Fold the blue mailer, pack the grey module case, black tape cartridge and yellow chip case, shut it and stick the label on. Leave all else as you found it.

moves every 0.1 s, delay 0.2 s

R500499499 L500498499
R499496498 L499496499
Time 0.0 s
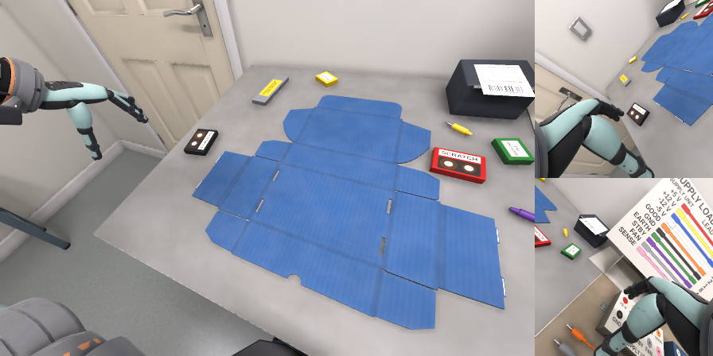C550 R628560273500600500546500589080t513490603i518589604m503590605e622541182 L425557323500600500454500411081t513510603i518411604m503411605e365549260 E529537

R499490498e499490499 L499491498e498489497
R499483498501500500500e497482498 L499485497501500500500e497480495
R499478497e497479498 L499479497e496473495
R499475497e497479500 L499476497e497470497
R499473498500500499500e498479502 L499474498e498472500
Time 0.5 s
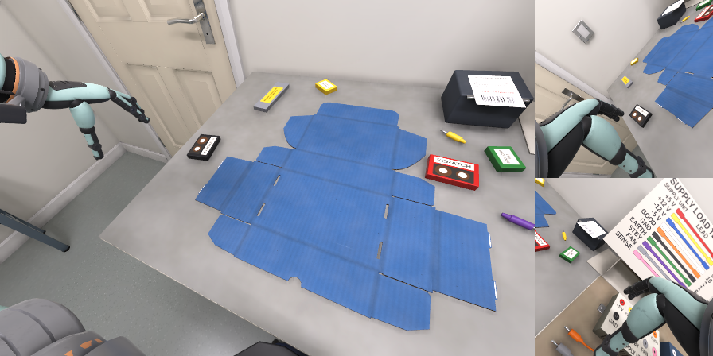C549 R629560275500600501547499588080t513490603i518589604m503590605e622542183 L426558326500600501453501412081t513510603i518411604m503411605e366550262 E529537

R500477500e498481502 L500477500e498474500
R500480500e498482501 L500479500e498475499
R500482499e498484501 L500481499e498478499
R500482499e498484501 L500481499501500499500e498479499
R500480499e497482501 L500480499e498476499
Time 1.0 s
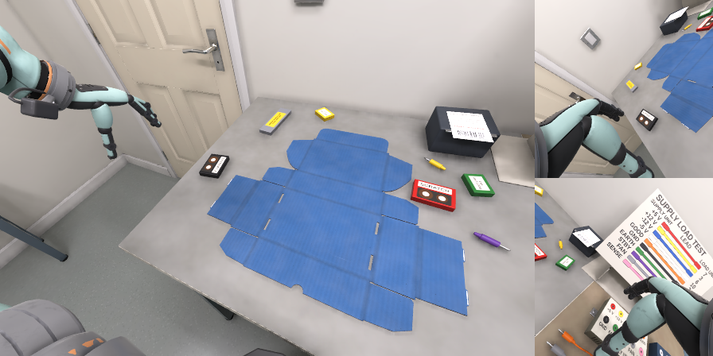C546 R633561281501600501547499588080t513490603i518589604m503590605e624544190 L431559333500600500453500412081t513510603i518411604m503411605e369549269 E529537

R499479499e497480501 L500479499500500500500e498473499
R499478499e497479501 L500477499e499472500
R500480500e497480501 L500479499e499475499
R500483500e498483501 L500482500e499478500
R500481499e497482501 L500480500e499477500
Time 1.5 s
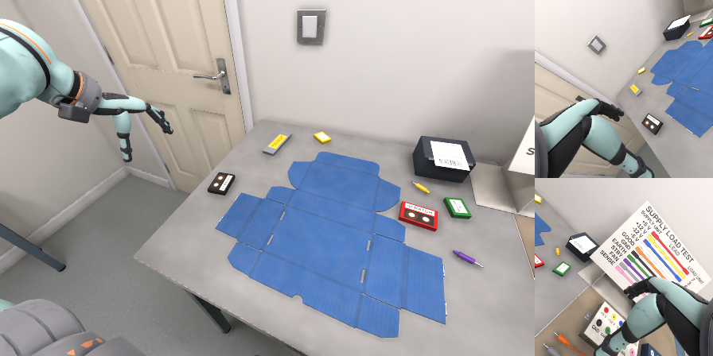C543 R637565287501600501548499588080t513490603i518589604m503590605e626547196 L435563341500600501452501412081t513510603i518411604m503411605e372550277 E529537

R500478499e497479501 L500477499e499474500
R500478499e497478501 L500478499e499474500
R500478499e497478502 L500478499500500500500e500475500
R500482500e498482502 L500481500e500479501
R500487500500500501500e498484501 L500486500e500482501
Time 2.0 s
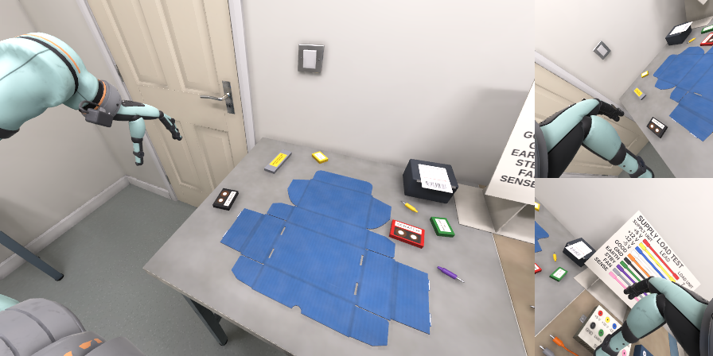C541 R641568293501600501548499588080t513490603i518589604m503590605e627550202 L439566347500600501452501412081t513510603i518411604m503411605e375550283 E529537

R500490500e498485500 L500490500e500484500
R500496500e499493501 L500495499500500500500e501491501
R500499499 Le501500502
hold
L500497499500500500500
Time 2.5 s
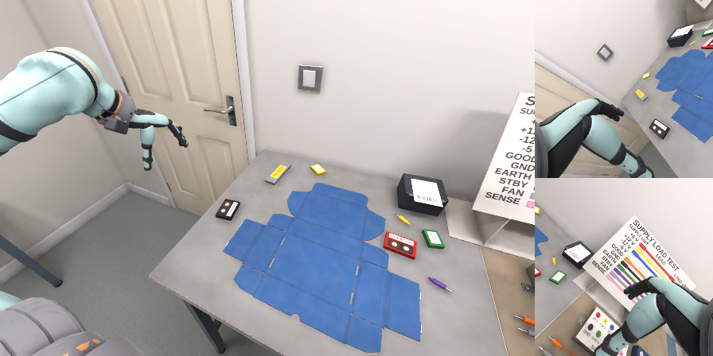C540 R643572296500600500548500588080t513490603i518589604m503590605e628550205 L441569351500600500452500412081t513510603i518411604m503411605e376550286 E529537

hold
L499498499
L498500499
L496505502501500500500e498509499
L494514506502501499500e499520501
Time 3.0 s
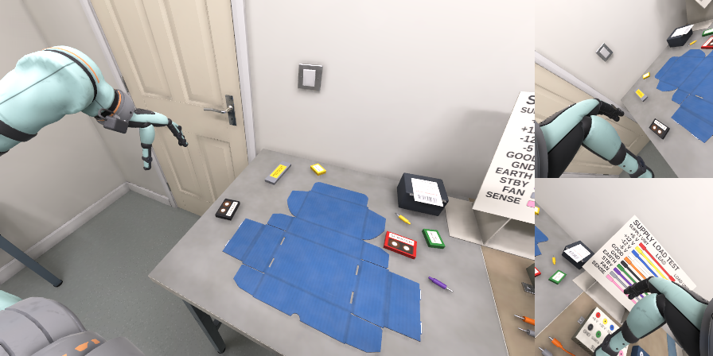C540 R642572296500600500548500588080t513490603i518589604m503590605e628550205 L441569351500600500452500412081t513510603i518411604m503411605e376550286 E529537

L494524510502502499500e500530503
L499533512502505499500e504540505
L511540512503508498500e509550510
R500497499 L527544512503512497500e517552516
L546546509504516498500e526554523
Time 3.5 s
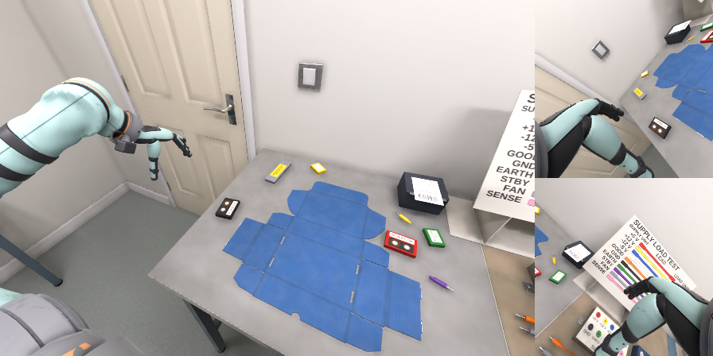C540 R642571296500600500548500588080t513490603i518589604m503590605e628550205 L440582356502600503447504415081t513510603i518411604m503411605e376563287 E529537

L564541505506520498500e536551529
L577532499507523499500e543545531
L582522492509523499500e547536531
L578513486510523499500e546527527
R499498498500500500500 L566505483509520499500
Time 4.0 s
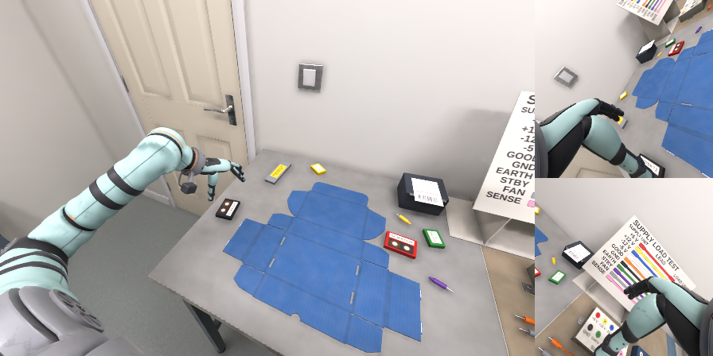C540 R643571296500600500548500588080t513490603i518589604m503590605e628550204 L472605360507599511421512440081t513510603i518411604m503410605e393590300 E529537

R499497498 L549500484507515499500
L529499489505509499500
L511499495502504499500
hold
hold
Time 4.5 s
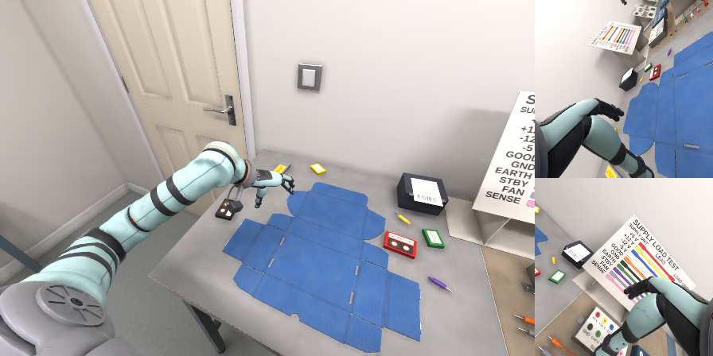C540 R642572296500600500548500588080t513490603i518589604m503590605e627550204 L499608354511597521408518466081t513510603i518411604m503411605e411599311 E529537

L498498500500500500500
E499501
E484509
E455523
E425539
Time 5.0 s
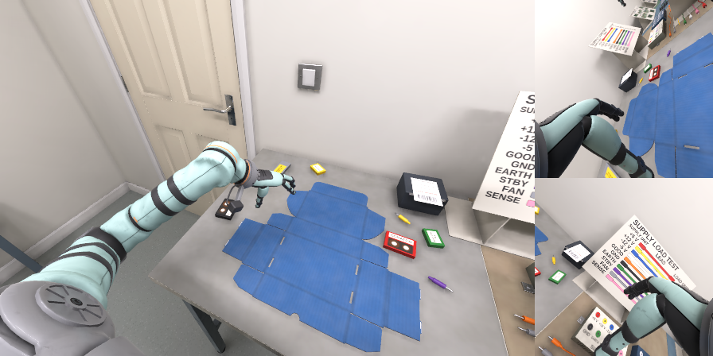C540 R642571296500600500548500588080t513490603i518589604m503590605e628550205 L499608354512597521408518466081t513510603i518411604m503411605e411599311 E529537

E406548
E408548
E430536
hold
hold
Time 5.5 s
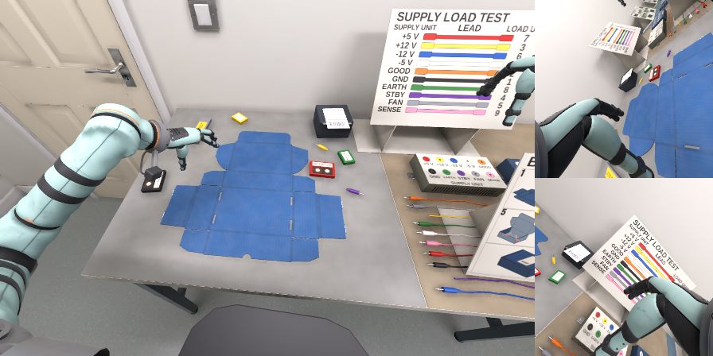C553 R603567350500600500509500600080t513490603i518589604m503590605e626545261 L449603345502597524429518432081t513510603i518411604m503411605e385595271 E505549

hold
hold
hold
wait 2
B497502500
B489507502
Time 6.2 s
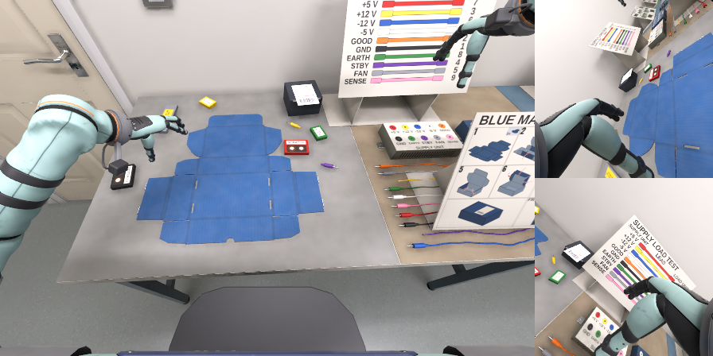C555 R591566360500600500499500600080t513490603i518589604m503590605e622544273 L438602341500597524436518426081t513510603i518411604m503411605e382594261 E500552

B477514504
B465521505
B457526506
B452529507
B450531508
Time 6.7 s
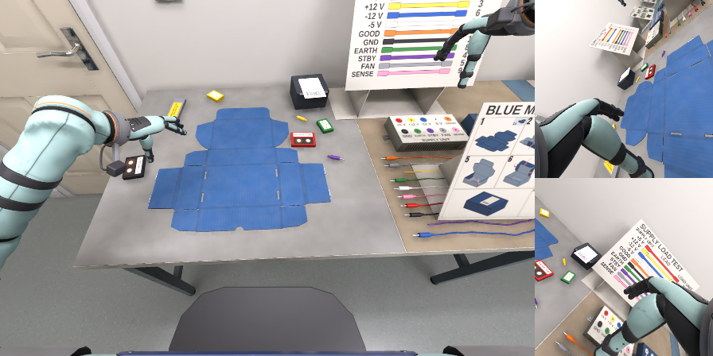C556 R590566359500600500499500600080t513490603i518589604m503590605e623544272 L437602339500597524436518425081t513510603i518411604m503411605e381593260 E500552

B451530507
B457526506
B465521506
B475515504
B488508502
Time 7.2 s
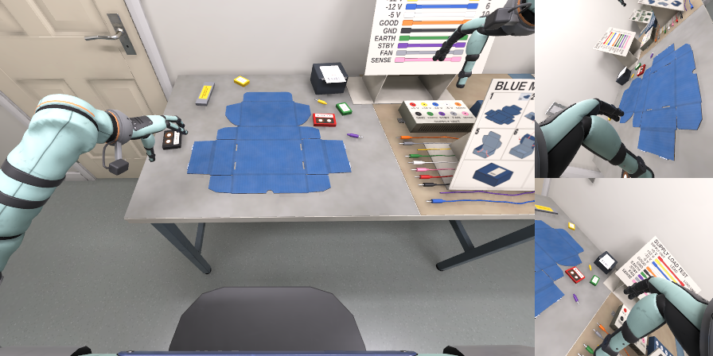C555 R591565361500600500499500600080t513490603i518589604m503590605e625545277 L438602342500597524436519426081t513510603i518411604m503411605e384594265 E500552

hold
hold
hold
hold
hold
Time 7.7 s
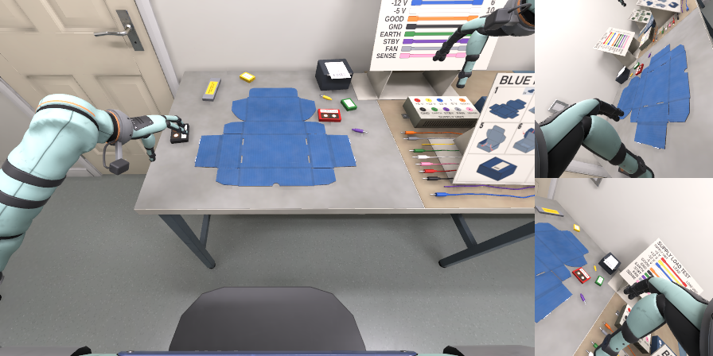C555 R591566361500600500499500600080t513490603i518589604m503590605e622545273 L438602341500597524436518426081t513510603i518411604m503411605e382594261 E500552

hold
hold
hold
hold
R499502501501499500500 L501500502m500501500
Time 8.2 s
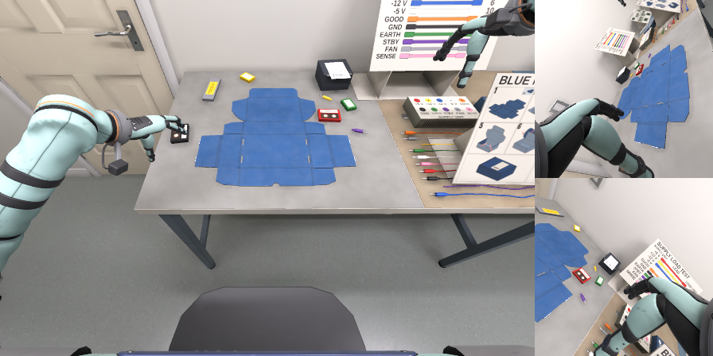C555 R591566360500600500499500600080t513490603i518589604m503590605e623544274 L438602341500597524436519426081t513510603i518411604m503411605e382594262 E500552

R490515507504495498500t500505501i500495501m500495500 L503506513503500500500t500495501i500505501m500505500
R482531515508490497500t500507501i500493501m500492500 L505513527506500500500t500493501i500507501m500508500
R479539520510487497500t500508501m500488500 L506516534506500500500t500492501i500512501m500512500
R478540522511487496500t500508500i500493500m500489500 L508517535506500500500t500492500i500507500m500512500
R478540521511487496500t500511500i500489500m500489500 L508517535507500500500t500489500i500509500m500512500
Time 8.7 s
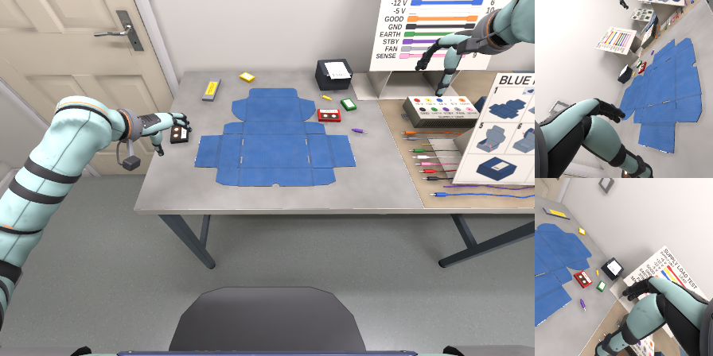C555 R586576366502600508489492599076t513495604i518583605m503584605e622550275 L439606350500596529436522427076t513505604i518417605m503416605e386597264 E500552

R478540520511487497500t500504500i500497500m500499500 L507517534507499500500t500488500i500511500m500506500
R478539519511487497500t501518499i500489500m500494499 L507516534507499500500t500488500i500511500m500508500e525510515
R478539519510487496500t500504500i500497500m500496500 L507516534507500500500t500488500i500511500m500507500e526508516
R479540521510487496500t500507500i500492500m500490500 L507517535507500501500t500489500i500512500m500512500e524504517
R479541521511487497500t499507500i500490500m500488501 L507517535507499501500t500490500i500512500m500512500
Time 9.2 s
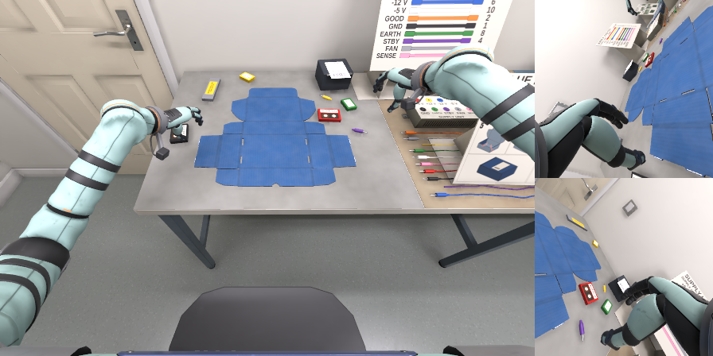C555 R574598378504596528464475590050t513510605i518572606m503573605e616567280 L443616369500592539436530429045t513490605i518433606m504431605e398603272 E500552

R479540520511488497500t500510500i500489500m500488500 L507517532507499500500t500490500i500512500m500512500
R480539519510489496500t500503500i500495500m500495500 L506517528506500500500t500497500i500507500m500505500
R481538518509489497500t500503500i500494500m500494500 L505518526506500500500t500496500i500507500m500506500
R482537516508490497500t500503500i500494500m500495500 L505519525505499500500t500496500i500507500m500505500
R487535514507493498500t500504500i500494500m500495500 L505520519504499500500i500507500m500506500
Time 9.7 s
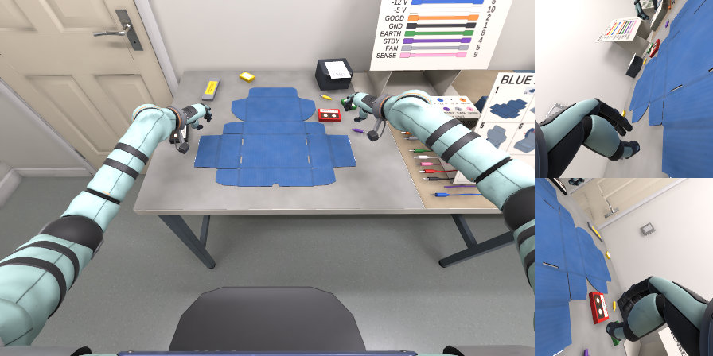C555 R562621390502589546443463573029t513518605i518561606m504559605e605582285 L447627387500587549436537433018t513477605i518448606m504445605e409603281 E500552

R491530510504496499500t500505500i500493500m500494500 L504519511t500495500i500507500m500506500
R496516504502499499500t500505500i500494500m500494500 L502511505t500494500i500505499m500506500
R498504499t500505500i500493500m500494500 Lt500494500m500506500
Rt500505500i500493500m500494500 Lt500494500m500505500
Rt500505500i500493500m500494500 Lt500494500
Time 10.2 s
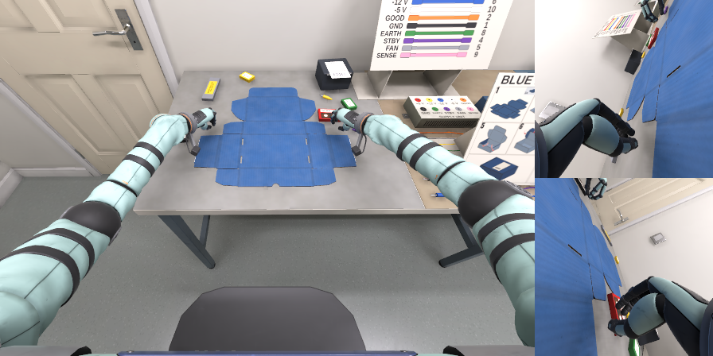C555 R557636396499585553435459565015t513523605i518551606m504551606e593587291 L449636395499585553436540434002t513471605i518459605m504454606e417600287 E500552

Rt500505500i500493500m500494500 Lt500496499i500499500m500501499
Rt500505500 Lt500494498i500501500m500502499
R499496499t500506500 L500498498i500501500
R499495498t500506500 L500497497t501494498
Rt500506499
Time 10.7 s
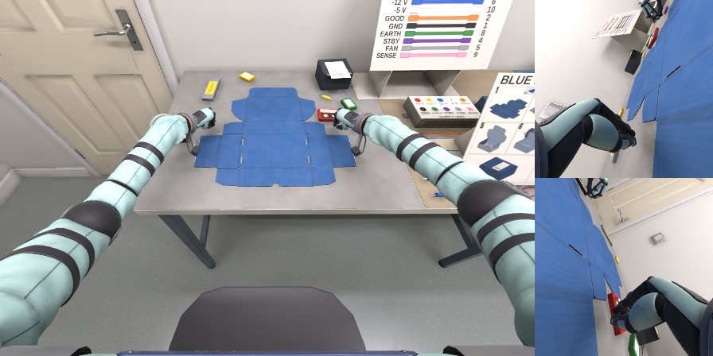C555 R557636396499585553435459565000t513530605i518541605m504543606e592587291 L449636395499585553436540434000t512467605i518460605m504458605e417600287 E500552

Rt501511496i499494498m500496498
Rt500504498i500498499m500498499
hold
Rt501504499i500498499
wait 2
Rt501505499
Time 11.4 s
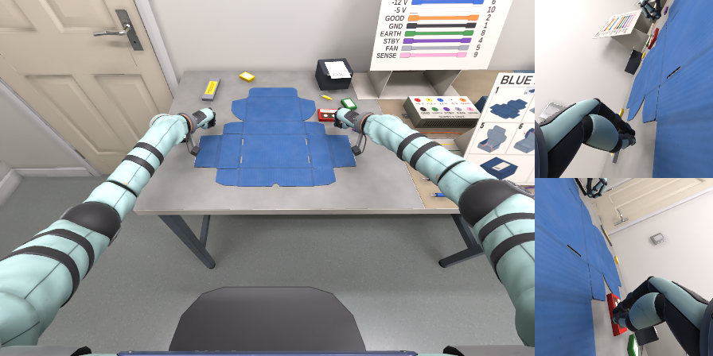C555 R557636396499585553435459565000t512533605i518540605m503541605e593587291 L449636395499585553436540434000t512466604i518459605m504459605e417600287 E500552

Rt501504499
Rt501504498i501500500
Rt501503498
hold
Rt501504499
R497500498i499500500 L501500499
R493507499 L504508499
R490513499500499500500 L507514499
R491514498 L506515498
R495512496 L504511497
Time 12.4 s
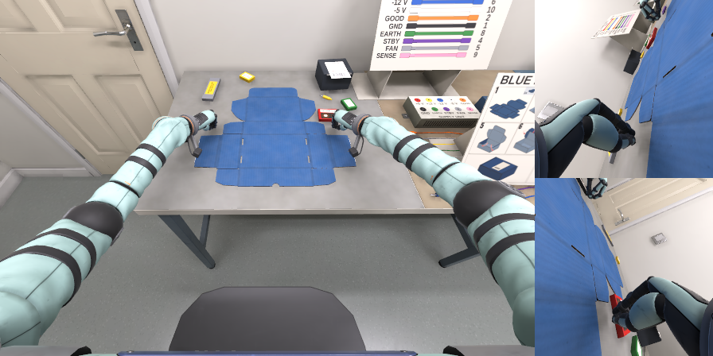C555 R555638396499585553435459564000t512533604i518541605m503541605e591588292 L450639395499585553436540434000t512466604i518459605m504459605e418601287 E500552

R498506496 L501505497t501495498i500503499m500501499
Rt503511496i500493497m500496498 Lt504481492i499513494m501507497
Rt506523487i498484491m501491494 Lt507471483i497521488m501512493
Rt508532478i497477485m501486491 Lt508467478i498524485m501514492
R498501498t507531479i497479486m501487492 L501501498m500514491
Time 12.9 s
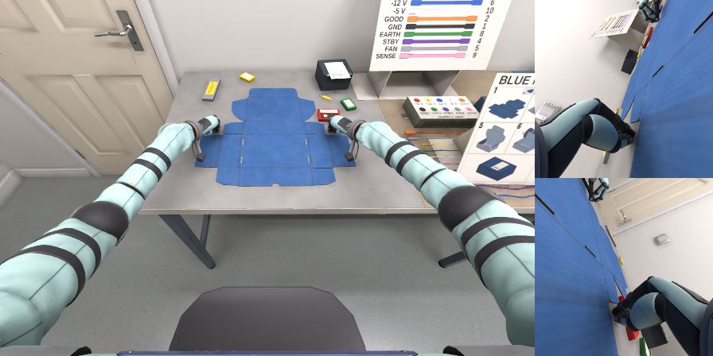C555 R554642397499585553435459564000t510537603i518539605m503542605e587592292 L451642395499585553437541434000t509463603i516460605m504458606e420601288 E500552

R498501493t507529481 L503501492t508470480m501514491
R498501485499500499500t507528481 L504501484
R496501474497500500500t507528481i498481488 L501501475498500500500i498520487
R494501467495500500500 L497500469495500500500
R494500465493500500500i497478486m502485492 L495500468493500500500i496522485m501515491
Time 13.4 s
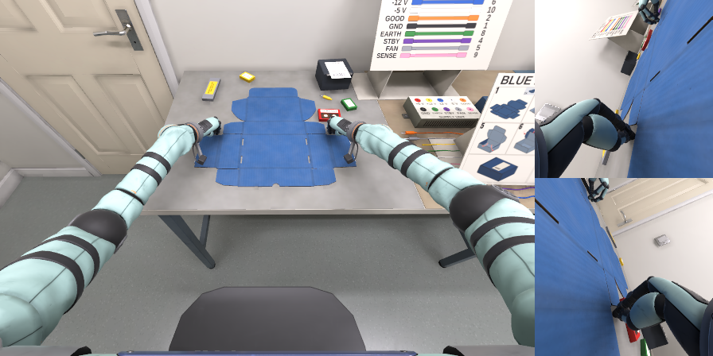C555 R553642393499585553435460564000t510541601i517537603m503542605e590590291 L453642391499585553437541434000t510459602i517463603m503457606e419604285 E500552

R496500467492500500500t507527482i497479486 L495500469491500500500t508472481m501515492
R496500469491500500500t505521487i498484490m501488494 L495500469490500500500t505478486i498516490m501512494
R496500469490500499500t503514492i499489494m501491496 L495500470490500500500t504485492i499511495m500509496
R496500468490500499500t502507496i500494497m500494498 L495500470490501500500t502492496i500506497m499506497
R496499468490500500500t501500499i502499500m500497499 L495500469490501500500t502500500i502501500m500503499
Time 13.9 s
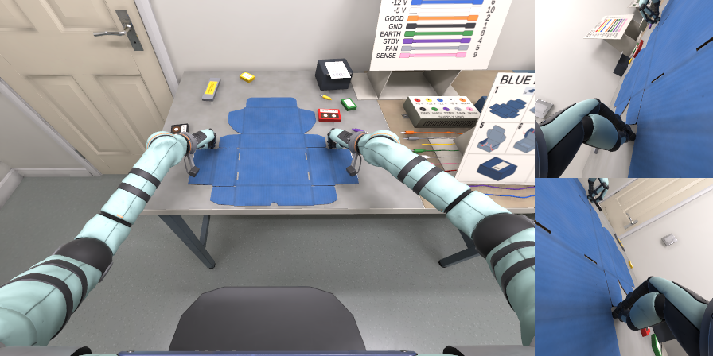C555 R550642376499591540435469570000t510541601i517536603m503541605e600595280 L450642375499591540437531429000t510459602i517465603m503457606e412611273 E500552

R495499469490500500500t501497501i504501501m501499500 L496499469491500500500t502502500i504499500m501501499
R496498470491500500500t502498500 L496499469491500500500m501502500e492503486
R496499469491499500500 L496499469490500500500e492502487
R496499469491500500500 L495499470490500500500e490500488
R495499470492500500500 L495500470492500500500i501496502m501501499
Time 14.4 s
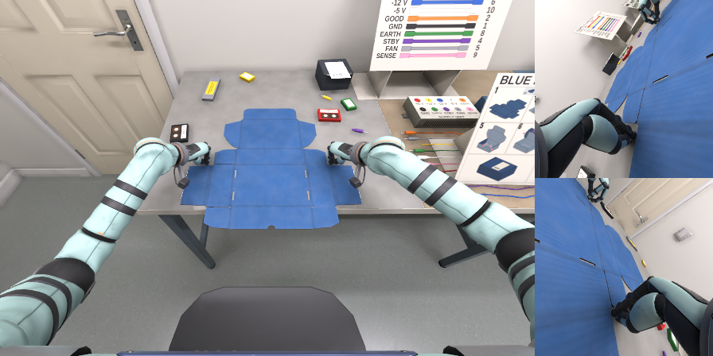C555 R548642359500597524435482574000t510537602i519536604m502541606e606595273 L449642358500597524436519425000t509463602i519465603m502457606e406613265 E500552

R497498474494500500500i501505501m501500499 L495499474494500500500i501494502m501502499
R500496487 L494496487
R503493499i501503501m500498499 L495494499
Ri501504501m500499499 L497495502i501497501
R501498501m500499500 Lm501502499
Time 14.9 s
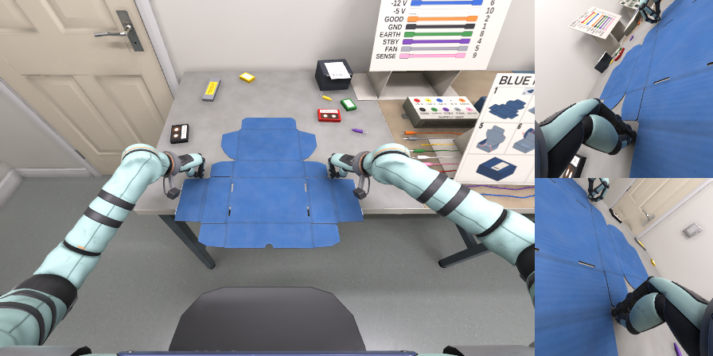C555 R548641348500599514435490575000t510537601i519537604m503542606e611594269 L446641347500599514437511423000t510463602i519463604m502457607e401613259 E500552

Ri502504502
hold
hold
hold
R500499500t499499500
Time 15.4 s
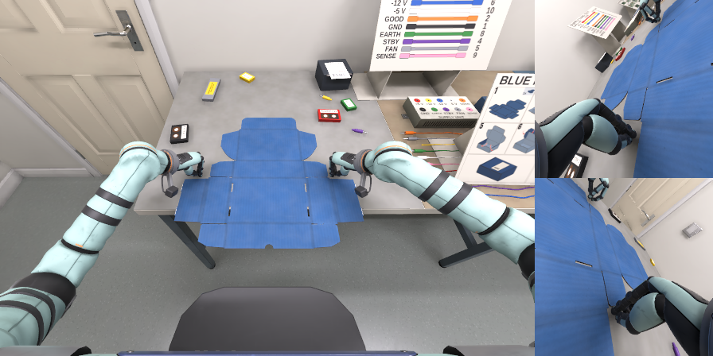C555 R548641348500599514435490575000t510537601i521540605m502542606e611593269 L446641347500599514437511423000t510463602i519463604m503457607e400612259 E500552

Ri499500500m501499499
R500499499i498499500
hold
hold
R494488491499497500500 L501497501502506495500i502497501
R486478481499494500500t499500501 L502494503504511491500t500501500i502496501m500501498
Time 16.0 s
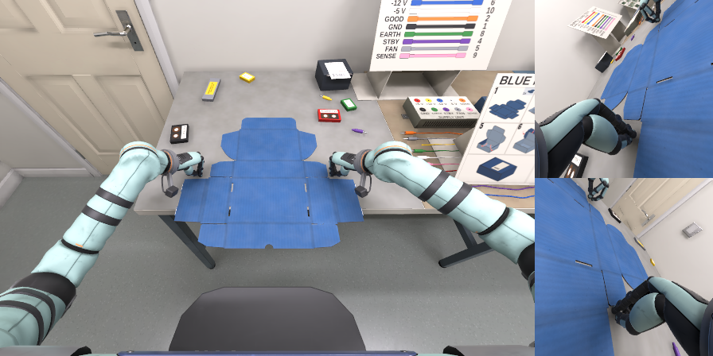C555 R548641348500599514435490575000t510536601i520541605m503542606e611593269 L446641347500599514437510423000t510463602i519463604m503457607e400612259 E500552

R479482472498492499500t499495501i500505501m500505500 L502493503505512489500t500506501i502492503m500496500
R474491466497490499500t499495501i500506501 L502493503505512488500i502491503m500497499
R471497461497488500500t499489501i500513501m500509500 L501493503505513488500t500511501i501486502m500491500
R469501459496487500500t500496501i500509501m500503500 L502493503505513488500t501504501i500493501m500497500
R469502458496487499500t501493501i500510499m500507500 L502493504505512489500t501507501i499492500m500493500
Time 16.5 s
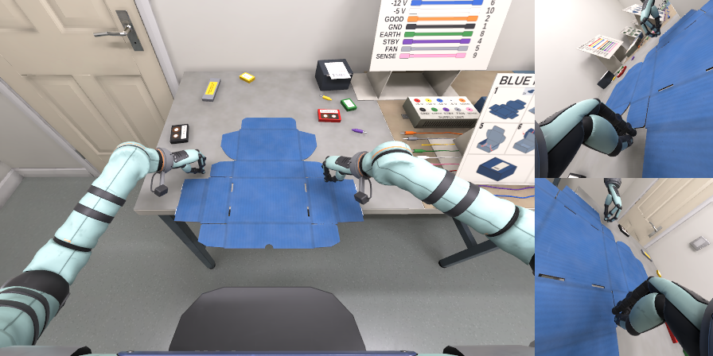C555 R540635337500599511427492568000t509533602i519541605m503545605e613590269 L447639349518597519427526437000t510466602i521458606m503455606e398610260 E500552

R469502458496487499500t502498501i499504499m500503500 L502494504505512489500t501503501i499496500m500498500
R468502458496487499500t502493501i499508500m500508500e488513503 L503494504505512489500t501508501i499492500m500492500
R468502458497487499500t501497501i499503500m500503500 L503493504505512489500t501502500i499498499m500498499
R468502458497487500500t501493500i500507500m500508500 L503494503505513489500t501506500i499494499m500494499
R471501461496488500500t501498500i500502500m500502500 L503494504505513488500t501501500i499499499m500499500
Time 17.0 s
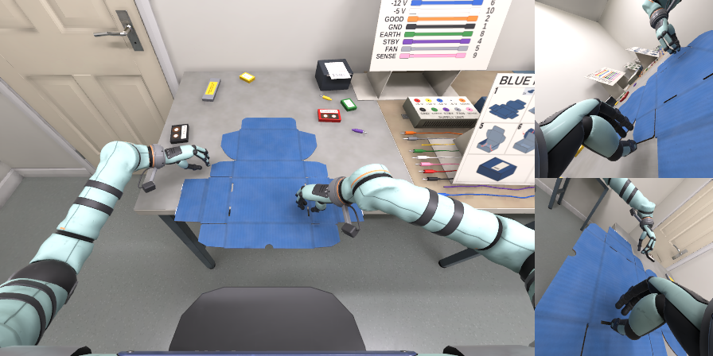C555 R523636314500600504412498548015t511525604i518553605m503553605e609595270 L449635352543588520422547458015t511475604i520447606m503447606e401610264 E500552

R482500476497493500500t501493500i500507500m500507500 L503495504504512489500t501506500i499493500m500493500
R494499492t501498500i500502500m500502500 L504497503504511490500t501502501i499497500m501498500
Rt501493501i500507500m500507500 L506502503504509492500t501507501i499493500m501493500
R501501499t501498501i500501500m500502500 L508507502502507494500t501502500i499498500m500498500
R501511498t500493500i500506500m500506500 L505505500t500507500i500493500m500493500
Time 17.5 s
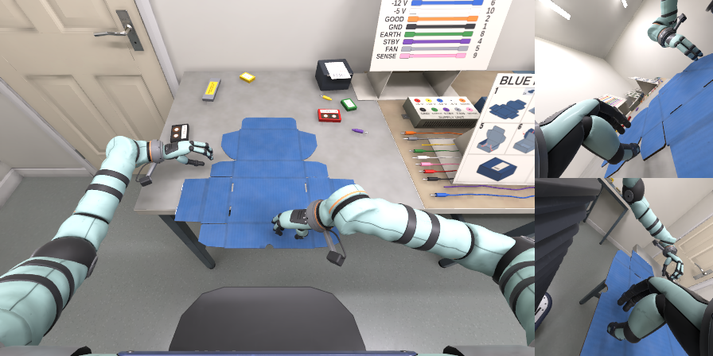C555 R511637299500600500406500534030t512518604i518561606m503561605e603600271 L452633354565575515427566481028t512481604i518440606m503440605e408607274 E500552

R500520498t500499500i500501500m500501500 Lt500501500i500499500m500499500
R500517499t500494500i500506500m500506500 L500498498501500500500t500506500i500494500m500494500
R500510500t500492500i500508500m500509500 Lt500502500i500499500m500499500
R500507500m501510500 Lt500507500i500493500m500493500
R500506500m501509500 L502499500t500510500i500490500m500490500
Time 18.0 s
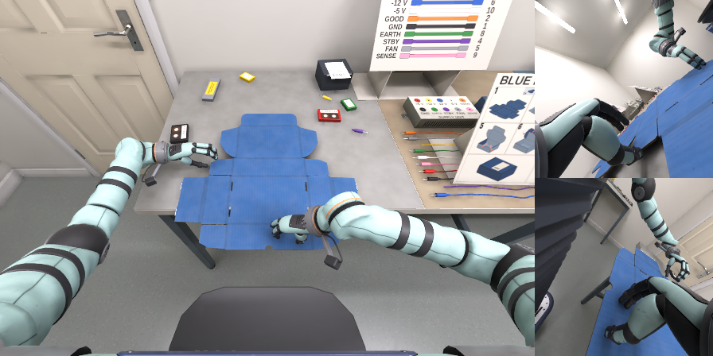C555 R511644298500600500406500534040t512513605i518566606m503566605e603602268 L454635355570571512430571488038t512486605i518435606m504435605e411606279 E500552

R501504500 L509499500i500491500m500491500
Rm500504500 L516499499
R500499499 L520500498
R500497500 L519500499
R500490501 L511499499
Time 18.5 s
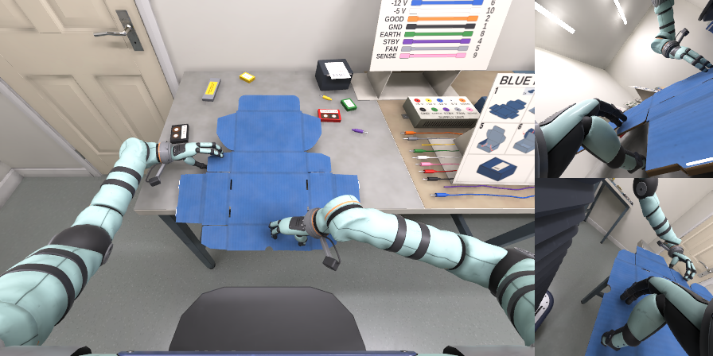C555 R511647299500600500406500534056t512505605i518573606m504575605e602603267 L457635355570571513430571488060t512496605i518424606m503424605e413607279 E500552

R500483503m499500500
R498480511500499499500
R496480521501498499500m499499500
R493486532503497500500m500498500
R490493541504496499500m500497500 Lt501501500
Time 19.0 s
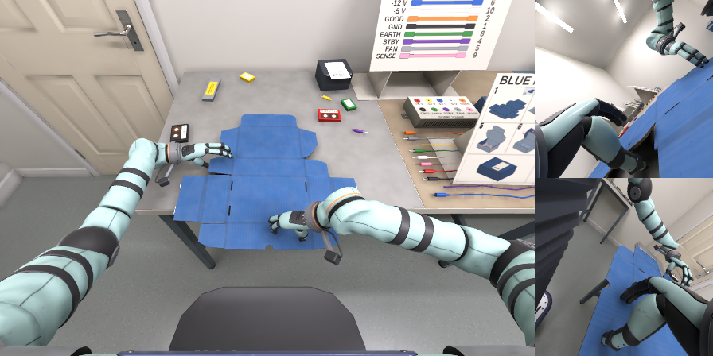C555 R511641301500600500406500533057t512505605i518573606m503576605e602600272 L462636355570571513430571488061t512497605i518424606m503424605e415608278 E500552

R488497546504495499500e478494525
R488500544504495499500e477496522
R491504534504496499500e481498515
R494508522503497500500e486502508
R498512510
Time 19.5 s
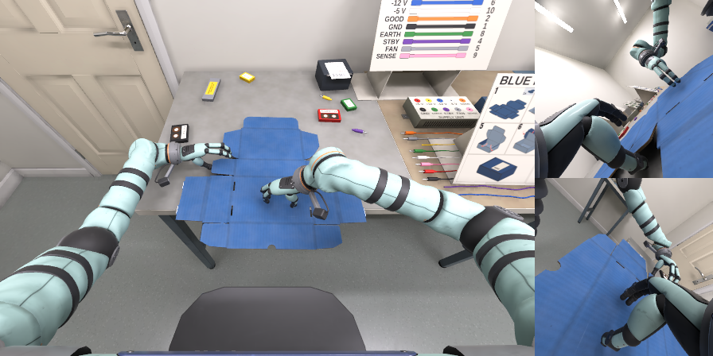C555 R506638324502600506403500525056t512505605i518573606m503574605e593595285 L462636355570571513430571488061t513497605i518424606m503424605e415608278 E500552

R500514502501500500500 L502497499500500501500
R500509499 L507487499499500503500t500502500
L513478500499500506500i500499500
Rt501501500 L519478501498500509500t500499500i500500499
Rt502501500i500502500 L524482501498500511500t500499500i500501500m500501500
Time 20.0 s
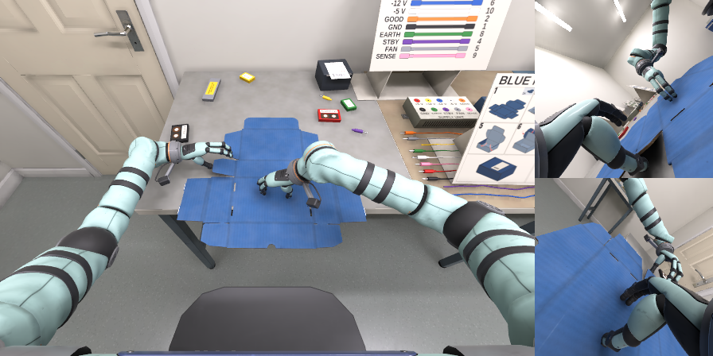C555 R503641331501600509403499523056t512504604i518572605m503573605e589597287 L463634355568572512429569487063t513499604i518424606m503424605e414608279 E500552

Rt502502500 L528488501498500512500t500493501i500503500m500502500
Ri500503500 L530494500498500512500t501484501i500508501m500505500
L530500500498500512500t501475499i499514500m500508499
R502508499t503503500i500503500 L528505501498500512500t501477498i499513500m500507499
Ri500503500 L525511501498500511500t500507499i500496499m500498500
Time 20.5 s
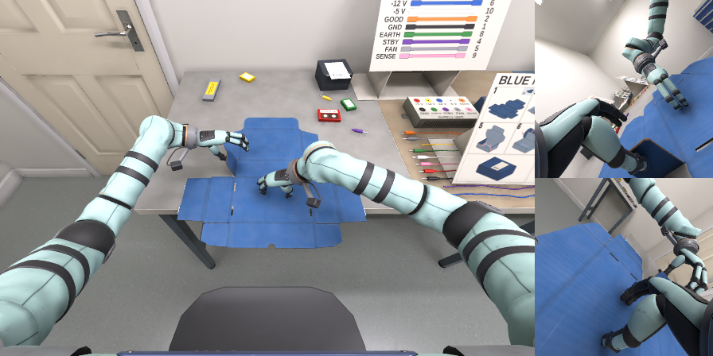C555 R503641331501600509403499523056t512504604i518572605m503573605e589597287 L476627355551585509416552485057t513496605i518427606m503426605e414606282 E500552

Ri500503500 L523517500498500510500t499517500
Rt503503501 L519521500499500508500t499521500
L514521500499500506500t500514498
Ri500503501 L507513500500500504500t500509498
L502504500
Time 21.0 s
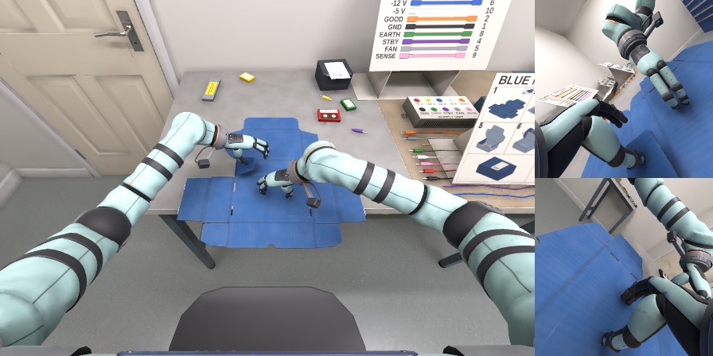C555 R503642331501600509403499523056t512505604i518573605m503573605e589597287 L489635356533594506407534484054t512494605i518428605m503427605e421603287 E500552

Rt504502501 Lt501502500
Lt501501500
L498500500t501499500
L495490499500500498500t501498500
Rt502504500i500499500m500498500 L491479499500500497500t501498501
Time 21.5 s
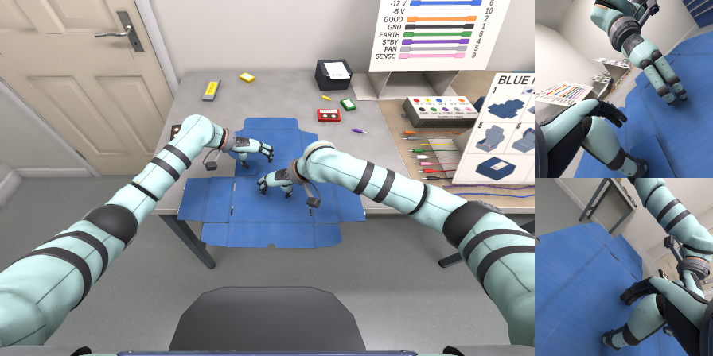C555 R503641331501600509403499522055t512506605i518573606m503573605e589597288 L491638356529595506406530484061t512500603i518427605m503427605e423603288 E500552

Rt501510500i500495500m500496500 L482476499500500497500t501497501
Rt501518498i499490499m500494499 L475481499500500497500t501497501
Ri499489499 L472488495t500497500
Rt501515499i500491500m500498500 L473493489t500498500
Rt502507500i500494500m500502501 L481498475500500499500
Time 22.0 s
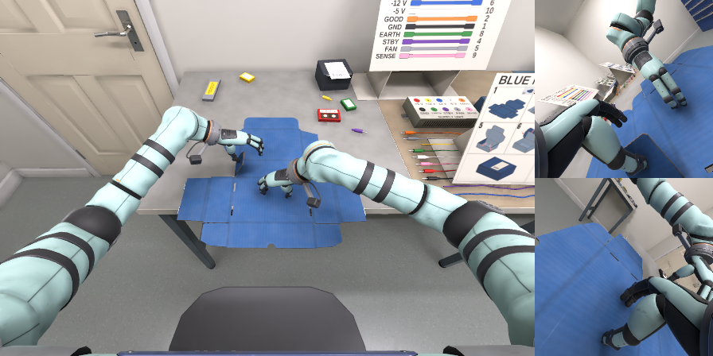C555 R504641331501600509403499523050t512507605i517572605m503569605e589597288 L482628355533594506407533484057t513497604i518427605m503427605e417602287 E500552

Rt502502500i500497500m500503501 L488500462500500497500
Rt501499500i500499500m500503500 L487500456500501494500
Rt501496500 L482502455501501490500
Rt501495501i500500501m500502500 L477504456502501487500e483519446
Ri500501500 L475504456502500485500t499501500i500498500m500498500
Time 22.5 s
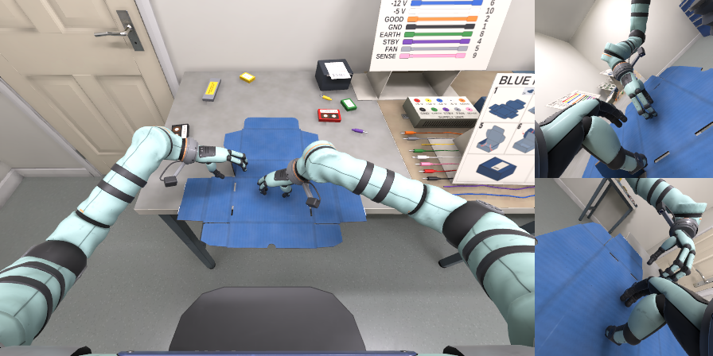C555 R503641331501600509403499523044t512514604i517571605m503571605e589597288 L473628337539592507410540484056t513495604i518427605m503427605e403607272 E500552

Rt501494500 L474504456502500484500t499502500i500497500m500497500
Rt501494500m500501500 L474505457502501484500t500501500i500498500m500498500
L477510461502501486500t500502500i500498500m500498500
Rt501494501i501502501 L483515465501500489500m500499500
L494523474501500493500
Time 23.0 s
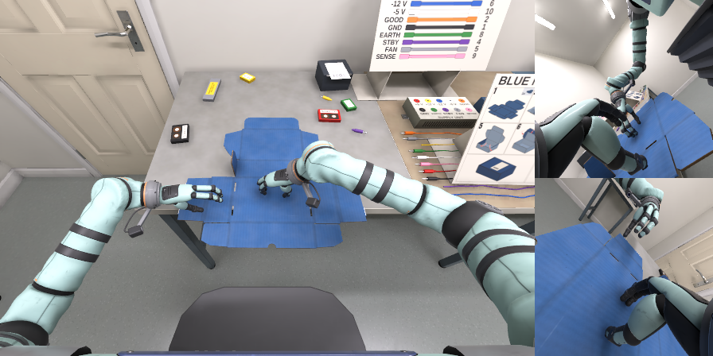C555 R503642331501600509403499523046t512513604i517570605m503572605e589597288 L459630313563577512424564487059t513497604i518425605m503424605e396615241 E500552

L505528483
L517519491499501499500
Rt501493500 L525505497
L520489500500500501500
L511477500500500502500
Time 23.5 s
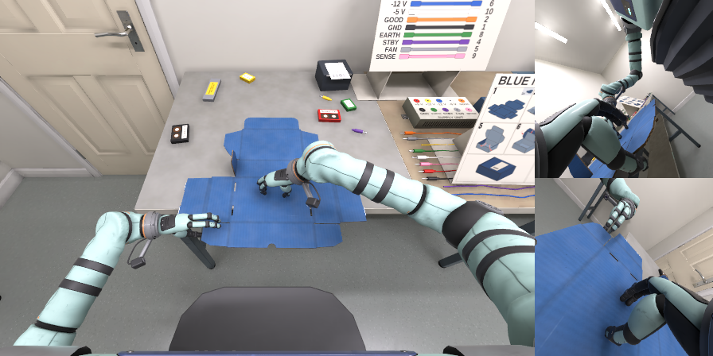C555 R503642331501600509403499523045t512513604i517570605m503573605e589597288 L461641303570571512430571488061t513498604i518424605m503424605e401619227 E500552

L510472500499500504500e494498503
L515474500499500506500t500498501
L521478500499500509500
L525483501498500511500t500497501i500501500m500501500
L528489501498500512500t501496500
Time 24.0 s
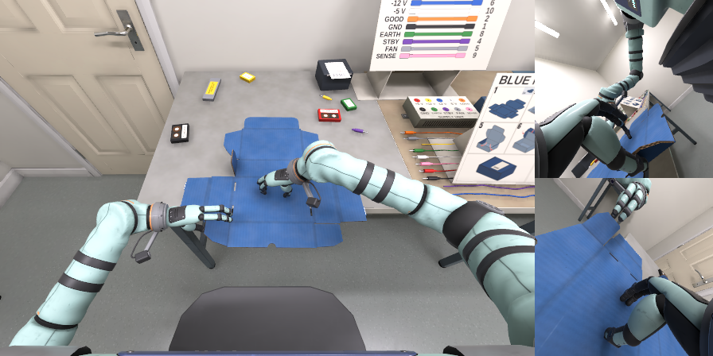C555 R503641331501600509403499523048t512511604i517570605m503573605e589597288 L469629303564576511425565487063t512499604i518424605m503424605e400618229 E500552

L530495501498500512500t501500500i500502500m500502500
L530502500498500512500t501493500i500506500m500502500e511503524
L528507500498500512500e515505521
L525513500498500510500t500492500i500505500m500503500
L522518500498500509500t500499500i500498500m500501500
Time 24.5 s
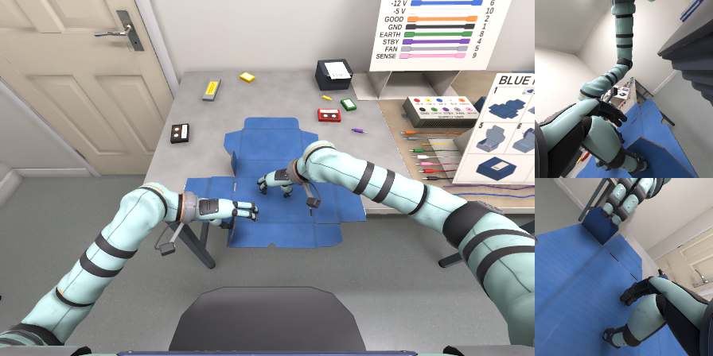C555 R503641331501600509403499523049t513509604i517570605m503573605e589597288 L484628303544589508412545485058t513497605i518428605m503425605e401618242 E500552

L518522500499500508500
L514522501499500506500t500502500
L507513500
L502504500500500501500
hold
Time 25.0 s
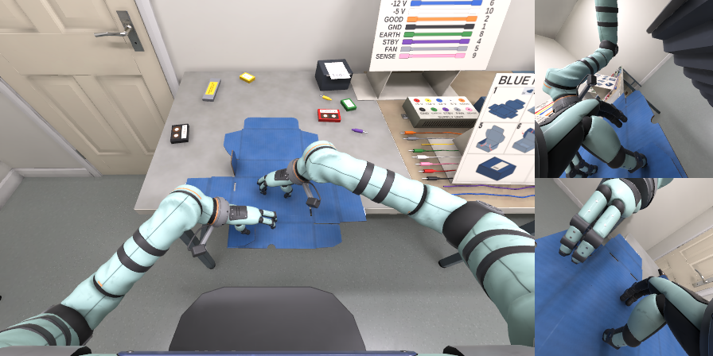C555 R503641331501600509403499523050t513509604i517571605m503573605e589597288 L493638303531595505406531484056t513496604i518427605m503427605e409621248 E500552

Lt500499500
L499500499
L495491493500500498500
L490481486500500497500e489498488
L488479479
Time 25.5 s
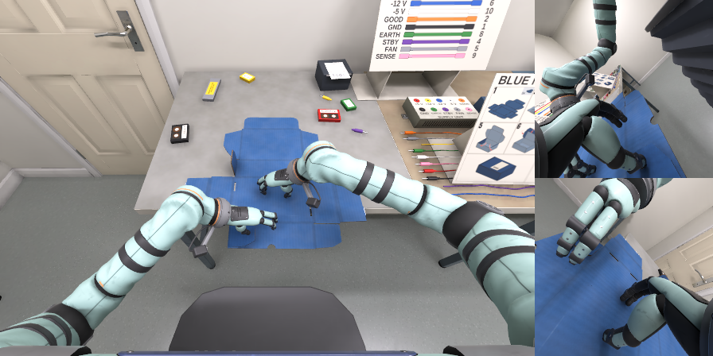C555 R503641331501600509403499523050t513509604i517571605m503573605e589597288 L493638302530595506406530484055t512495604i518427605m503427605e409621249 E500552

R504506500i500502500 L490483476499499500500
R514494506500500501500t500497500i500503500m500501500 L497489481498498505500
R525482513500500504500t500494500i500503500m500503500 L503493491497496509500
R530480515501499509500t500495500i500503500m500504500 L510498501496494512500
R532486515502498514500i500503500 L514504509496493514500
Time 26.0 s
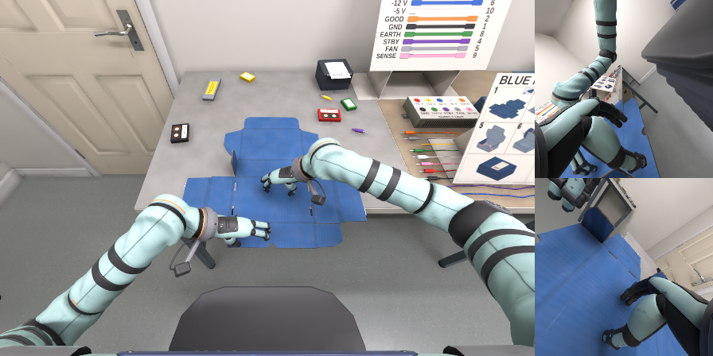C555 R508639333499600509403497523053t513507604i518573605m503573605e591596287 L489630292527596505406527481055t512495604i518427605m503427605e404619243 E500552

R533491515502498517500 L513513514497492515500e524502528
R533495515502498518500 L511520516498492515500e525503521
R533497516502498518500 L506514511499495509500
R533497516502498518500
R532497516502498518500
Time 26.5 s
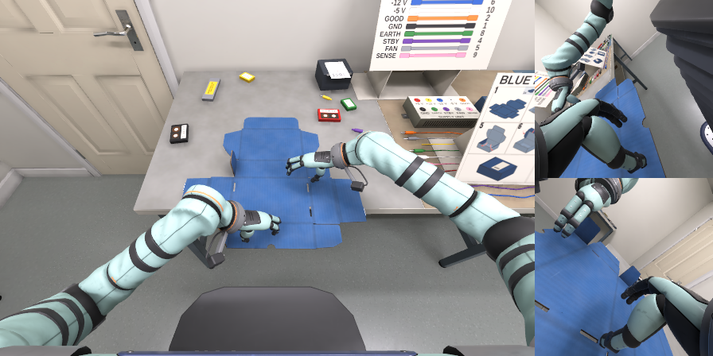C555 R524634342471595511407469519061t513503604i518576605m503577605e602594278 L494636298501600500406501467055t512495604i518427605m503427605e413620256 E500552

R531497516502498518500 L499501499500500500500
R530498516502498517500 L499511498
R527500515503499516500e481509508 L500521498
R519505512502499514500e476509511 L500518499
R511510507501499510500e476506514 L499510500
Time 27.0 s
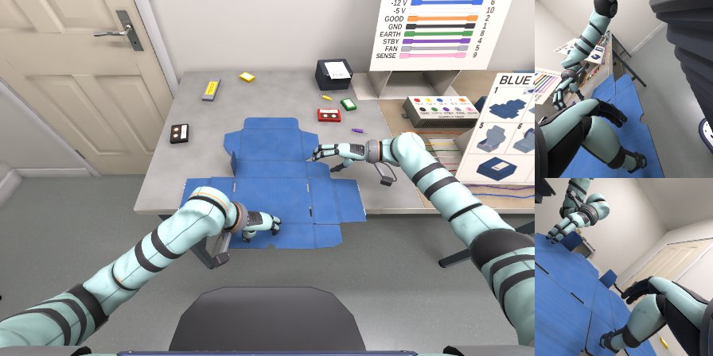C555 R541632351440579512422439514061t513503604i518576605m503577605e599600275 L494641298500600500406500466055t512495604i518427605m503427605e414620256 E500552

R503507503500499505500e485502510 L499507500
R498501500e494501504 L499506500
R490499500e493504501 L499503500
R483499499e489507499
R480499499e487508499 Lm500499501
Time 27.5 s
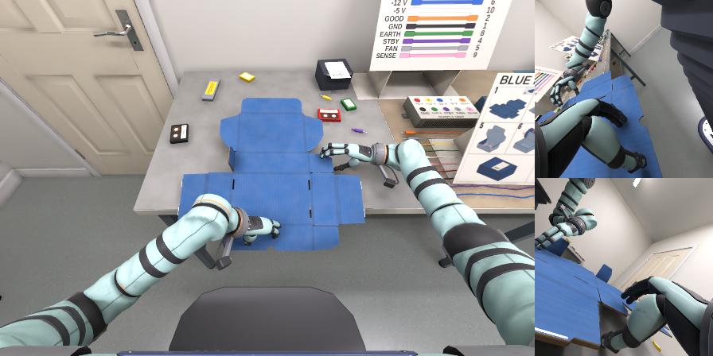C555 R544635354430570512431429512061t513503604i518576605m503577605e591603279 L494646299500600500406500466055t512495604i518427605m503427605e414622252 E500552

R480500499e488507499 L499498499
R488500499 L499491500
R496499499 L500483503
L501480511
L501481520501501500500
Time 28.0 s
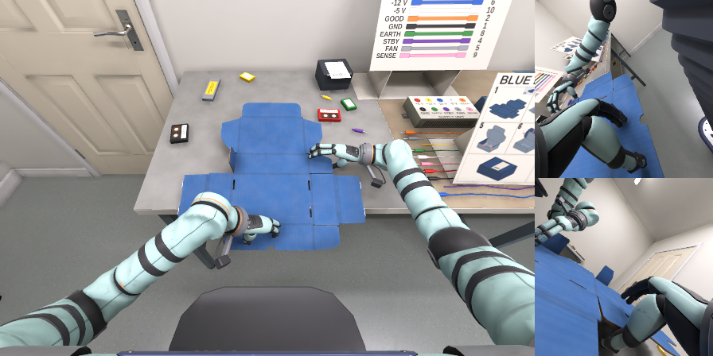C555 R536636354430571512430429512061t513503604i518576605m503577605e586607279 L494644299500600500406500466056t512495604i518427605m504426606e414621253 E500552

L501486532503504501500m500501499e507490528
Rt500499501 L501493542504505501500e510489530
L501497546504505501500e510488529
L501500544504505501500e511488526
L501504534504504501500
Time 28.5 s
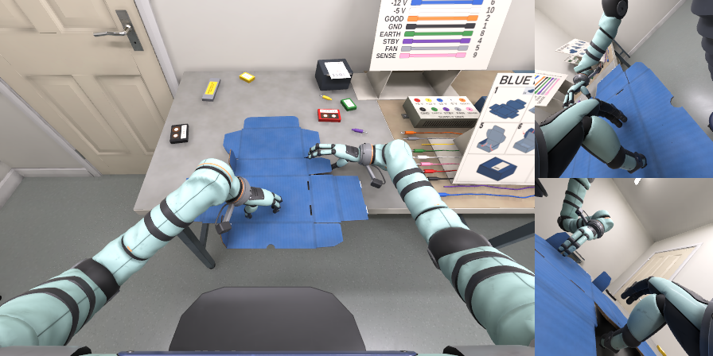C555 R536636354430571512430429512061t513503605i518576605m503577605e585607278 L494637316499600504404500471055t512495604i518427605m504427605e417617266 E500552

L500508522503502500500
Rt499498499 L500512511
R498497499 L499514502
R493488499500500497500 L499509499
R487478500499500494500 L498508499500500501500
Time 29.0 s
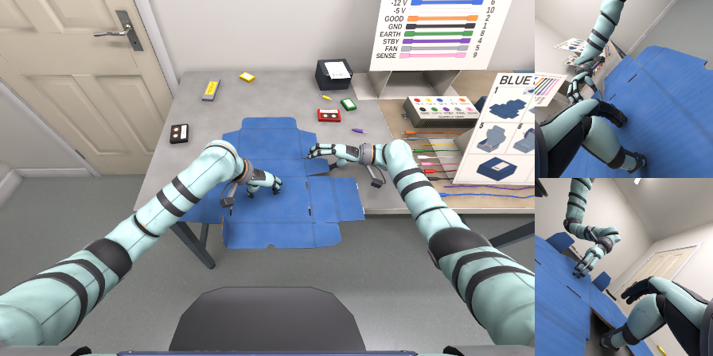C555 R536636354430571512430429513061t513503605i518576605m503577605e585607278 L495641330498600508403500476055t512495604i518428605m504427605e421613274 E500552

R481478501498500491500 Li501499501
R475482501498500489500t500502500 Li501498501
R472487501498500488500t501507501i500497500m500498500 Lt501499500
R470493501498500488500t501513501i500493500m500496500 L498508499
R470500501498500488500t501519500i500489500m500494500 Lt501499500
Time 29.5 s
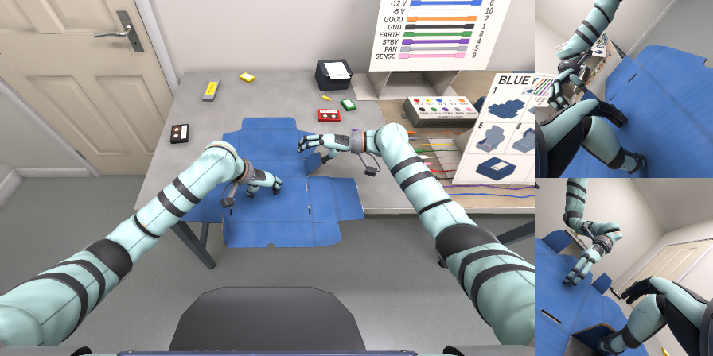C555 R527627355442581510420442514063t512500604i518576605m503577605e588605280 L495642331499600509403501476055t512495604i517428605m504427605e421613275 E500552

R471505501498500488500t501516499 Li501497501
R474511501498500489500t500496499i500503500m501500500
R477516501498500490500t500489500m500502500 Lt502499501
R481520500499500492500t499486500 Li501497500
R486522500499500494500t500490500m500501500
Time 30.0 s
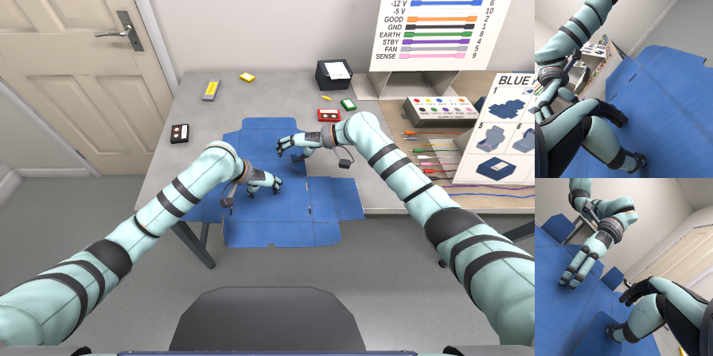C555 R513631355462592506409461516045t513513604i518569606m503572605e584601286 L495641331500600509403502476055t512495604i518427606m504427605e421613275 E500552

R493514500500500496500
hold
R500504500500500500500
Rt501498500 Li501497499
R502502500t501499500 Lt502501500
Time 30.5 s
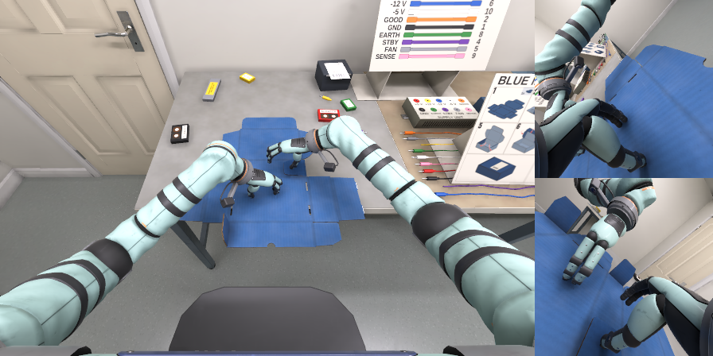C555 R508637356471595506406470516058t512503604i518573605m503573605e578601289 L495642331499600509403501476054t512494605i518427606m504427605e421613276 E500552

R508492500500500502500
R514481500500500504500t501499500
R521477499
R526480498501500503500t500501500
R529487496t500502500 Li500496501
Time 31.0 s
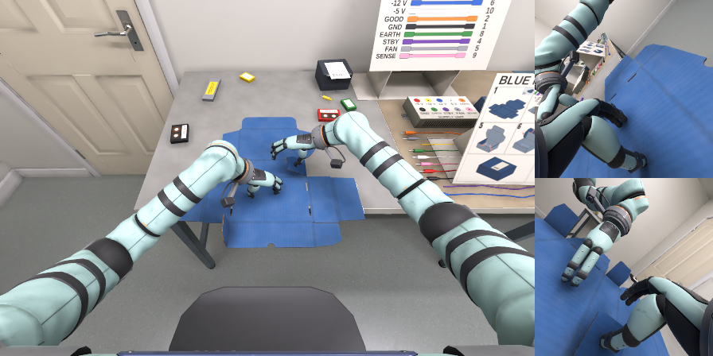C555 R512632355468595505407468516058t513502604i518573605m504573605e581600288 L495641331498600509403500476055t513495605i518427605m504427605e421613275 E500552

R528493490t500503500
R520497476
R512499462500500502500
R512501456500500506500
R517502455501499510500
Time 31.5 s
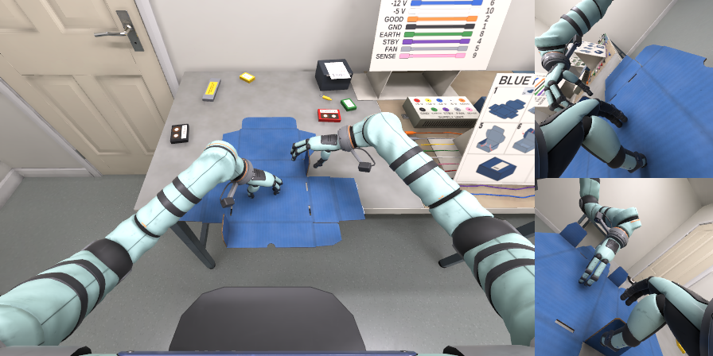C555 R525628347466594507408466516055t513505604i518573605m504573605e594600281 L495641331499600509403501477055t513495605i518427605m504427605e421613275 E500552

R522503455502499513500
R525504455502500515500t500498500i500503500m500503500 Li500495500
R527505456502500516500t500497500
R526505457502499516500
R523509459502499514500 Li501495500
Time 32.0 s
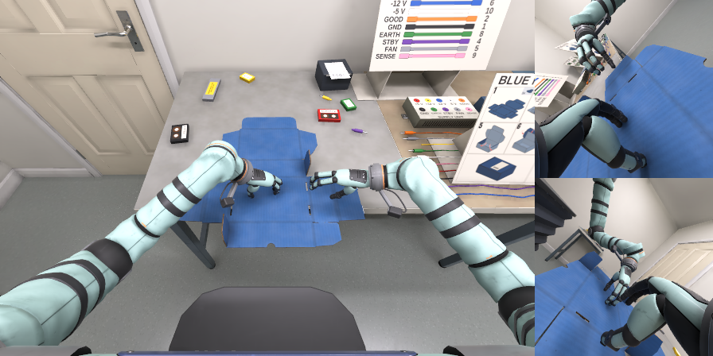C555 R536629323447584510417446515057t513504604i518574605m503574605e606607255 L495641331499600509403501477055t512495605i518427605m504427605e421613275 E500552

R518515464502500512500i500501500 L499508499
R507524473501500508500
R495528482 Li501494500
R483520491
R475506497
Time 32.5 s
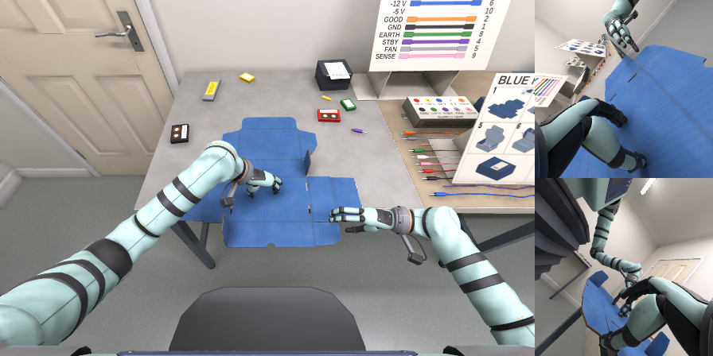C555 R544637304431571513430429512061t513502604i518576605m503576605e605612230 L495641331499600509403501476055t512495605i517427605m504427605e421613275 E500552

R481489500
R490477501500500499500
R490473501499500496500t500501500
R486474501498500494500t500502500 Li501494499
R480478501498500491500
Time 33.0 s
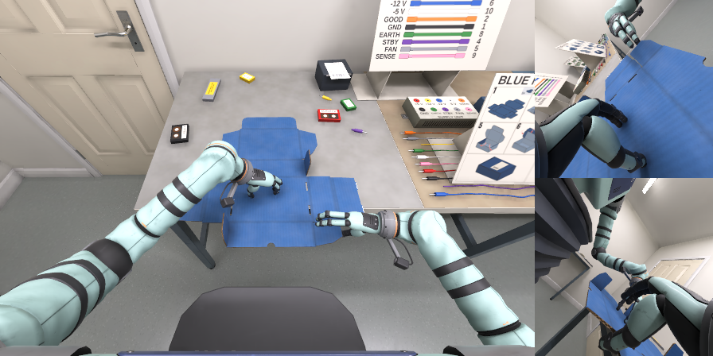C555 R535635303432572512429431512063t513501604i518576605m503576605e602614228 L495641331499600509403501476055t512495605i518427606m504427605e421613275 E500552

R475483501498500489500t500502500 Lt503501499i501493499
R472489501498500488500t500503500i500499500m500499500 Lt503501500
R470495501498500488500t500502500i500498500 Li501494500
R471502501498500488500t500507501i500497500m500498500e492503527
R473507501498500489500t500509501i500496500m500498500e486507525
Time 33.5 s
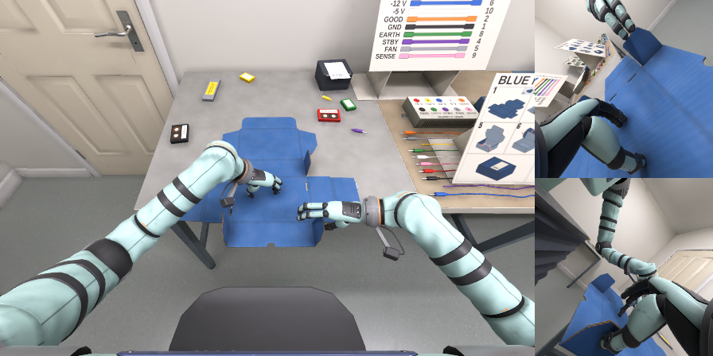C555 R523627303448585509417447515061t513502604i518576605m503576605e607610238 L495642331499600509403501476056t512495604i518426605m504427605e421613275 E500552

R475513501498500490500t500509500i500496500m500497500e484508521
R478518501498500490500t500507500e483508517
R482521500499500492500t500497500i500501500m500499500e483509510
R487522500499500494500t500495500m500501500e485509504
R493514500t500494500m500501500
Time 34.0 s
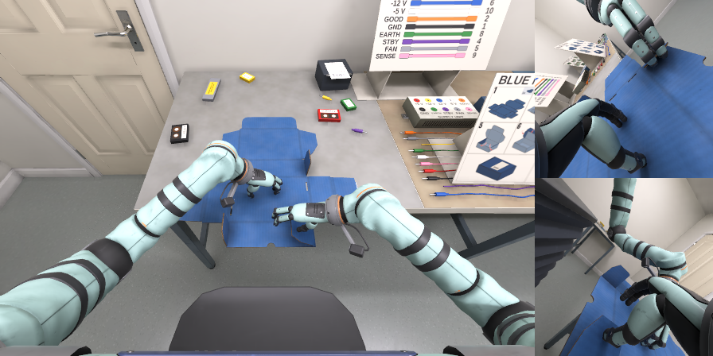C555 R510634303466594506408465516049t513510605i518571605m504573605e600613250 L495642331498600509403501477055t513495604i518426605m504427605e421613275 E500552

Rt500496499
hold
Li501495501
R501499500
R507488500
R515477501500500502500t501502501i500498500m500497500
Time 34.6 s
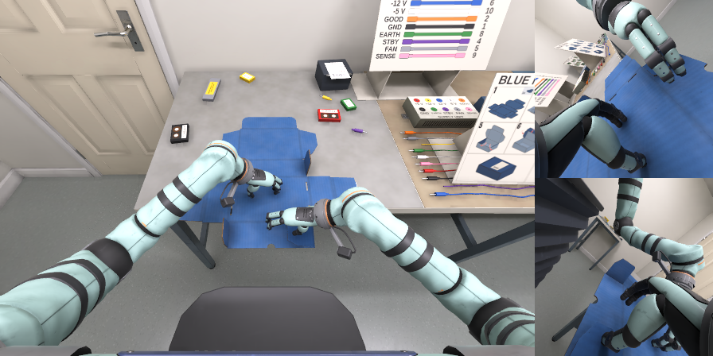C555 R508639303470595505406469517056t512505604i518573605m504573605e596616252 L495641331498600509403501477055t513494604i518426605m504427605e421613275 E500552

R522476502500500501500t501509501i500496500m500498500
R527481503500500498500t501520499i500489499m500494499
R530488508499499496500t502530495i499482498m500491499
R529495516498498494500t502532491i499479496m500487498e515482511 Li500495499
R522499531499497492500i500483496m500487498e504485525
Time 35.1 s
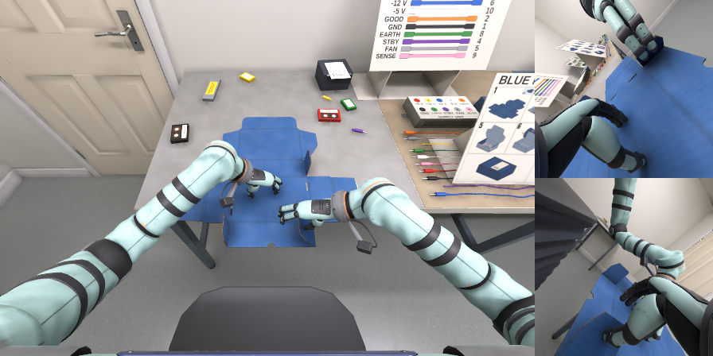C555 R516630303471595506406470517045t513512605i518568605m504571605e605609253 L495641331499600509403502477055t513494604i518427606m504427605e421613275 E500552

R512501543499495492500t498485503i501506501m500498501e494486539 Lt502502501
R506501550499494493500t498476507i501513503m500503502e486486545
R504500553500493493500t498481506i500509503m500502502e481486545
R503501552500493493500e477486544
R503501551500494493500t500503500i500498500m500498500e474485541 Lt501497500i500502500m500502500
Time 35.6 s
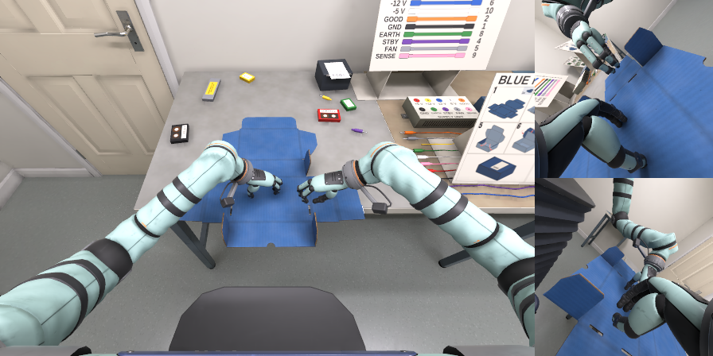C555 R527629322483598502402483510020t513526603i518557604m504560605e605600268 L495641331499600509403501477056t513495605i518427605m504427605e421613275 E500552

R502501547500496495500t500506500m500499500 Lt501488499i500508500m500504500
R501503542500498497500t501513497i500495499m500497499 Lt501478497i500515499m500508499
R500504538501499498500t500502500i500496500m500496500 Lt501476497i500516499
R500504533t501510497i500493499m500496499 Lt501482498i500512500m500502500
R499502519t499496501i500500501m500499500 Lt501496500i500506500m500498501
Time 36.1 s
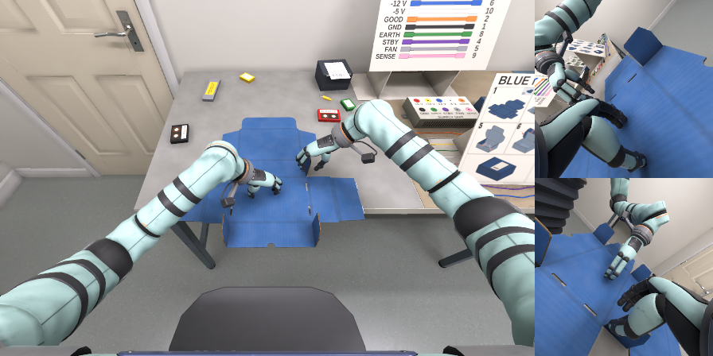C555 R528631348492600499400492500021t513524604i518558605m504559605e591593289 L495642331498600509403500476051t512493605i518428605m504431605e421613275 E500552

R499500506t500504499i500497499m500498499 Lt500507501i500502500m500496501
R499499500t499494502i500502501m500500501 Lt499516501i500499500
Lt500523501i500495500m500495500
Rt500495501 Lt500525500i501494500
Lt500525500
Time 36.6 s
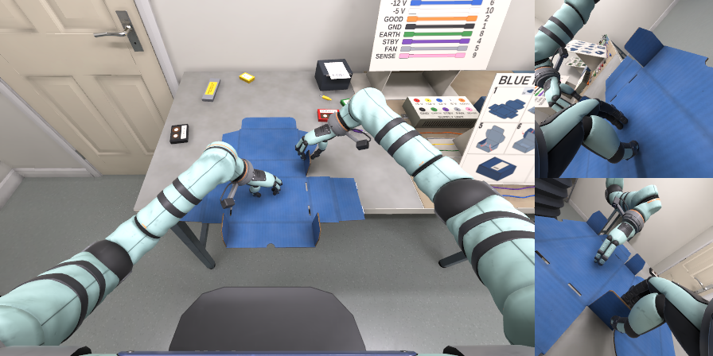C555 R528632357493600500400493500013t513528603i518553605m504555604e584590294 L495642330500600509403502476034t513478603i517431605m504431605e421613274 E500552

R498500500 Lt501523499i501493500
Lt501518499i501493501
Lt501508499i501493501
Lt500493501
Lt500488501
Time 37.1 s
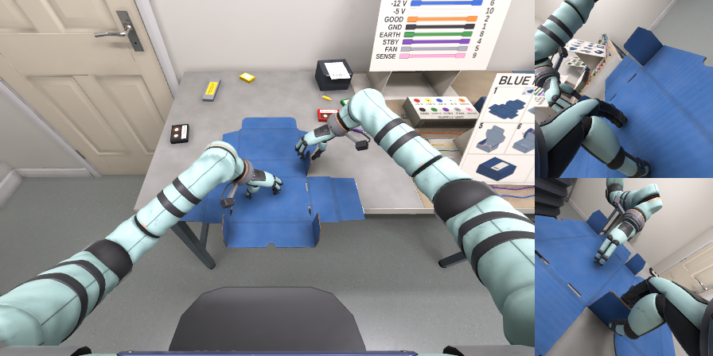C555 R528632357493600500400493500020t513523604i518556606m504556605e585590295 L495642331499600509403501476065t513505603i518428605m504427605e421613275 E500552

R501500501
Rt500501500i500498500m500499500 Lt500491501
Rt500505500i500494500m500494500 Lt500492501
Ri500494500 Lt500492501
R501499500t500505500i500493500m500494500 Lt500491500i501495500
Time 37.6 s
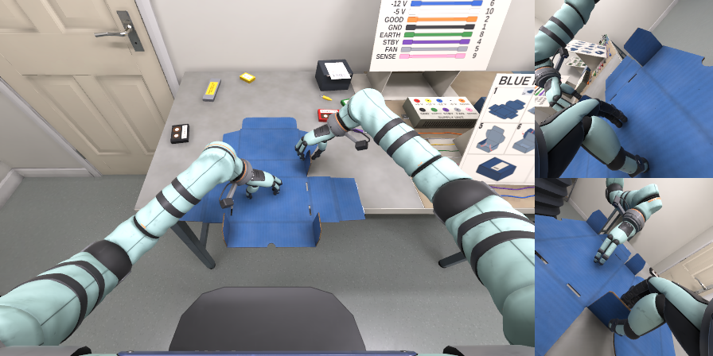C555 R528632358493600500400493500019t513523604i518555606m504555605e584590295 L495642331500600509403502476060t513499604i518427606m504427605e421613275 E500552

Rt500505500i500493500m500494500
Rt500504500i500493500m500494500 Lt500491500
Rt500504500i500494499m500494499 Lt500492500
Rt500505500m500495499
Rt500503499i500496499m500499499
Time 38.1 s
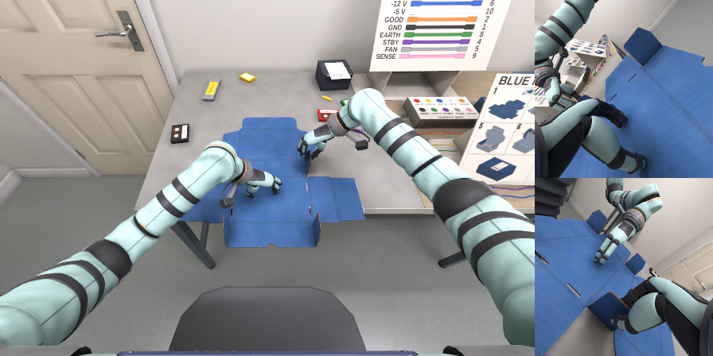C555 R528632358493600500400493500003t513530605i518546606m504546606e585590295 L495642331499600509403501476056t513496604i518427606m504427605e421613275 E500552

Rt501508497i499494498m500498499 Li501494499
Rt501513495i499491497m500497498
R501497496502500500500t501514495i499490496m500496498
R500492489506500500500t501514495i499489496m500495498 Lt500496501
R500490484508500500500
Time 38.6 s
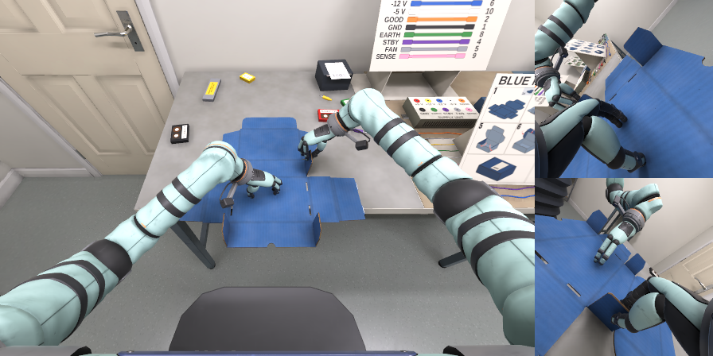C555 R528632358493600500400493500000t513532604i518543606m503544605e585590295 L495642331499600509403501476053t513493604i518427605m504427605e421613275 E500552

R500491482508500500500 Lt500498501i500494500
R500493482508501500500
R498494481508503500500 Lt499498500
R496496481508504501500 Lt498499500i499499500
R495498481508505501500 Li498501501m500499500
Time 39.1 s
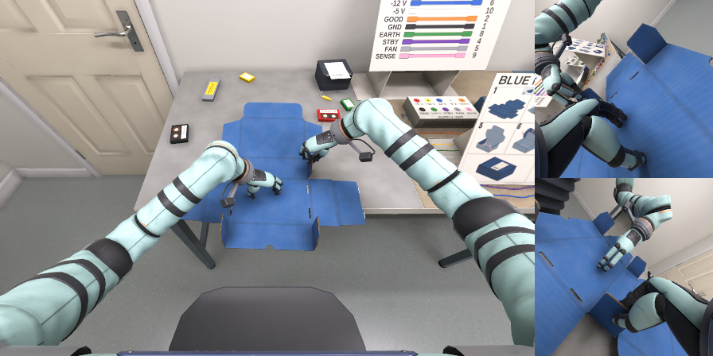C555 R528629350494599514400494500000t512531605i518542606m503543605e593594287 L495641330498600508403500477055t514493605i519423605m504427605e421613275 E500552

R494500481508505502500 Lt497500500i498503501
R494502480508504505500t504516494i498491496m501498499 Li498504501
R494506481508501507500 Lt495500500i498505500
R494510482509499507500 Li498506500
R494513484509498507500t508516494 Lt495500500i498506500
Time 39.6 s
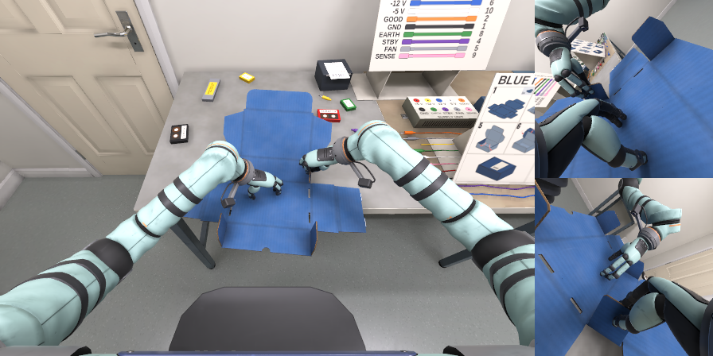C555 R527629341492595531401489508000t509530605i518542605m503542605e600601274 L495642330498600508403500477056t515493605i519422605m504427605e421613275 E500552

R494516486509497507500 Lt495500500i499507500
R494518490508497506500 Lt495500500
R495518494505498504500t510518494m499500500e493515479 Lt495501500i500508500
R496515499502498502500 Li500507501
R497511502t505517495i501489496m500498499 Li501507501
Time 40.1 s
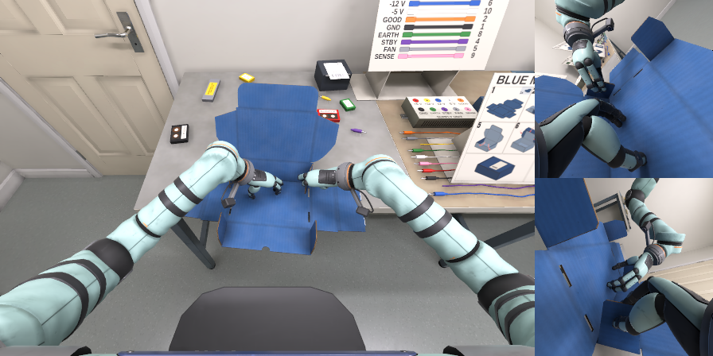C555 R524634334480586547403476502001t509529604i516543605m504541604e600610260 L495642331498600509403500476055t513493605i517424605m504426605e421613276 E500552

R497508504500499501500 Lt495502500i501507501
Lt495503500
hold
Li501507500
Lt499502499
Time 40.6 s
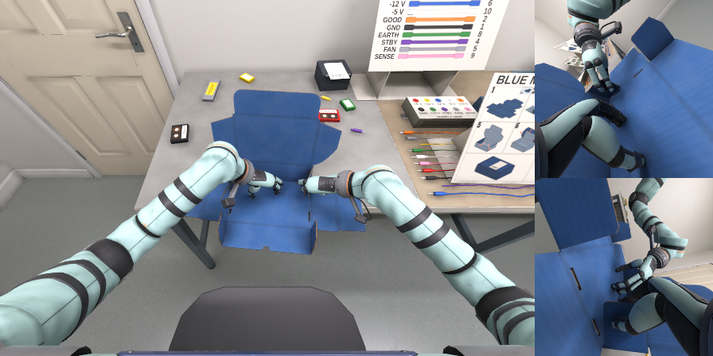C555 R524636333479584550403475501002t510528605i520544606m504540604e599612257 L495642331498600509403501476055t511494605i517426605m504426605e421613276 E500552

R498506501499500501500 L497507502
R499505496499501501500 L497506501t500501499i502508500
R499506496499501501500 L497505500t501500500
R498509498i497491496 L497504500500499502500
R497508502499500501500 L497504501500498502500t502499500
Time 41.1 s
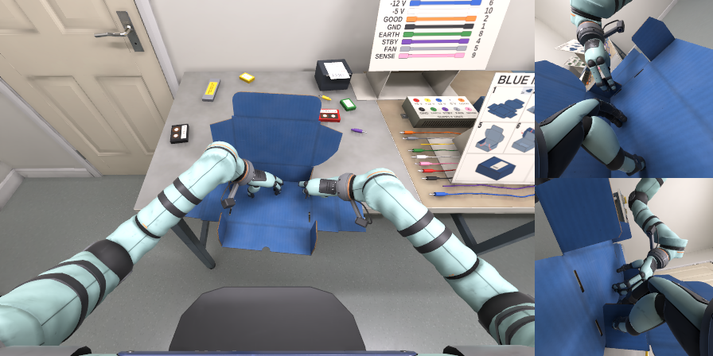C555 R525636330480584550403475503001t508528605i519541605m504540604e600612254 L495642331499600509403501476057t510496604i518426605m504426605e421613275 E500552

R497505507t508518495i498492497m500498499 L496504502499497501500
R497504510499498500500 L496504504499495501500t502499500i499507500
R497504512499496500500 L496504505500495502500
R497505512499495501500 L497504505500496502500
R498505511499495501500 L497504505500496501500t501499501i498504501
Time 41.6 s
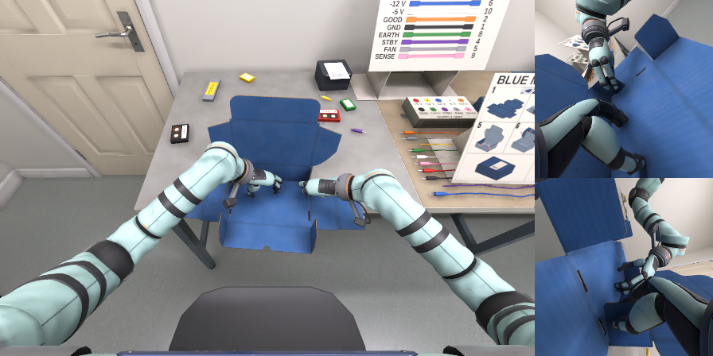C555 R525637332479584550403475503000t509528605i518542606m504540604e599613255 L495642332499600509404501471055t512495604i519429605m504426605e421614275 E500552

R498505509
Li498502500
L497505502499499502500i499501500
Rt504517494m500497498 Li499500500
Li499500500
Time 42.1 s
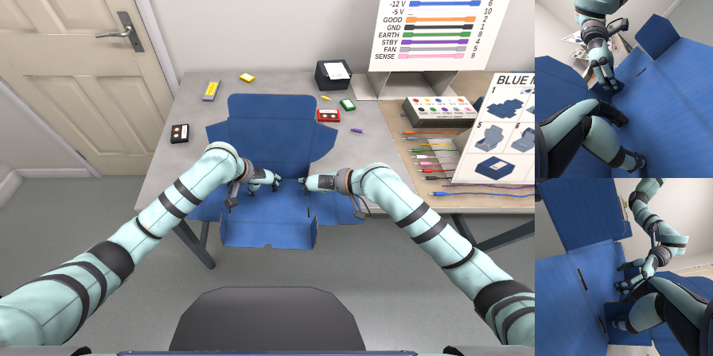C555 R524637335477584549403475499000t510529605i518542605m504540604e599611259 L495642333498600509406501467054t512495605i518430606m504426605e422614275 E500552

Li499499500
R497505502499500501500 L498505502t502500499
R497505499499502501500 L499505501i499498500
R497505499499502501500 L499505500
R497505499499501501500 Li499496500
R497504499499501500500
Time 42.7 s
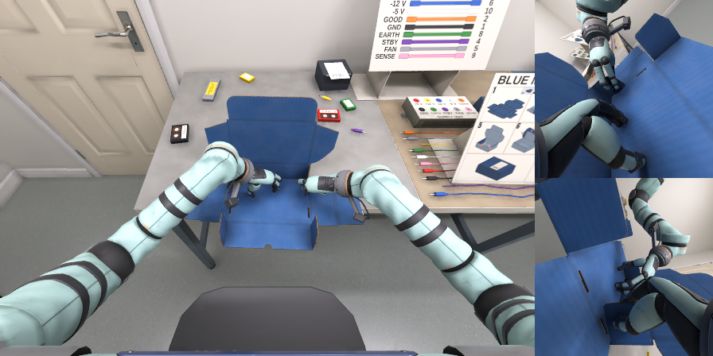C555 R524638334478584550403475501000t508529604i518541605m503540604e599612257 L495642332498600508406501467053t513494604i518430605m504426605e422614275 E500552

Li499495500
R498503500499499501500 Li499494500
Lt500501501
Rt507517495i499493497 Li499493500
L499504500500500501500i499492500
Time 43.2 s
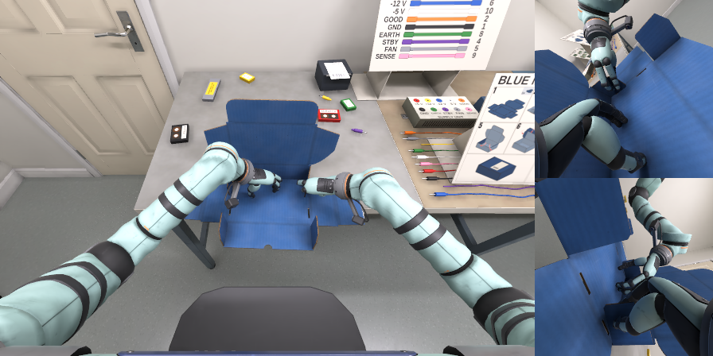C555 R524638333479584550403475503000t508529604i518541605m503540604e599613255 L495642332498600508406501467053t513494604i517430605m504426605e422614274 E500552

R497503501 L498496493501505501500i500494500
R497504500 L496486484502511500500t499499500i501499500m500502500
L498483475505513497500t500495500i501503500m500501500e488503490
Ri500496499m501496498 L502487468509511495500t500481498i501514500m500506500e489510478
R499502500 L504492463511509494500t500498500i501504500m500503500e490514469
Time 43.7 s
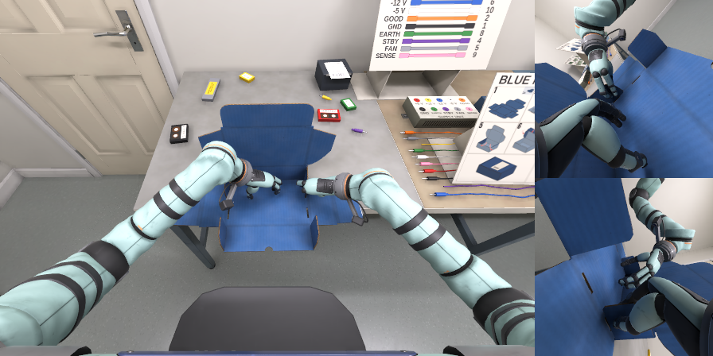C555 R524639332479584550403474503000t507529604i518540605m503541604e599613254 L494638327499599511403501477057t513495605i517423605m504427605e420613274 E500552

L505495462512508493500t500498500i500505500m500505500
Rt507515495m500494496 L505496462513508492500t500502500i500504500m500505500
L506497463513508492500t500497500
L507500467513507493500t500496500i500505500m500505500
L509505473515507494500t500498500i500502500m500501500
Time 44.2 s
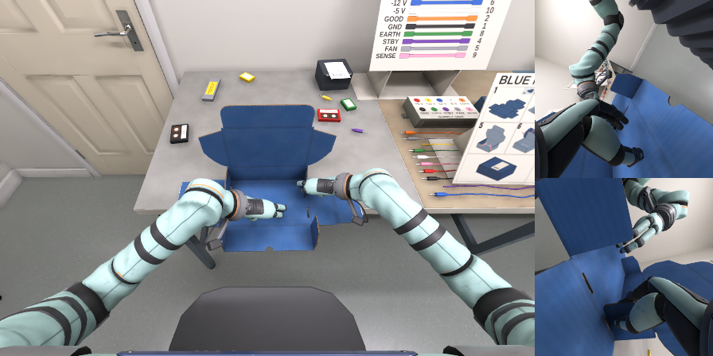C555 R524639333479584550403474502000t508531604i519541605m503542604e599613255 L498635308515593533402517496041t513487604i518433605m504434605e414620257 E500552

L510508476516507494500t501487497i500509498m500504499
L510509476516507494500t500498500i500504500m500503500
L509509476516506494500t499497500i500504500m500504500e494500467
L509509477516506494500t499500501i500502501m500505501e493499472
L510511478516507494500i500504500e491497482
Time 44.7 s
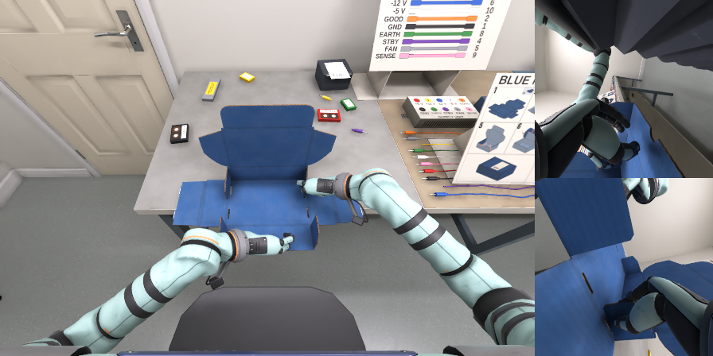C555 R524639333479584550403474502000t508531604i519542605m503542604e599613255 L504638295530578555405526515026t513479604i518441605m504439605e411623237 E500552

L511515480515506495500t500496500i500504500m500505500e491496491
L513523491510504496500i500505500m500505500e498499503
Rt508514496 L514532503504502498500t500496500i500504500m500505500e507503514
L516525516t500497500i500504500m500505500e513505523
L517510525500501500500t500497500i500505500m500505500e516505528
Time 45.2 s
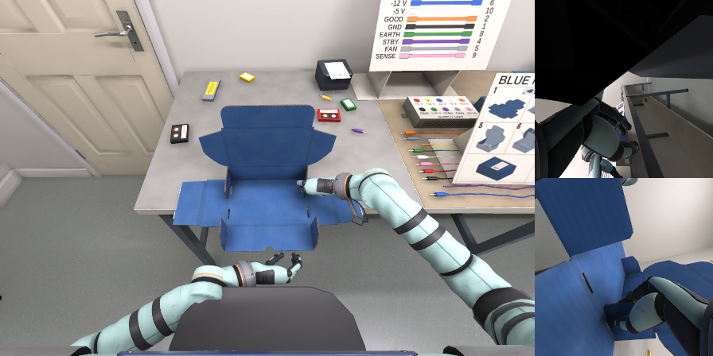C555 R524639333479584550403474502000t508531604i519542605m503542604e599613255 L511647287542559569409529531018t513476604i518446605m504446605e408622229 E500552

L515493520t500497500m500505500e515504519
L512479509t500496500i500505500m500505500
L507473502498499501500t500496500i500505500m500505500
L502473500495498501500t500496500i500505500m499505500
L500474503491497502500t500496500i500505500m499505500
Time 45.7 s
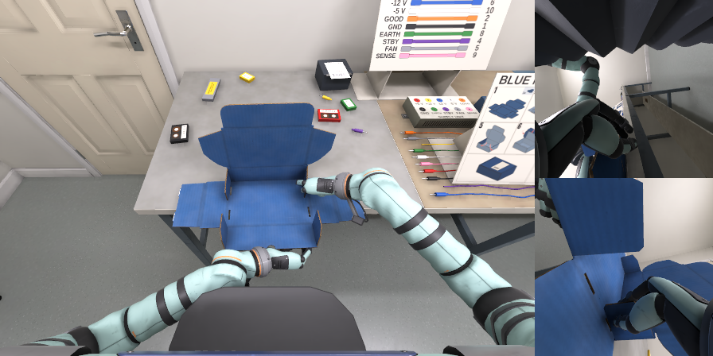C555 R524638333479584550403474502000t508531604i519541605m503542604e599613255 L519647295543559569410528532006t513472604i518453605m504453606e415625238 E500552

L500475507487497502500t500496500
L500477512485498502500t500496500
L500480516484498503500t500496500
R499505498505498499500 L500483521484497503500t501493498i499506498m500503498
R499505497513495498500 L500485523485497503500t502482492i499513494m501506496e514496530
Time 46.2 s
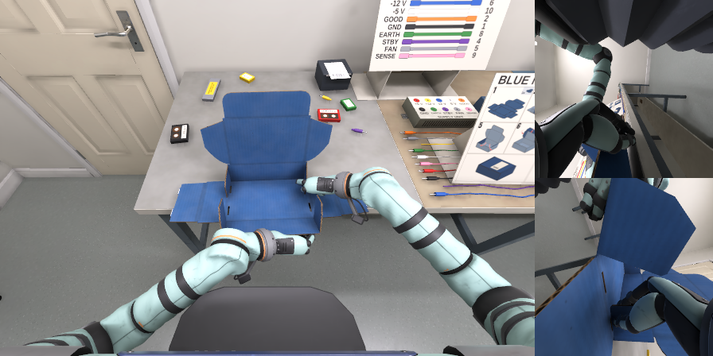C555 R524638334478584550403474502000t508531604i519541605m503543604e599612256 L519635298538573556407530523000t513467605i518457606m503458606e422626241 E500552

R499508493518494496500t504515495i498490496m501497499 L500488520490497501500t502486494i499511495m500504497
R500499499500500500500 L500499499500500500500t501490496i500508497m500502499
R499499498 Lt501493497i502505498m499501499
Lt500499499i501500499m499497500
Rt504515495i498492497m500494497 Lt500503500i501494501m499495501
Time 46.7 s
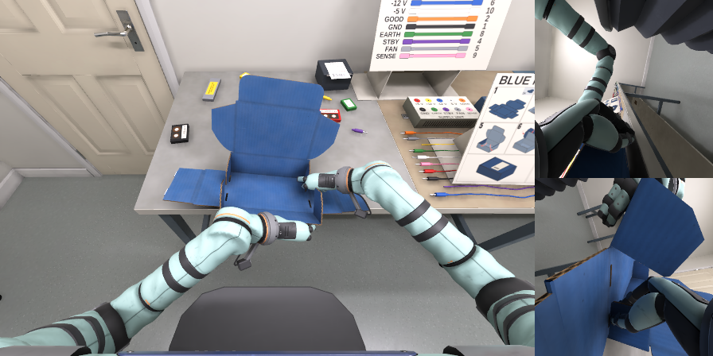C555 R524636335477584550403475497000t512531605i519541605m503543605e600610258 L519632300535580549406529520000t512464604i517458605m504460604e425625248 E500552

Lt500503500i501492502m499495501
R499500499502500500500 Lm500496501
Li500495501m500497501
L499501499501500500500t501500500i500496500
L499506497504500500500i500497500
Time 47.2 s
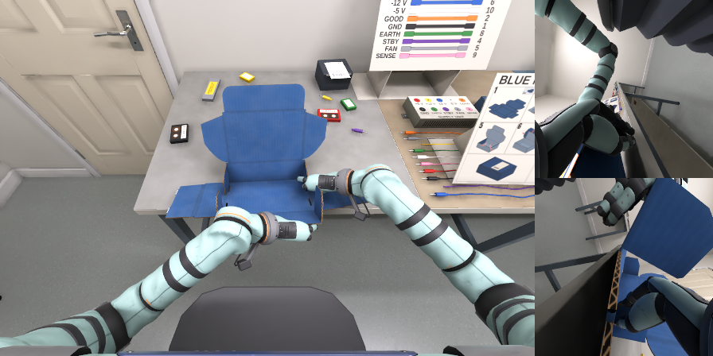C555 R524636335477581554403475497000t512531605i518541605m503543605e600611256 L519632301535581547406530519001t512468604i518455606m504454605e425626248 E500552

Rt505515495m501493496 L500512495508500500500i500497500
L500517494512500500500t500499501i500497500
L499520493514499500500i500497500m500501500
R499498501498500500500 L498522493514499500500m500501499
R499496503495500500500 L497521492514499499500t500499500
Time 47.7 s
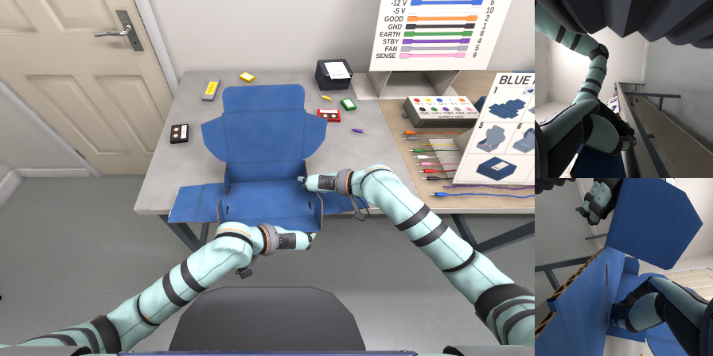C555 R524636335477581554403475497000t512531605i518541605m502543605e599612256 L519639299535573559406526523001t513468604i517456606m504453606e424626243 E500552

R499495505493500500500 L496516492513499498500
R499495506492500500500 L496511491510499498500
R499494506493500500500 L496504490506498497500
R499494505494500500500 L495499490503498496500
R499495503495500500500i499493497m502492495 L496496491501499496500
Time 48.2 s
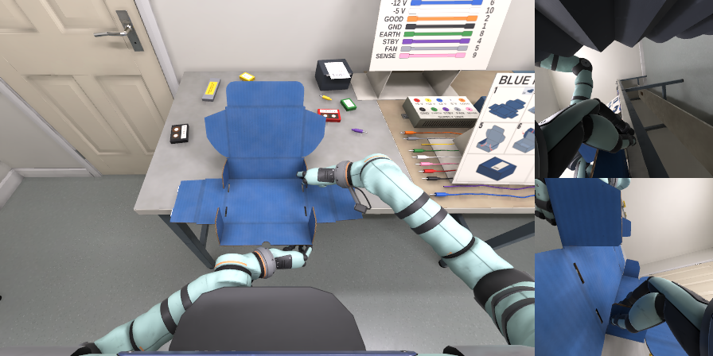C555 R524635337477587544403475500000t512530605i518541605m502543605e600609262 L518648296535557574406523526000t513467605i517456606m504454605e420626232 E500552

R499497502497500500500 L497495493
R499498501499500500500 L498497496500499499500
hold
R500498499500500500500
hold
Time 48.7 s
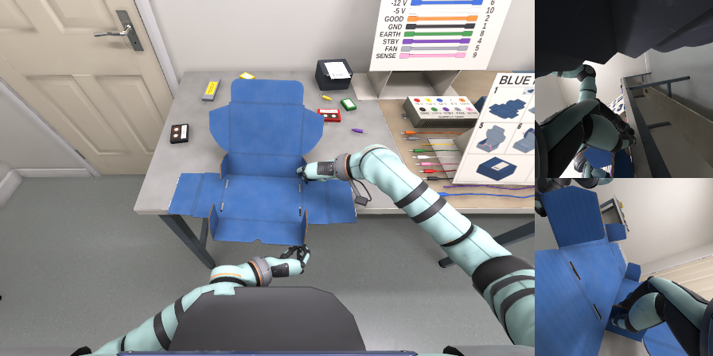C555 R524634338478590538403475502000t513530605i517540605m503542604e600606266 L517647292536554576407527525000t513467605i517456606m504454605e418626227 E500552

Rt505516494i500495498
hold
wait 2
Rt503511497i499497499m500494497
Rt501503499i500499500m500498499
Rt500499500i500501500m500501500
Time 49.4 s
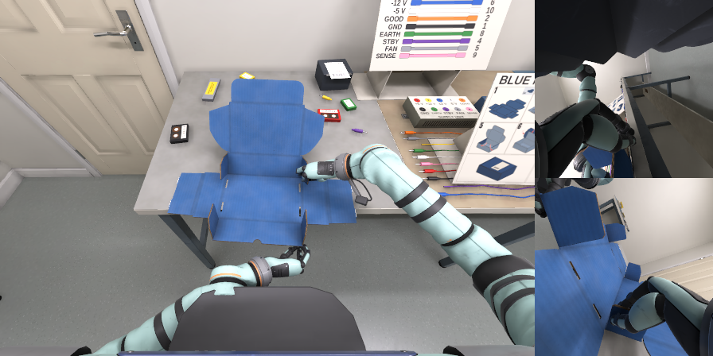C555 R524634338478590538403475502000t513530605i518540605m504542604e600606266 L517647292536554576407527525000t513467605i517456606m504454605e419626226 E500552

Rt500499500m500501500
Rt500498500i500502501m500502500
Rt501498500i500504501m500503500
Rt501498500i500505502
Rt501498499m500502500
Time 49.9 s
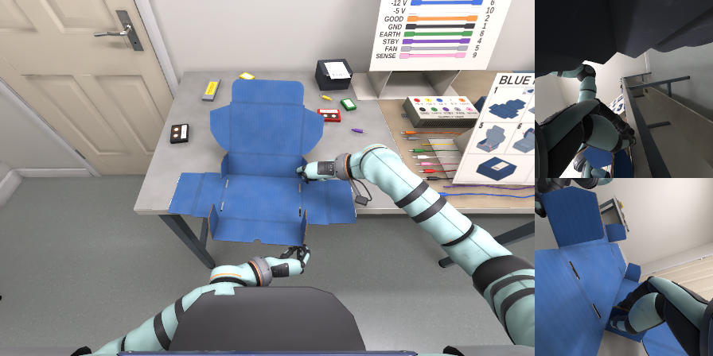C555 R524634338478590538403475502003t512527605i518540605m503544605e600606266 L517647292536554576407527525000t513467605i517456606m504454605e419626227 E500552

Rt500500499i500504501
Rt500502499i500507500m500502500
R499498498t500501500i500509500m500504500
R499497494i500507499m500505500
R499496491498500499500
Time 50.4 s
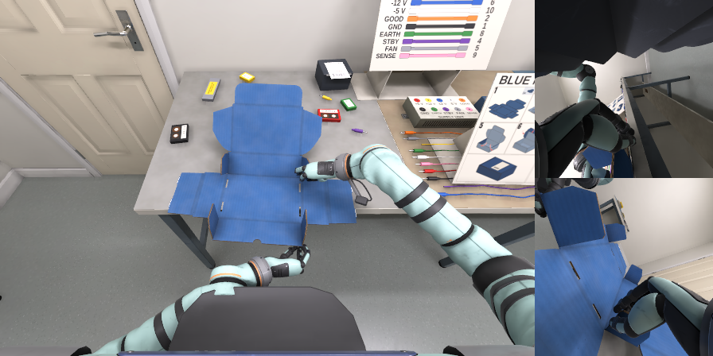C555 R524634338478590538403475502008t513526604i518547606m503547605e600606266 L517647292536554576407527525000t513467605i517456606m504454605e419626226 E500552

R498496489493500498500t499497500i500504500m500505501
R497495488487500496500i500503500
R496495488485500495500t500495500i500505500m500506500
R494496488486501495500t500498500i500502500m500503500
R485496489488503495500t500494500i500506500m500506500
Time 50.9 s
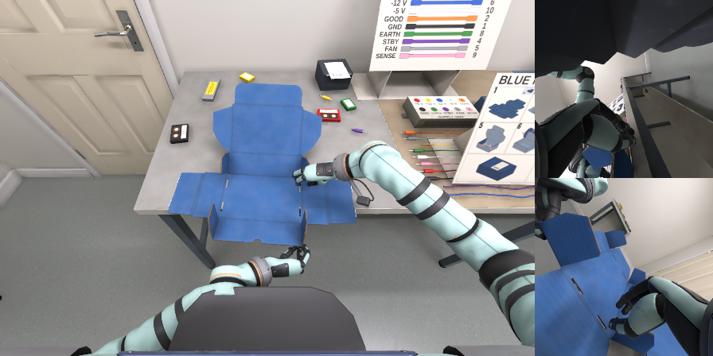C555 R523632333482595526402480505017t513524605i518554605m503554605e602603268 L517647293536554576407527524000t513467605i517456606m504454605e419626227 E500552

R475497490491505494500t500498500i500503500m500502500e485499518
R464498491495507493500t500493500i500507500m500506500e476504518
R457500492498508493500t500498500i500502500m500502500e469506519
R458503494499509494500t500493500i500506500m500507500e467508516
R464508495500508495500t500498500i500501500m500502500
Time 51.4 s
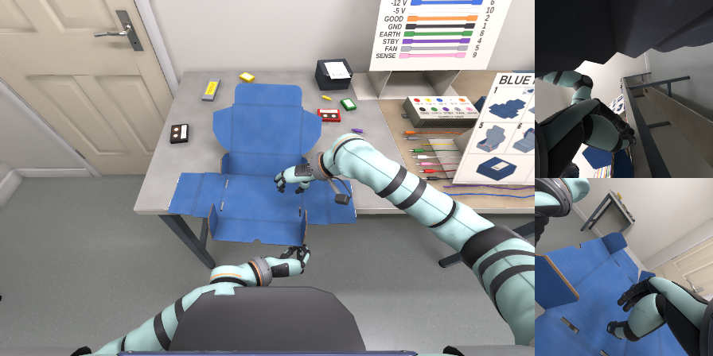C555 R510632327494599511402493516030t513518605i518561605m503561605e596601278 L517647292536554576407527524000t513467605i517456606m504454605e419626226 E500552

R476515496501505497500t500493500i500507500m500507500
R489520498501502498500t500498500i500502500m500501500 L498499499500501500500
R497519499t500493500i500507500m500506500 L489500499500502500500
R500515499t500498500i500502500m500502500 L480501500500502500500
R501508498500498501500t500494500i500506500m500506500 L477502500500502500500
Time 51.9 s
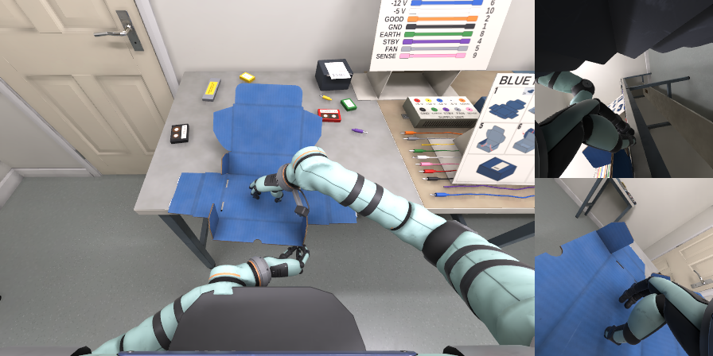C555 R497640326503599511403500526042t512512605i518567605m503567605e582606282 L516647292536554576407527525000t513467605i517456606m504454605e418626227 E500552

R503507497499495499500t501495500i500508500 L476501501500502500500
R504507498499494499500t502493500i501508500 L477497504499502500500
R504507498500495500500t502492500i502508500 L481493505
R504509499500498500500t502491500i502507500 L490494503499500500500
R503511499 Lm500501500
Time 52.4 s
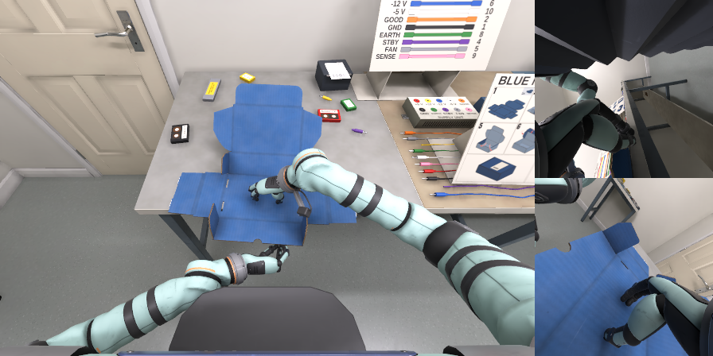C555 R498642326501599511402499520049t512510604i516571605m503573605e583606282 L504647294539555574408527529000t513467605i517456606m504454605e404620234 E500552

Rt501492500i502505500
Rt501493500
Ri503504500
R502511500
L500499501
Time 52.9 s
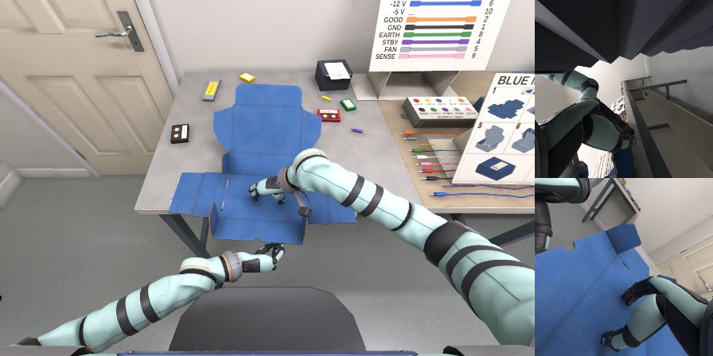C555 R498642326501599511402499520056t513505604i517574605m503573605e583606282 L502646294539555574408527528000t513467605i517456606m504454605e401619235 E500552

Ri503504500
Ri504504501 L500500502m499500501
L500500503
hold
Rt501496500 Lm500501500
Rt500496501i504504500
Rt500497501 Lm500501499
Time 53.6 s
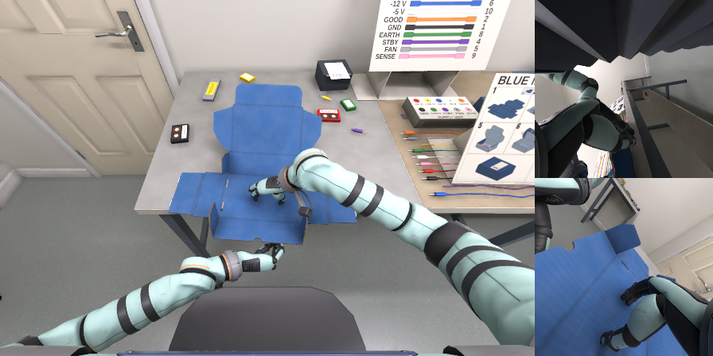C555 R498642326501599511402498520056t513505604i517573606m503573605e583606282 L502646295539555574408527528000t513467605i517456606m503454606e400619235 E500552

Ri504503500 L497495504498501500500e497498505
Rt500503500i501500500m500499500 L492487507494504501500m500501499e486490520
Rt501513499i499493500m501496499 L490480510490505501500e482485530
Rt502524497i499485499m501492499 L493477512486503502500e488487530
Rt502530495i499481499m500491499 L497476515484500502500
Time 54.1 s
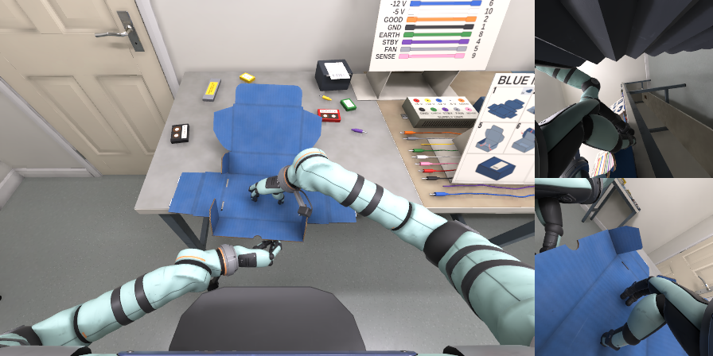C555 R498641326501599511402499520056t512505605i518575605m503572605e583606283 L500643296541560569409528530000t513467605i517456606m503454605e398617239 E500552

Rt502525497i500483499m500496500 L499477518484499503500m500501499
Rt502512499i500489500m500501501 L500480521484498503500
Rt501494501i500494500m500505501 L501483524484498503500
Rt500482502i501499500 L502486521487499503500
Rt500474502i501504501m500507500 L502493512
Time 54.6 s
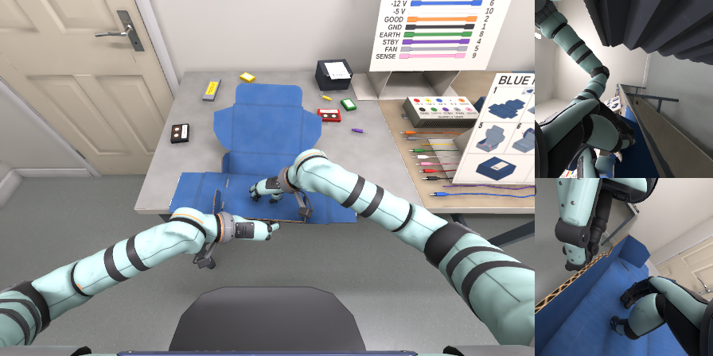C555 R498642325499599511402497519028t513527602i517569605m504566605e583606282 L499633303538579548407531521000t513467605i517456606m503454605e396611256 E500552

Rt500471501i501505501m500505500 L501497505m500501500
Rt500469500 L500499502500499500500
Rt500469499i501506500
Rt501472498i501506500
Rt502476497i501507500
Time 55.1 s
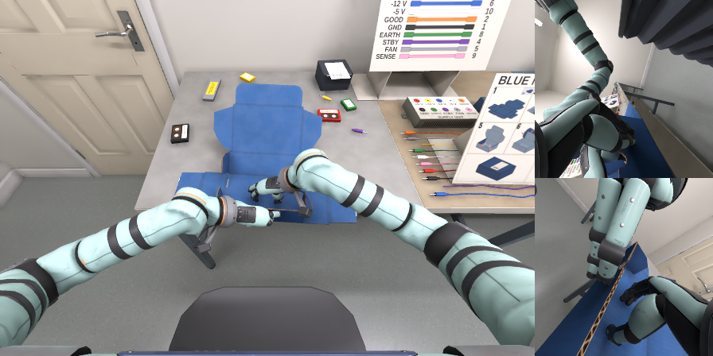C555 R498641326500599511402498519046t512512604i517570605m504573605e583606282 L499631307536583542407531518000t513467605i517456606m504455605e397608264 E500552

Rt502489498 L493502492501502500500m500500501
Rt500510502i501505501 L481506477502505499500m500499501
Rt499516503i501504501 L468506473502509501500e466479482
Rt499516502 L460501479501513504500e462462496
Rt500516501 L456499487501514505500e462452502
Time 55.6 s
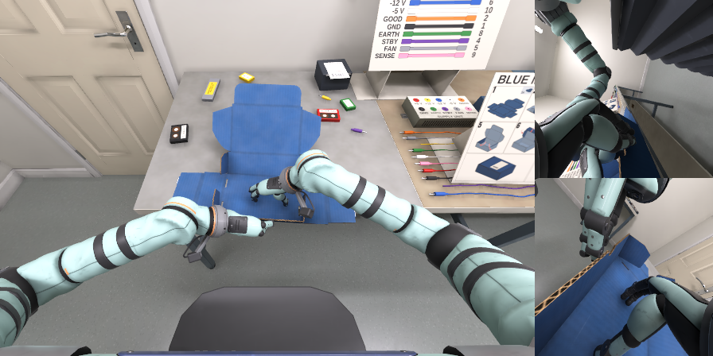C555 R498642325498599511402496519070t513491603i518574605m504573605e583606281 L493632300538582542408530524000t513467605i517456606m504454606e391606260 E500552

Rt501516501 L453500493502513503500e466454495
Rt501515500i501503500 L449501499503509500500e471463480
Rt501515500 L446503504504505497500e477474467
L446506507507502494500
Rt501514500i500502500 L449510511510499492500
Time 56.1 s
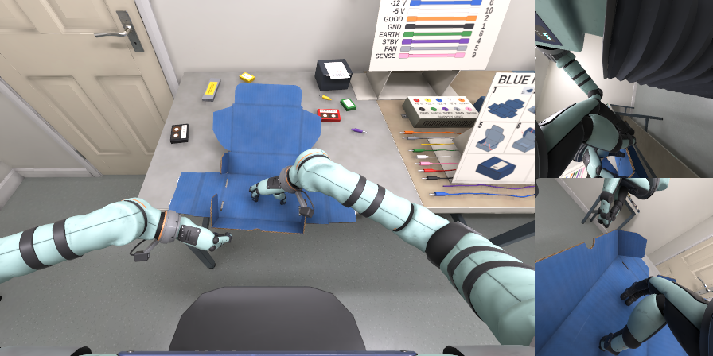C555 R498642325500599511402498519059t512501604i518574606m504573605e583606282 L468632295543582538414525544000t513467605i517456606m504454606e373585255 E500552

Rt502513500 L455516515512497491500
Rt502512500 L462522518514495491500
L473530519515493491500e521540469
Ri501502500 L487539518514492492500e533551474
Rt502508500 L496535523510493495500e536547489
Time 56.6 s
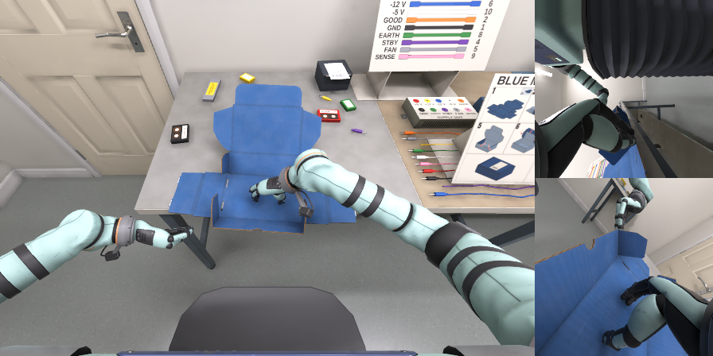C555 R498642326501599511402499519053t512507604i517574605m504573605e583606282 L445640303553564556416528547000t513467605i517456606m504454606e371588234 E500552

Rt502506501 L501523532506495498500e528532511
Rt502504501 L501506529e512513517
Rt502502501 L497488515t500499500i500500499m500501500
Rt502501501 L495478506499502499500t500501500i501495501m500499500
Rt502500501 L495476504498506496500t500500499i500498500m500501500
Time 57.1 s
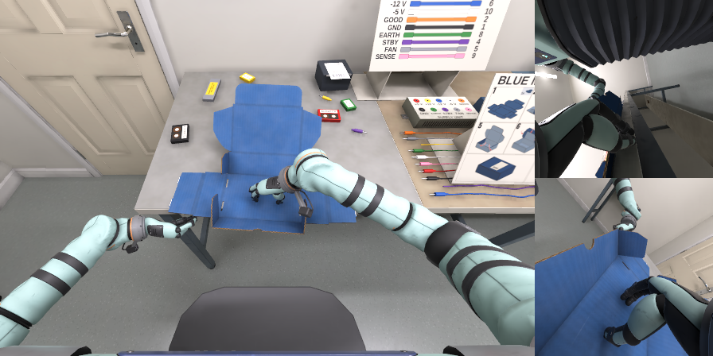C555 R498641326501599511402499519049t513511604i518573605m504573605e583606282 L443651315552552568415528544000t513467605i517456606m504454606e385607232 E500552

Rt502499501 L497479505496507494500t500503500i501492501m500496500e498497511
Rt502498501 L500483507494506495500t500501500i500496500m500498500e503502511
R502512501500500500500t502497500 L503485508493505496500t500504500i500492500m499494499e504503513
Rt502496500 L504486508493505496500t500501500i500496499m499497499e505503513
Rt502496500i501504500 L506486508491504496500t500504500i500495499m499494500e503501515
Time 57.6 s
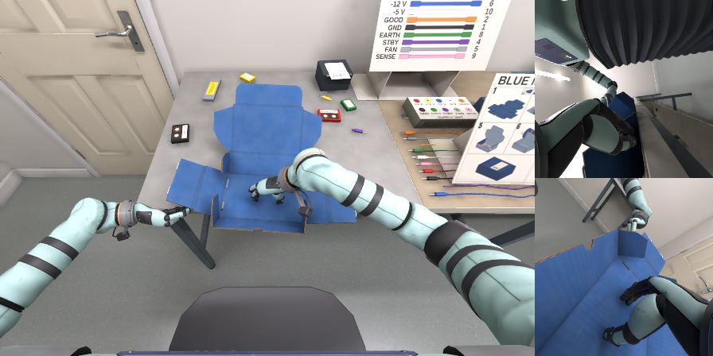C555 R498641326502599511402500519049t513510605i518572605m504573605e583606283 L442640317562552559422537550002t512469605i517455606m504453605e383604237 E500552

Rt502495500i501505500 L509486508488503497500t500502500e502499516
L511486509486503498500t500505500i500494500m500492500e503500517
Rt502494500 L512486510486503499500t500503500i500497500m500495500e505502517
Rt502493501i501506501 L513488510485501500500t500506500i500495500m500493500e504499517
L516489512484499503500t500503500i500497500
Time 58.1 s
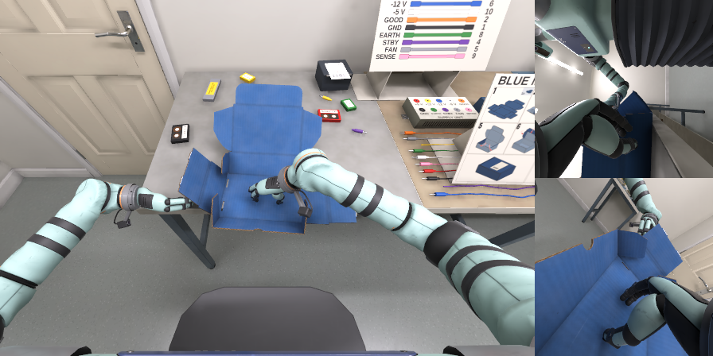C555 R498641326501599511402499519050t513509604i518571605m504573605e583606282 L446633320569559543428552546014t512473604i517448605m503445605e385604245 E500552

Rt502492500i501507500 L517489513483498505500t500506500i500494500m500492500
Rt502491500 L517489513482498505500t501505500i500494500m500492500
Ri501508499 L513492510487498504500
Rt502490500i501509500 Li500498500
R504512500t502489500i501509500
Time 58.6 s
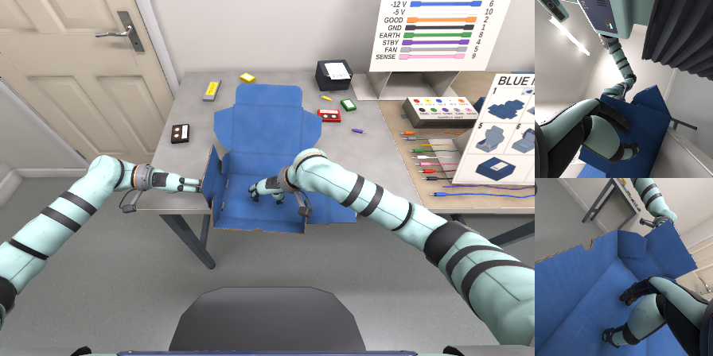C555 R498642326501599511402499519050t513509605i518571606m504573605e583606282 L454628326564573523423558527029t513480604i517441605m503437605e385601257 E500552

Ri501510499 Lt500501500m500500501
Rt502488499 Lm500501501
Rt502487499i500508499 Lm500502501
Ri499499500 Lm500502500
Rt502488499i499498501 L504499500m500502500
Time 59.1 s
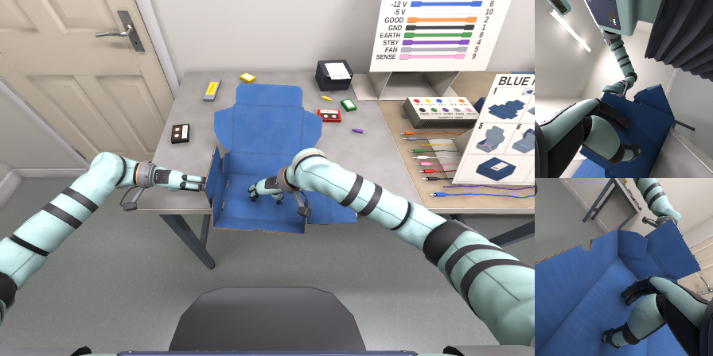C555 R498642326503599511402501519056t512507605i519579605m504573605e583606283 L455628326563574523423559525031t513482604i518439605m503436605e386600258 E500552

Ri499496501 Lm500502500
Ri499495501
Ri499494500 Lm500501500
Rt503487498i499493500
L500501499501500500500
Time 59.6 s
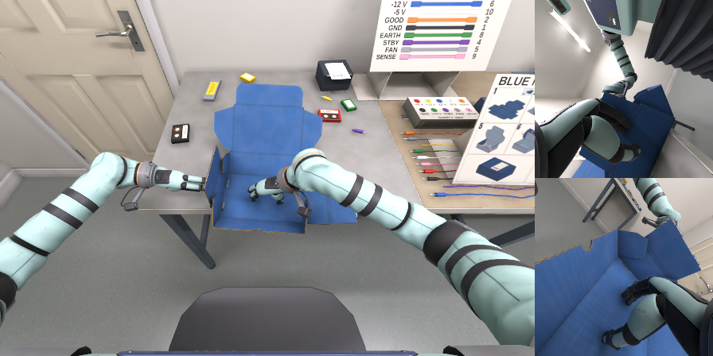C555 R498642325502599511402500519056t512507605i518578605m504573605e583606283 L455627326563574523423558525030t513482604i518439605m503439605e386600258 E500552

Ri500492501 L491507491507500500500
L481512482513501501500
Rt503495500i500492501 L478511476512504502500
Rt503499500i500491500 L480507474509506505500
Rt502503500i501490500 L486501475504507508500
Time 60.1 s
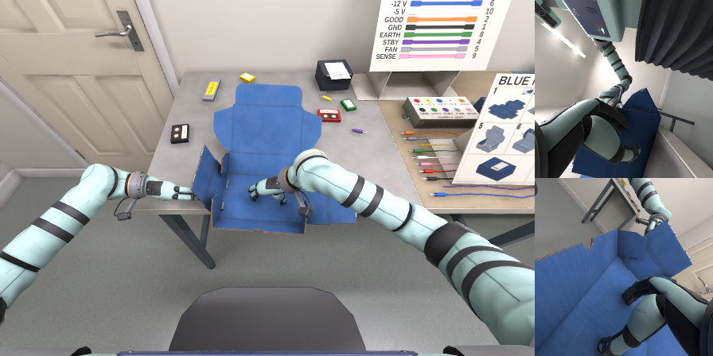C555 R498642325500599511402498519065t513497603i517577605m504573605e583606282 L449631321563571531423554533030t513482604i518439605m503440605e384602251 E500552

R505506500t502506501 L494493477500507510500
R508490501t502509501i501489501 L505483481496502511500
R511471503t501509500 L515475485494496512500
R515456505t499505500i500499500 L520471487493493512500
R519454507499500500500t498504501i500499500m500497500e515476514 L522472490493491511500t500503500i500497500m500497500
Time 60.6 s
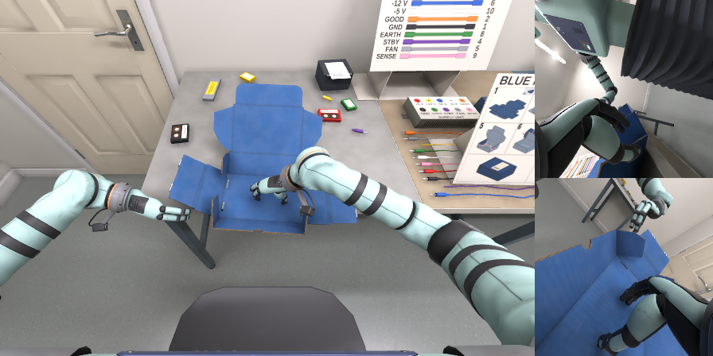C555 R500639325501599511402499519056t515502604i518568605m504573605e585605281 L445628308552580528418540540030t513482604i518439605m503440605e376594242 E500552

R523460512497499501500t498506501i500501500m500495500e515476512 L526480500492489510500
R527469519494497502500t498507501i500497500m500495500e514476510 L530488510492487509500t500503500m500497500
R531480527490494504500t499505500i500497500m500495500e510479510 L532491516491486509500t500504500i500496500m500496500
R532489532487493505500t499504500i500495500m500495500e504483510 L532491517491486508500t500503500i500498500m500497500
R530496529488494505500t500504500i500496500m500495500 L532492516492486508500t500505500i500495500m500495500
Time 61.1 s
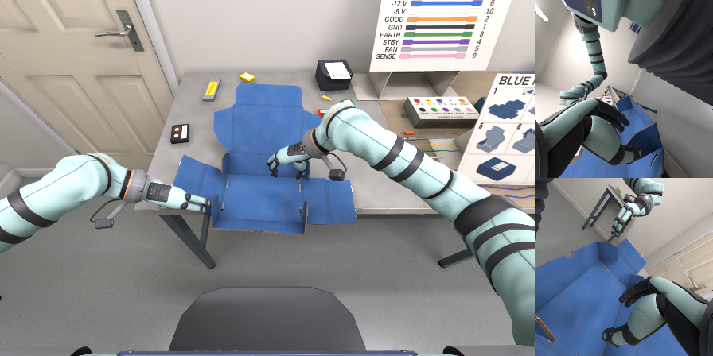C555 R512618333499600504401499516044t513510605i518566605m504569605e593592289 L458618308529593523405526517035t513485604i518437605m503437605e372584251 E500552

R523502522490495505500t500504500i500495500m500495500 L532494517492487509500t500502500i500498500m500498500
R513511511494497503500t500504500i500496500m500495500 L532499520493489509500t500506500i500494500m500494500
R505518502497498501500t500504500i500495500m500495500 L532506525494490508500t500503500i500498500m500498500
R501522497t500504500i500495500m500495500 L530515529495492507500t500506500i500495500m500495500
R499522495t500505500m500495500 L527523529496494506500
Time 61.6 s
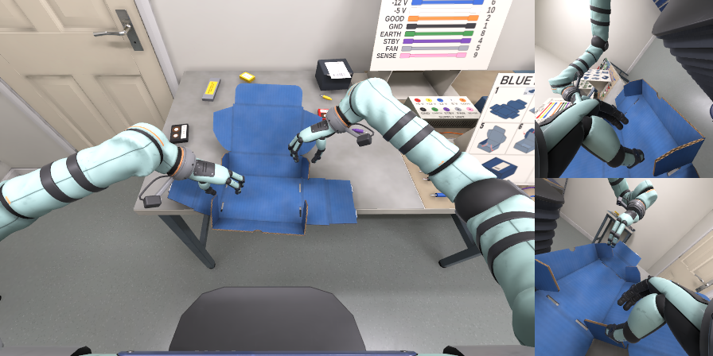C555 R523620344492599486401493508032t513516605i518559605m504561605e591587292 L474616318508599513401510491047t513490605i518431606m503430605e383582275 E500552

R499513496t500505500 L520532522498496504500
Rt500502500m499500500 L511539513500498503500
Rt500508498i500495498m500497499 L504539505
Rt500502500i500501500m500499500 L500535500
Rt500507498i500496499m500497499 L499527498
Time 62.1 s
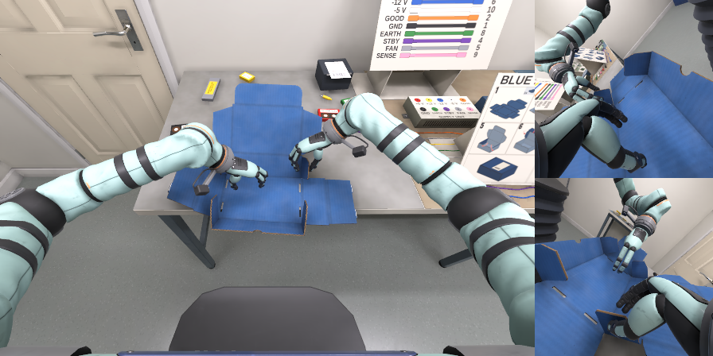C555 R523628343492599485401493507022t513521605i518555605m503556605e590591290 L485633330498600508402500483055t512495605i518427606m503427605e399588287 E500552

Rt501511497i500494498m500496499 L499518498
Rt500499500i500502500m500501500 L500510499
Ri500504501m500502501 Li501498500
Rt499493502 L499509500499500501500
hold
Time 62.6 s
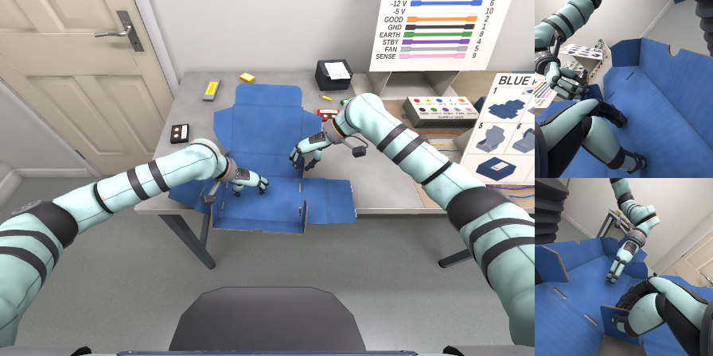C555 R523628344492599485401493507011t513529603i518551604m503553604e590591292 L485642331499600509402501483055t512496604i517429605m503427605e402594285 E500552

L498509499t502499500i501497500
Lt501498500i501496500
R500499500
R500499501 Li501496501
Li502496501
Lt502498501i502495501
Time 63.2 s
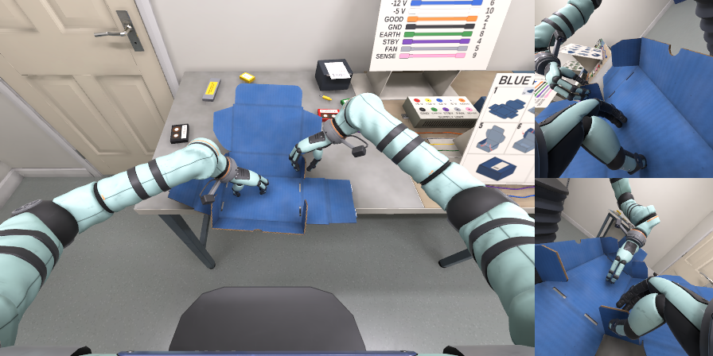C555 R523628344492599485401493507019t512523604i518555605m503555605e590591291 L485642331499600509402501483055t512495604i517428605m503427605e402594285 E500552

hold
R501499500
Rt500501500m500499500
Rt500505500i500496500m500495500 Li501495500
Li502494500
Rt500505500i500496500m500495500
Rt500505500i500495500m500495500
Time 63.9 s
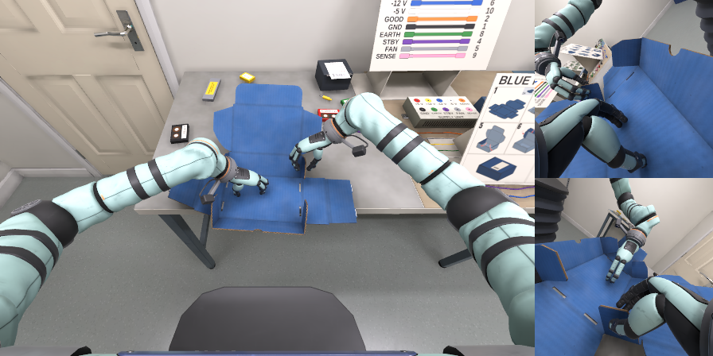C555 R523628344492599485401493507017t513524604i518554605m503554605e590591292 L485641331499600509402501482055t513495605i518428606m503427605e402594285 E500552

Rt500504500m500495500
Rt500505500i500495500m500495500 Li501493500
Rt500505500i500495500m500494500
Rt500505500i500495500
R499500497504502499500t500502499i500498500m500499499
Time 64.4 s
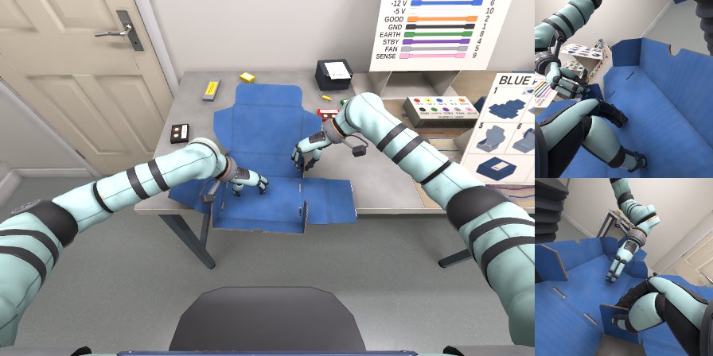C555 R523628344492599485401493507003t513531605i518548605m503546606e590591292 L485641331499600509402501482055t513495605i518428606m503427605e402594285 E500552

R498502492511505499500t501507497i499497498m500498498 Li502493499
R498503489515507500500t501512495i499494497m501496497
R498504487516507502500t502514494i499493496m501495497
R497505488516505504500t502513495
R496506488516503504500i500493497m500494497 Lt502499500
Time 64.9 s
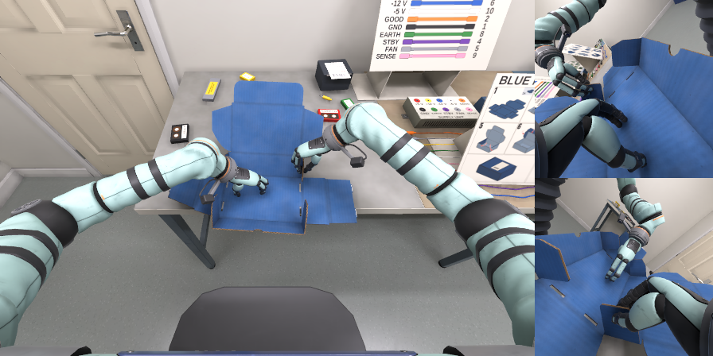C555 R522628342492600499401492512000t512533604i517545605m503545605e594595286 L485641331499600509402501483055t513494605i518427605m503427605e402594285 E500552

R496507488517502503500
R496508488517500503500 Li500495500
R496509489517499504500 Lt502499500i500496500
R496511490517498504500e495522467
R496512491514498503500 Li500497500
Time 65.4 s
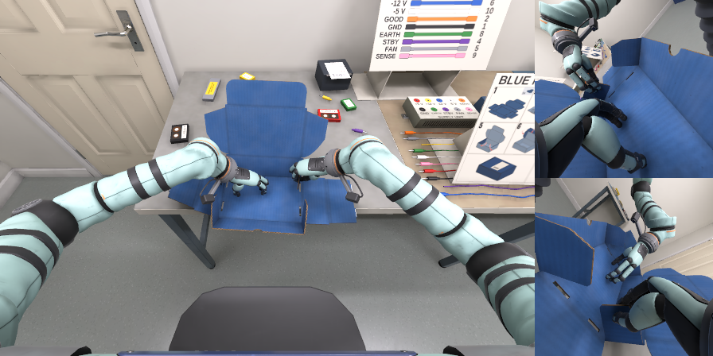C555 R520632336487594531403482514000t512534604i518545605m503545605e598605270 L485642331499600509402500483057t512495604i519424605m503427605e402594286 E500552

R497512494510498502500
R498509497505499501500 Li499498500
Ri499490496m500495498 Lt503498500
Li500499501
Li500499501
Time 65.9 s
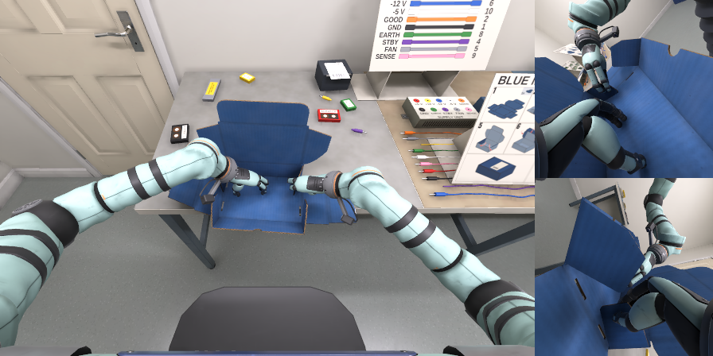C555 R518637333481584551403475506000t513535604i518546605m503544605e597613258 L485642332499600509401501483057t512495604i518425605m503427605e402594286 E500552

Lt504498501
L503500497500500501500i500499500
L510485492502501500500t504496501i500498500m500501500
R500503500 L513473483506503497500t500497500i500503500m500503500
L509470473510505494500t498498500e488504487
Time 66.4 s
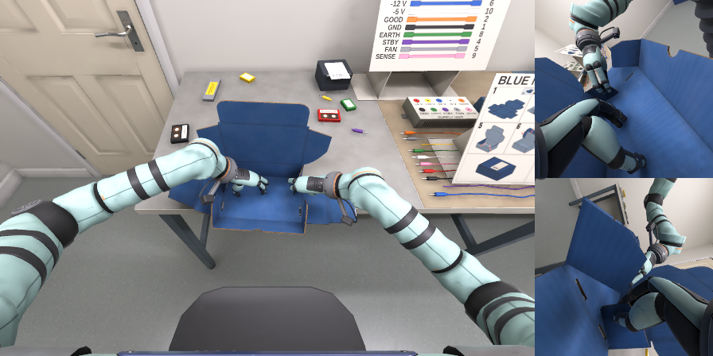C555 R518637333481584551403475506000t512535604i518546605m503544605e597613258 L486641331499600509401501483056t513495604i517424606m503427605e402594285 E500552

Rt502510497 L506473465513507492500t498496500m500505500
L505475463514508492500i500504500m500504500
L507480463513509491500t500496500i500509500m500505500
L510487463513509491500t500497500i500504500m500505500
L513494463514509491500t500497500i500504500m500505500
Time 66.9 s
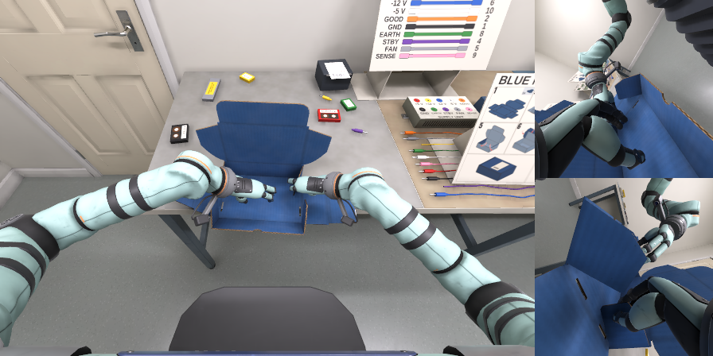C555 R518637333481584551403475506000t513535604i518546605m503544605e597613257 L491627317512595528401514495047t513490605i518428606m503432605e396596278 E500552

L517501462513509491500t500497500i500505500m500505500
L519507463513509491500t500496500m500505500
L520511466514508491500t500495500i500506500m500505500
L521519475514506493500t500495500i500506500m500505500
L521530487514503496500t500495500i500507500m500505500
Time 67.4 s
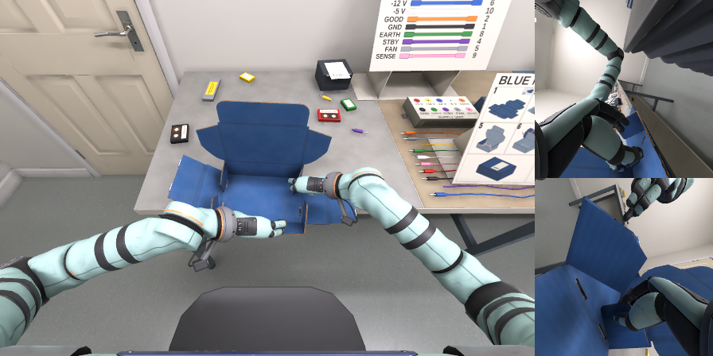C555 R518637333481584551404475506000t513535604i518546605m503544605e597613257 L500625297533582547406529517035t513485605i518437606m503439605e395607262 E500552

L520532502512502498500t500495500i500507500m500505500
L517525515508501499500t499495500i500506500m500505500
L511510520501500500500t499495500i500507500m500505500
L504493517493499502500t500495500m500505500
L501484515488498503500t500494500i500507500m500505500e506494523
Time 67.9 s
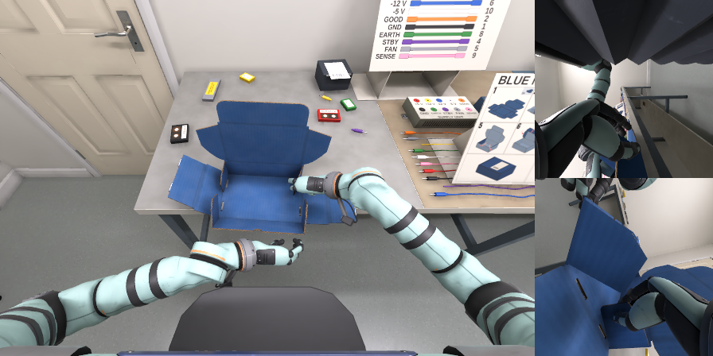C555 R518637333481584551403475506000t513535604i518546605m503544605e596613258 L511638294542566562409530530020t513478605i517446606m503446605e403617253 E500552

R499503500500499500500 L501482516486498503500t500494500i500507500m500506500
R499503500504498499500 L501484517487498503500t500494499i500507499m500506499
R499503499510496498500 L501486520487498503500t500494499m500506499
R500504498514495498500 L500490516491499502500t500494499i500503499m500505499
R500504498516495497500 L499495508496500501500t500496500
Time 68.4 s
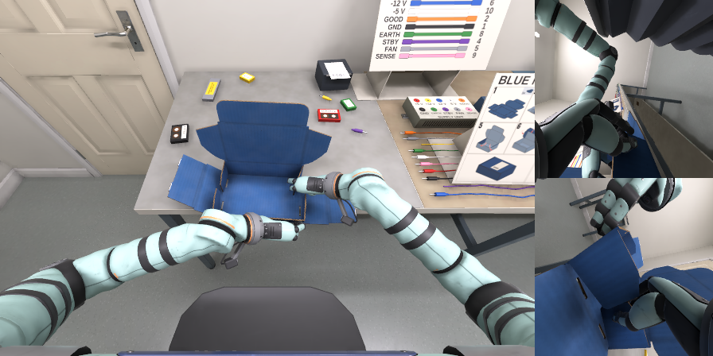C555 R518637333481583553403475504000t513535604i518546605m503544605e597613257 L513633303538579549407531521004t513470605i518455606m504453606e406613266 E500552

R499504498516496495500 Lt500496500m500502500
R498504498515498494500 Lt500499500
R497504498514502493500e485514481 L499499501t501489496i499509497m500504499
R497505498512506492500 Lt503476488i498518492m500509496
R497505499509509492500 Lt503474487i498519491m501509495
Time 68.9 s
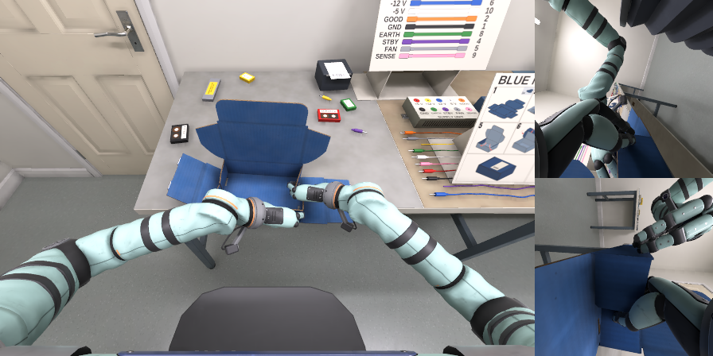C555 R518637333482566573402482492000t513534604i518546605m503544605e597615251 L513631307536584541407531518000t513466605i518457606m504458605e407609273 E500552

R496505499506512492500 Lt503483492i499513494m501506497
R498505499504511494500 Lt502494498i500505498m500502499
Lt501501500i501500500m498500500
Lm499500500
Lt500501499
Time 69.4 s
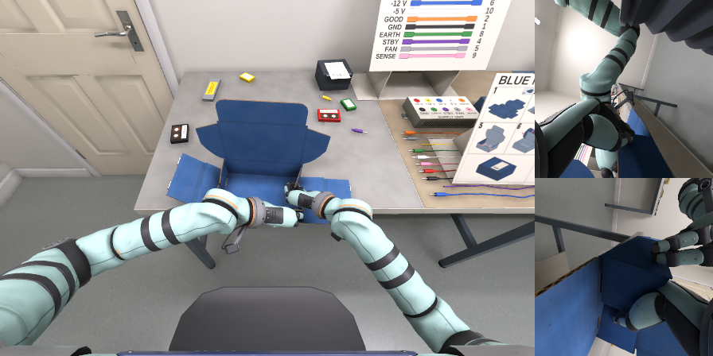C555 R518637333503556583400495506000t512534604i518545605m503544605e582625239 L513631307536584542407531518000t511462603i517458605m504459605e407609273 E500552

hold
Lt500499499
L499499501
L485499496502501500500
L465500489504504500500
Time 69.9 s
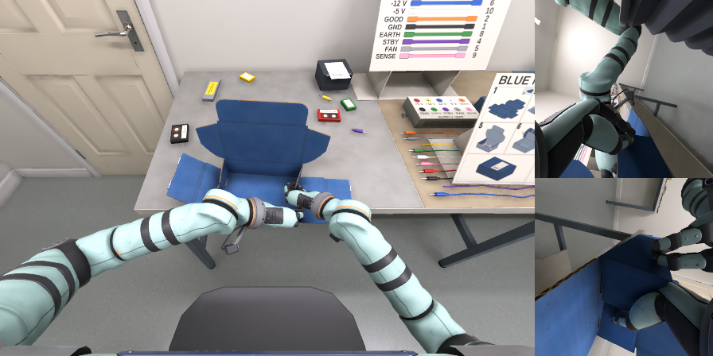C555 R518637333504556583400496507000t512533604i518545605m503544605e581625238 L513631307536584542407531518000t512464603i519458605m503459605e407609273 E500552

R499504500502500499500 L453501488503508501500
L449502494502511502500e451451503
L448503499501513503500e456440508
L447503502501513503500e464440505
L447504504502512501500e470462487
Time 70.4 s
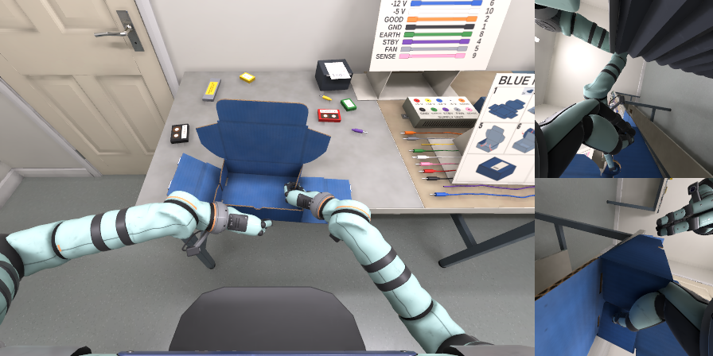C555 R518637333504555583400496507000t512533604i518545605m503544605e581625238 L492632302540582541409528532000t512464603i519458605m503459605e389596271 E500552

L447504505502511497500
L447503505502511493500t501500500i500501500
Rt502513495i499492497 L447503506503511490500t500502501i500498501m500498500
L450503508504510488500t500509501i500492500m500490500
L454504511504507487500t500510501i501490501m500490501e502520477
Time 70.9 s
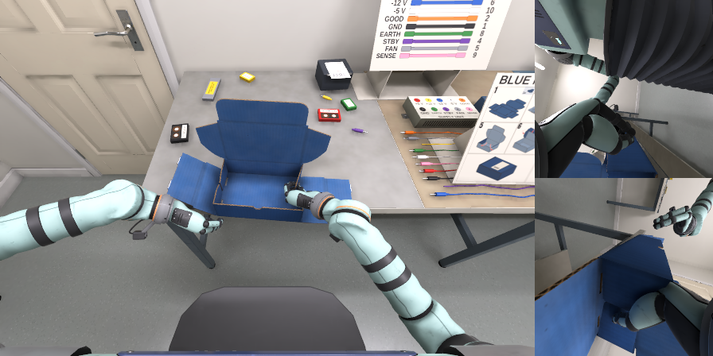C555 R518637333504556583400496507000t512533604i518545605m503544605e581625238 L463634304552579534420530552000t512464603i519458606m503459605e373580260 E500552

L462506517504503486500t500508501i500491500m500492500e511531483
L471507522503498485500t500501500i499497500m500499500e519538488
L484505525502494488500t500503500i499497499m500497499e521534496
L496501526500493492500t501500500i499499500m500499500e518524504
L505494521498492496500t501504501i499496500m500495500e513516502
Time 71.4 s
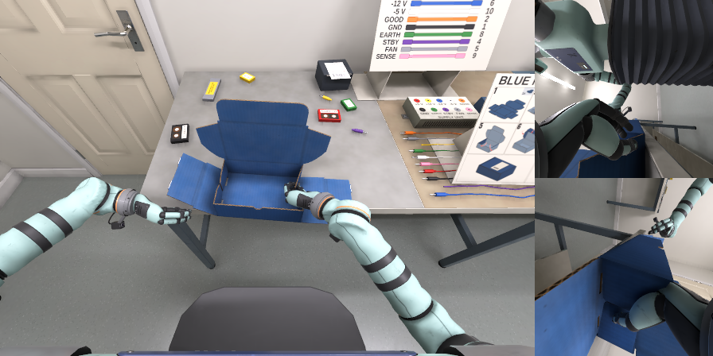C555 R518637333504555583400496507000t512534604i518545605m503544605e581625238 L443636313572560535433546559011t512473604i519449606m503450605e377593249 E500552

L510490513497491498500e509512494
L508492505498493499500m500496500e505508492
L504495501t500501500m500497500
R501504500
hold
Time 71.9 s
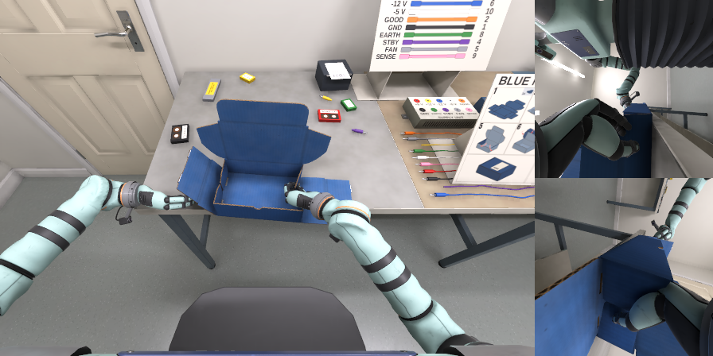C555 R518637333504555583400496507000t512534604i518545605m503544605e581625238 L445634321571556543429552549019t513477605i517445606m503445605e383601249 E500552

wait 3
L500498499m500501500
hold
hold
R501501500504500500500 L505494503495500501500e502501504
R501499499506500500500t503522490i499485493m501493496 L509490507489500502500t500502500i500498500m500498501e504501509
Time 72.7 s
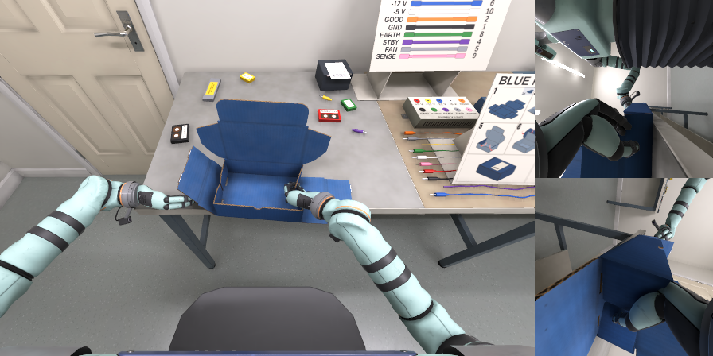C555 R518637333504556583400496507000t512534604i518545605m503544605e581625238 L445634321571556543429551549020t513477605i517445606m503444605e383601248 E500552

Rt505533480i498478487m501489493 L513488509485499503500t500504500i500496500m500495501e505500513
R501500500503500500500t506535478i499476485m501487492 L516488510484498505500t500502500i500498500m500497500e504498516
Ri501476486 L518489510483498505500t500505500i500495500m500493500
Rm498486492 L517489510484498505500m500494500
L510492506490498503500m500494500
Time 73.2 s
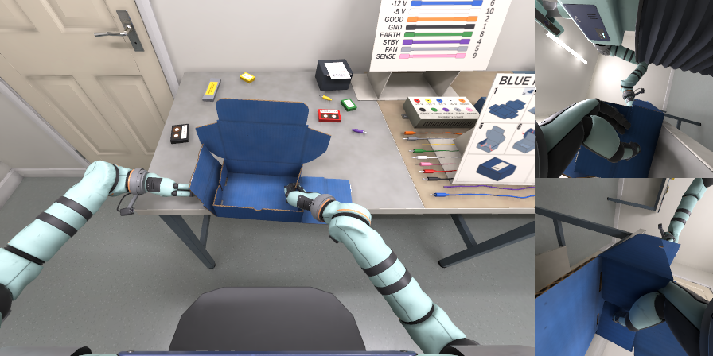C555 R518636333504552585400496507000t513535604i517544605m506543605e581625236 L451629325566569529426557534025t512479605i517442606m504442605e385601254 E500552

L503496501497499501500
hold
L501499499
L502499500499500501500t500501500i500499500m500497500
L504496502495499503500
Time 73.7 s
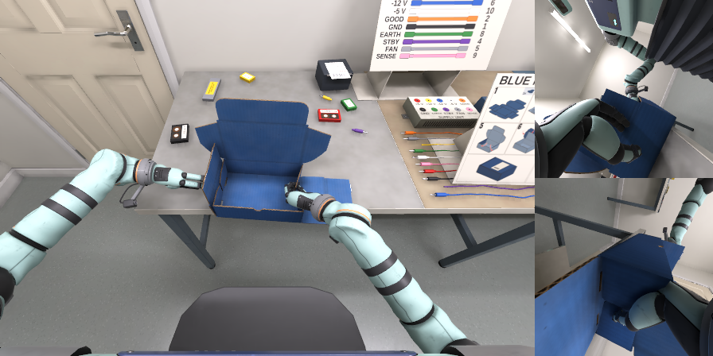C555 R518636332504551586400496507000t513535604i518544605m504543605e581625236 L454627327563574522423558526033t512483605i517438606m504436605e385599259 E500552

L507493505491499505500t500502500i500498500
L509491506489499506500t500502500
L509491506489498507500t500503500i500498500m499498500
L511494507488499506500m499497500
L513497507488500505500
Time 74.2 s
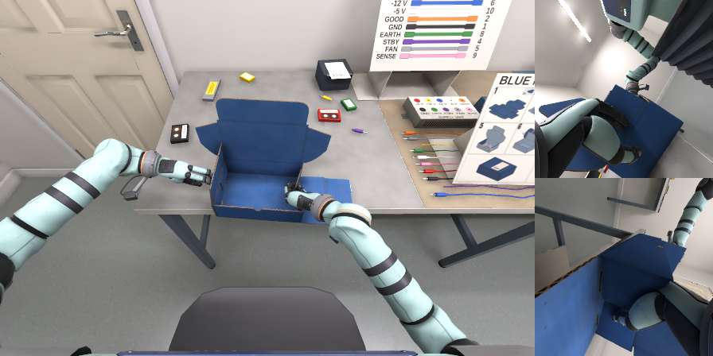C555 R518636332504551586400496507000t513535604i518544605m504543605e581625236 L457625329557581512418555516036t512485605i517436606m504435605e384595264 E500552

L514499506490500506500i500498500m500497500
L515503503493499506500i500495500
L514507500496499504500i500493500
L512510499499500502500i500491501
L512513499i500490501m500500501
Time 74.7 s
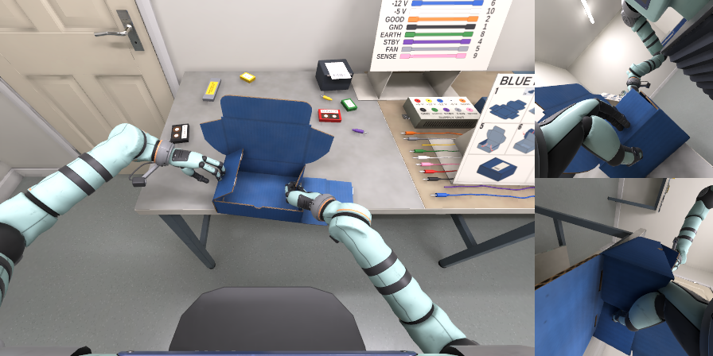C555 R518637333505552585400496508000t514535604i518544605m504543605e581625236 L462625332549587497413549506036t512486605i518441604m503434604e388590274 E500552

L511514499t501502500i500492501
L510512499501500506500i500497500
L510509498501500514500t500501500i500502500m501500500
L507508498502500517500t500494500m500502500
Rt504534478 L504508499502500517500t500491499i500505499m500503499
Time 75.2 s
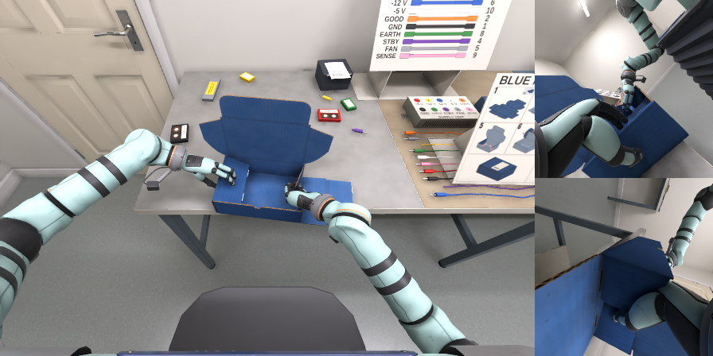C555 R518636333505552585400496508000t514535604i518544605m504543605e580625236 L467632332542591496410542506044t513488605i518430606m503431606e391593276 E500552

L502507499501500515500i500504500
L501507499501500514500t500494499i500504500m500504500
L500506499501500511500t500495499m500503500
L500504499501500508500t501495499i500504499m500503500
L500503499501500507500t501494499i500505499m500504499
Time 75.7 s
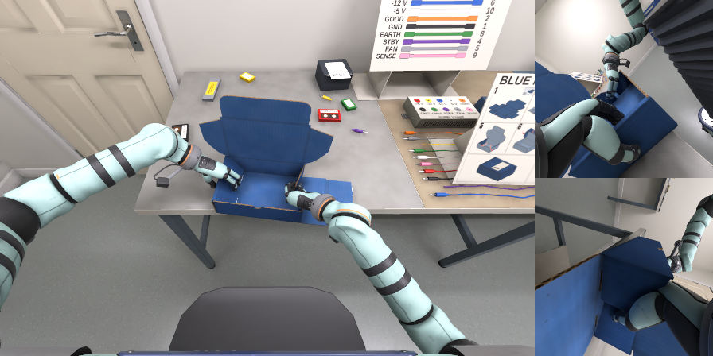C555 R518636333505552585400496508000t513535604i518544605m504543605e580625236 L468636332515599499401515507035t513482604i518434605m503434605e392586282 E500552

L500503499500500506500t501493499e503493507
L500502499500500505500t501492499i500504500m500504500
Rt503534479m500487491 L499502499500500504500t501491499i500504500
L499501499500501503500t500490498i500505499m500504500
L499501499t500490498i500506499m500504500
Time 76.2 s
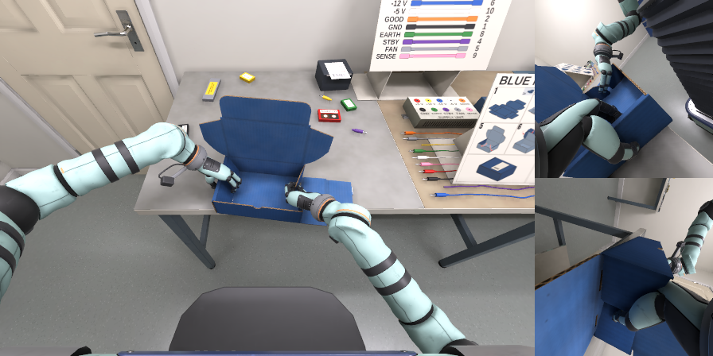C555 R518637333505552585400496508000t513535604i518544605m504543605e580625236 L467638332503600500400503506027t513478604i518439605m503438604e393583285 E500552

L499500499500500498500t501489497i500507499m500505499
L498499499499500494500t501488497i500508499m500505499
L496499499499500492500t501487497i499509499m500506499
L496499499500500492500t501486496i499510498m500507499
L496499499500500492500t501486496i499511497m500508498
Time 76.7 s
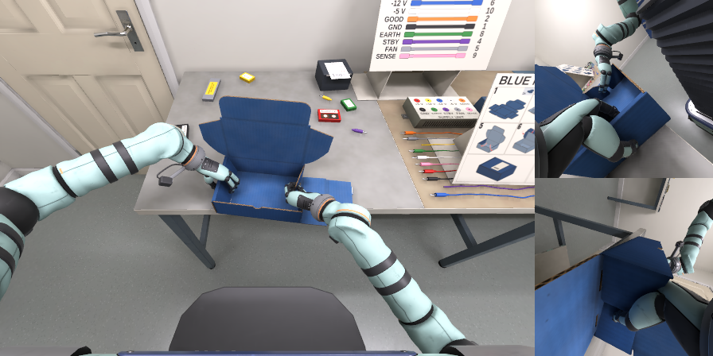C555 R518637332505552585400496508000t513535604i518544605m504543605e580625236 L466638332506600499400507507021t513474603i518441605m503440605e392583285 E500552

L496499500500500493500t501485495i500513496m500509497
L498499500500500496500i500514496m501510497
hold
Lt501484494i499516495m501511496
L499499500
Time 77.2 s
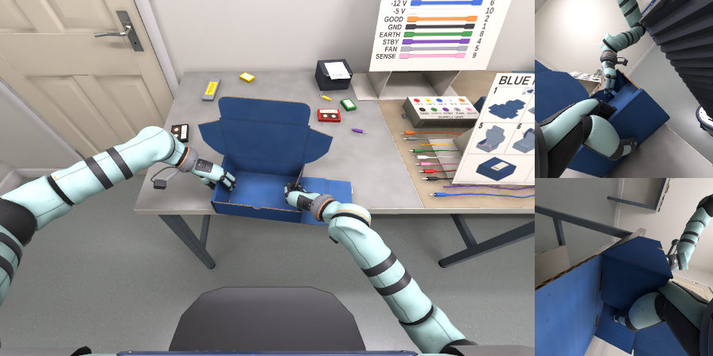C555 R518637332505551586400496508000t513535604i518544605m504543605e580625236 L465638332517599499402517507019t513472603i518441605m504440606e391586281 E500552

Lt501483494i499517495m500512496
Lt501482493
Lt502480492i500517494m500511496
Lt502479491i500516494m500510496
hold
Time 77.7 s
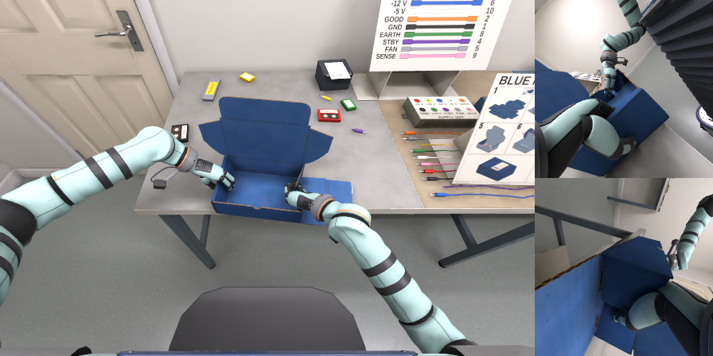C555 R518637332505551586400496508000t513535604i518544605m504543605e580625236 L465638332517599499402517507013t513470603i517445605m504444605e391586281 E500552

L501498499500500499500t502479491i499515495m500509497
Lt502479490i499513495
L502498499t502478490i499514495m500507498
L502498499500500499500t502476488i499515494m500508497
L501498499499500495500t502475487i499516493m500509497
L501498499499500492500t503473486i500517492m500510496
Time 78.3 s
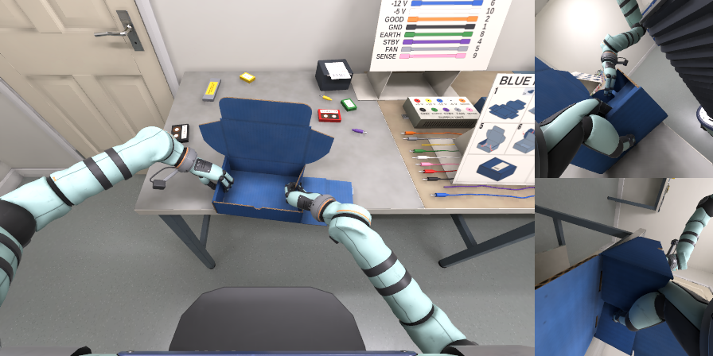C555 R518637332505551586400496508000t513535604i518545605m504543605e580625236 L465638332517598499402517507004t513466602i517450603m504449603e391587281 E500552

Lt504473485i501518491
Lt505472484i502519491
Lt504471484m501511495
hold
hold
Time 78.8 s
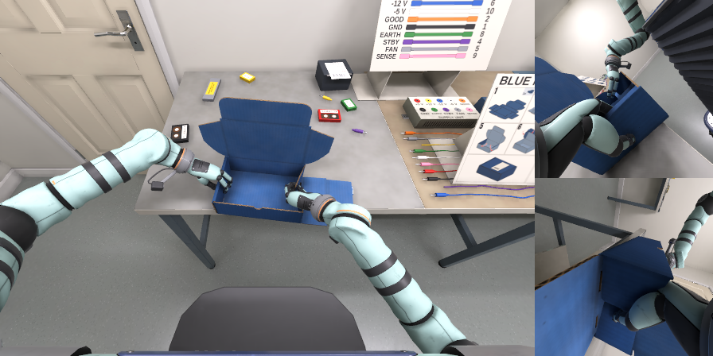C555 R518637332505551586400496508000t513535604i518545605m504543605e581625236 L465638332524597498403524507003t514466603i520451604m503449604e391589279 E500552

Rt503533480m500486491 Lt502480490i500513494m500508496
Lt501495498i501503499m500502499
Lt500501500i501500500m500499500
Lt500501500i500499500m500499500
Lt500501500i500498500m500498500
Lt500501500i500497500m500497500
hold
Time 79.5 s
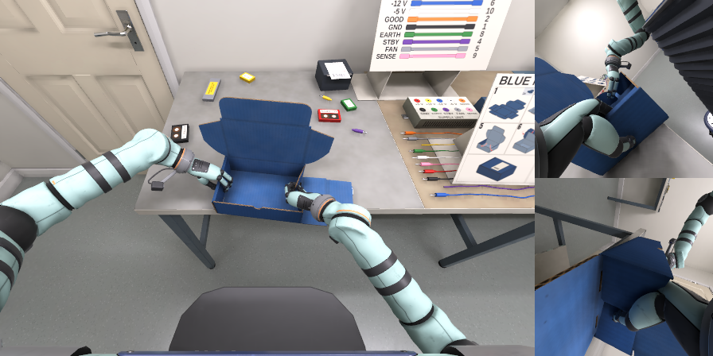C555 R518637332505551586400496508000t513535604i518545605m504543605e580625236 L465638332524597498403524507008t513469603i517449604m503448605e391589279 E500552

Lt500501499i500499500m500499500
L501494500500500502500i500502500m500501500
L503480503501502509500i500503500
L504468506502503516500
L504467506502503518500t501499500
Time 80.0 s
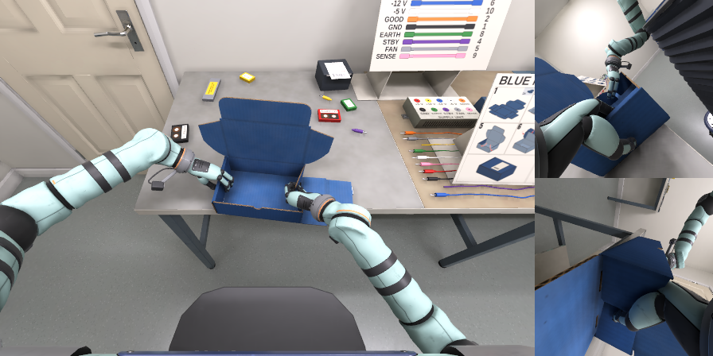C555 R518637332505551586400496508000t513535604i518545605m504543605e580625236 L465637332523597498403523507012t513471603i517447604m503446605e391588280 E500552

L501472504502503518500
L496481502502502518500
L493491500502501516500t500503501i500499500
L496500499501500509500t499505501i500497500m500499500
L499506499i500496501
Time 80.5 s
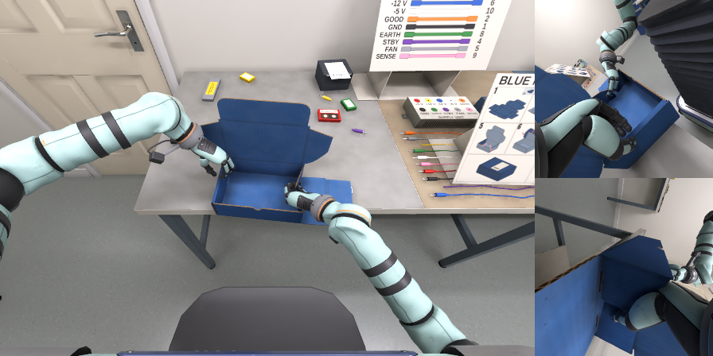C555 R518637332504551586400496508000t513535604i518544605m504543605e580625236 L464623335491600501401491512010t513471603i517449604m503447605e392571291 E500552

L500509499t500504501m500498501
L499511499t500502501
L498510498i501495502m500496502
Li501493503
L497509498i501491503m500493503
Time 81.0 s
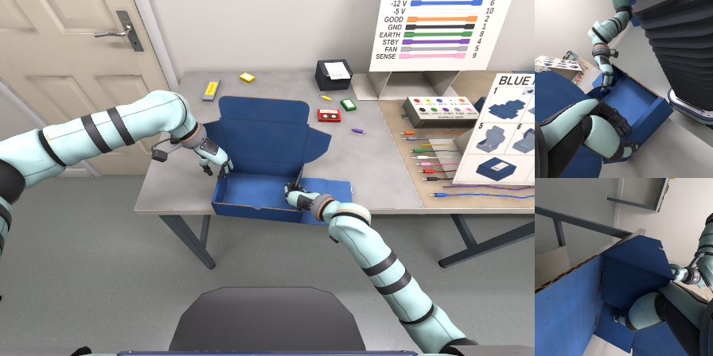C555 R518637333505552585400496508000t513535604i518544605m504543605e580625237 L463625335484599502402484512014t513476604i517450603m503449603e393570292 E500552

L498506498t500503500i501487503m501489503
L501497497500499500500i502485503m501488503
L509490497501497498500t500503500i502483503m501487503
L524490497503493495500t500504500i501485502m500490502
Rt502533480i497477486 L536495496504490492500i499499499m499499499
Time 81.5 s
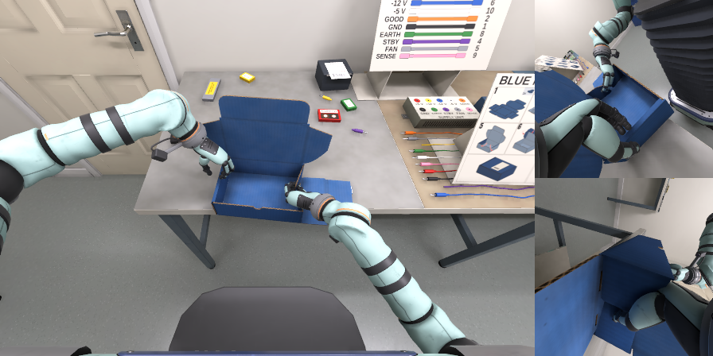C555 R518637332505552585400496508000t513535604i518544605m504543605e580625236 L464623335484599502402484510025t512479604i518441606m504440606e394570292 E500552

L540503495505488491500t500506500i499501499m499500499
L536512496505489491500t500504500i499503499
L525524498503492493500t500506500i500498500m500497500
Ri497478487 L514533498502496496500
L506534499501498498500t500506500i500495500m500495500
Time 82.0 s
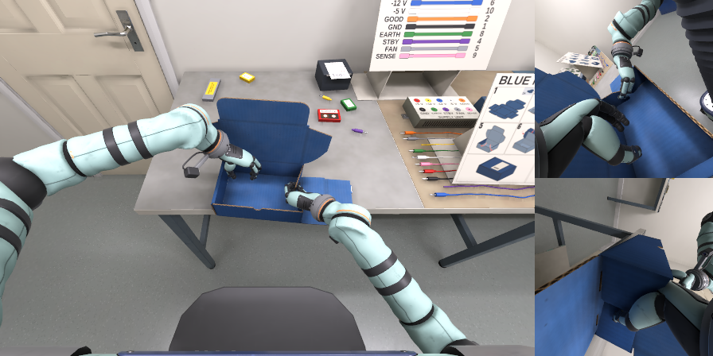C555 R518636332504551586400496508000t513535604i519544605m504543605e580625236 L482626334497600508400498491036t512484604i518436605m503436606e398575293 E500552

L502531499t500503500i500498500m500498500
L500524499t500506500i500494500m500494500
Ri497477486 L499517499
L499509499
Lt501504500i500494500
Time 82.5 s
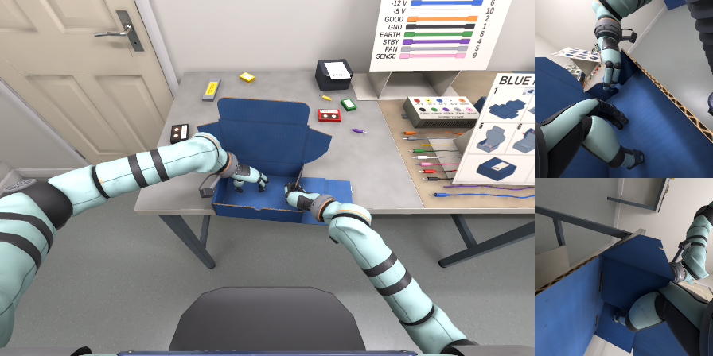C555 R518637333505552586400496508000t513535604i518544605m504543605e580625236 L485641334500600508401501488047t512491604i518432605m503430606e402587290 E500552

L499508499i500493500
Lt502505500i500492500
Ri497478487 Li500491500
Rt500520491i498487494m500492495 Lt502506501i500490500
Rt500502500i500499500m500499500 Li501489500
Rt500499500i501501500m500501500 Lt503507501i501489500
Rt501499500i502501500m501501500 Li501493500
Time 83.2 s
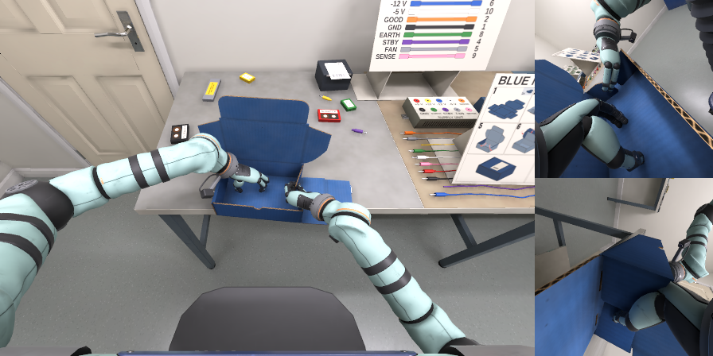C555 R518637333505552585400496508000t512534604i516545605m503543605e580625237 L486642334500600509401501488050t511491604i517429605m503427606e402587291 E500552

Rt500499499i501502499m500502499 Lt503507500i500497500
Rt500499499i500502499m500503499 Lt504507500
Rt500493500i500509500m500509500 Lt502500500i500501500m500501500
Rt500491500 Lt502493499i500507500m500503499
Rt500491500i500505501 Lt502486499i500511500m500505499
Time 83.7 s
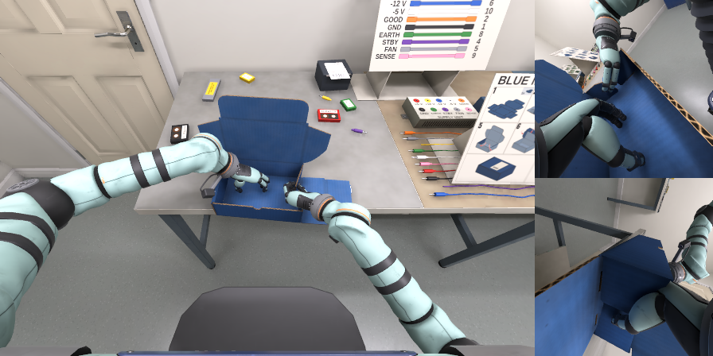C555 R518637333504552585400496508003t512531604i518548604m503547605e580625237 L486642334499600509401500488054t511492605i518423605m503428605e402587291 E500552

Rt500493500 Li500512500
R501495500498500500500t500498500 Lt502491500i500510500m500501500
R505482500491500501500t500501501 Lt502495500m500499500
R510472499487499502500t500503501 Lt502497500i500505500m500498500
R513471496485498503500t500503500e515492523 Lt502499500m500498500
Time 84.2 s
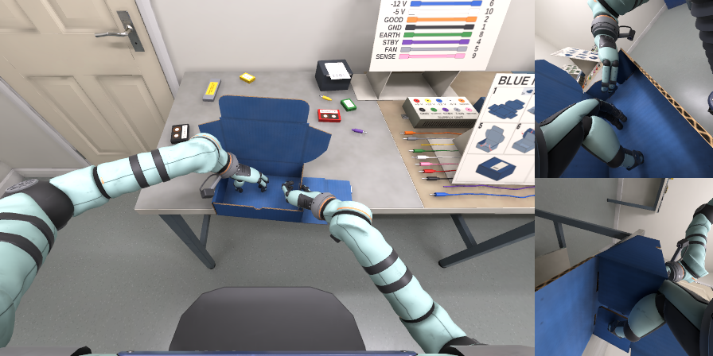C555 R518635333504555583400496508020t512521604i518554606m504554606e581625238 L486642334499600509401500488048t511490604i518426605m503432605e403587291 E500552

R517477488488496504500e523490510 Lt502499500i500503500m500498500
R525489477494492506500e537485485 Lt502500501i500502501
R531500468499489508500t500503499i500498499m500498499e546479464 Lm500498501
R533507463502488509500t501510497i499493498m500496498e547474455 Li500501501
R529514462503488510500t500504500i500495500m500495500e538473453 Lt501501500
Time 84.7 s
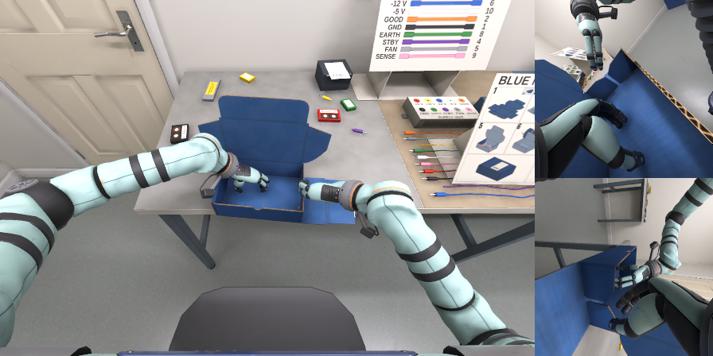C555 R528625324492570571401489499017t513524604i518554606m504554606e592620242 L486642334500600508401501488050t511492604i518428605m503429605e402587291 E500552

R521522464503490509500e523477454
R515530467504491508500t500500502i500498501m500496501e507486458
R511536472506491508500t500502501i500496500m500495500e492498465
R508538483508491507500t500504500i500495500m500494500e481510478
R505539499509492506500t500506500i500495500m500494500
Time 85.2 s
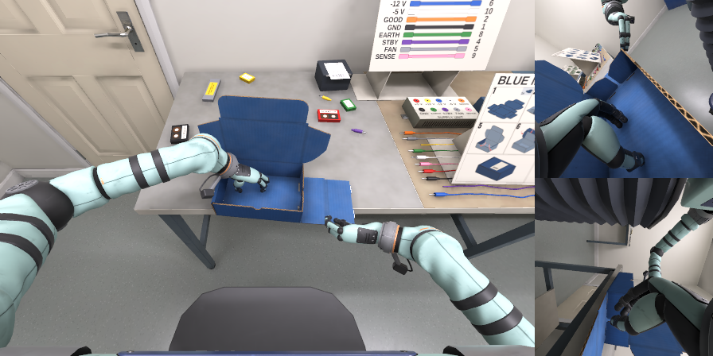C555 R540637305466562571406474478006t513529605i518548605m504548606e608608218 L486642334500600509401501488051t511492604i517428605m503428606e402587291 E500552

R503534515507494504500t500506500i500496500
R503522530504496502500t500504499m500499499
R504506530502497501500t500502499i500498499m500500499
R507489517500497501500t500499499i500500499m500502499
R507478505499495503500t500498500i500503499m500504500
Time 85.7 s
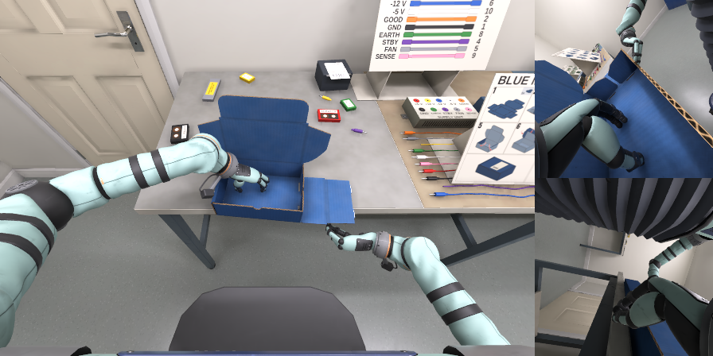C555 R542653311452549573412468464000t513535605i518544606m504542605e598616219 L486642334500600509401501488051t511492604i517428605m503428606e402587291 E500552

R505475501499493505500t500495500i500506500m500507500
R502475503497492506500
R496474505492493507500t500493500i500507500m500509500
R492475507488495506500t500496500i500504500m500507501
R490480508486498503500t500494500i500506500m499509501
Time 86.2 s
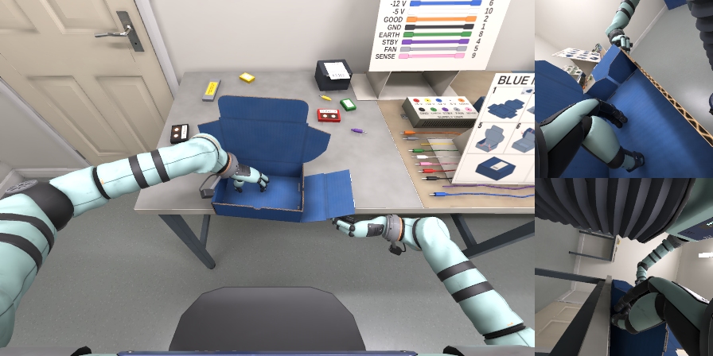C555 R544642313440547565420460456006t513530604i518548605m504549605e603613228 L485642334500600509401501488051t511492604i517428605m503428606e402587291 E500552

R489484508486500501500m499507500
R489486508486501500500t500495500i500505500m499508500
R488486509485502500500t500496500i500504500e511489519
R487487512484502499500t500495500i500504500m500506500
R486488514483502498500t500495500i500505500m500506500
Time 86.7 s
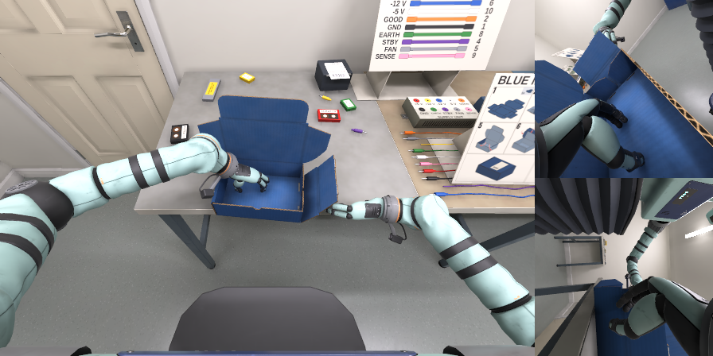C555 R539633317437560550422447467022t512523604i518556605m503560605e609609237 L485642334500600509401501488051t511492604i517428605m503428606e402587291 E500552

R485489514482502498500
R487491511486502498500
R493495506493501499500
Rm500501500
Rm500499500
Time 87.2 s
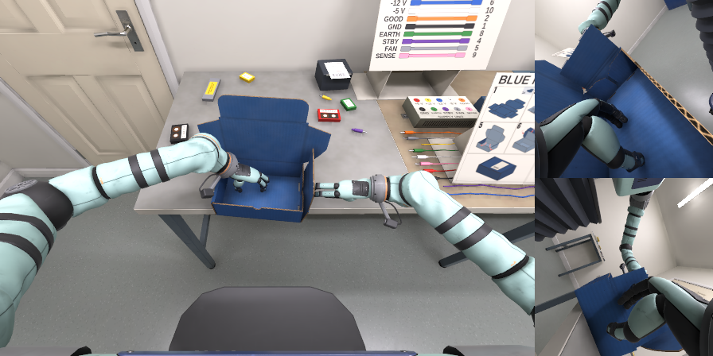C555 R532628322441574533420442486032t512518604i518561605m503565605e613602251 L486641334500600509401501488051t511492604i518428605m503428606e402587291 E500552

hold
Rm500498500
hold
R498499500m500498500
R497499500
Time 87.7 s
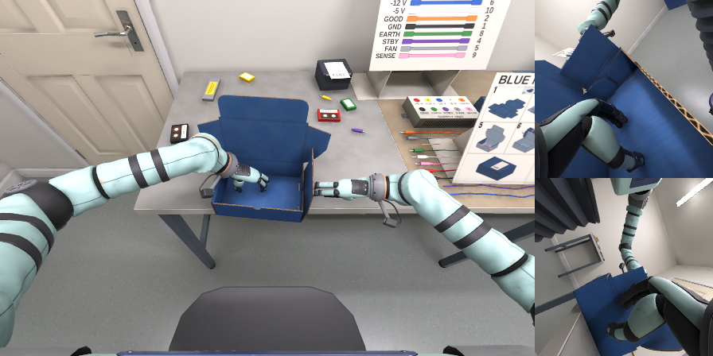C555 R532628323441574533420442486032t512518604i518561605m503563605e613602252 L485641334500600509401501488051t511492604i518428605m503428606e402587291 E500552

hold
Rm500499501
hold
R499499501499500499500t500498500i500501500m501501501
R497497503495500498500m501502500
R494493506490501496500i500502500m500503500
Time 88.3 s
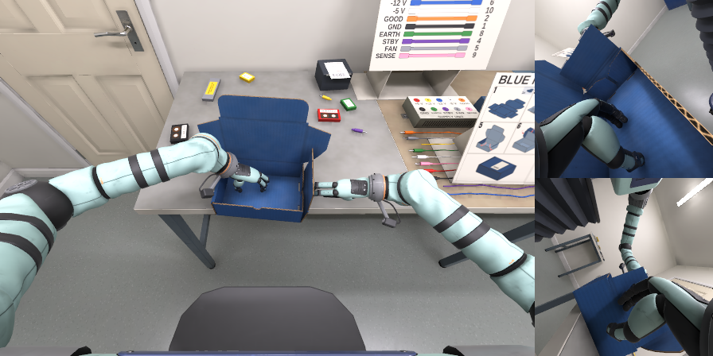C555 R532628323441574533420442486031t512518604i518561605m503561606e612602252 L486641334500600509401501488051t511492604i518428605m503428606e402587291 E500552

R492491508488502495500t501498500m500504500
R492492508488502496500i500502500m500505500
R491494509487501496500t500498500i500502500m500506500
R489497510487500496500t500498500
R487499509489500496500
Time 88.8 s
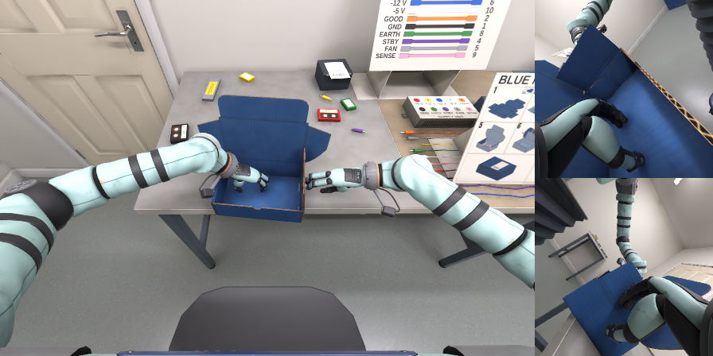C555 R529625325447583519416446499036t513515604i518564605m504564605e614596261 L486641334500600509401501488051t511492604i518428605m503428606e402587291 E500552

R487502507491501496500i499503500m499505500
R487507505495501497500m499505501
R488511503498500497500i499506501
R488514502500500499500i499507501m499502501
R488515502t500499500i500507501m500499500
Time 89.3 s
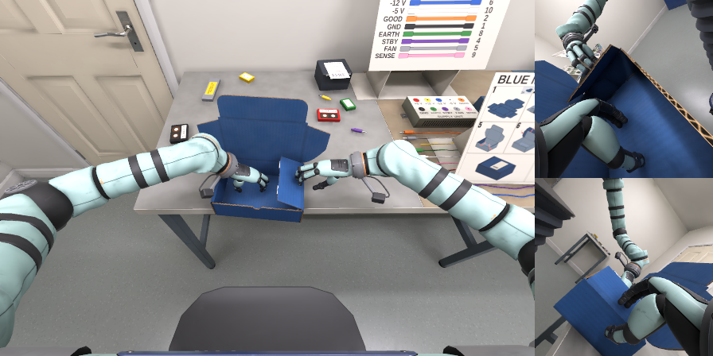C555 R523626329452588505413452507038t513513604i518561604m504568605e610592272 L485641334500600509401501488052t511493604i517429605m503428606e401587291 E500552

R489513502500500494500m500498500e494497510
R490510501499500487500t500501500m500499500
R493508500498500483500t500506500i500495500m500498500
R495508500498500483500t501508499i500493499m500497499
R497507500499500484500
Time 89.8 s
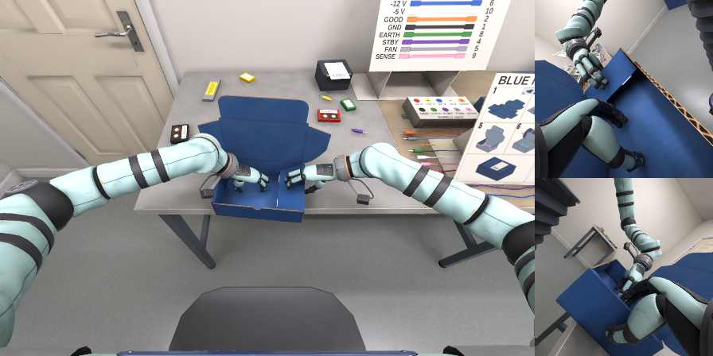C555 R519633329463593504407463508043t513513604i518570606m503569605e607592277 L486642334500600509401501488051t511492604i518428605m503428606e402587291 E500552

R499507500499500486500t500506499
R500507500499500489500t500506499i500496500m500498500
R500505500499500492500i500496500m500498500
R500503500499500493500t500506499i500494500m500497500
R500503500500500493500t500507499i500494499m500497500
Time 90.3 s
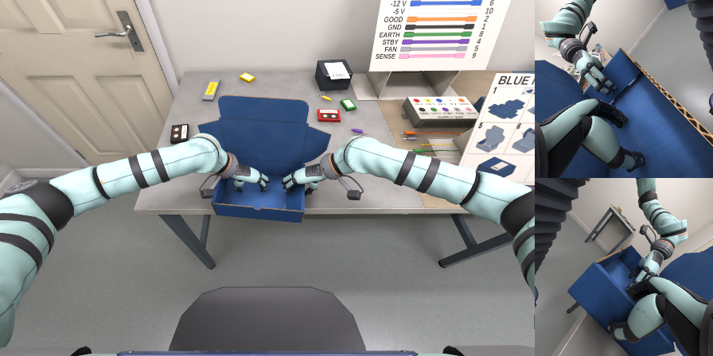C555 R519637329488599502401488509033t513520604i518565605m503566604e604583286 L486642334500600509401501488051t511492604i518428605m503428606e402587291 E500552

R500503500500500495500t500508499i500493499m500497500
R500502500499500496500t501508499i500494499m500497500
R500501500499500497500t501509498i500494499m500497499
R500501500500500498500t501510497i500493499m500496499
R501501499500499502500t501511497i500492499
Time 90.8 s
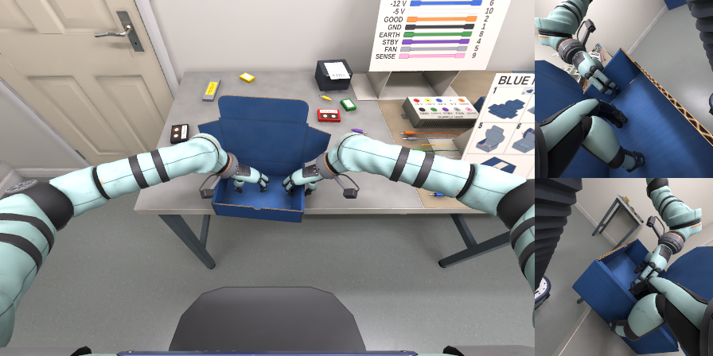C555 R520639329498600501400498509024t513524603i518560604m503561604e602581289 L486642334500600509401501488051t511492604i518428605m503428606e402587291 E500552

R503500499500499506500t501512497i500491499m500496500
R503500499501500507500t501512497i499489498
R504500500501500507500t501513496i499487497m500494499
R504500499500500508500t501514496i499487497m501493498
R504500500501500507500t501514496i500485497m501492498
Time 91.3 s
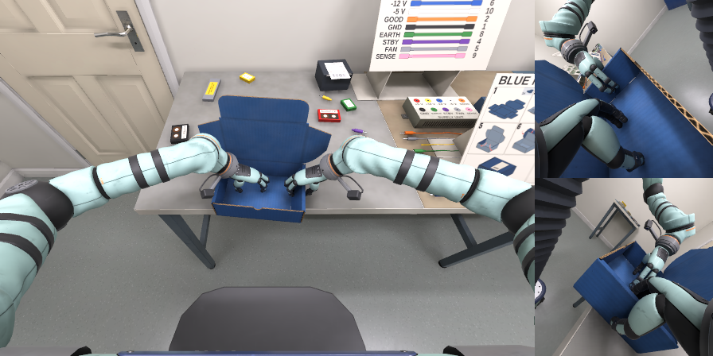C555 R521639329491600502401491509020t513527603i518560605m503561605e604582287 L486642334500600509401501488051t511492604i518428605m503428606e402587291 E500552

R503500500501500504500i500484496
Rt502514495i500483495m500491497
Rt502515494i499482494
hold
Rt502516493i499481494m500490496
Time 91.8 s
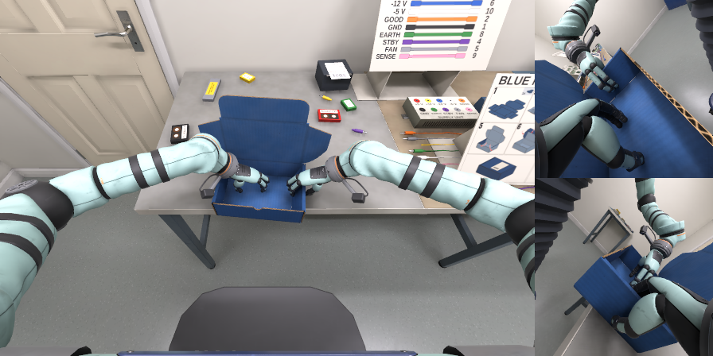C555 R521639329483599503402483509019t513529603i518560606m504561605e606585283 L486642334500600509401501488051t511491604i518428605m503428606e402587291 E500552

Rt502517493
hold
Rt502518492i500481493m501490496
Rt503520492i500480493m501490497
Rt503521491
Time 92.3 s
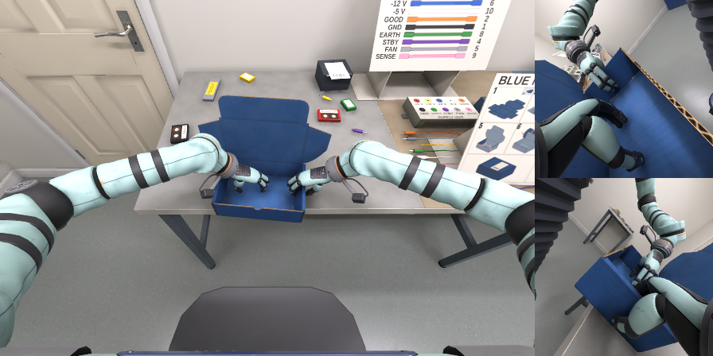C555 R521639329484599503402483509014t513530602i517557605m503558604e606585283 L486642334500600509401501488051t511492604i518428605m503428606e402587291 E500552

Rt503522490i499482493m500492497
Rt503523489i499483493m500492497
Rt503523489i499485494
R498498500500500502500t503524488i499483493m500493498
R499498500500500506500t504525487i498482493m500492498
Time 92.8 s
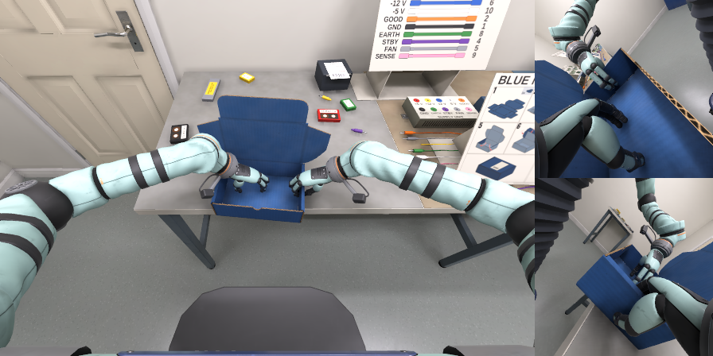C555 R522639329483599503402483509004t513534602i518550603m504551602e606585283 L485642334500600509401501488052t511492604i518429605m503428606e402587290 E500552

R499498500501500507500t504527485i498481491m500491497
R499498500501500505500
Rt504528484i498480490m500490496
hold
R498498501500500500500
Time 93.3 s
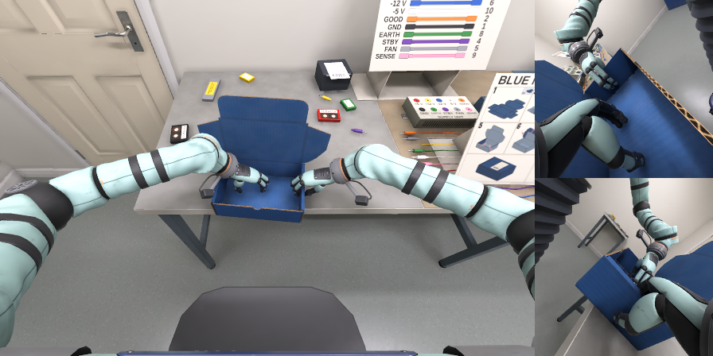C555 R522639329476597503403476509003t513534602i516550604m504551604e607587280 L485642334500600509401501488052t511492604i518429605m503428606e402587291 E500552

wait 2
R498498501t503518492i501487495m500494497
Rt500503499i500498499m500499499
Rt500499500i500501500m500501500
Rt500499500i499502500m500502500
Rt500499500i499502500m500502500
Rt500499500i500502500m500502500
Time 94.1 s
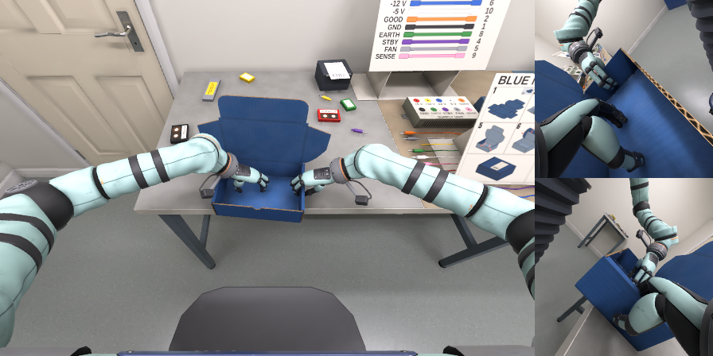C555 R522639329476597503403476509007t512532603i516551604m503552604e607587280 L485642334500600509401501488051t511492604i518428605m503428606e402587291 E500552

Rt500499499
Ri501500500m500499500
R498493500500500497500i500498500m500499500
R497479500499500490500
R497469500498500484500
R499468500498500482500
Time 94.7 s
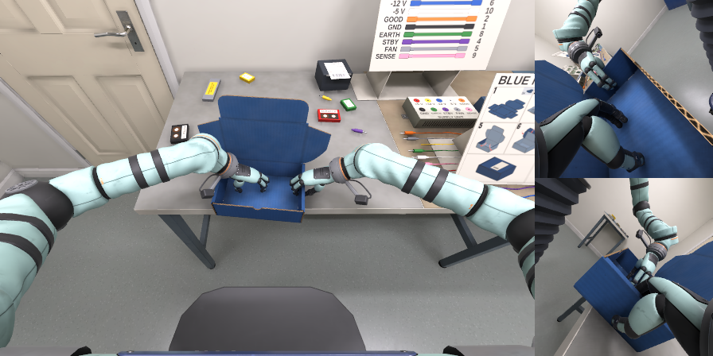C555 R521638329477597503403477509011t513529602i516553604m503553604e607586281 L486642334500600509401501488051t511492604i518428605m503428606e402587291 E500552

R501474500498500482500
R505483499498500481500
R507492498498500484500
R504501499499500492500t500496501i501502500m500501500
R501507500t500495502m500502501
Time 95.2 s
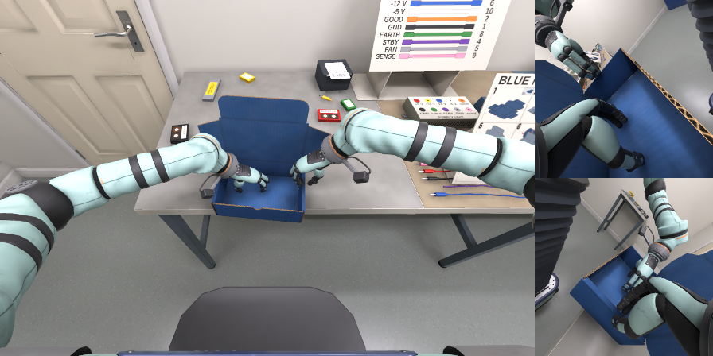C555 R523624329510599501401510509010t513530602i516552605m503553604e604568293 L486642334500600509401501488051t511492604i518428605m503428606e402587291 E500552

R500510500t500495502i501503501
R500511500i501505502m500503502
R501511500499500499500i501507503m500505503
Ri502510503
Ri502512503m500508504
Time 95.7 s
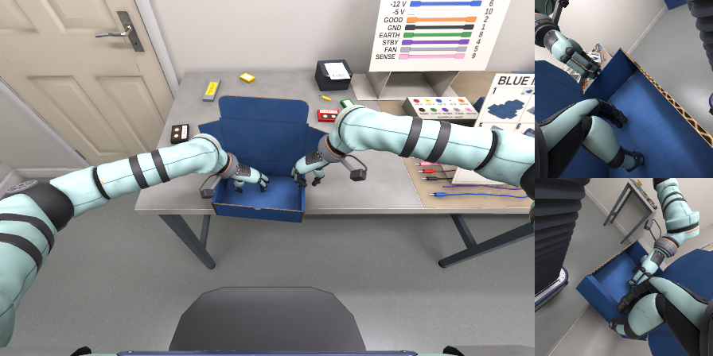C555 R524625329517599500402516509012t512525604i517548603m503550602e603567295 L486642334500600509401501488051t511491604i517428605m503428606e402587291 E500552

R503506499499500500500i502513503m500509505
R505494497499501501500i501515503m500510505
R507483495500503504500t500497500i501518503m500512505
R510477493501505509500i501513501m500509502
R514476490501507513500t500496500i500501500m500502499
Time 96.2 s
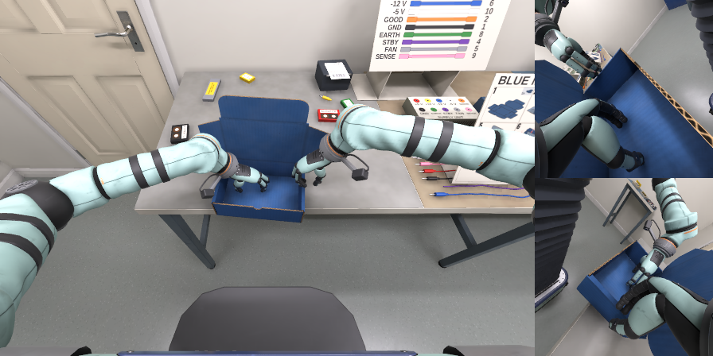C555 R525624328516599500402516510018t512524604i518555605m503556606e604566294 L486642334500600509401501488051t511492604i518428605m503428606e402587291 E500552

R516478489501508515500t500495500i499497499m500499498
R514483491502507514500i499495499m500498498
R507491495
hold
hold
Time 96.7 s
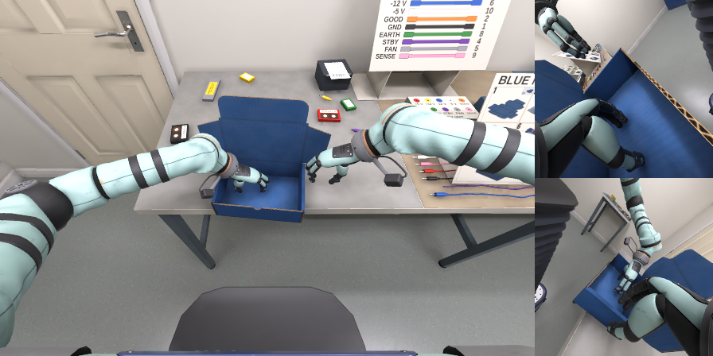C555 R531613324493600502403493522030t512519604i518562606m504561606e617563280 L485642334500600509401501488051t511492604i518428605m503428606e402587291 E500552

hold
L503503505505506502500
L509499511510512502500
L512498515512514502500i499498500
L513499515513513502500t501501500
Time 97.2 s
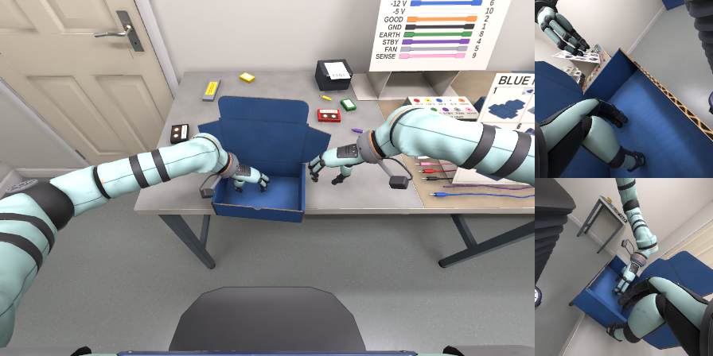C555 R532612323492600502403492522031t512518604i518561605m504561605e618562279 L486641335500599511400501492051t512493604i518430605m503428606e403587291 E500552

L513500514513513502500
L511500513512512502500
L507501516509507502500
L503501520505502501500
L500501523502498501500i501498500
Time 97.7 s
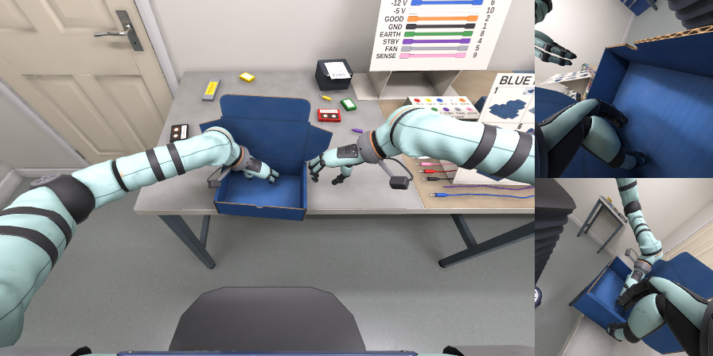C555 R532612323492600502403492522031t512518604i518561605m504561605e618562279 L493641343503594533401497516052t513493604i517430605m503428606e410588294 E500552

L497500523501495501500
L497496514501495501500
L497490502501496501500
L498475488i500501500
L499462478
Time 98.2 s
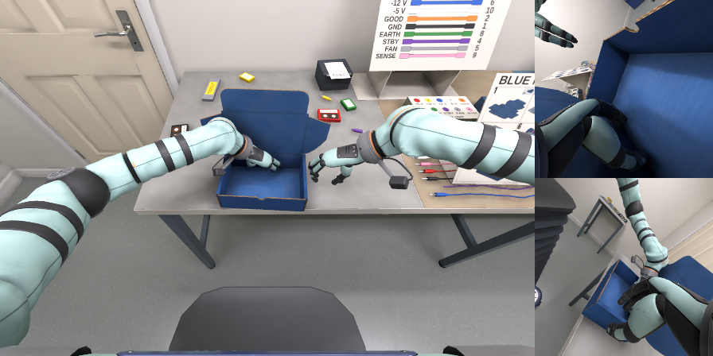C555 R532612323492600502403492522031t512518604i518561605m504561605e618562279 L493640353501593537401495514054t513493604i518427605m504427606e415587297 E500552

L499455474
L499456475
L499472484
hold
hold
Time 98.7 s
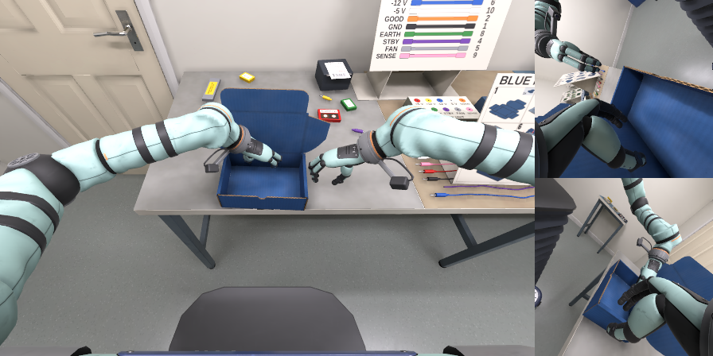C555 R532612323492600502403492522031t512518604i518561605m504561605e618562278 L493622343500592538401495512053t513493604i518428605m503428606e406577298 E500552

hold
hold
hold
L499498498
L498498498
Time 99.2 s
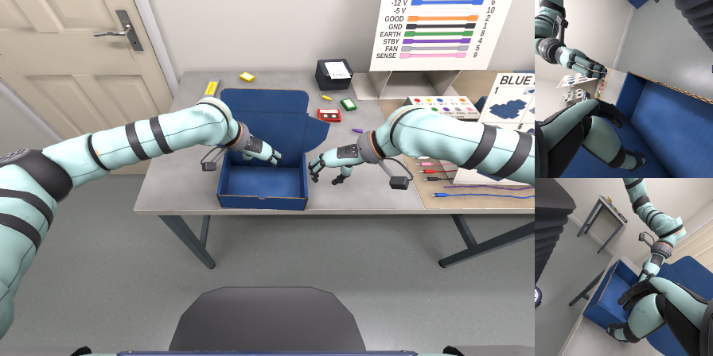C555 R532612323492600502403492522031t512518604i518561605m504561605e618562278 L493620342500593537401495512053t513493604i518428605m503428606e406576297 E500552

hold
hold
hold
R494497510499506500500t501496500i500504500m500504500 L498496482
R490495522499513500500t501497500i500503500m500503500 L496494466
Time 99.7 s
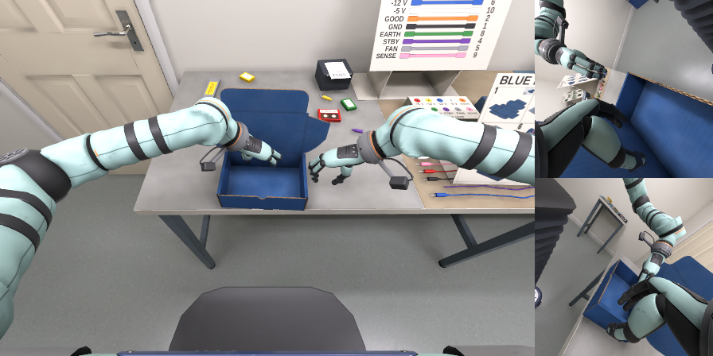C555 R532612323492600502403492522031t512518604i518561605m504561605e618562278 L493619342500593537401495512053t513493604i518428605m503428606e405576297 E500552

R490492529500515500500t500492500i500508500m500508500 L494493461
R493491530500514500500 L494492460
R496494519500508500500 L494491460
L495492463
R500498499 L497495477
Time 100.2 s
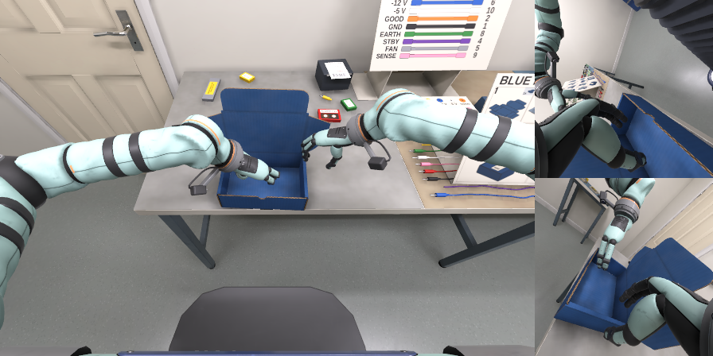C555 R528610336492600502410492543045t512511604i518569605m504569605e614562285 L491616324500592538401495512053t513493604i518428605m503428606e399575294 E500552

L499497491
R500499499500501500500
L500499500
hold
R500498499
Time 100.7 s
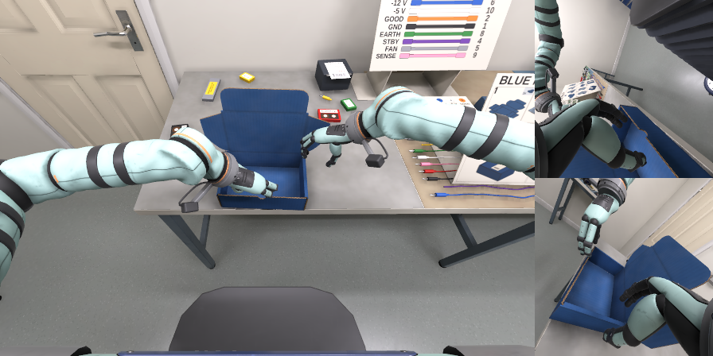C555 R528610336492600502410492544048t512509604i518570605m504570605e613562285 L490615316500593538401495512053t513493604i518428605m503428606e395575292 E500552

hold
B500502500
B500506499
B500512499
B501519499
L496499499500500499500 B501527498
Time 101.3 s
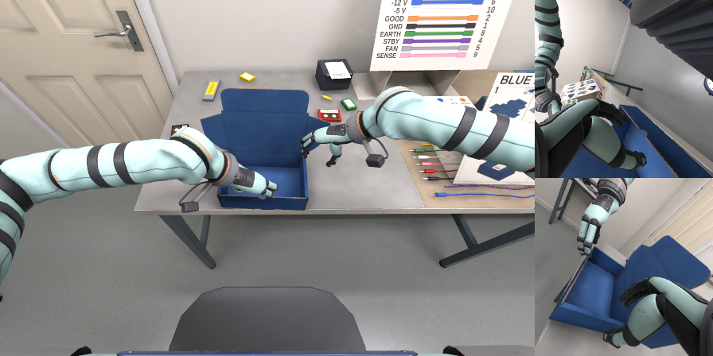C555 R528609336492600502410492544048t512509604i518570605m504570605e612562285 L489615316499593537401495512053t513493604i518428605m503428606e395575292 E500552

B501533497
B501538496
B501544496
B501549496
B501554496
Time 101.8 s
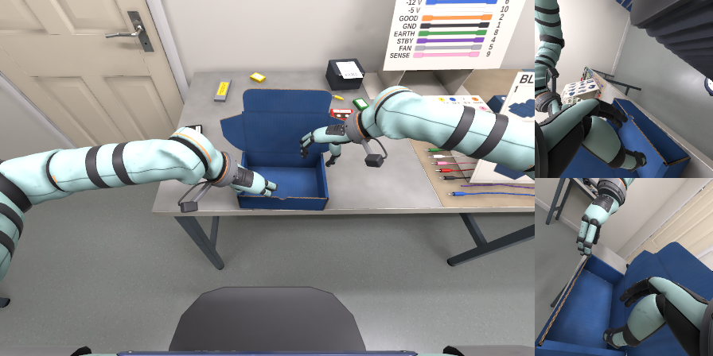C555 R528609336492600502410492544048t512509604i518570605m504570605e612562286 L489615316500593537401495512053t513493604i518428605m503428606e395575291 E500552

B501558495
B501562494
B502565494
B502567494
B502569494
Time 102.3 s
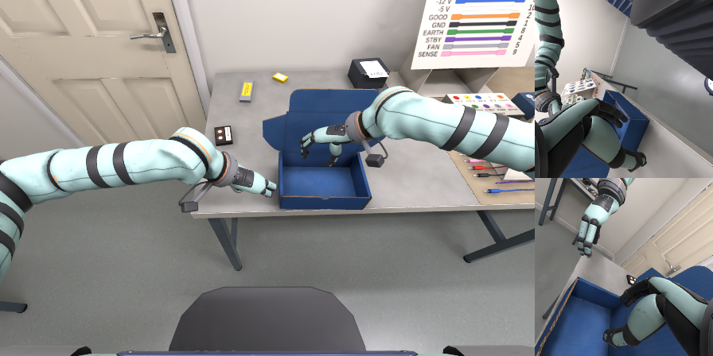C555 R528609336492600502410492544048t512509604i518570605m504570605e612562285 L489615316500593537401495512053t513493604i518428605m503428606e395575291 E500552

B502571494
B502572494
B501571494
B501570494
B502569494
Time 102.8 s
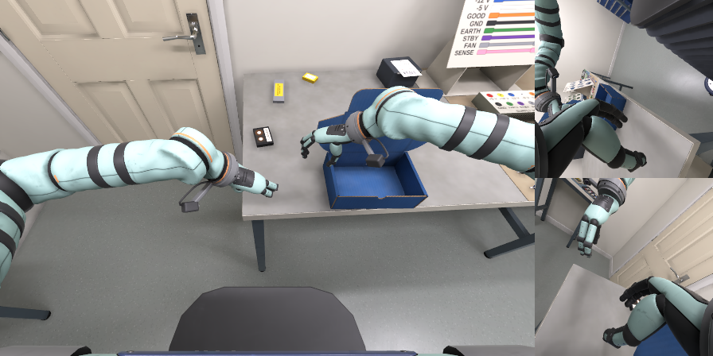C555 R528609336492600502410492544048t512509604i518570605m504570605e613562285 L490615316500593537401495512053t513493604i518428605m503428606e395575292 E500552

B502568494
B502565495
B502562495
B501558495
B501554495
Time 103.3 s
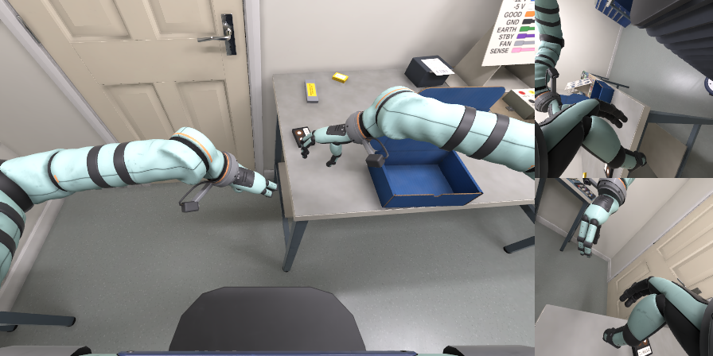C555 R528609336492600502410492544048t512509604i518570605m504570605e613562285 L490615316500593537401495512053t513493604i518428605m503428606e396575292 E500552

B501549496
B501544496
B501539496
B501533497
B501526498
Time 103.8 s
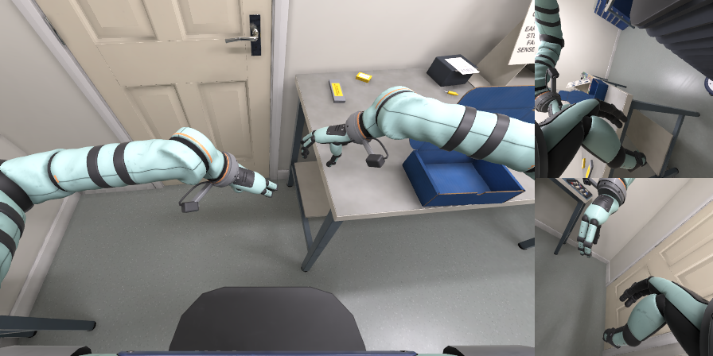C555 R528609336492600502410492544048t512509604i518570605m504570605e614562285 L490615316500593537401495512053t513493604i518428605m503428606e396575292 E500552

B500520499
B500514499
hold
B502502499
B508502498
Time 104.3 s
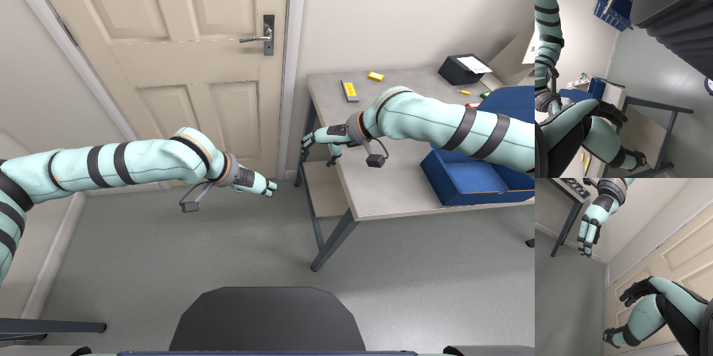C555 R529609336492600502410492544048t512509604i518570605m504570605e614562285 L490615316500593537401495512053t513493604i518428605m503428606e397575292 E500552

B515504496
B522506495
B530508494
B537510492
B542511490
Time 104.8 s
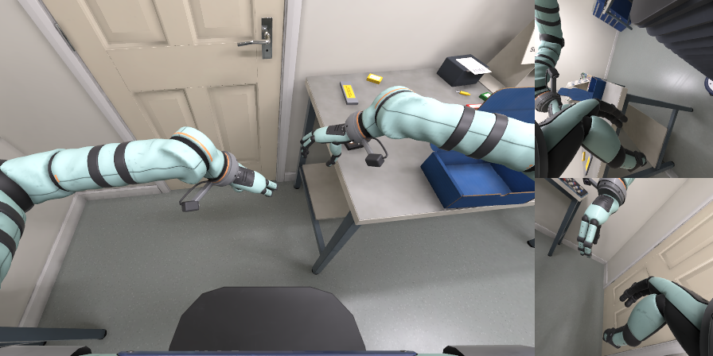C555 R528609337492600503410492544048t512509604i518570605m504570605e612562287 L489615317500593538401495512053t513493604i518428605m503428606e395575293 E500552

B547513489
B552514488
B557515487
B560516486
B563517486
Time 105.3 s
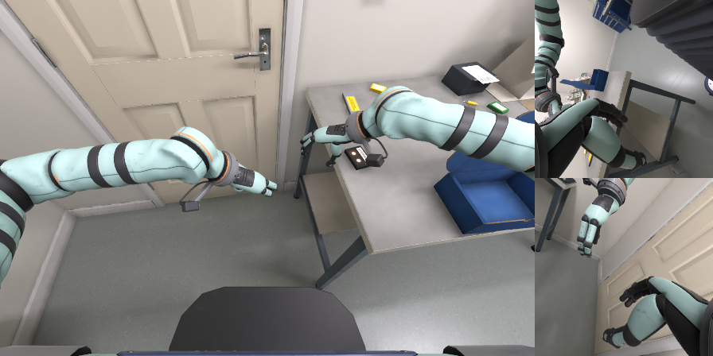C555 R528609337492600502410492544048t512509604i518570605m504570605e613562286 L490615317500593537401495512053t513493604i518428605m503428606e395575292 E500552

B564517486
B565517485
B565517485
B564517485
B563516486
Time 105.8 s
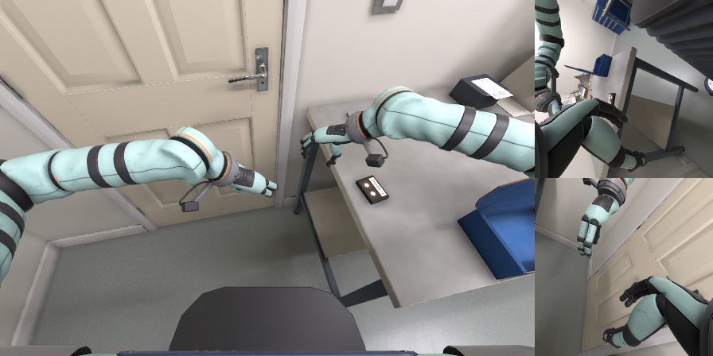C555 R528609336492600502410492544048t512509604i518570605m504570605e613562285 L490615316500593537401495512053t513493604i518428605m503428606e396575292 E500552

B560516486
B556515487
B552514488
B547512490
B541511491
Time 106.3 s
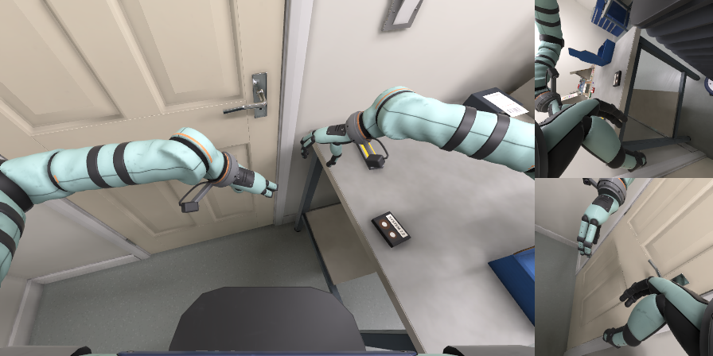C555 R528610336492600502410492544048t512509604i518570605m504570605e613562284 L490615316500593537401495512053t513493604i518428605m503428606e396575291 E500552

B535510492
B528508493
B521506495
B514504497
B507502498
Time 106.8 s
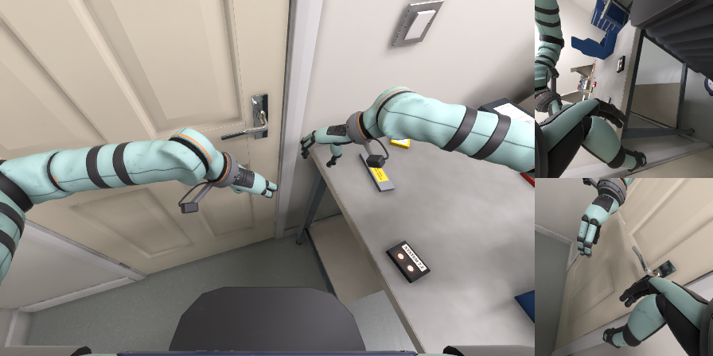C556 R528610336492600502410492544048t512509604i518570605m504570605e613562284 L490615316500593537401495512053t513493604i518428605m503428606e396575290 E500552

hold
hold
hold
hold
hold
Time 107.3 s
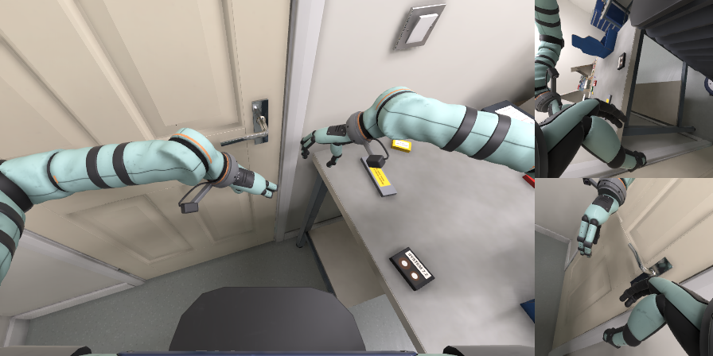C555 R528609336492600502410492544048t512509604i518570605m504570605e613562285 L490615316500593537401495512053t513493604i518428605m503428606e395575291 E500552

R511506510500508500500t500496500i500503500m500503500
R523512518499515499500t500498500i500502500m500502500
R530514519499517499500t500495500i500504500m500504500
R533514519500518499500i500503500m500503500
R533513519500518499500
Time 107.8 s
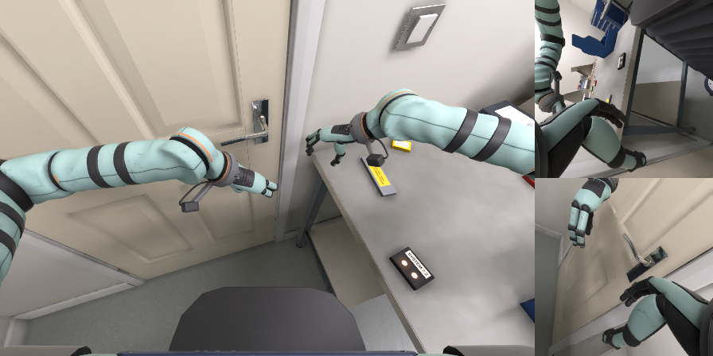C555 R533612340493600502416493554051t512507604i518571605m504571605e614563284 L490615316500593537401495512053t513493604i518428605m503428606e396575291 E500552

R533513519499517499500
R535513518499518499500
R536513517500518499500
R537511517500517499500
R538510516499518499500
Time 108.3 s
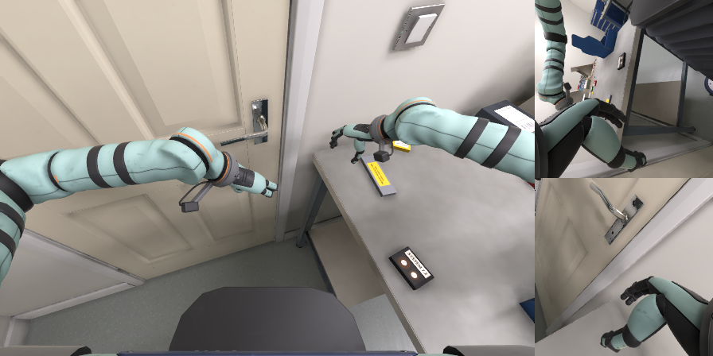C555 R552621352495600502438495579057t512504604i518574605m503574605e617564279 L490615316500593537401495512053t513493604i518428605m503428606e395575292 E500552

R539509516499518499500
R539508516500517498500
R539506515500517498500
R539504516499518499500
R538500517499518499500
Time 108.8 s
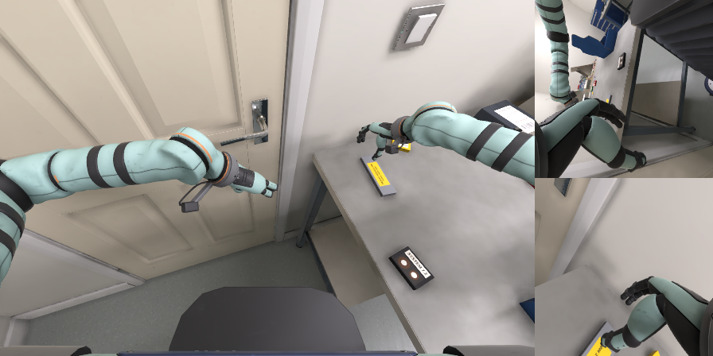C555 R573627362497600502468497595057t512504604i518574605m503574605e618566277 L490615316500593537401495512053t513493604i518428605m503428606e395575292 E500552

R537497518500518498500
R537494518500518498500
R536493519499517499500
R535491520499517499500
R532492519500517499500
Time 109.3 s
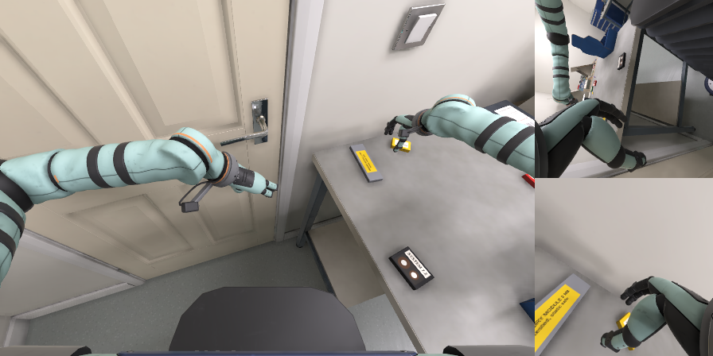C555 R595628372499600501501499600057t512504604i518574605m503574605e617566279 L490615316500593537401495512053t513493604i518428605m503428606e395575292 E500552

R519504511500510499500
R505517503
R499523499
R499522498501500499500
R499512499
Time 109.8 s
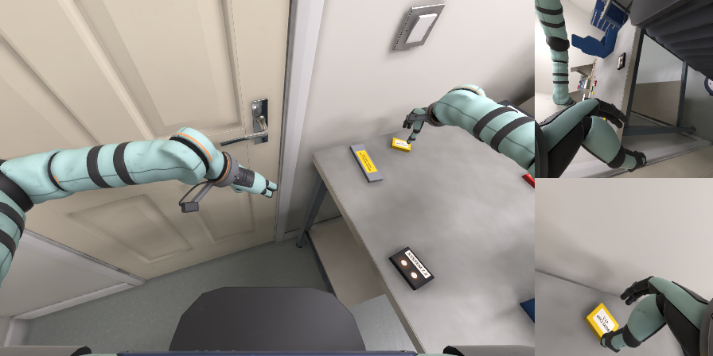C555 R608630379499600499523501597057t512504604i518574605m503574605e611568285 L490615316500593537401495512053t513493604i518428605m503428606e395575291 E500552

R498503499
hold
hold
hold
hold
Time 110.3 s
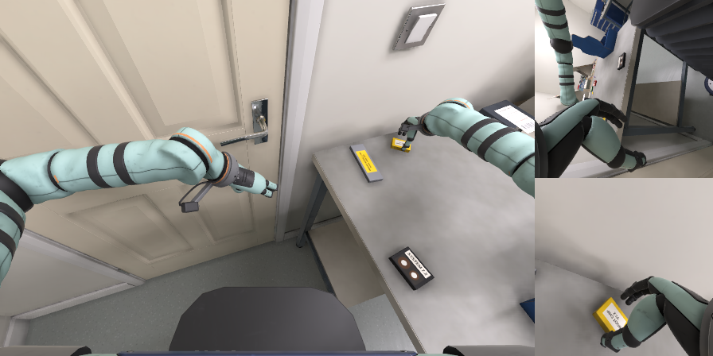C555 R608637379500600500523500597057t512504604i518574605m503574605e610572285 L490615316500593537401495512053t513493604i518428605m503428606e395575291 E500552

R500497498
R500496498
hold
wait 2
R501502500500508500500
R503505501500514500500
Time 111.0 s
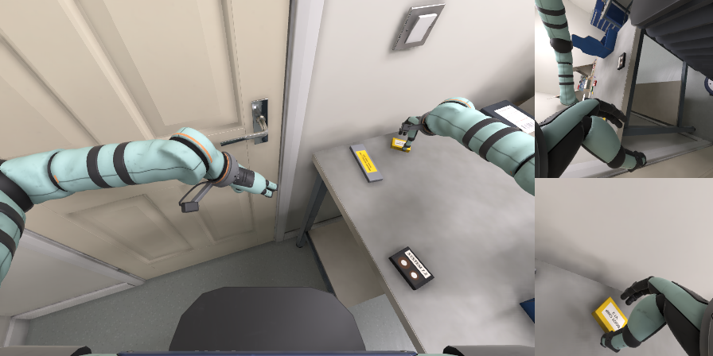C555 R609637379500600500523500597057t512504604i518574605m503574605e610572285 L490615316500593537401495512053t513493604i518428605m503428606e395575291 E500552

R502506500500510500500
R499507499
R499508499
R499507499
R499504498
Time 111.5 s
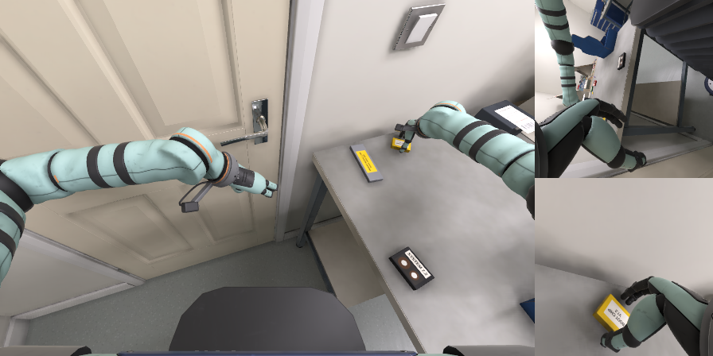C555 R610641379500600500536501593057t512504604i518574605m503574605e608574287 L490615316500593537401495512053t513493604i518428605m503428606e395575291 E500552

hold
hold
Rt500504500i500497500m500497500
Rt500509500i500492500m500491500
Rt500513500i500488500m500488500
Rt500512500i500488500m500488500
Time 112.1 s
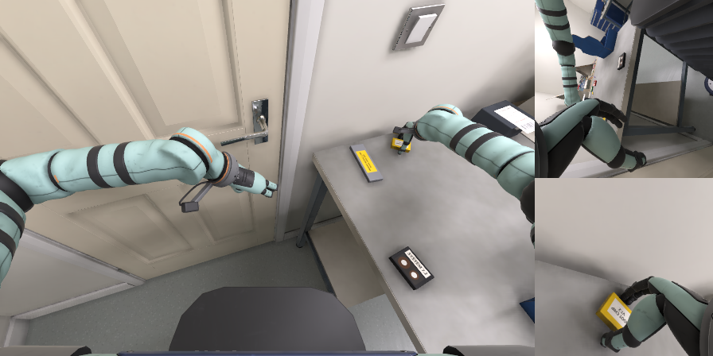C555 R610642380500600500536500593057t512504604i518574605m504575605e607575287 L490615316500593537401495512053t513493604i518428605m503428606e396575292 E500552

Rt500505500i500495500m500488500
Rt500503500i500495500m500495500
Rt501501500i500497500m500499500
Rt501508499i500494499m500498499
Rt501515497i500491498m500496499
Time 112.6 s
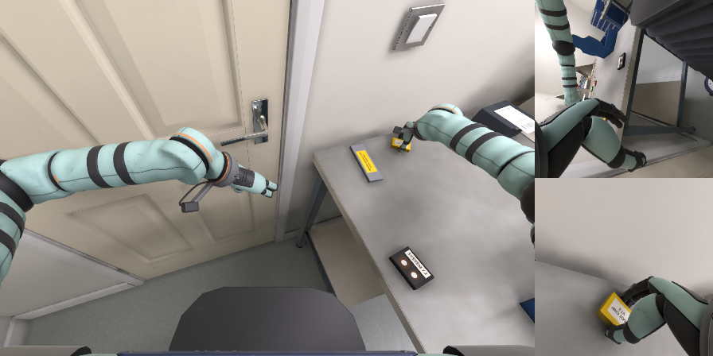C555 R610642380500600500536500593037t512514605i518564606m503564606e607575287 L490615316500593537401495512053t513493604i518428605m503428606e396575292 E500552

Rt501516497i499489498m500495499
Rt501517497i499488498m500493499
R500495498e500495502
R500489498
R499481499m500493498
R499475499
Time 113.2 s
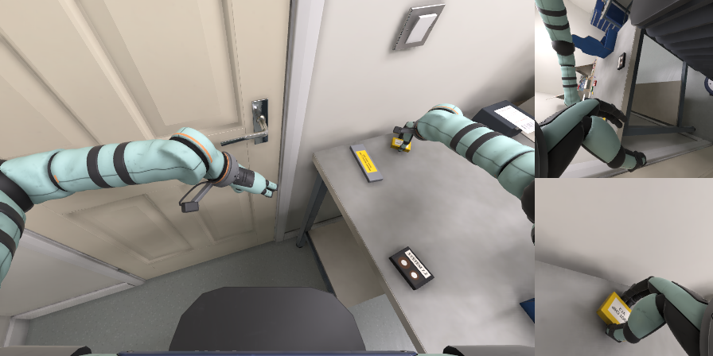C555 R610642379500600500536500593035t513516605i517563605m503563605e607574287 L490615316500593537401495512053t513493604i518428605m503428606e396575292 E500552

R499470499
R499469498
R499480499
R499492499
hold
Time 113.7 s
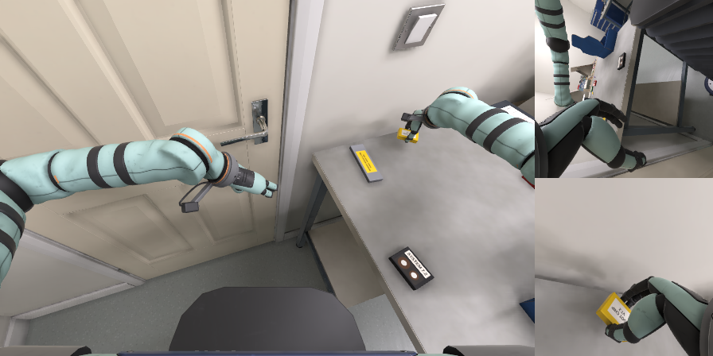C555 R610629379500600500536500593035t513515605i517563605m503563605e611568286 L490615316500593537401495512053t513493604i518428605m503428606e395575291 E500552

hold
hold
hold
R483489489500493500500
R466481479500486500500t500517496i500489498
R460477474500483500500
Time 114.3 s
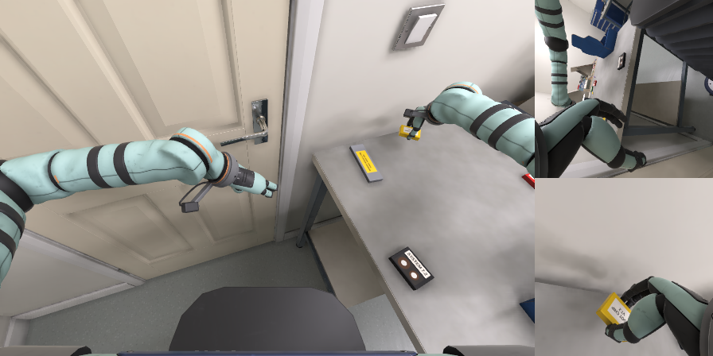C555 R609628379500600500536500593035t513515605i517563605m503563605e611567285 L490615316500593537401495512053t513493604i518428605m503428606e395575291 E500552

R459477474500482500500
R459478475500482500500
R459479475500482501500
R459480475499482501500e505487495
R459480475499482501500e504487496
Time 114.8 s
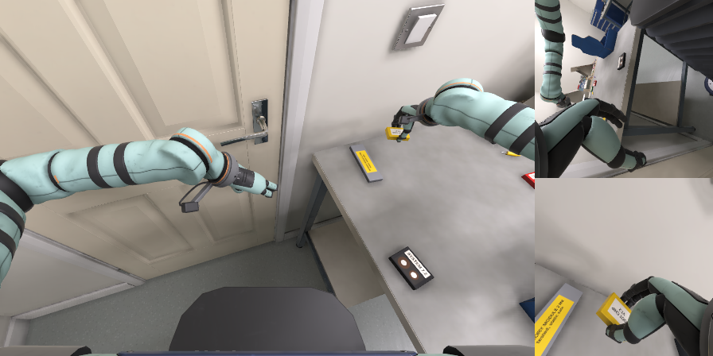C555 R589617367501600500507499600035t512515604i518563605m503563605e619561278 L490615316500593537401495512053t513493604i518428605m503428606e395575292 E500552

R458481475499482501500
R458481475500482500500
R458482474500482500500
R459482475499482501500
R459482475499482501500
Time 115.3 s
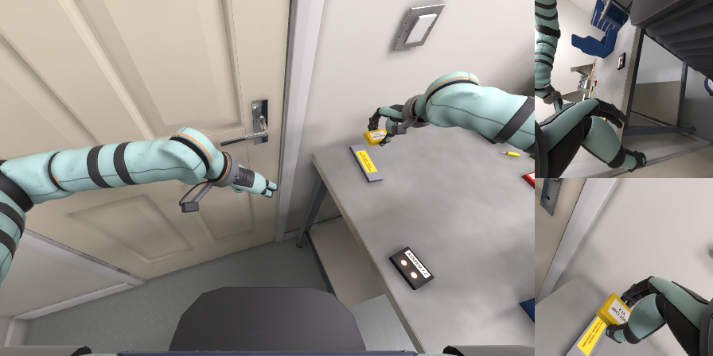C555 R567608354501600500473500596035t512515604i518563605m503563605e621555275 L490615316500593537401495512053t513493604i518428605m503428606e395575292 E500552

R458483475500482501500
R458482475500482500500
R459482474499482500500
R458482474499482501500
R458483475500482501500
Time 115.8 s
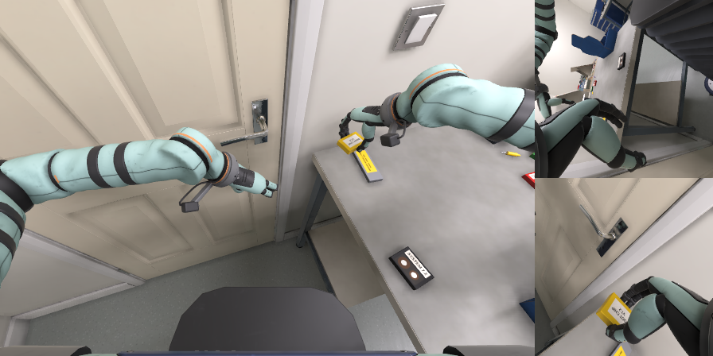C555 R545599340501600500443500582035t512515604i518563605m503563605e619552279 L490615316500593537401495512053t513493604i518428605m503428606e395575292 E500552

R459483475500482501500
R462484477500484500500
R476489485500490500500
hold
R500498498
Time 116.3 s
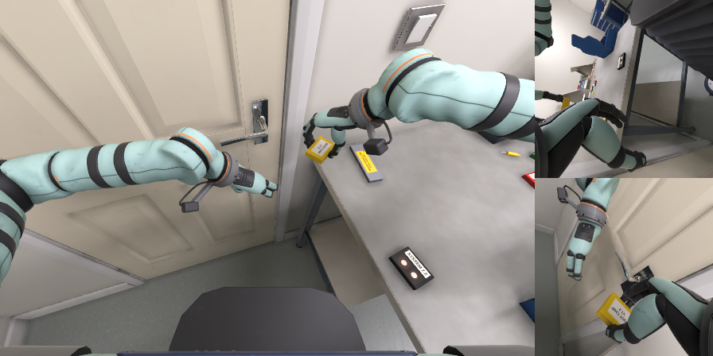C555 R523590327500600500420500559035t512515604i518563605m503563605e611551288 L490615316500593537401495512053t513493604i518428605m503428606e396575292 E500552

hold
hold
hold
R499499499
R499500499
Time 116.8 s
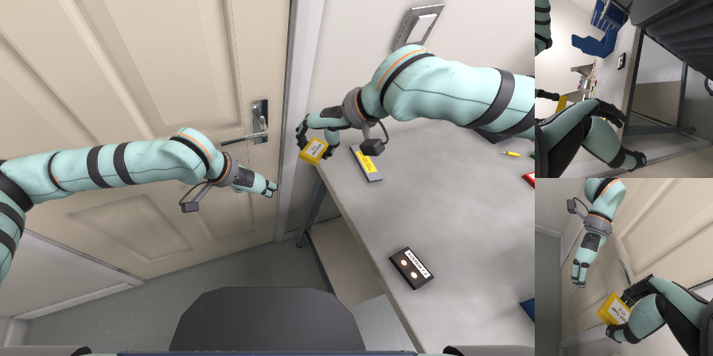C555 R522590326500600500418500557035t512515604i518563605m503563605e610551289 L490615316500593537401495512053t513493604i518428605m503428606e395575292 E500552

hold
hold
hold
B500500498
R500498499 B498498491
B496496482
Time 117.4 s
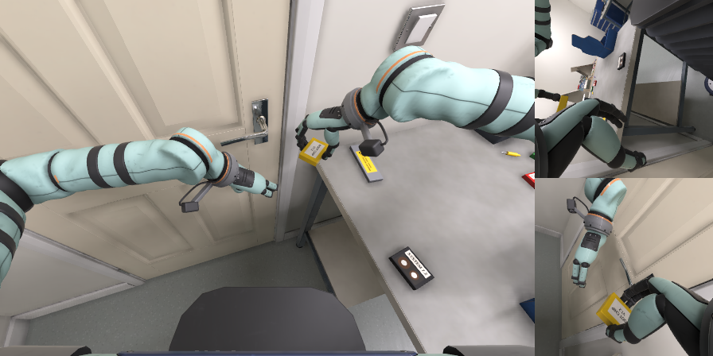C555 R522590326500600500418500557035t512515604i518563605m503563605e610551289 L490615316500593537401495512053t513493604i518428605m503428606e396575292 E500552

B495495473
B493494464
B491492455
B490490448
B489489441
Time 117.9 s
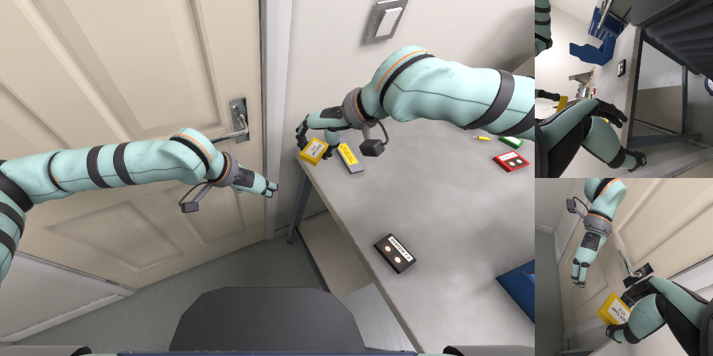C555 R522590326500600500418500557035t512515604i518563605m503563605e609551291 L490615316500593537401495512053t513493604i518428605m503428606e394575290 E500552

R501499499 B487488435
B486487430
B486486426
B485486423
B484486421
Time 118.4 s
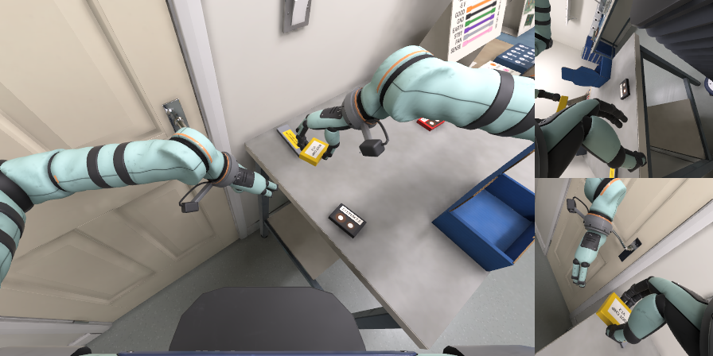C555 R522590326500600500418500557035t512515604i518563605m503563605e608551293 L490615316500593537401495512053t513493604i518428605m503428606e393575289 E500552

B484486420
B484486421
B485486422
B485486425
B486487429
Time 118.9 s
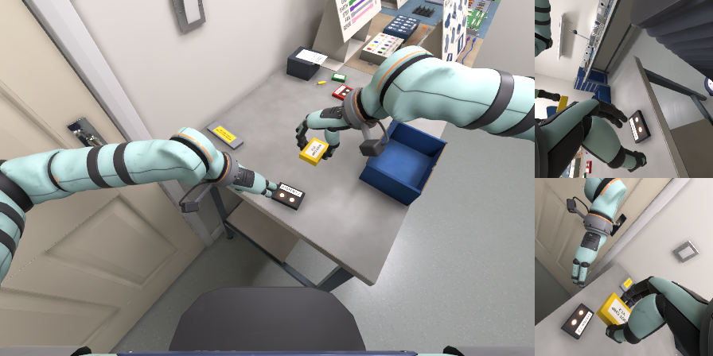C555 R522590326500600500418500557035t512515604i518563605m503563605e607551293 L490615316500593537401495512053t513493604i518428605m503428606e392575289 E500552

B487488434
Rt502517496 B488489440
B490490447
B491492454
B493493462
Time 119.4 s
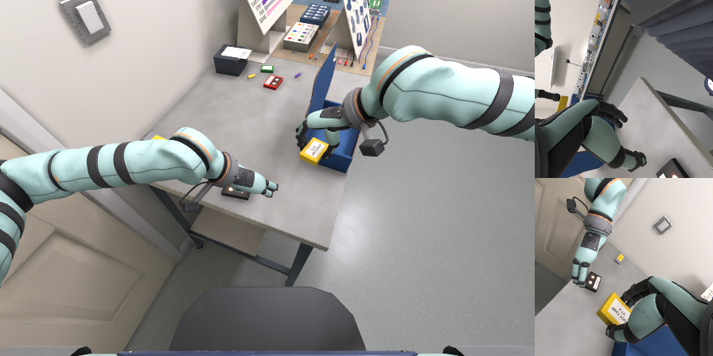C555 R522590326500600500418500557035t512515604i518563605m503563605e608551292 L490615316500593537401495512053t513493604i518428605m503428606e393575290 E500552

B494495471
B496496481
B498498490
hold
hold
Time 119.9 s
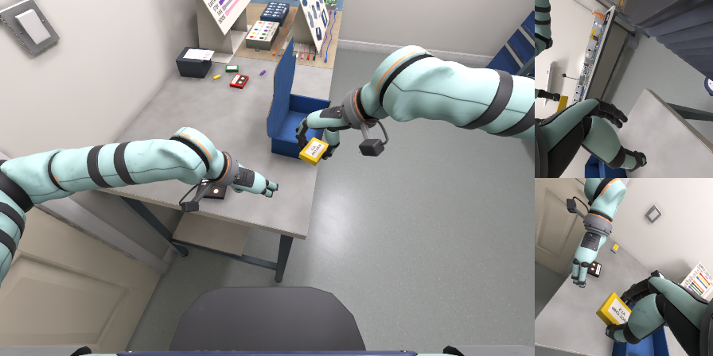C555 R522590326500600500418500557035t512515604i518563605m503563605e610551290 L490615317500593537401495512053t513493604i518428605m503428606e395575292 E500552

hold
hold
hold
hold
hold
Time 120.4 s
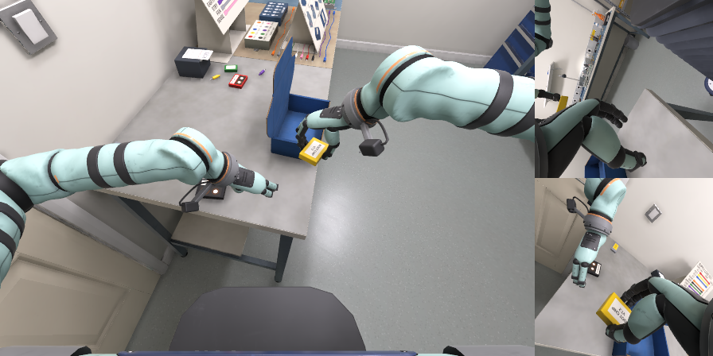C555 R522590326500600500418500557035t512515604i518563605m503563605e611551289 L490615316500593537401495512053t513493604i518428605m503428606e396575291 E500552

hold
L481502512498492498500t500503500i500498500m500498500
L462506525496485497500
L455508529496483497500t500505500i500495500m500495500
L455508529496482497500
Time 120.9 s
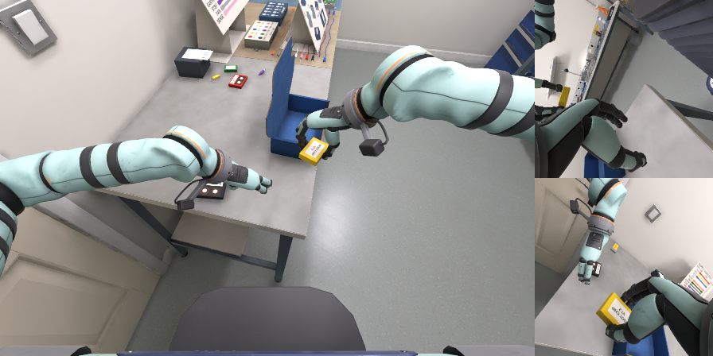C555 R522590326500600500418500557035t512515604i518563605m503563605e610551289 L484616320499594535400497504055t513494604i518427605m503427606e393575290 E500552

L456507529496482497500
L456507529496482497500
L455507528496482497500
L455506527496482497500
L454506526497482497500
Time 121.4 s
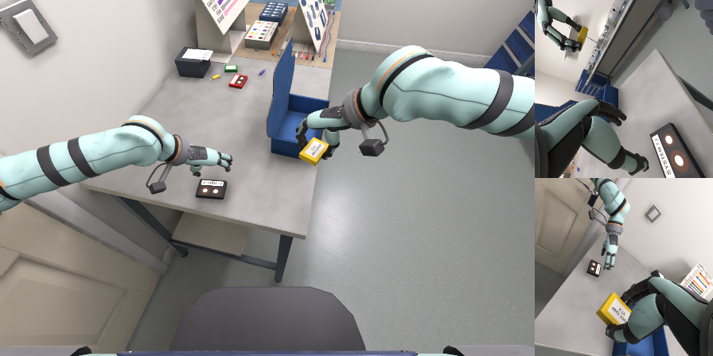C555 R522590326500600500418500557035t512515604i518563605m503563605e611551289 L459621336495597525405502470063t513498604i518423605m503423606e381571279 E500552

L453506526497482497500
L453505525496482497500
L453505523496482497500
L453503522496483497500
L452502522496483498500
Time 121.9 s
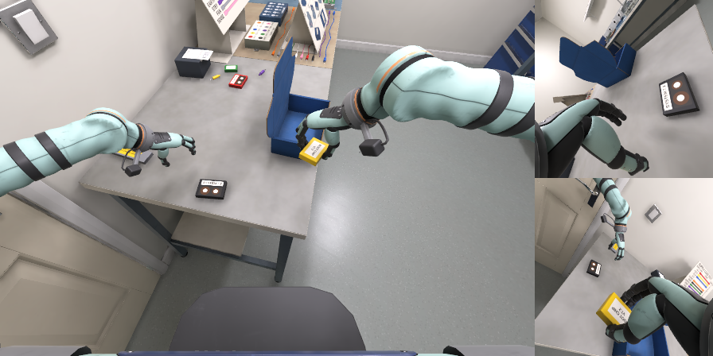C555 R522590326500600500418500557035t512515604i518563605m503563605e611551289 L433625351494599515420505440063t513498604i518423605m503423606e376569272 E500552

L451501521497483498500
L450499520497483498500
L450498518496483498500
L450497518496484497500
L450495518497484497500
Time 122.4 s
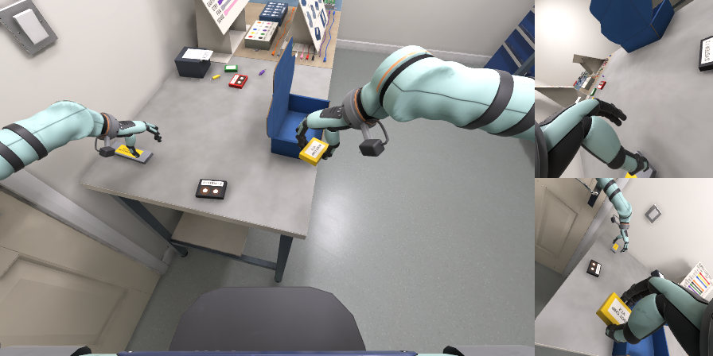C555 R522590326500600500418500557035t512515604i518563605m503563605e611551289 L406627362497600506444503417063t513498604i518423605m503423606e376568272 E500552

L454497516497485498500
L472507509498490500500
L492519502
L501524499
L502522498
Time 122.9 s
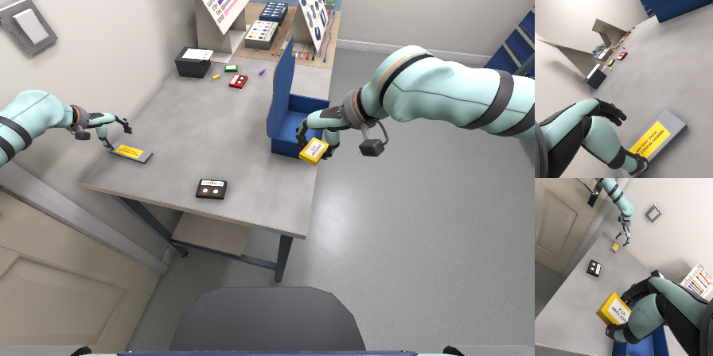C555 R522590326500600500418500557035t512515604i518563605m503563605e611551289 L384629370501600500466500406063t513498604i518423605m503423606e380570277 E500552

L502512499
L502503499
L501499499500500500500
hold
hold
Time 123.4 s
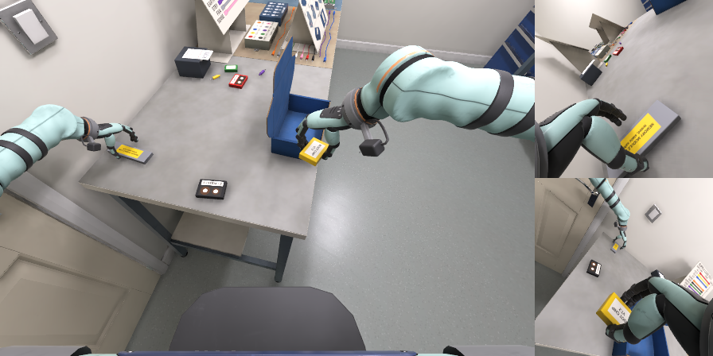C555 R522590326500600500418500557035t512515604i518563605m503563605e611551289 L384637370500600500466500406063t513498604i518423605m503423606e382575278 E500552

hold
hold
L501497499
L502497499
hold
L501498499
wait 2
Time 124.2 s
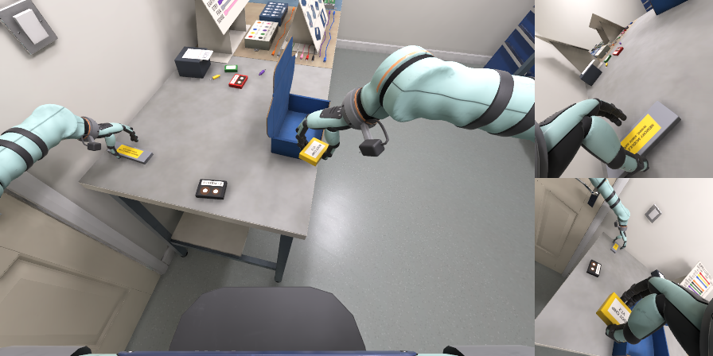C555 R522590326500600500418500557035t512515604i518563605m503563605e611551289 L385637370500600500466500406063t513498604i518423605m503423606e382575278 E500552

L501504499
L500509499
L500511499
L500511499
Rt500517497i500490498m501493498 L501506498
hold
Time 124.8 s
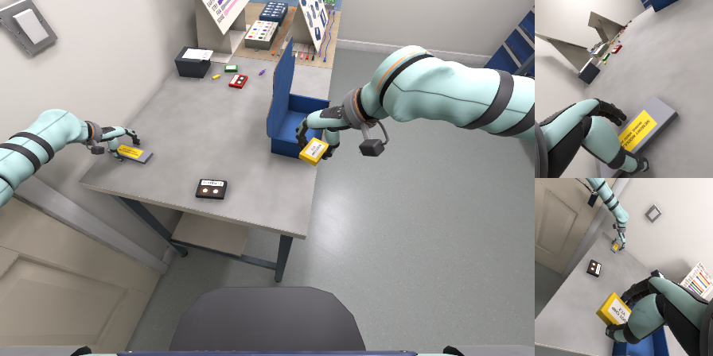C555 R522590326500600500418500557035t512515604i518563605m503563605e611551289 L384641370500600500466500406063t513498604i518423605m503423606e384577279 E500552

hold
Lt500497500i500503500m501503500
L501500499t500491500i500509500m500509500
Lt500488500i500512500m500512500
Lt500488500i500512500m500512500
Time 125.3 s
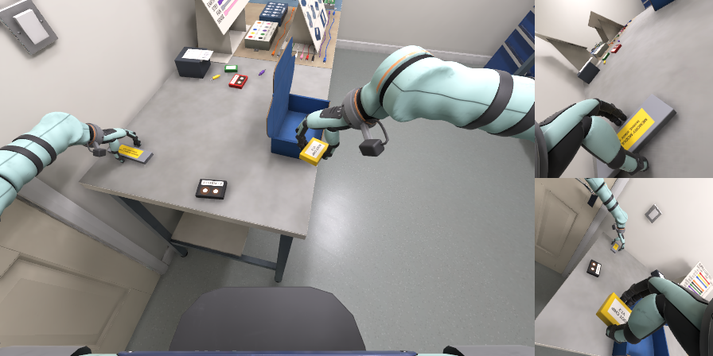C555 R522590326500600500418500557035t511515605i518562605m504563605e611551289 L384642370500600500466500406061t513497604i518424605m503422605e385578280 E500552

Lt500490500i500505500m501512500
Rt502517496 Lt500501500m501505500
Li499500500m500505500
Lt500497500i500503500m500501500
Lt500489499i500507499m500502499
Lt501482497i500510498m500504499
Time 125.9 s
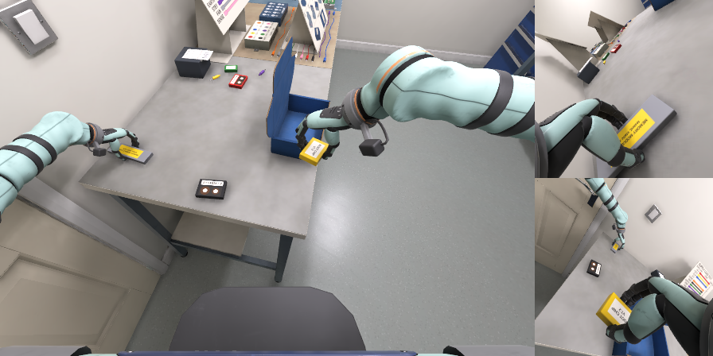C555 R522590326500600500418500557035t511515604i518562605m504563605e611551289 L384642370500600500466500406043t513490605i518434605m504434605e385578280 E500552

L500499498
L500495499t501482497i499511498m500506499
L500489499i499512498m500507499
L501480499
L501474498
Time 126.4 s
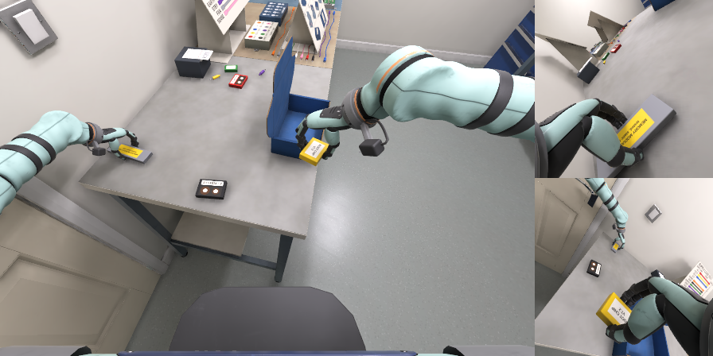C555 R522590326500600500418500557035t512515604i518562605m504563605e611551289 L384641370500600500466500406040t513488604i518435605m503435605e385578279 E500552

L501470498
Rt503517497 L501470499
L501480499
hold
hold
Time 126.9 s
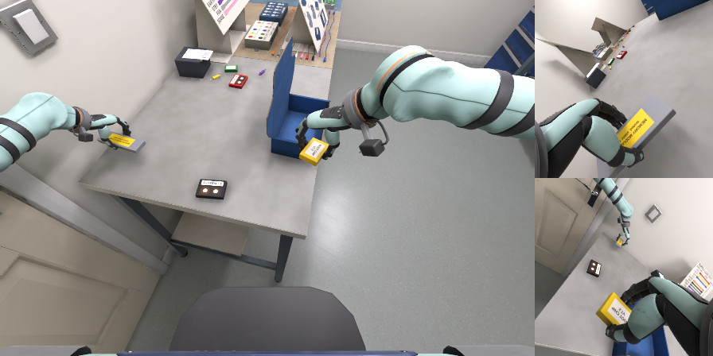C555 R522590326500600500418500557035t512515604i518562605m504563605e611551289 L384628370500600500466500406040t513488604i517436605m503435605e380571277 E500552

L500498499
R502499500 L504497498
R512503508 L522497494500498500500e496494496
R522506517 L541497489500497500500e492488492
R526507521 L550496486500496500500e494490495
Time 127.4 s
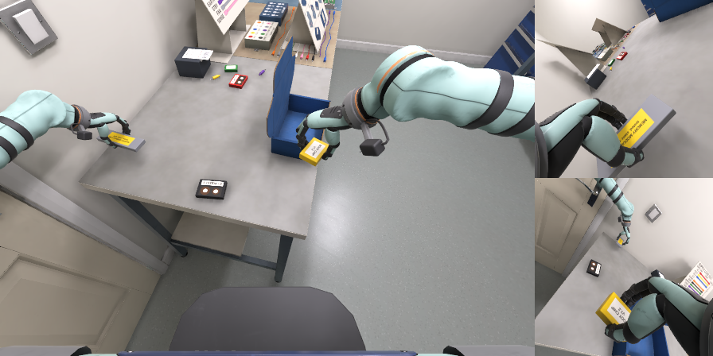C555 R523590327500600500418500557035t513515605i518562605m504563605e611551289 L386628369500600500466500406040t513488604i517436605m503435605e380570277 E500552

R525506520 L552496486500496500500
R516503512 L551496487500496500500
L550497487500495499500
L549496486500495499500
R500498498 L549495486500495499500
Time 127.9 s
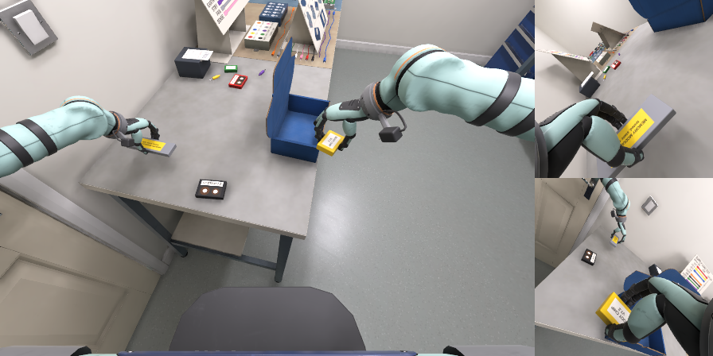C555 R533594336500600500418500557035t513515605i518562605m504563605e614553285 L412627363499600500474500403040t513488604i517436605m503435605e377566275 E500552

L549494485500495499500
Rt500517496 L549493485499495499500
L549492484499494500500
L548491484500494500500
L548490483500495500500
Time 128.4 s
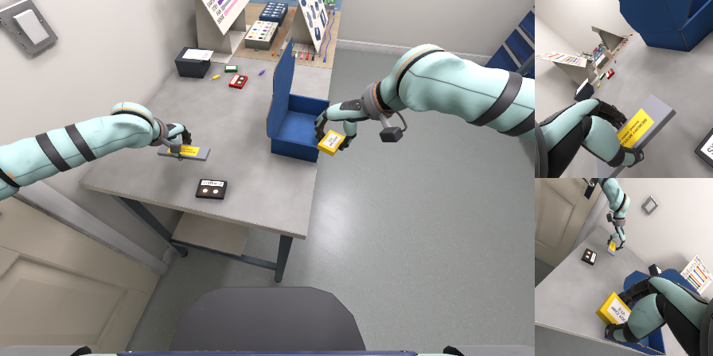C555 R533594336500600500418500557035t513515604i518562605m504563605e615553285 L440625356500600500483500401040t513488604i517436605m503435605e382569280 E500552

L548489482500495500500
L547488482500494499500
L547488483500494499500
L547489482499494500500
L547489482499494500500e540500523
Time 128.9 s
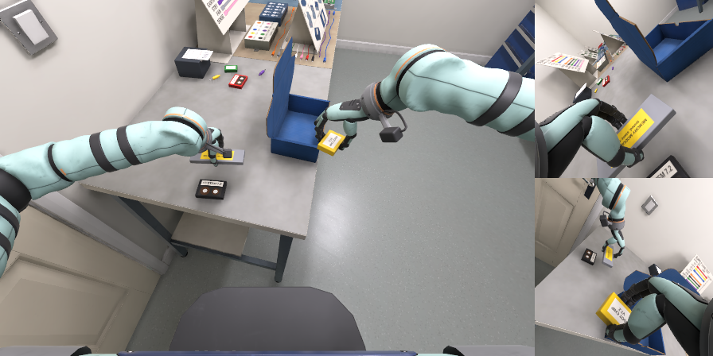C555 R533594336500600500418500557035t512515604i518562605m504563605e615553285 L466620347500600500495500400040t513488604i517436605m503435605e394574291 E500552

L546489483500494500500
L543489484500494500500
L526493489
L508497495
Lt500483497
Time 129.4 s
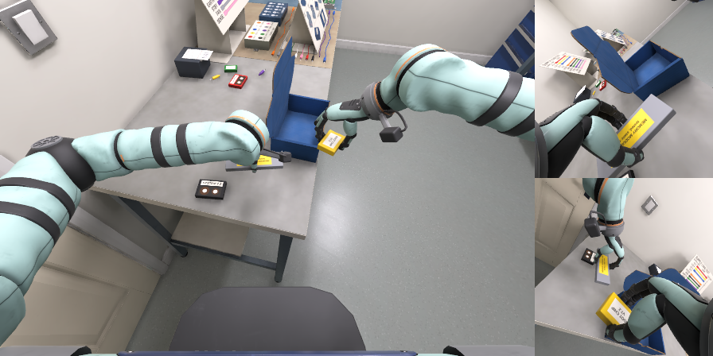C555 R533594336500600500418500557035t512515604i518562605m504563605e614553285 L490614338500600500505500400040t513488604i517436605m503435605e416574302 E500552

hold
hold
hold
L499499499
L498499499
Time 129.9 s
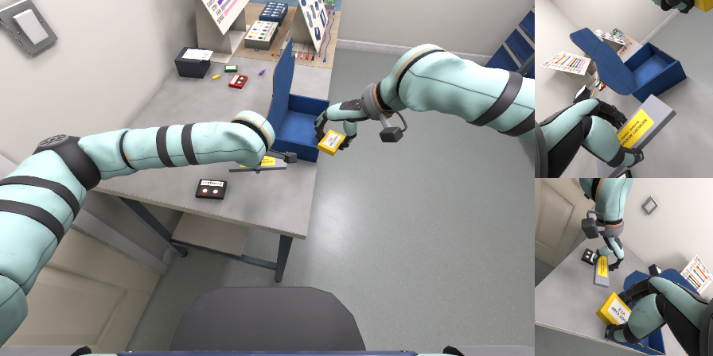C555 R533594336500600500418500557035t512515604i518562605m504563605e615553285 L491614338500600500505500400040t512488604i517436605m503435605e418574303 E500552

hold
hold
hold
B499498502
B497490510
B494479520
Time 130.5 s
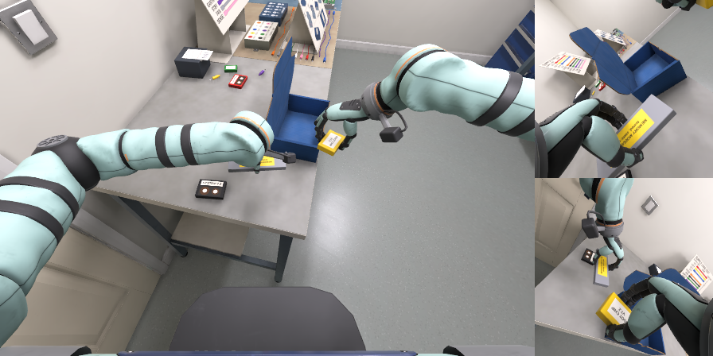C555 R533594336500600500418500557035t512515604i518562605m504563605e615553285 L491615338500600499505499400040t512488604i517436605m503435605e418574303 E500552

B491468531
L506497497501499501500 B489459540
B487451547
B485445554
B484440559
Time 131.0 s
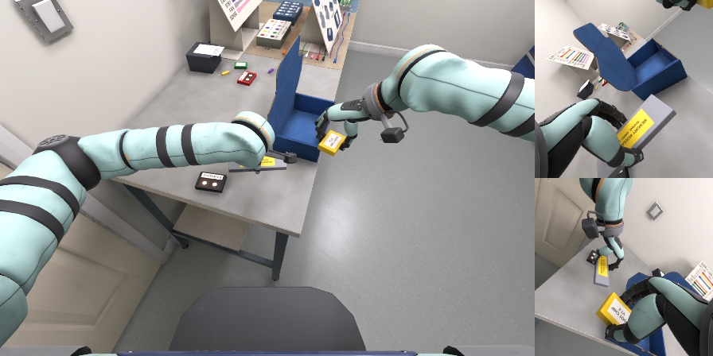C555 R534594335500600500418500557035t512515604i518562605m504563605e616553284 L492615338500600500506500400040t512488604i517436605m503435605e420574303 E500552

B484437561
B485437561
L501499500 B485439559
Rt502517496 B485442556
B486447551
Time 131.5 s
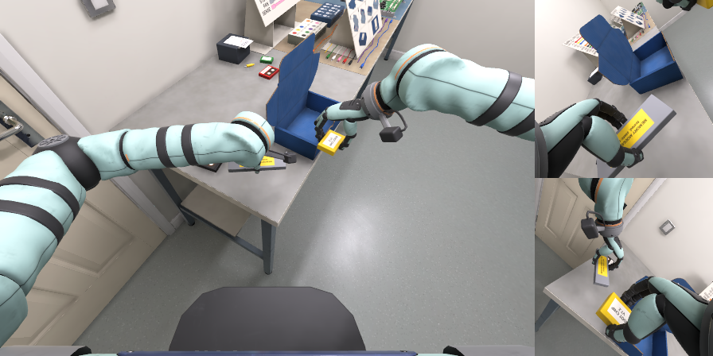C555 R533594336500600500418500557035t512515604i518562605m504563605e615553285 L491614338500600500506500400040t512488604i517436605m503435605e418575304 E500552

B488454545
B490463537
B492473527
B495484516
B499493506
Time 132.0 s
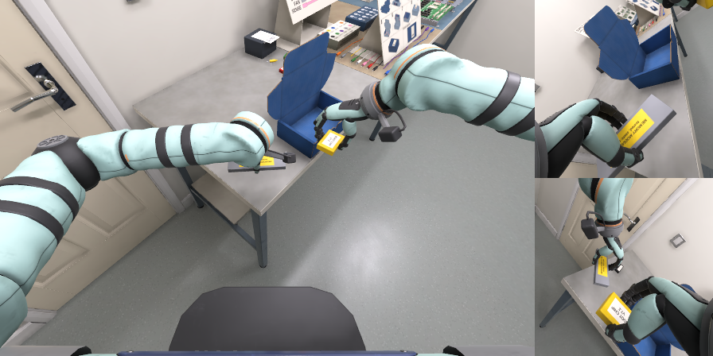C555 R532594336500600500418500557035t513515604i518562605m504563605e613553286 L490614339500600500506500400040t512488604i517436605m503435605e416575304 E500552

B502495503
B506489505
B510480510
B513471514
B516463518
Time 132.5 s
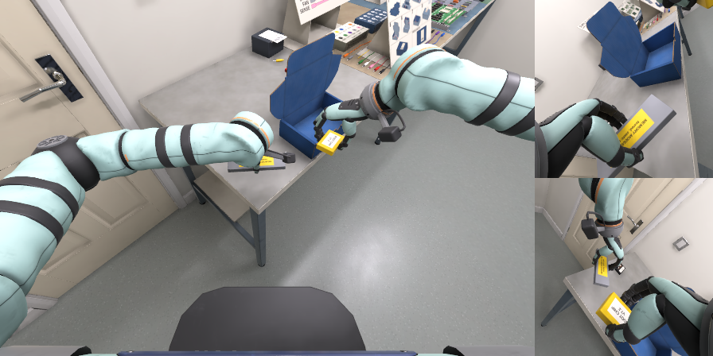C555 R533593336501600500418500557035t513515604i518562605m504563605e616553286 L491615339501600500506500400040t512488604i517436605m503435605e420575304 E500552

B520457521
B523452524
B525447526
B527443528
B529441530
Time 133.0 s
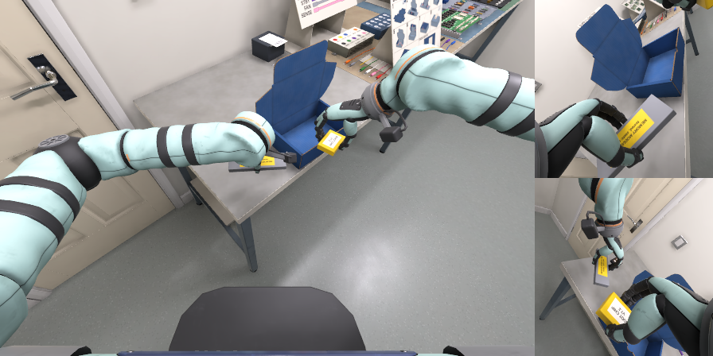C555 R533594336500600500418500557035t513515604i518562605m504563605e614553285 L491614339500600500506500400040t512488604i517436605m503435605e418575304 E500552

B530439530
B529439530
B529439530
B529441530
B527444528
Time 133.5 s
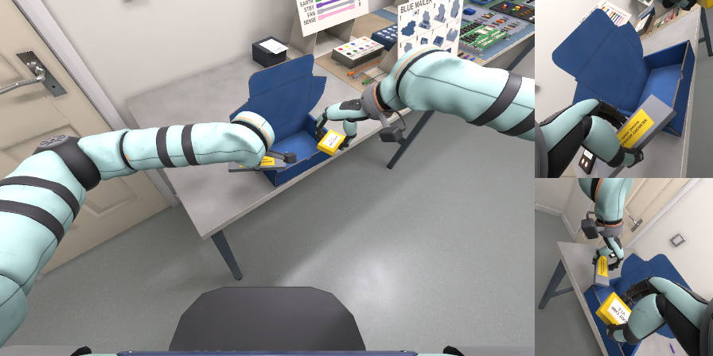C555 R533594336500600500418500557035t513515604i518562605m504563605e614553285 L491615338500600500506500400040t512488604i517436605m503435605e418575303 E500552

B525448526
B522453523
B519459521
B516465517
B513472514
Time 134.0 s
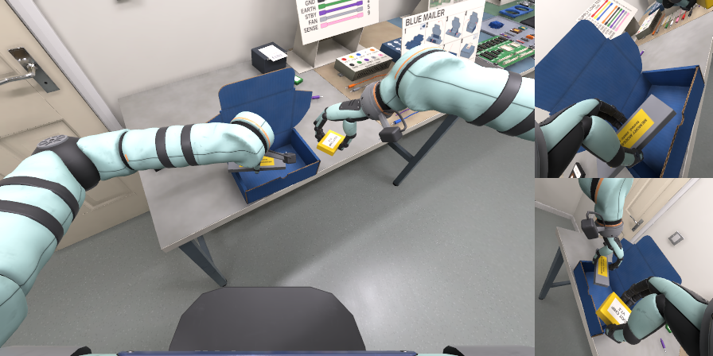C555 R532594336500600500418500557035t513515604i518562605m504563605e613553284 L490615338500600500506500400040t512488604i517436605m503435605e417574303 E500552

B509480510
B506488506
hold
hold
hold
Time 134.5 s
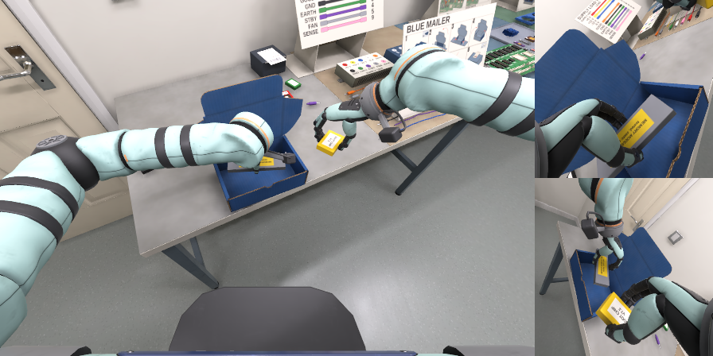C555 R532594335500600500418500557035t513515604i518562605m504563605e613553284 L490615338500600500506500400040t512488604i517436605m503435605e416574302 E500552

hold
hold
hold
hold
hold
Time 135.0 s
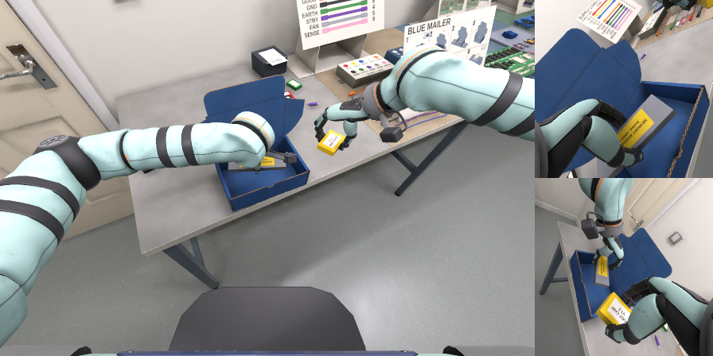C555 R533594336500600500418500557035t513515604i518562605m504563605e615553285 L491615338500600500506500400040t512488604i517436605m503435605e418574303 E500552

hold
L503503507500502500500
L507507514500504500500
L505504510
Rt500517497 L501500503
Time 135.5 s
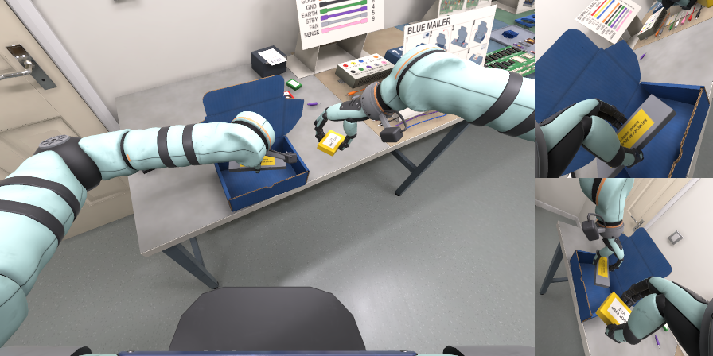C555 R533594336500600500418500557035t513515604i518562605m504563605e615553285 L492615340500600500505500400040t512488604i517436605m503435605e419575303 E500552

hold
hold
hold
hold
L498516504
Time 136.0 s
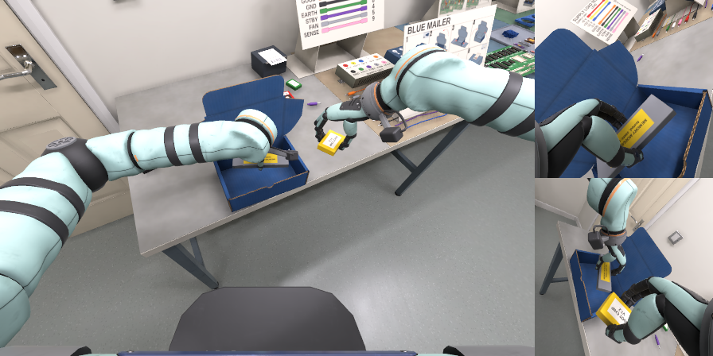C555 R533594336500600500418500557035t512515604i518562605m504563605e614553285 L493617342500600500503500400040t512488604i517436605m503435605e420576303 E500552

L496534509
L496538507
L497535504
L498530502
L499524500
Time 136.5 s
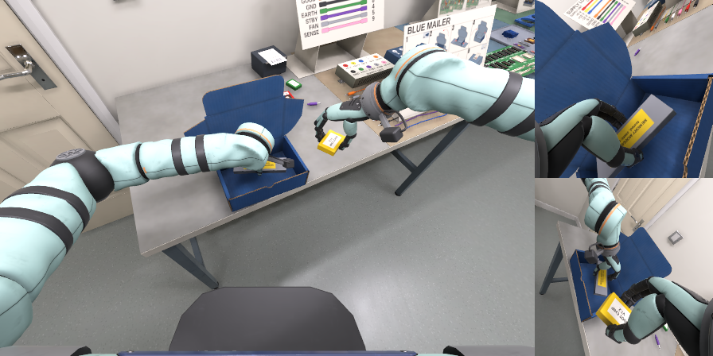C555 R533594336500600500418500557035t512515604i518562605m504563605e614553285 L492629345500600500503500400040t512488604i517436605m503435605e420582301 E500552

L499517499
L499511499t501487498i501508499m500505498
L499505499t500496500i500503500m500502500
Rt502518496 Lt500501500i500499500m500499500
Lt500501500i499498500m500498500
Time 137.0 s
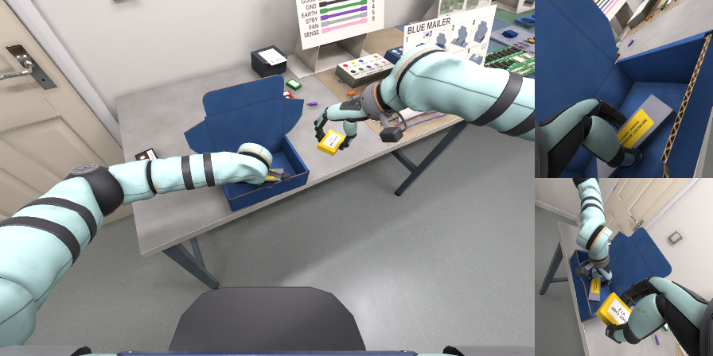C555 R533594336500600500418500557035t512515604i518562605m504563605e614553285 L492642346500600500503500400040t512488604i518436605m503435605e422588298 E500552

Lt500501500i500498500m500498500
Lt500502500i500497500m500497500
Lt500506500i500493500m500493500
Lt500507500i500491500m500491500
Lt501508500i500491500m500491500
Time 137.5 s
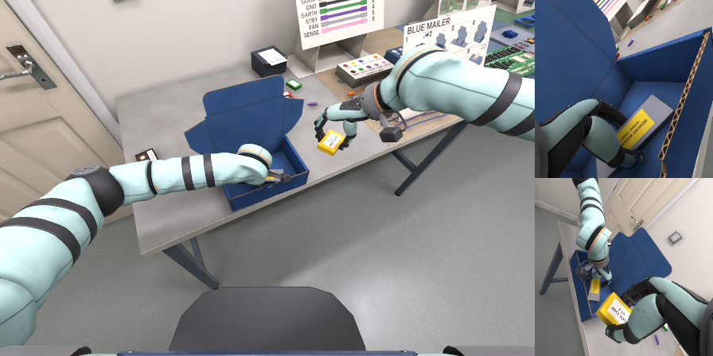C555 R533594336500600500418500557035t512515604i518562605m504563605e614553285 L492642346500600500503500400044t512490604i518433605m503433605e422588298 E500552

Li500493500m501493500
hold
hold
Lt500497500i500502500m500500501
Lt500490500i500507500m500504500
Lt500483499i500512500m500506500
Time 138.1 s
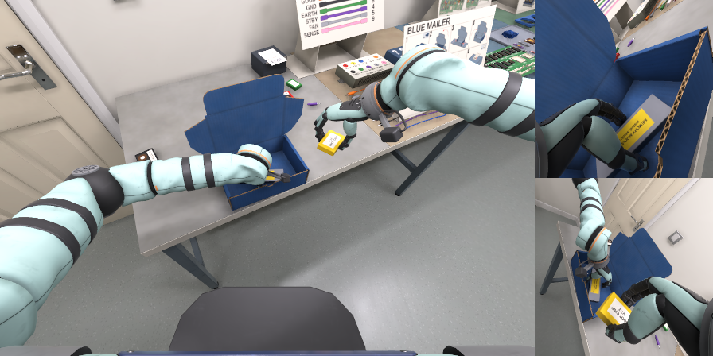C555 R533594336500600500418500557035t512515604i518562605m504563605e614553285 L492642346500600500503500400062t513498604i518423605m504424605e422588298 E500552

L499498498t501482499i500512500m500508500
L499486499t500488499i500507500m500505500e498492504
L500472499i500506499m500506500e496486507
L501463497t500502500i500502500m500503500e496484507
L501460494t500503500i500501500m500502500e497484507
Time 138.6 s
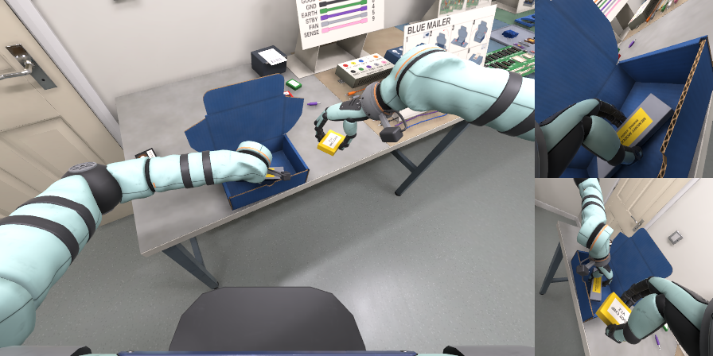C555 R533594336500600500418500557035t512515604i518562605m504563605e614553285 L492638346500600500503500400042t513485604i518432605m504431605e421586299 E500552

L502458491e499482507
L501458489500501500500e498481507
L492457485500505500500t500499500
L481457481500509501500t500503500i500497500m500496500
L474458481500511501500t500508500i500491500m500491500
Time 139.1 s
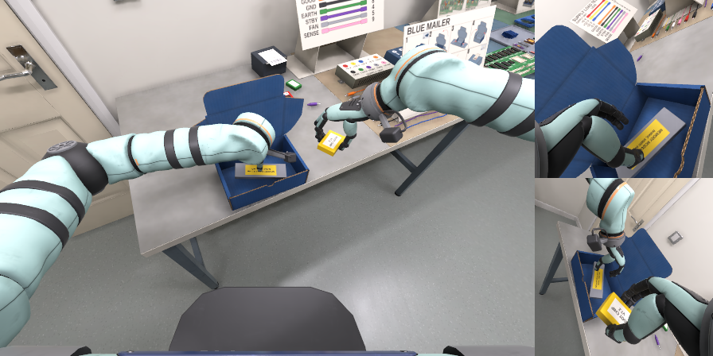C555 R533594336500600500418500557035t512515604i518562605m504563605e614553285 L492616342500600501501501400043t513489604i518433605m504433605e419577303 E500552

L470460483500512501500t500503500i500497500m500497500
L468462485500512502500t500506500i500494500m500494500
L466464488500512502500t500509500i500492500m500491500
L464468492500513502500t500511500i500489500m500489500
L461472495500513501500t500509500
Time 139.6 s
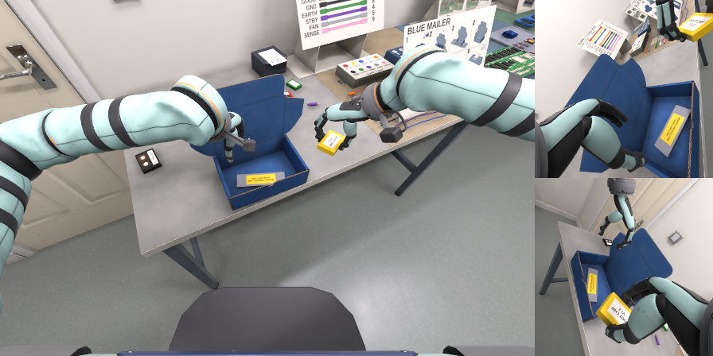C555 R533594336500600500418500557035t512515604i518562605m504563605e615553285 L477595333498600502480502402056t513495604i518426606m504426605e402564299 E500552

L458477500500513501500
L457483505501514502500
L458493511501514502500e474504470
L460501516500513502500e480510474
L461508519500512502500
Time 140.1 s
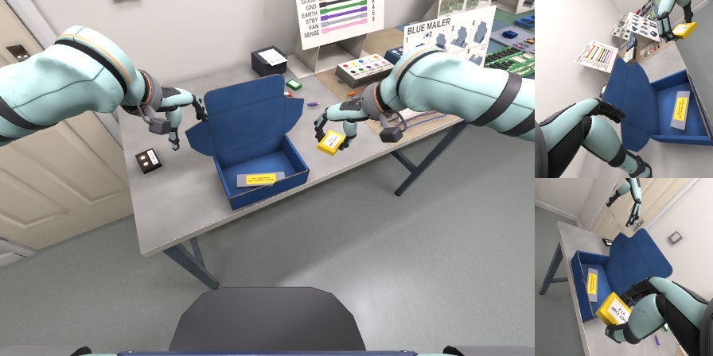C555 R533594336500600500418500557035t512515604i518562605m504563605e615553285 L455583334496600504455502411077t513505604i518416605m504416605e382557284 E500552

L463514521501512502500
L464521521501511501500
L464526521501510501500
L465530520501509502500
L467531518502508502500
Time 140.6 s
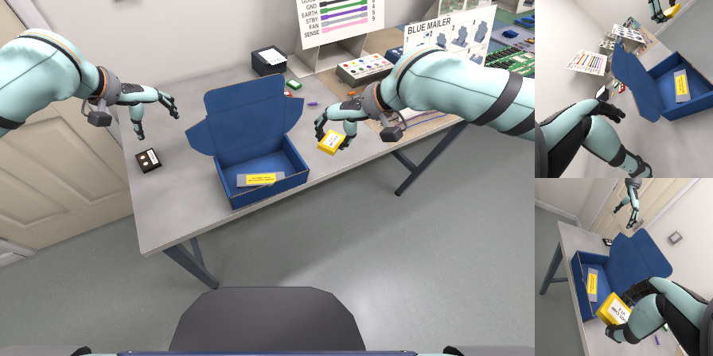C555 R533594336500600500418500557035t512515604i518562605m504563605e615553285 L434591345496600505436501423077t513505604i518416605m504416605e374562272 E500552

L468533516501508502500
L468535516501507502500
L468535516501506501500
L468535515501506501500
Rt503517497m499493498 L468535515501507502500
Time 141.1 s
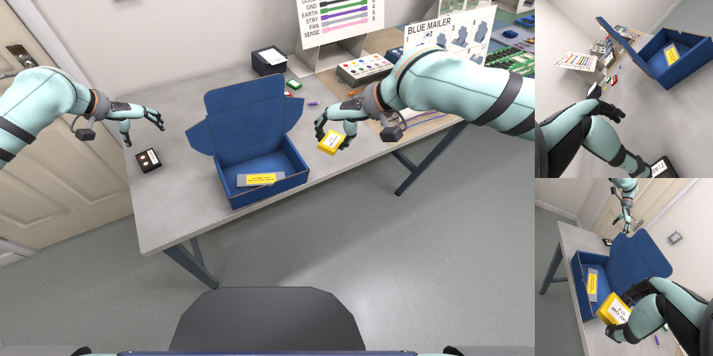C555 R533594336500600500418500557035t512515604i518562605m504563605e615553285 L416610355495600507426501433077t513505604i518416605m504416605e376573270 E500552

L470534514501506502500
L482530508501504501500
L495526502
Rt500518496 L501524499
L502521498
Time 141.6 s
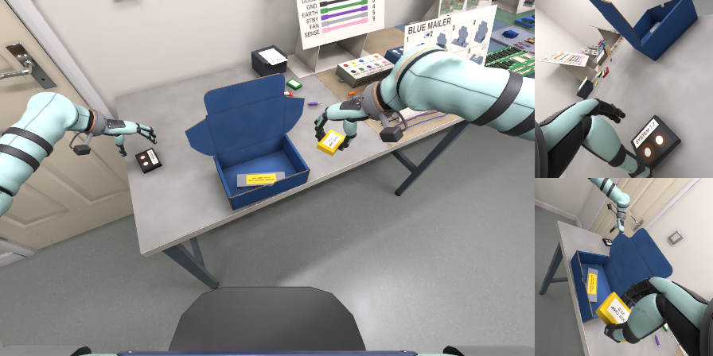C555 R533594336500600500418500557035t514515605i518562605m503562605e615553284 L402629362495600508419501441077t513505604i518416605m504416605e382582274 E500552

L501512499
L501503499
L501499499
hold
hold
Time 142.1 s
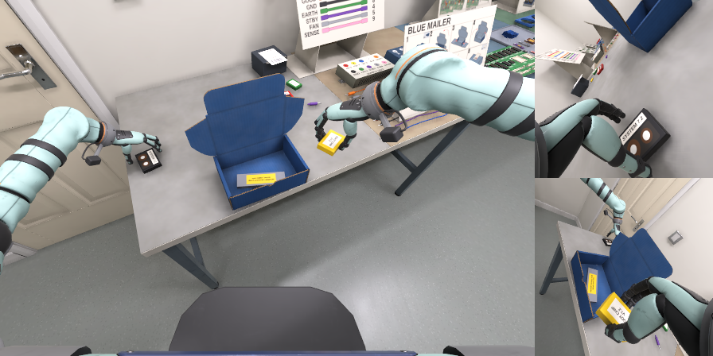C555 R533594336500600500418500557035t513515605i518562605m503562605e615553285 L402637362495599508419501441077t513505604i518416605m504416605e385586274 E500552

hold
L501497499
Rt500517496
hold
L501498499
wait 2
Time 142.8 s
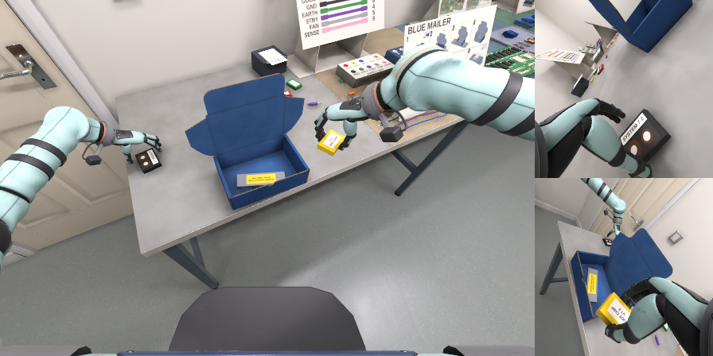C555 R533594336500600500418500557035t513515604i518562605m503562605e615553285 L402637362494599508419501441077t513505604i518416605m504416605e385586274 E500552

L500504498
L500509497
L501511497
L501510497500501501500
L501506498
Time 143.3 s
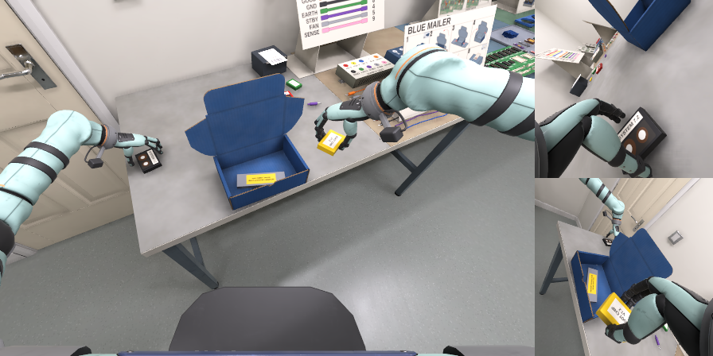C555 R533594336500600500418500557035t513515604i518562605m503562605e615553285 L402640361495599508419501441077t513505604i518416605m504416605e385587274 E500552

hold
hold
Lt500497500i500502500m500503500
Lt500491500i500508500m500509500
Rt499517496m501494498 Lt500488500i500512500m500513500
Lt500489500i500512500m500513500
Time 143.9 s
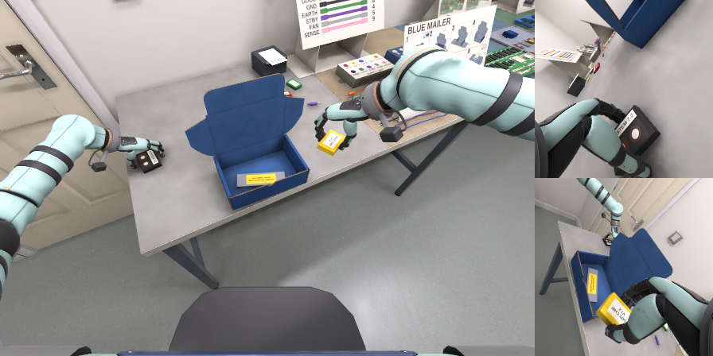C555 R533594336500600500418500557035t513515604i518562605m503562605e615553285 L402643361494599508419500441076t513505604i518416605m504416605e386588274 E500552

Lt500495500i500512500m500505500
Lt500501500i500506500m500499500
Lt500501500i500506500m500499500
Lt500499500i500502500
Rt502517497 Lt500493500i500505500m500503500
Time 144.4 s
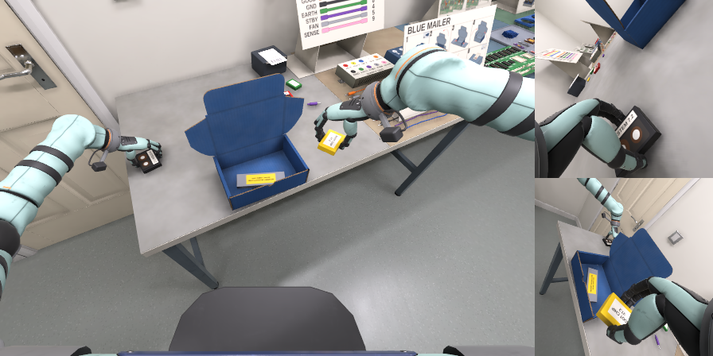C555 R533594336500600500418500557035t511515604i518562605m504563605e615553285 L402642361494599509419500441057t513496605i518426605m504427605e386588274 E500552

Lt500486499i500509500m500505499
L499499499t501482499i500512500m500507499
L499495499i500512500
L499489499t501483498i500513499m500509499
Rt503517496m500493498 L500480499m500508499
L501474498
L501470498
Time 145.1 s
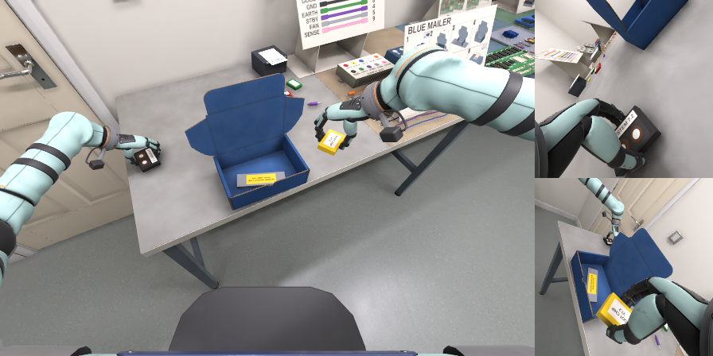C555 R533594336500600500418500557035t511515604i518562605m504563605e615553285 L402640361494599508419500441053t513494604i518428605m504428605e386587274 E500552

L501470499
L500481499
L500493499
hold
hold
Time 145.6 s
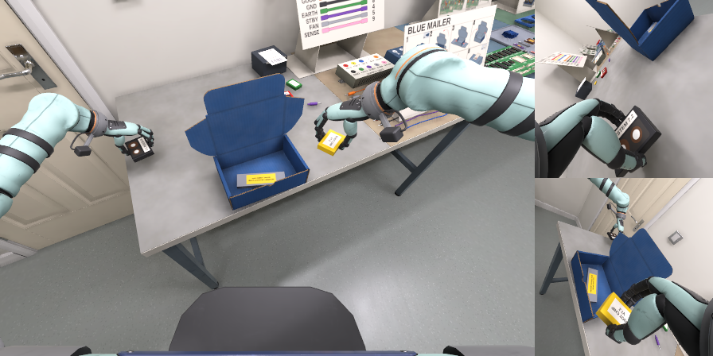C555 R533594336500600500418500557035t512515604i518562605m503563605e615553285 L402628361494599508419500441053t513494604i518429605m504428605e382582273 E500552

hold
L515494484500497500500
L531491470500494500500
L537490464500494499500
L537490463500494499500
L537491464500494500500
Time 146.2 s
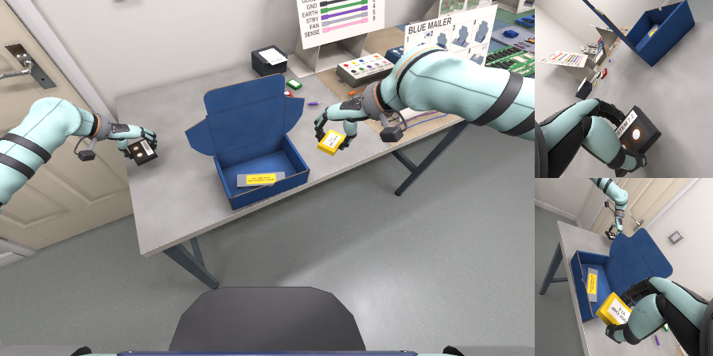C555 R533594336500600500418500557035t512515604i518562605m503563605e615553284 L408626355493599508422500438053t513494604i518429605m504428605e378581267 E500552

L538491466500495500500e494500487
L538491469500496499500
L539491471499496499500
L541490475499496499500
L542490480500496499500
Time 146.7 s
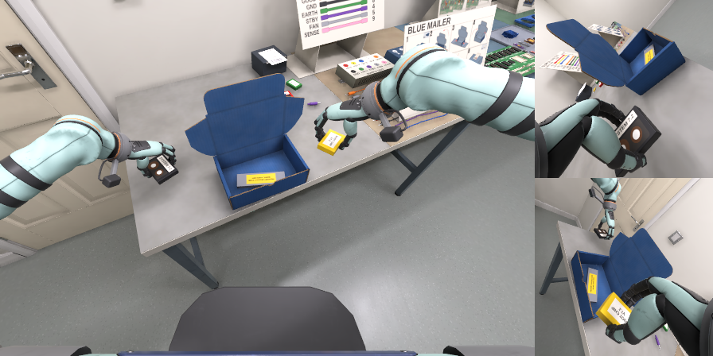C555 R533594336500600500418500557035t512515604i518562605m503563605e615553285 L429622337492599508429500430053t513494604i518429605m504428605e373580258 E500552

L544491487500494500500
L545491494500492500500e525518529
L546491500500491499500e531518533
L546493503500491499500e537515536
L546494508500489500500e543513537
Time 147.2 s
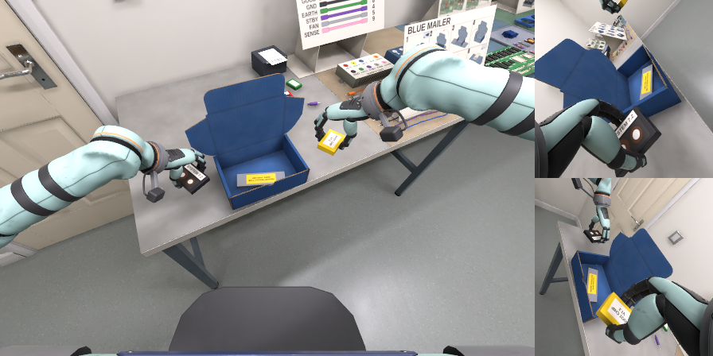C555 R533593336500600500418500557035t512515604i518562605m503563605e615553285 L452617329491599507437500422053t513494604i518429605m504428605e380585268 E500552

L546495513500487500500
L546496516500486499500
L546498518500486499500
L544501520500487500500
L540503520500488500500
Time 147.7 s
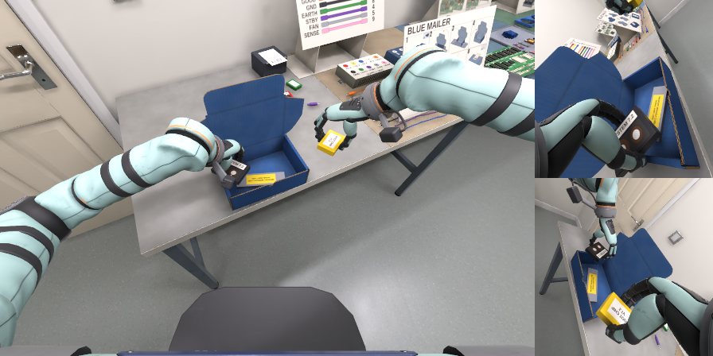C555 R533594336500600500418500557035t512515604i518562605m503563605e615553285 L477616334491599504456500410053t513494604i518429605m504428605e403592287 E500552

L524502512501493499500
L507500503
hold
hold
L498499499500499500500
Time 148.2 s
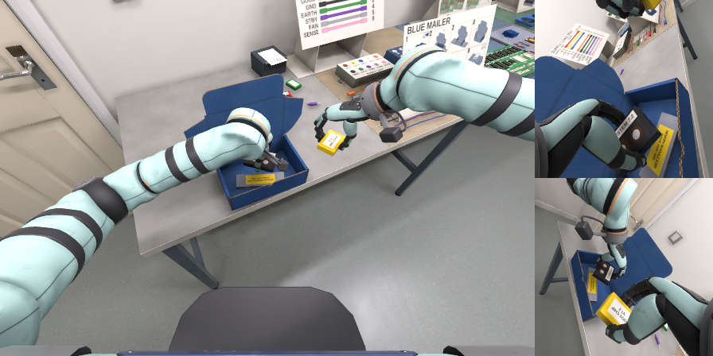C555 R533594336500600500418500557035t512515604i518562605m503563605e614553284 L493617342490599503471500404053t513494604i518429605m504428605e422592295 E500552

hold
L498507504
L496521510
L495530511
L496532508
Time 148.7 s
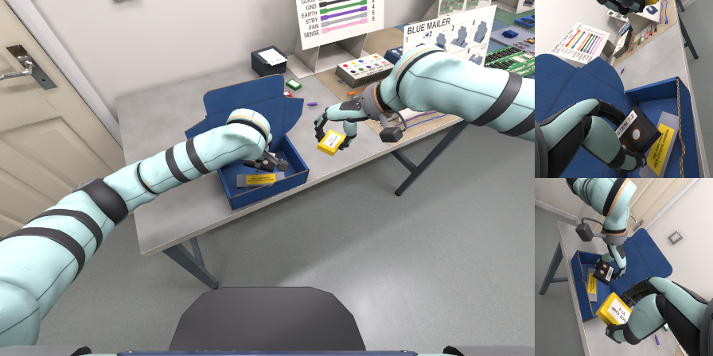C555 R533594336500600500418500557035t512515604i518562605m503563605e614553285 L493618343490599503472500404053t513494604i518429605m504428605e422593295 E500552

L498529503
L499523500
L499517499
L499512499
L499506499t500491500i500505500m500503500
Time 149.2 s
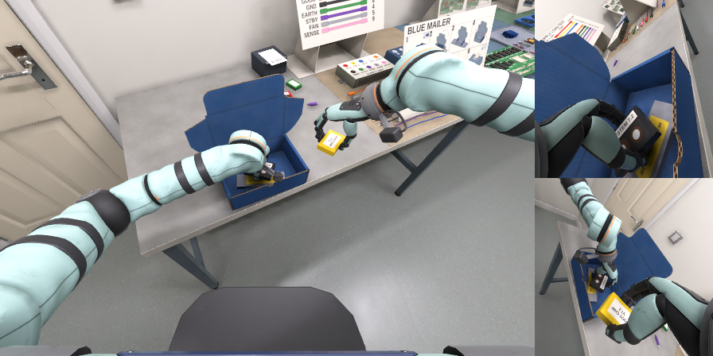C555 R533594336500600500418500557035t512515604i518562605m503563605e615553285 L492635347490599503472500404053t513494604i518429605m504428605e422597291 E500552

L499502499t500499500i500501500m500501500
L499500499t500501500i500499500m500499500
Lt500502500i500498500m500498500
Lt500502500i500498500m500497500
Lt500503500i500497500m500497500
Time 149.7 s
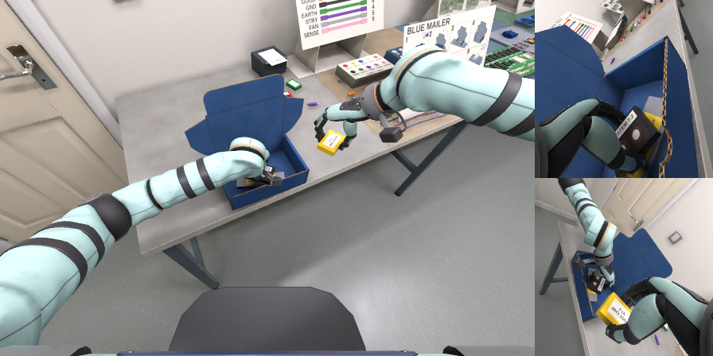C555 R533594336500600500418500557035t512515604i518562605m503563605e614553285 L492639348490599503472500404056t513496604i518428605m504427605e422599291 E500552

Lt500507500i500493500m500494500
Lt500508500
Lt500507500
hold
hold
Lt501500500
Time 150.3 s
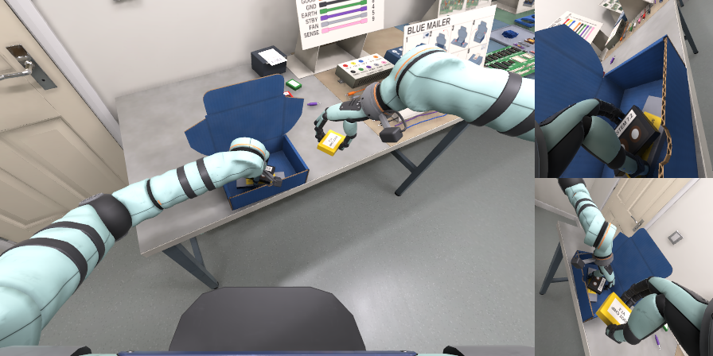C555 R533594336500600500418500557035t512515604i518562605m503563605e614553285 L492639347490599503472500404072t512504604i518420605m504420605e422599291 E500552

Lt501499500
Lt501498500
hold
Lt500498500
hold
L499499499t500498500
hold
Lt500498501
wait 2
L499487499
L499474499
L500468497e499489509
R496500499500501500500 L501466495t500501499
R480510503500508500500 L502465492
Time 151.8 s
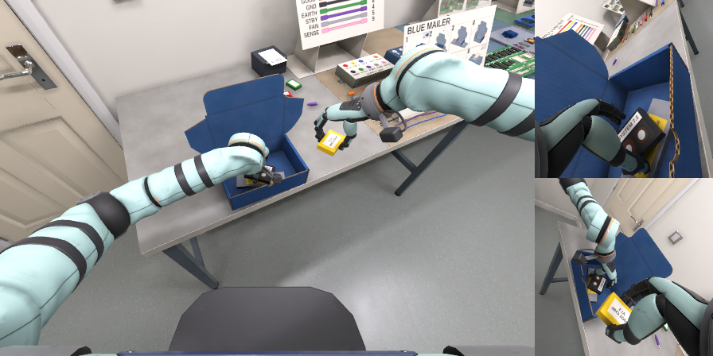C555 R533594336500600500418500557035t512515604i518562605m503563605e614553285 L492634347490599503472500404068t513501605i518420605m504420605e422597291 E500552

R463520507500515500500 L500466489
R455524508501518500500 L482479485499503499500
R453525508501518500500 L463493482499505498500
R452524508501518500500 L455499478499507497500
R452524508501518500500 L455499477498508497500
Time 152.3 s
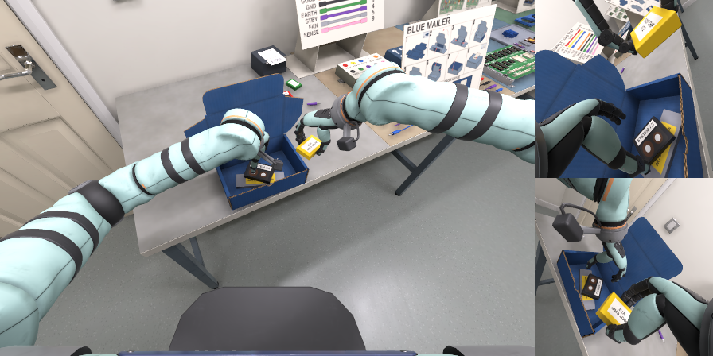C555 R520602339500600499430500571035t512515604i518562605m503563605e604558294 L489618343491600503470500405069t513501604i518420605m504420605e418593294 E500552

R454525508501519500500 L456499478498507497500
R458523507501517500500 L456500480498507497500
R474513503501510500500 L455500483498506498500
R491503500501504501500 L455499488499504499500
L457499494499503499500
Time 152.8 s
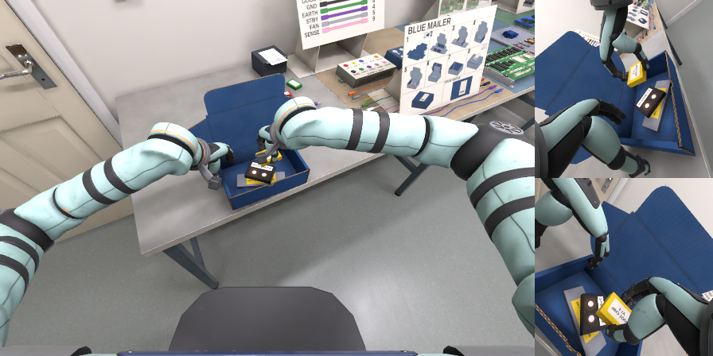C555 R496616344500600499457501590035t512515604i518562605m503563605e579569306 L466617331497600502458500409069t513502604i518420605m504420605e393592278 E500552

L459499500499503499500
L459499504
L459499509500501500500
L464499519500501500500
L471499526500501500500
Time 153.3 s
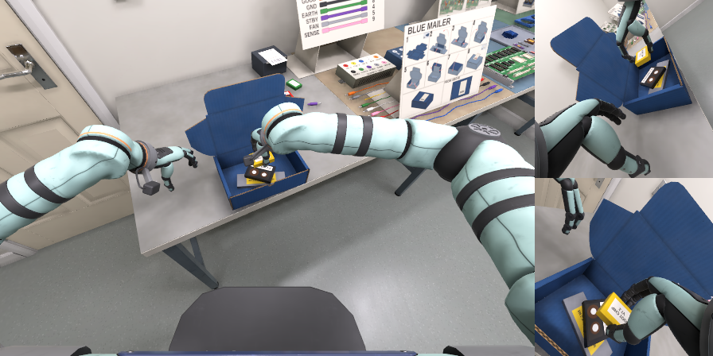C555 R493617344500600500460500592035t512515604i518562605m503563605e576570306 L442618329500600500452500412069t513502604i518420605m504420605e375582261 E500552

L484499518
hold
L501498499
hold
L501498498500500500500
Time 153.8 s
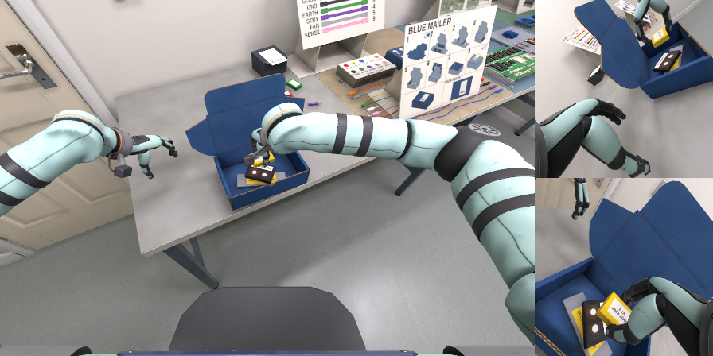C555 R494617344500600500460500592035t512515604i518562605m503563605e577570306 L429618338500600500451500413069t513502604i518420605m504420605e373578259 E500552

hold
R502499500
hold
hold
hold
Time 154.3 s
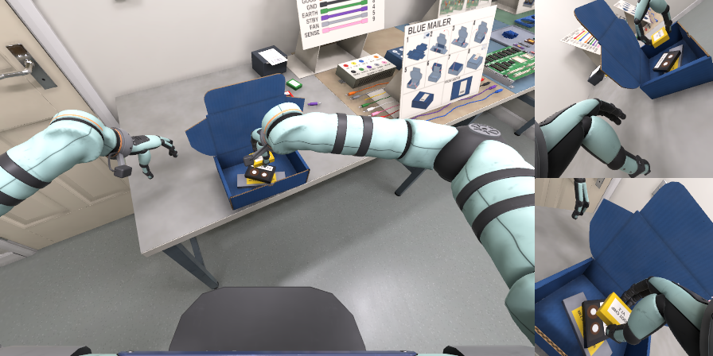C555 R494617344500600500460500592035t512515604i518562605m503563605e577570306 L429618338500600500451500413069t513502604i518420605m504420605e373578259 E500552

R498511504
R496524509
R497527507
R499525502
R500521500
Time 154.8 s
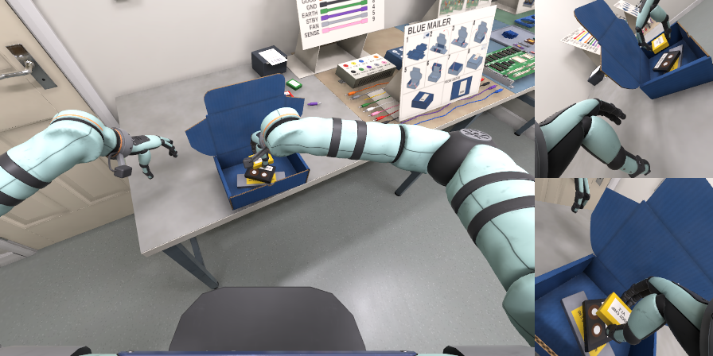C555 R493623346500600500460500592035t512515604i518562605m503563605e575574306 L429618338500600500451500413069t513502604i518420605m504420605e373578260 E500552

R501516499
R501511499
R501508499t502513498i499492499m500495499
R501503499500500500500t501504500i500497500m500498500
R501500499t500499500i500501500m500501500
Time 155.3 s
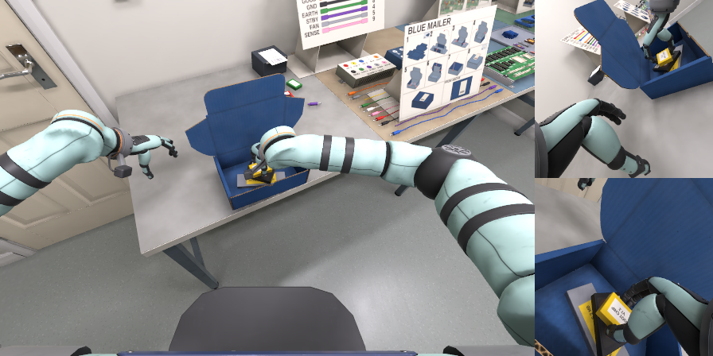C555 R492634347500600500460500592035t512515604i518562605m503563605e573580303 L429618338500600500451500413069t513502604i518420605m504420605e373578259 E500552

Rt500499500i500501500m500501500
Rt500499500i500502500m500502500
Rt500498500i500503500m500503500
Rt500495500i500507500m500506500
Rt500493500i500509500m500507500
Rt500493500i500510500m500507500
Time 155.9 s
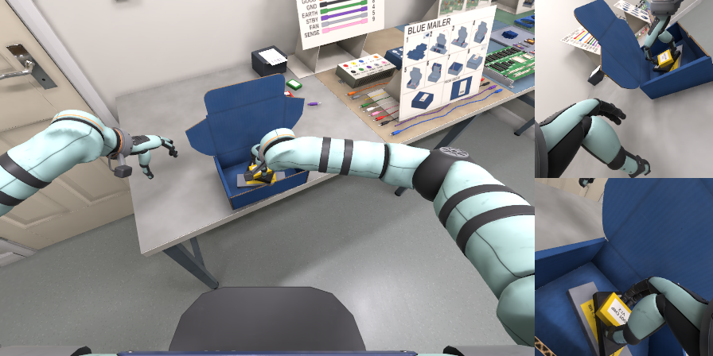C555 R492635347500600500460500592039t513513604i518564605m503565605e573581303 L429618338500600500451500413069t513502604i518420605m504420605e373578260 E500552

Rt500494500i500508500m500505500
Rm500504500
hold
Rt501499500i500500499m500501501
Rt501504500i500498500m500499500
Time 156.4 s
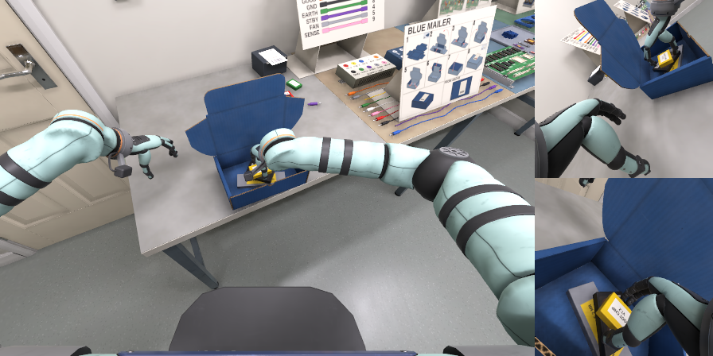C555 R492635347500600500460500592055t512506604i518575605m503572605e573581303 L429618338500600500451500413069t513502604i518420605m504420605e373578260 E500552

Rt501511499i500494500m500497500
Rt501518499i500490501m500494500
Rt501517499i500489500m500493500
R501497499t500506500i500494500m500497500 L501498500500499499500t500495500i500504500m500503500
R502483498t500503500i500495500m500495500 L503496501499496495500i500503500m500501500
R502466497t500502500i500497500 L504494503498493490500t500490501i500506501m500503500
R504458492t500497500i500501500m500498500 L504493503498492487500t500495500i500504500m500504500e502508497
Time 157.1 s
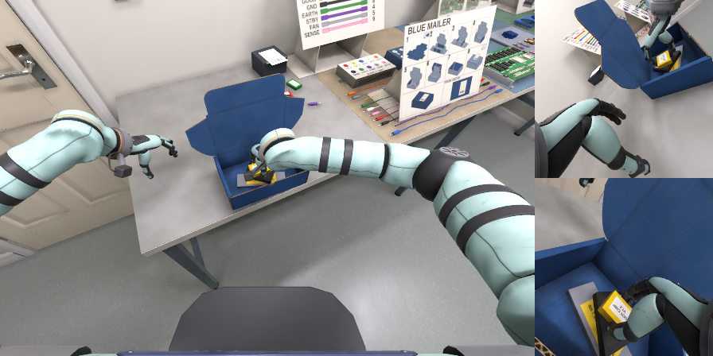C555 R492635347500600500460500592037t513518604i518568606m503568605e573580303 L429618338501600500451500413068t513501604i518420605m504421605e373578260 E500552

R509459489500500501500t500498500i500501500 L504493503498492486500t500494500i500505500m500508500
R523473497499503506500t500501500m500501500 L504493504498491487500m500505500
R538488509499506511500t499500500i500497500m501500500 L504493504498491487500t500496500i500506500m500507500
R546496514498508514500t500503500m500499500 L505493504498491487500t500495500
R546498514498508514500t500509498i500493499m500496499e542501477 L505493505498491487500t500493500i500507500m500507500
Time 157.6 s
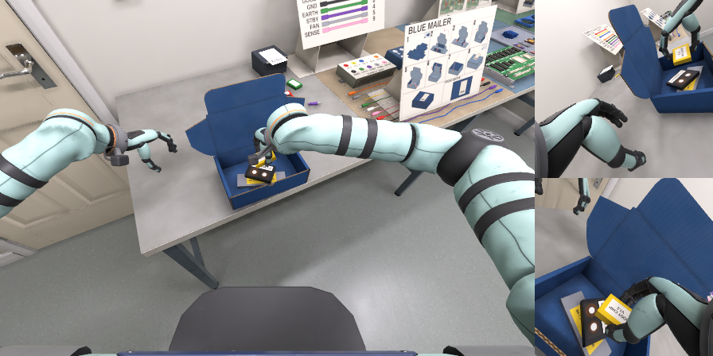C555 R497617345496600500462499592039t513515604i518568606m503566605e581572304 L432615340524597498466506406051t513492604i518427605m504428605e374581258 E500552

R545500511499508514500t501515497i500490498m500494499e539500475 L504493506499491487500t500490500i500510500m500511500
R544502508499508514500t499500500i500498500m500498500 L503493505499492488500t500498500i500503500m500501500
R544504505498508514500t499498502i500497501m500496501 L502495502499495493500t500492499i500506499m500502499
R544506502498508514500t499495502i500499501m500496501 L500497500t500498500i500504500m500503500
R543509499499508514500i500499500m499500500 Lt500497500
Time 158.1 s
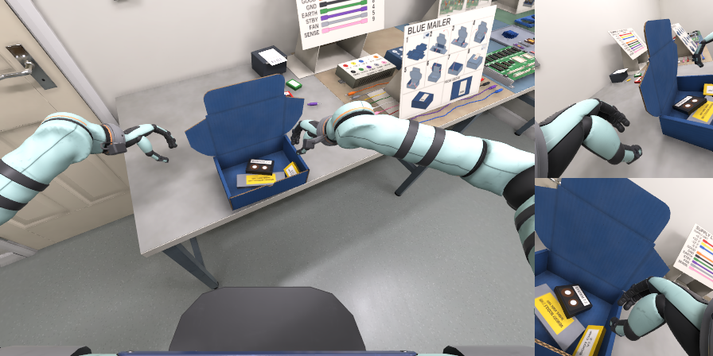C555 R520617352470595499477493597022t513526603i518559604m504562604e603573291 L434612344547588501484509402032t513483604i518438605m504438605e374585256 E500552

R543511496499508515500i500499500m500498500
R543513492499508514500 Lt500495499i500503499m500501499
R539514490499507513500 Lt500499500i500501500m500501500
R523508493499504508500 Lt500497500i500503500m500502500
R507502497500502503500 L500499499t500492499i500506499m500504500
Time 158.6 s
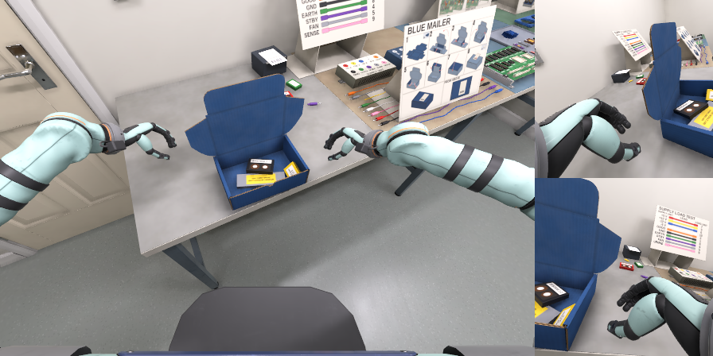C555 R543622352445584503494492600025t512521605i518558606m503559605e618574273 L434611344549587501485509401025t513479604i518442605m504441605e374585256 E500552

Lt500502500i500499500m499500500
hold
hold
Lm500499500
L501498498
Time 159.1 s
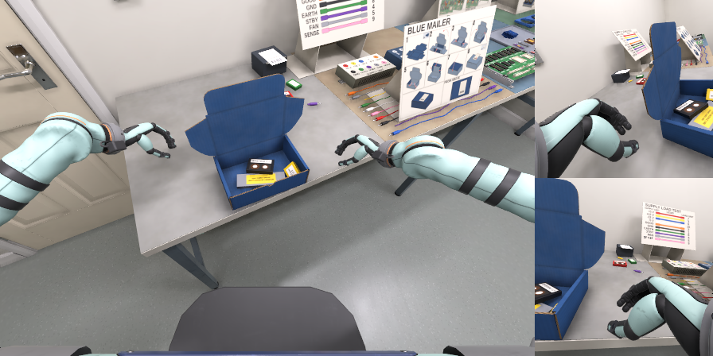C555 R549625350439579505499493600025t512521605i518558606m504558605e621574269 L434611344549587501485509401021t513477604i518444605m503443605e374585256 E500552

R499499498 L502498498
hold
hold
hold
B501497504
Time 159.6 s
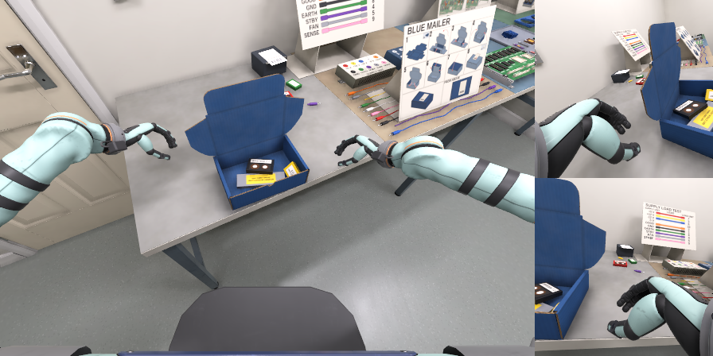C555 R549625350439579505499493600025t512521605i518558606m504558605e621575269 L435611344549587501485509401025t513480604i518442605m503442605e374585256 E500552

B503488515
B505476531
B508465546
B512456557
B514451564
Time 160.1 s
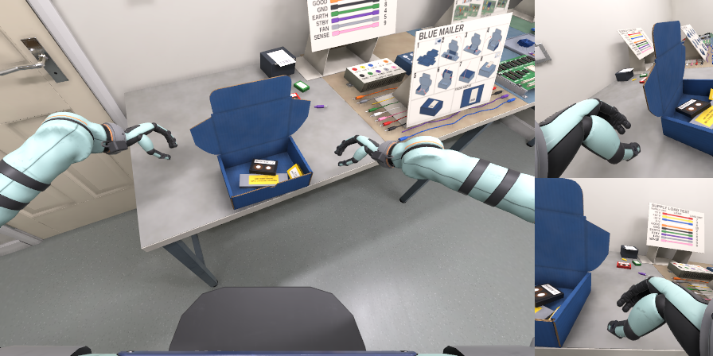C555 R550624350440580505499493600025t512521605i518558606m504558605e623575267 L436611344549587501485509401025t513480604i518442605m503442605e376585259 E500552

B514449568
B513450566
B512455559
B510463548
B507474535
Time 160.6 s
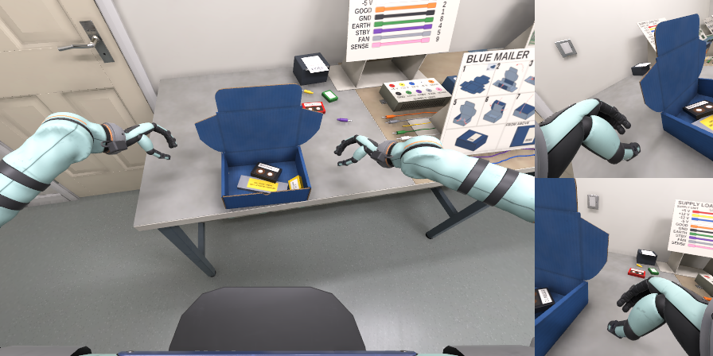C555 R548625350439579505499493600025t512521605i518558606m504558605e618575266 L434611344548588501485509401025t513480604i518442605m503442605e372585259 E500552

B503486519
hold
hold
hold
hold
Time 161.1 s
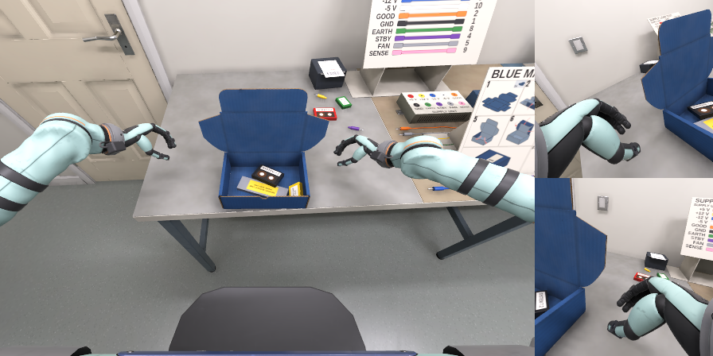C555 R548625350439579505499493600025t512521605i518558606m504558605e620575269 L434611344548587501485509401025t513480604i518442605m503442605e373585256 E500552

hold
R502493501499504507500 L502497501499496495500
R500484502498508514500 L501496501498493489500
R498478504499509516500 L501494503498492486500
R496474508499508516500 L503493506498491486500
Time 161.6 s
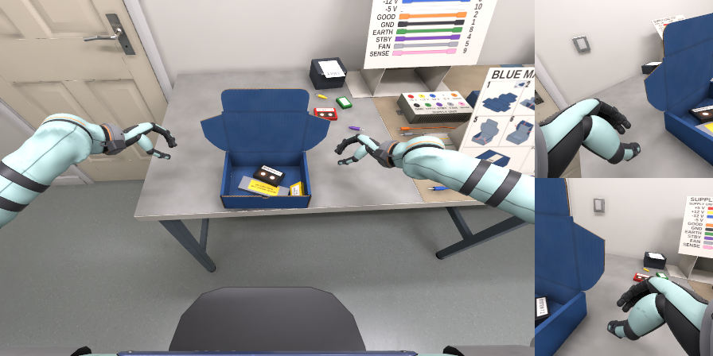C555 R548623350434575507504494600025t512521605i518558606m504558605e621575268 L435611344553585502490509401025t513480604i518442605m503442605e374585256 E500552

R491469513498508516500 L507495507498491487500
R489467515498508515500 L510496508498491487500
R493478510499505509500 L513496510499491486500
R497492503501502503500 L517495512499491487500
R499498499 L525496515498491487500
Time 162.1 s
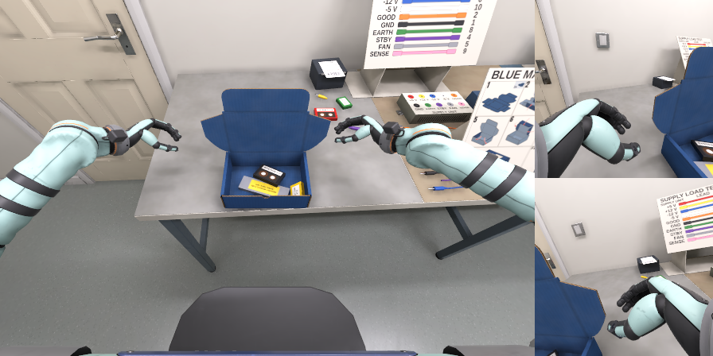C555 R544607357417554516519501598025t512521605i518558606m504558605e621578268 L439608349572568509508505400025t513480604i518442605m503442605e377591255 E500552

L530497518498492488500
L520497512499495493500
L507498503500498497500
hold
hold
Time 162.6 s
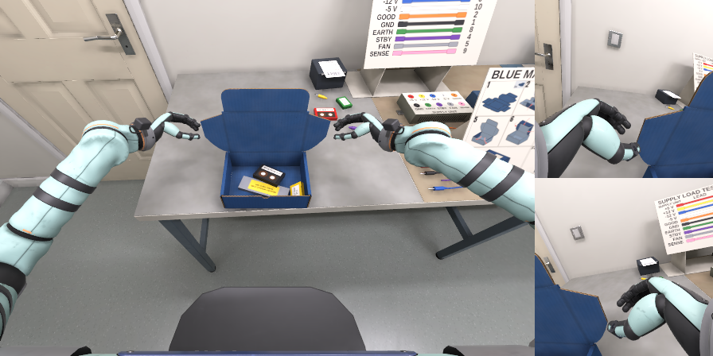C555 R544607358417553517520500598025t512521605i518558606m504558605e619579268 L450606357583554518521499402025t513480604i518442605m503442605e386600261 E500552

hold
hold
L500499500
L499499500
hold
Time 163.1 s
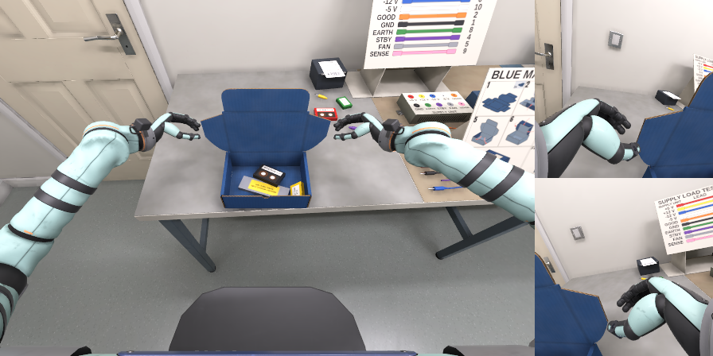C555 R544607358417553517520500598025t512521605i518558606m504558605e620579268 L450606357583553518522499402025t513480604i518442605m503442605e387600261 E500552

hold
hold
L494498486504506503500
L489497475508511507500e484492482
L492496473509513507500
L498497476509514507500t500503500i500497500m500498500
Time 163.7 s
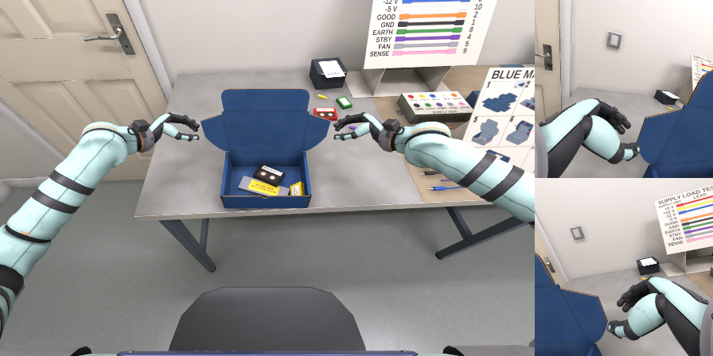C555 R544607357417553517520500598025t512521605i518558606m504558605e620579268 L449607355582554516518502402025t513480604i518442605m503442605e385599259 E500552

L503498481509514507500
L508498484509514507500i500496500m500497500
L511498486509514507500t500504500i500496500m500496500
L513499487509514507500
L516499488509514507500t500505500i500495500m500495500
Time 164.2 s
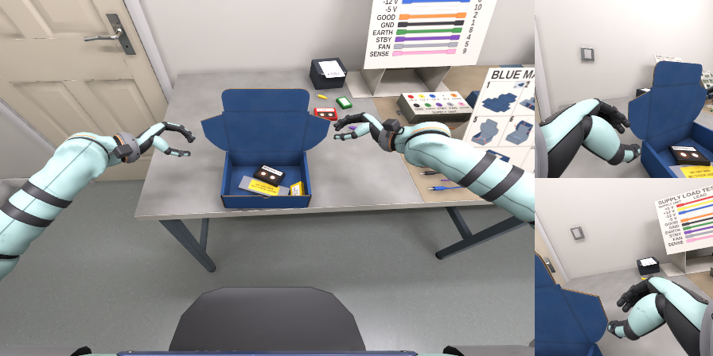C555 R544607358417553517520500598025t512521605i518558606m504558605e620579268 L449606343577564506491520402030t513482604i518439605m503440605e379595253 E500552

L519499490508514507500t500503500i500498500m500497500
L521500491508514508500t500504500i500496500m500496500
L522500492509514508500
L525501493509514507500
L528502493509513507500
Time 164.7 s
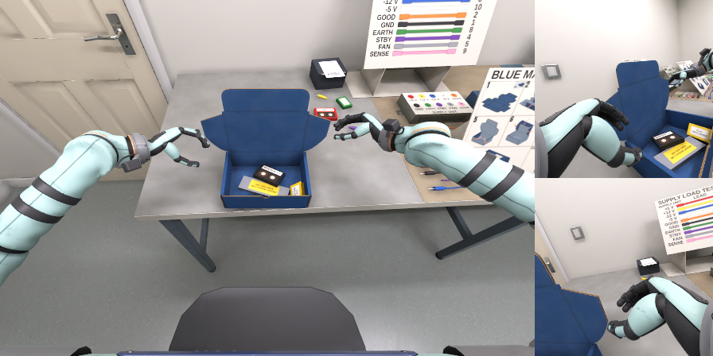C555 R544607358417553517520500598025t512521605i518558606m504558605e620579268 L458607337567574498463532413040t513487604i518434605m503434605e381596257 E500552

L529503494509513507500
L530504494509514507500
L531504495509514507500
L531504495509513507500e520505520
L531504495509513507500e522505520
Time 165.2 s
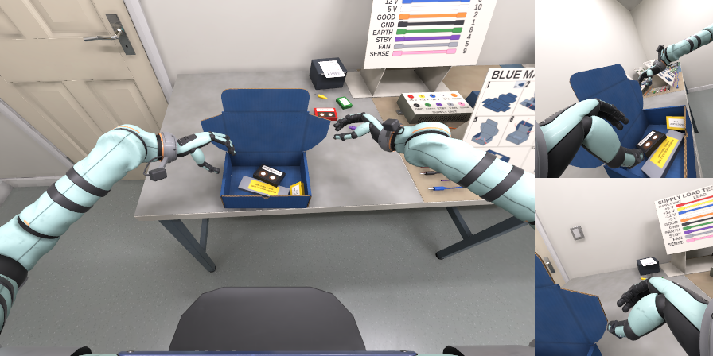C555 R544607358417553517520500598025t512521605i518558606m504558605e620579268 L473610334555583496437539433044t513489604i518432605m503432605e388598266 E500552

L531505495509513507500
L530505495508513507500
L530505495508513508500
L530505494509514508500
L529506494509514507500
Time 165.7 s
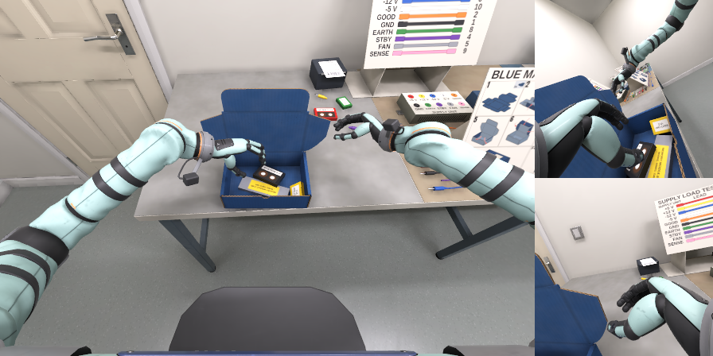C555 R544607358417553517520500598025t512521605i518558606m504558605e620579268 L490613332543590498418538458044t513489604i518432605m503432605e399600277 E500552

L529506494509513507500
L529506494509513507500
L529506494509513507500
L526508495508512506500
L516519496505508504500e519508501
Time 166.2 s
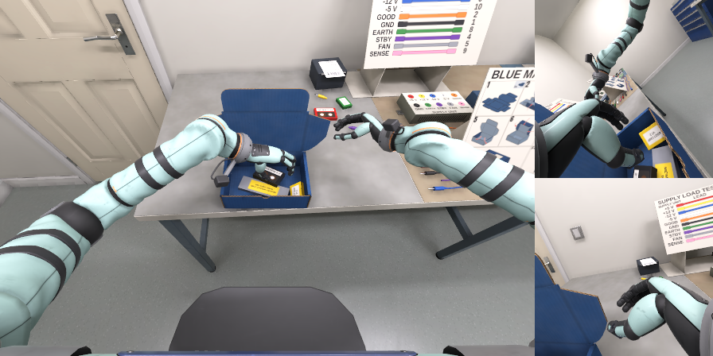C555 R544607357417553517520500598025t512521605i518558606m504558605e620579268 L506618330529596504405529487044t513489604i518432605m503432605e412598287 E500552

L505528498
L499520498
hold
hold
hold
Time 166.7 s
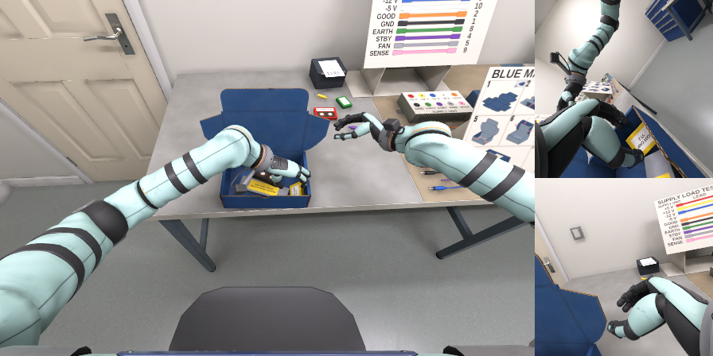C555 R544607357417553517520500598025t512521605i518558606m504558605e619579268 L513628328523597508403523501044t513489604i518432605m503432605e420601288 E500552

hold
hold
L499498500
hold
hold
hold
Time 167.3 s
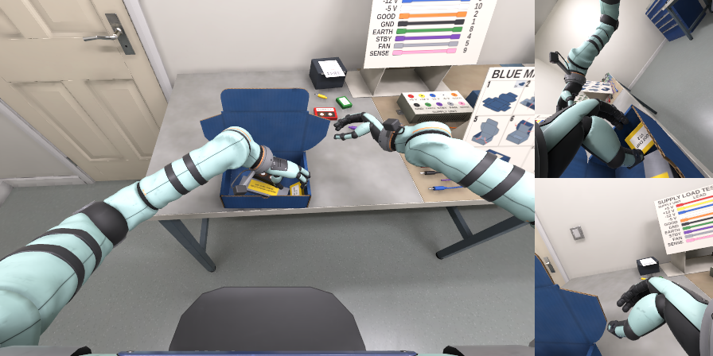C555 R544607357417553517520500598025t512521605i518558606m504558605e619579268 L513628329523597509403523501044t513489604i518432605m503432605e420601288 E500552

L500505496
L501512494
L501512495
L501513497
L501507500
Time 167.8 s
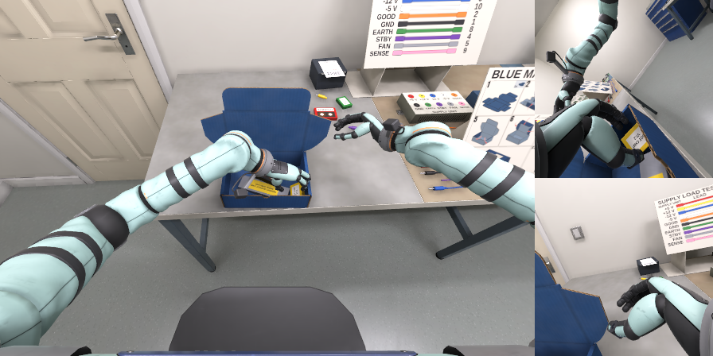C555 R544607357417553517520500598025t512521605i518558606m504558605e620579268 L514631328524597509403524501044t513489604i518432605m503433605e420602287 E500552

Lt500497500i500503500m501502500
L498499499t500495500m500501500
L497497498t500490500i500506500m500502500
L496496498t501486498i500509499m500504499
L495496499m500505499
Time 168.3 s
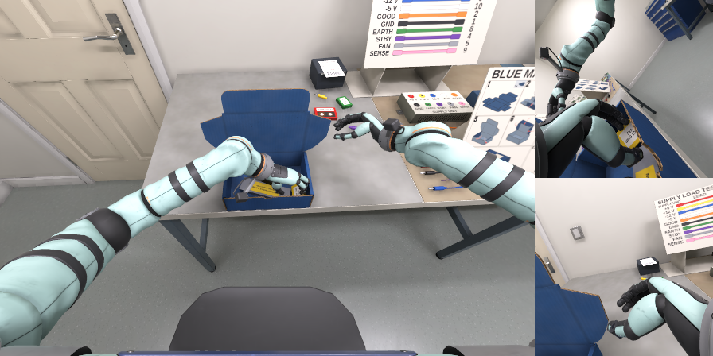C555 R544607357417553517520500598025t512521605i518558606m504558605e619579268 L514634327524597509403524501039t513486604i518435605m503434605e421604286 E500552

L495497499t500500501i500502500m500504500
L496498499t499502502i500502501m500503501
L496498499i500502501m500503501
L496498499m500504500
Lt500497499m500501500
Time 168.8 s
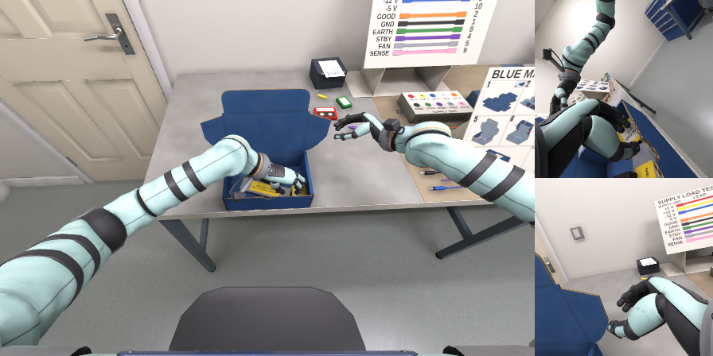C555 R544607357417553517520500598025t512521605i518558606m504558605e620579268 L512633327523597509403523501025t513478604i518442605m503440605e419603285 E500552

Lt500499500m500502500
L499498499
Lt500501500
L500498499501499499500t500504500i500497500m500498500
L501495500501495496500
L503492500500491492500
L505494500501491490500t500504500i500496500m500496500
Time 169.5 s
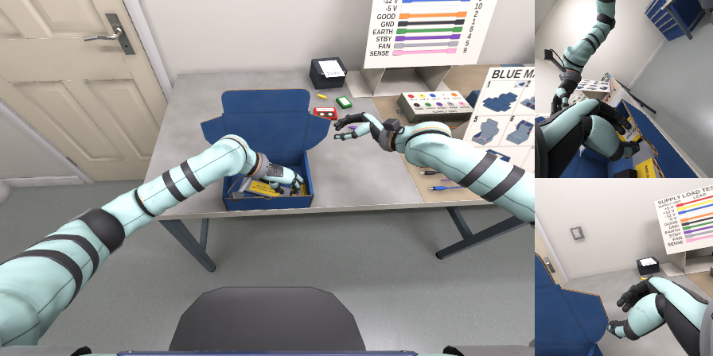C555 R544607357417553517520500598025t512521605i518558606m504558605e620579268 L511633327524597509403524500022t513478605i518443605m503443605e418603285 E500552

L506498499502492489500t500502500i500498500m500498500
L505501499502492490500t500506500i500494500m500494500
L503504498501494493500t500502500i500498500m500498500
L501505498501497496500t500507500i500493500m500494500
L499506498m500495500
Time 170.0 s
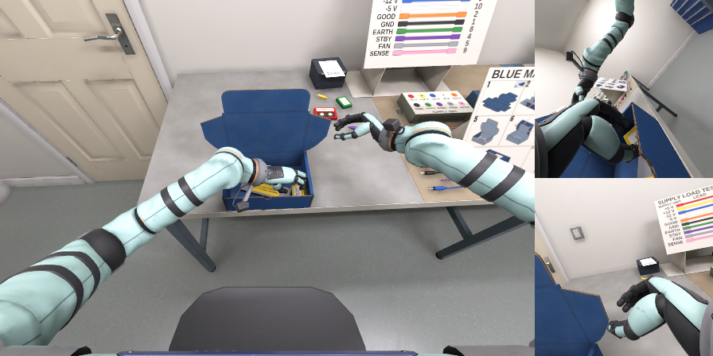C555 R544607357417553517520500598025t512521605i518558606m504558605e620579268 L515631328538591516410540486032t513483605i518438606m503438605e419610277 E500552

L499506499
L499505499t501500500i500501500m500501500
Lt500499500i500502500m500502500
L498498499t500496500i500503500
L496496499
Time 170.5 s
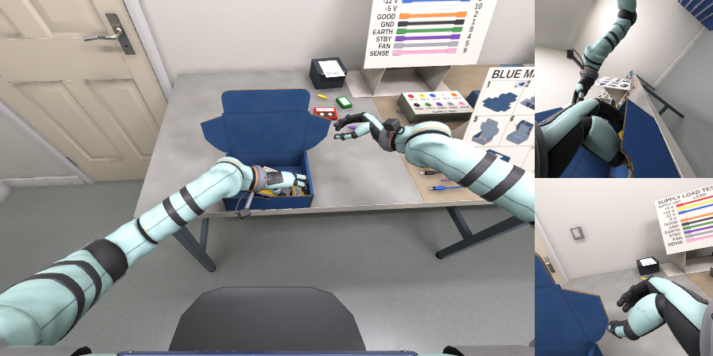C555 R544607357417553517520500598025t512521605i518558606m504558605e620579268 L515635328541590518411544484044t513489605i518432606m503432605e419613274 E500552

L495496499t500492499i500505499m500502499
L495496500t501487498i500508499m500504499
L495496500t500499500i500502500m500502500
L495497499t500498501i500504501m500504501
L495497499m500504501
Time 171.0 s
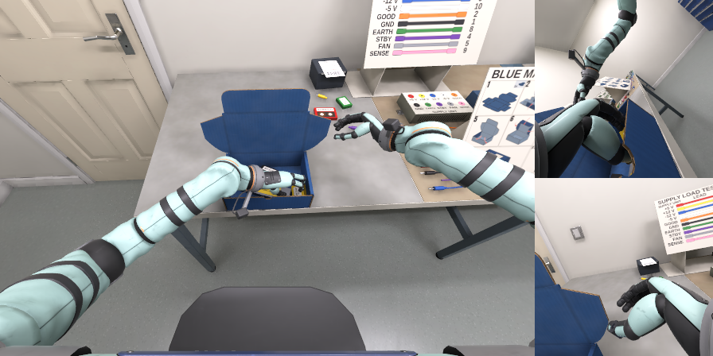C555 R544607357417553517520500598025t512521605i518558606m504558605e620579268 L513634328541590518411544484031t513481604i518438605m503436604e418612274 E500552

Lt500499500i500503500m500504500
Lt500497499i500503499m500501499
Lt500500499i500500499m500502500
hold
Lt500504500i500496500m500499500
L502496499m500498500
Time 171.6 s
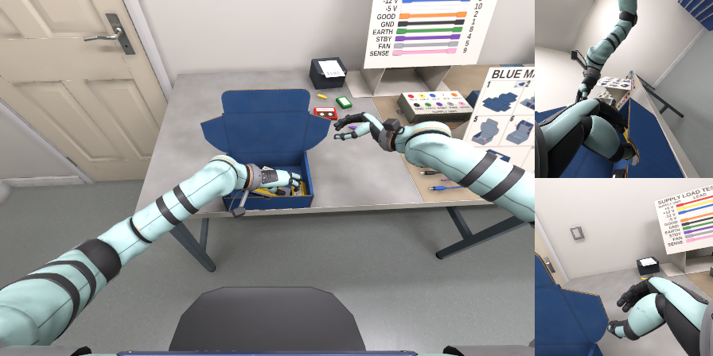C555 R544607357417553517520500598025t512521605i518558606m504558605e620579268 L512633328541590518411543484024t513478604i518443605m503441605e416612274 E500552

L504494499t500504500i500496500m500496500
L505495499t500504500i500496500m500496500
L505497499
L504499499t500505500i500496500m500496500
L502501499
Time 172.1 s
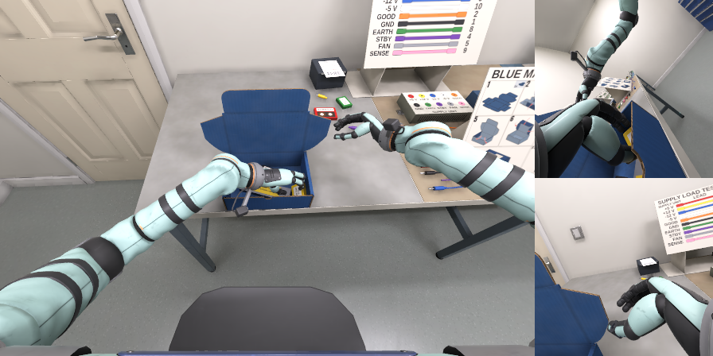C555 R544607357417553517520500598025t512521605i518558606m504558605e620579268 L514632328541590517411544484034t513483604i518437605m503437605e418612275 E500552

L501503499t500504500i500496500m500496500
L500504498
L499505498
L499505499e504503496
hold
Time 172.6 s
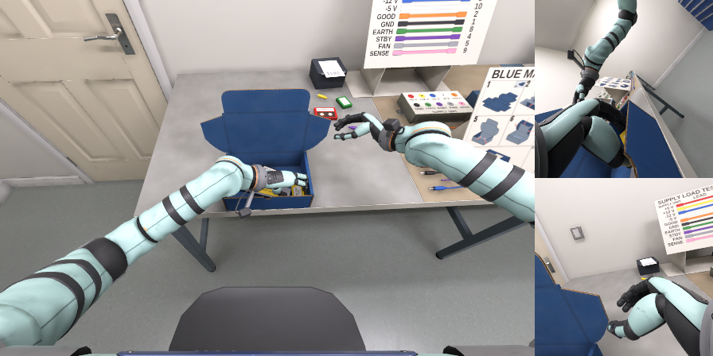C555 R544607357417553517520500598025t512521605i518558606m504558605e619579268 L515634328541590518411544484043t513488604i518432605m503433605e419612274 E500552

L499500499
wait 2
L500501499t500501501
L500502499t500499500i500501500
L499501499t500495500i500503500m500501500
Lt501493500i500505500m500502500
L498499500m500503500
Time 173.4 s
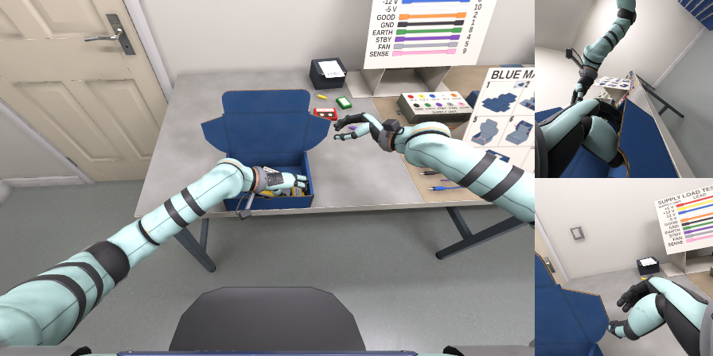C555 R544607358417553517520500598025t512521605i518558606m504558605e620579268 L515635328541589518412544484043t512488604i518432605m503432605e420614274 E500552

L497497500t501495500i500504500m500503500
L496496499
L496495499t500496500i500504500m500504500
L497496499t500495499i500505499m500504499
Lt499504500i500500501m500503500
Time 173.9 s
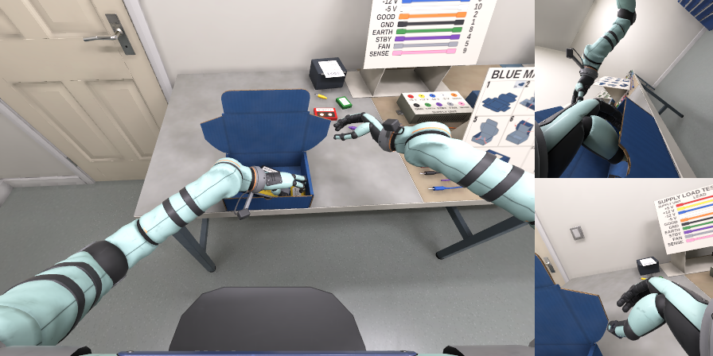C555 R544607358417553517520500598025t512521605i518558606m504558605e619579268 L514635328541590518411543484032t513480604i518438605m503434605e419613273 E500552

hold
Li500497501
L499499499
L496501501
L493503503
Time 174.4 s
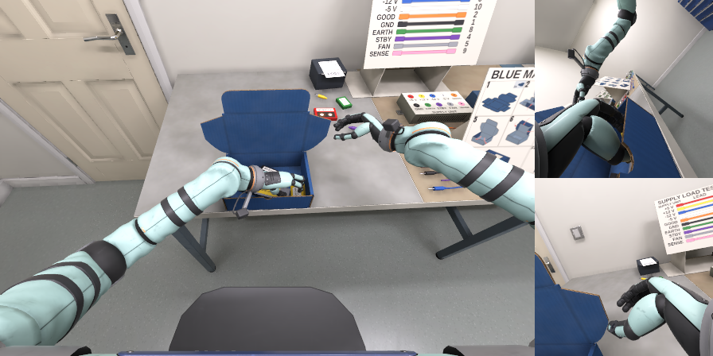C555 R544607358417553517520500598025t512521605i518558606m504558605e619579268 L514635328541590518411543484032t512482604i518438606m503438605e418613273 E500552

L494504503
L496504501
L496503501t500501501
L496503501
L495502501t499505501
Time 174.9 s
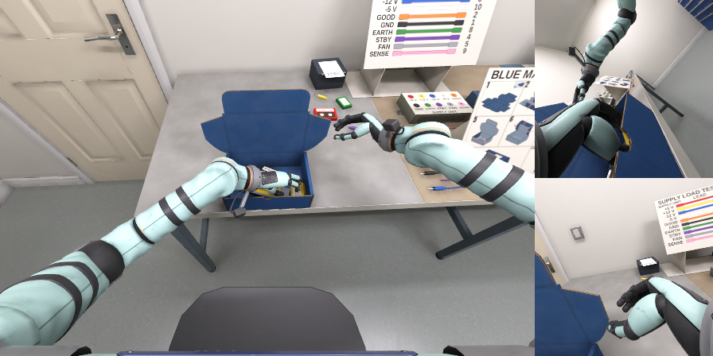C555 R544607358417553517520500598025t512521605i518558606m504558605e620579268 L512636330541590518411544484030t513481604i518438606m503438605e418613273 E500552

L493501502t498507501
Lt497509501
R499498499 Lt497511501
Lt497512501
Lt497512501
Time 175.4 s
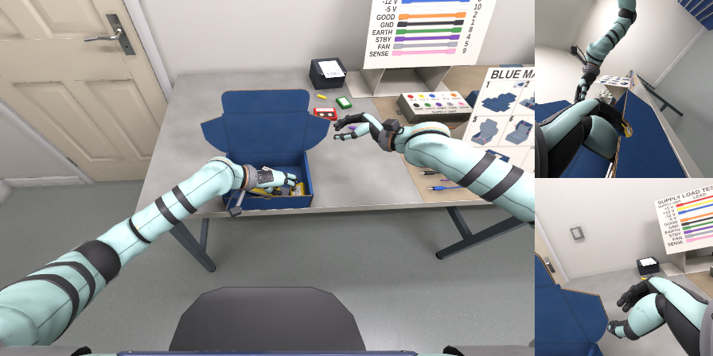C555 R544607358417553517520500598025t512521605i518558606m504558605e619579268 L509637330541590517411544484027t514477603i518438606m503438605e416612273 E500552

Lt497512501
Lt498513502
hold
Lt499513501
Lt499513501
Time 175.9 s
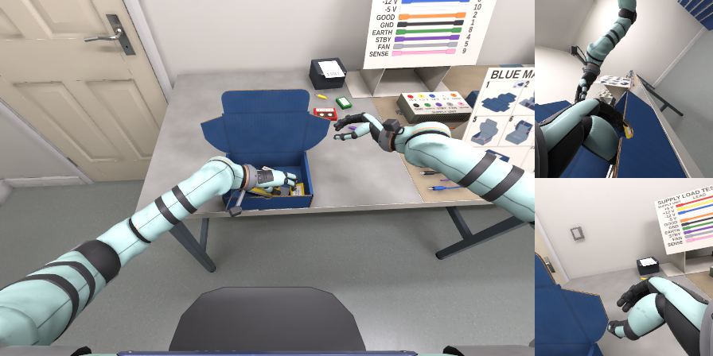C555 R544607358417553517520500598025t512521605i518558606m504558605e619579268 L509636331541590518411544484030t512481604i518438606m503438605e416612274 E500552

Lt499514501
L498501499
L496500499t499515501
L494501500
L494502499t500513500
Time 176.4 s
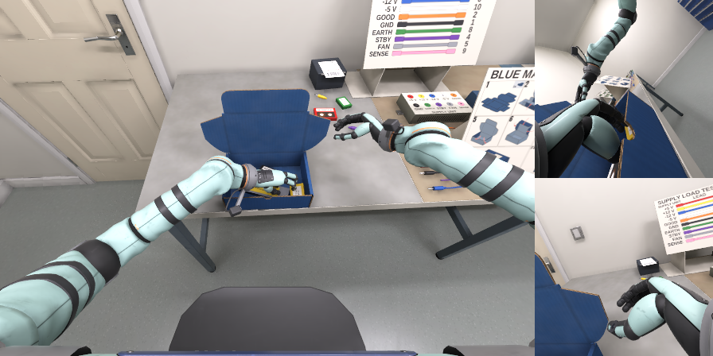C555 R544607358417553517520500598025t512521605i518558606m504558605e619579268 L509636330541590518411544484032t512483605i518438606m503438605e416612274 E500552

L495502499
hold
hold
Lt501511499
Lt501510499
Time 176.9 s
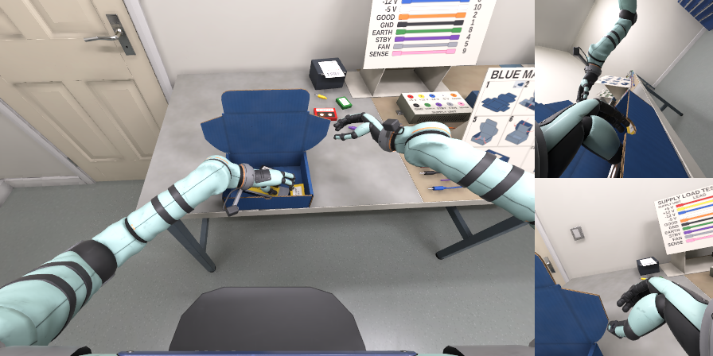C555 R544607358417553517520500598025t512521605i518558606m504558605e619579268 L508636330541590518411544484034t512485605i518438606m503438605e414612274 E500552

Lt501509500
hold
Lt501508501
Lt501507501
hold
Lt501506500
L500502499
L500500499499500502500t502509500i500498499m500497500
L501495499498501507500
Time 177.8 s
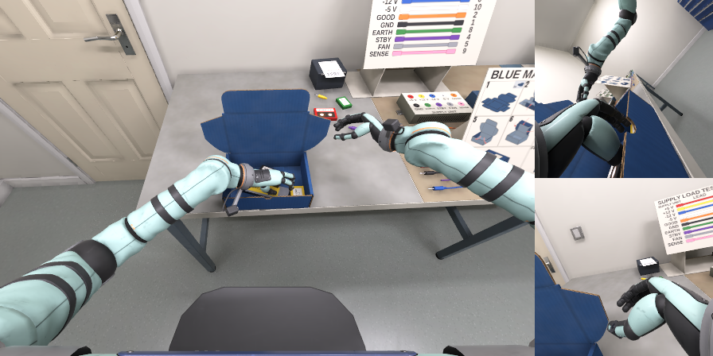C555 R544607358417553517520500598025t512521605i518558606m504558605e620579268 L508636331541590518411543484035t512485604i518438606m503438605e414612274 E500552

L501492499497502511500t502511500i500495500m500495500
L501494499496502513500t500503500
L501497499496503513500t499499500i500494500m500495500
L501498499496503513500t499497500
L501498499496503514500t499500500i500495500m500495500
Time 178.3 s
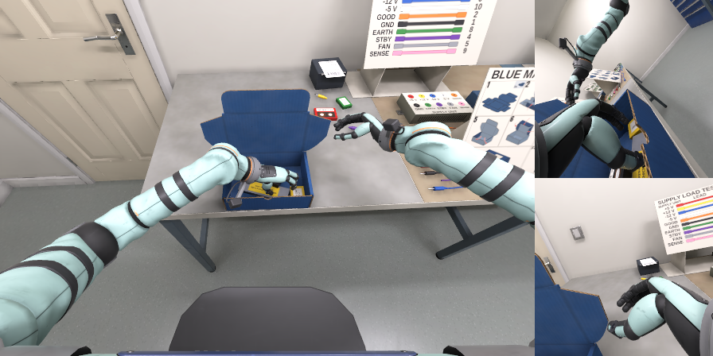C555 R544607357417553517520500598025t512521605i518558606m504558605e620579268 L508634330525596511405526484049t514495604i518433605m503433605e415607280 E500552

L501498500496503514500
L501498500497503513500t500503500i500496500m500496500
L501498500497503513500t500503500i500496500m500496500
L502498499497503514500t500504500m500496500
L502498499498503514500t500505500i500496500m500495500
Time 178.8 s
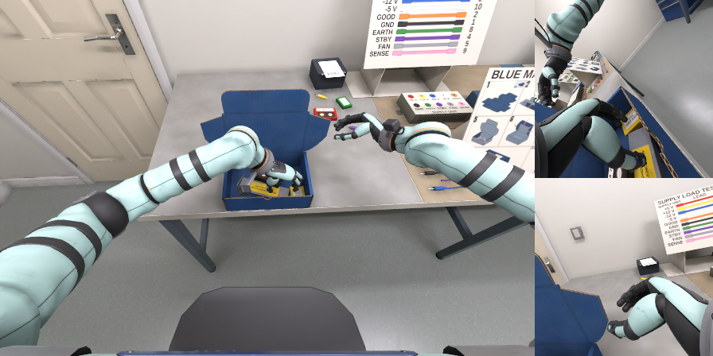C555 R544607357417553517520500598025t512521605i518558606m504558605e619579268 L508635330500600504401500489055t513494604i518427605m503427605e421598291 E500552

L502498500498503512500
L501498500498503509500t500505500i500495500m500495500
L500501500498503505500
L501504499
L501505499
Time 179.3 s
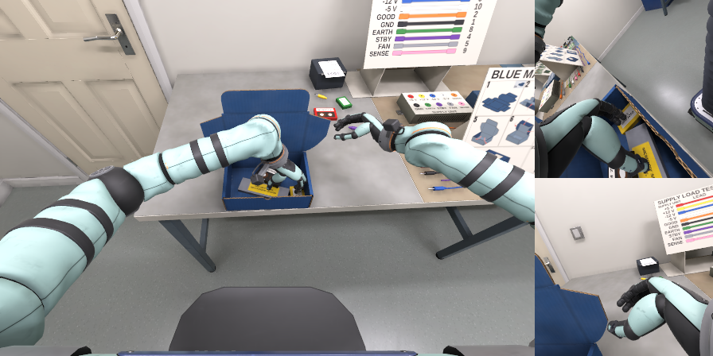C555 R544607357417553517520500598025t512521605i518558606m504558605e619579268 L508634330478598500403478496067t513501605i518421605m503421605e429589299 E500552

L500503500
L499501503
L499501507500500501500m500498500
L499501511i499500500
L499501514m499497500
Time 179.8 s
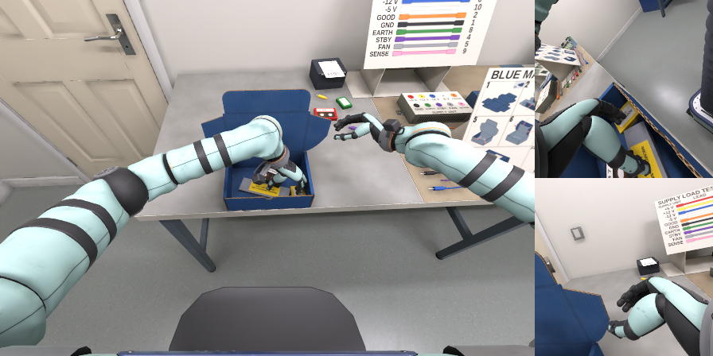C555 R544607358417553517520500598025t512521605i518558606m504558605e620579268 L509636332478598499402478497070t513502604i518419605m504421605e431589299 E500552

L499501514
L499501508m499496500
hold
Lm499497500
Li499500500
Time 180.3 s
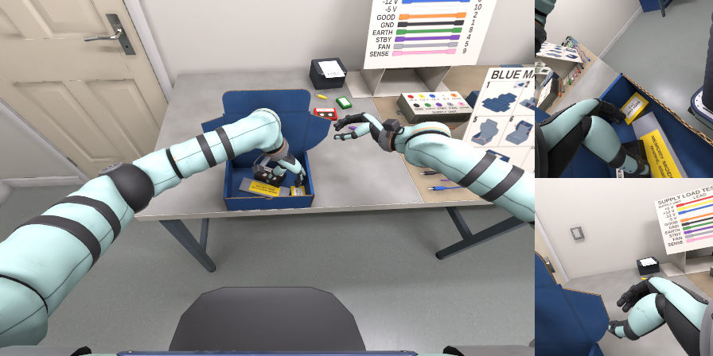C555 R544607358417553517520500598025t512521605i518558606m504558605e620579268 L509636337478598499402478497070t513502604i518419605m504420606e434588300 E500552

hold
Lm499498499
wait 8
Li500501500
hold
hold
L500496499500491501500
L500493498500483501500
L500495498500481501500m499498499e496503498
L500499499501482500500m499499499
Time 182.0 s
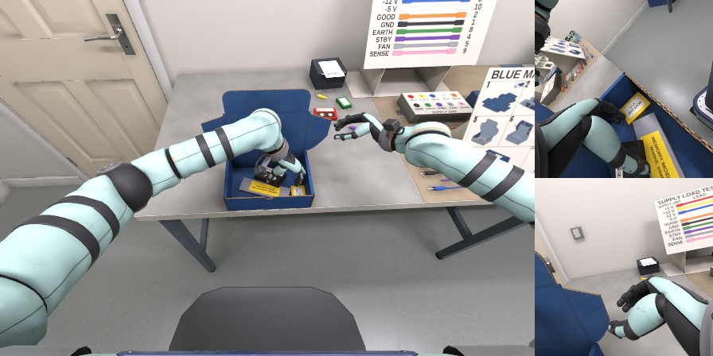C555 R544607357417553517520500598025t512521605i518558606m504558605e620579268 L509635337478597497403478488071t513502604i517420605m503418605e433588300 E500552

L500502499501483500500m500501500
L499504498500484500500m501502501
L500506497500486500500m501502501
L500507496500489500500i500499500
L500505495500493500500
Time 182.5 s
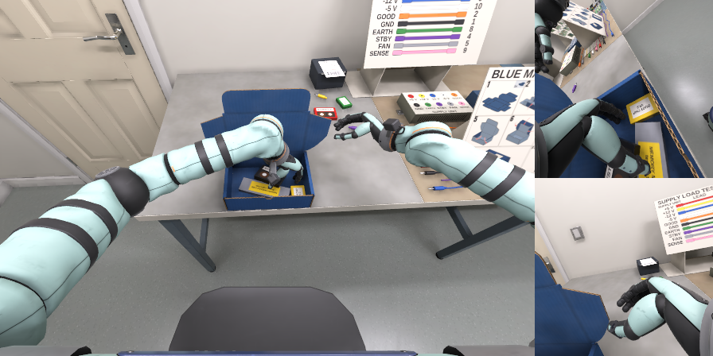C555 R544606357417553517520500598025t512521605i518558606m504558605e620579268 L509637336479597490412477457071t513502604i517420605m503418605e432589299 E500552

L500502494
L499500493
L499498493
L499496495
L499494497
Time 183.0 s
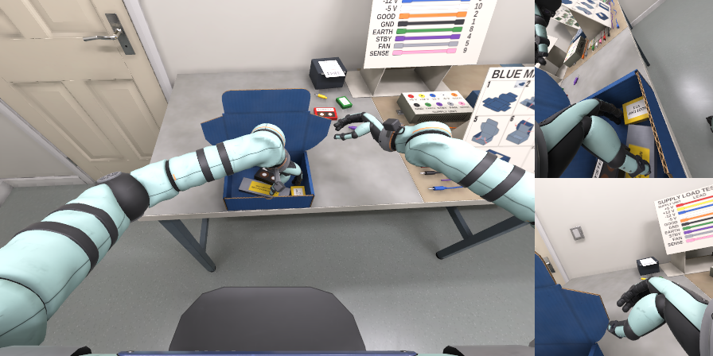C555 R544607357417553517520500598025t512521605i518558606m504558605e619579268 L510639333480597489416477450071t513502604i517419605m503419605e431592298 E500552

L499493498
L499493499
L499495499i501501500
hold
L499498499
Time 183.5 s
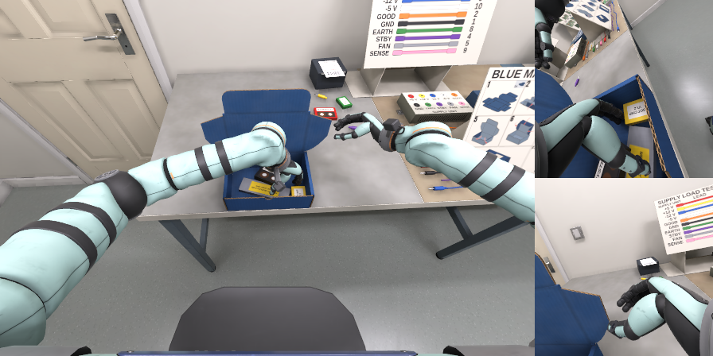C555 R544607357417553517520500598025t512521605i518558606m504558605e619579268 L510636332480597489416477450071t513502604i517419605m503419605e431591298 E500552

hold
hold
L498496498
L497493498
L495492498
L492492498
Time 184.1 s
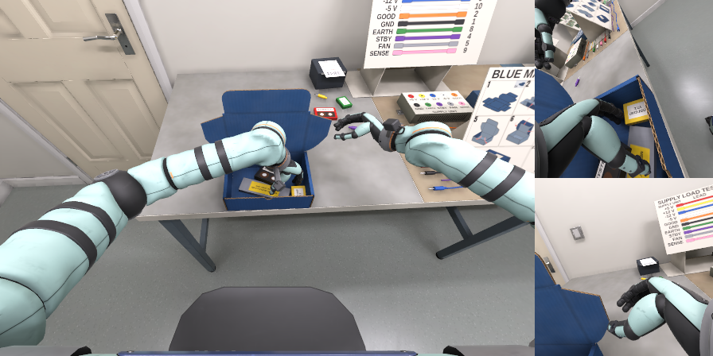C555 R544607357417553517520500598025t512521605i518558606m504558605e619579267 L509636332480597489417477450071t513502604i518419605m503419605e430590298 E500552

L490494498
L489495498
L489496498
L489496497
L490497496
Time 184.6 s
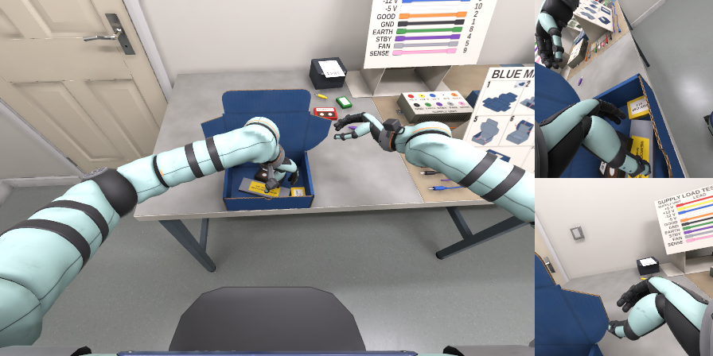C555 R544607357417553517520500598025t512521605i518558606m504558605e619579268 L506633332480597489416477450071t513502604i518419605m503419605e426589298 E500552

L492499496
L495499498
hold
hold
L499499499
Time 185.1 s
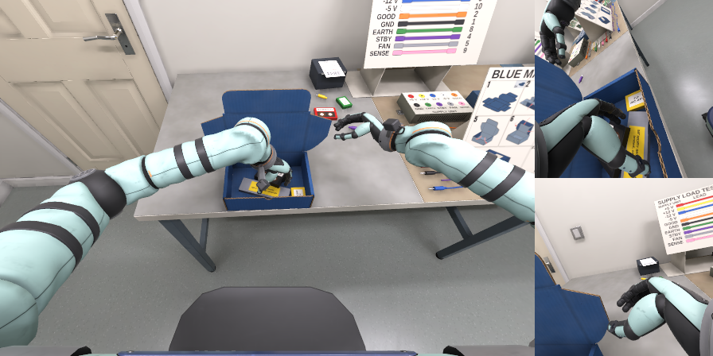C555 R544607357417553517520500598025t512521605i518558606m504558605e620579268 L501632331480597489416477450071t513502604i518419605m503419605e422589297 E500552

hold
hold
hold
L499499498
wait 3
L505501505
L511504510
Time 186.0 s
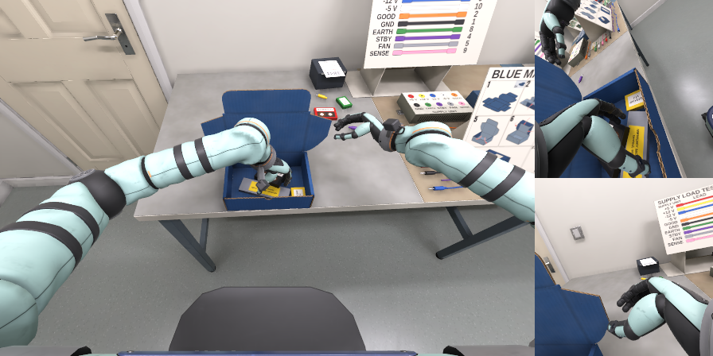C555 R544607357417553517520500598025t512521605i518558606m504558605e620579268 L501633331480597489416477450071t513502604i518419605m503419605e422589297 E500552

L513508509
L511511506
L506510501
L501508496
L499504492
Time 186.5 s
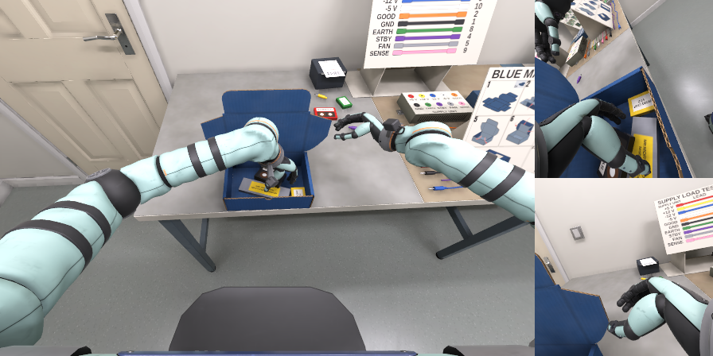C555 R544607357417553517520500598025t512521605i518558606m504558605e619579267 L506636335480597488416477450071t513502604i518419605m503419605e428590298 E500552

L499500490
L500496492
L500494496
L499492498
L499490498
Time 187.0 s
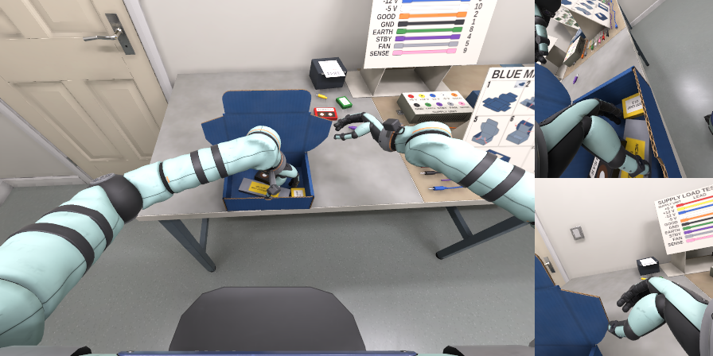C555 R544607357417553517520500598025t512521605i518558606m504558605e620579268 L507639332480597489416477450071t513502604i518419605m503419605e428592297 E500552

L497490497
L495492497
L494494497
L493495497i500500501
L494496498
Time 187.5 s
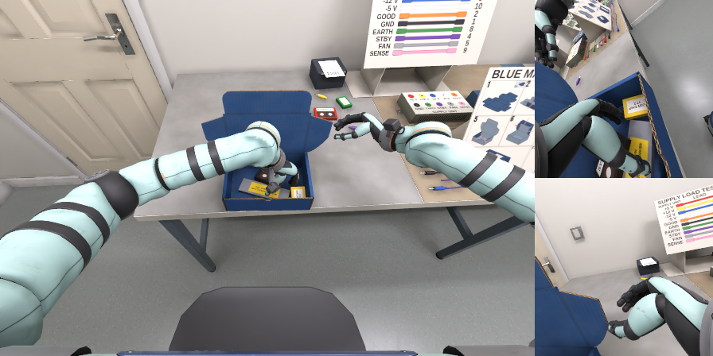C555 R544607357417553517520500598025t512521605i518558606m504558605e619579267 L506635331480597489417477450071t513502604i518419605m503419605e427590298 E500552

hold
Li500502500
hold
hold
L497497498
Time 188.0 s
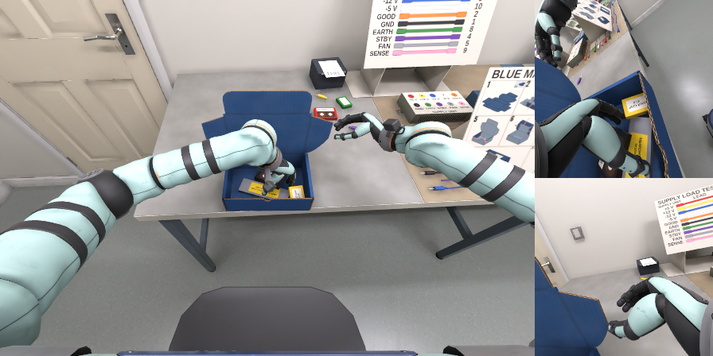C555 R544607357417553517520500598025t512521605i518558606m504558605e620579268 L505634330480597489416477450071t513502604i518419606m503419605e425590298 E500552

L494496497500498500500
L493495495500497500500
L492495495500497500500
L492496495500497500500
L492497494500497500500
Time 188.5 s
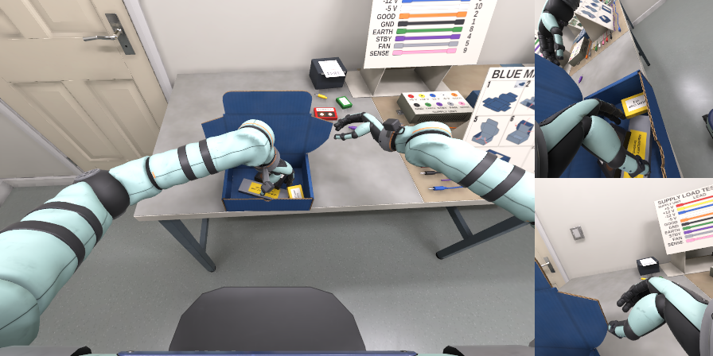C555 R544607357417553517520500598025t512521605i518558606m504558605e620579268 L503633330481597488418477448070t513502604i518420606m503419605e423589297 E500552

L492497494500497500500
L493498495500497500500i500499500
hold
hold
hold
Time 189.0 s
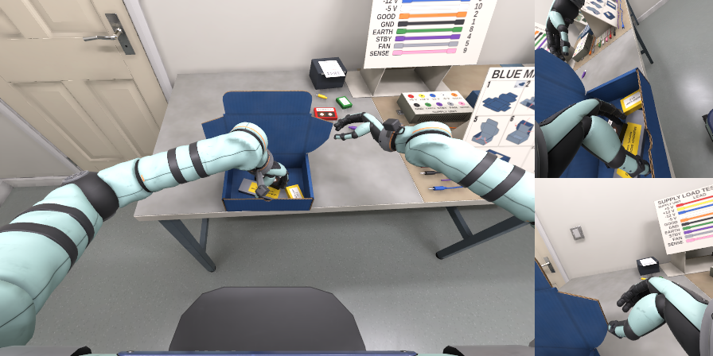C555 R544607357417553517520500598025t512521605i518558606m504558605e620579268 L499632327481597487421477443070t513502604i518420606m503419605e419589296 E500552

L501495502498499496500
L505493505496498492500
L516497507496496490500
L525502507497494489500
L526505503498494490500
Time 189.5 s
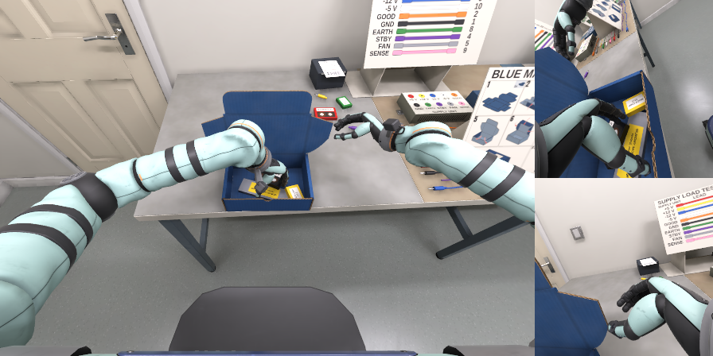C555 R544607357417553517520500598025t512521605i518558606m504558605e620579268 L500630328487598484421480442071t513502604i518419606m503419605e419590296 E500552

L521508499499495492500
L512510498499497495500
L503511498
L499511498
L499510498
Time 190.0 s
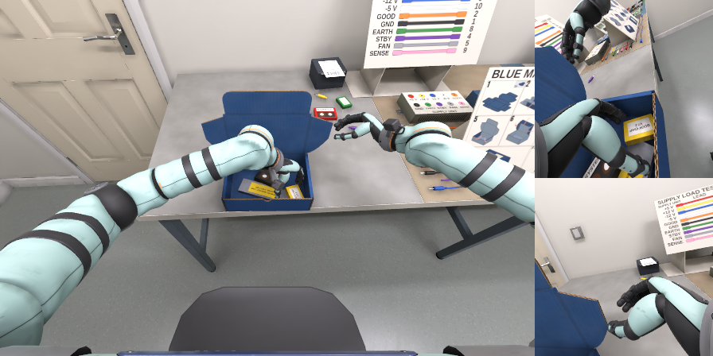C555 R544607357417553517520500598025t512521605i518558606m504558605e619579268 L512634330504598479424489436071t513502604i518419606m503419605e426596294 E500552

L499505499
hold
hold
hold
L500499500500501500500t500499500i500502500
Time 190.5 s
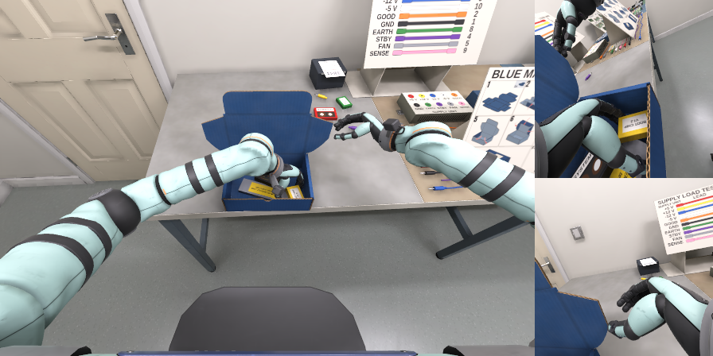C555 R544607357417553517520500598025t512521605i518558606m504558605e619579268 L513639330504598479424489436071t513502604i518419606m503419605e426598292 E500552

L500499501499502500500t500495501m500502500
L500498501499503501500t500498500i500501500
L501498501499503501500t500496500i500504500m500505500
L501498501499503500500m500505500
L501498501499503500500t500496500i500506500m500505500
L500498500499503501500t500496500m500505500
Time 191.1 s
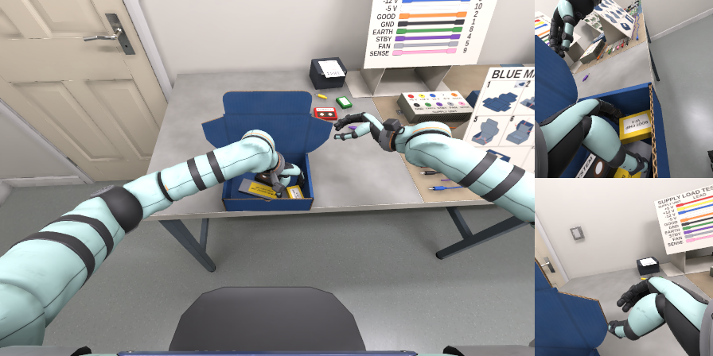C555 R544607357417553517520500598025t512521605i518558606m504558605e619579268 L513639331502597477422488439065t513499605i518421606m503421605e428596294 E500552

L500498500499503501500t500494500i500506500m500505500
L501499501499503501500t500496500i500504500m500505500
L501499501499503501500t500496500i500504500m501500500
Lt500496500i500504500m500499500
Lm500498500
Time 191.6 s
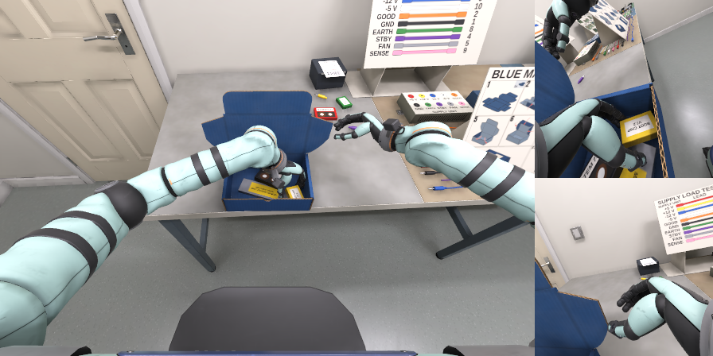C555 R544607357417553517520500598025t512521605i518558606m504558605e619579268 L514639331500597475418485444051t513493605i518429606m503429605e430595295 E500552

Lt500499500i500501500m500502500
Lt500494499i500504499m500505499
Lt500488498i500508499m500507499
Lt501484497i500511498m500508499
Lt501486498i500510499m500507500
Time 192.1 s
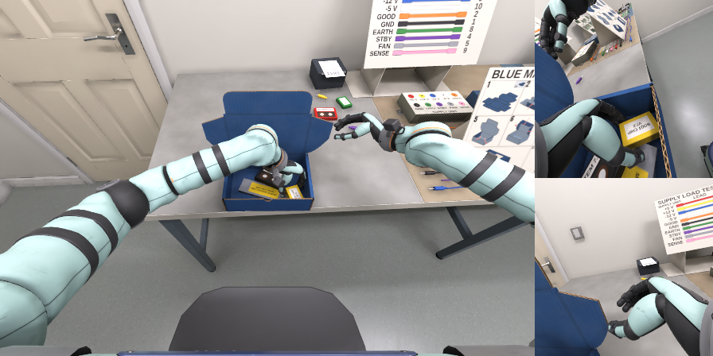C555 R544607357417553517520500598025t512521605i518558606m504558605e620579268 L514639332499597474418485445044t513489605i517433605m503430605e431595295 E500552

Lt501486497i500511498m500507499
L498498500
L497495501t501485497i500511498
L496491503m500506499
L493486505
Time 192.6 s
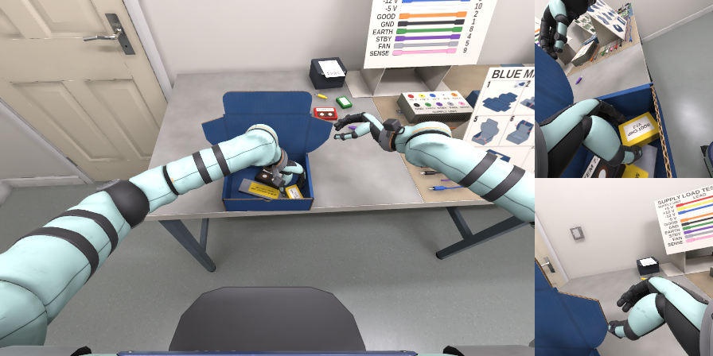C555 R544607357417553517520500598025t512521605i518558606m504558605e619579268 L514639332499597474418484445036t513484604i518437605m503435605e430594295 E500552

L491484506
L493490504
L497495501
hold
hold
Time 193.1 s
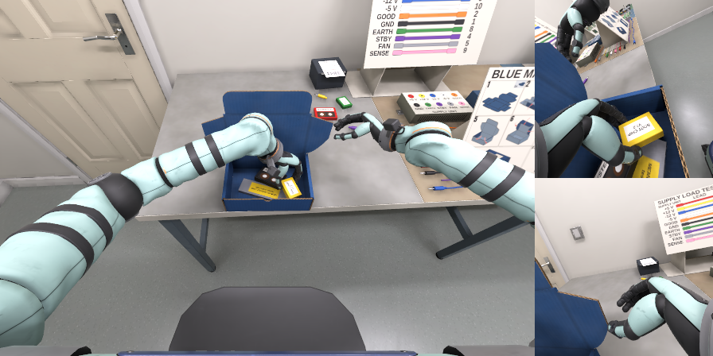C555 R544607357417553517520500598025t512521605i518558606m504558605e620579268 L511634334499597474418485445035t513484604i518437605m503435605e428591297 E500552

L491495500503503494500
L482491502505507489500
L478492502505508487500
L478494503505508487500
L479498503505508487500
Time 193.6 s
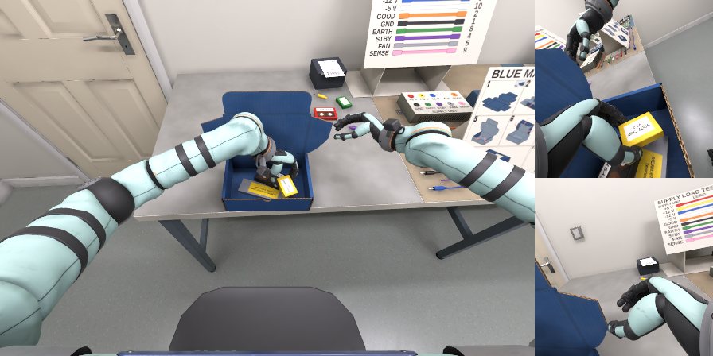C555 R544607357417553517520500598025t512521605i518558606m504558605e619579268 L507632335505597478414493449035t513484604i518437605m503435605e422593295 E500552

L479502503505508487500e486515481
L479504503505508488500
L481505502505507489500
L486506502504505491500
L491506501503503495500
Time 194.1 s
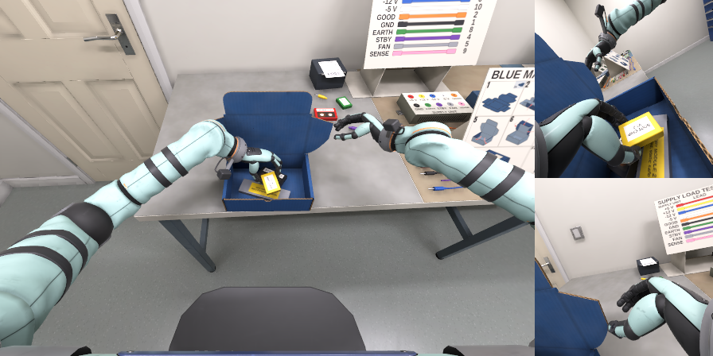C555 R544607357417553517520500598025t512521605i518558606m504558605e620579268 L497632338526595485409519464035t513484604i518437605m503435605e413600286 E500552

L496506500501501498500
L499506499t501488498i499508499m500505499
Lt500496500i500503500m500502500
Lt500501500i500499500m500499500
Lt500501500
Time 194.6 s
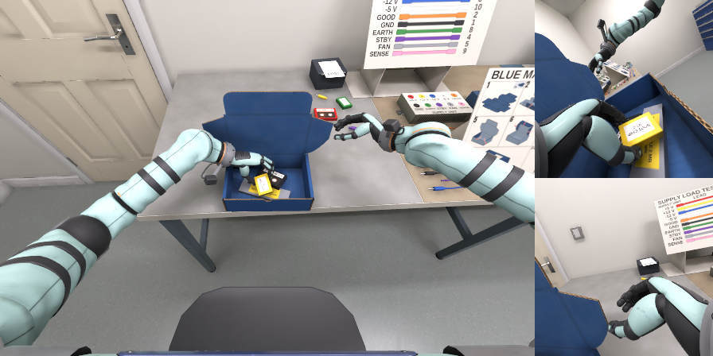C555 R544607357417553517520500598025t512521605i518558606m504558605e620579268 L493636339534593488410529469036t513485604i518437605m503435605e412604282 E500552

Lt500502500i500498500m500498500
Lt500502500i500498500m500497500
Lt500506500i500494500m500494500
Lt500509500i500491500m500492500
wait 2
Li500498500
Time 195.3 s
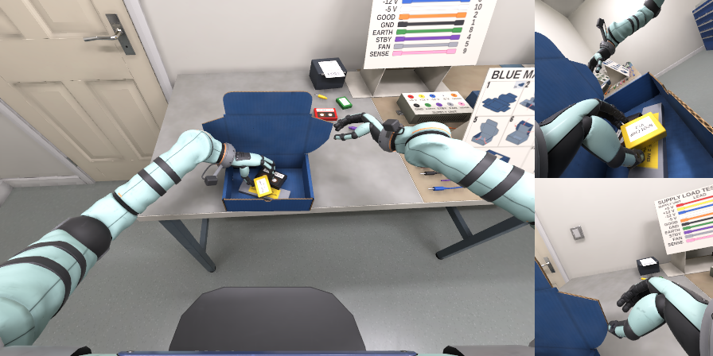C555 R544607357417553517520500598025t512521605i518558606m504558605e620579268 L493636339534593487409529469049t513491604i518430605m503429605e412604282 E500552

hold
hold
Lt499501500
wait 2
R504500494499500500500 L497487498
R508501489 L495474496
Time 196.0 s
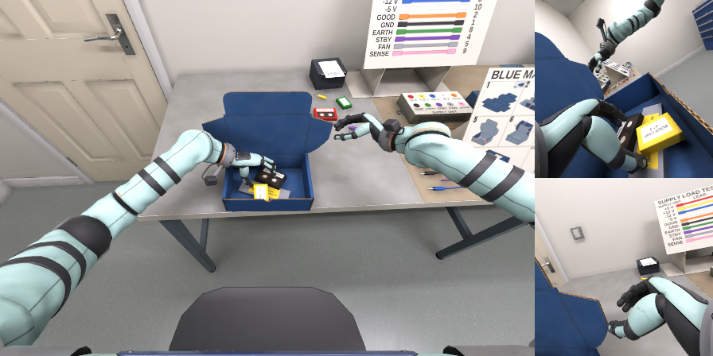C555 R544607357417553517520500598025t512521605i518558606m504558605e620579268 L493636339534593487409529469058t513496604i518426605m503425605e412604282 E500552

R502498493499501500500 L494466492
R494494498 L490463490500500499500t500497500i500503500m500503500
R493495500 L478471492497494497500i500502500m500501500
L467482495493488494500t501492500i500505500m500502500
L463487497491486493500t500496500i500504500m500504500
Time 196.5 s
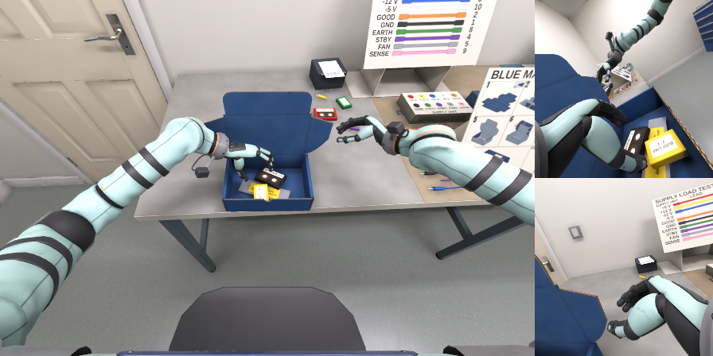C555 R545607355417553517521502598025t512521605i518558606m504558605e621579266 L490623336534593488410529469058t512496604i518426605m503426605e405599283 E500552

L462488498491485493500t500493500i500507500m500508500
L463488499492485493500m500511500
L464488500492485493500t500493500i500507500m500506500
L465489501492485493500t500494500m500505500
L465490503492485493500t500497500i500505500m500505500
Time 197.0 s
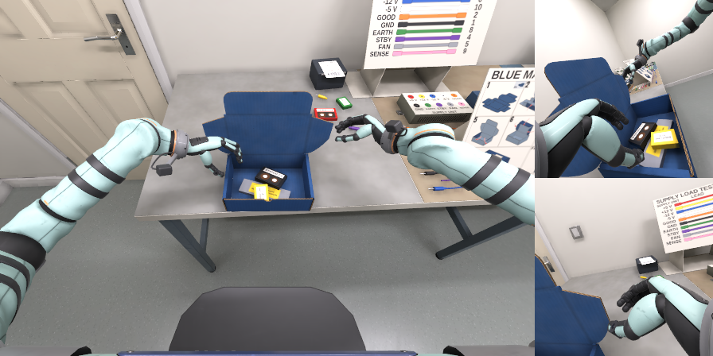C555 R545606355417553517521502598025t512521605i518558606m504558605e621579266 L472615335549586486425533442042t513488604i518434605m503434605e390596271 E500552

L466490505492485493500t500497500i500505500e486496481
L467491507492485493500t500496500e489496484
L469493510492485493500t500499500i500501500e491495488
R500498499 L472494513492485494500t500494499i500504499m500503499e493495492
L477495513492485494500t500499500i500501500m500501500
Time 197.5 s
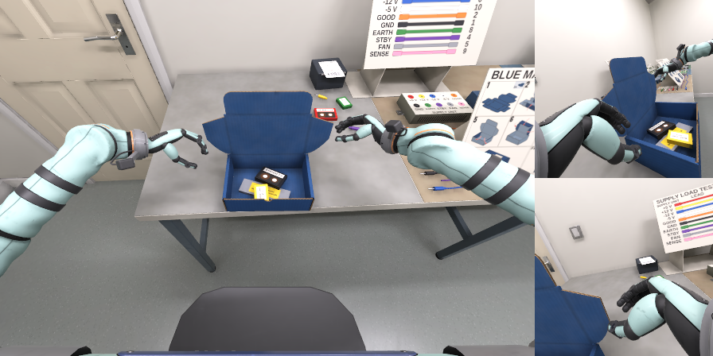C555 R545606356417553517521502598025t512521605i518558606m504558605e621579266 L453609338564576490450530419028t513482604i518441605m503441605e381593259 E500552

L481495514492485493500t500494499i500505499m500502499
L489496513492485493500t500501500i500499500m500499500
L496497512492485494500t500501500
L502498510492485494500
L507498509493484494500
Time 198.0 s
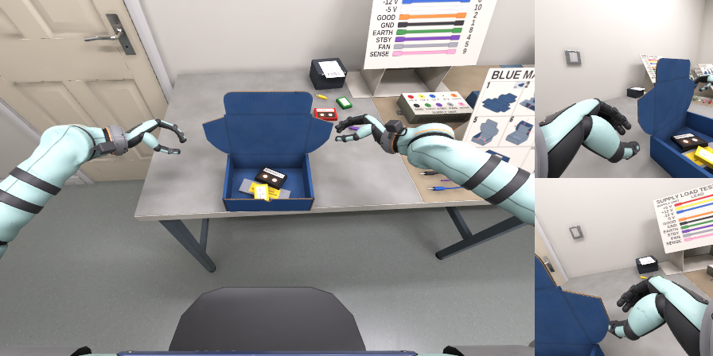C555 R545606356417553517521502598025t512521605i518558606m504558605e621579266 L442607346575566498479521404021t513477604i518445605m503443605e378591256 E500552

L512498508493484494500
L516499507492485493500
L518499507492485493500
L516498507492486494500
L509498504495491496500
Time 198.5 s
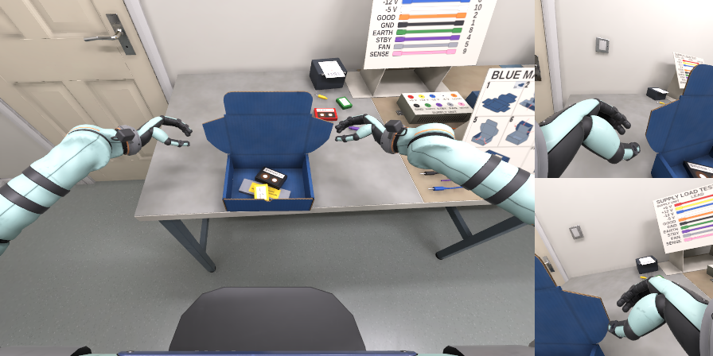C555 R545606356417553517521502598025t512521605i518558606m504558605e621579266 L447606352581557512510506401024t513479604i518443605m503442605e378589259 E500552

hold
hold
hold
R491498499t500501500i500499500m500498500 L508498499501499500500t500499500
R483499500t500503500i500497500m500497500 L516499500t501491498i500505499m500503499
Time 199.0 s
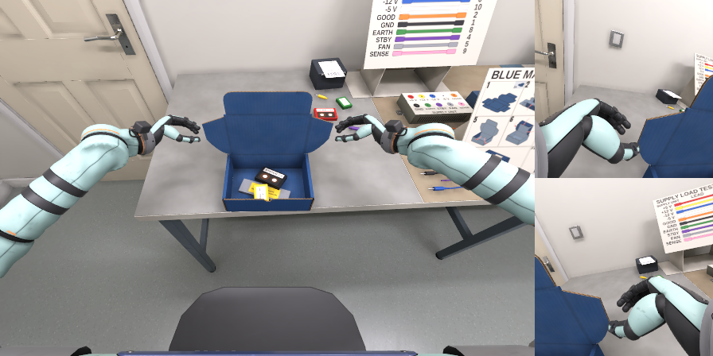C555 R544606356417553517521502598025t512521605i518558606m504558605e621579266 L451606354582554518523498403024t513479604i518443605m503442605e381594261 E500552

R480499500t501507499i500495499 L519499500501499500500t500499500i500501500m500501500
R481499500501500500500t500502500i500498500 L517498499501499500500t501487497i499508498m500504499
R488498499 L511498499t499502501i500499501m500500501
Lt500494499i500504500m500502500
Lt501485494i500510497m500506498
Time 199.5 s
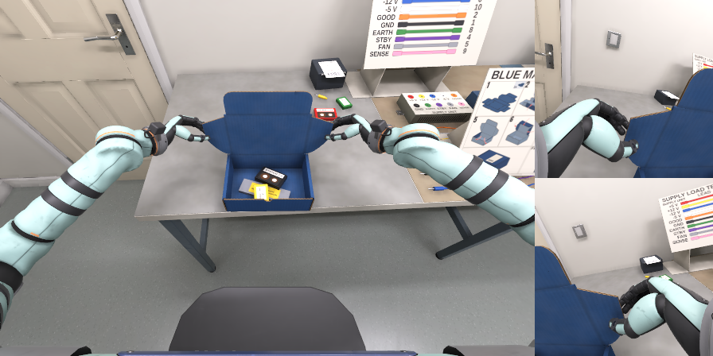C555 R537606356417553517521502598017t513525604i518554605m504556605e616585269 L458606354582553521525499403017t513474603i518446604m503444604e386599263 E500552

Rt500503500i500496500m500497500 Lt500502501i500500501m500502500
Rt500505500i500494500m500495500 Lt499503502i500501501m500503501
Rt500505500i500494500m500495500 Lt499511504i500495502m500502502
Rt500505500i500494500m500495500 Lm500504501
Rt500505500i500494500m500495500 Li500497500m500505500
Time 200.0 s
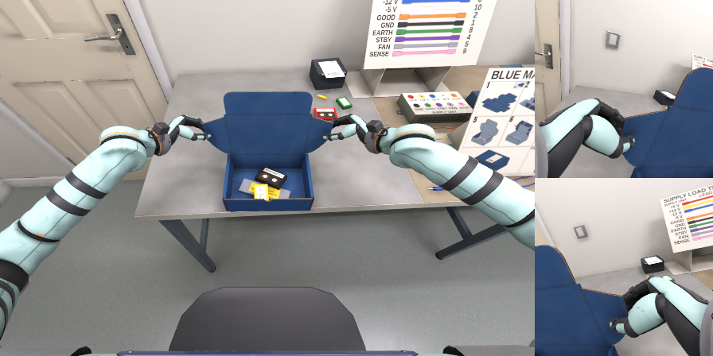C555 R536606356417553517521501598014t513526605i518552606m504553605e616586269 L459606354582553521525500403008t513469603i518449605m503448605e387599263 E500552

Rt500505500i500493500m500495500 Lm500506500
Rt500505500m500495500 Lm500506500
Rt500504500m500494500 Lt501491498i500504499m500502499
Rt501515494i499490495m500496497 Lt502476491i499514495m501506496
Rt504529485i498481490m500492494 Lt504465482i499522490m501509493
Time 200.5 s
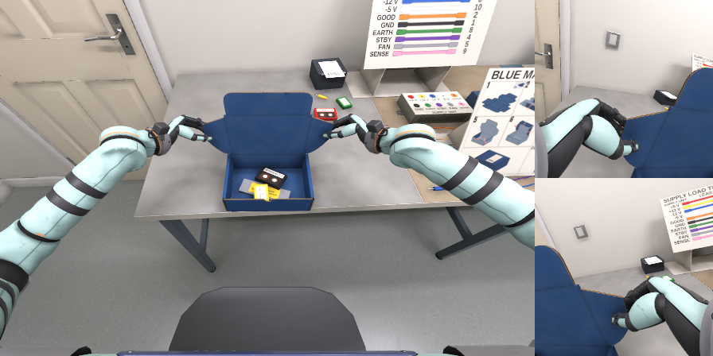C555 R536606356417553517521501598001t513532605i518544606m504546606e616586269 L459606354582553521525500403013t512476605i518447605m503454606e387599263 E500552

Rt506538475i497475485m501488491 Lt505468481i499520490m501511493
Rt506536476 Lt505472483m501514492
R500499498500501500500t506535477i497474485m502487493 L499498498500498500500m500515492
R499499494500507500500 L500498494500492500500i499517491
R499499490500514500500 L501499491500486500500t504472483
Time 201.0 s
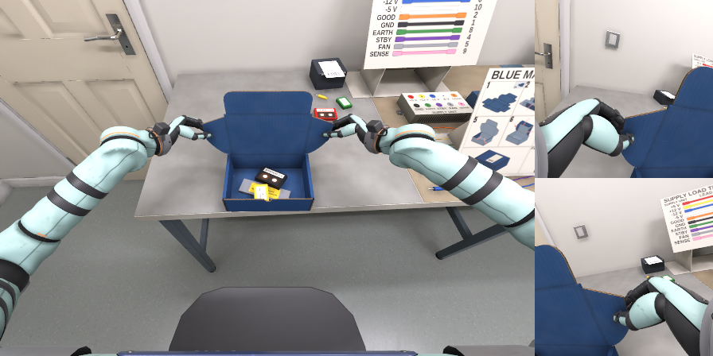C555 R535606356417553517521501598000t512535604i518543605m501545605e616586269 L459606354582553521525500403000t513464602i518455603m505454605e387599263 E500552

R498499489500518500500 L502499489500483500500
R497499489500519500500 L503499489500482500500
R495498489500518500500 L504499489500482500500
R493498489500518499500i497474484m500485491 L506499489500482500500
R491499488500518499500e468528496 L508499489500482500500m501516490
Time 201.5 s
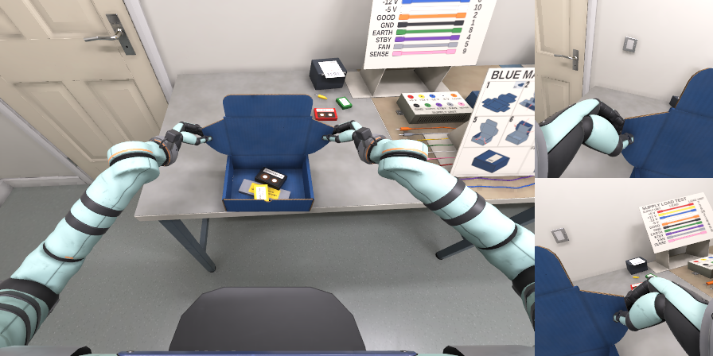C555 R535606352424553537544501590000t512535604i518543606m504546606e608600263 L460606351574553540548500412000t512465602i517456603m504454605e397611257 E500552

R489499488500518500500e465527496 L511499488500483500500
R486498488501516500500e462525497 L513498488500485500500
R484498489500514500500 L515499489500486499500
R483499491500512500500 L516499492500488499500e535509498
R481499492500510500500 L517499493500489500500t504472483m501512493e526504504
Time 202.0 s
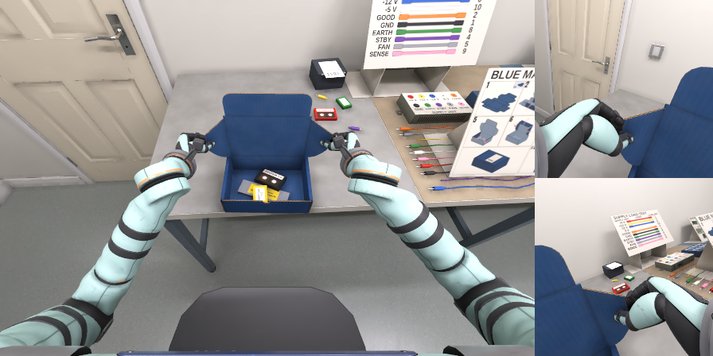C555 R532606347441554560571501570000t512536604i518544606m505546605e591615260 L462606346557554562573500432000t513464602i516455603m503455604e417623252 E500552

R480499494500509500500 L517499495500491500500e519501508
R481498496500507500500t504527486i498478489m499490495 L518499497500494500500t502477488i500514493m501509495e518500507
R483498498500505500500t500510496i499492497m500498499 L517498498499496500500t499491497i500505498m500503499
R485498499500503500500t498501500i500499500m500502501 L516497498499498499500t498500500i499500500m499500500
R486498498500499501500t498500499i500499499m502503500 L516498498500502499500t496501500i498501500m499499500
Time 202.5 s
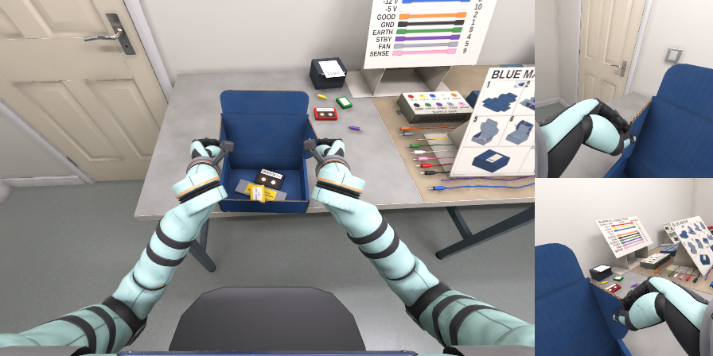C555 R526606344454554571584501554000t514535604i518545606m504544604e573622259 L469606343543553573586501449000t517466603i517454603m505456604e431625253 E500552

R487499498500495501500t498501499m500501500 L515499498500505499500t497499499i499503499m500501499
R488500499500492500500t498502499i500497499m501501500 L511499499500508499500t498498499i500504498m500501499
R491500499500490500500t498502498i501500499m501502500 L508500499500511500500t498499498i500504497m499498499e483498504
R499499497500487501500t498497498i501507498m500508500e527493503 L499500497500513500500t497507499i501498498m499489500e468495505
R508499496500485500500t498502498i501501496m499503500 L489499496500514499500t498505500i501496500m500493501
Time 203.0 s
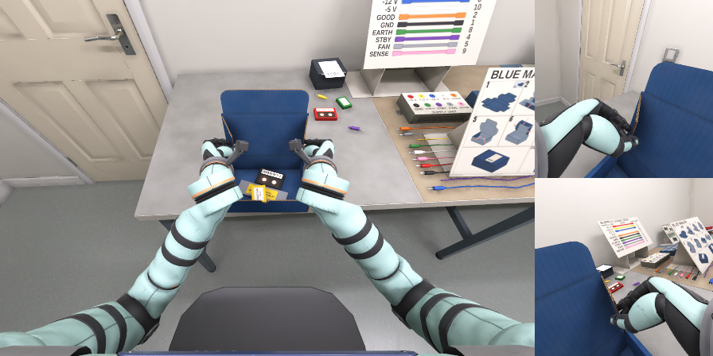C555 R520605344453554570583500555007t514529605i517550607m504547605e569623260 L475605343544553572585500448008t516471604i516446605m504454604e435625254 E500552

R514499497500484500500t498496500i500506495m499507501 L484499497500515500500t499510501i501487501m500490501
R517498499500484500500t500497501i500505496 L482498499500516500500t499506501i502488502e451486501
R517498502500484500500t500491501i500511497m500509500 L483498502500516500500t499510501i502483501m500490500
R515498504500485501500t501488501i500510501m499512500 L486498504500515500500i501491501
R509499502500490501500i500506503m499508500 L491499502500510500500i500497500
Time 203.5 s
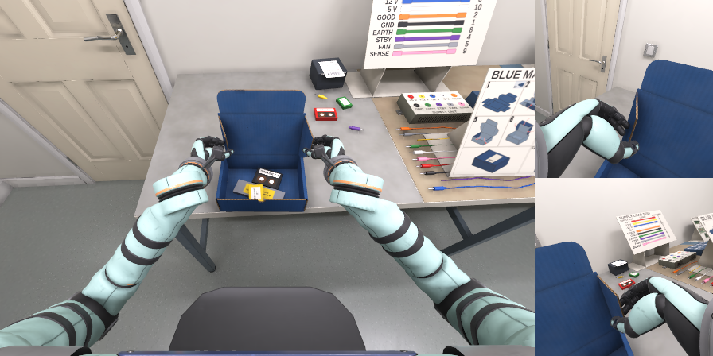C555 R524606342437554556566501575016t512527604i518556603m504554605e589616260 L471606341562553558568500427024t513478604i517439604m503443605e414621254 E500552

R503499500t500493500 Li500502500
Re503497502
L500498499i500502500
Ri500499500 Li500502500
hold
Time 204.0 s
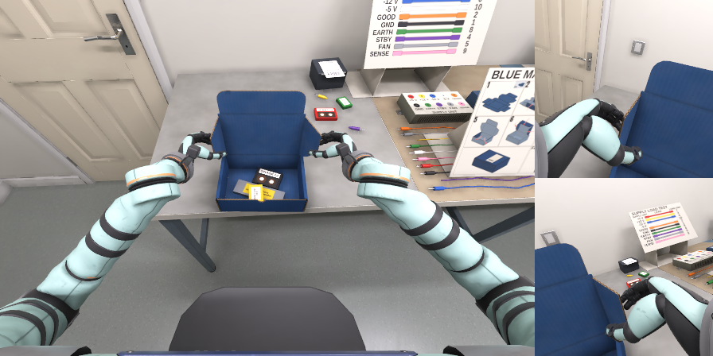C555 R528606343429553545554501584037t513515605i518565605m503564605e601609260 L467606342570554548557500418039t512485604i518431605m503436605e402615254 E500552

Li500502500
L501499499
L502498499
Li500502500
Li499502500
Li499502501
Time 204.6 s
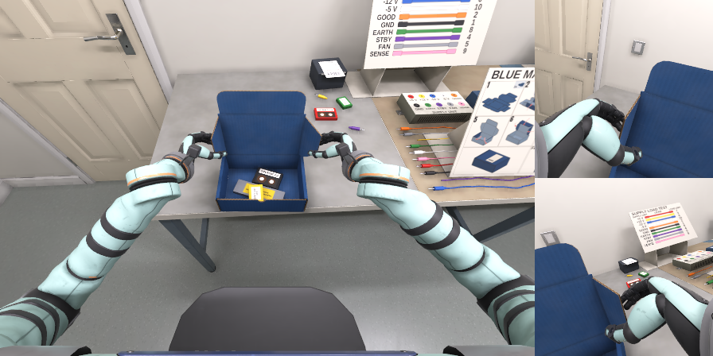C555 R528606343429553546554501584037t512514605i518564605m503564605e601609260 L467606342569554548557500418038t512485604i518433605m503436605e403616255 E500552

Li500502501
L494499498500501500500t500501500i500500501m500499500
L483501498500504500500
R509499500500498500500t500497500i500502500m500503500 L474501497501506500500t500503500i500497499m500498500e466481488
R526501502501494500500 L471500497501507500500i500499499e463476487
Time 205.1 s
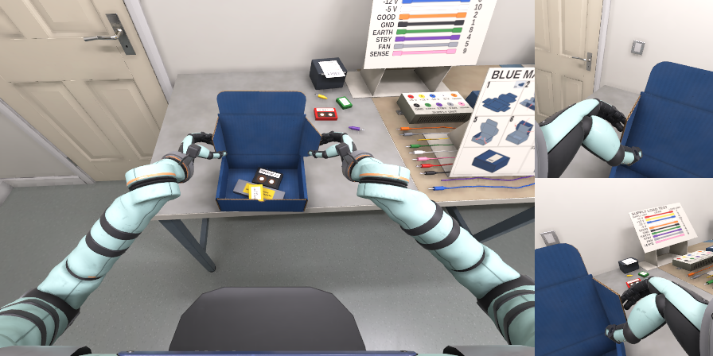C555 R528606343429553546554501584037t512514605i518564605m503564605e601609260 L466606342570554548557500417038t512485604i517434606m503436605e402615254 E500552

R533502513501490500500t500496500i500504500m500504500 L471500507501508500500t501504500i501497499m500496500e465471496
R528500530501487500500 L472499524500511500500i500499500
R513498536501489500500t500496500i500504500m500503500 L483498533500510500500t500504500i500498500m500496500
R492497527500494500500 L503498529500506500500
R477498509500500500500 L518498514500501500500
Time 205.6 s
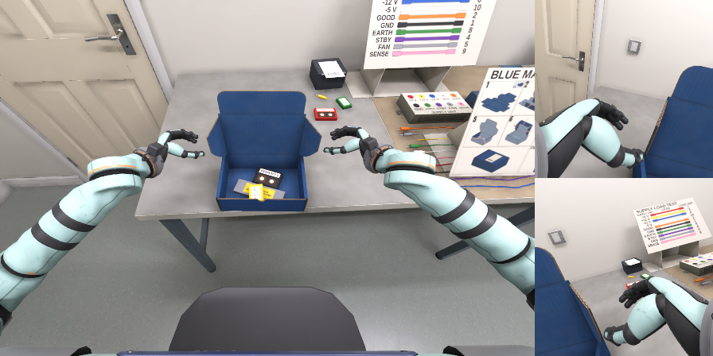C555 R539607350423553536542500591044t512511605i518568605m503568605e614596261 L452607347576553537543501410045t513489604i518431605m503432605e383600253 E500552

R474498490500505500500 L522498498500495500500
R477497482500505500500 L520497490501495500500
R479497485501500500500 L517496491501501500500
R479498493501493500500t501500500 L517498496500507500500t501500500m500501500
R478499500500487500500e503485516 L519500500500512500500
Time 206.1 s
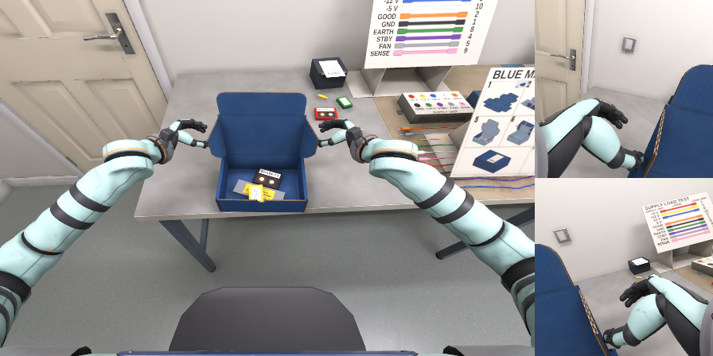C555 R530606353423553535542501591048t512509605i518570605m503570605e607601266 L459606352577553536542501409049t512492604i517430605m503430605e389603259 E500552

R479499503499484500500t502502500i500499500m500499500e506478520 L520500503500515500500t501498500i500501500m500500501
R481499503499484500500t502509500i499494500m500497500e504478521 L520499503500516500500t502490500i500506500m500502500
R484498502500487500500t503519497i499488499m501493499 L517498502500513500500t502480497i500513499m500506499
R488497502501492500500t504531491i499479496m501488497 L511497501500508500500t503468492i500521496m501512498
R491498502500496500500t504529490i500480495m500487497 L509497501500505500500t502477494i500515497m500509498
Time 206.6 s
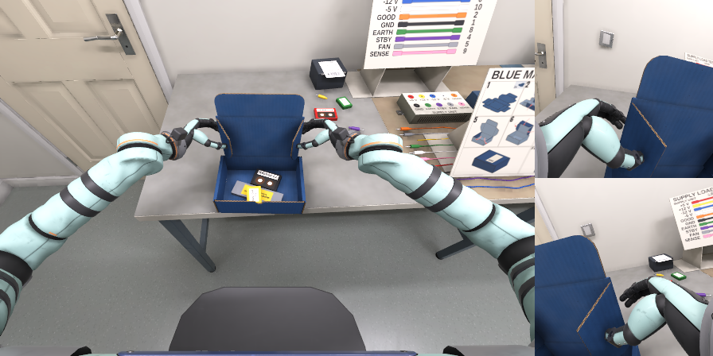C555 R518607352417553517520500598044t511512604i518569605m503569605e606594274 L469607352583553518521501402046t512489604i517431605m503430605e388597267 E500552

R492498501500497500500t503522492i500483495m500489498 L508498502500503500500t502483494i500515496m500510498
R492498501500497500500t501509497 L507498502500503500500t501493498m500507499
R493498502t501507498i500487496m500494499 L506498502t501503503i500504500m500504501
R494499502500499500500t502510496i499485495m500493499 L506498502500501500500t502498500i500507498m500503500
R494499501500498500500 L506499502500501500500t503492497i499509497m500503499
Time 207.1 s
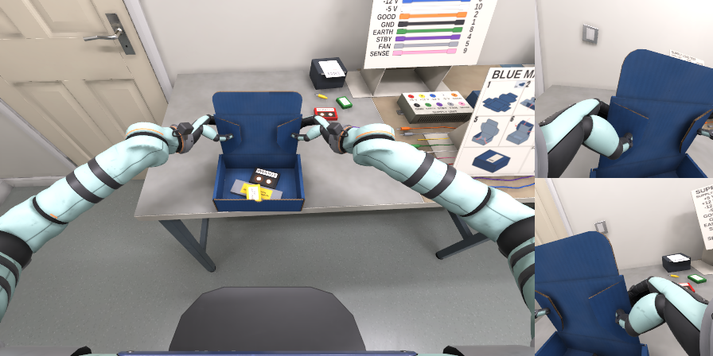C555 R514606353416553509510500599001t513539598i517552603m504554603e605590279 L474606353584553509511501401005t512464599i518449603m503444603e388593273 E500552

R495498501t503516492i499484493m500494498 L505499501t503484492i499510496m500504498
R495499500t504517491i501483492m500494497 L505499500t504482492i499511496m500504499
R494499499t505520489i501480491m501490496 Lt505480491i500515494m500506499
Ri500479491 Lt505480491i500517494m500507499
Rt505520490 Lt506478490i500518493m501508498
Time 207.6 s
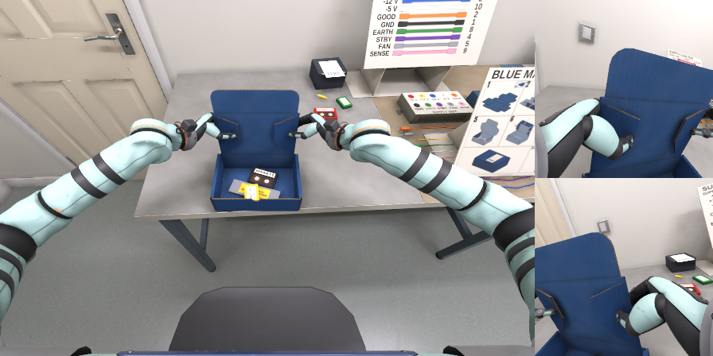C555 R512606355416553507508500600000t511538599i516550603m503551603e604590281 L476606355584553508510500400004t511466601i517449603m503448602e390592275 E500552

Rt505521489m500490496 Lt506477488i500519492
R495499498 L505500499t506476487m501509496
Lt507475487i501520491
L505501499500501500500
Rt506520489i498479489m500489495 Lt508474485i502521490m500510495
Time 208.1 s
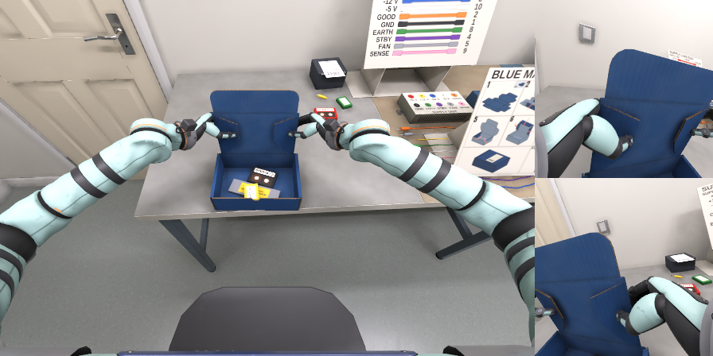C555 R512606355416553507509500600000t511539600i518550604m504551604e604590281 L476606355584553509510501400004t510466601i514450603m504449603e390592275 E500552

L505500499
hold
hold
R493500499500500501500 L503499499500500499500
R492500499t506517492i499482492 L500499499500499499500t506477488i498518492m500509496
R491500499499501500500t505510496i499486494m501492496 L497499499499498500500t505483493i498513495m500507497
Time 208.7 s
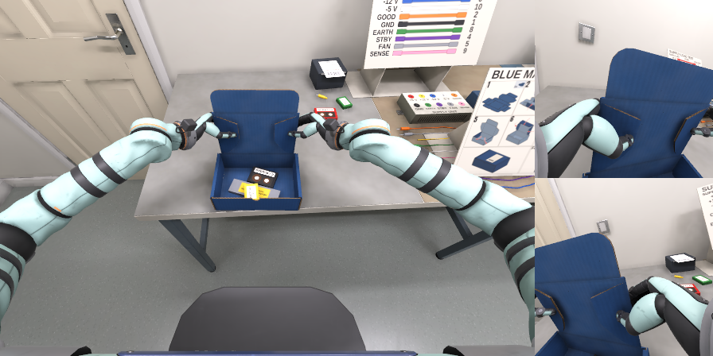C555 R512606355416553507509500600000t511538600i518549604m503551604e604590281 L476606355584554508509501400003t512466601i518450604m504449603e390592275 E500552

R490500499t504505499i500491497m500495498 L496499499t504489496i498509497m500505498
R490500499499501500500t501502499i502497499m500498499 L495499500499499500500t501496498i497503498m500502499
R492500499499501500500t500501499i501501500m500501500 L494500500499498500500t500499500i501500500m500500499
R497500498t500500499i500502500m500502500 L494500498t500500499i500499500m500499500
R502499495t500501499i500501500m500501500 L493499495
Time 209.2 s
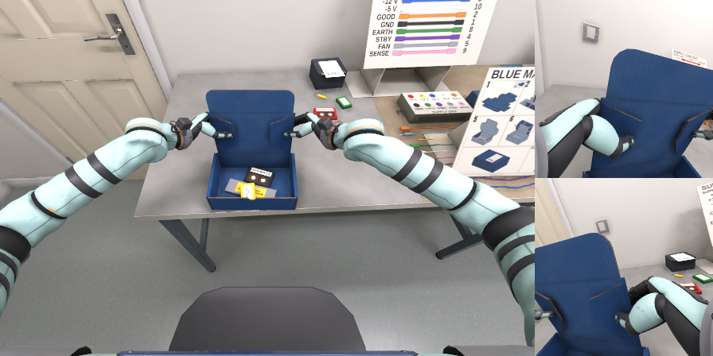C555 R509606355416553508511502599001t511536601i517550604m503551604e601591282 L473606355584553509512499401005t511467602i518450604m504449604e388592274 E500552

R505499494t500500499i500501500m500501500 L492499494t500500499i500499500m500499500
R507499494t500499500i500503500m500503500 L492498494t500502500i500497500m500498500
R510499495t501486502i500511500m500510500 L491498495t501513501i500489500m500490500
R511498497t502488502i500507500m500506500 L490498496t501511502i499493500m500494500
R511498497t502481503i500510501m500510501 L490499497t502517502i499490500m500489500
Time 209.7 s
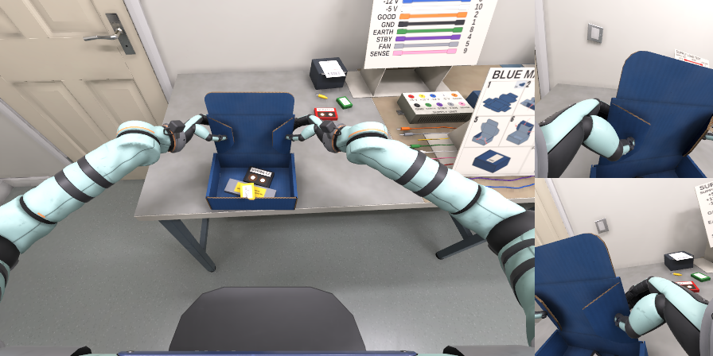C555 R511606353416553508511502599010t511533601i518555605m503556604e603592280 L469606353584554510513499401013t511470602i519446605m504444604e386591271 E500552

R513499498500501500500t501490502i500503501m500503501 L488499498t502513502i499496501m500496501
R520499500500503500500t500490501i500507500m500506500 L480499500500497500500t502516501i500493501m500493501
R527496501500505500500i500504500m500503500 L474499502499495499500t501510500i500497501m500498501
R522483501501503497500t500496500i500503500 L481501503493495497500t500504500i500495500m500495500
R513469501502500494500 L491504504486497496500t499498500m500497500
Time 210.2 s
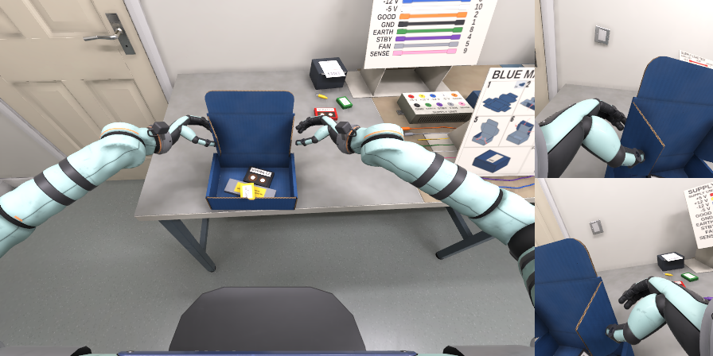C555 R520606353416553511514502599039t512514604i518566605m503566605e608589277 L460606353584553512516498401046t514492605i518434606m504433605e381588267 E500552

R507463501502499493500 L496505506483498495500t499499500i500495500m500496500
R504464501502498492500t501502500i500497500m500497500 L497506506482498495500t499500500i500496500m500497500
R501465501503498492500t501507500i500496500m500498500 L497505505482498495500t500503500i500495500m500495500
R498466500503498492500t500503500i500498500e501472513 L496505504483498495500i500497500m500497500
R494468499502498492500t500502500i500498500m500499500 L496505504483498495500t500505500i500495500m500495500
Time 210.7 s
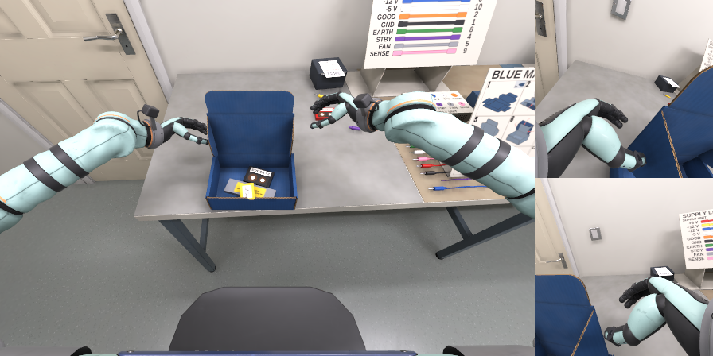C555 R526590354423562513514496599041t512512604i518566605m503566605e614577278 L456609356588548503520470407053t513494605i518428606m504428605e380582270 E500552

R489470500502499493500t501512498i500492499m500495499 L497505504482498495500t500503500i500497500m500497500
R484472500503499492500t500501500i500498500m500498500 L498506504482498495500t500505500i500495500m500495500
R479475500503498492500t500503500i500495500m500496500 L499506505483498495500i500497500m500497500
R474480500502498492500m500496501 L500506504483498495500t500504500i500496500m500496500
R470483500502498492500 L501505503483498495500
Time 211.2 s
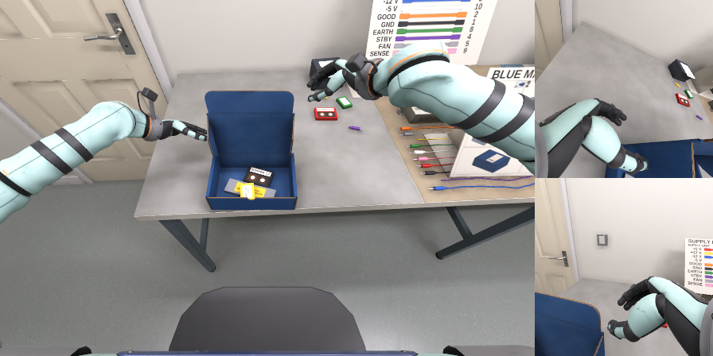C555 R520575355433573515510489599028t513520604i518560605m503563605e611564287 L454613358592537492518438423065t513499605i518421606m503422605e383579277 E500552

R468487500503498492500t500507499i500495499m500498500 L502505503483498495500
R466490500503499493500t501518495i500489497m500495498 L503506502482498495500
R465493500503499493500t500501500i500499500m500498500 L505505502483498495500
R465496499502498493500t500495501i500504501m500500501 L506506502483498495500
R465499499502498494500m500502501 L506506501482498495500
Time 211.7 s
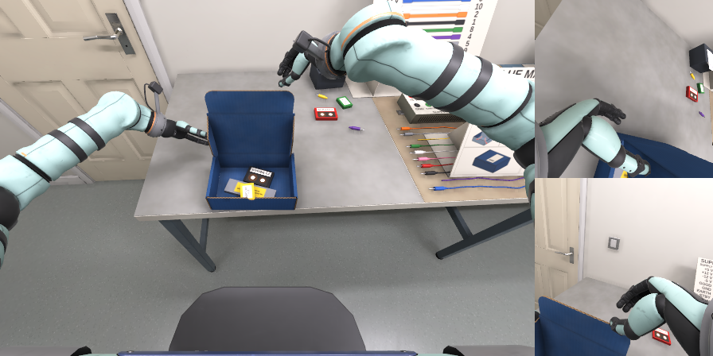C555 R503568356444581516505484599012t513529602i518552604m503557604e597558300 L455616360596523485512415449071t513502605i518418606m503419605e389579284 E500552

R465501499502499494500m500501500 L506505502483498495500
R464502499503499494500 L507506501483498495500
R467503499503499494500 L507506501483498495500
R480501499 L507505501483497495500
L506504501484498495500e528508512
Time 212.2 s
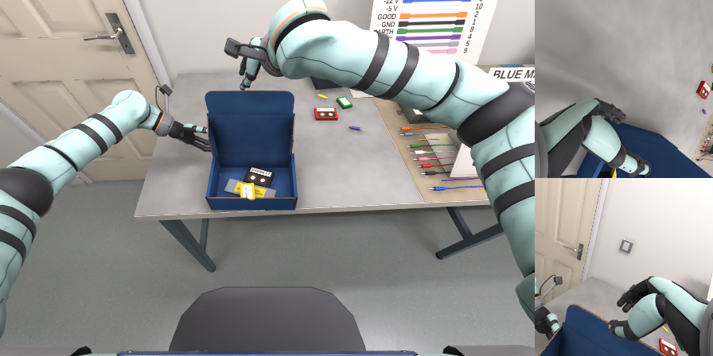C555 R484569356454587518500480598024t513521604i518558605m503558605e577554308 L459620361598507483503402481071t513502605i518418606m503419605e398580291 E500552

R502498498500500500500 L505502500490499497500
hold
hold
hold
R500499499
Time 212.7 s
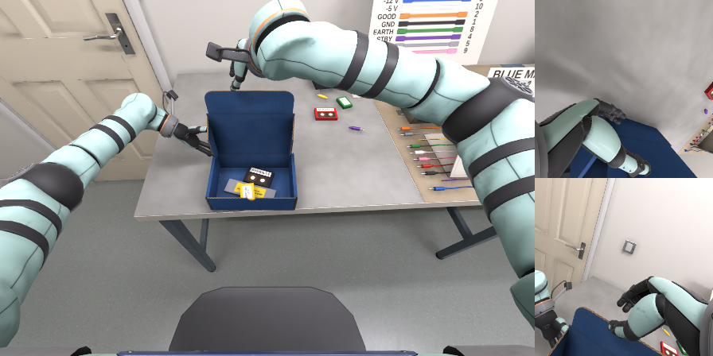C555 R481570356456588519499479598024t513521604i518558605m503558605e571553310 L461622362599498485498400500071t513502605i518418606m503419605e407582295 E500552

hold
hold
R502499500
hold
hold
hold
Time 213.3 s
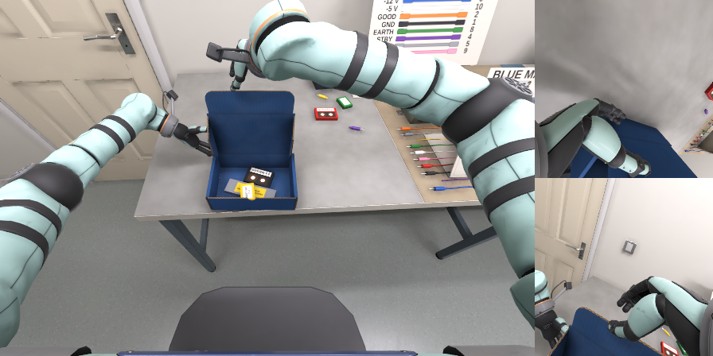C555 R481570356456588519499479598024t513521604i518558605m503558605e572554310 L461622362599498485498400499071t513502605i518418606m503419605e407582295 E500552

R498507497t500501500i500499500m500499500 L509499492501501500500
R495516496t500508499i500495499m500497499 L517498487502501500500e497512492
R494520496t500501500i500499500m500499500 L512498490
R495518496t501512497i500492498m500495499 L504498495
R497511497t500498501i500500501m500499501
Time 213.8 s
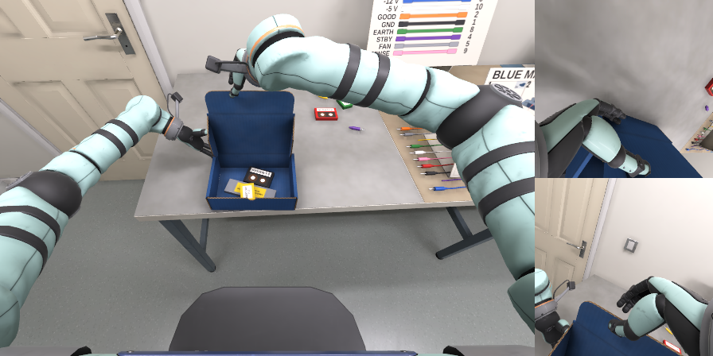C555 R479575355456588518499479598019t513524604i518555605m503556605e571556310 L465622359599498484498400498071t513502605i518418606m504419605e406585293 E500552

Rt500507498i500496499m500498499
Rt499495502i500503501m500501501
Rt499498501i500499500m500498500
Rt500500502i500498501m500496501
Rt500503500m500495500 Lm499500500
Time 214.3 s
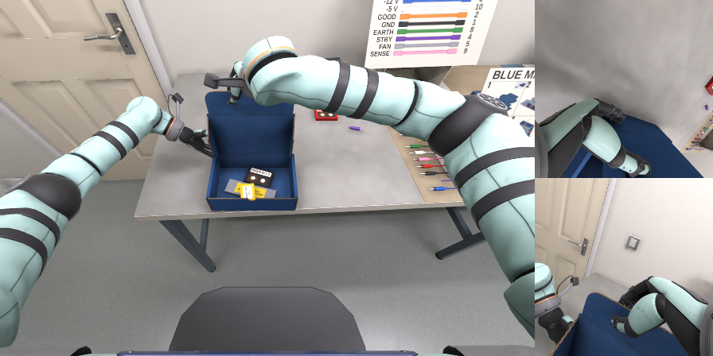C555 R478580355456588519499479598014t513527604i518553605m503554605e570560309 L465622359599498484498400498071t513502605i518418606m504419605e405585292 E500552

Rt500505500i500496500m500495500
Rt500506500i500495500m500494500
Ri500495500m500495500
Rt500505500i500495500m500494500
Rt500505500i500494500m500495500
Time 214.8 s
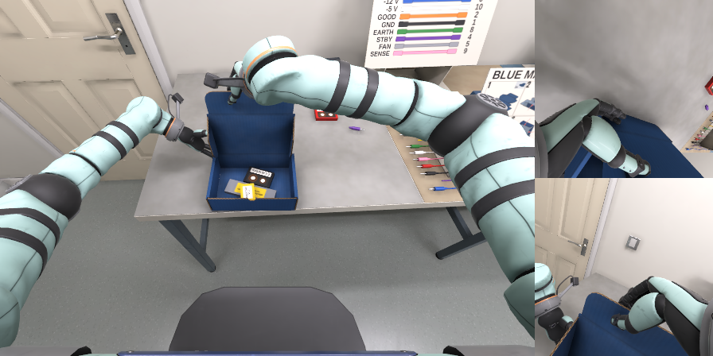C555 R478579355456588519499479598004t513531605i518548606m503547606e570560309 L465622359599498484498400498071t513502605i518418606m503419605e405585292 E500552

Rt501514494i499491496m501495497
Rt503527485i499483490m501492494
R501499499502500500500t506537475i498477485m501488491
R501499497508501500500t505535477
R502499495514501500500i499476486m501487492
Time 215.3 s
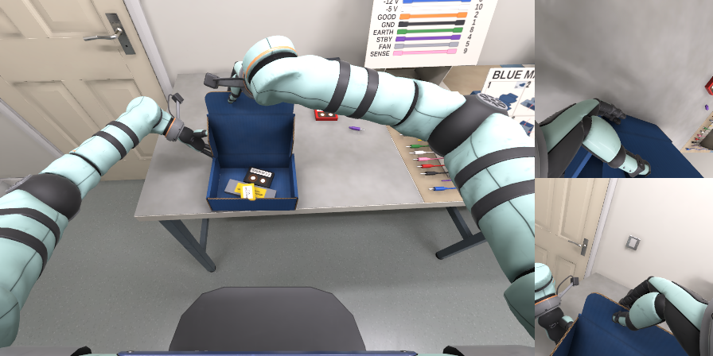C555 R478580355456588519499479598000t513535604i516545605m504544605e570560309 L465622359599498484498400498071t513502605i518418606m503419605e405585292 E500552

R501499493517500500500t505533479e505511497
R501499492518500500500m501487493e504511497
R501500492519500500500e503513497
R501500491519500500500
R501500490518500500500 L501498499
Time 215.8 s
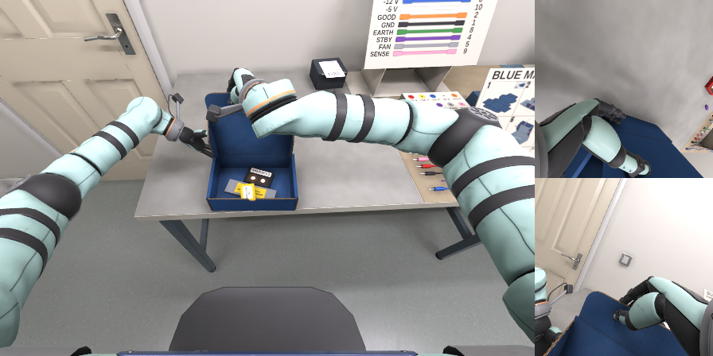C555 R478580353456579543500452588000t514536603i518546605m502544605e571565308 L465622359599498484498400498071t513502605i518418606m503419605e405585292 E500552

R501500490518500500500
R501501489519500501500
R500502488520500501500e500513495 Lm500499499
R500503488520500500500e499510496
R500504489520500500500e499511496
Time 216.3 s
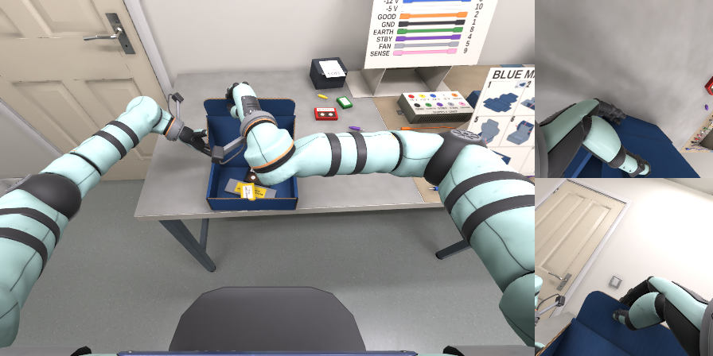C555 R478580349456560567500426567000t515536604i518546605m503543605e572573306 L465622359599498484498400498071t513502605i518418606m503419605e405585292 E500552

R500505490520500500500t502533479i498474485e498511497
R501505490520500500500e497510497
R501505491520500500500e496510497
R501505493520500500500e495509497 Lm500499501
R501507493520500501500e493510497
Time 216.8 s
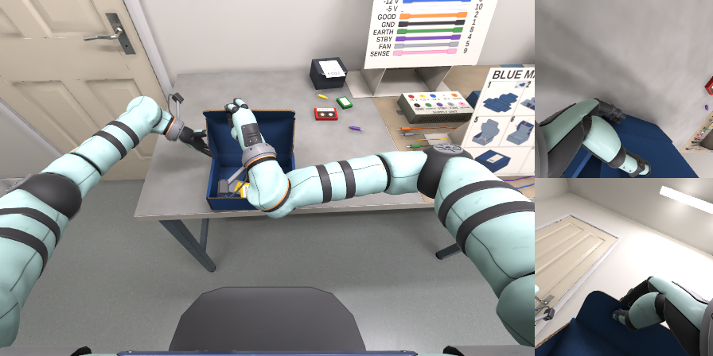C555 R478583344456533584500407536000t514536604i517546605m503543605e571579304 L465622359599498484498400498071t513502605i518418606m504419604e406585292 E500552

R501510492519500501500e492511496
R501513491514500500500
R501516492509500500500t501525486i499479489m501491494 Lm499500500
R501519495t500509497i500492497m500496498
R501521499501500500500t500498500i500501500m500499499
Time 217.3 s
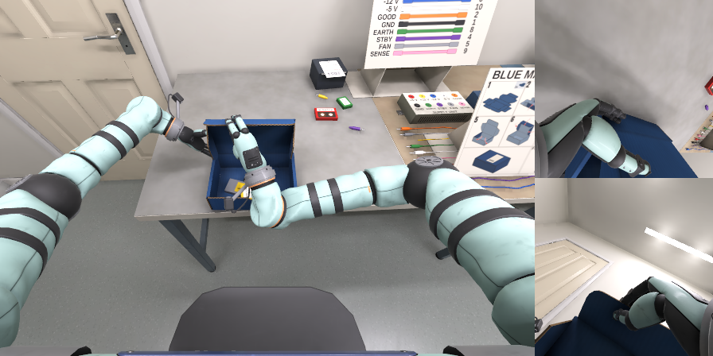C555 R478588340456506589500400506000t514537603i517547605m503545605e569585302 L465622359599498484498400497072t513502605i518418606m504417605e405585292 E500552

R500521504t501498500m499499499 Lm498501500
R500517506t501498500i499502500m500499499e494506497
R501509504t501498500i500502500m500498499e496502499 Lm498502501
R501503501m500496498e498500500
hold
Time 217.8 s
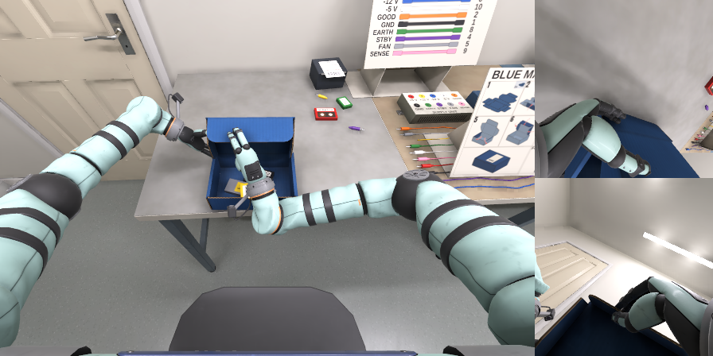C555 R478597341455502590500400503004t514533604i517549606m504551607e566591299 L465622359599498484498400497072t513502605i518418606m504418605e405585293 E500552

Rm500493497 Lm498502500
R501500499m500492497 L501498498501501500500t500501500m498501500
R500501494m500491496 L501498496505502500500
R500503488t500499500 L501498493510503500500t500502500i500499500m499500500
R500504484499499500500i500499500m500490495 L500498491513503501500t500501500
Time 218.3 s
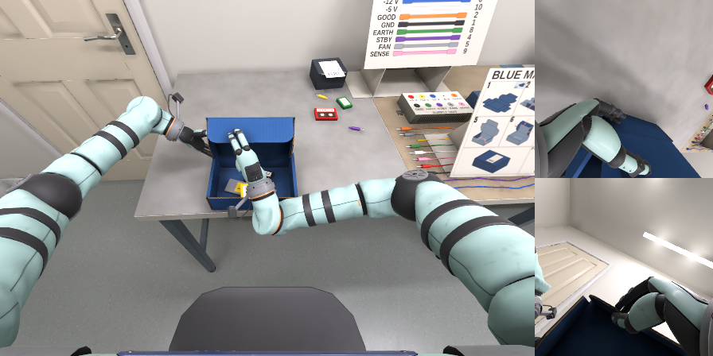C555 R478598340455503589500400503006t514533604i517550606m503552607e566591299 L465622359599499483498400495072t513503605i518418606m503418606e406585293 E500552

R500504484t500498500i500500499m501491495 L500498491513503501500t500501500m498499500
R500505486498499500500m501491495 L500499493511503501500m498499499
R500507487496499500500t500498500i500502500m501494495 L500499494510503501500i500499500m497498499
R501508488495500500500t500497500 L500500494509503501500
R501509488495500500500t500496500i500503501m500496497e500506496 L500500494509503501500m497498500
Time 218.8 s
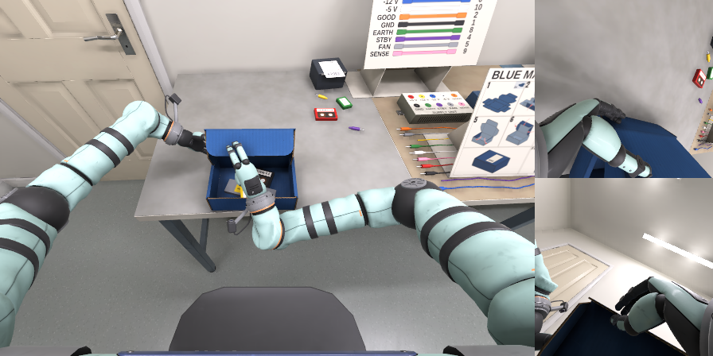C555 R477600332454504589500400504009t514529604i517550605m503551605e566594297 L465622356598505478499404473074t513505605i518417606m505418605e400588288 E500552

R501512485492500500500t499494500i500504500m500498497e500507495 L500500493512503501500m496498500
R501516482489500500500 L500500492515503502500
R501519482486500500500t500493500i500505500m500501498 L500501492516503502500
R501520483484500500500t500498500 L501502492516503502500m498500500
R501519486484500500500t500498500i500504500m500503500 L501502493515503502500m499501501
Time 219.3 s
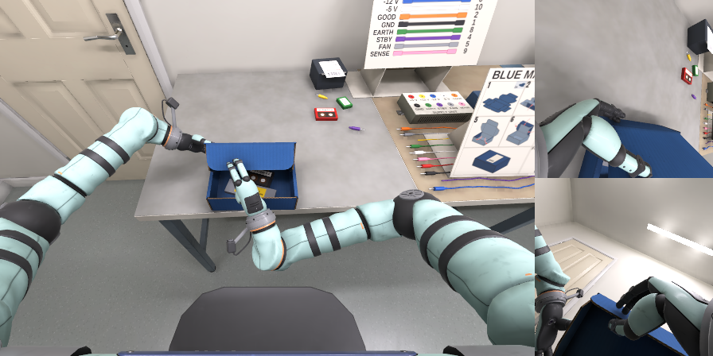C555 R478608324454516587500402518019t513522604i518555605m503553603e567598293 L465623353596513475499413450076t513505605i518416606m503415605e397591283 E500552

R501519489485500500500i500502500m500502501 L501502494514503502500m500501501
R501519491485500500500m500502501e501507493 L501503494513502502500t499495501i500503501m500503501
R500517493487500499500m500501502 L501503494512501502500t499489501i499506501m500505500
R500510497492500499500m500501502 L501501496507500501500t499483502i499510502m500507500
Rm500502502 L501500498502500500500t499484501i499509501m500507500
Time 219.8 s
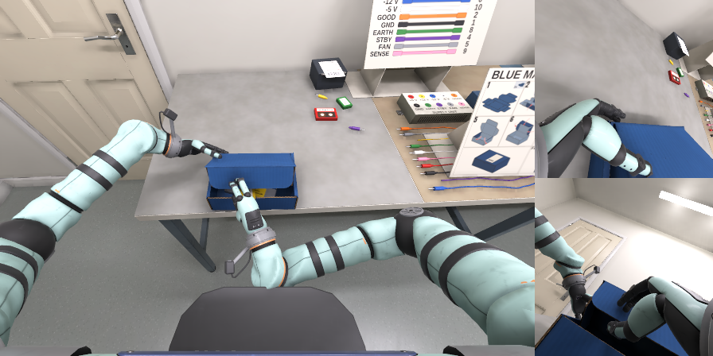C555 R478619317454540580499410544026t513520604i518559606m504557603e569605287 L465624351594524476499430429074t514503605i518417606m504415606e394596277 E500552

R501500500499500500500m500503502 Lt499490500i500505500
Lt498498499i500500499m499505500
R500500500499500500500m499504502 L500500498501500500500t497503499i500497499m499504500
R500505499495500500500m499504502 L500501497505500501500t497505499i500496499
R500512498491500500500 L501501495509501501500t497505499
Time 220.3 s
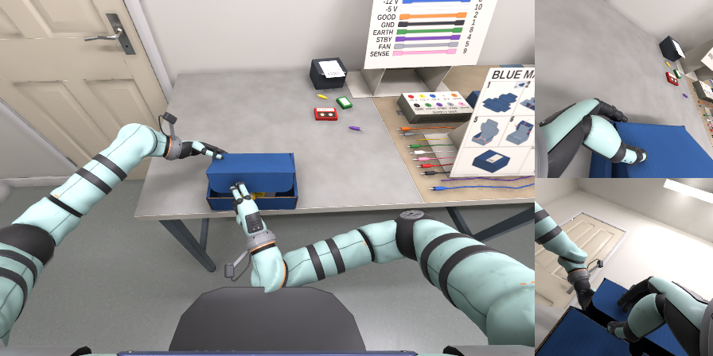C555 R478621316454544577499413549026t513519604i518559606m504557604e569606286 L465625351594525476499433426056t516491606i517426607m504417605e394597275 E500552

R501515496491500500500m500504502 L501502494512501501500t497506499i500497499m500502500
R501512494492500500500 L500503495512501501500t497507499i500497499
R505502491494500499500 L500504496513500501500t497507499i500497499m499502500
R510488489495499499500m500503501e511495502 L501504496514500501500i500499500m499503500
R518473494493498497500m500500499e522485510 L501504495514500501500t494504499
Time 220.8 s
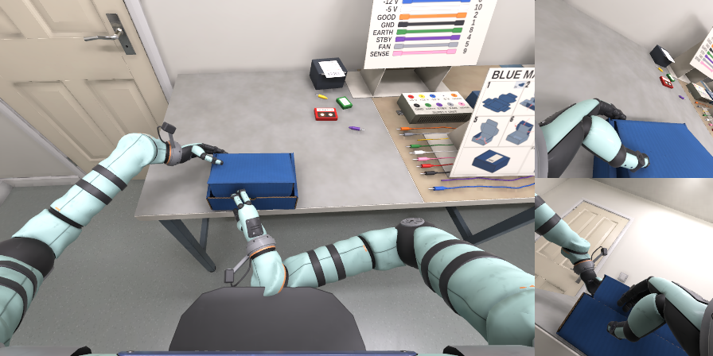C555 R478628314455554571499420560027t513519604i518559606m503559606e570608283 L465626349593530481499448415065t516497605i517421605m504418605e394600270 E500552

R526463500490497496500m500498499e531477513 L501504495514500500500t493502499i500501500m500503500
R529458503488496495500e535471514 L501504496513500500500t492502500m500503500
R528458504488496495500e532469513 L501504497511500500500t492501500
R517473503493498497500e519480507 L501503498507500500500m499503500
R506490501 L500500499502500500500t494502499i500499500m499501500
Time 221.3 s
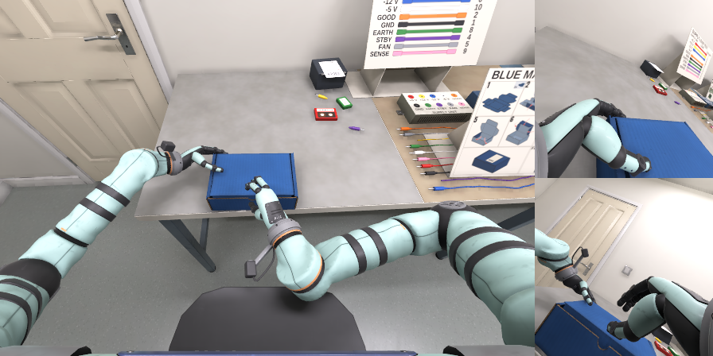C555 R490611312455569557490433573027t513519604i518559606m503560606e583599288 L465629348593535489499470405067t515501604i517421605m504421605e395607263 E500552

L498498501495500500500t494502499
L496496504489500500500t495503499i500498500m500498500
L494492505487500500500m500498501
R500499499 L491489505489500501500t501501500
L485485504493500501500t504500501m500498500
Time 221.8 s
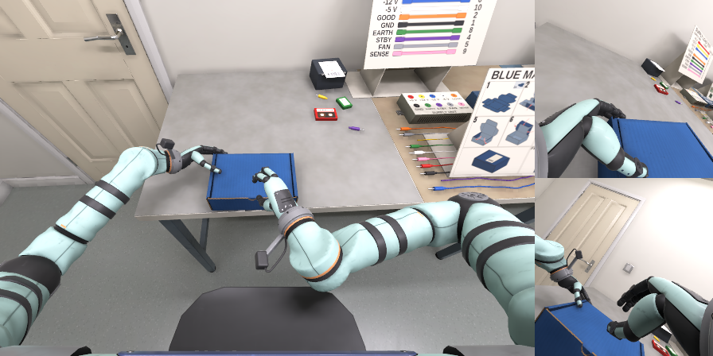C555 R493607313456572554488436576027t513519604i518559606m503559606e588594290 L464629350593534486499463407071t508503604i517420605m503421605e395606264 E500552

L480481503497500500500t504499501
L476478503499500500500
L477478502
L486486501
L496494500
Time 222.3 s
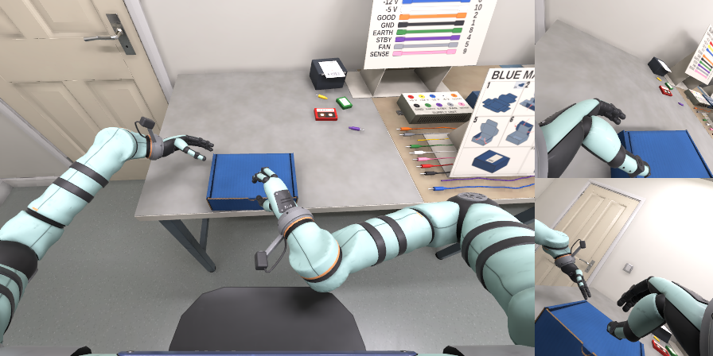C555 R493607313456572554488436576027t513519604i518559606m503559606e587595290 L454620352593533483500454411072t512503605i517419605m503418605e389598268 E500552

hold
hold
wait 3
R501498498
hold
hold
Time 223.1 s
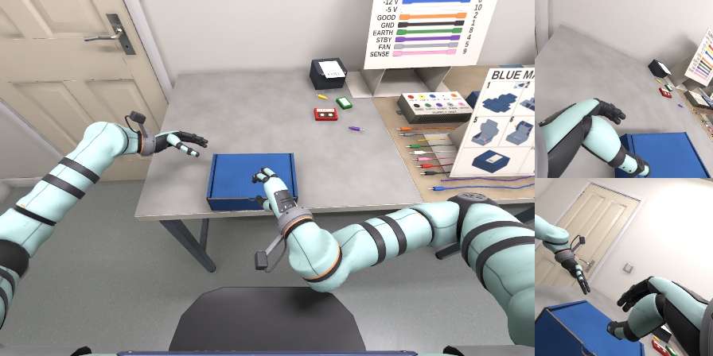C555 R493607313456572554488436576027t513519604i518559606m503559606e588595290 L451618352593533483499454411072t512503605i517419605m503418605e388596268 E500552

hold
R516503513502507498500
R531507528504514496500e515498494
R537509533505516495500e515496494
R538508532505516495500e514498493
R539506531505516495500e512499492
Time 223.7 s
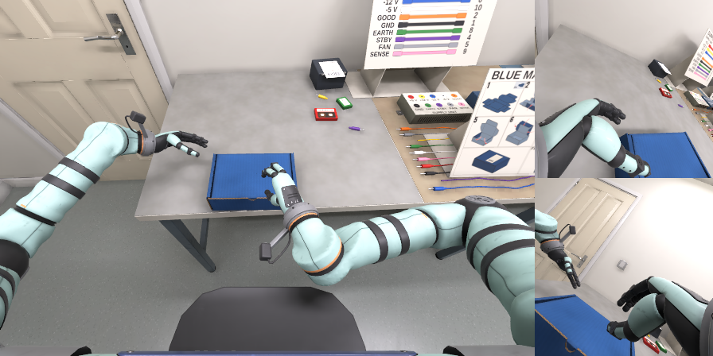C555 R500609319464571560494434575027t513519604i518559606m503559606e591594288 L451617352593533483499454411072t512503605i517419605m503418605e388596268 E500552

R540505529505517495500e511500492
R541503526505517495500e510499492
R542500524505516495500e511498492
R544498521505516495500e512498492
R545497519505516495500e512497492
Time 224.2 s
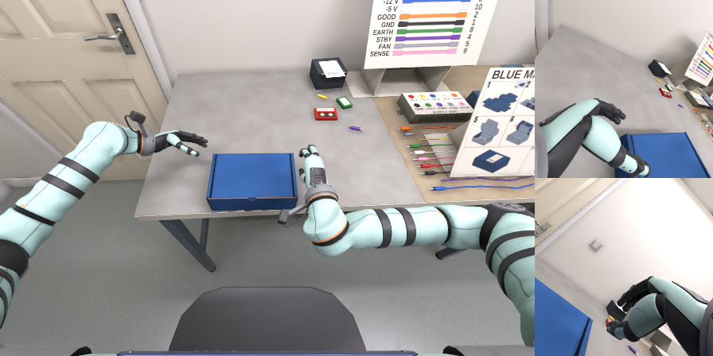C555 R522613337491567573509427568027t513519604i518559606m503559606e598593284 L451617352593533483499454411072t512503605i517419605m503418605e387596268 E500552

R546494517505515496500e512496491
R544493514504514496500e512496491
R528495508503509497500e507498495
hold
hold
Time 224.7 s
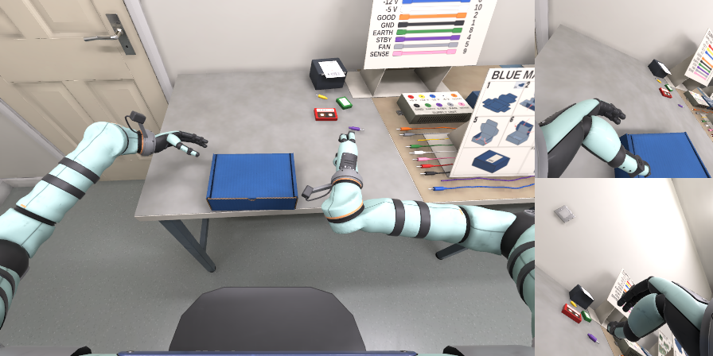C555 R547611348518560578521420557027t513519604i518559606m503559606e605591279 L451617352593533483499454411072t512503605i517419605m503418605e387596268 E500552

hold
hold
hold
B500499503
B500495510
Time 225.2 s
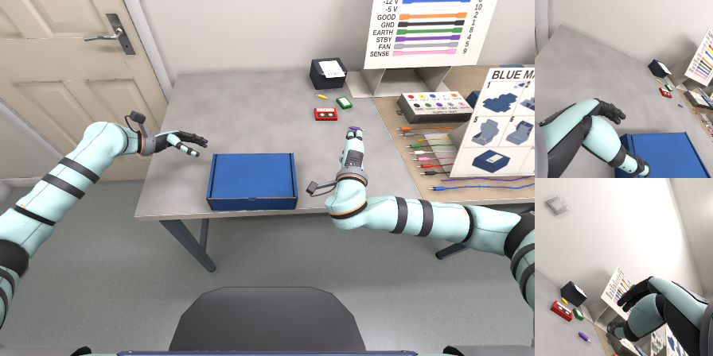C555 R549611349521559578521420556027t513519604i518559606m503559606e606591278 L451617352593533483499454411072t512503605i517419605m503418605e387596268 E500552

B499489520
B498483531
R504499498 B499477542
B499472551
B498468558
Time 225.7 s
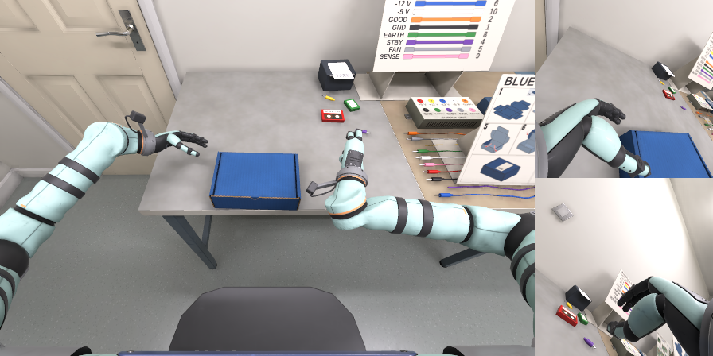C555 R550611348521559578521420556027t513519604i518559606m503559606e607591278 L452618352593532483499454411072t512503605i517419605m503418605e389596267 E500552

B498465565
B499462570
B499459575
B499458577
B499458578
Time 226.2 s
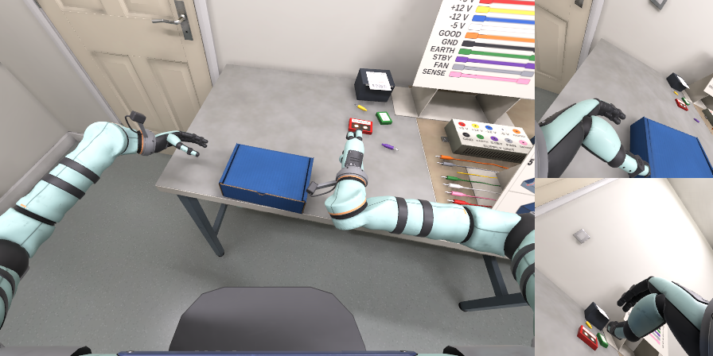C555 R550610349521559578521420555027t513519604i518559606m503559606e606591279 L451617352593533483499455411072t512503605i517419605m503418605e388596268 E500552

B499458577
L500499499 B499459575
B499461571
B499464565
B499468559
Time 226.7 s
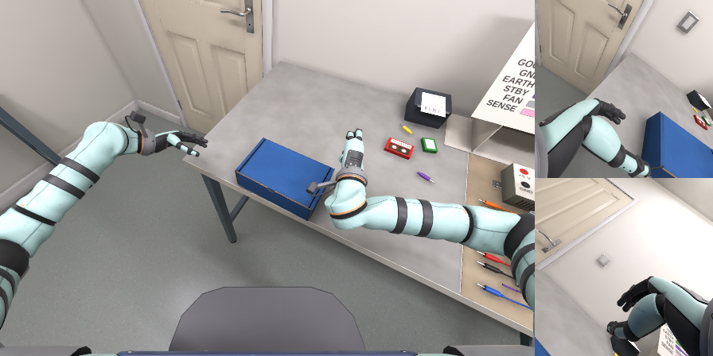C555 R549611349521559578521420555027t513519604i518559606m503559606e605591279 L451617352593533483500454411072t512503605i517419605m503418605e387596268 E500552

B499473551
B499477542
B499482532
B499488522
B499495511
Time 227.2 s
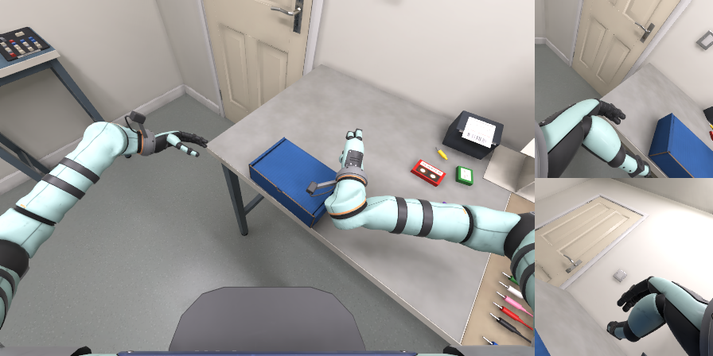C555 R549611349521559578521420556027t513519604i518559606m503559606e605591279 L451617352593533483500454411072t512503605i517419605m503418605e387596268 E500552

hold
hold
hold
hold
hold
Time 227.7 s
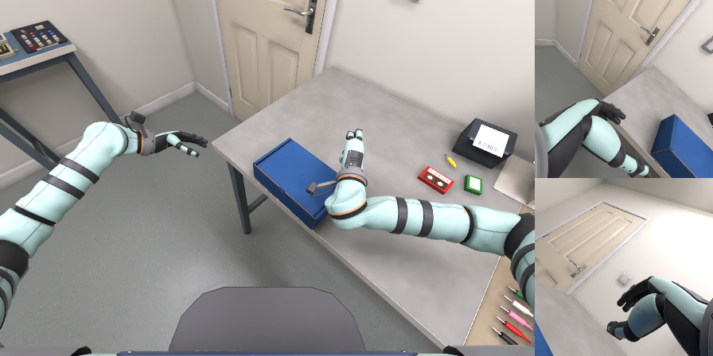C555 R549611349521559578521420556027t513519604i518559606m503559606e606591278 L451617352593533483499454411072t512503605i517419605m503418605e387596268 E500552

R522497504502506498500
R541495509503513497500
R547496512504514496500e510494493
R548498513504513496500e509492496
R548499513503513497500e508494496
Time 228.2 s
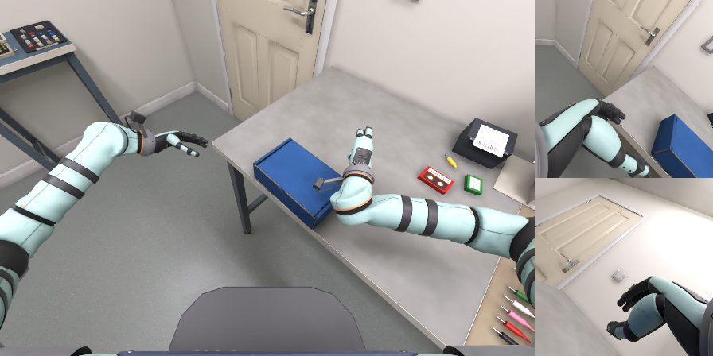C555 R558610351530557577524418552027t513519604i518559606m503559606e608591276 L451617352593533483499454411072t512503605i517419605m503418605e387596268 E500552

R548501511503514496500e505497496
R548501509504514496500e503499496
R548503506504514496500e502501496
R548503502503513496500e504499495
R548501499502511497500e508495493
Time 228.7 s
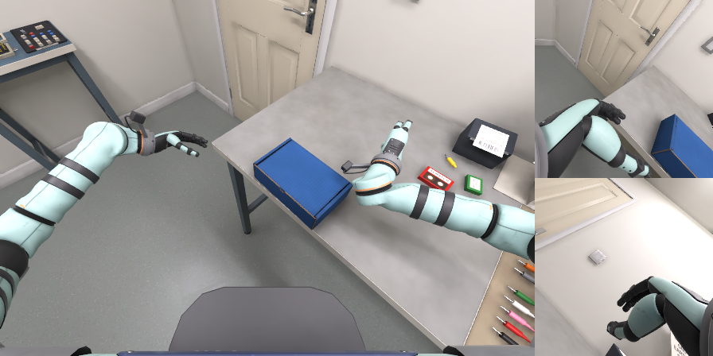C555 R586610358552549570530413539027t513519604i518559606m503559606e612587273 L451617352593533483499454411072t512503605i517419605m503418605e387596268 E500552

R548499496502508498500e511491491
R548498493502505499500e515487488
R548495489e518481485
R548493487499499500500e520475482
R548491484498496501500e521469480
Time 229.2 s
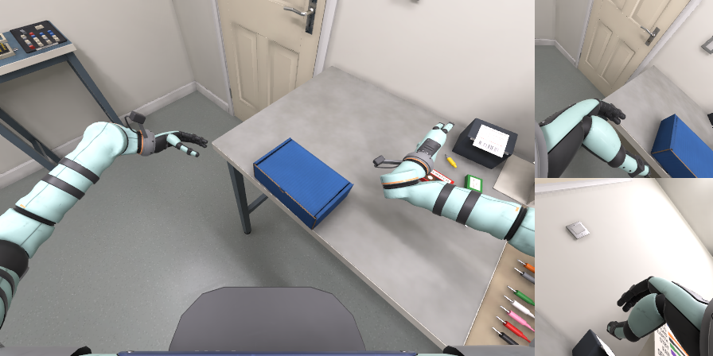C555 R613611357566543561532410529027t513519604i518559606m503559606e618583268 L451617352593533483499454411072t512503605i517419605m503418605e387596267 E500552

R547489482499494502500e521464477
R547488482499493502500e517463478
R544488483498494502500
R527491489498496501500
R508496495
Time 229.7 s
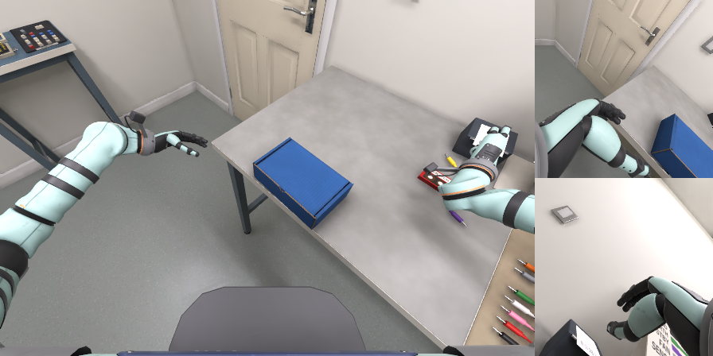C555 R639607350560545566531411533027t513519604i518559606m503559606e629565256 L451617352593533483500454411072t512503605i517419605m503418605e387596268 E500552

hold
hold
hold
R499498499
R499498499
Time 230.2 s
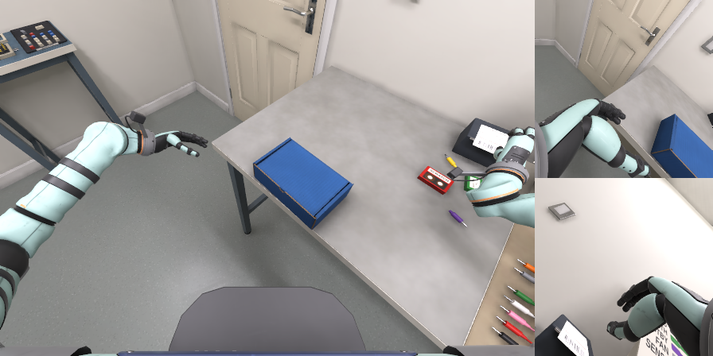C555 R646605347557547567530412536027t513519604i518559606m503559606e631560253 L451617352593533483499454411072t512503605i517419605m503418605e387596268 E500552

R498498500
hold
hold
hold
R504513502501500500500t500501500m500499500
R509528506502499499500t500501500i500499500
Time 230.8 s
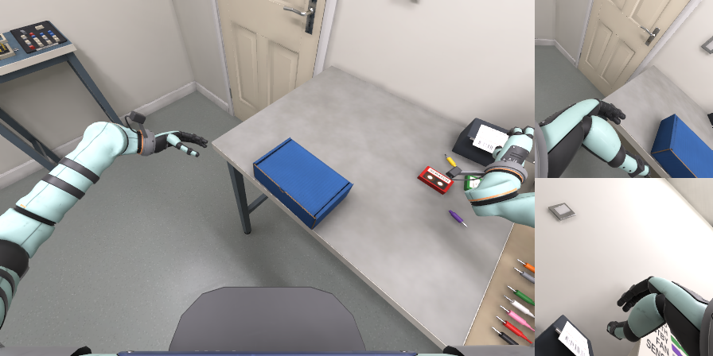C555 R646605347557547567530412536027t513519604i518559606m503559606e631560253 L451617352593533483500454411072t512503605i517419605m503418605e387596268 E500552

R510533509502498498500
R510532509502499498500e488536508
R510527509502499498500t500501500m500499500e487535506
R511521509t500502500i500498500m500498500e487529507
R511512510t500504499i500496499m500498499e489521508
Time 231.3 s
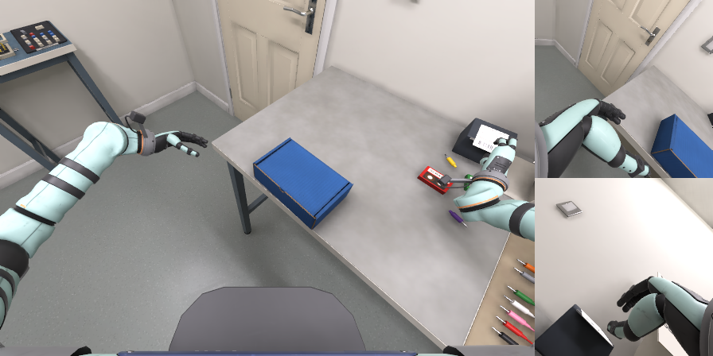C555 R650619352557544569528410534025t513520604i518558606m503558605e627573257 L451617352593533483500454411072t512503605i517419605m503418605e387596268 E500552

R511504511501500500500t500501500i500498500m500498500e490515509
R511501512t500502500i500498500m500499500
R510500512t500507499i500495499m500497500
R505498507t500501500i500499500m500499500
Ri500501500
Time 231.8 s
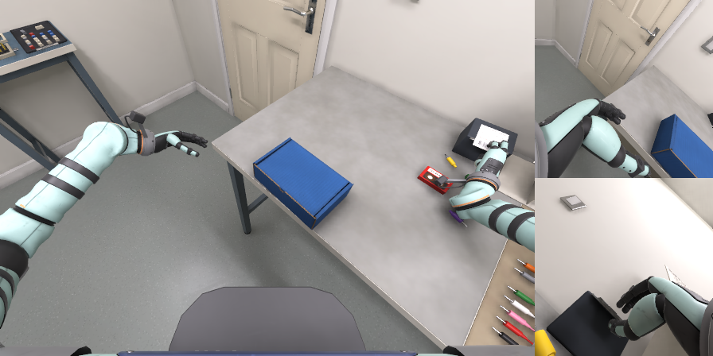C555 R657626358557542571526409532020t513522604i518555605m503556605e621584261 L451617352593533483500454411072t512503605i517419605m503418605e387596268 E500552

R500497499t500497501
Rt500501501i500498500m500497500
Rt500504500i500496500m500495500
Rt500505500i500495500m500495500
Rt500505500i500495500m500495500
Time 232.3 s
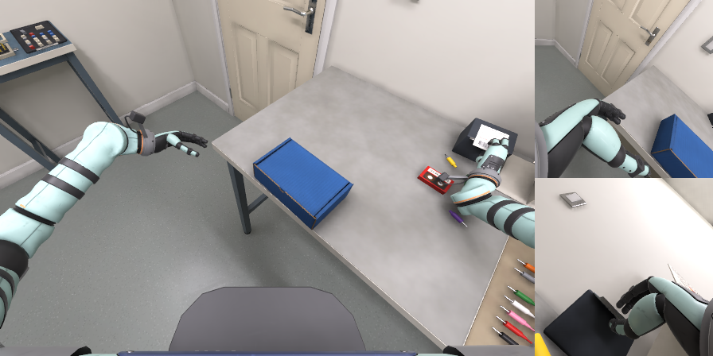C555 R659626360557542571527409532018t513524604i518554605m504554605e619585263 L451617352593533483500454411072t512503605i517419605m503418605e387596268 E500552

R499498499t500504500i500495500m500495500
Rt500504500i500495500m500495500
Rt500505500i500495500m500495500
Rt500505500i500495500m500497500
Rt500505500i500499500m500500499
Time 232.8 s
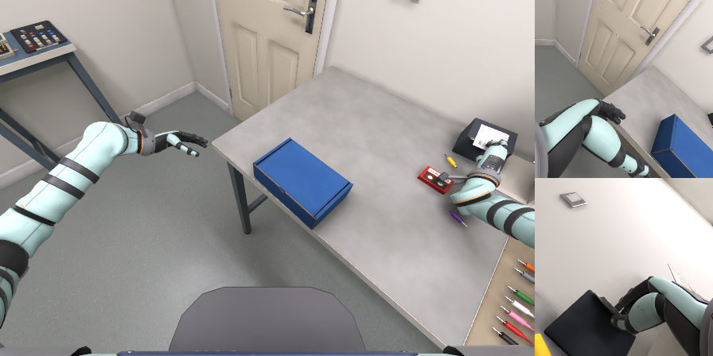C555 R658626360557542571527409532004t513530605i518547605m503547606e619585263 L451617352593533483499454411072t512503605i517419605m503418605e387596268 E500552

Rt500504498i500496498m500497498
Rt501510496i499492496m500495497
Rt502515493i499489495m500493497
Rt502516493i499490495
R499499498i499491495
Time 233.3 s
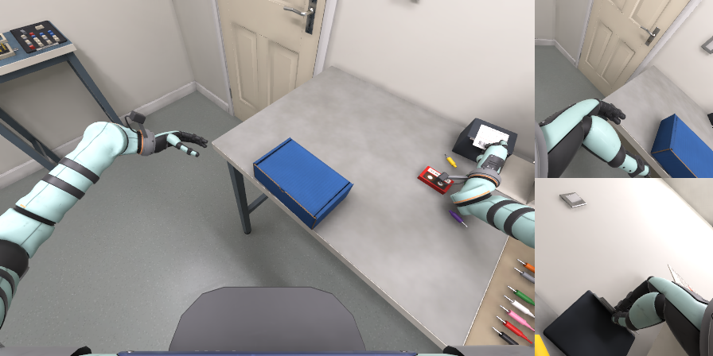C555 R659626360557542571527409532000t513533605i518543606m503545605e620585263 L451617352593533483499454411072t512503605i517419605m503418605e387596268 E500552

R496494494m501495498
R492488490
R487481484
R486475481t501512495i501490495
R485472482
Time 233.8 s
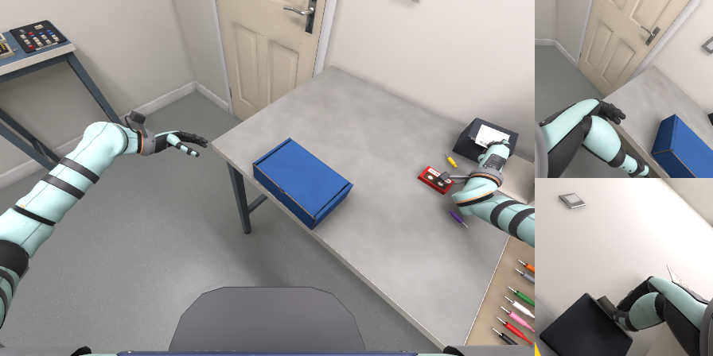C555 R657624358557542570527409533000t513535603i516544605m503544605e621582260 L451617352593533483500454411072t512503605i517419605m503418605e386596267 E500552

R485471483501500499500
R486468483503500497500
R487466483504500497500e509478487
R491477489
R496491495501500499500
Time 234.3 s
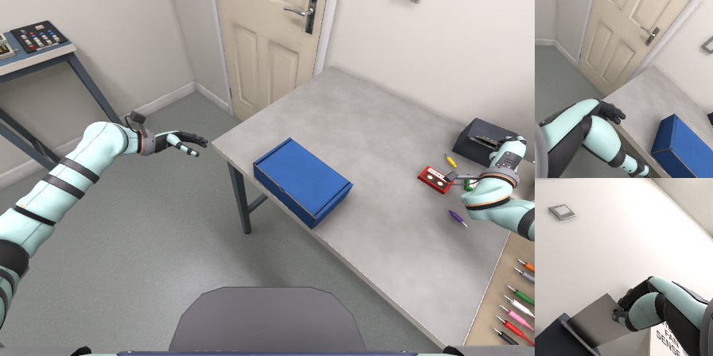C555 R649609349558540571525408531000t514535603i518543605m504544605e629572250 L451617352593533483499454411072t512503605i517419605m503418605e387596268 E500552

hold
hold
hold
hold
R479498502 L503497500505505503500t501496500i500504500m501505500
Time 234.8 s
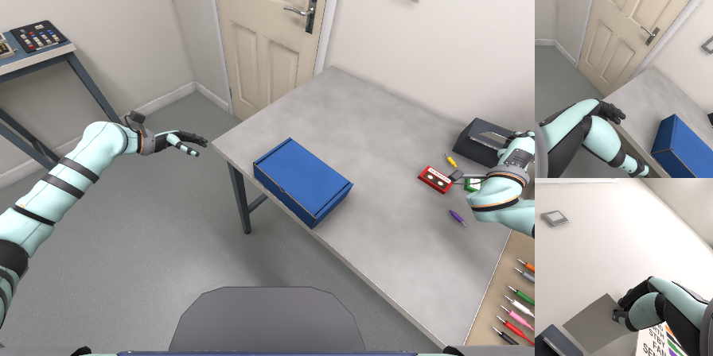C555 R647603346558538572524407529000t514535603i518543605m504544605e631567248 L451617352593533483500454411072t512503605i517419605m503418605e387596268 E500552

R458498505 L507495501510510507500t501492501i500506501m501503500
R450498507e492520511 L509494502512511508500t501499500i500502500m500502500
R450499507e490521514 L509495503512511507500t500496500i500505500m500505500
R451499507e488523515 L510494502512511507500t500492499i500508499m500510500
R451499506500500500500e485525516 L510494501511511508500t500493500i500504500m500503500
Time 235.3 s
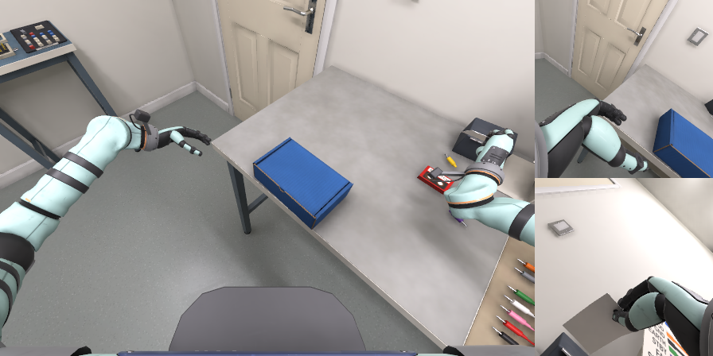C555 R633603349559538572524407529000t514535603i518543605m504544605e629573251 L454616353587543477492465407063t513498605i517423606m504421605e389595271 E500552

R451498506e483525518 L509494501511511508500t501479498i500513499m500507499
R451498506e480526520 L509494502512511508500t500499500i500503500m500503500
R451498507e477526521 L510494502512511508500t500497500i500505500m500505500
R451498507e474524521 L510494501512512507500m500505500
R451499505e473522521 L509495501511512507500t500488498i500508499m500503499
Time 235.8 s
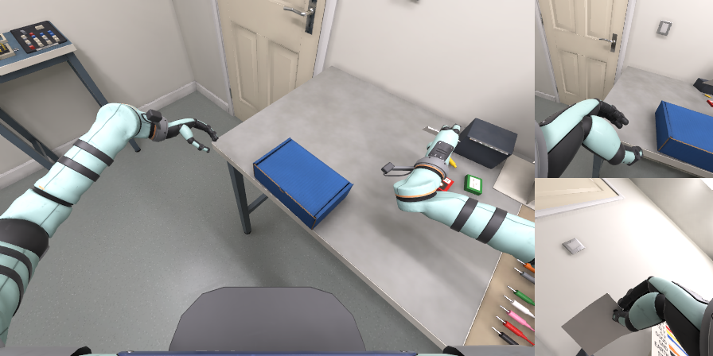C555 R606604352559538571524407529000t514535603i518543605m504544605e620587259 L459615354574561471476484404038t513484604i517435605m504430605e393594277 E500552

R451498503500498500500e473519520 L510494501511511508500t500499500i501500500m500502500
R452497502500497500500e474516518 L510494501512511508500
R452497501501496500500e474513517 L510493501512511507500m500501501
R453496498501493500500e477510515 L510495500512511507500t500503500
R453495496500490500500e482506512 L510495500511510507500
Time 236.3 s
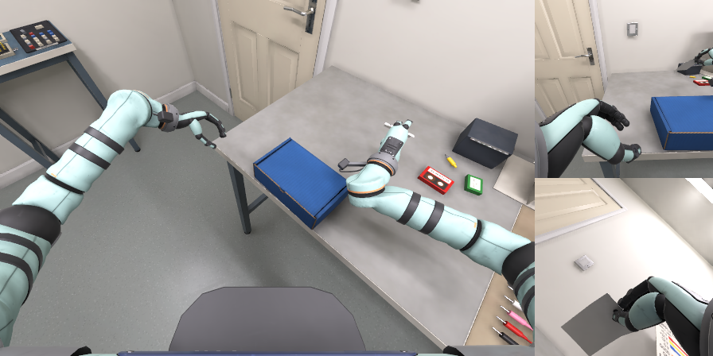C555 R578603355558538572523407530000t514535603i518543605m504544605e606599270 L464613355557577472456499410035t513483604i518436605m504434605e397592282 E500552

R453495494500489500500e484504512 L506496500506506505500
R453493492500488500500e484502512 L502497499502502502500
R454493491500487500500e486501512
R457494491500487500500e487499511
R473496494500492500500
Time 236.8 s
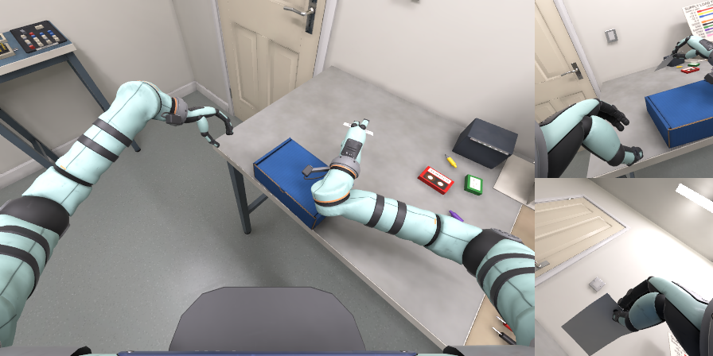C555 R551601353544537581518407533000t514535603i518543605m504544605e595602276 L467612356545586476443507418038t513486604i518435605m504435605e399591285 E500552

hold
hold
hold
hold
Rt499512495i498491496m500495497
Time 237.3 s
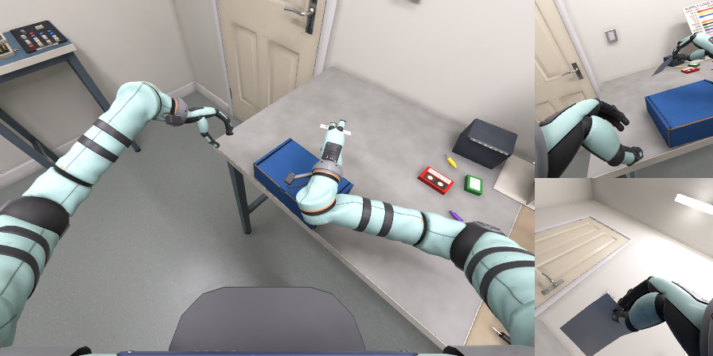C555 R539600351534537586514407535000t514535603i518543605m504544605e592603279 L467612356545586476444507418038t513486604i518435605m504435605e399591285 E500552

R501499499
hold
hold
hold
B500504494
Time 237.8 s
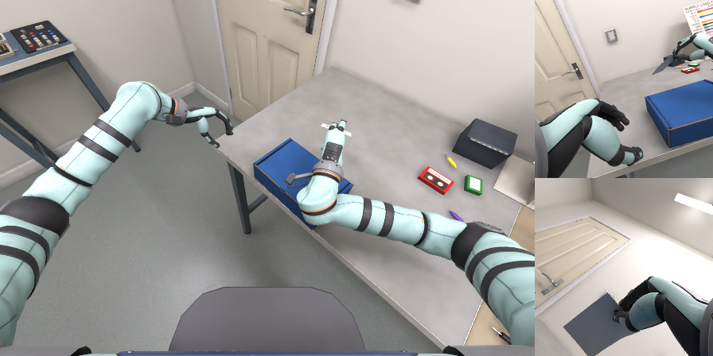C555 R540600351534537586514407535000t513535603i516544605m503543605e592603279 L467612356545586476444507418038t513486604i518435605m504435605e399591285 E500552

B500510484
R499498499 B500518473
B500525463
B500532454
B500537445
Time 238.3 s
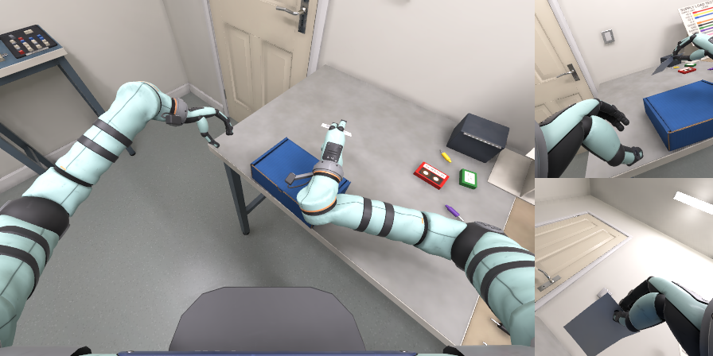C555 R539600351534538586514407535000t513535603i516544605m503543605e590603279 L467612356545586476444507418038t513486604i518435605m504435605e398591285 E500552

B500542437
B501546431
B502549427
B502550424
B502551423
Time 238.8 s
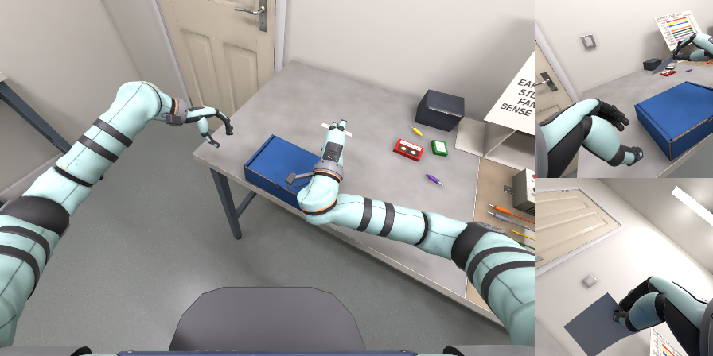C555 R540600352534537586514407535000t513535603i516544605m503543605e591603280 L467612356545586476444507418038t513486604i518435605m504435605e399591285 E500552

B502551423
B501550425
B501548429
B501544434
B501540440
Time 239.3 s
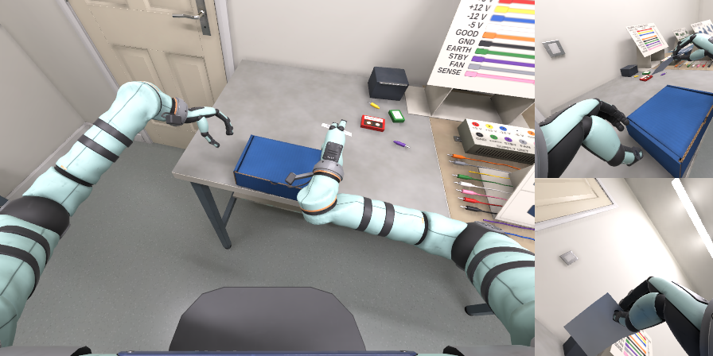C555 R540600352534537586514407535000t513535603i516544605m503543605e592602279 L467612356545586476444507418038t513486604i518435605m504435605e400591285 E500552

B501534448
B500528457
B500522467
B500515478
B500507489
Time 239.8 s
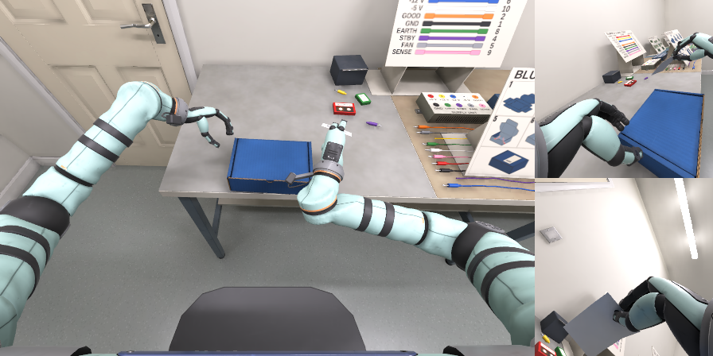C555 R540600351534537586514407535000t513535603i516544605m503543605e593602279 L468612356545586476444507418038t513486604i518435605m504435605e401591285 E500552

hold
hold
hold
Rt499512496i501489496
hold
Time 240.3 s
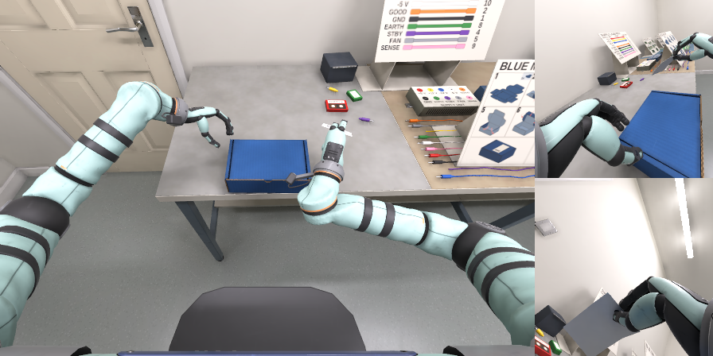C555 R540600351534537586514407535000t513535603i516544605m503543605e592602279 L467612356545586476444507418038t513486604i518435605m504435605e400591285 E500552

hold
Rt499513495i498492497
hold
hold
R498498498500499500500 L501498499501501501500
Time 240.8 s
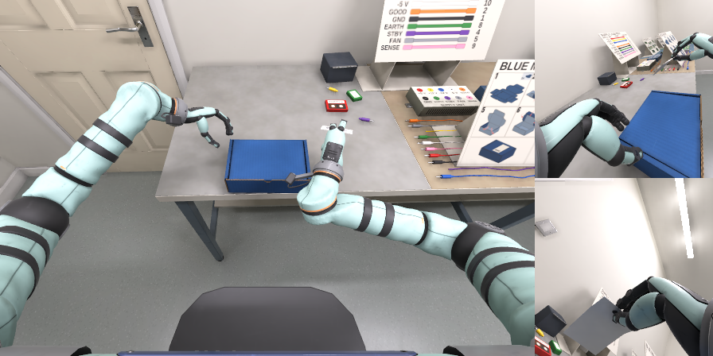C555 R540600351534537586514407535000t512534604i519542605m503544605e592603279 L467612356545586476444507418038t513486604i518435605m504435605e400591285 E500552

R483498496500495500500 L504497500505505503500
R467497493500491500500 L509495501510509506500
R461499493500488500500e486498512 L511495501512511507500
R461501494500487500500e487495513 L511495501511511508500
R461501495500487500500e485495513 L510495501511511508500
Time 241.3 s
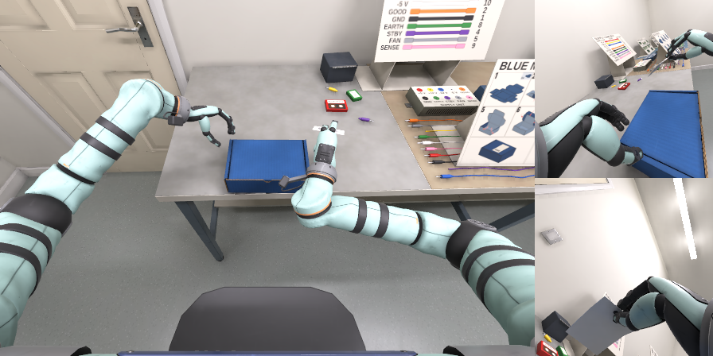C555 R532600350528538588511407536000t511535604i518542605m503544605e589603281 L469611357539590480437510423038t513486604i518435605m504435605e401590286 E500552

R460501495500487500500t501513494i499492496e484496513 L510495500512512508500
R461504494500487500500e484497511 L511495500512512508500
R465505493500488500500e485497509 L511494501512511507500
R479502495500492500500 L510494501512511507500
R493500497 L510496500512512508500
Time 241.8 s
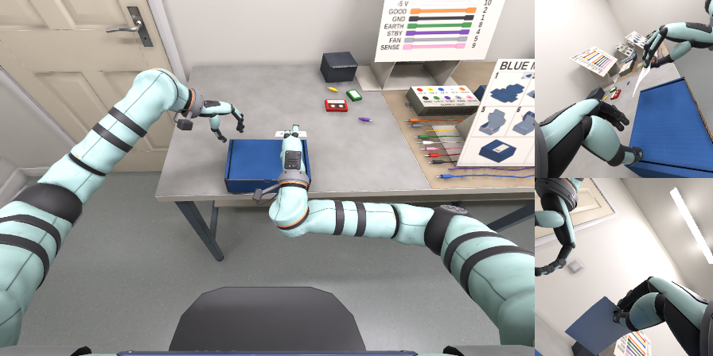C555 R509602347506537593502407537000t512535604i518542605m503544605e580601287 L474610358522597494420514441038t513486604i518435605m504435605e405588290 E500552

L511496500512511508500
L511495501511511508500
L510495501511511508500
Rt502513495 L510495500512511507500
L510496500512512507500
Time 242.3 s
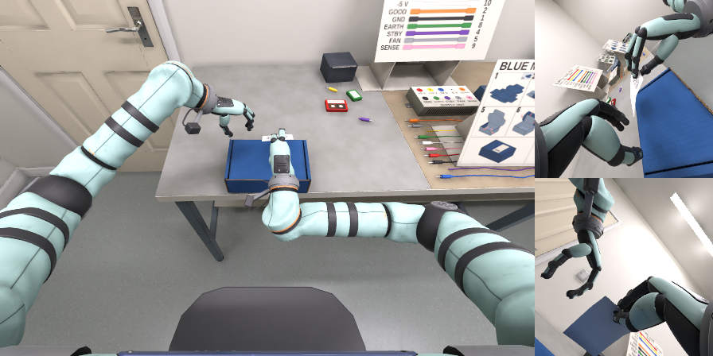C555 R503603346500537593500407537000t512535604i518542605m503544605e578601288 L479608360508599513408512464038t513486604i518435605m504435605e409587294 E500552

L509496500511511507500
L506497500507506504500
hold
hold
L500498499500500500500
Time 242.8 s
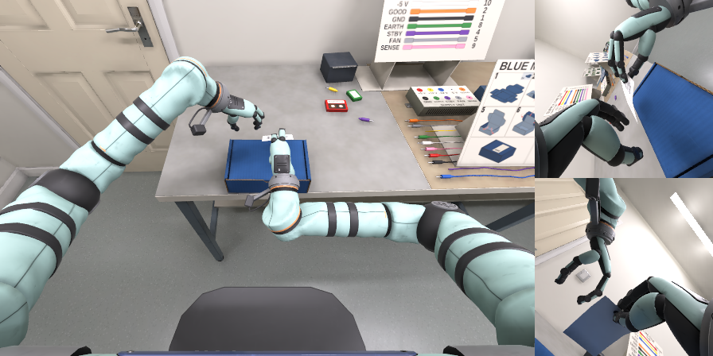C555 R503603346500537593500407537000t512535604i518542605m503544605e578601288 L483607361500595531402506483038t513486604i518435605m504435605e412586296 E500552

R500500499
R500511500
R500521500 L502500498
R500523498 L513505499
R499522494e496507494 L524510501
R500520491t503513495e496507494 L529513501
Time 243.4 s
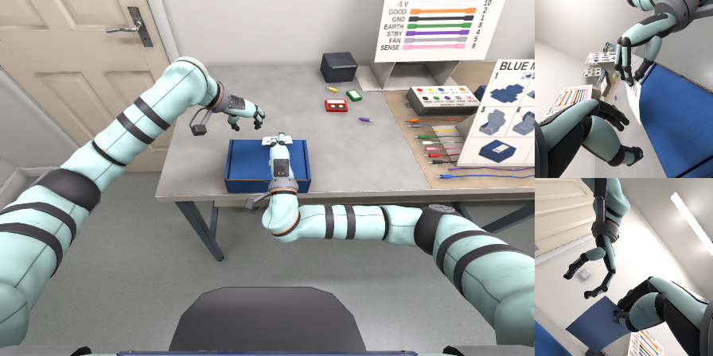C555 R503608347500537593500407537000t512535604i518542605m503544605e577603287 L484607361500595531402506483038t513486604i518435605m504435605e412586296 E500552

R501518490e497508493 L530514501
R501517490e497508492 L530514500
R500516490e497508493 L527512500500500500500
R499509494 L516506500
L505501499
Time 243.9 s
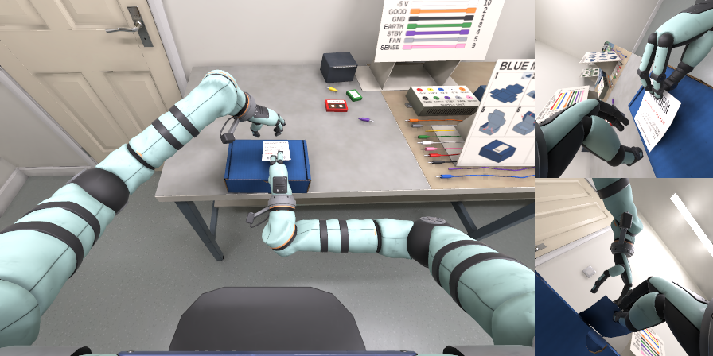C555 R503620343500537593500407537000t512535604i518542605m503544605e575607283 L499615362500595531402506483038t513486604i518435605m504435605e424589298 E500552

R500498499
hold
hold
R500499499
L500503499
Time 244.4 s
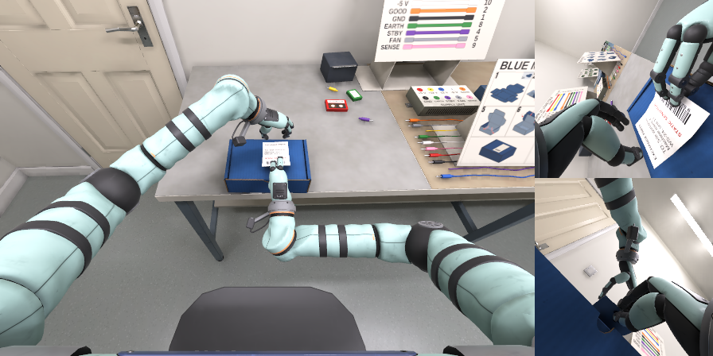C555 R503622341500537593500407537000t512535604i518542605m503544605e575608282 L503616363500595531402506483038t513486604i518435605m504435605e428589299 E500552

L500511499
L500515499500499500500
L500514499
L500511499
L500509499
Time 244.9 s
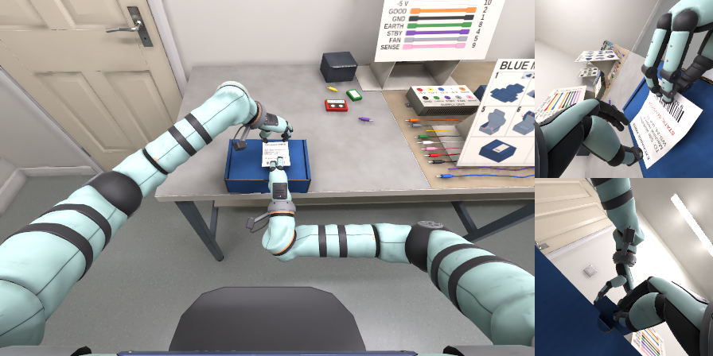C555 R503622341500537593500407537000t512535604i518542605m503544605e575608282 L503621363500595531402506483038t513486604i518435605m504435605e428591297 E500552

L500506499
L499505499
Rt501507498i499496498m500498499 L499504500
Rt499500500i500499500m500499500
Rt500499500i500501500m500501500
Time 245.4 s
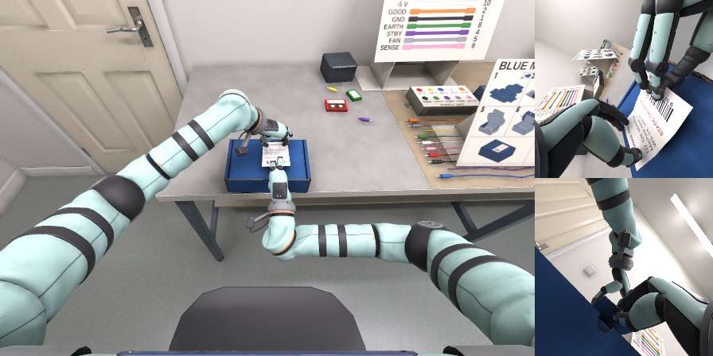C555 R503622342500537593500407537000t513535604i518543605m503544605e575608282 L503625363500595531402505482039t511486604i518435605m504435605e429593297 E500552

Rt500498500i500502500m500502500 Lt503500501
Rt500498500i500503500m500503500 Li500501501
Rt500497500i500503500m500503500
Rt500492500i500508500m500507500 L499504500500500500500i499501500
Rt501491500 Lt504500501
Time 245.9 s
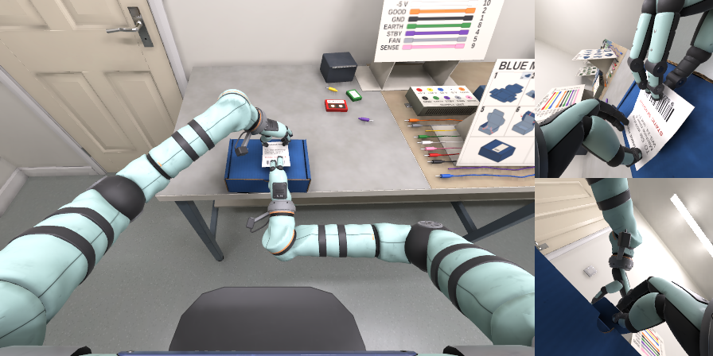C555 R503622342500537593500407537000t512532604i518545605m503546605e575608282 L503625363500595531402505482039t511486604i518435605m504435605e429593297 E500552

Rt501491500i500506500m500505500 Lt504500500
Rt501493500
R500499497 Lt505501500i501499500
R500499493
R500499487t500497500
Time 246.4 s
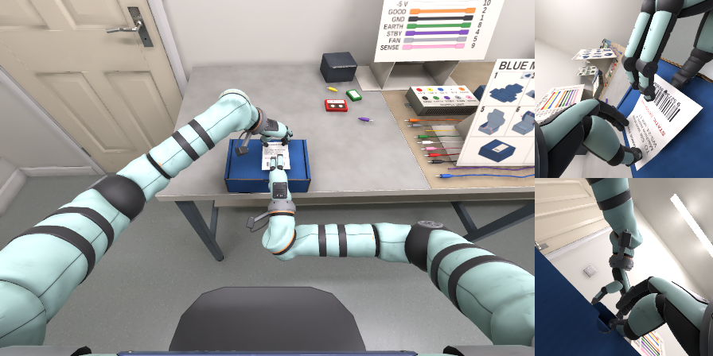C555 R503622342500537593500407537017t513523604i518553605m503553605e575608282 L503625363499595531402505482038t511486604i517436605m504435605e429592297 E500552

R500499479
R505497476t498494500i500503500m500503500
R514494478t498492500
R525489483t498492500i500506500m500506500e525494493 L499505495
R534486489t499499500e534488494 L500505485t502502501
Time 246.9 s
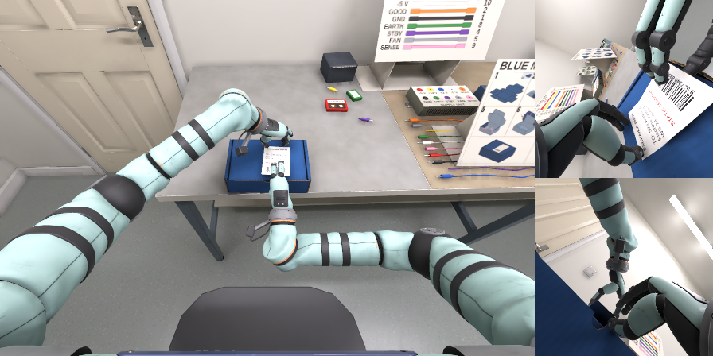C555 R504622335500538593500407538019t514522604i518554605m503554605e577610279 L503624363499595531402505482038t514485604i518435605m504435605e429592297 E500552

R540485491t500499500i500506500m500506500e539485492 L500504477
R542483490e540482490 L499504473t506503501
R542482489t500497500i500505500m500505500e539479489 L499504472t508504501i501501500
R541483489e538477487 L499505472t509505501
R531487492e528481489 L499505472t510505501
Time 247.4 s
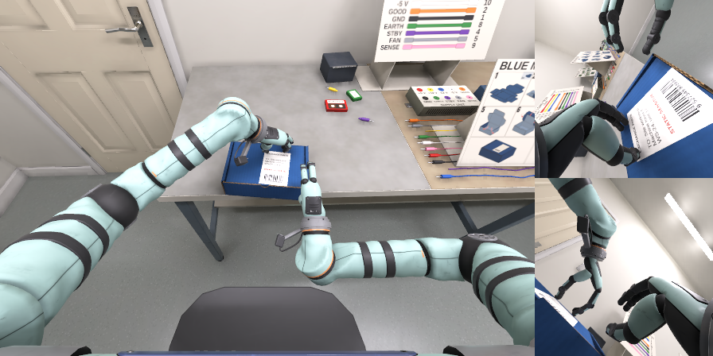C555 R522615328499538593500407538032t513517604i518561605m503561605e596604273 L503625355499595532402505482037t509484604i517434605m504435605e425596293 E500552

R514493497 L498505473i502503500
L498505479t506496500i501505500m500505500
L498505490t504495500i501505500
L498505499i501500500m500506500
L498505503t504495500m500505500
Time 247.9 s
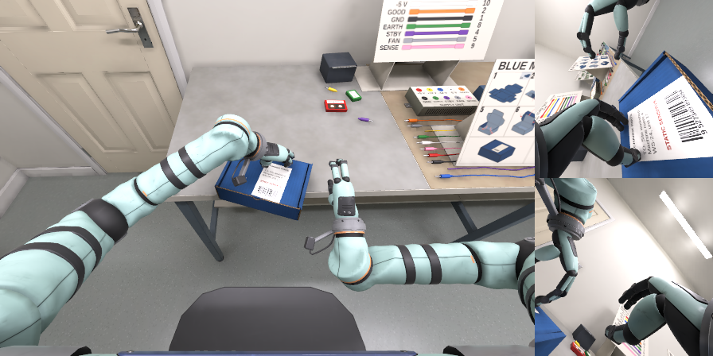C555 R535610325500537593500407537038t512514604i518565605m503565605e607596270 L503625343499595532402505482039t509486605i517433606m504436606e420600289 E500552

R500499500 L499505507t504495500i501500500m500506500
L499505510
L499505515t502495500m500504500
L499505521i500499500
L499505524m500502500
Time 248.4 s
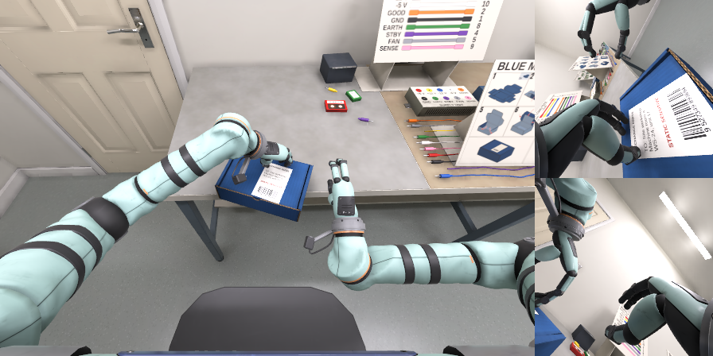C555 R536610326500537593500407537038t512514604i518565605m503565605e608597271 L503625345499595531402505482032t511483604i518432606m504445606e421599291 E500552

L499505524t500497501
L498505525t500497501m500502500e511497505
L498505524
L498505524t501499501m500502500
L498503523t502500501
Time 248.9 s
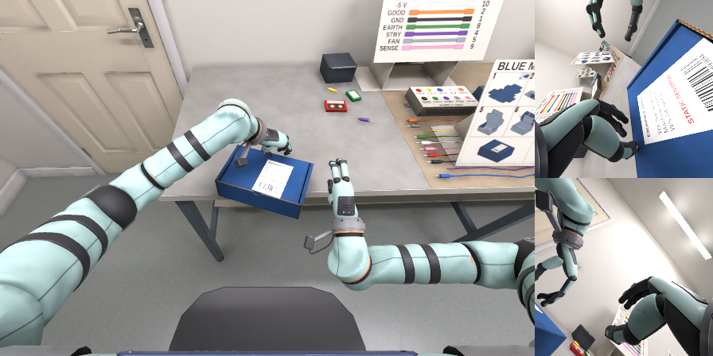C555 R536610326500537593500407537038t512514604i518565605m503565605e608597271 L503625356499595531402505482023t512475604i518431606m504448606e426596295 E500552

L498493515t502496499i499507500m500500499
L496478501t502482493i499515498m500503497
L491471492t502485494m500502498
L484471488t500498499i500507499m500498500
L476474487t499517504i500497501m500490502
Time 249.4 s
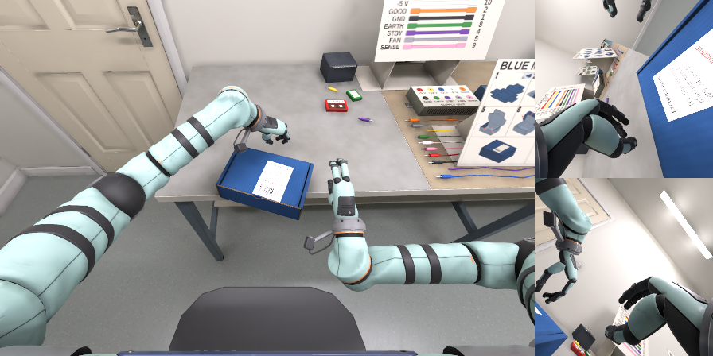C555 R536610325500537593500407537038t512514604i518565605m503565605e608596269 L502622364499595531402505482011t513468603i517437605m504450604e428591297 E500552

L469477486t499523505i500494501m500488502
L463478484t499517503i500496501m500492501
L459479482t500513501i500495500m500492500
L457480482t500505500i500498500m500497500
L456479482t500508500i500493500m500493500e464492484
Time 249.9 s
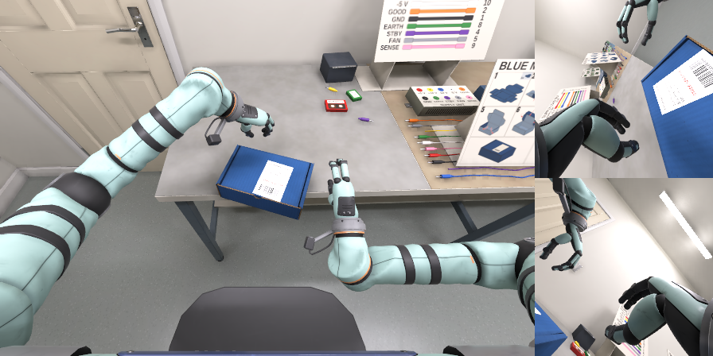C555 R536610325500537593500407537038t512514604i518565605m503565605e608596269 L488609357500595531402506482026t513478604i517440605m504441605e413588295 E500552

L467484485
L484493493
hold
hold
L501498499
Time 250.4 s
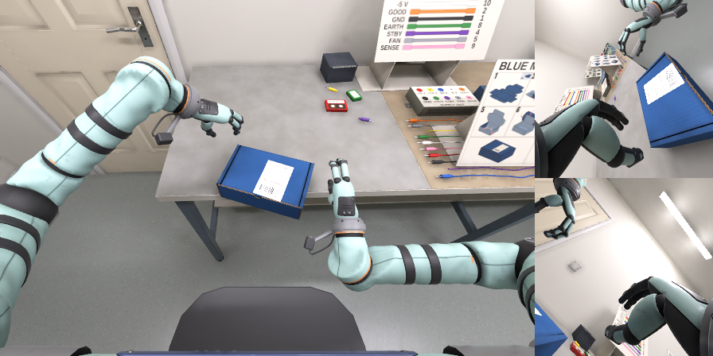C555 R536610325500537593500407537038t512514604i518565605m503565605e608596270 L471601350500595531402506482043t513488604i517433605m504433605e398585288 E500552

R494502491499498497500t500497500i500503500m500503500
R483507477498495490500
R476511468497492486500t500495500i500505500m500505500
R475512465497491484500e490505507
R475512467496491484500t500496500i500504500m500504500e488505509
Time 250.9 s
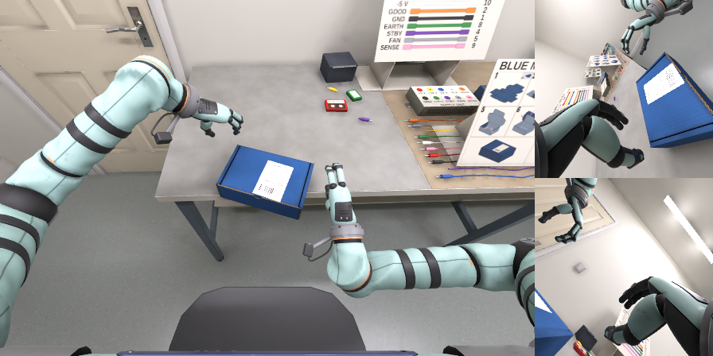C555 R532612321499539592492408539042t512512604i518566605m503567605e607597269 L470600350500595531402505482044t513489604i517432605m504433605e397584288 E500552

R475512470496491484500t500496500i500504500m500504500e486506509
R477511476496491484500t500496500i500504500m500504500e486503511
R480510486496491484500t500495500i500504500m500504500
R482510495496492484500i500503500m500504500
R483509501496492484500t501495500i500505500m500505500
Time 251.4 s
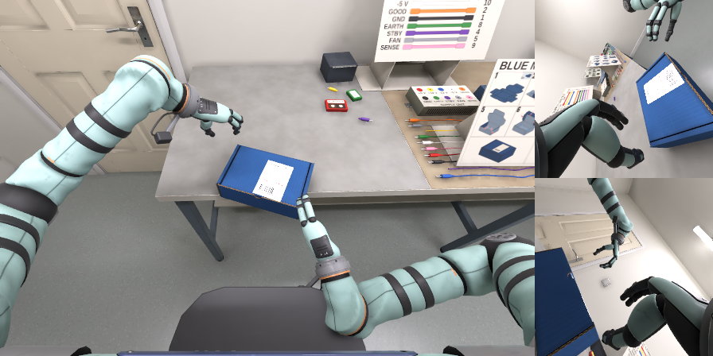C555 R519619304497545589459418540053t512506604i518572605m503572605e600601274 L470600350500595531402505482044t513489604i517432605m504433605e398584288 E500552

R483508504496491484500
R483508504496491484500t500495500i500505500m501505500e487486524
R484508504496491484500
R484508504496491484500t500495500i500504500m500505500
R484508503496492484500i500503500m500503500
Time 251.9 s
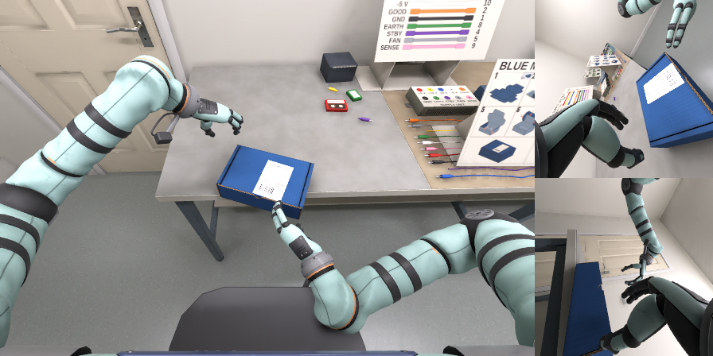C555 R509625304499552585430439536065t513500604i518579605m503579605e594596284 L471601350500595531402505482044t513489604i517432605m504433605e398584288 E500552

R484508503496492484500
R484509505496492486500e482484520
R484511508497493488500e481485519
R486513512498495491500e482490514
R487516515498498495500e484494510
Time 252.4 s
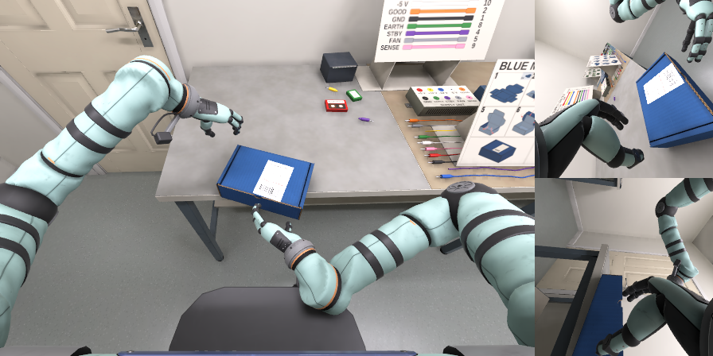C555 R500631307502558582410465527075t513495604i518583605m504583605e585590294 L471601350500595531402505482044t513489604i517432605m504433605e398584288 E500552

R491513516 L506501501i500501500
R499505514 L515504504
R505500512500497500500 L521507506t500499500m500501500
R509499513500494500500 L523508508
R511499514500492500500 L523508508t500497500i500502500
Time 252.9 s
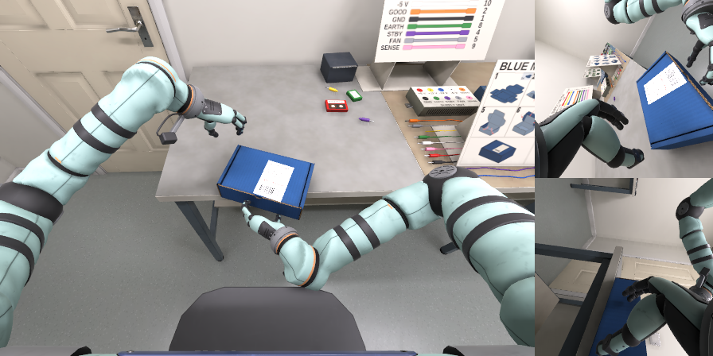C555 R495638315504559580406474524075t513495604i518583605m504583605e578586299 L474602351500595531402505482044t513489604i517433605m504433605e400585290 E500552

R511499515500491500500e509472509 L522508508t500499500i500501500
R511499515500491500500 L521508508t500498500i500501500m500501500
R511498516500491500500t498501500 L522507507501499500500t500500501
R511498516500491500500 L522507507t500499500
R510499516500491501500 L522508507
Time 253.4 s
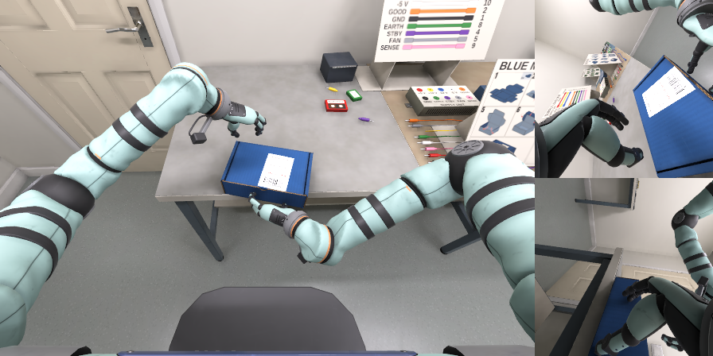C555 R499638323492559580404474510075t514495604i518583605m504583605e583574303 L485607356499595530402505482041t513487604i517434605m504433605e411587294 E500552

R510499516500491501500 L522507507500500500500i500501500m500501500
R510498516500491500500e505483502 L522507507
R508499512500493499500 L517506505
R504499506
hold
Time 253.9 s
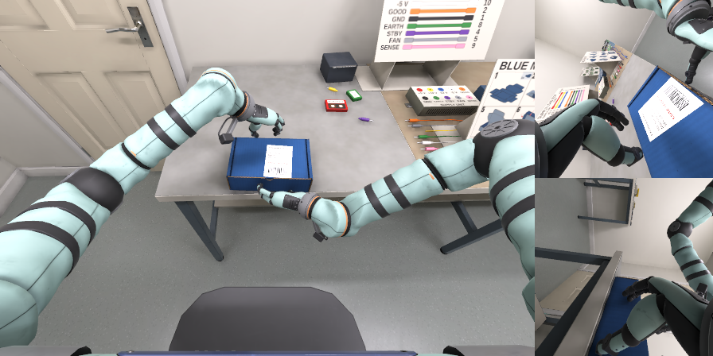C555 R504638332479559578404473494075t513496604i518583605m504583605e587564304 L497612361499595531402505482039t513486604i517435605m504435605e422588298 E500552

L499498499
hold
hold
hold
hold
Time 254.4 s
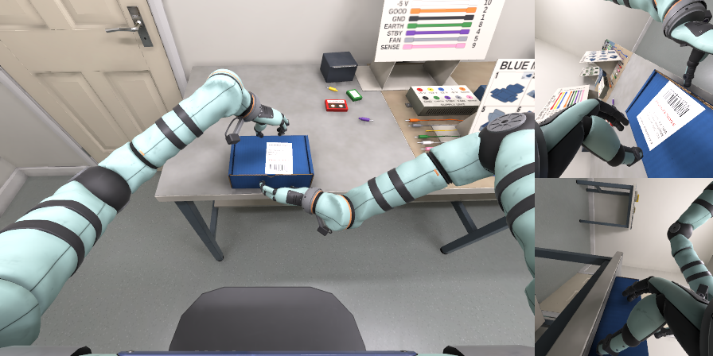C555 R505638333477559577404474491074t513496604i518583605m504583605e588563304 L499613361499595531402505482039t513486604i517435605m504435605e424588298 E500552

Rt500499500
hold
R499499499
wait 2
L506509497
L513520495500499500500
R500498499 L515522495
L513520496
L507517498
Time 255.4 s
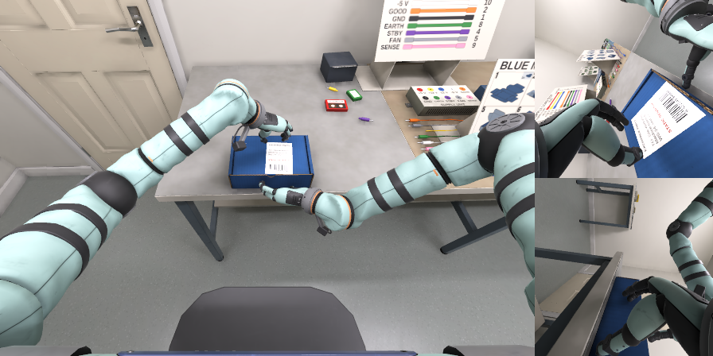C555 R505638333477559577404474491075t512495604i518583605m504583605e587563304 L503619360499595531402505481039t513486604i517435605m504435605e426590298 E500552

L503513500
L500506504
L499504507
L499504510
L499504511
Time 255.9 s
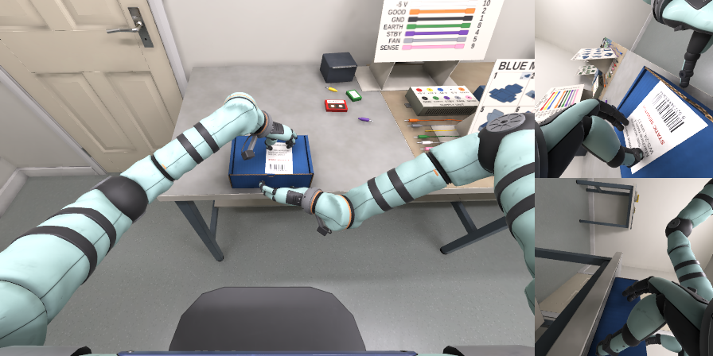C555 R505638334477559577404474491075t512495604i518583605m504583605e587563305 L506625362498595531402504481039t513487604i517435605m504435605e430593298 E500552

hold
Lt499498501
hold
hold
L498504492i501500500
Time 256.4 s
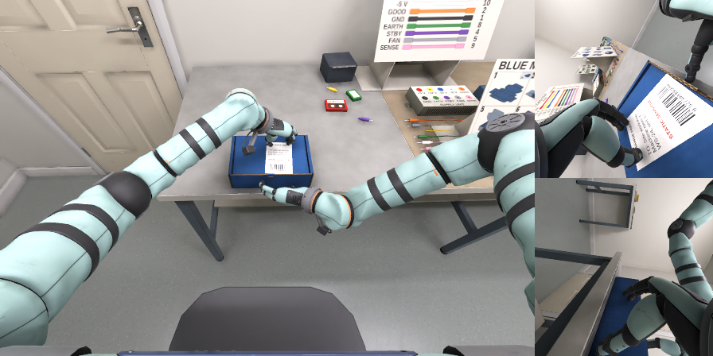C555 R505638334477559577404474491075t512495604i518583605m504583605e587563305 L506625364498595531402504481039t511487604i517435605m504435605e432591299 E500552

L498505484t502499501
L498504479
Rt500501500 L498504476t506501501e492513489
L498504477t508502500
L498504477t509502500
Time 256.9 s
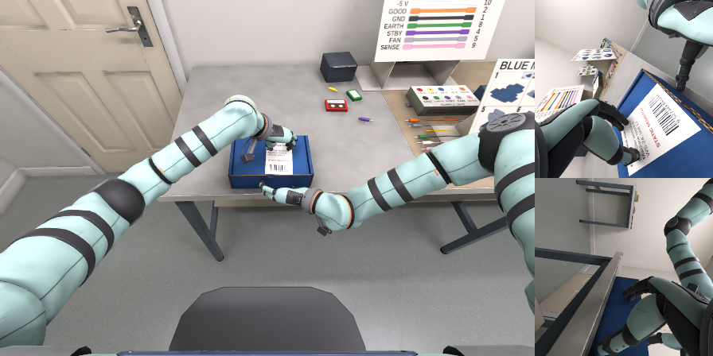C555 R505638333477559577404474491075t513495604i518583605m504583605e587563304 L506625357499595531402505481037t508484605i517434605m504435605e429594296 E500552

L498504478t510503500
L498503478t510503500i501501500
L498503478
L498503479t506498500i500503500m500503500
Lt503496500i500505500m500505500
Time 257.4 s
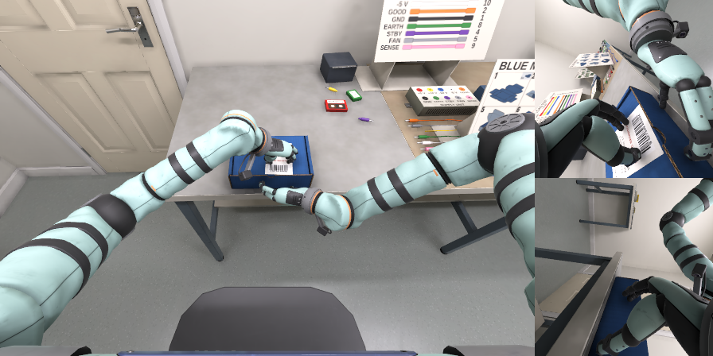C555 R505638333477559577404474491074t513496604i518583605m504583605e587563304 L506625346499595531402505481038t511485604i518435605m504435605e424599291 E500552

Lt502496500m500505500
L499502501i500505500m500505500
L499502504t502496500m500505500
L500503508i500505500m500505500
L500503511t501493500i500505500m500505500
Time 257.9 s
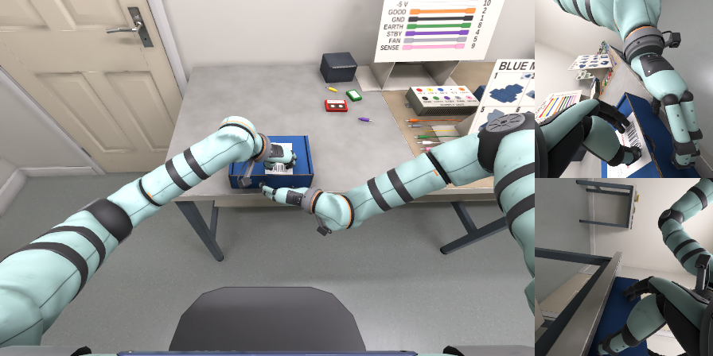C555 R505638334477559577404474491074t513496604i518583605m504583605e587563304 L505626343499595531402505481032t512484604i518439605m504441605e423600290 E500552

L500503516t500491500i500504500
L500502521t500495500i500504500m500503500
L499502523i500504500
L499502524t500498501i500503501m500502500
L499502523t500498501
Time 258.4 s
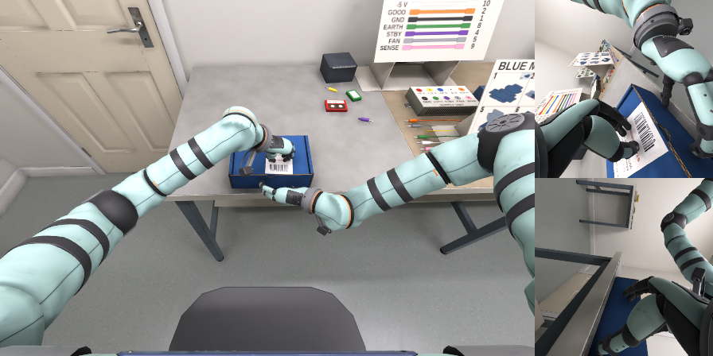C555 R505638334477559577404474491074t513496604i518583605m504583605e587563305 L506625351499595530402505481017t513476604i518446605m504447605e425598293 E500552

L499502523i500501501m500502500
L499503523t499499500i500499500m500501500
L499503522t500495499i500504499m500502499
L499503514
L498503506501500500500
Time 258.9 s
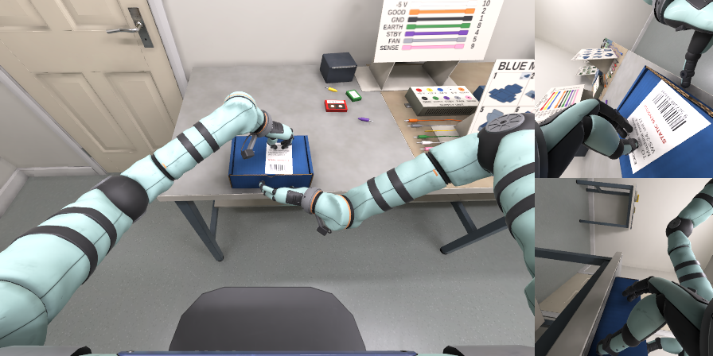C555 R505638334477559577404474491074t513496604i518583605m504583605e587563305 L506625363499595530402505481010t513473604i518450605m504449605e430593298 E500552

hold
Lt500498499i499502499
R499498498 L496501502
R501495491 L494491501t500501500i499499500
R504491484 L491479498t499504501i500496501m500497501
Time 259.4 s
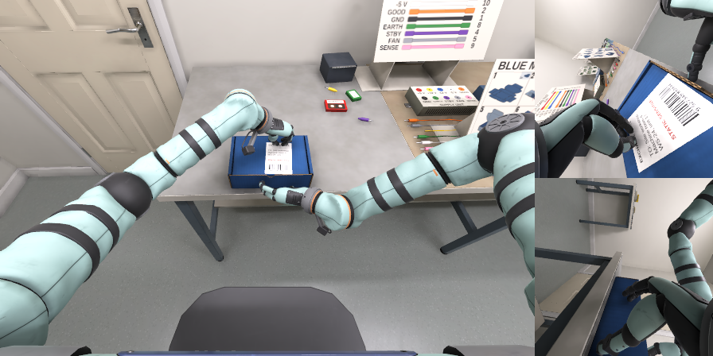C555 R505638334477559577404474491074t513496604i518583605m504583605e587563305 L507625365500595531402506481005t513469603i518453604m504450604e432592299 E500552

R512487482 L487472494t499508501i500492501m500494501
R520485481e520486492 L482472491t500506501i500494501m500495501
R528482483e525482488 L476474489t500509501i500491500m500492500
R534481485e529479483 L470476489t500503500i500497500m500498500
R537481486 L464478489t500507500i500493500m500494500
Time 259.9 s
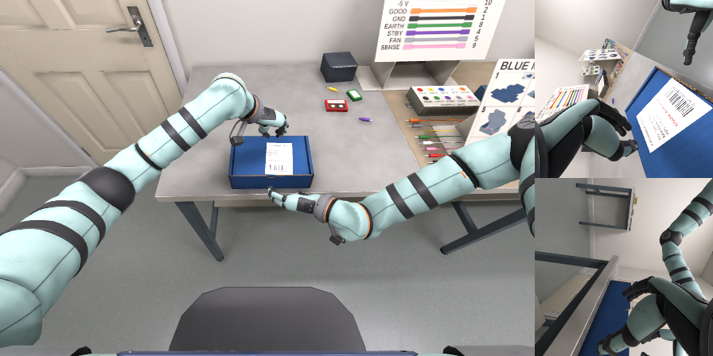C555 R512632325477559577404474491074t513496604i518583605m504583605e594559301 L500614362499595531402505481017t513475604i517446605m504445605e426588298 E500552

R534483487e536484471 L460479488t500502500i500498500m500498500e469495491
R521489492e524493478 L459479488t500507500i500493500m500493500
R507496497 L462480489t500508500i500492500m500492500
L476488493
L491496498
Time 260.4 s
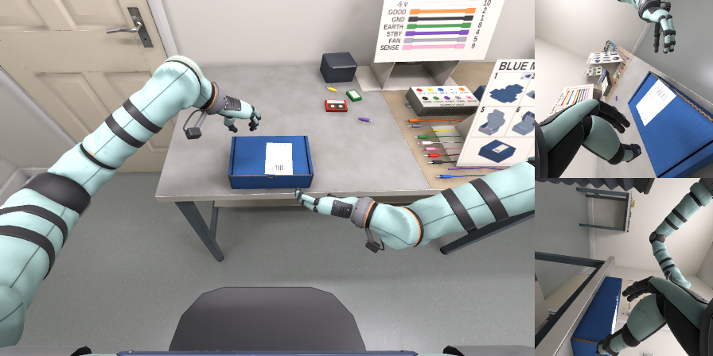C555 R527625319477559577404474491074t513496604i518583605m504583605e610550290 L480602356499595532402505481032t513483604i517438605m504438605e408586294 E500552

hold
hold
hold
hold
L499498498
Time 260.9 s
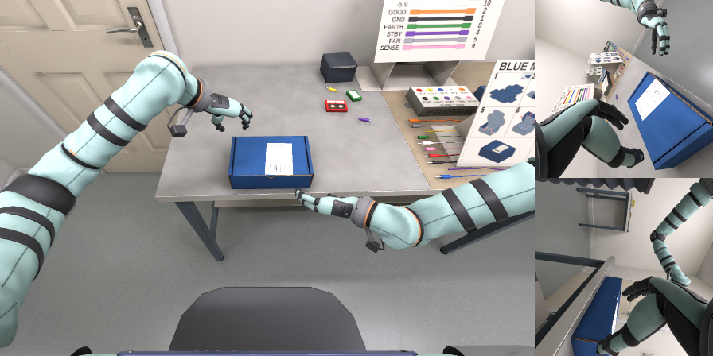C555 R527625319477559577404474491074t513496604i518583605m504583605e611550289 L476601355499595531402505481043t513489604i517432605m504433605e403584292 E500552

hold
hold
hold
hold
hold
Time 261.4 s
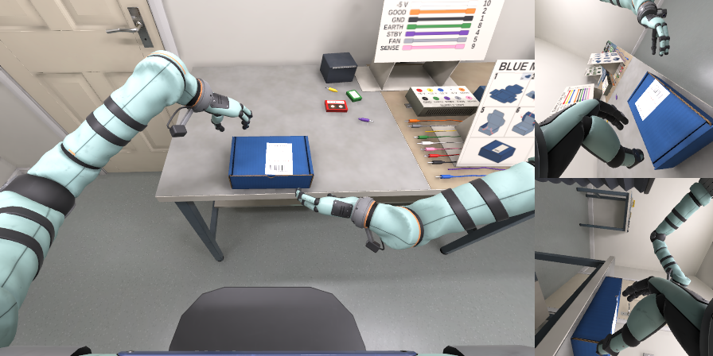C555 R528625319477559577404474491074t513496604i518583605m504583605e611550289 L476601355499595531402505481044t513489604i517432605m504433605e403584292 E500552

hold
hold
hold
hold
hold
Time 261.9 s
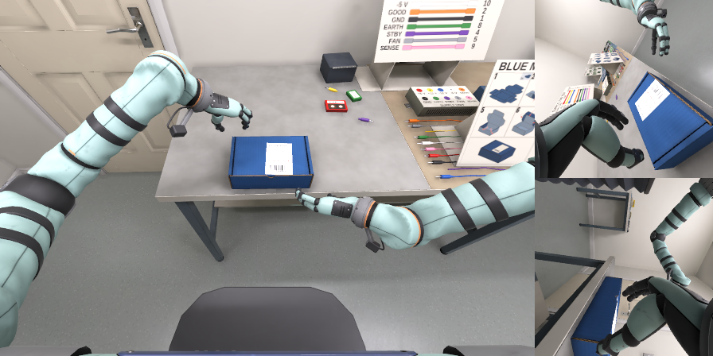C555 R528625319477559577404474491074t513496604i518583605m504583605e611550289 L476601355499595531402505481044t513489604i517432605m504433605e403584292 E500552

done
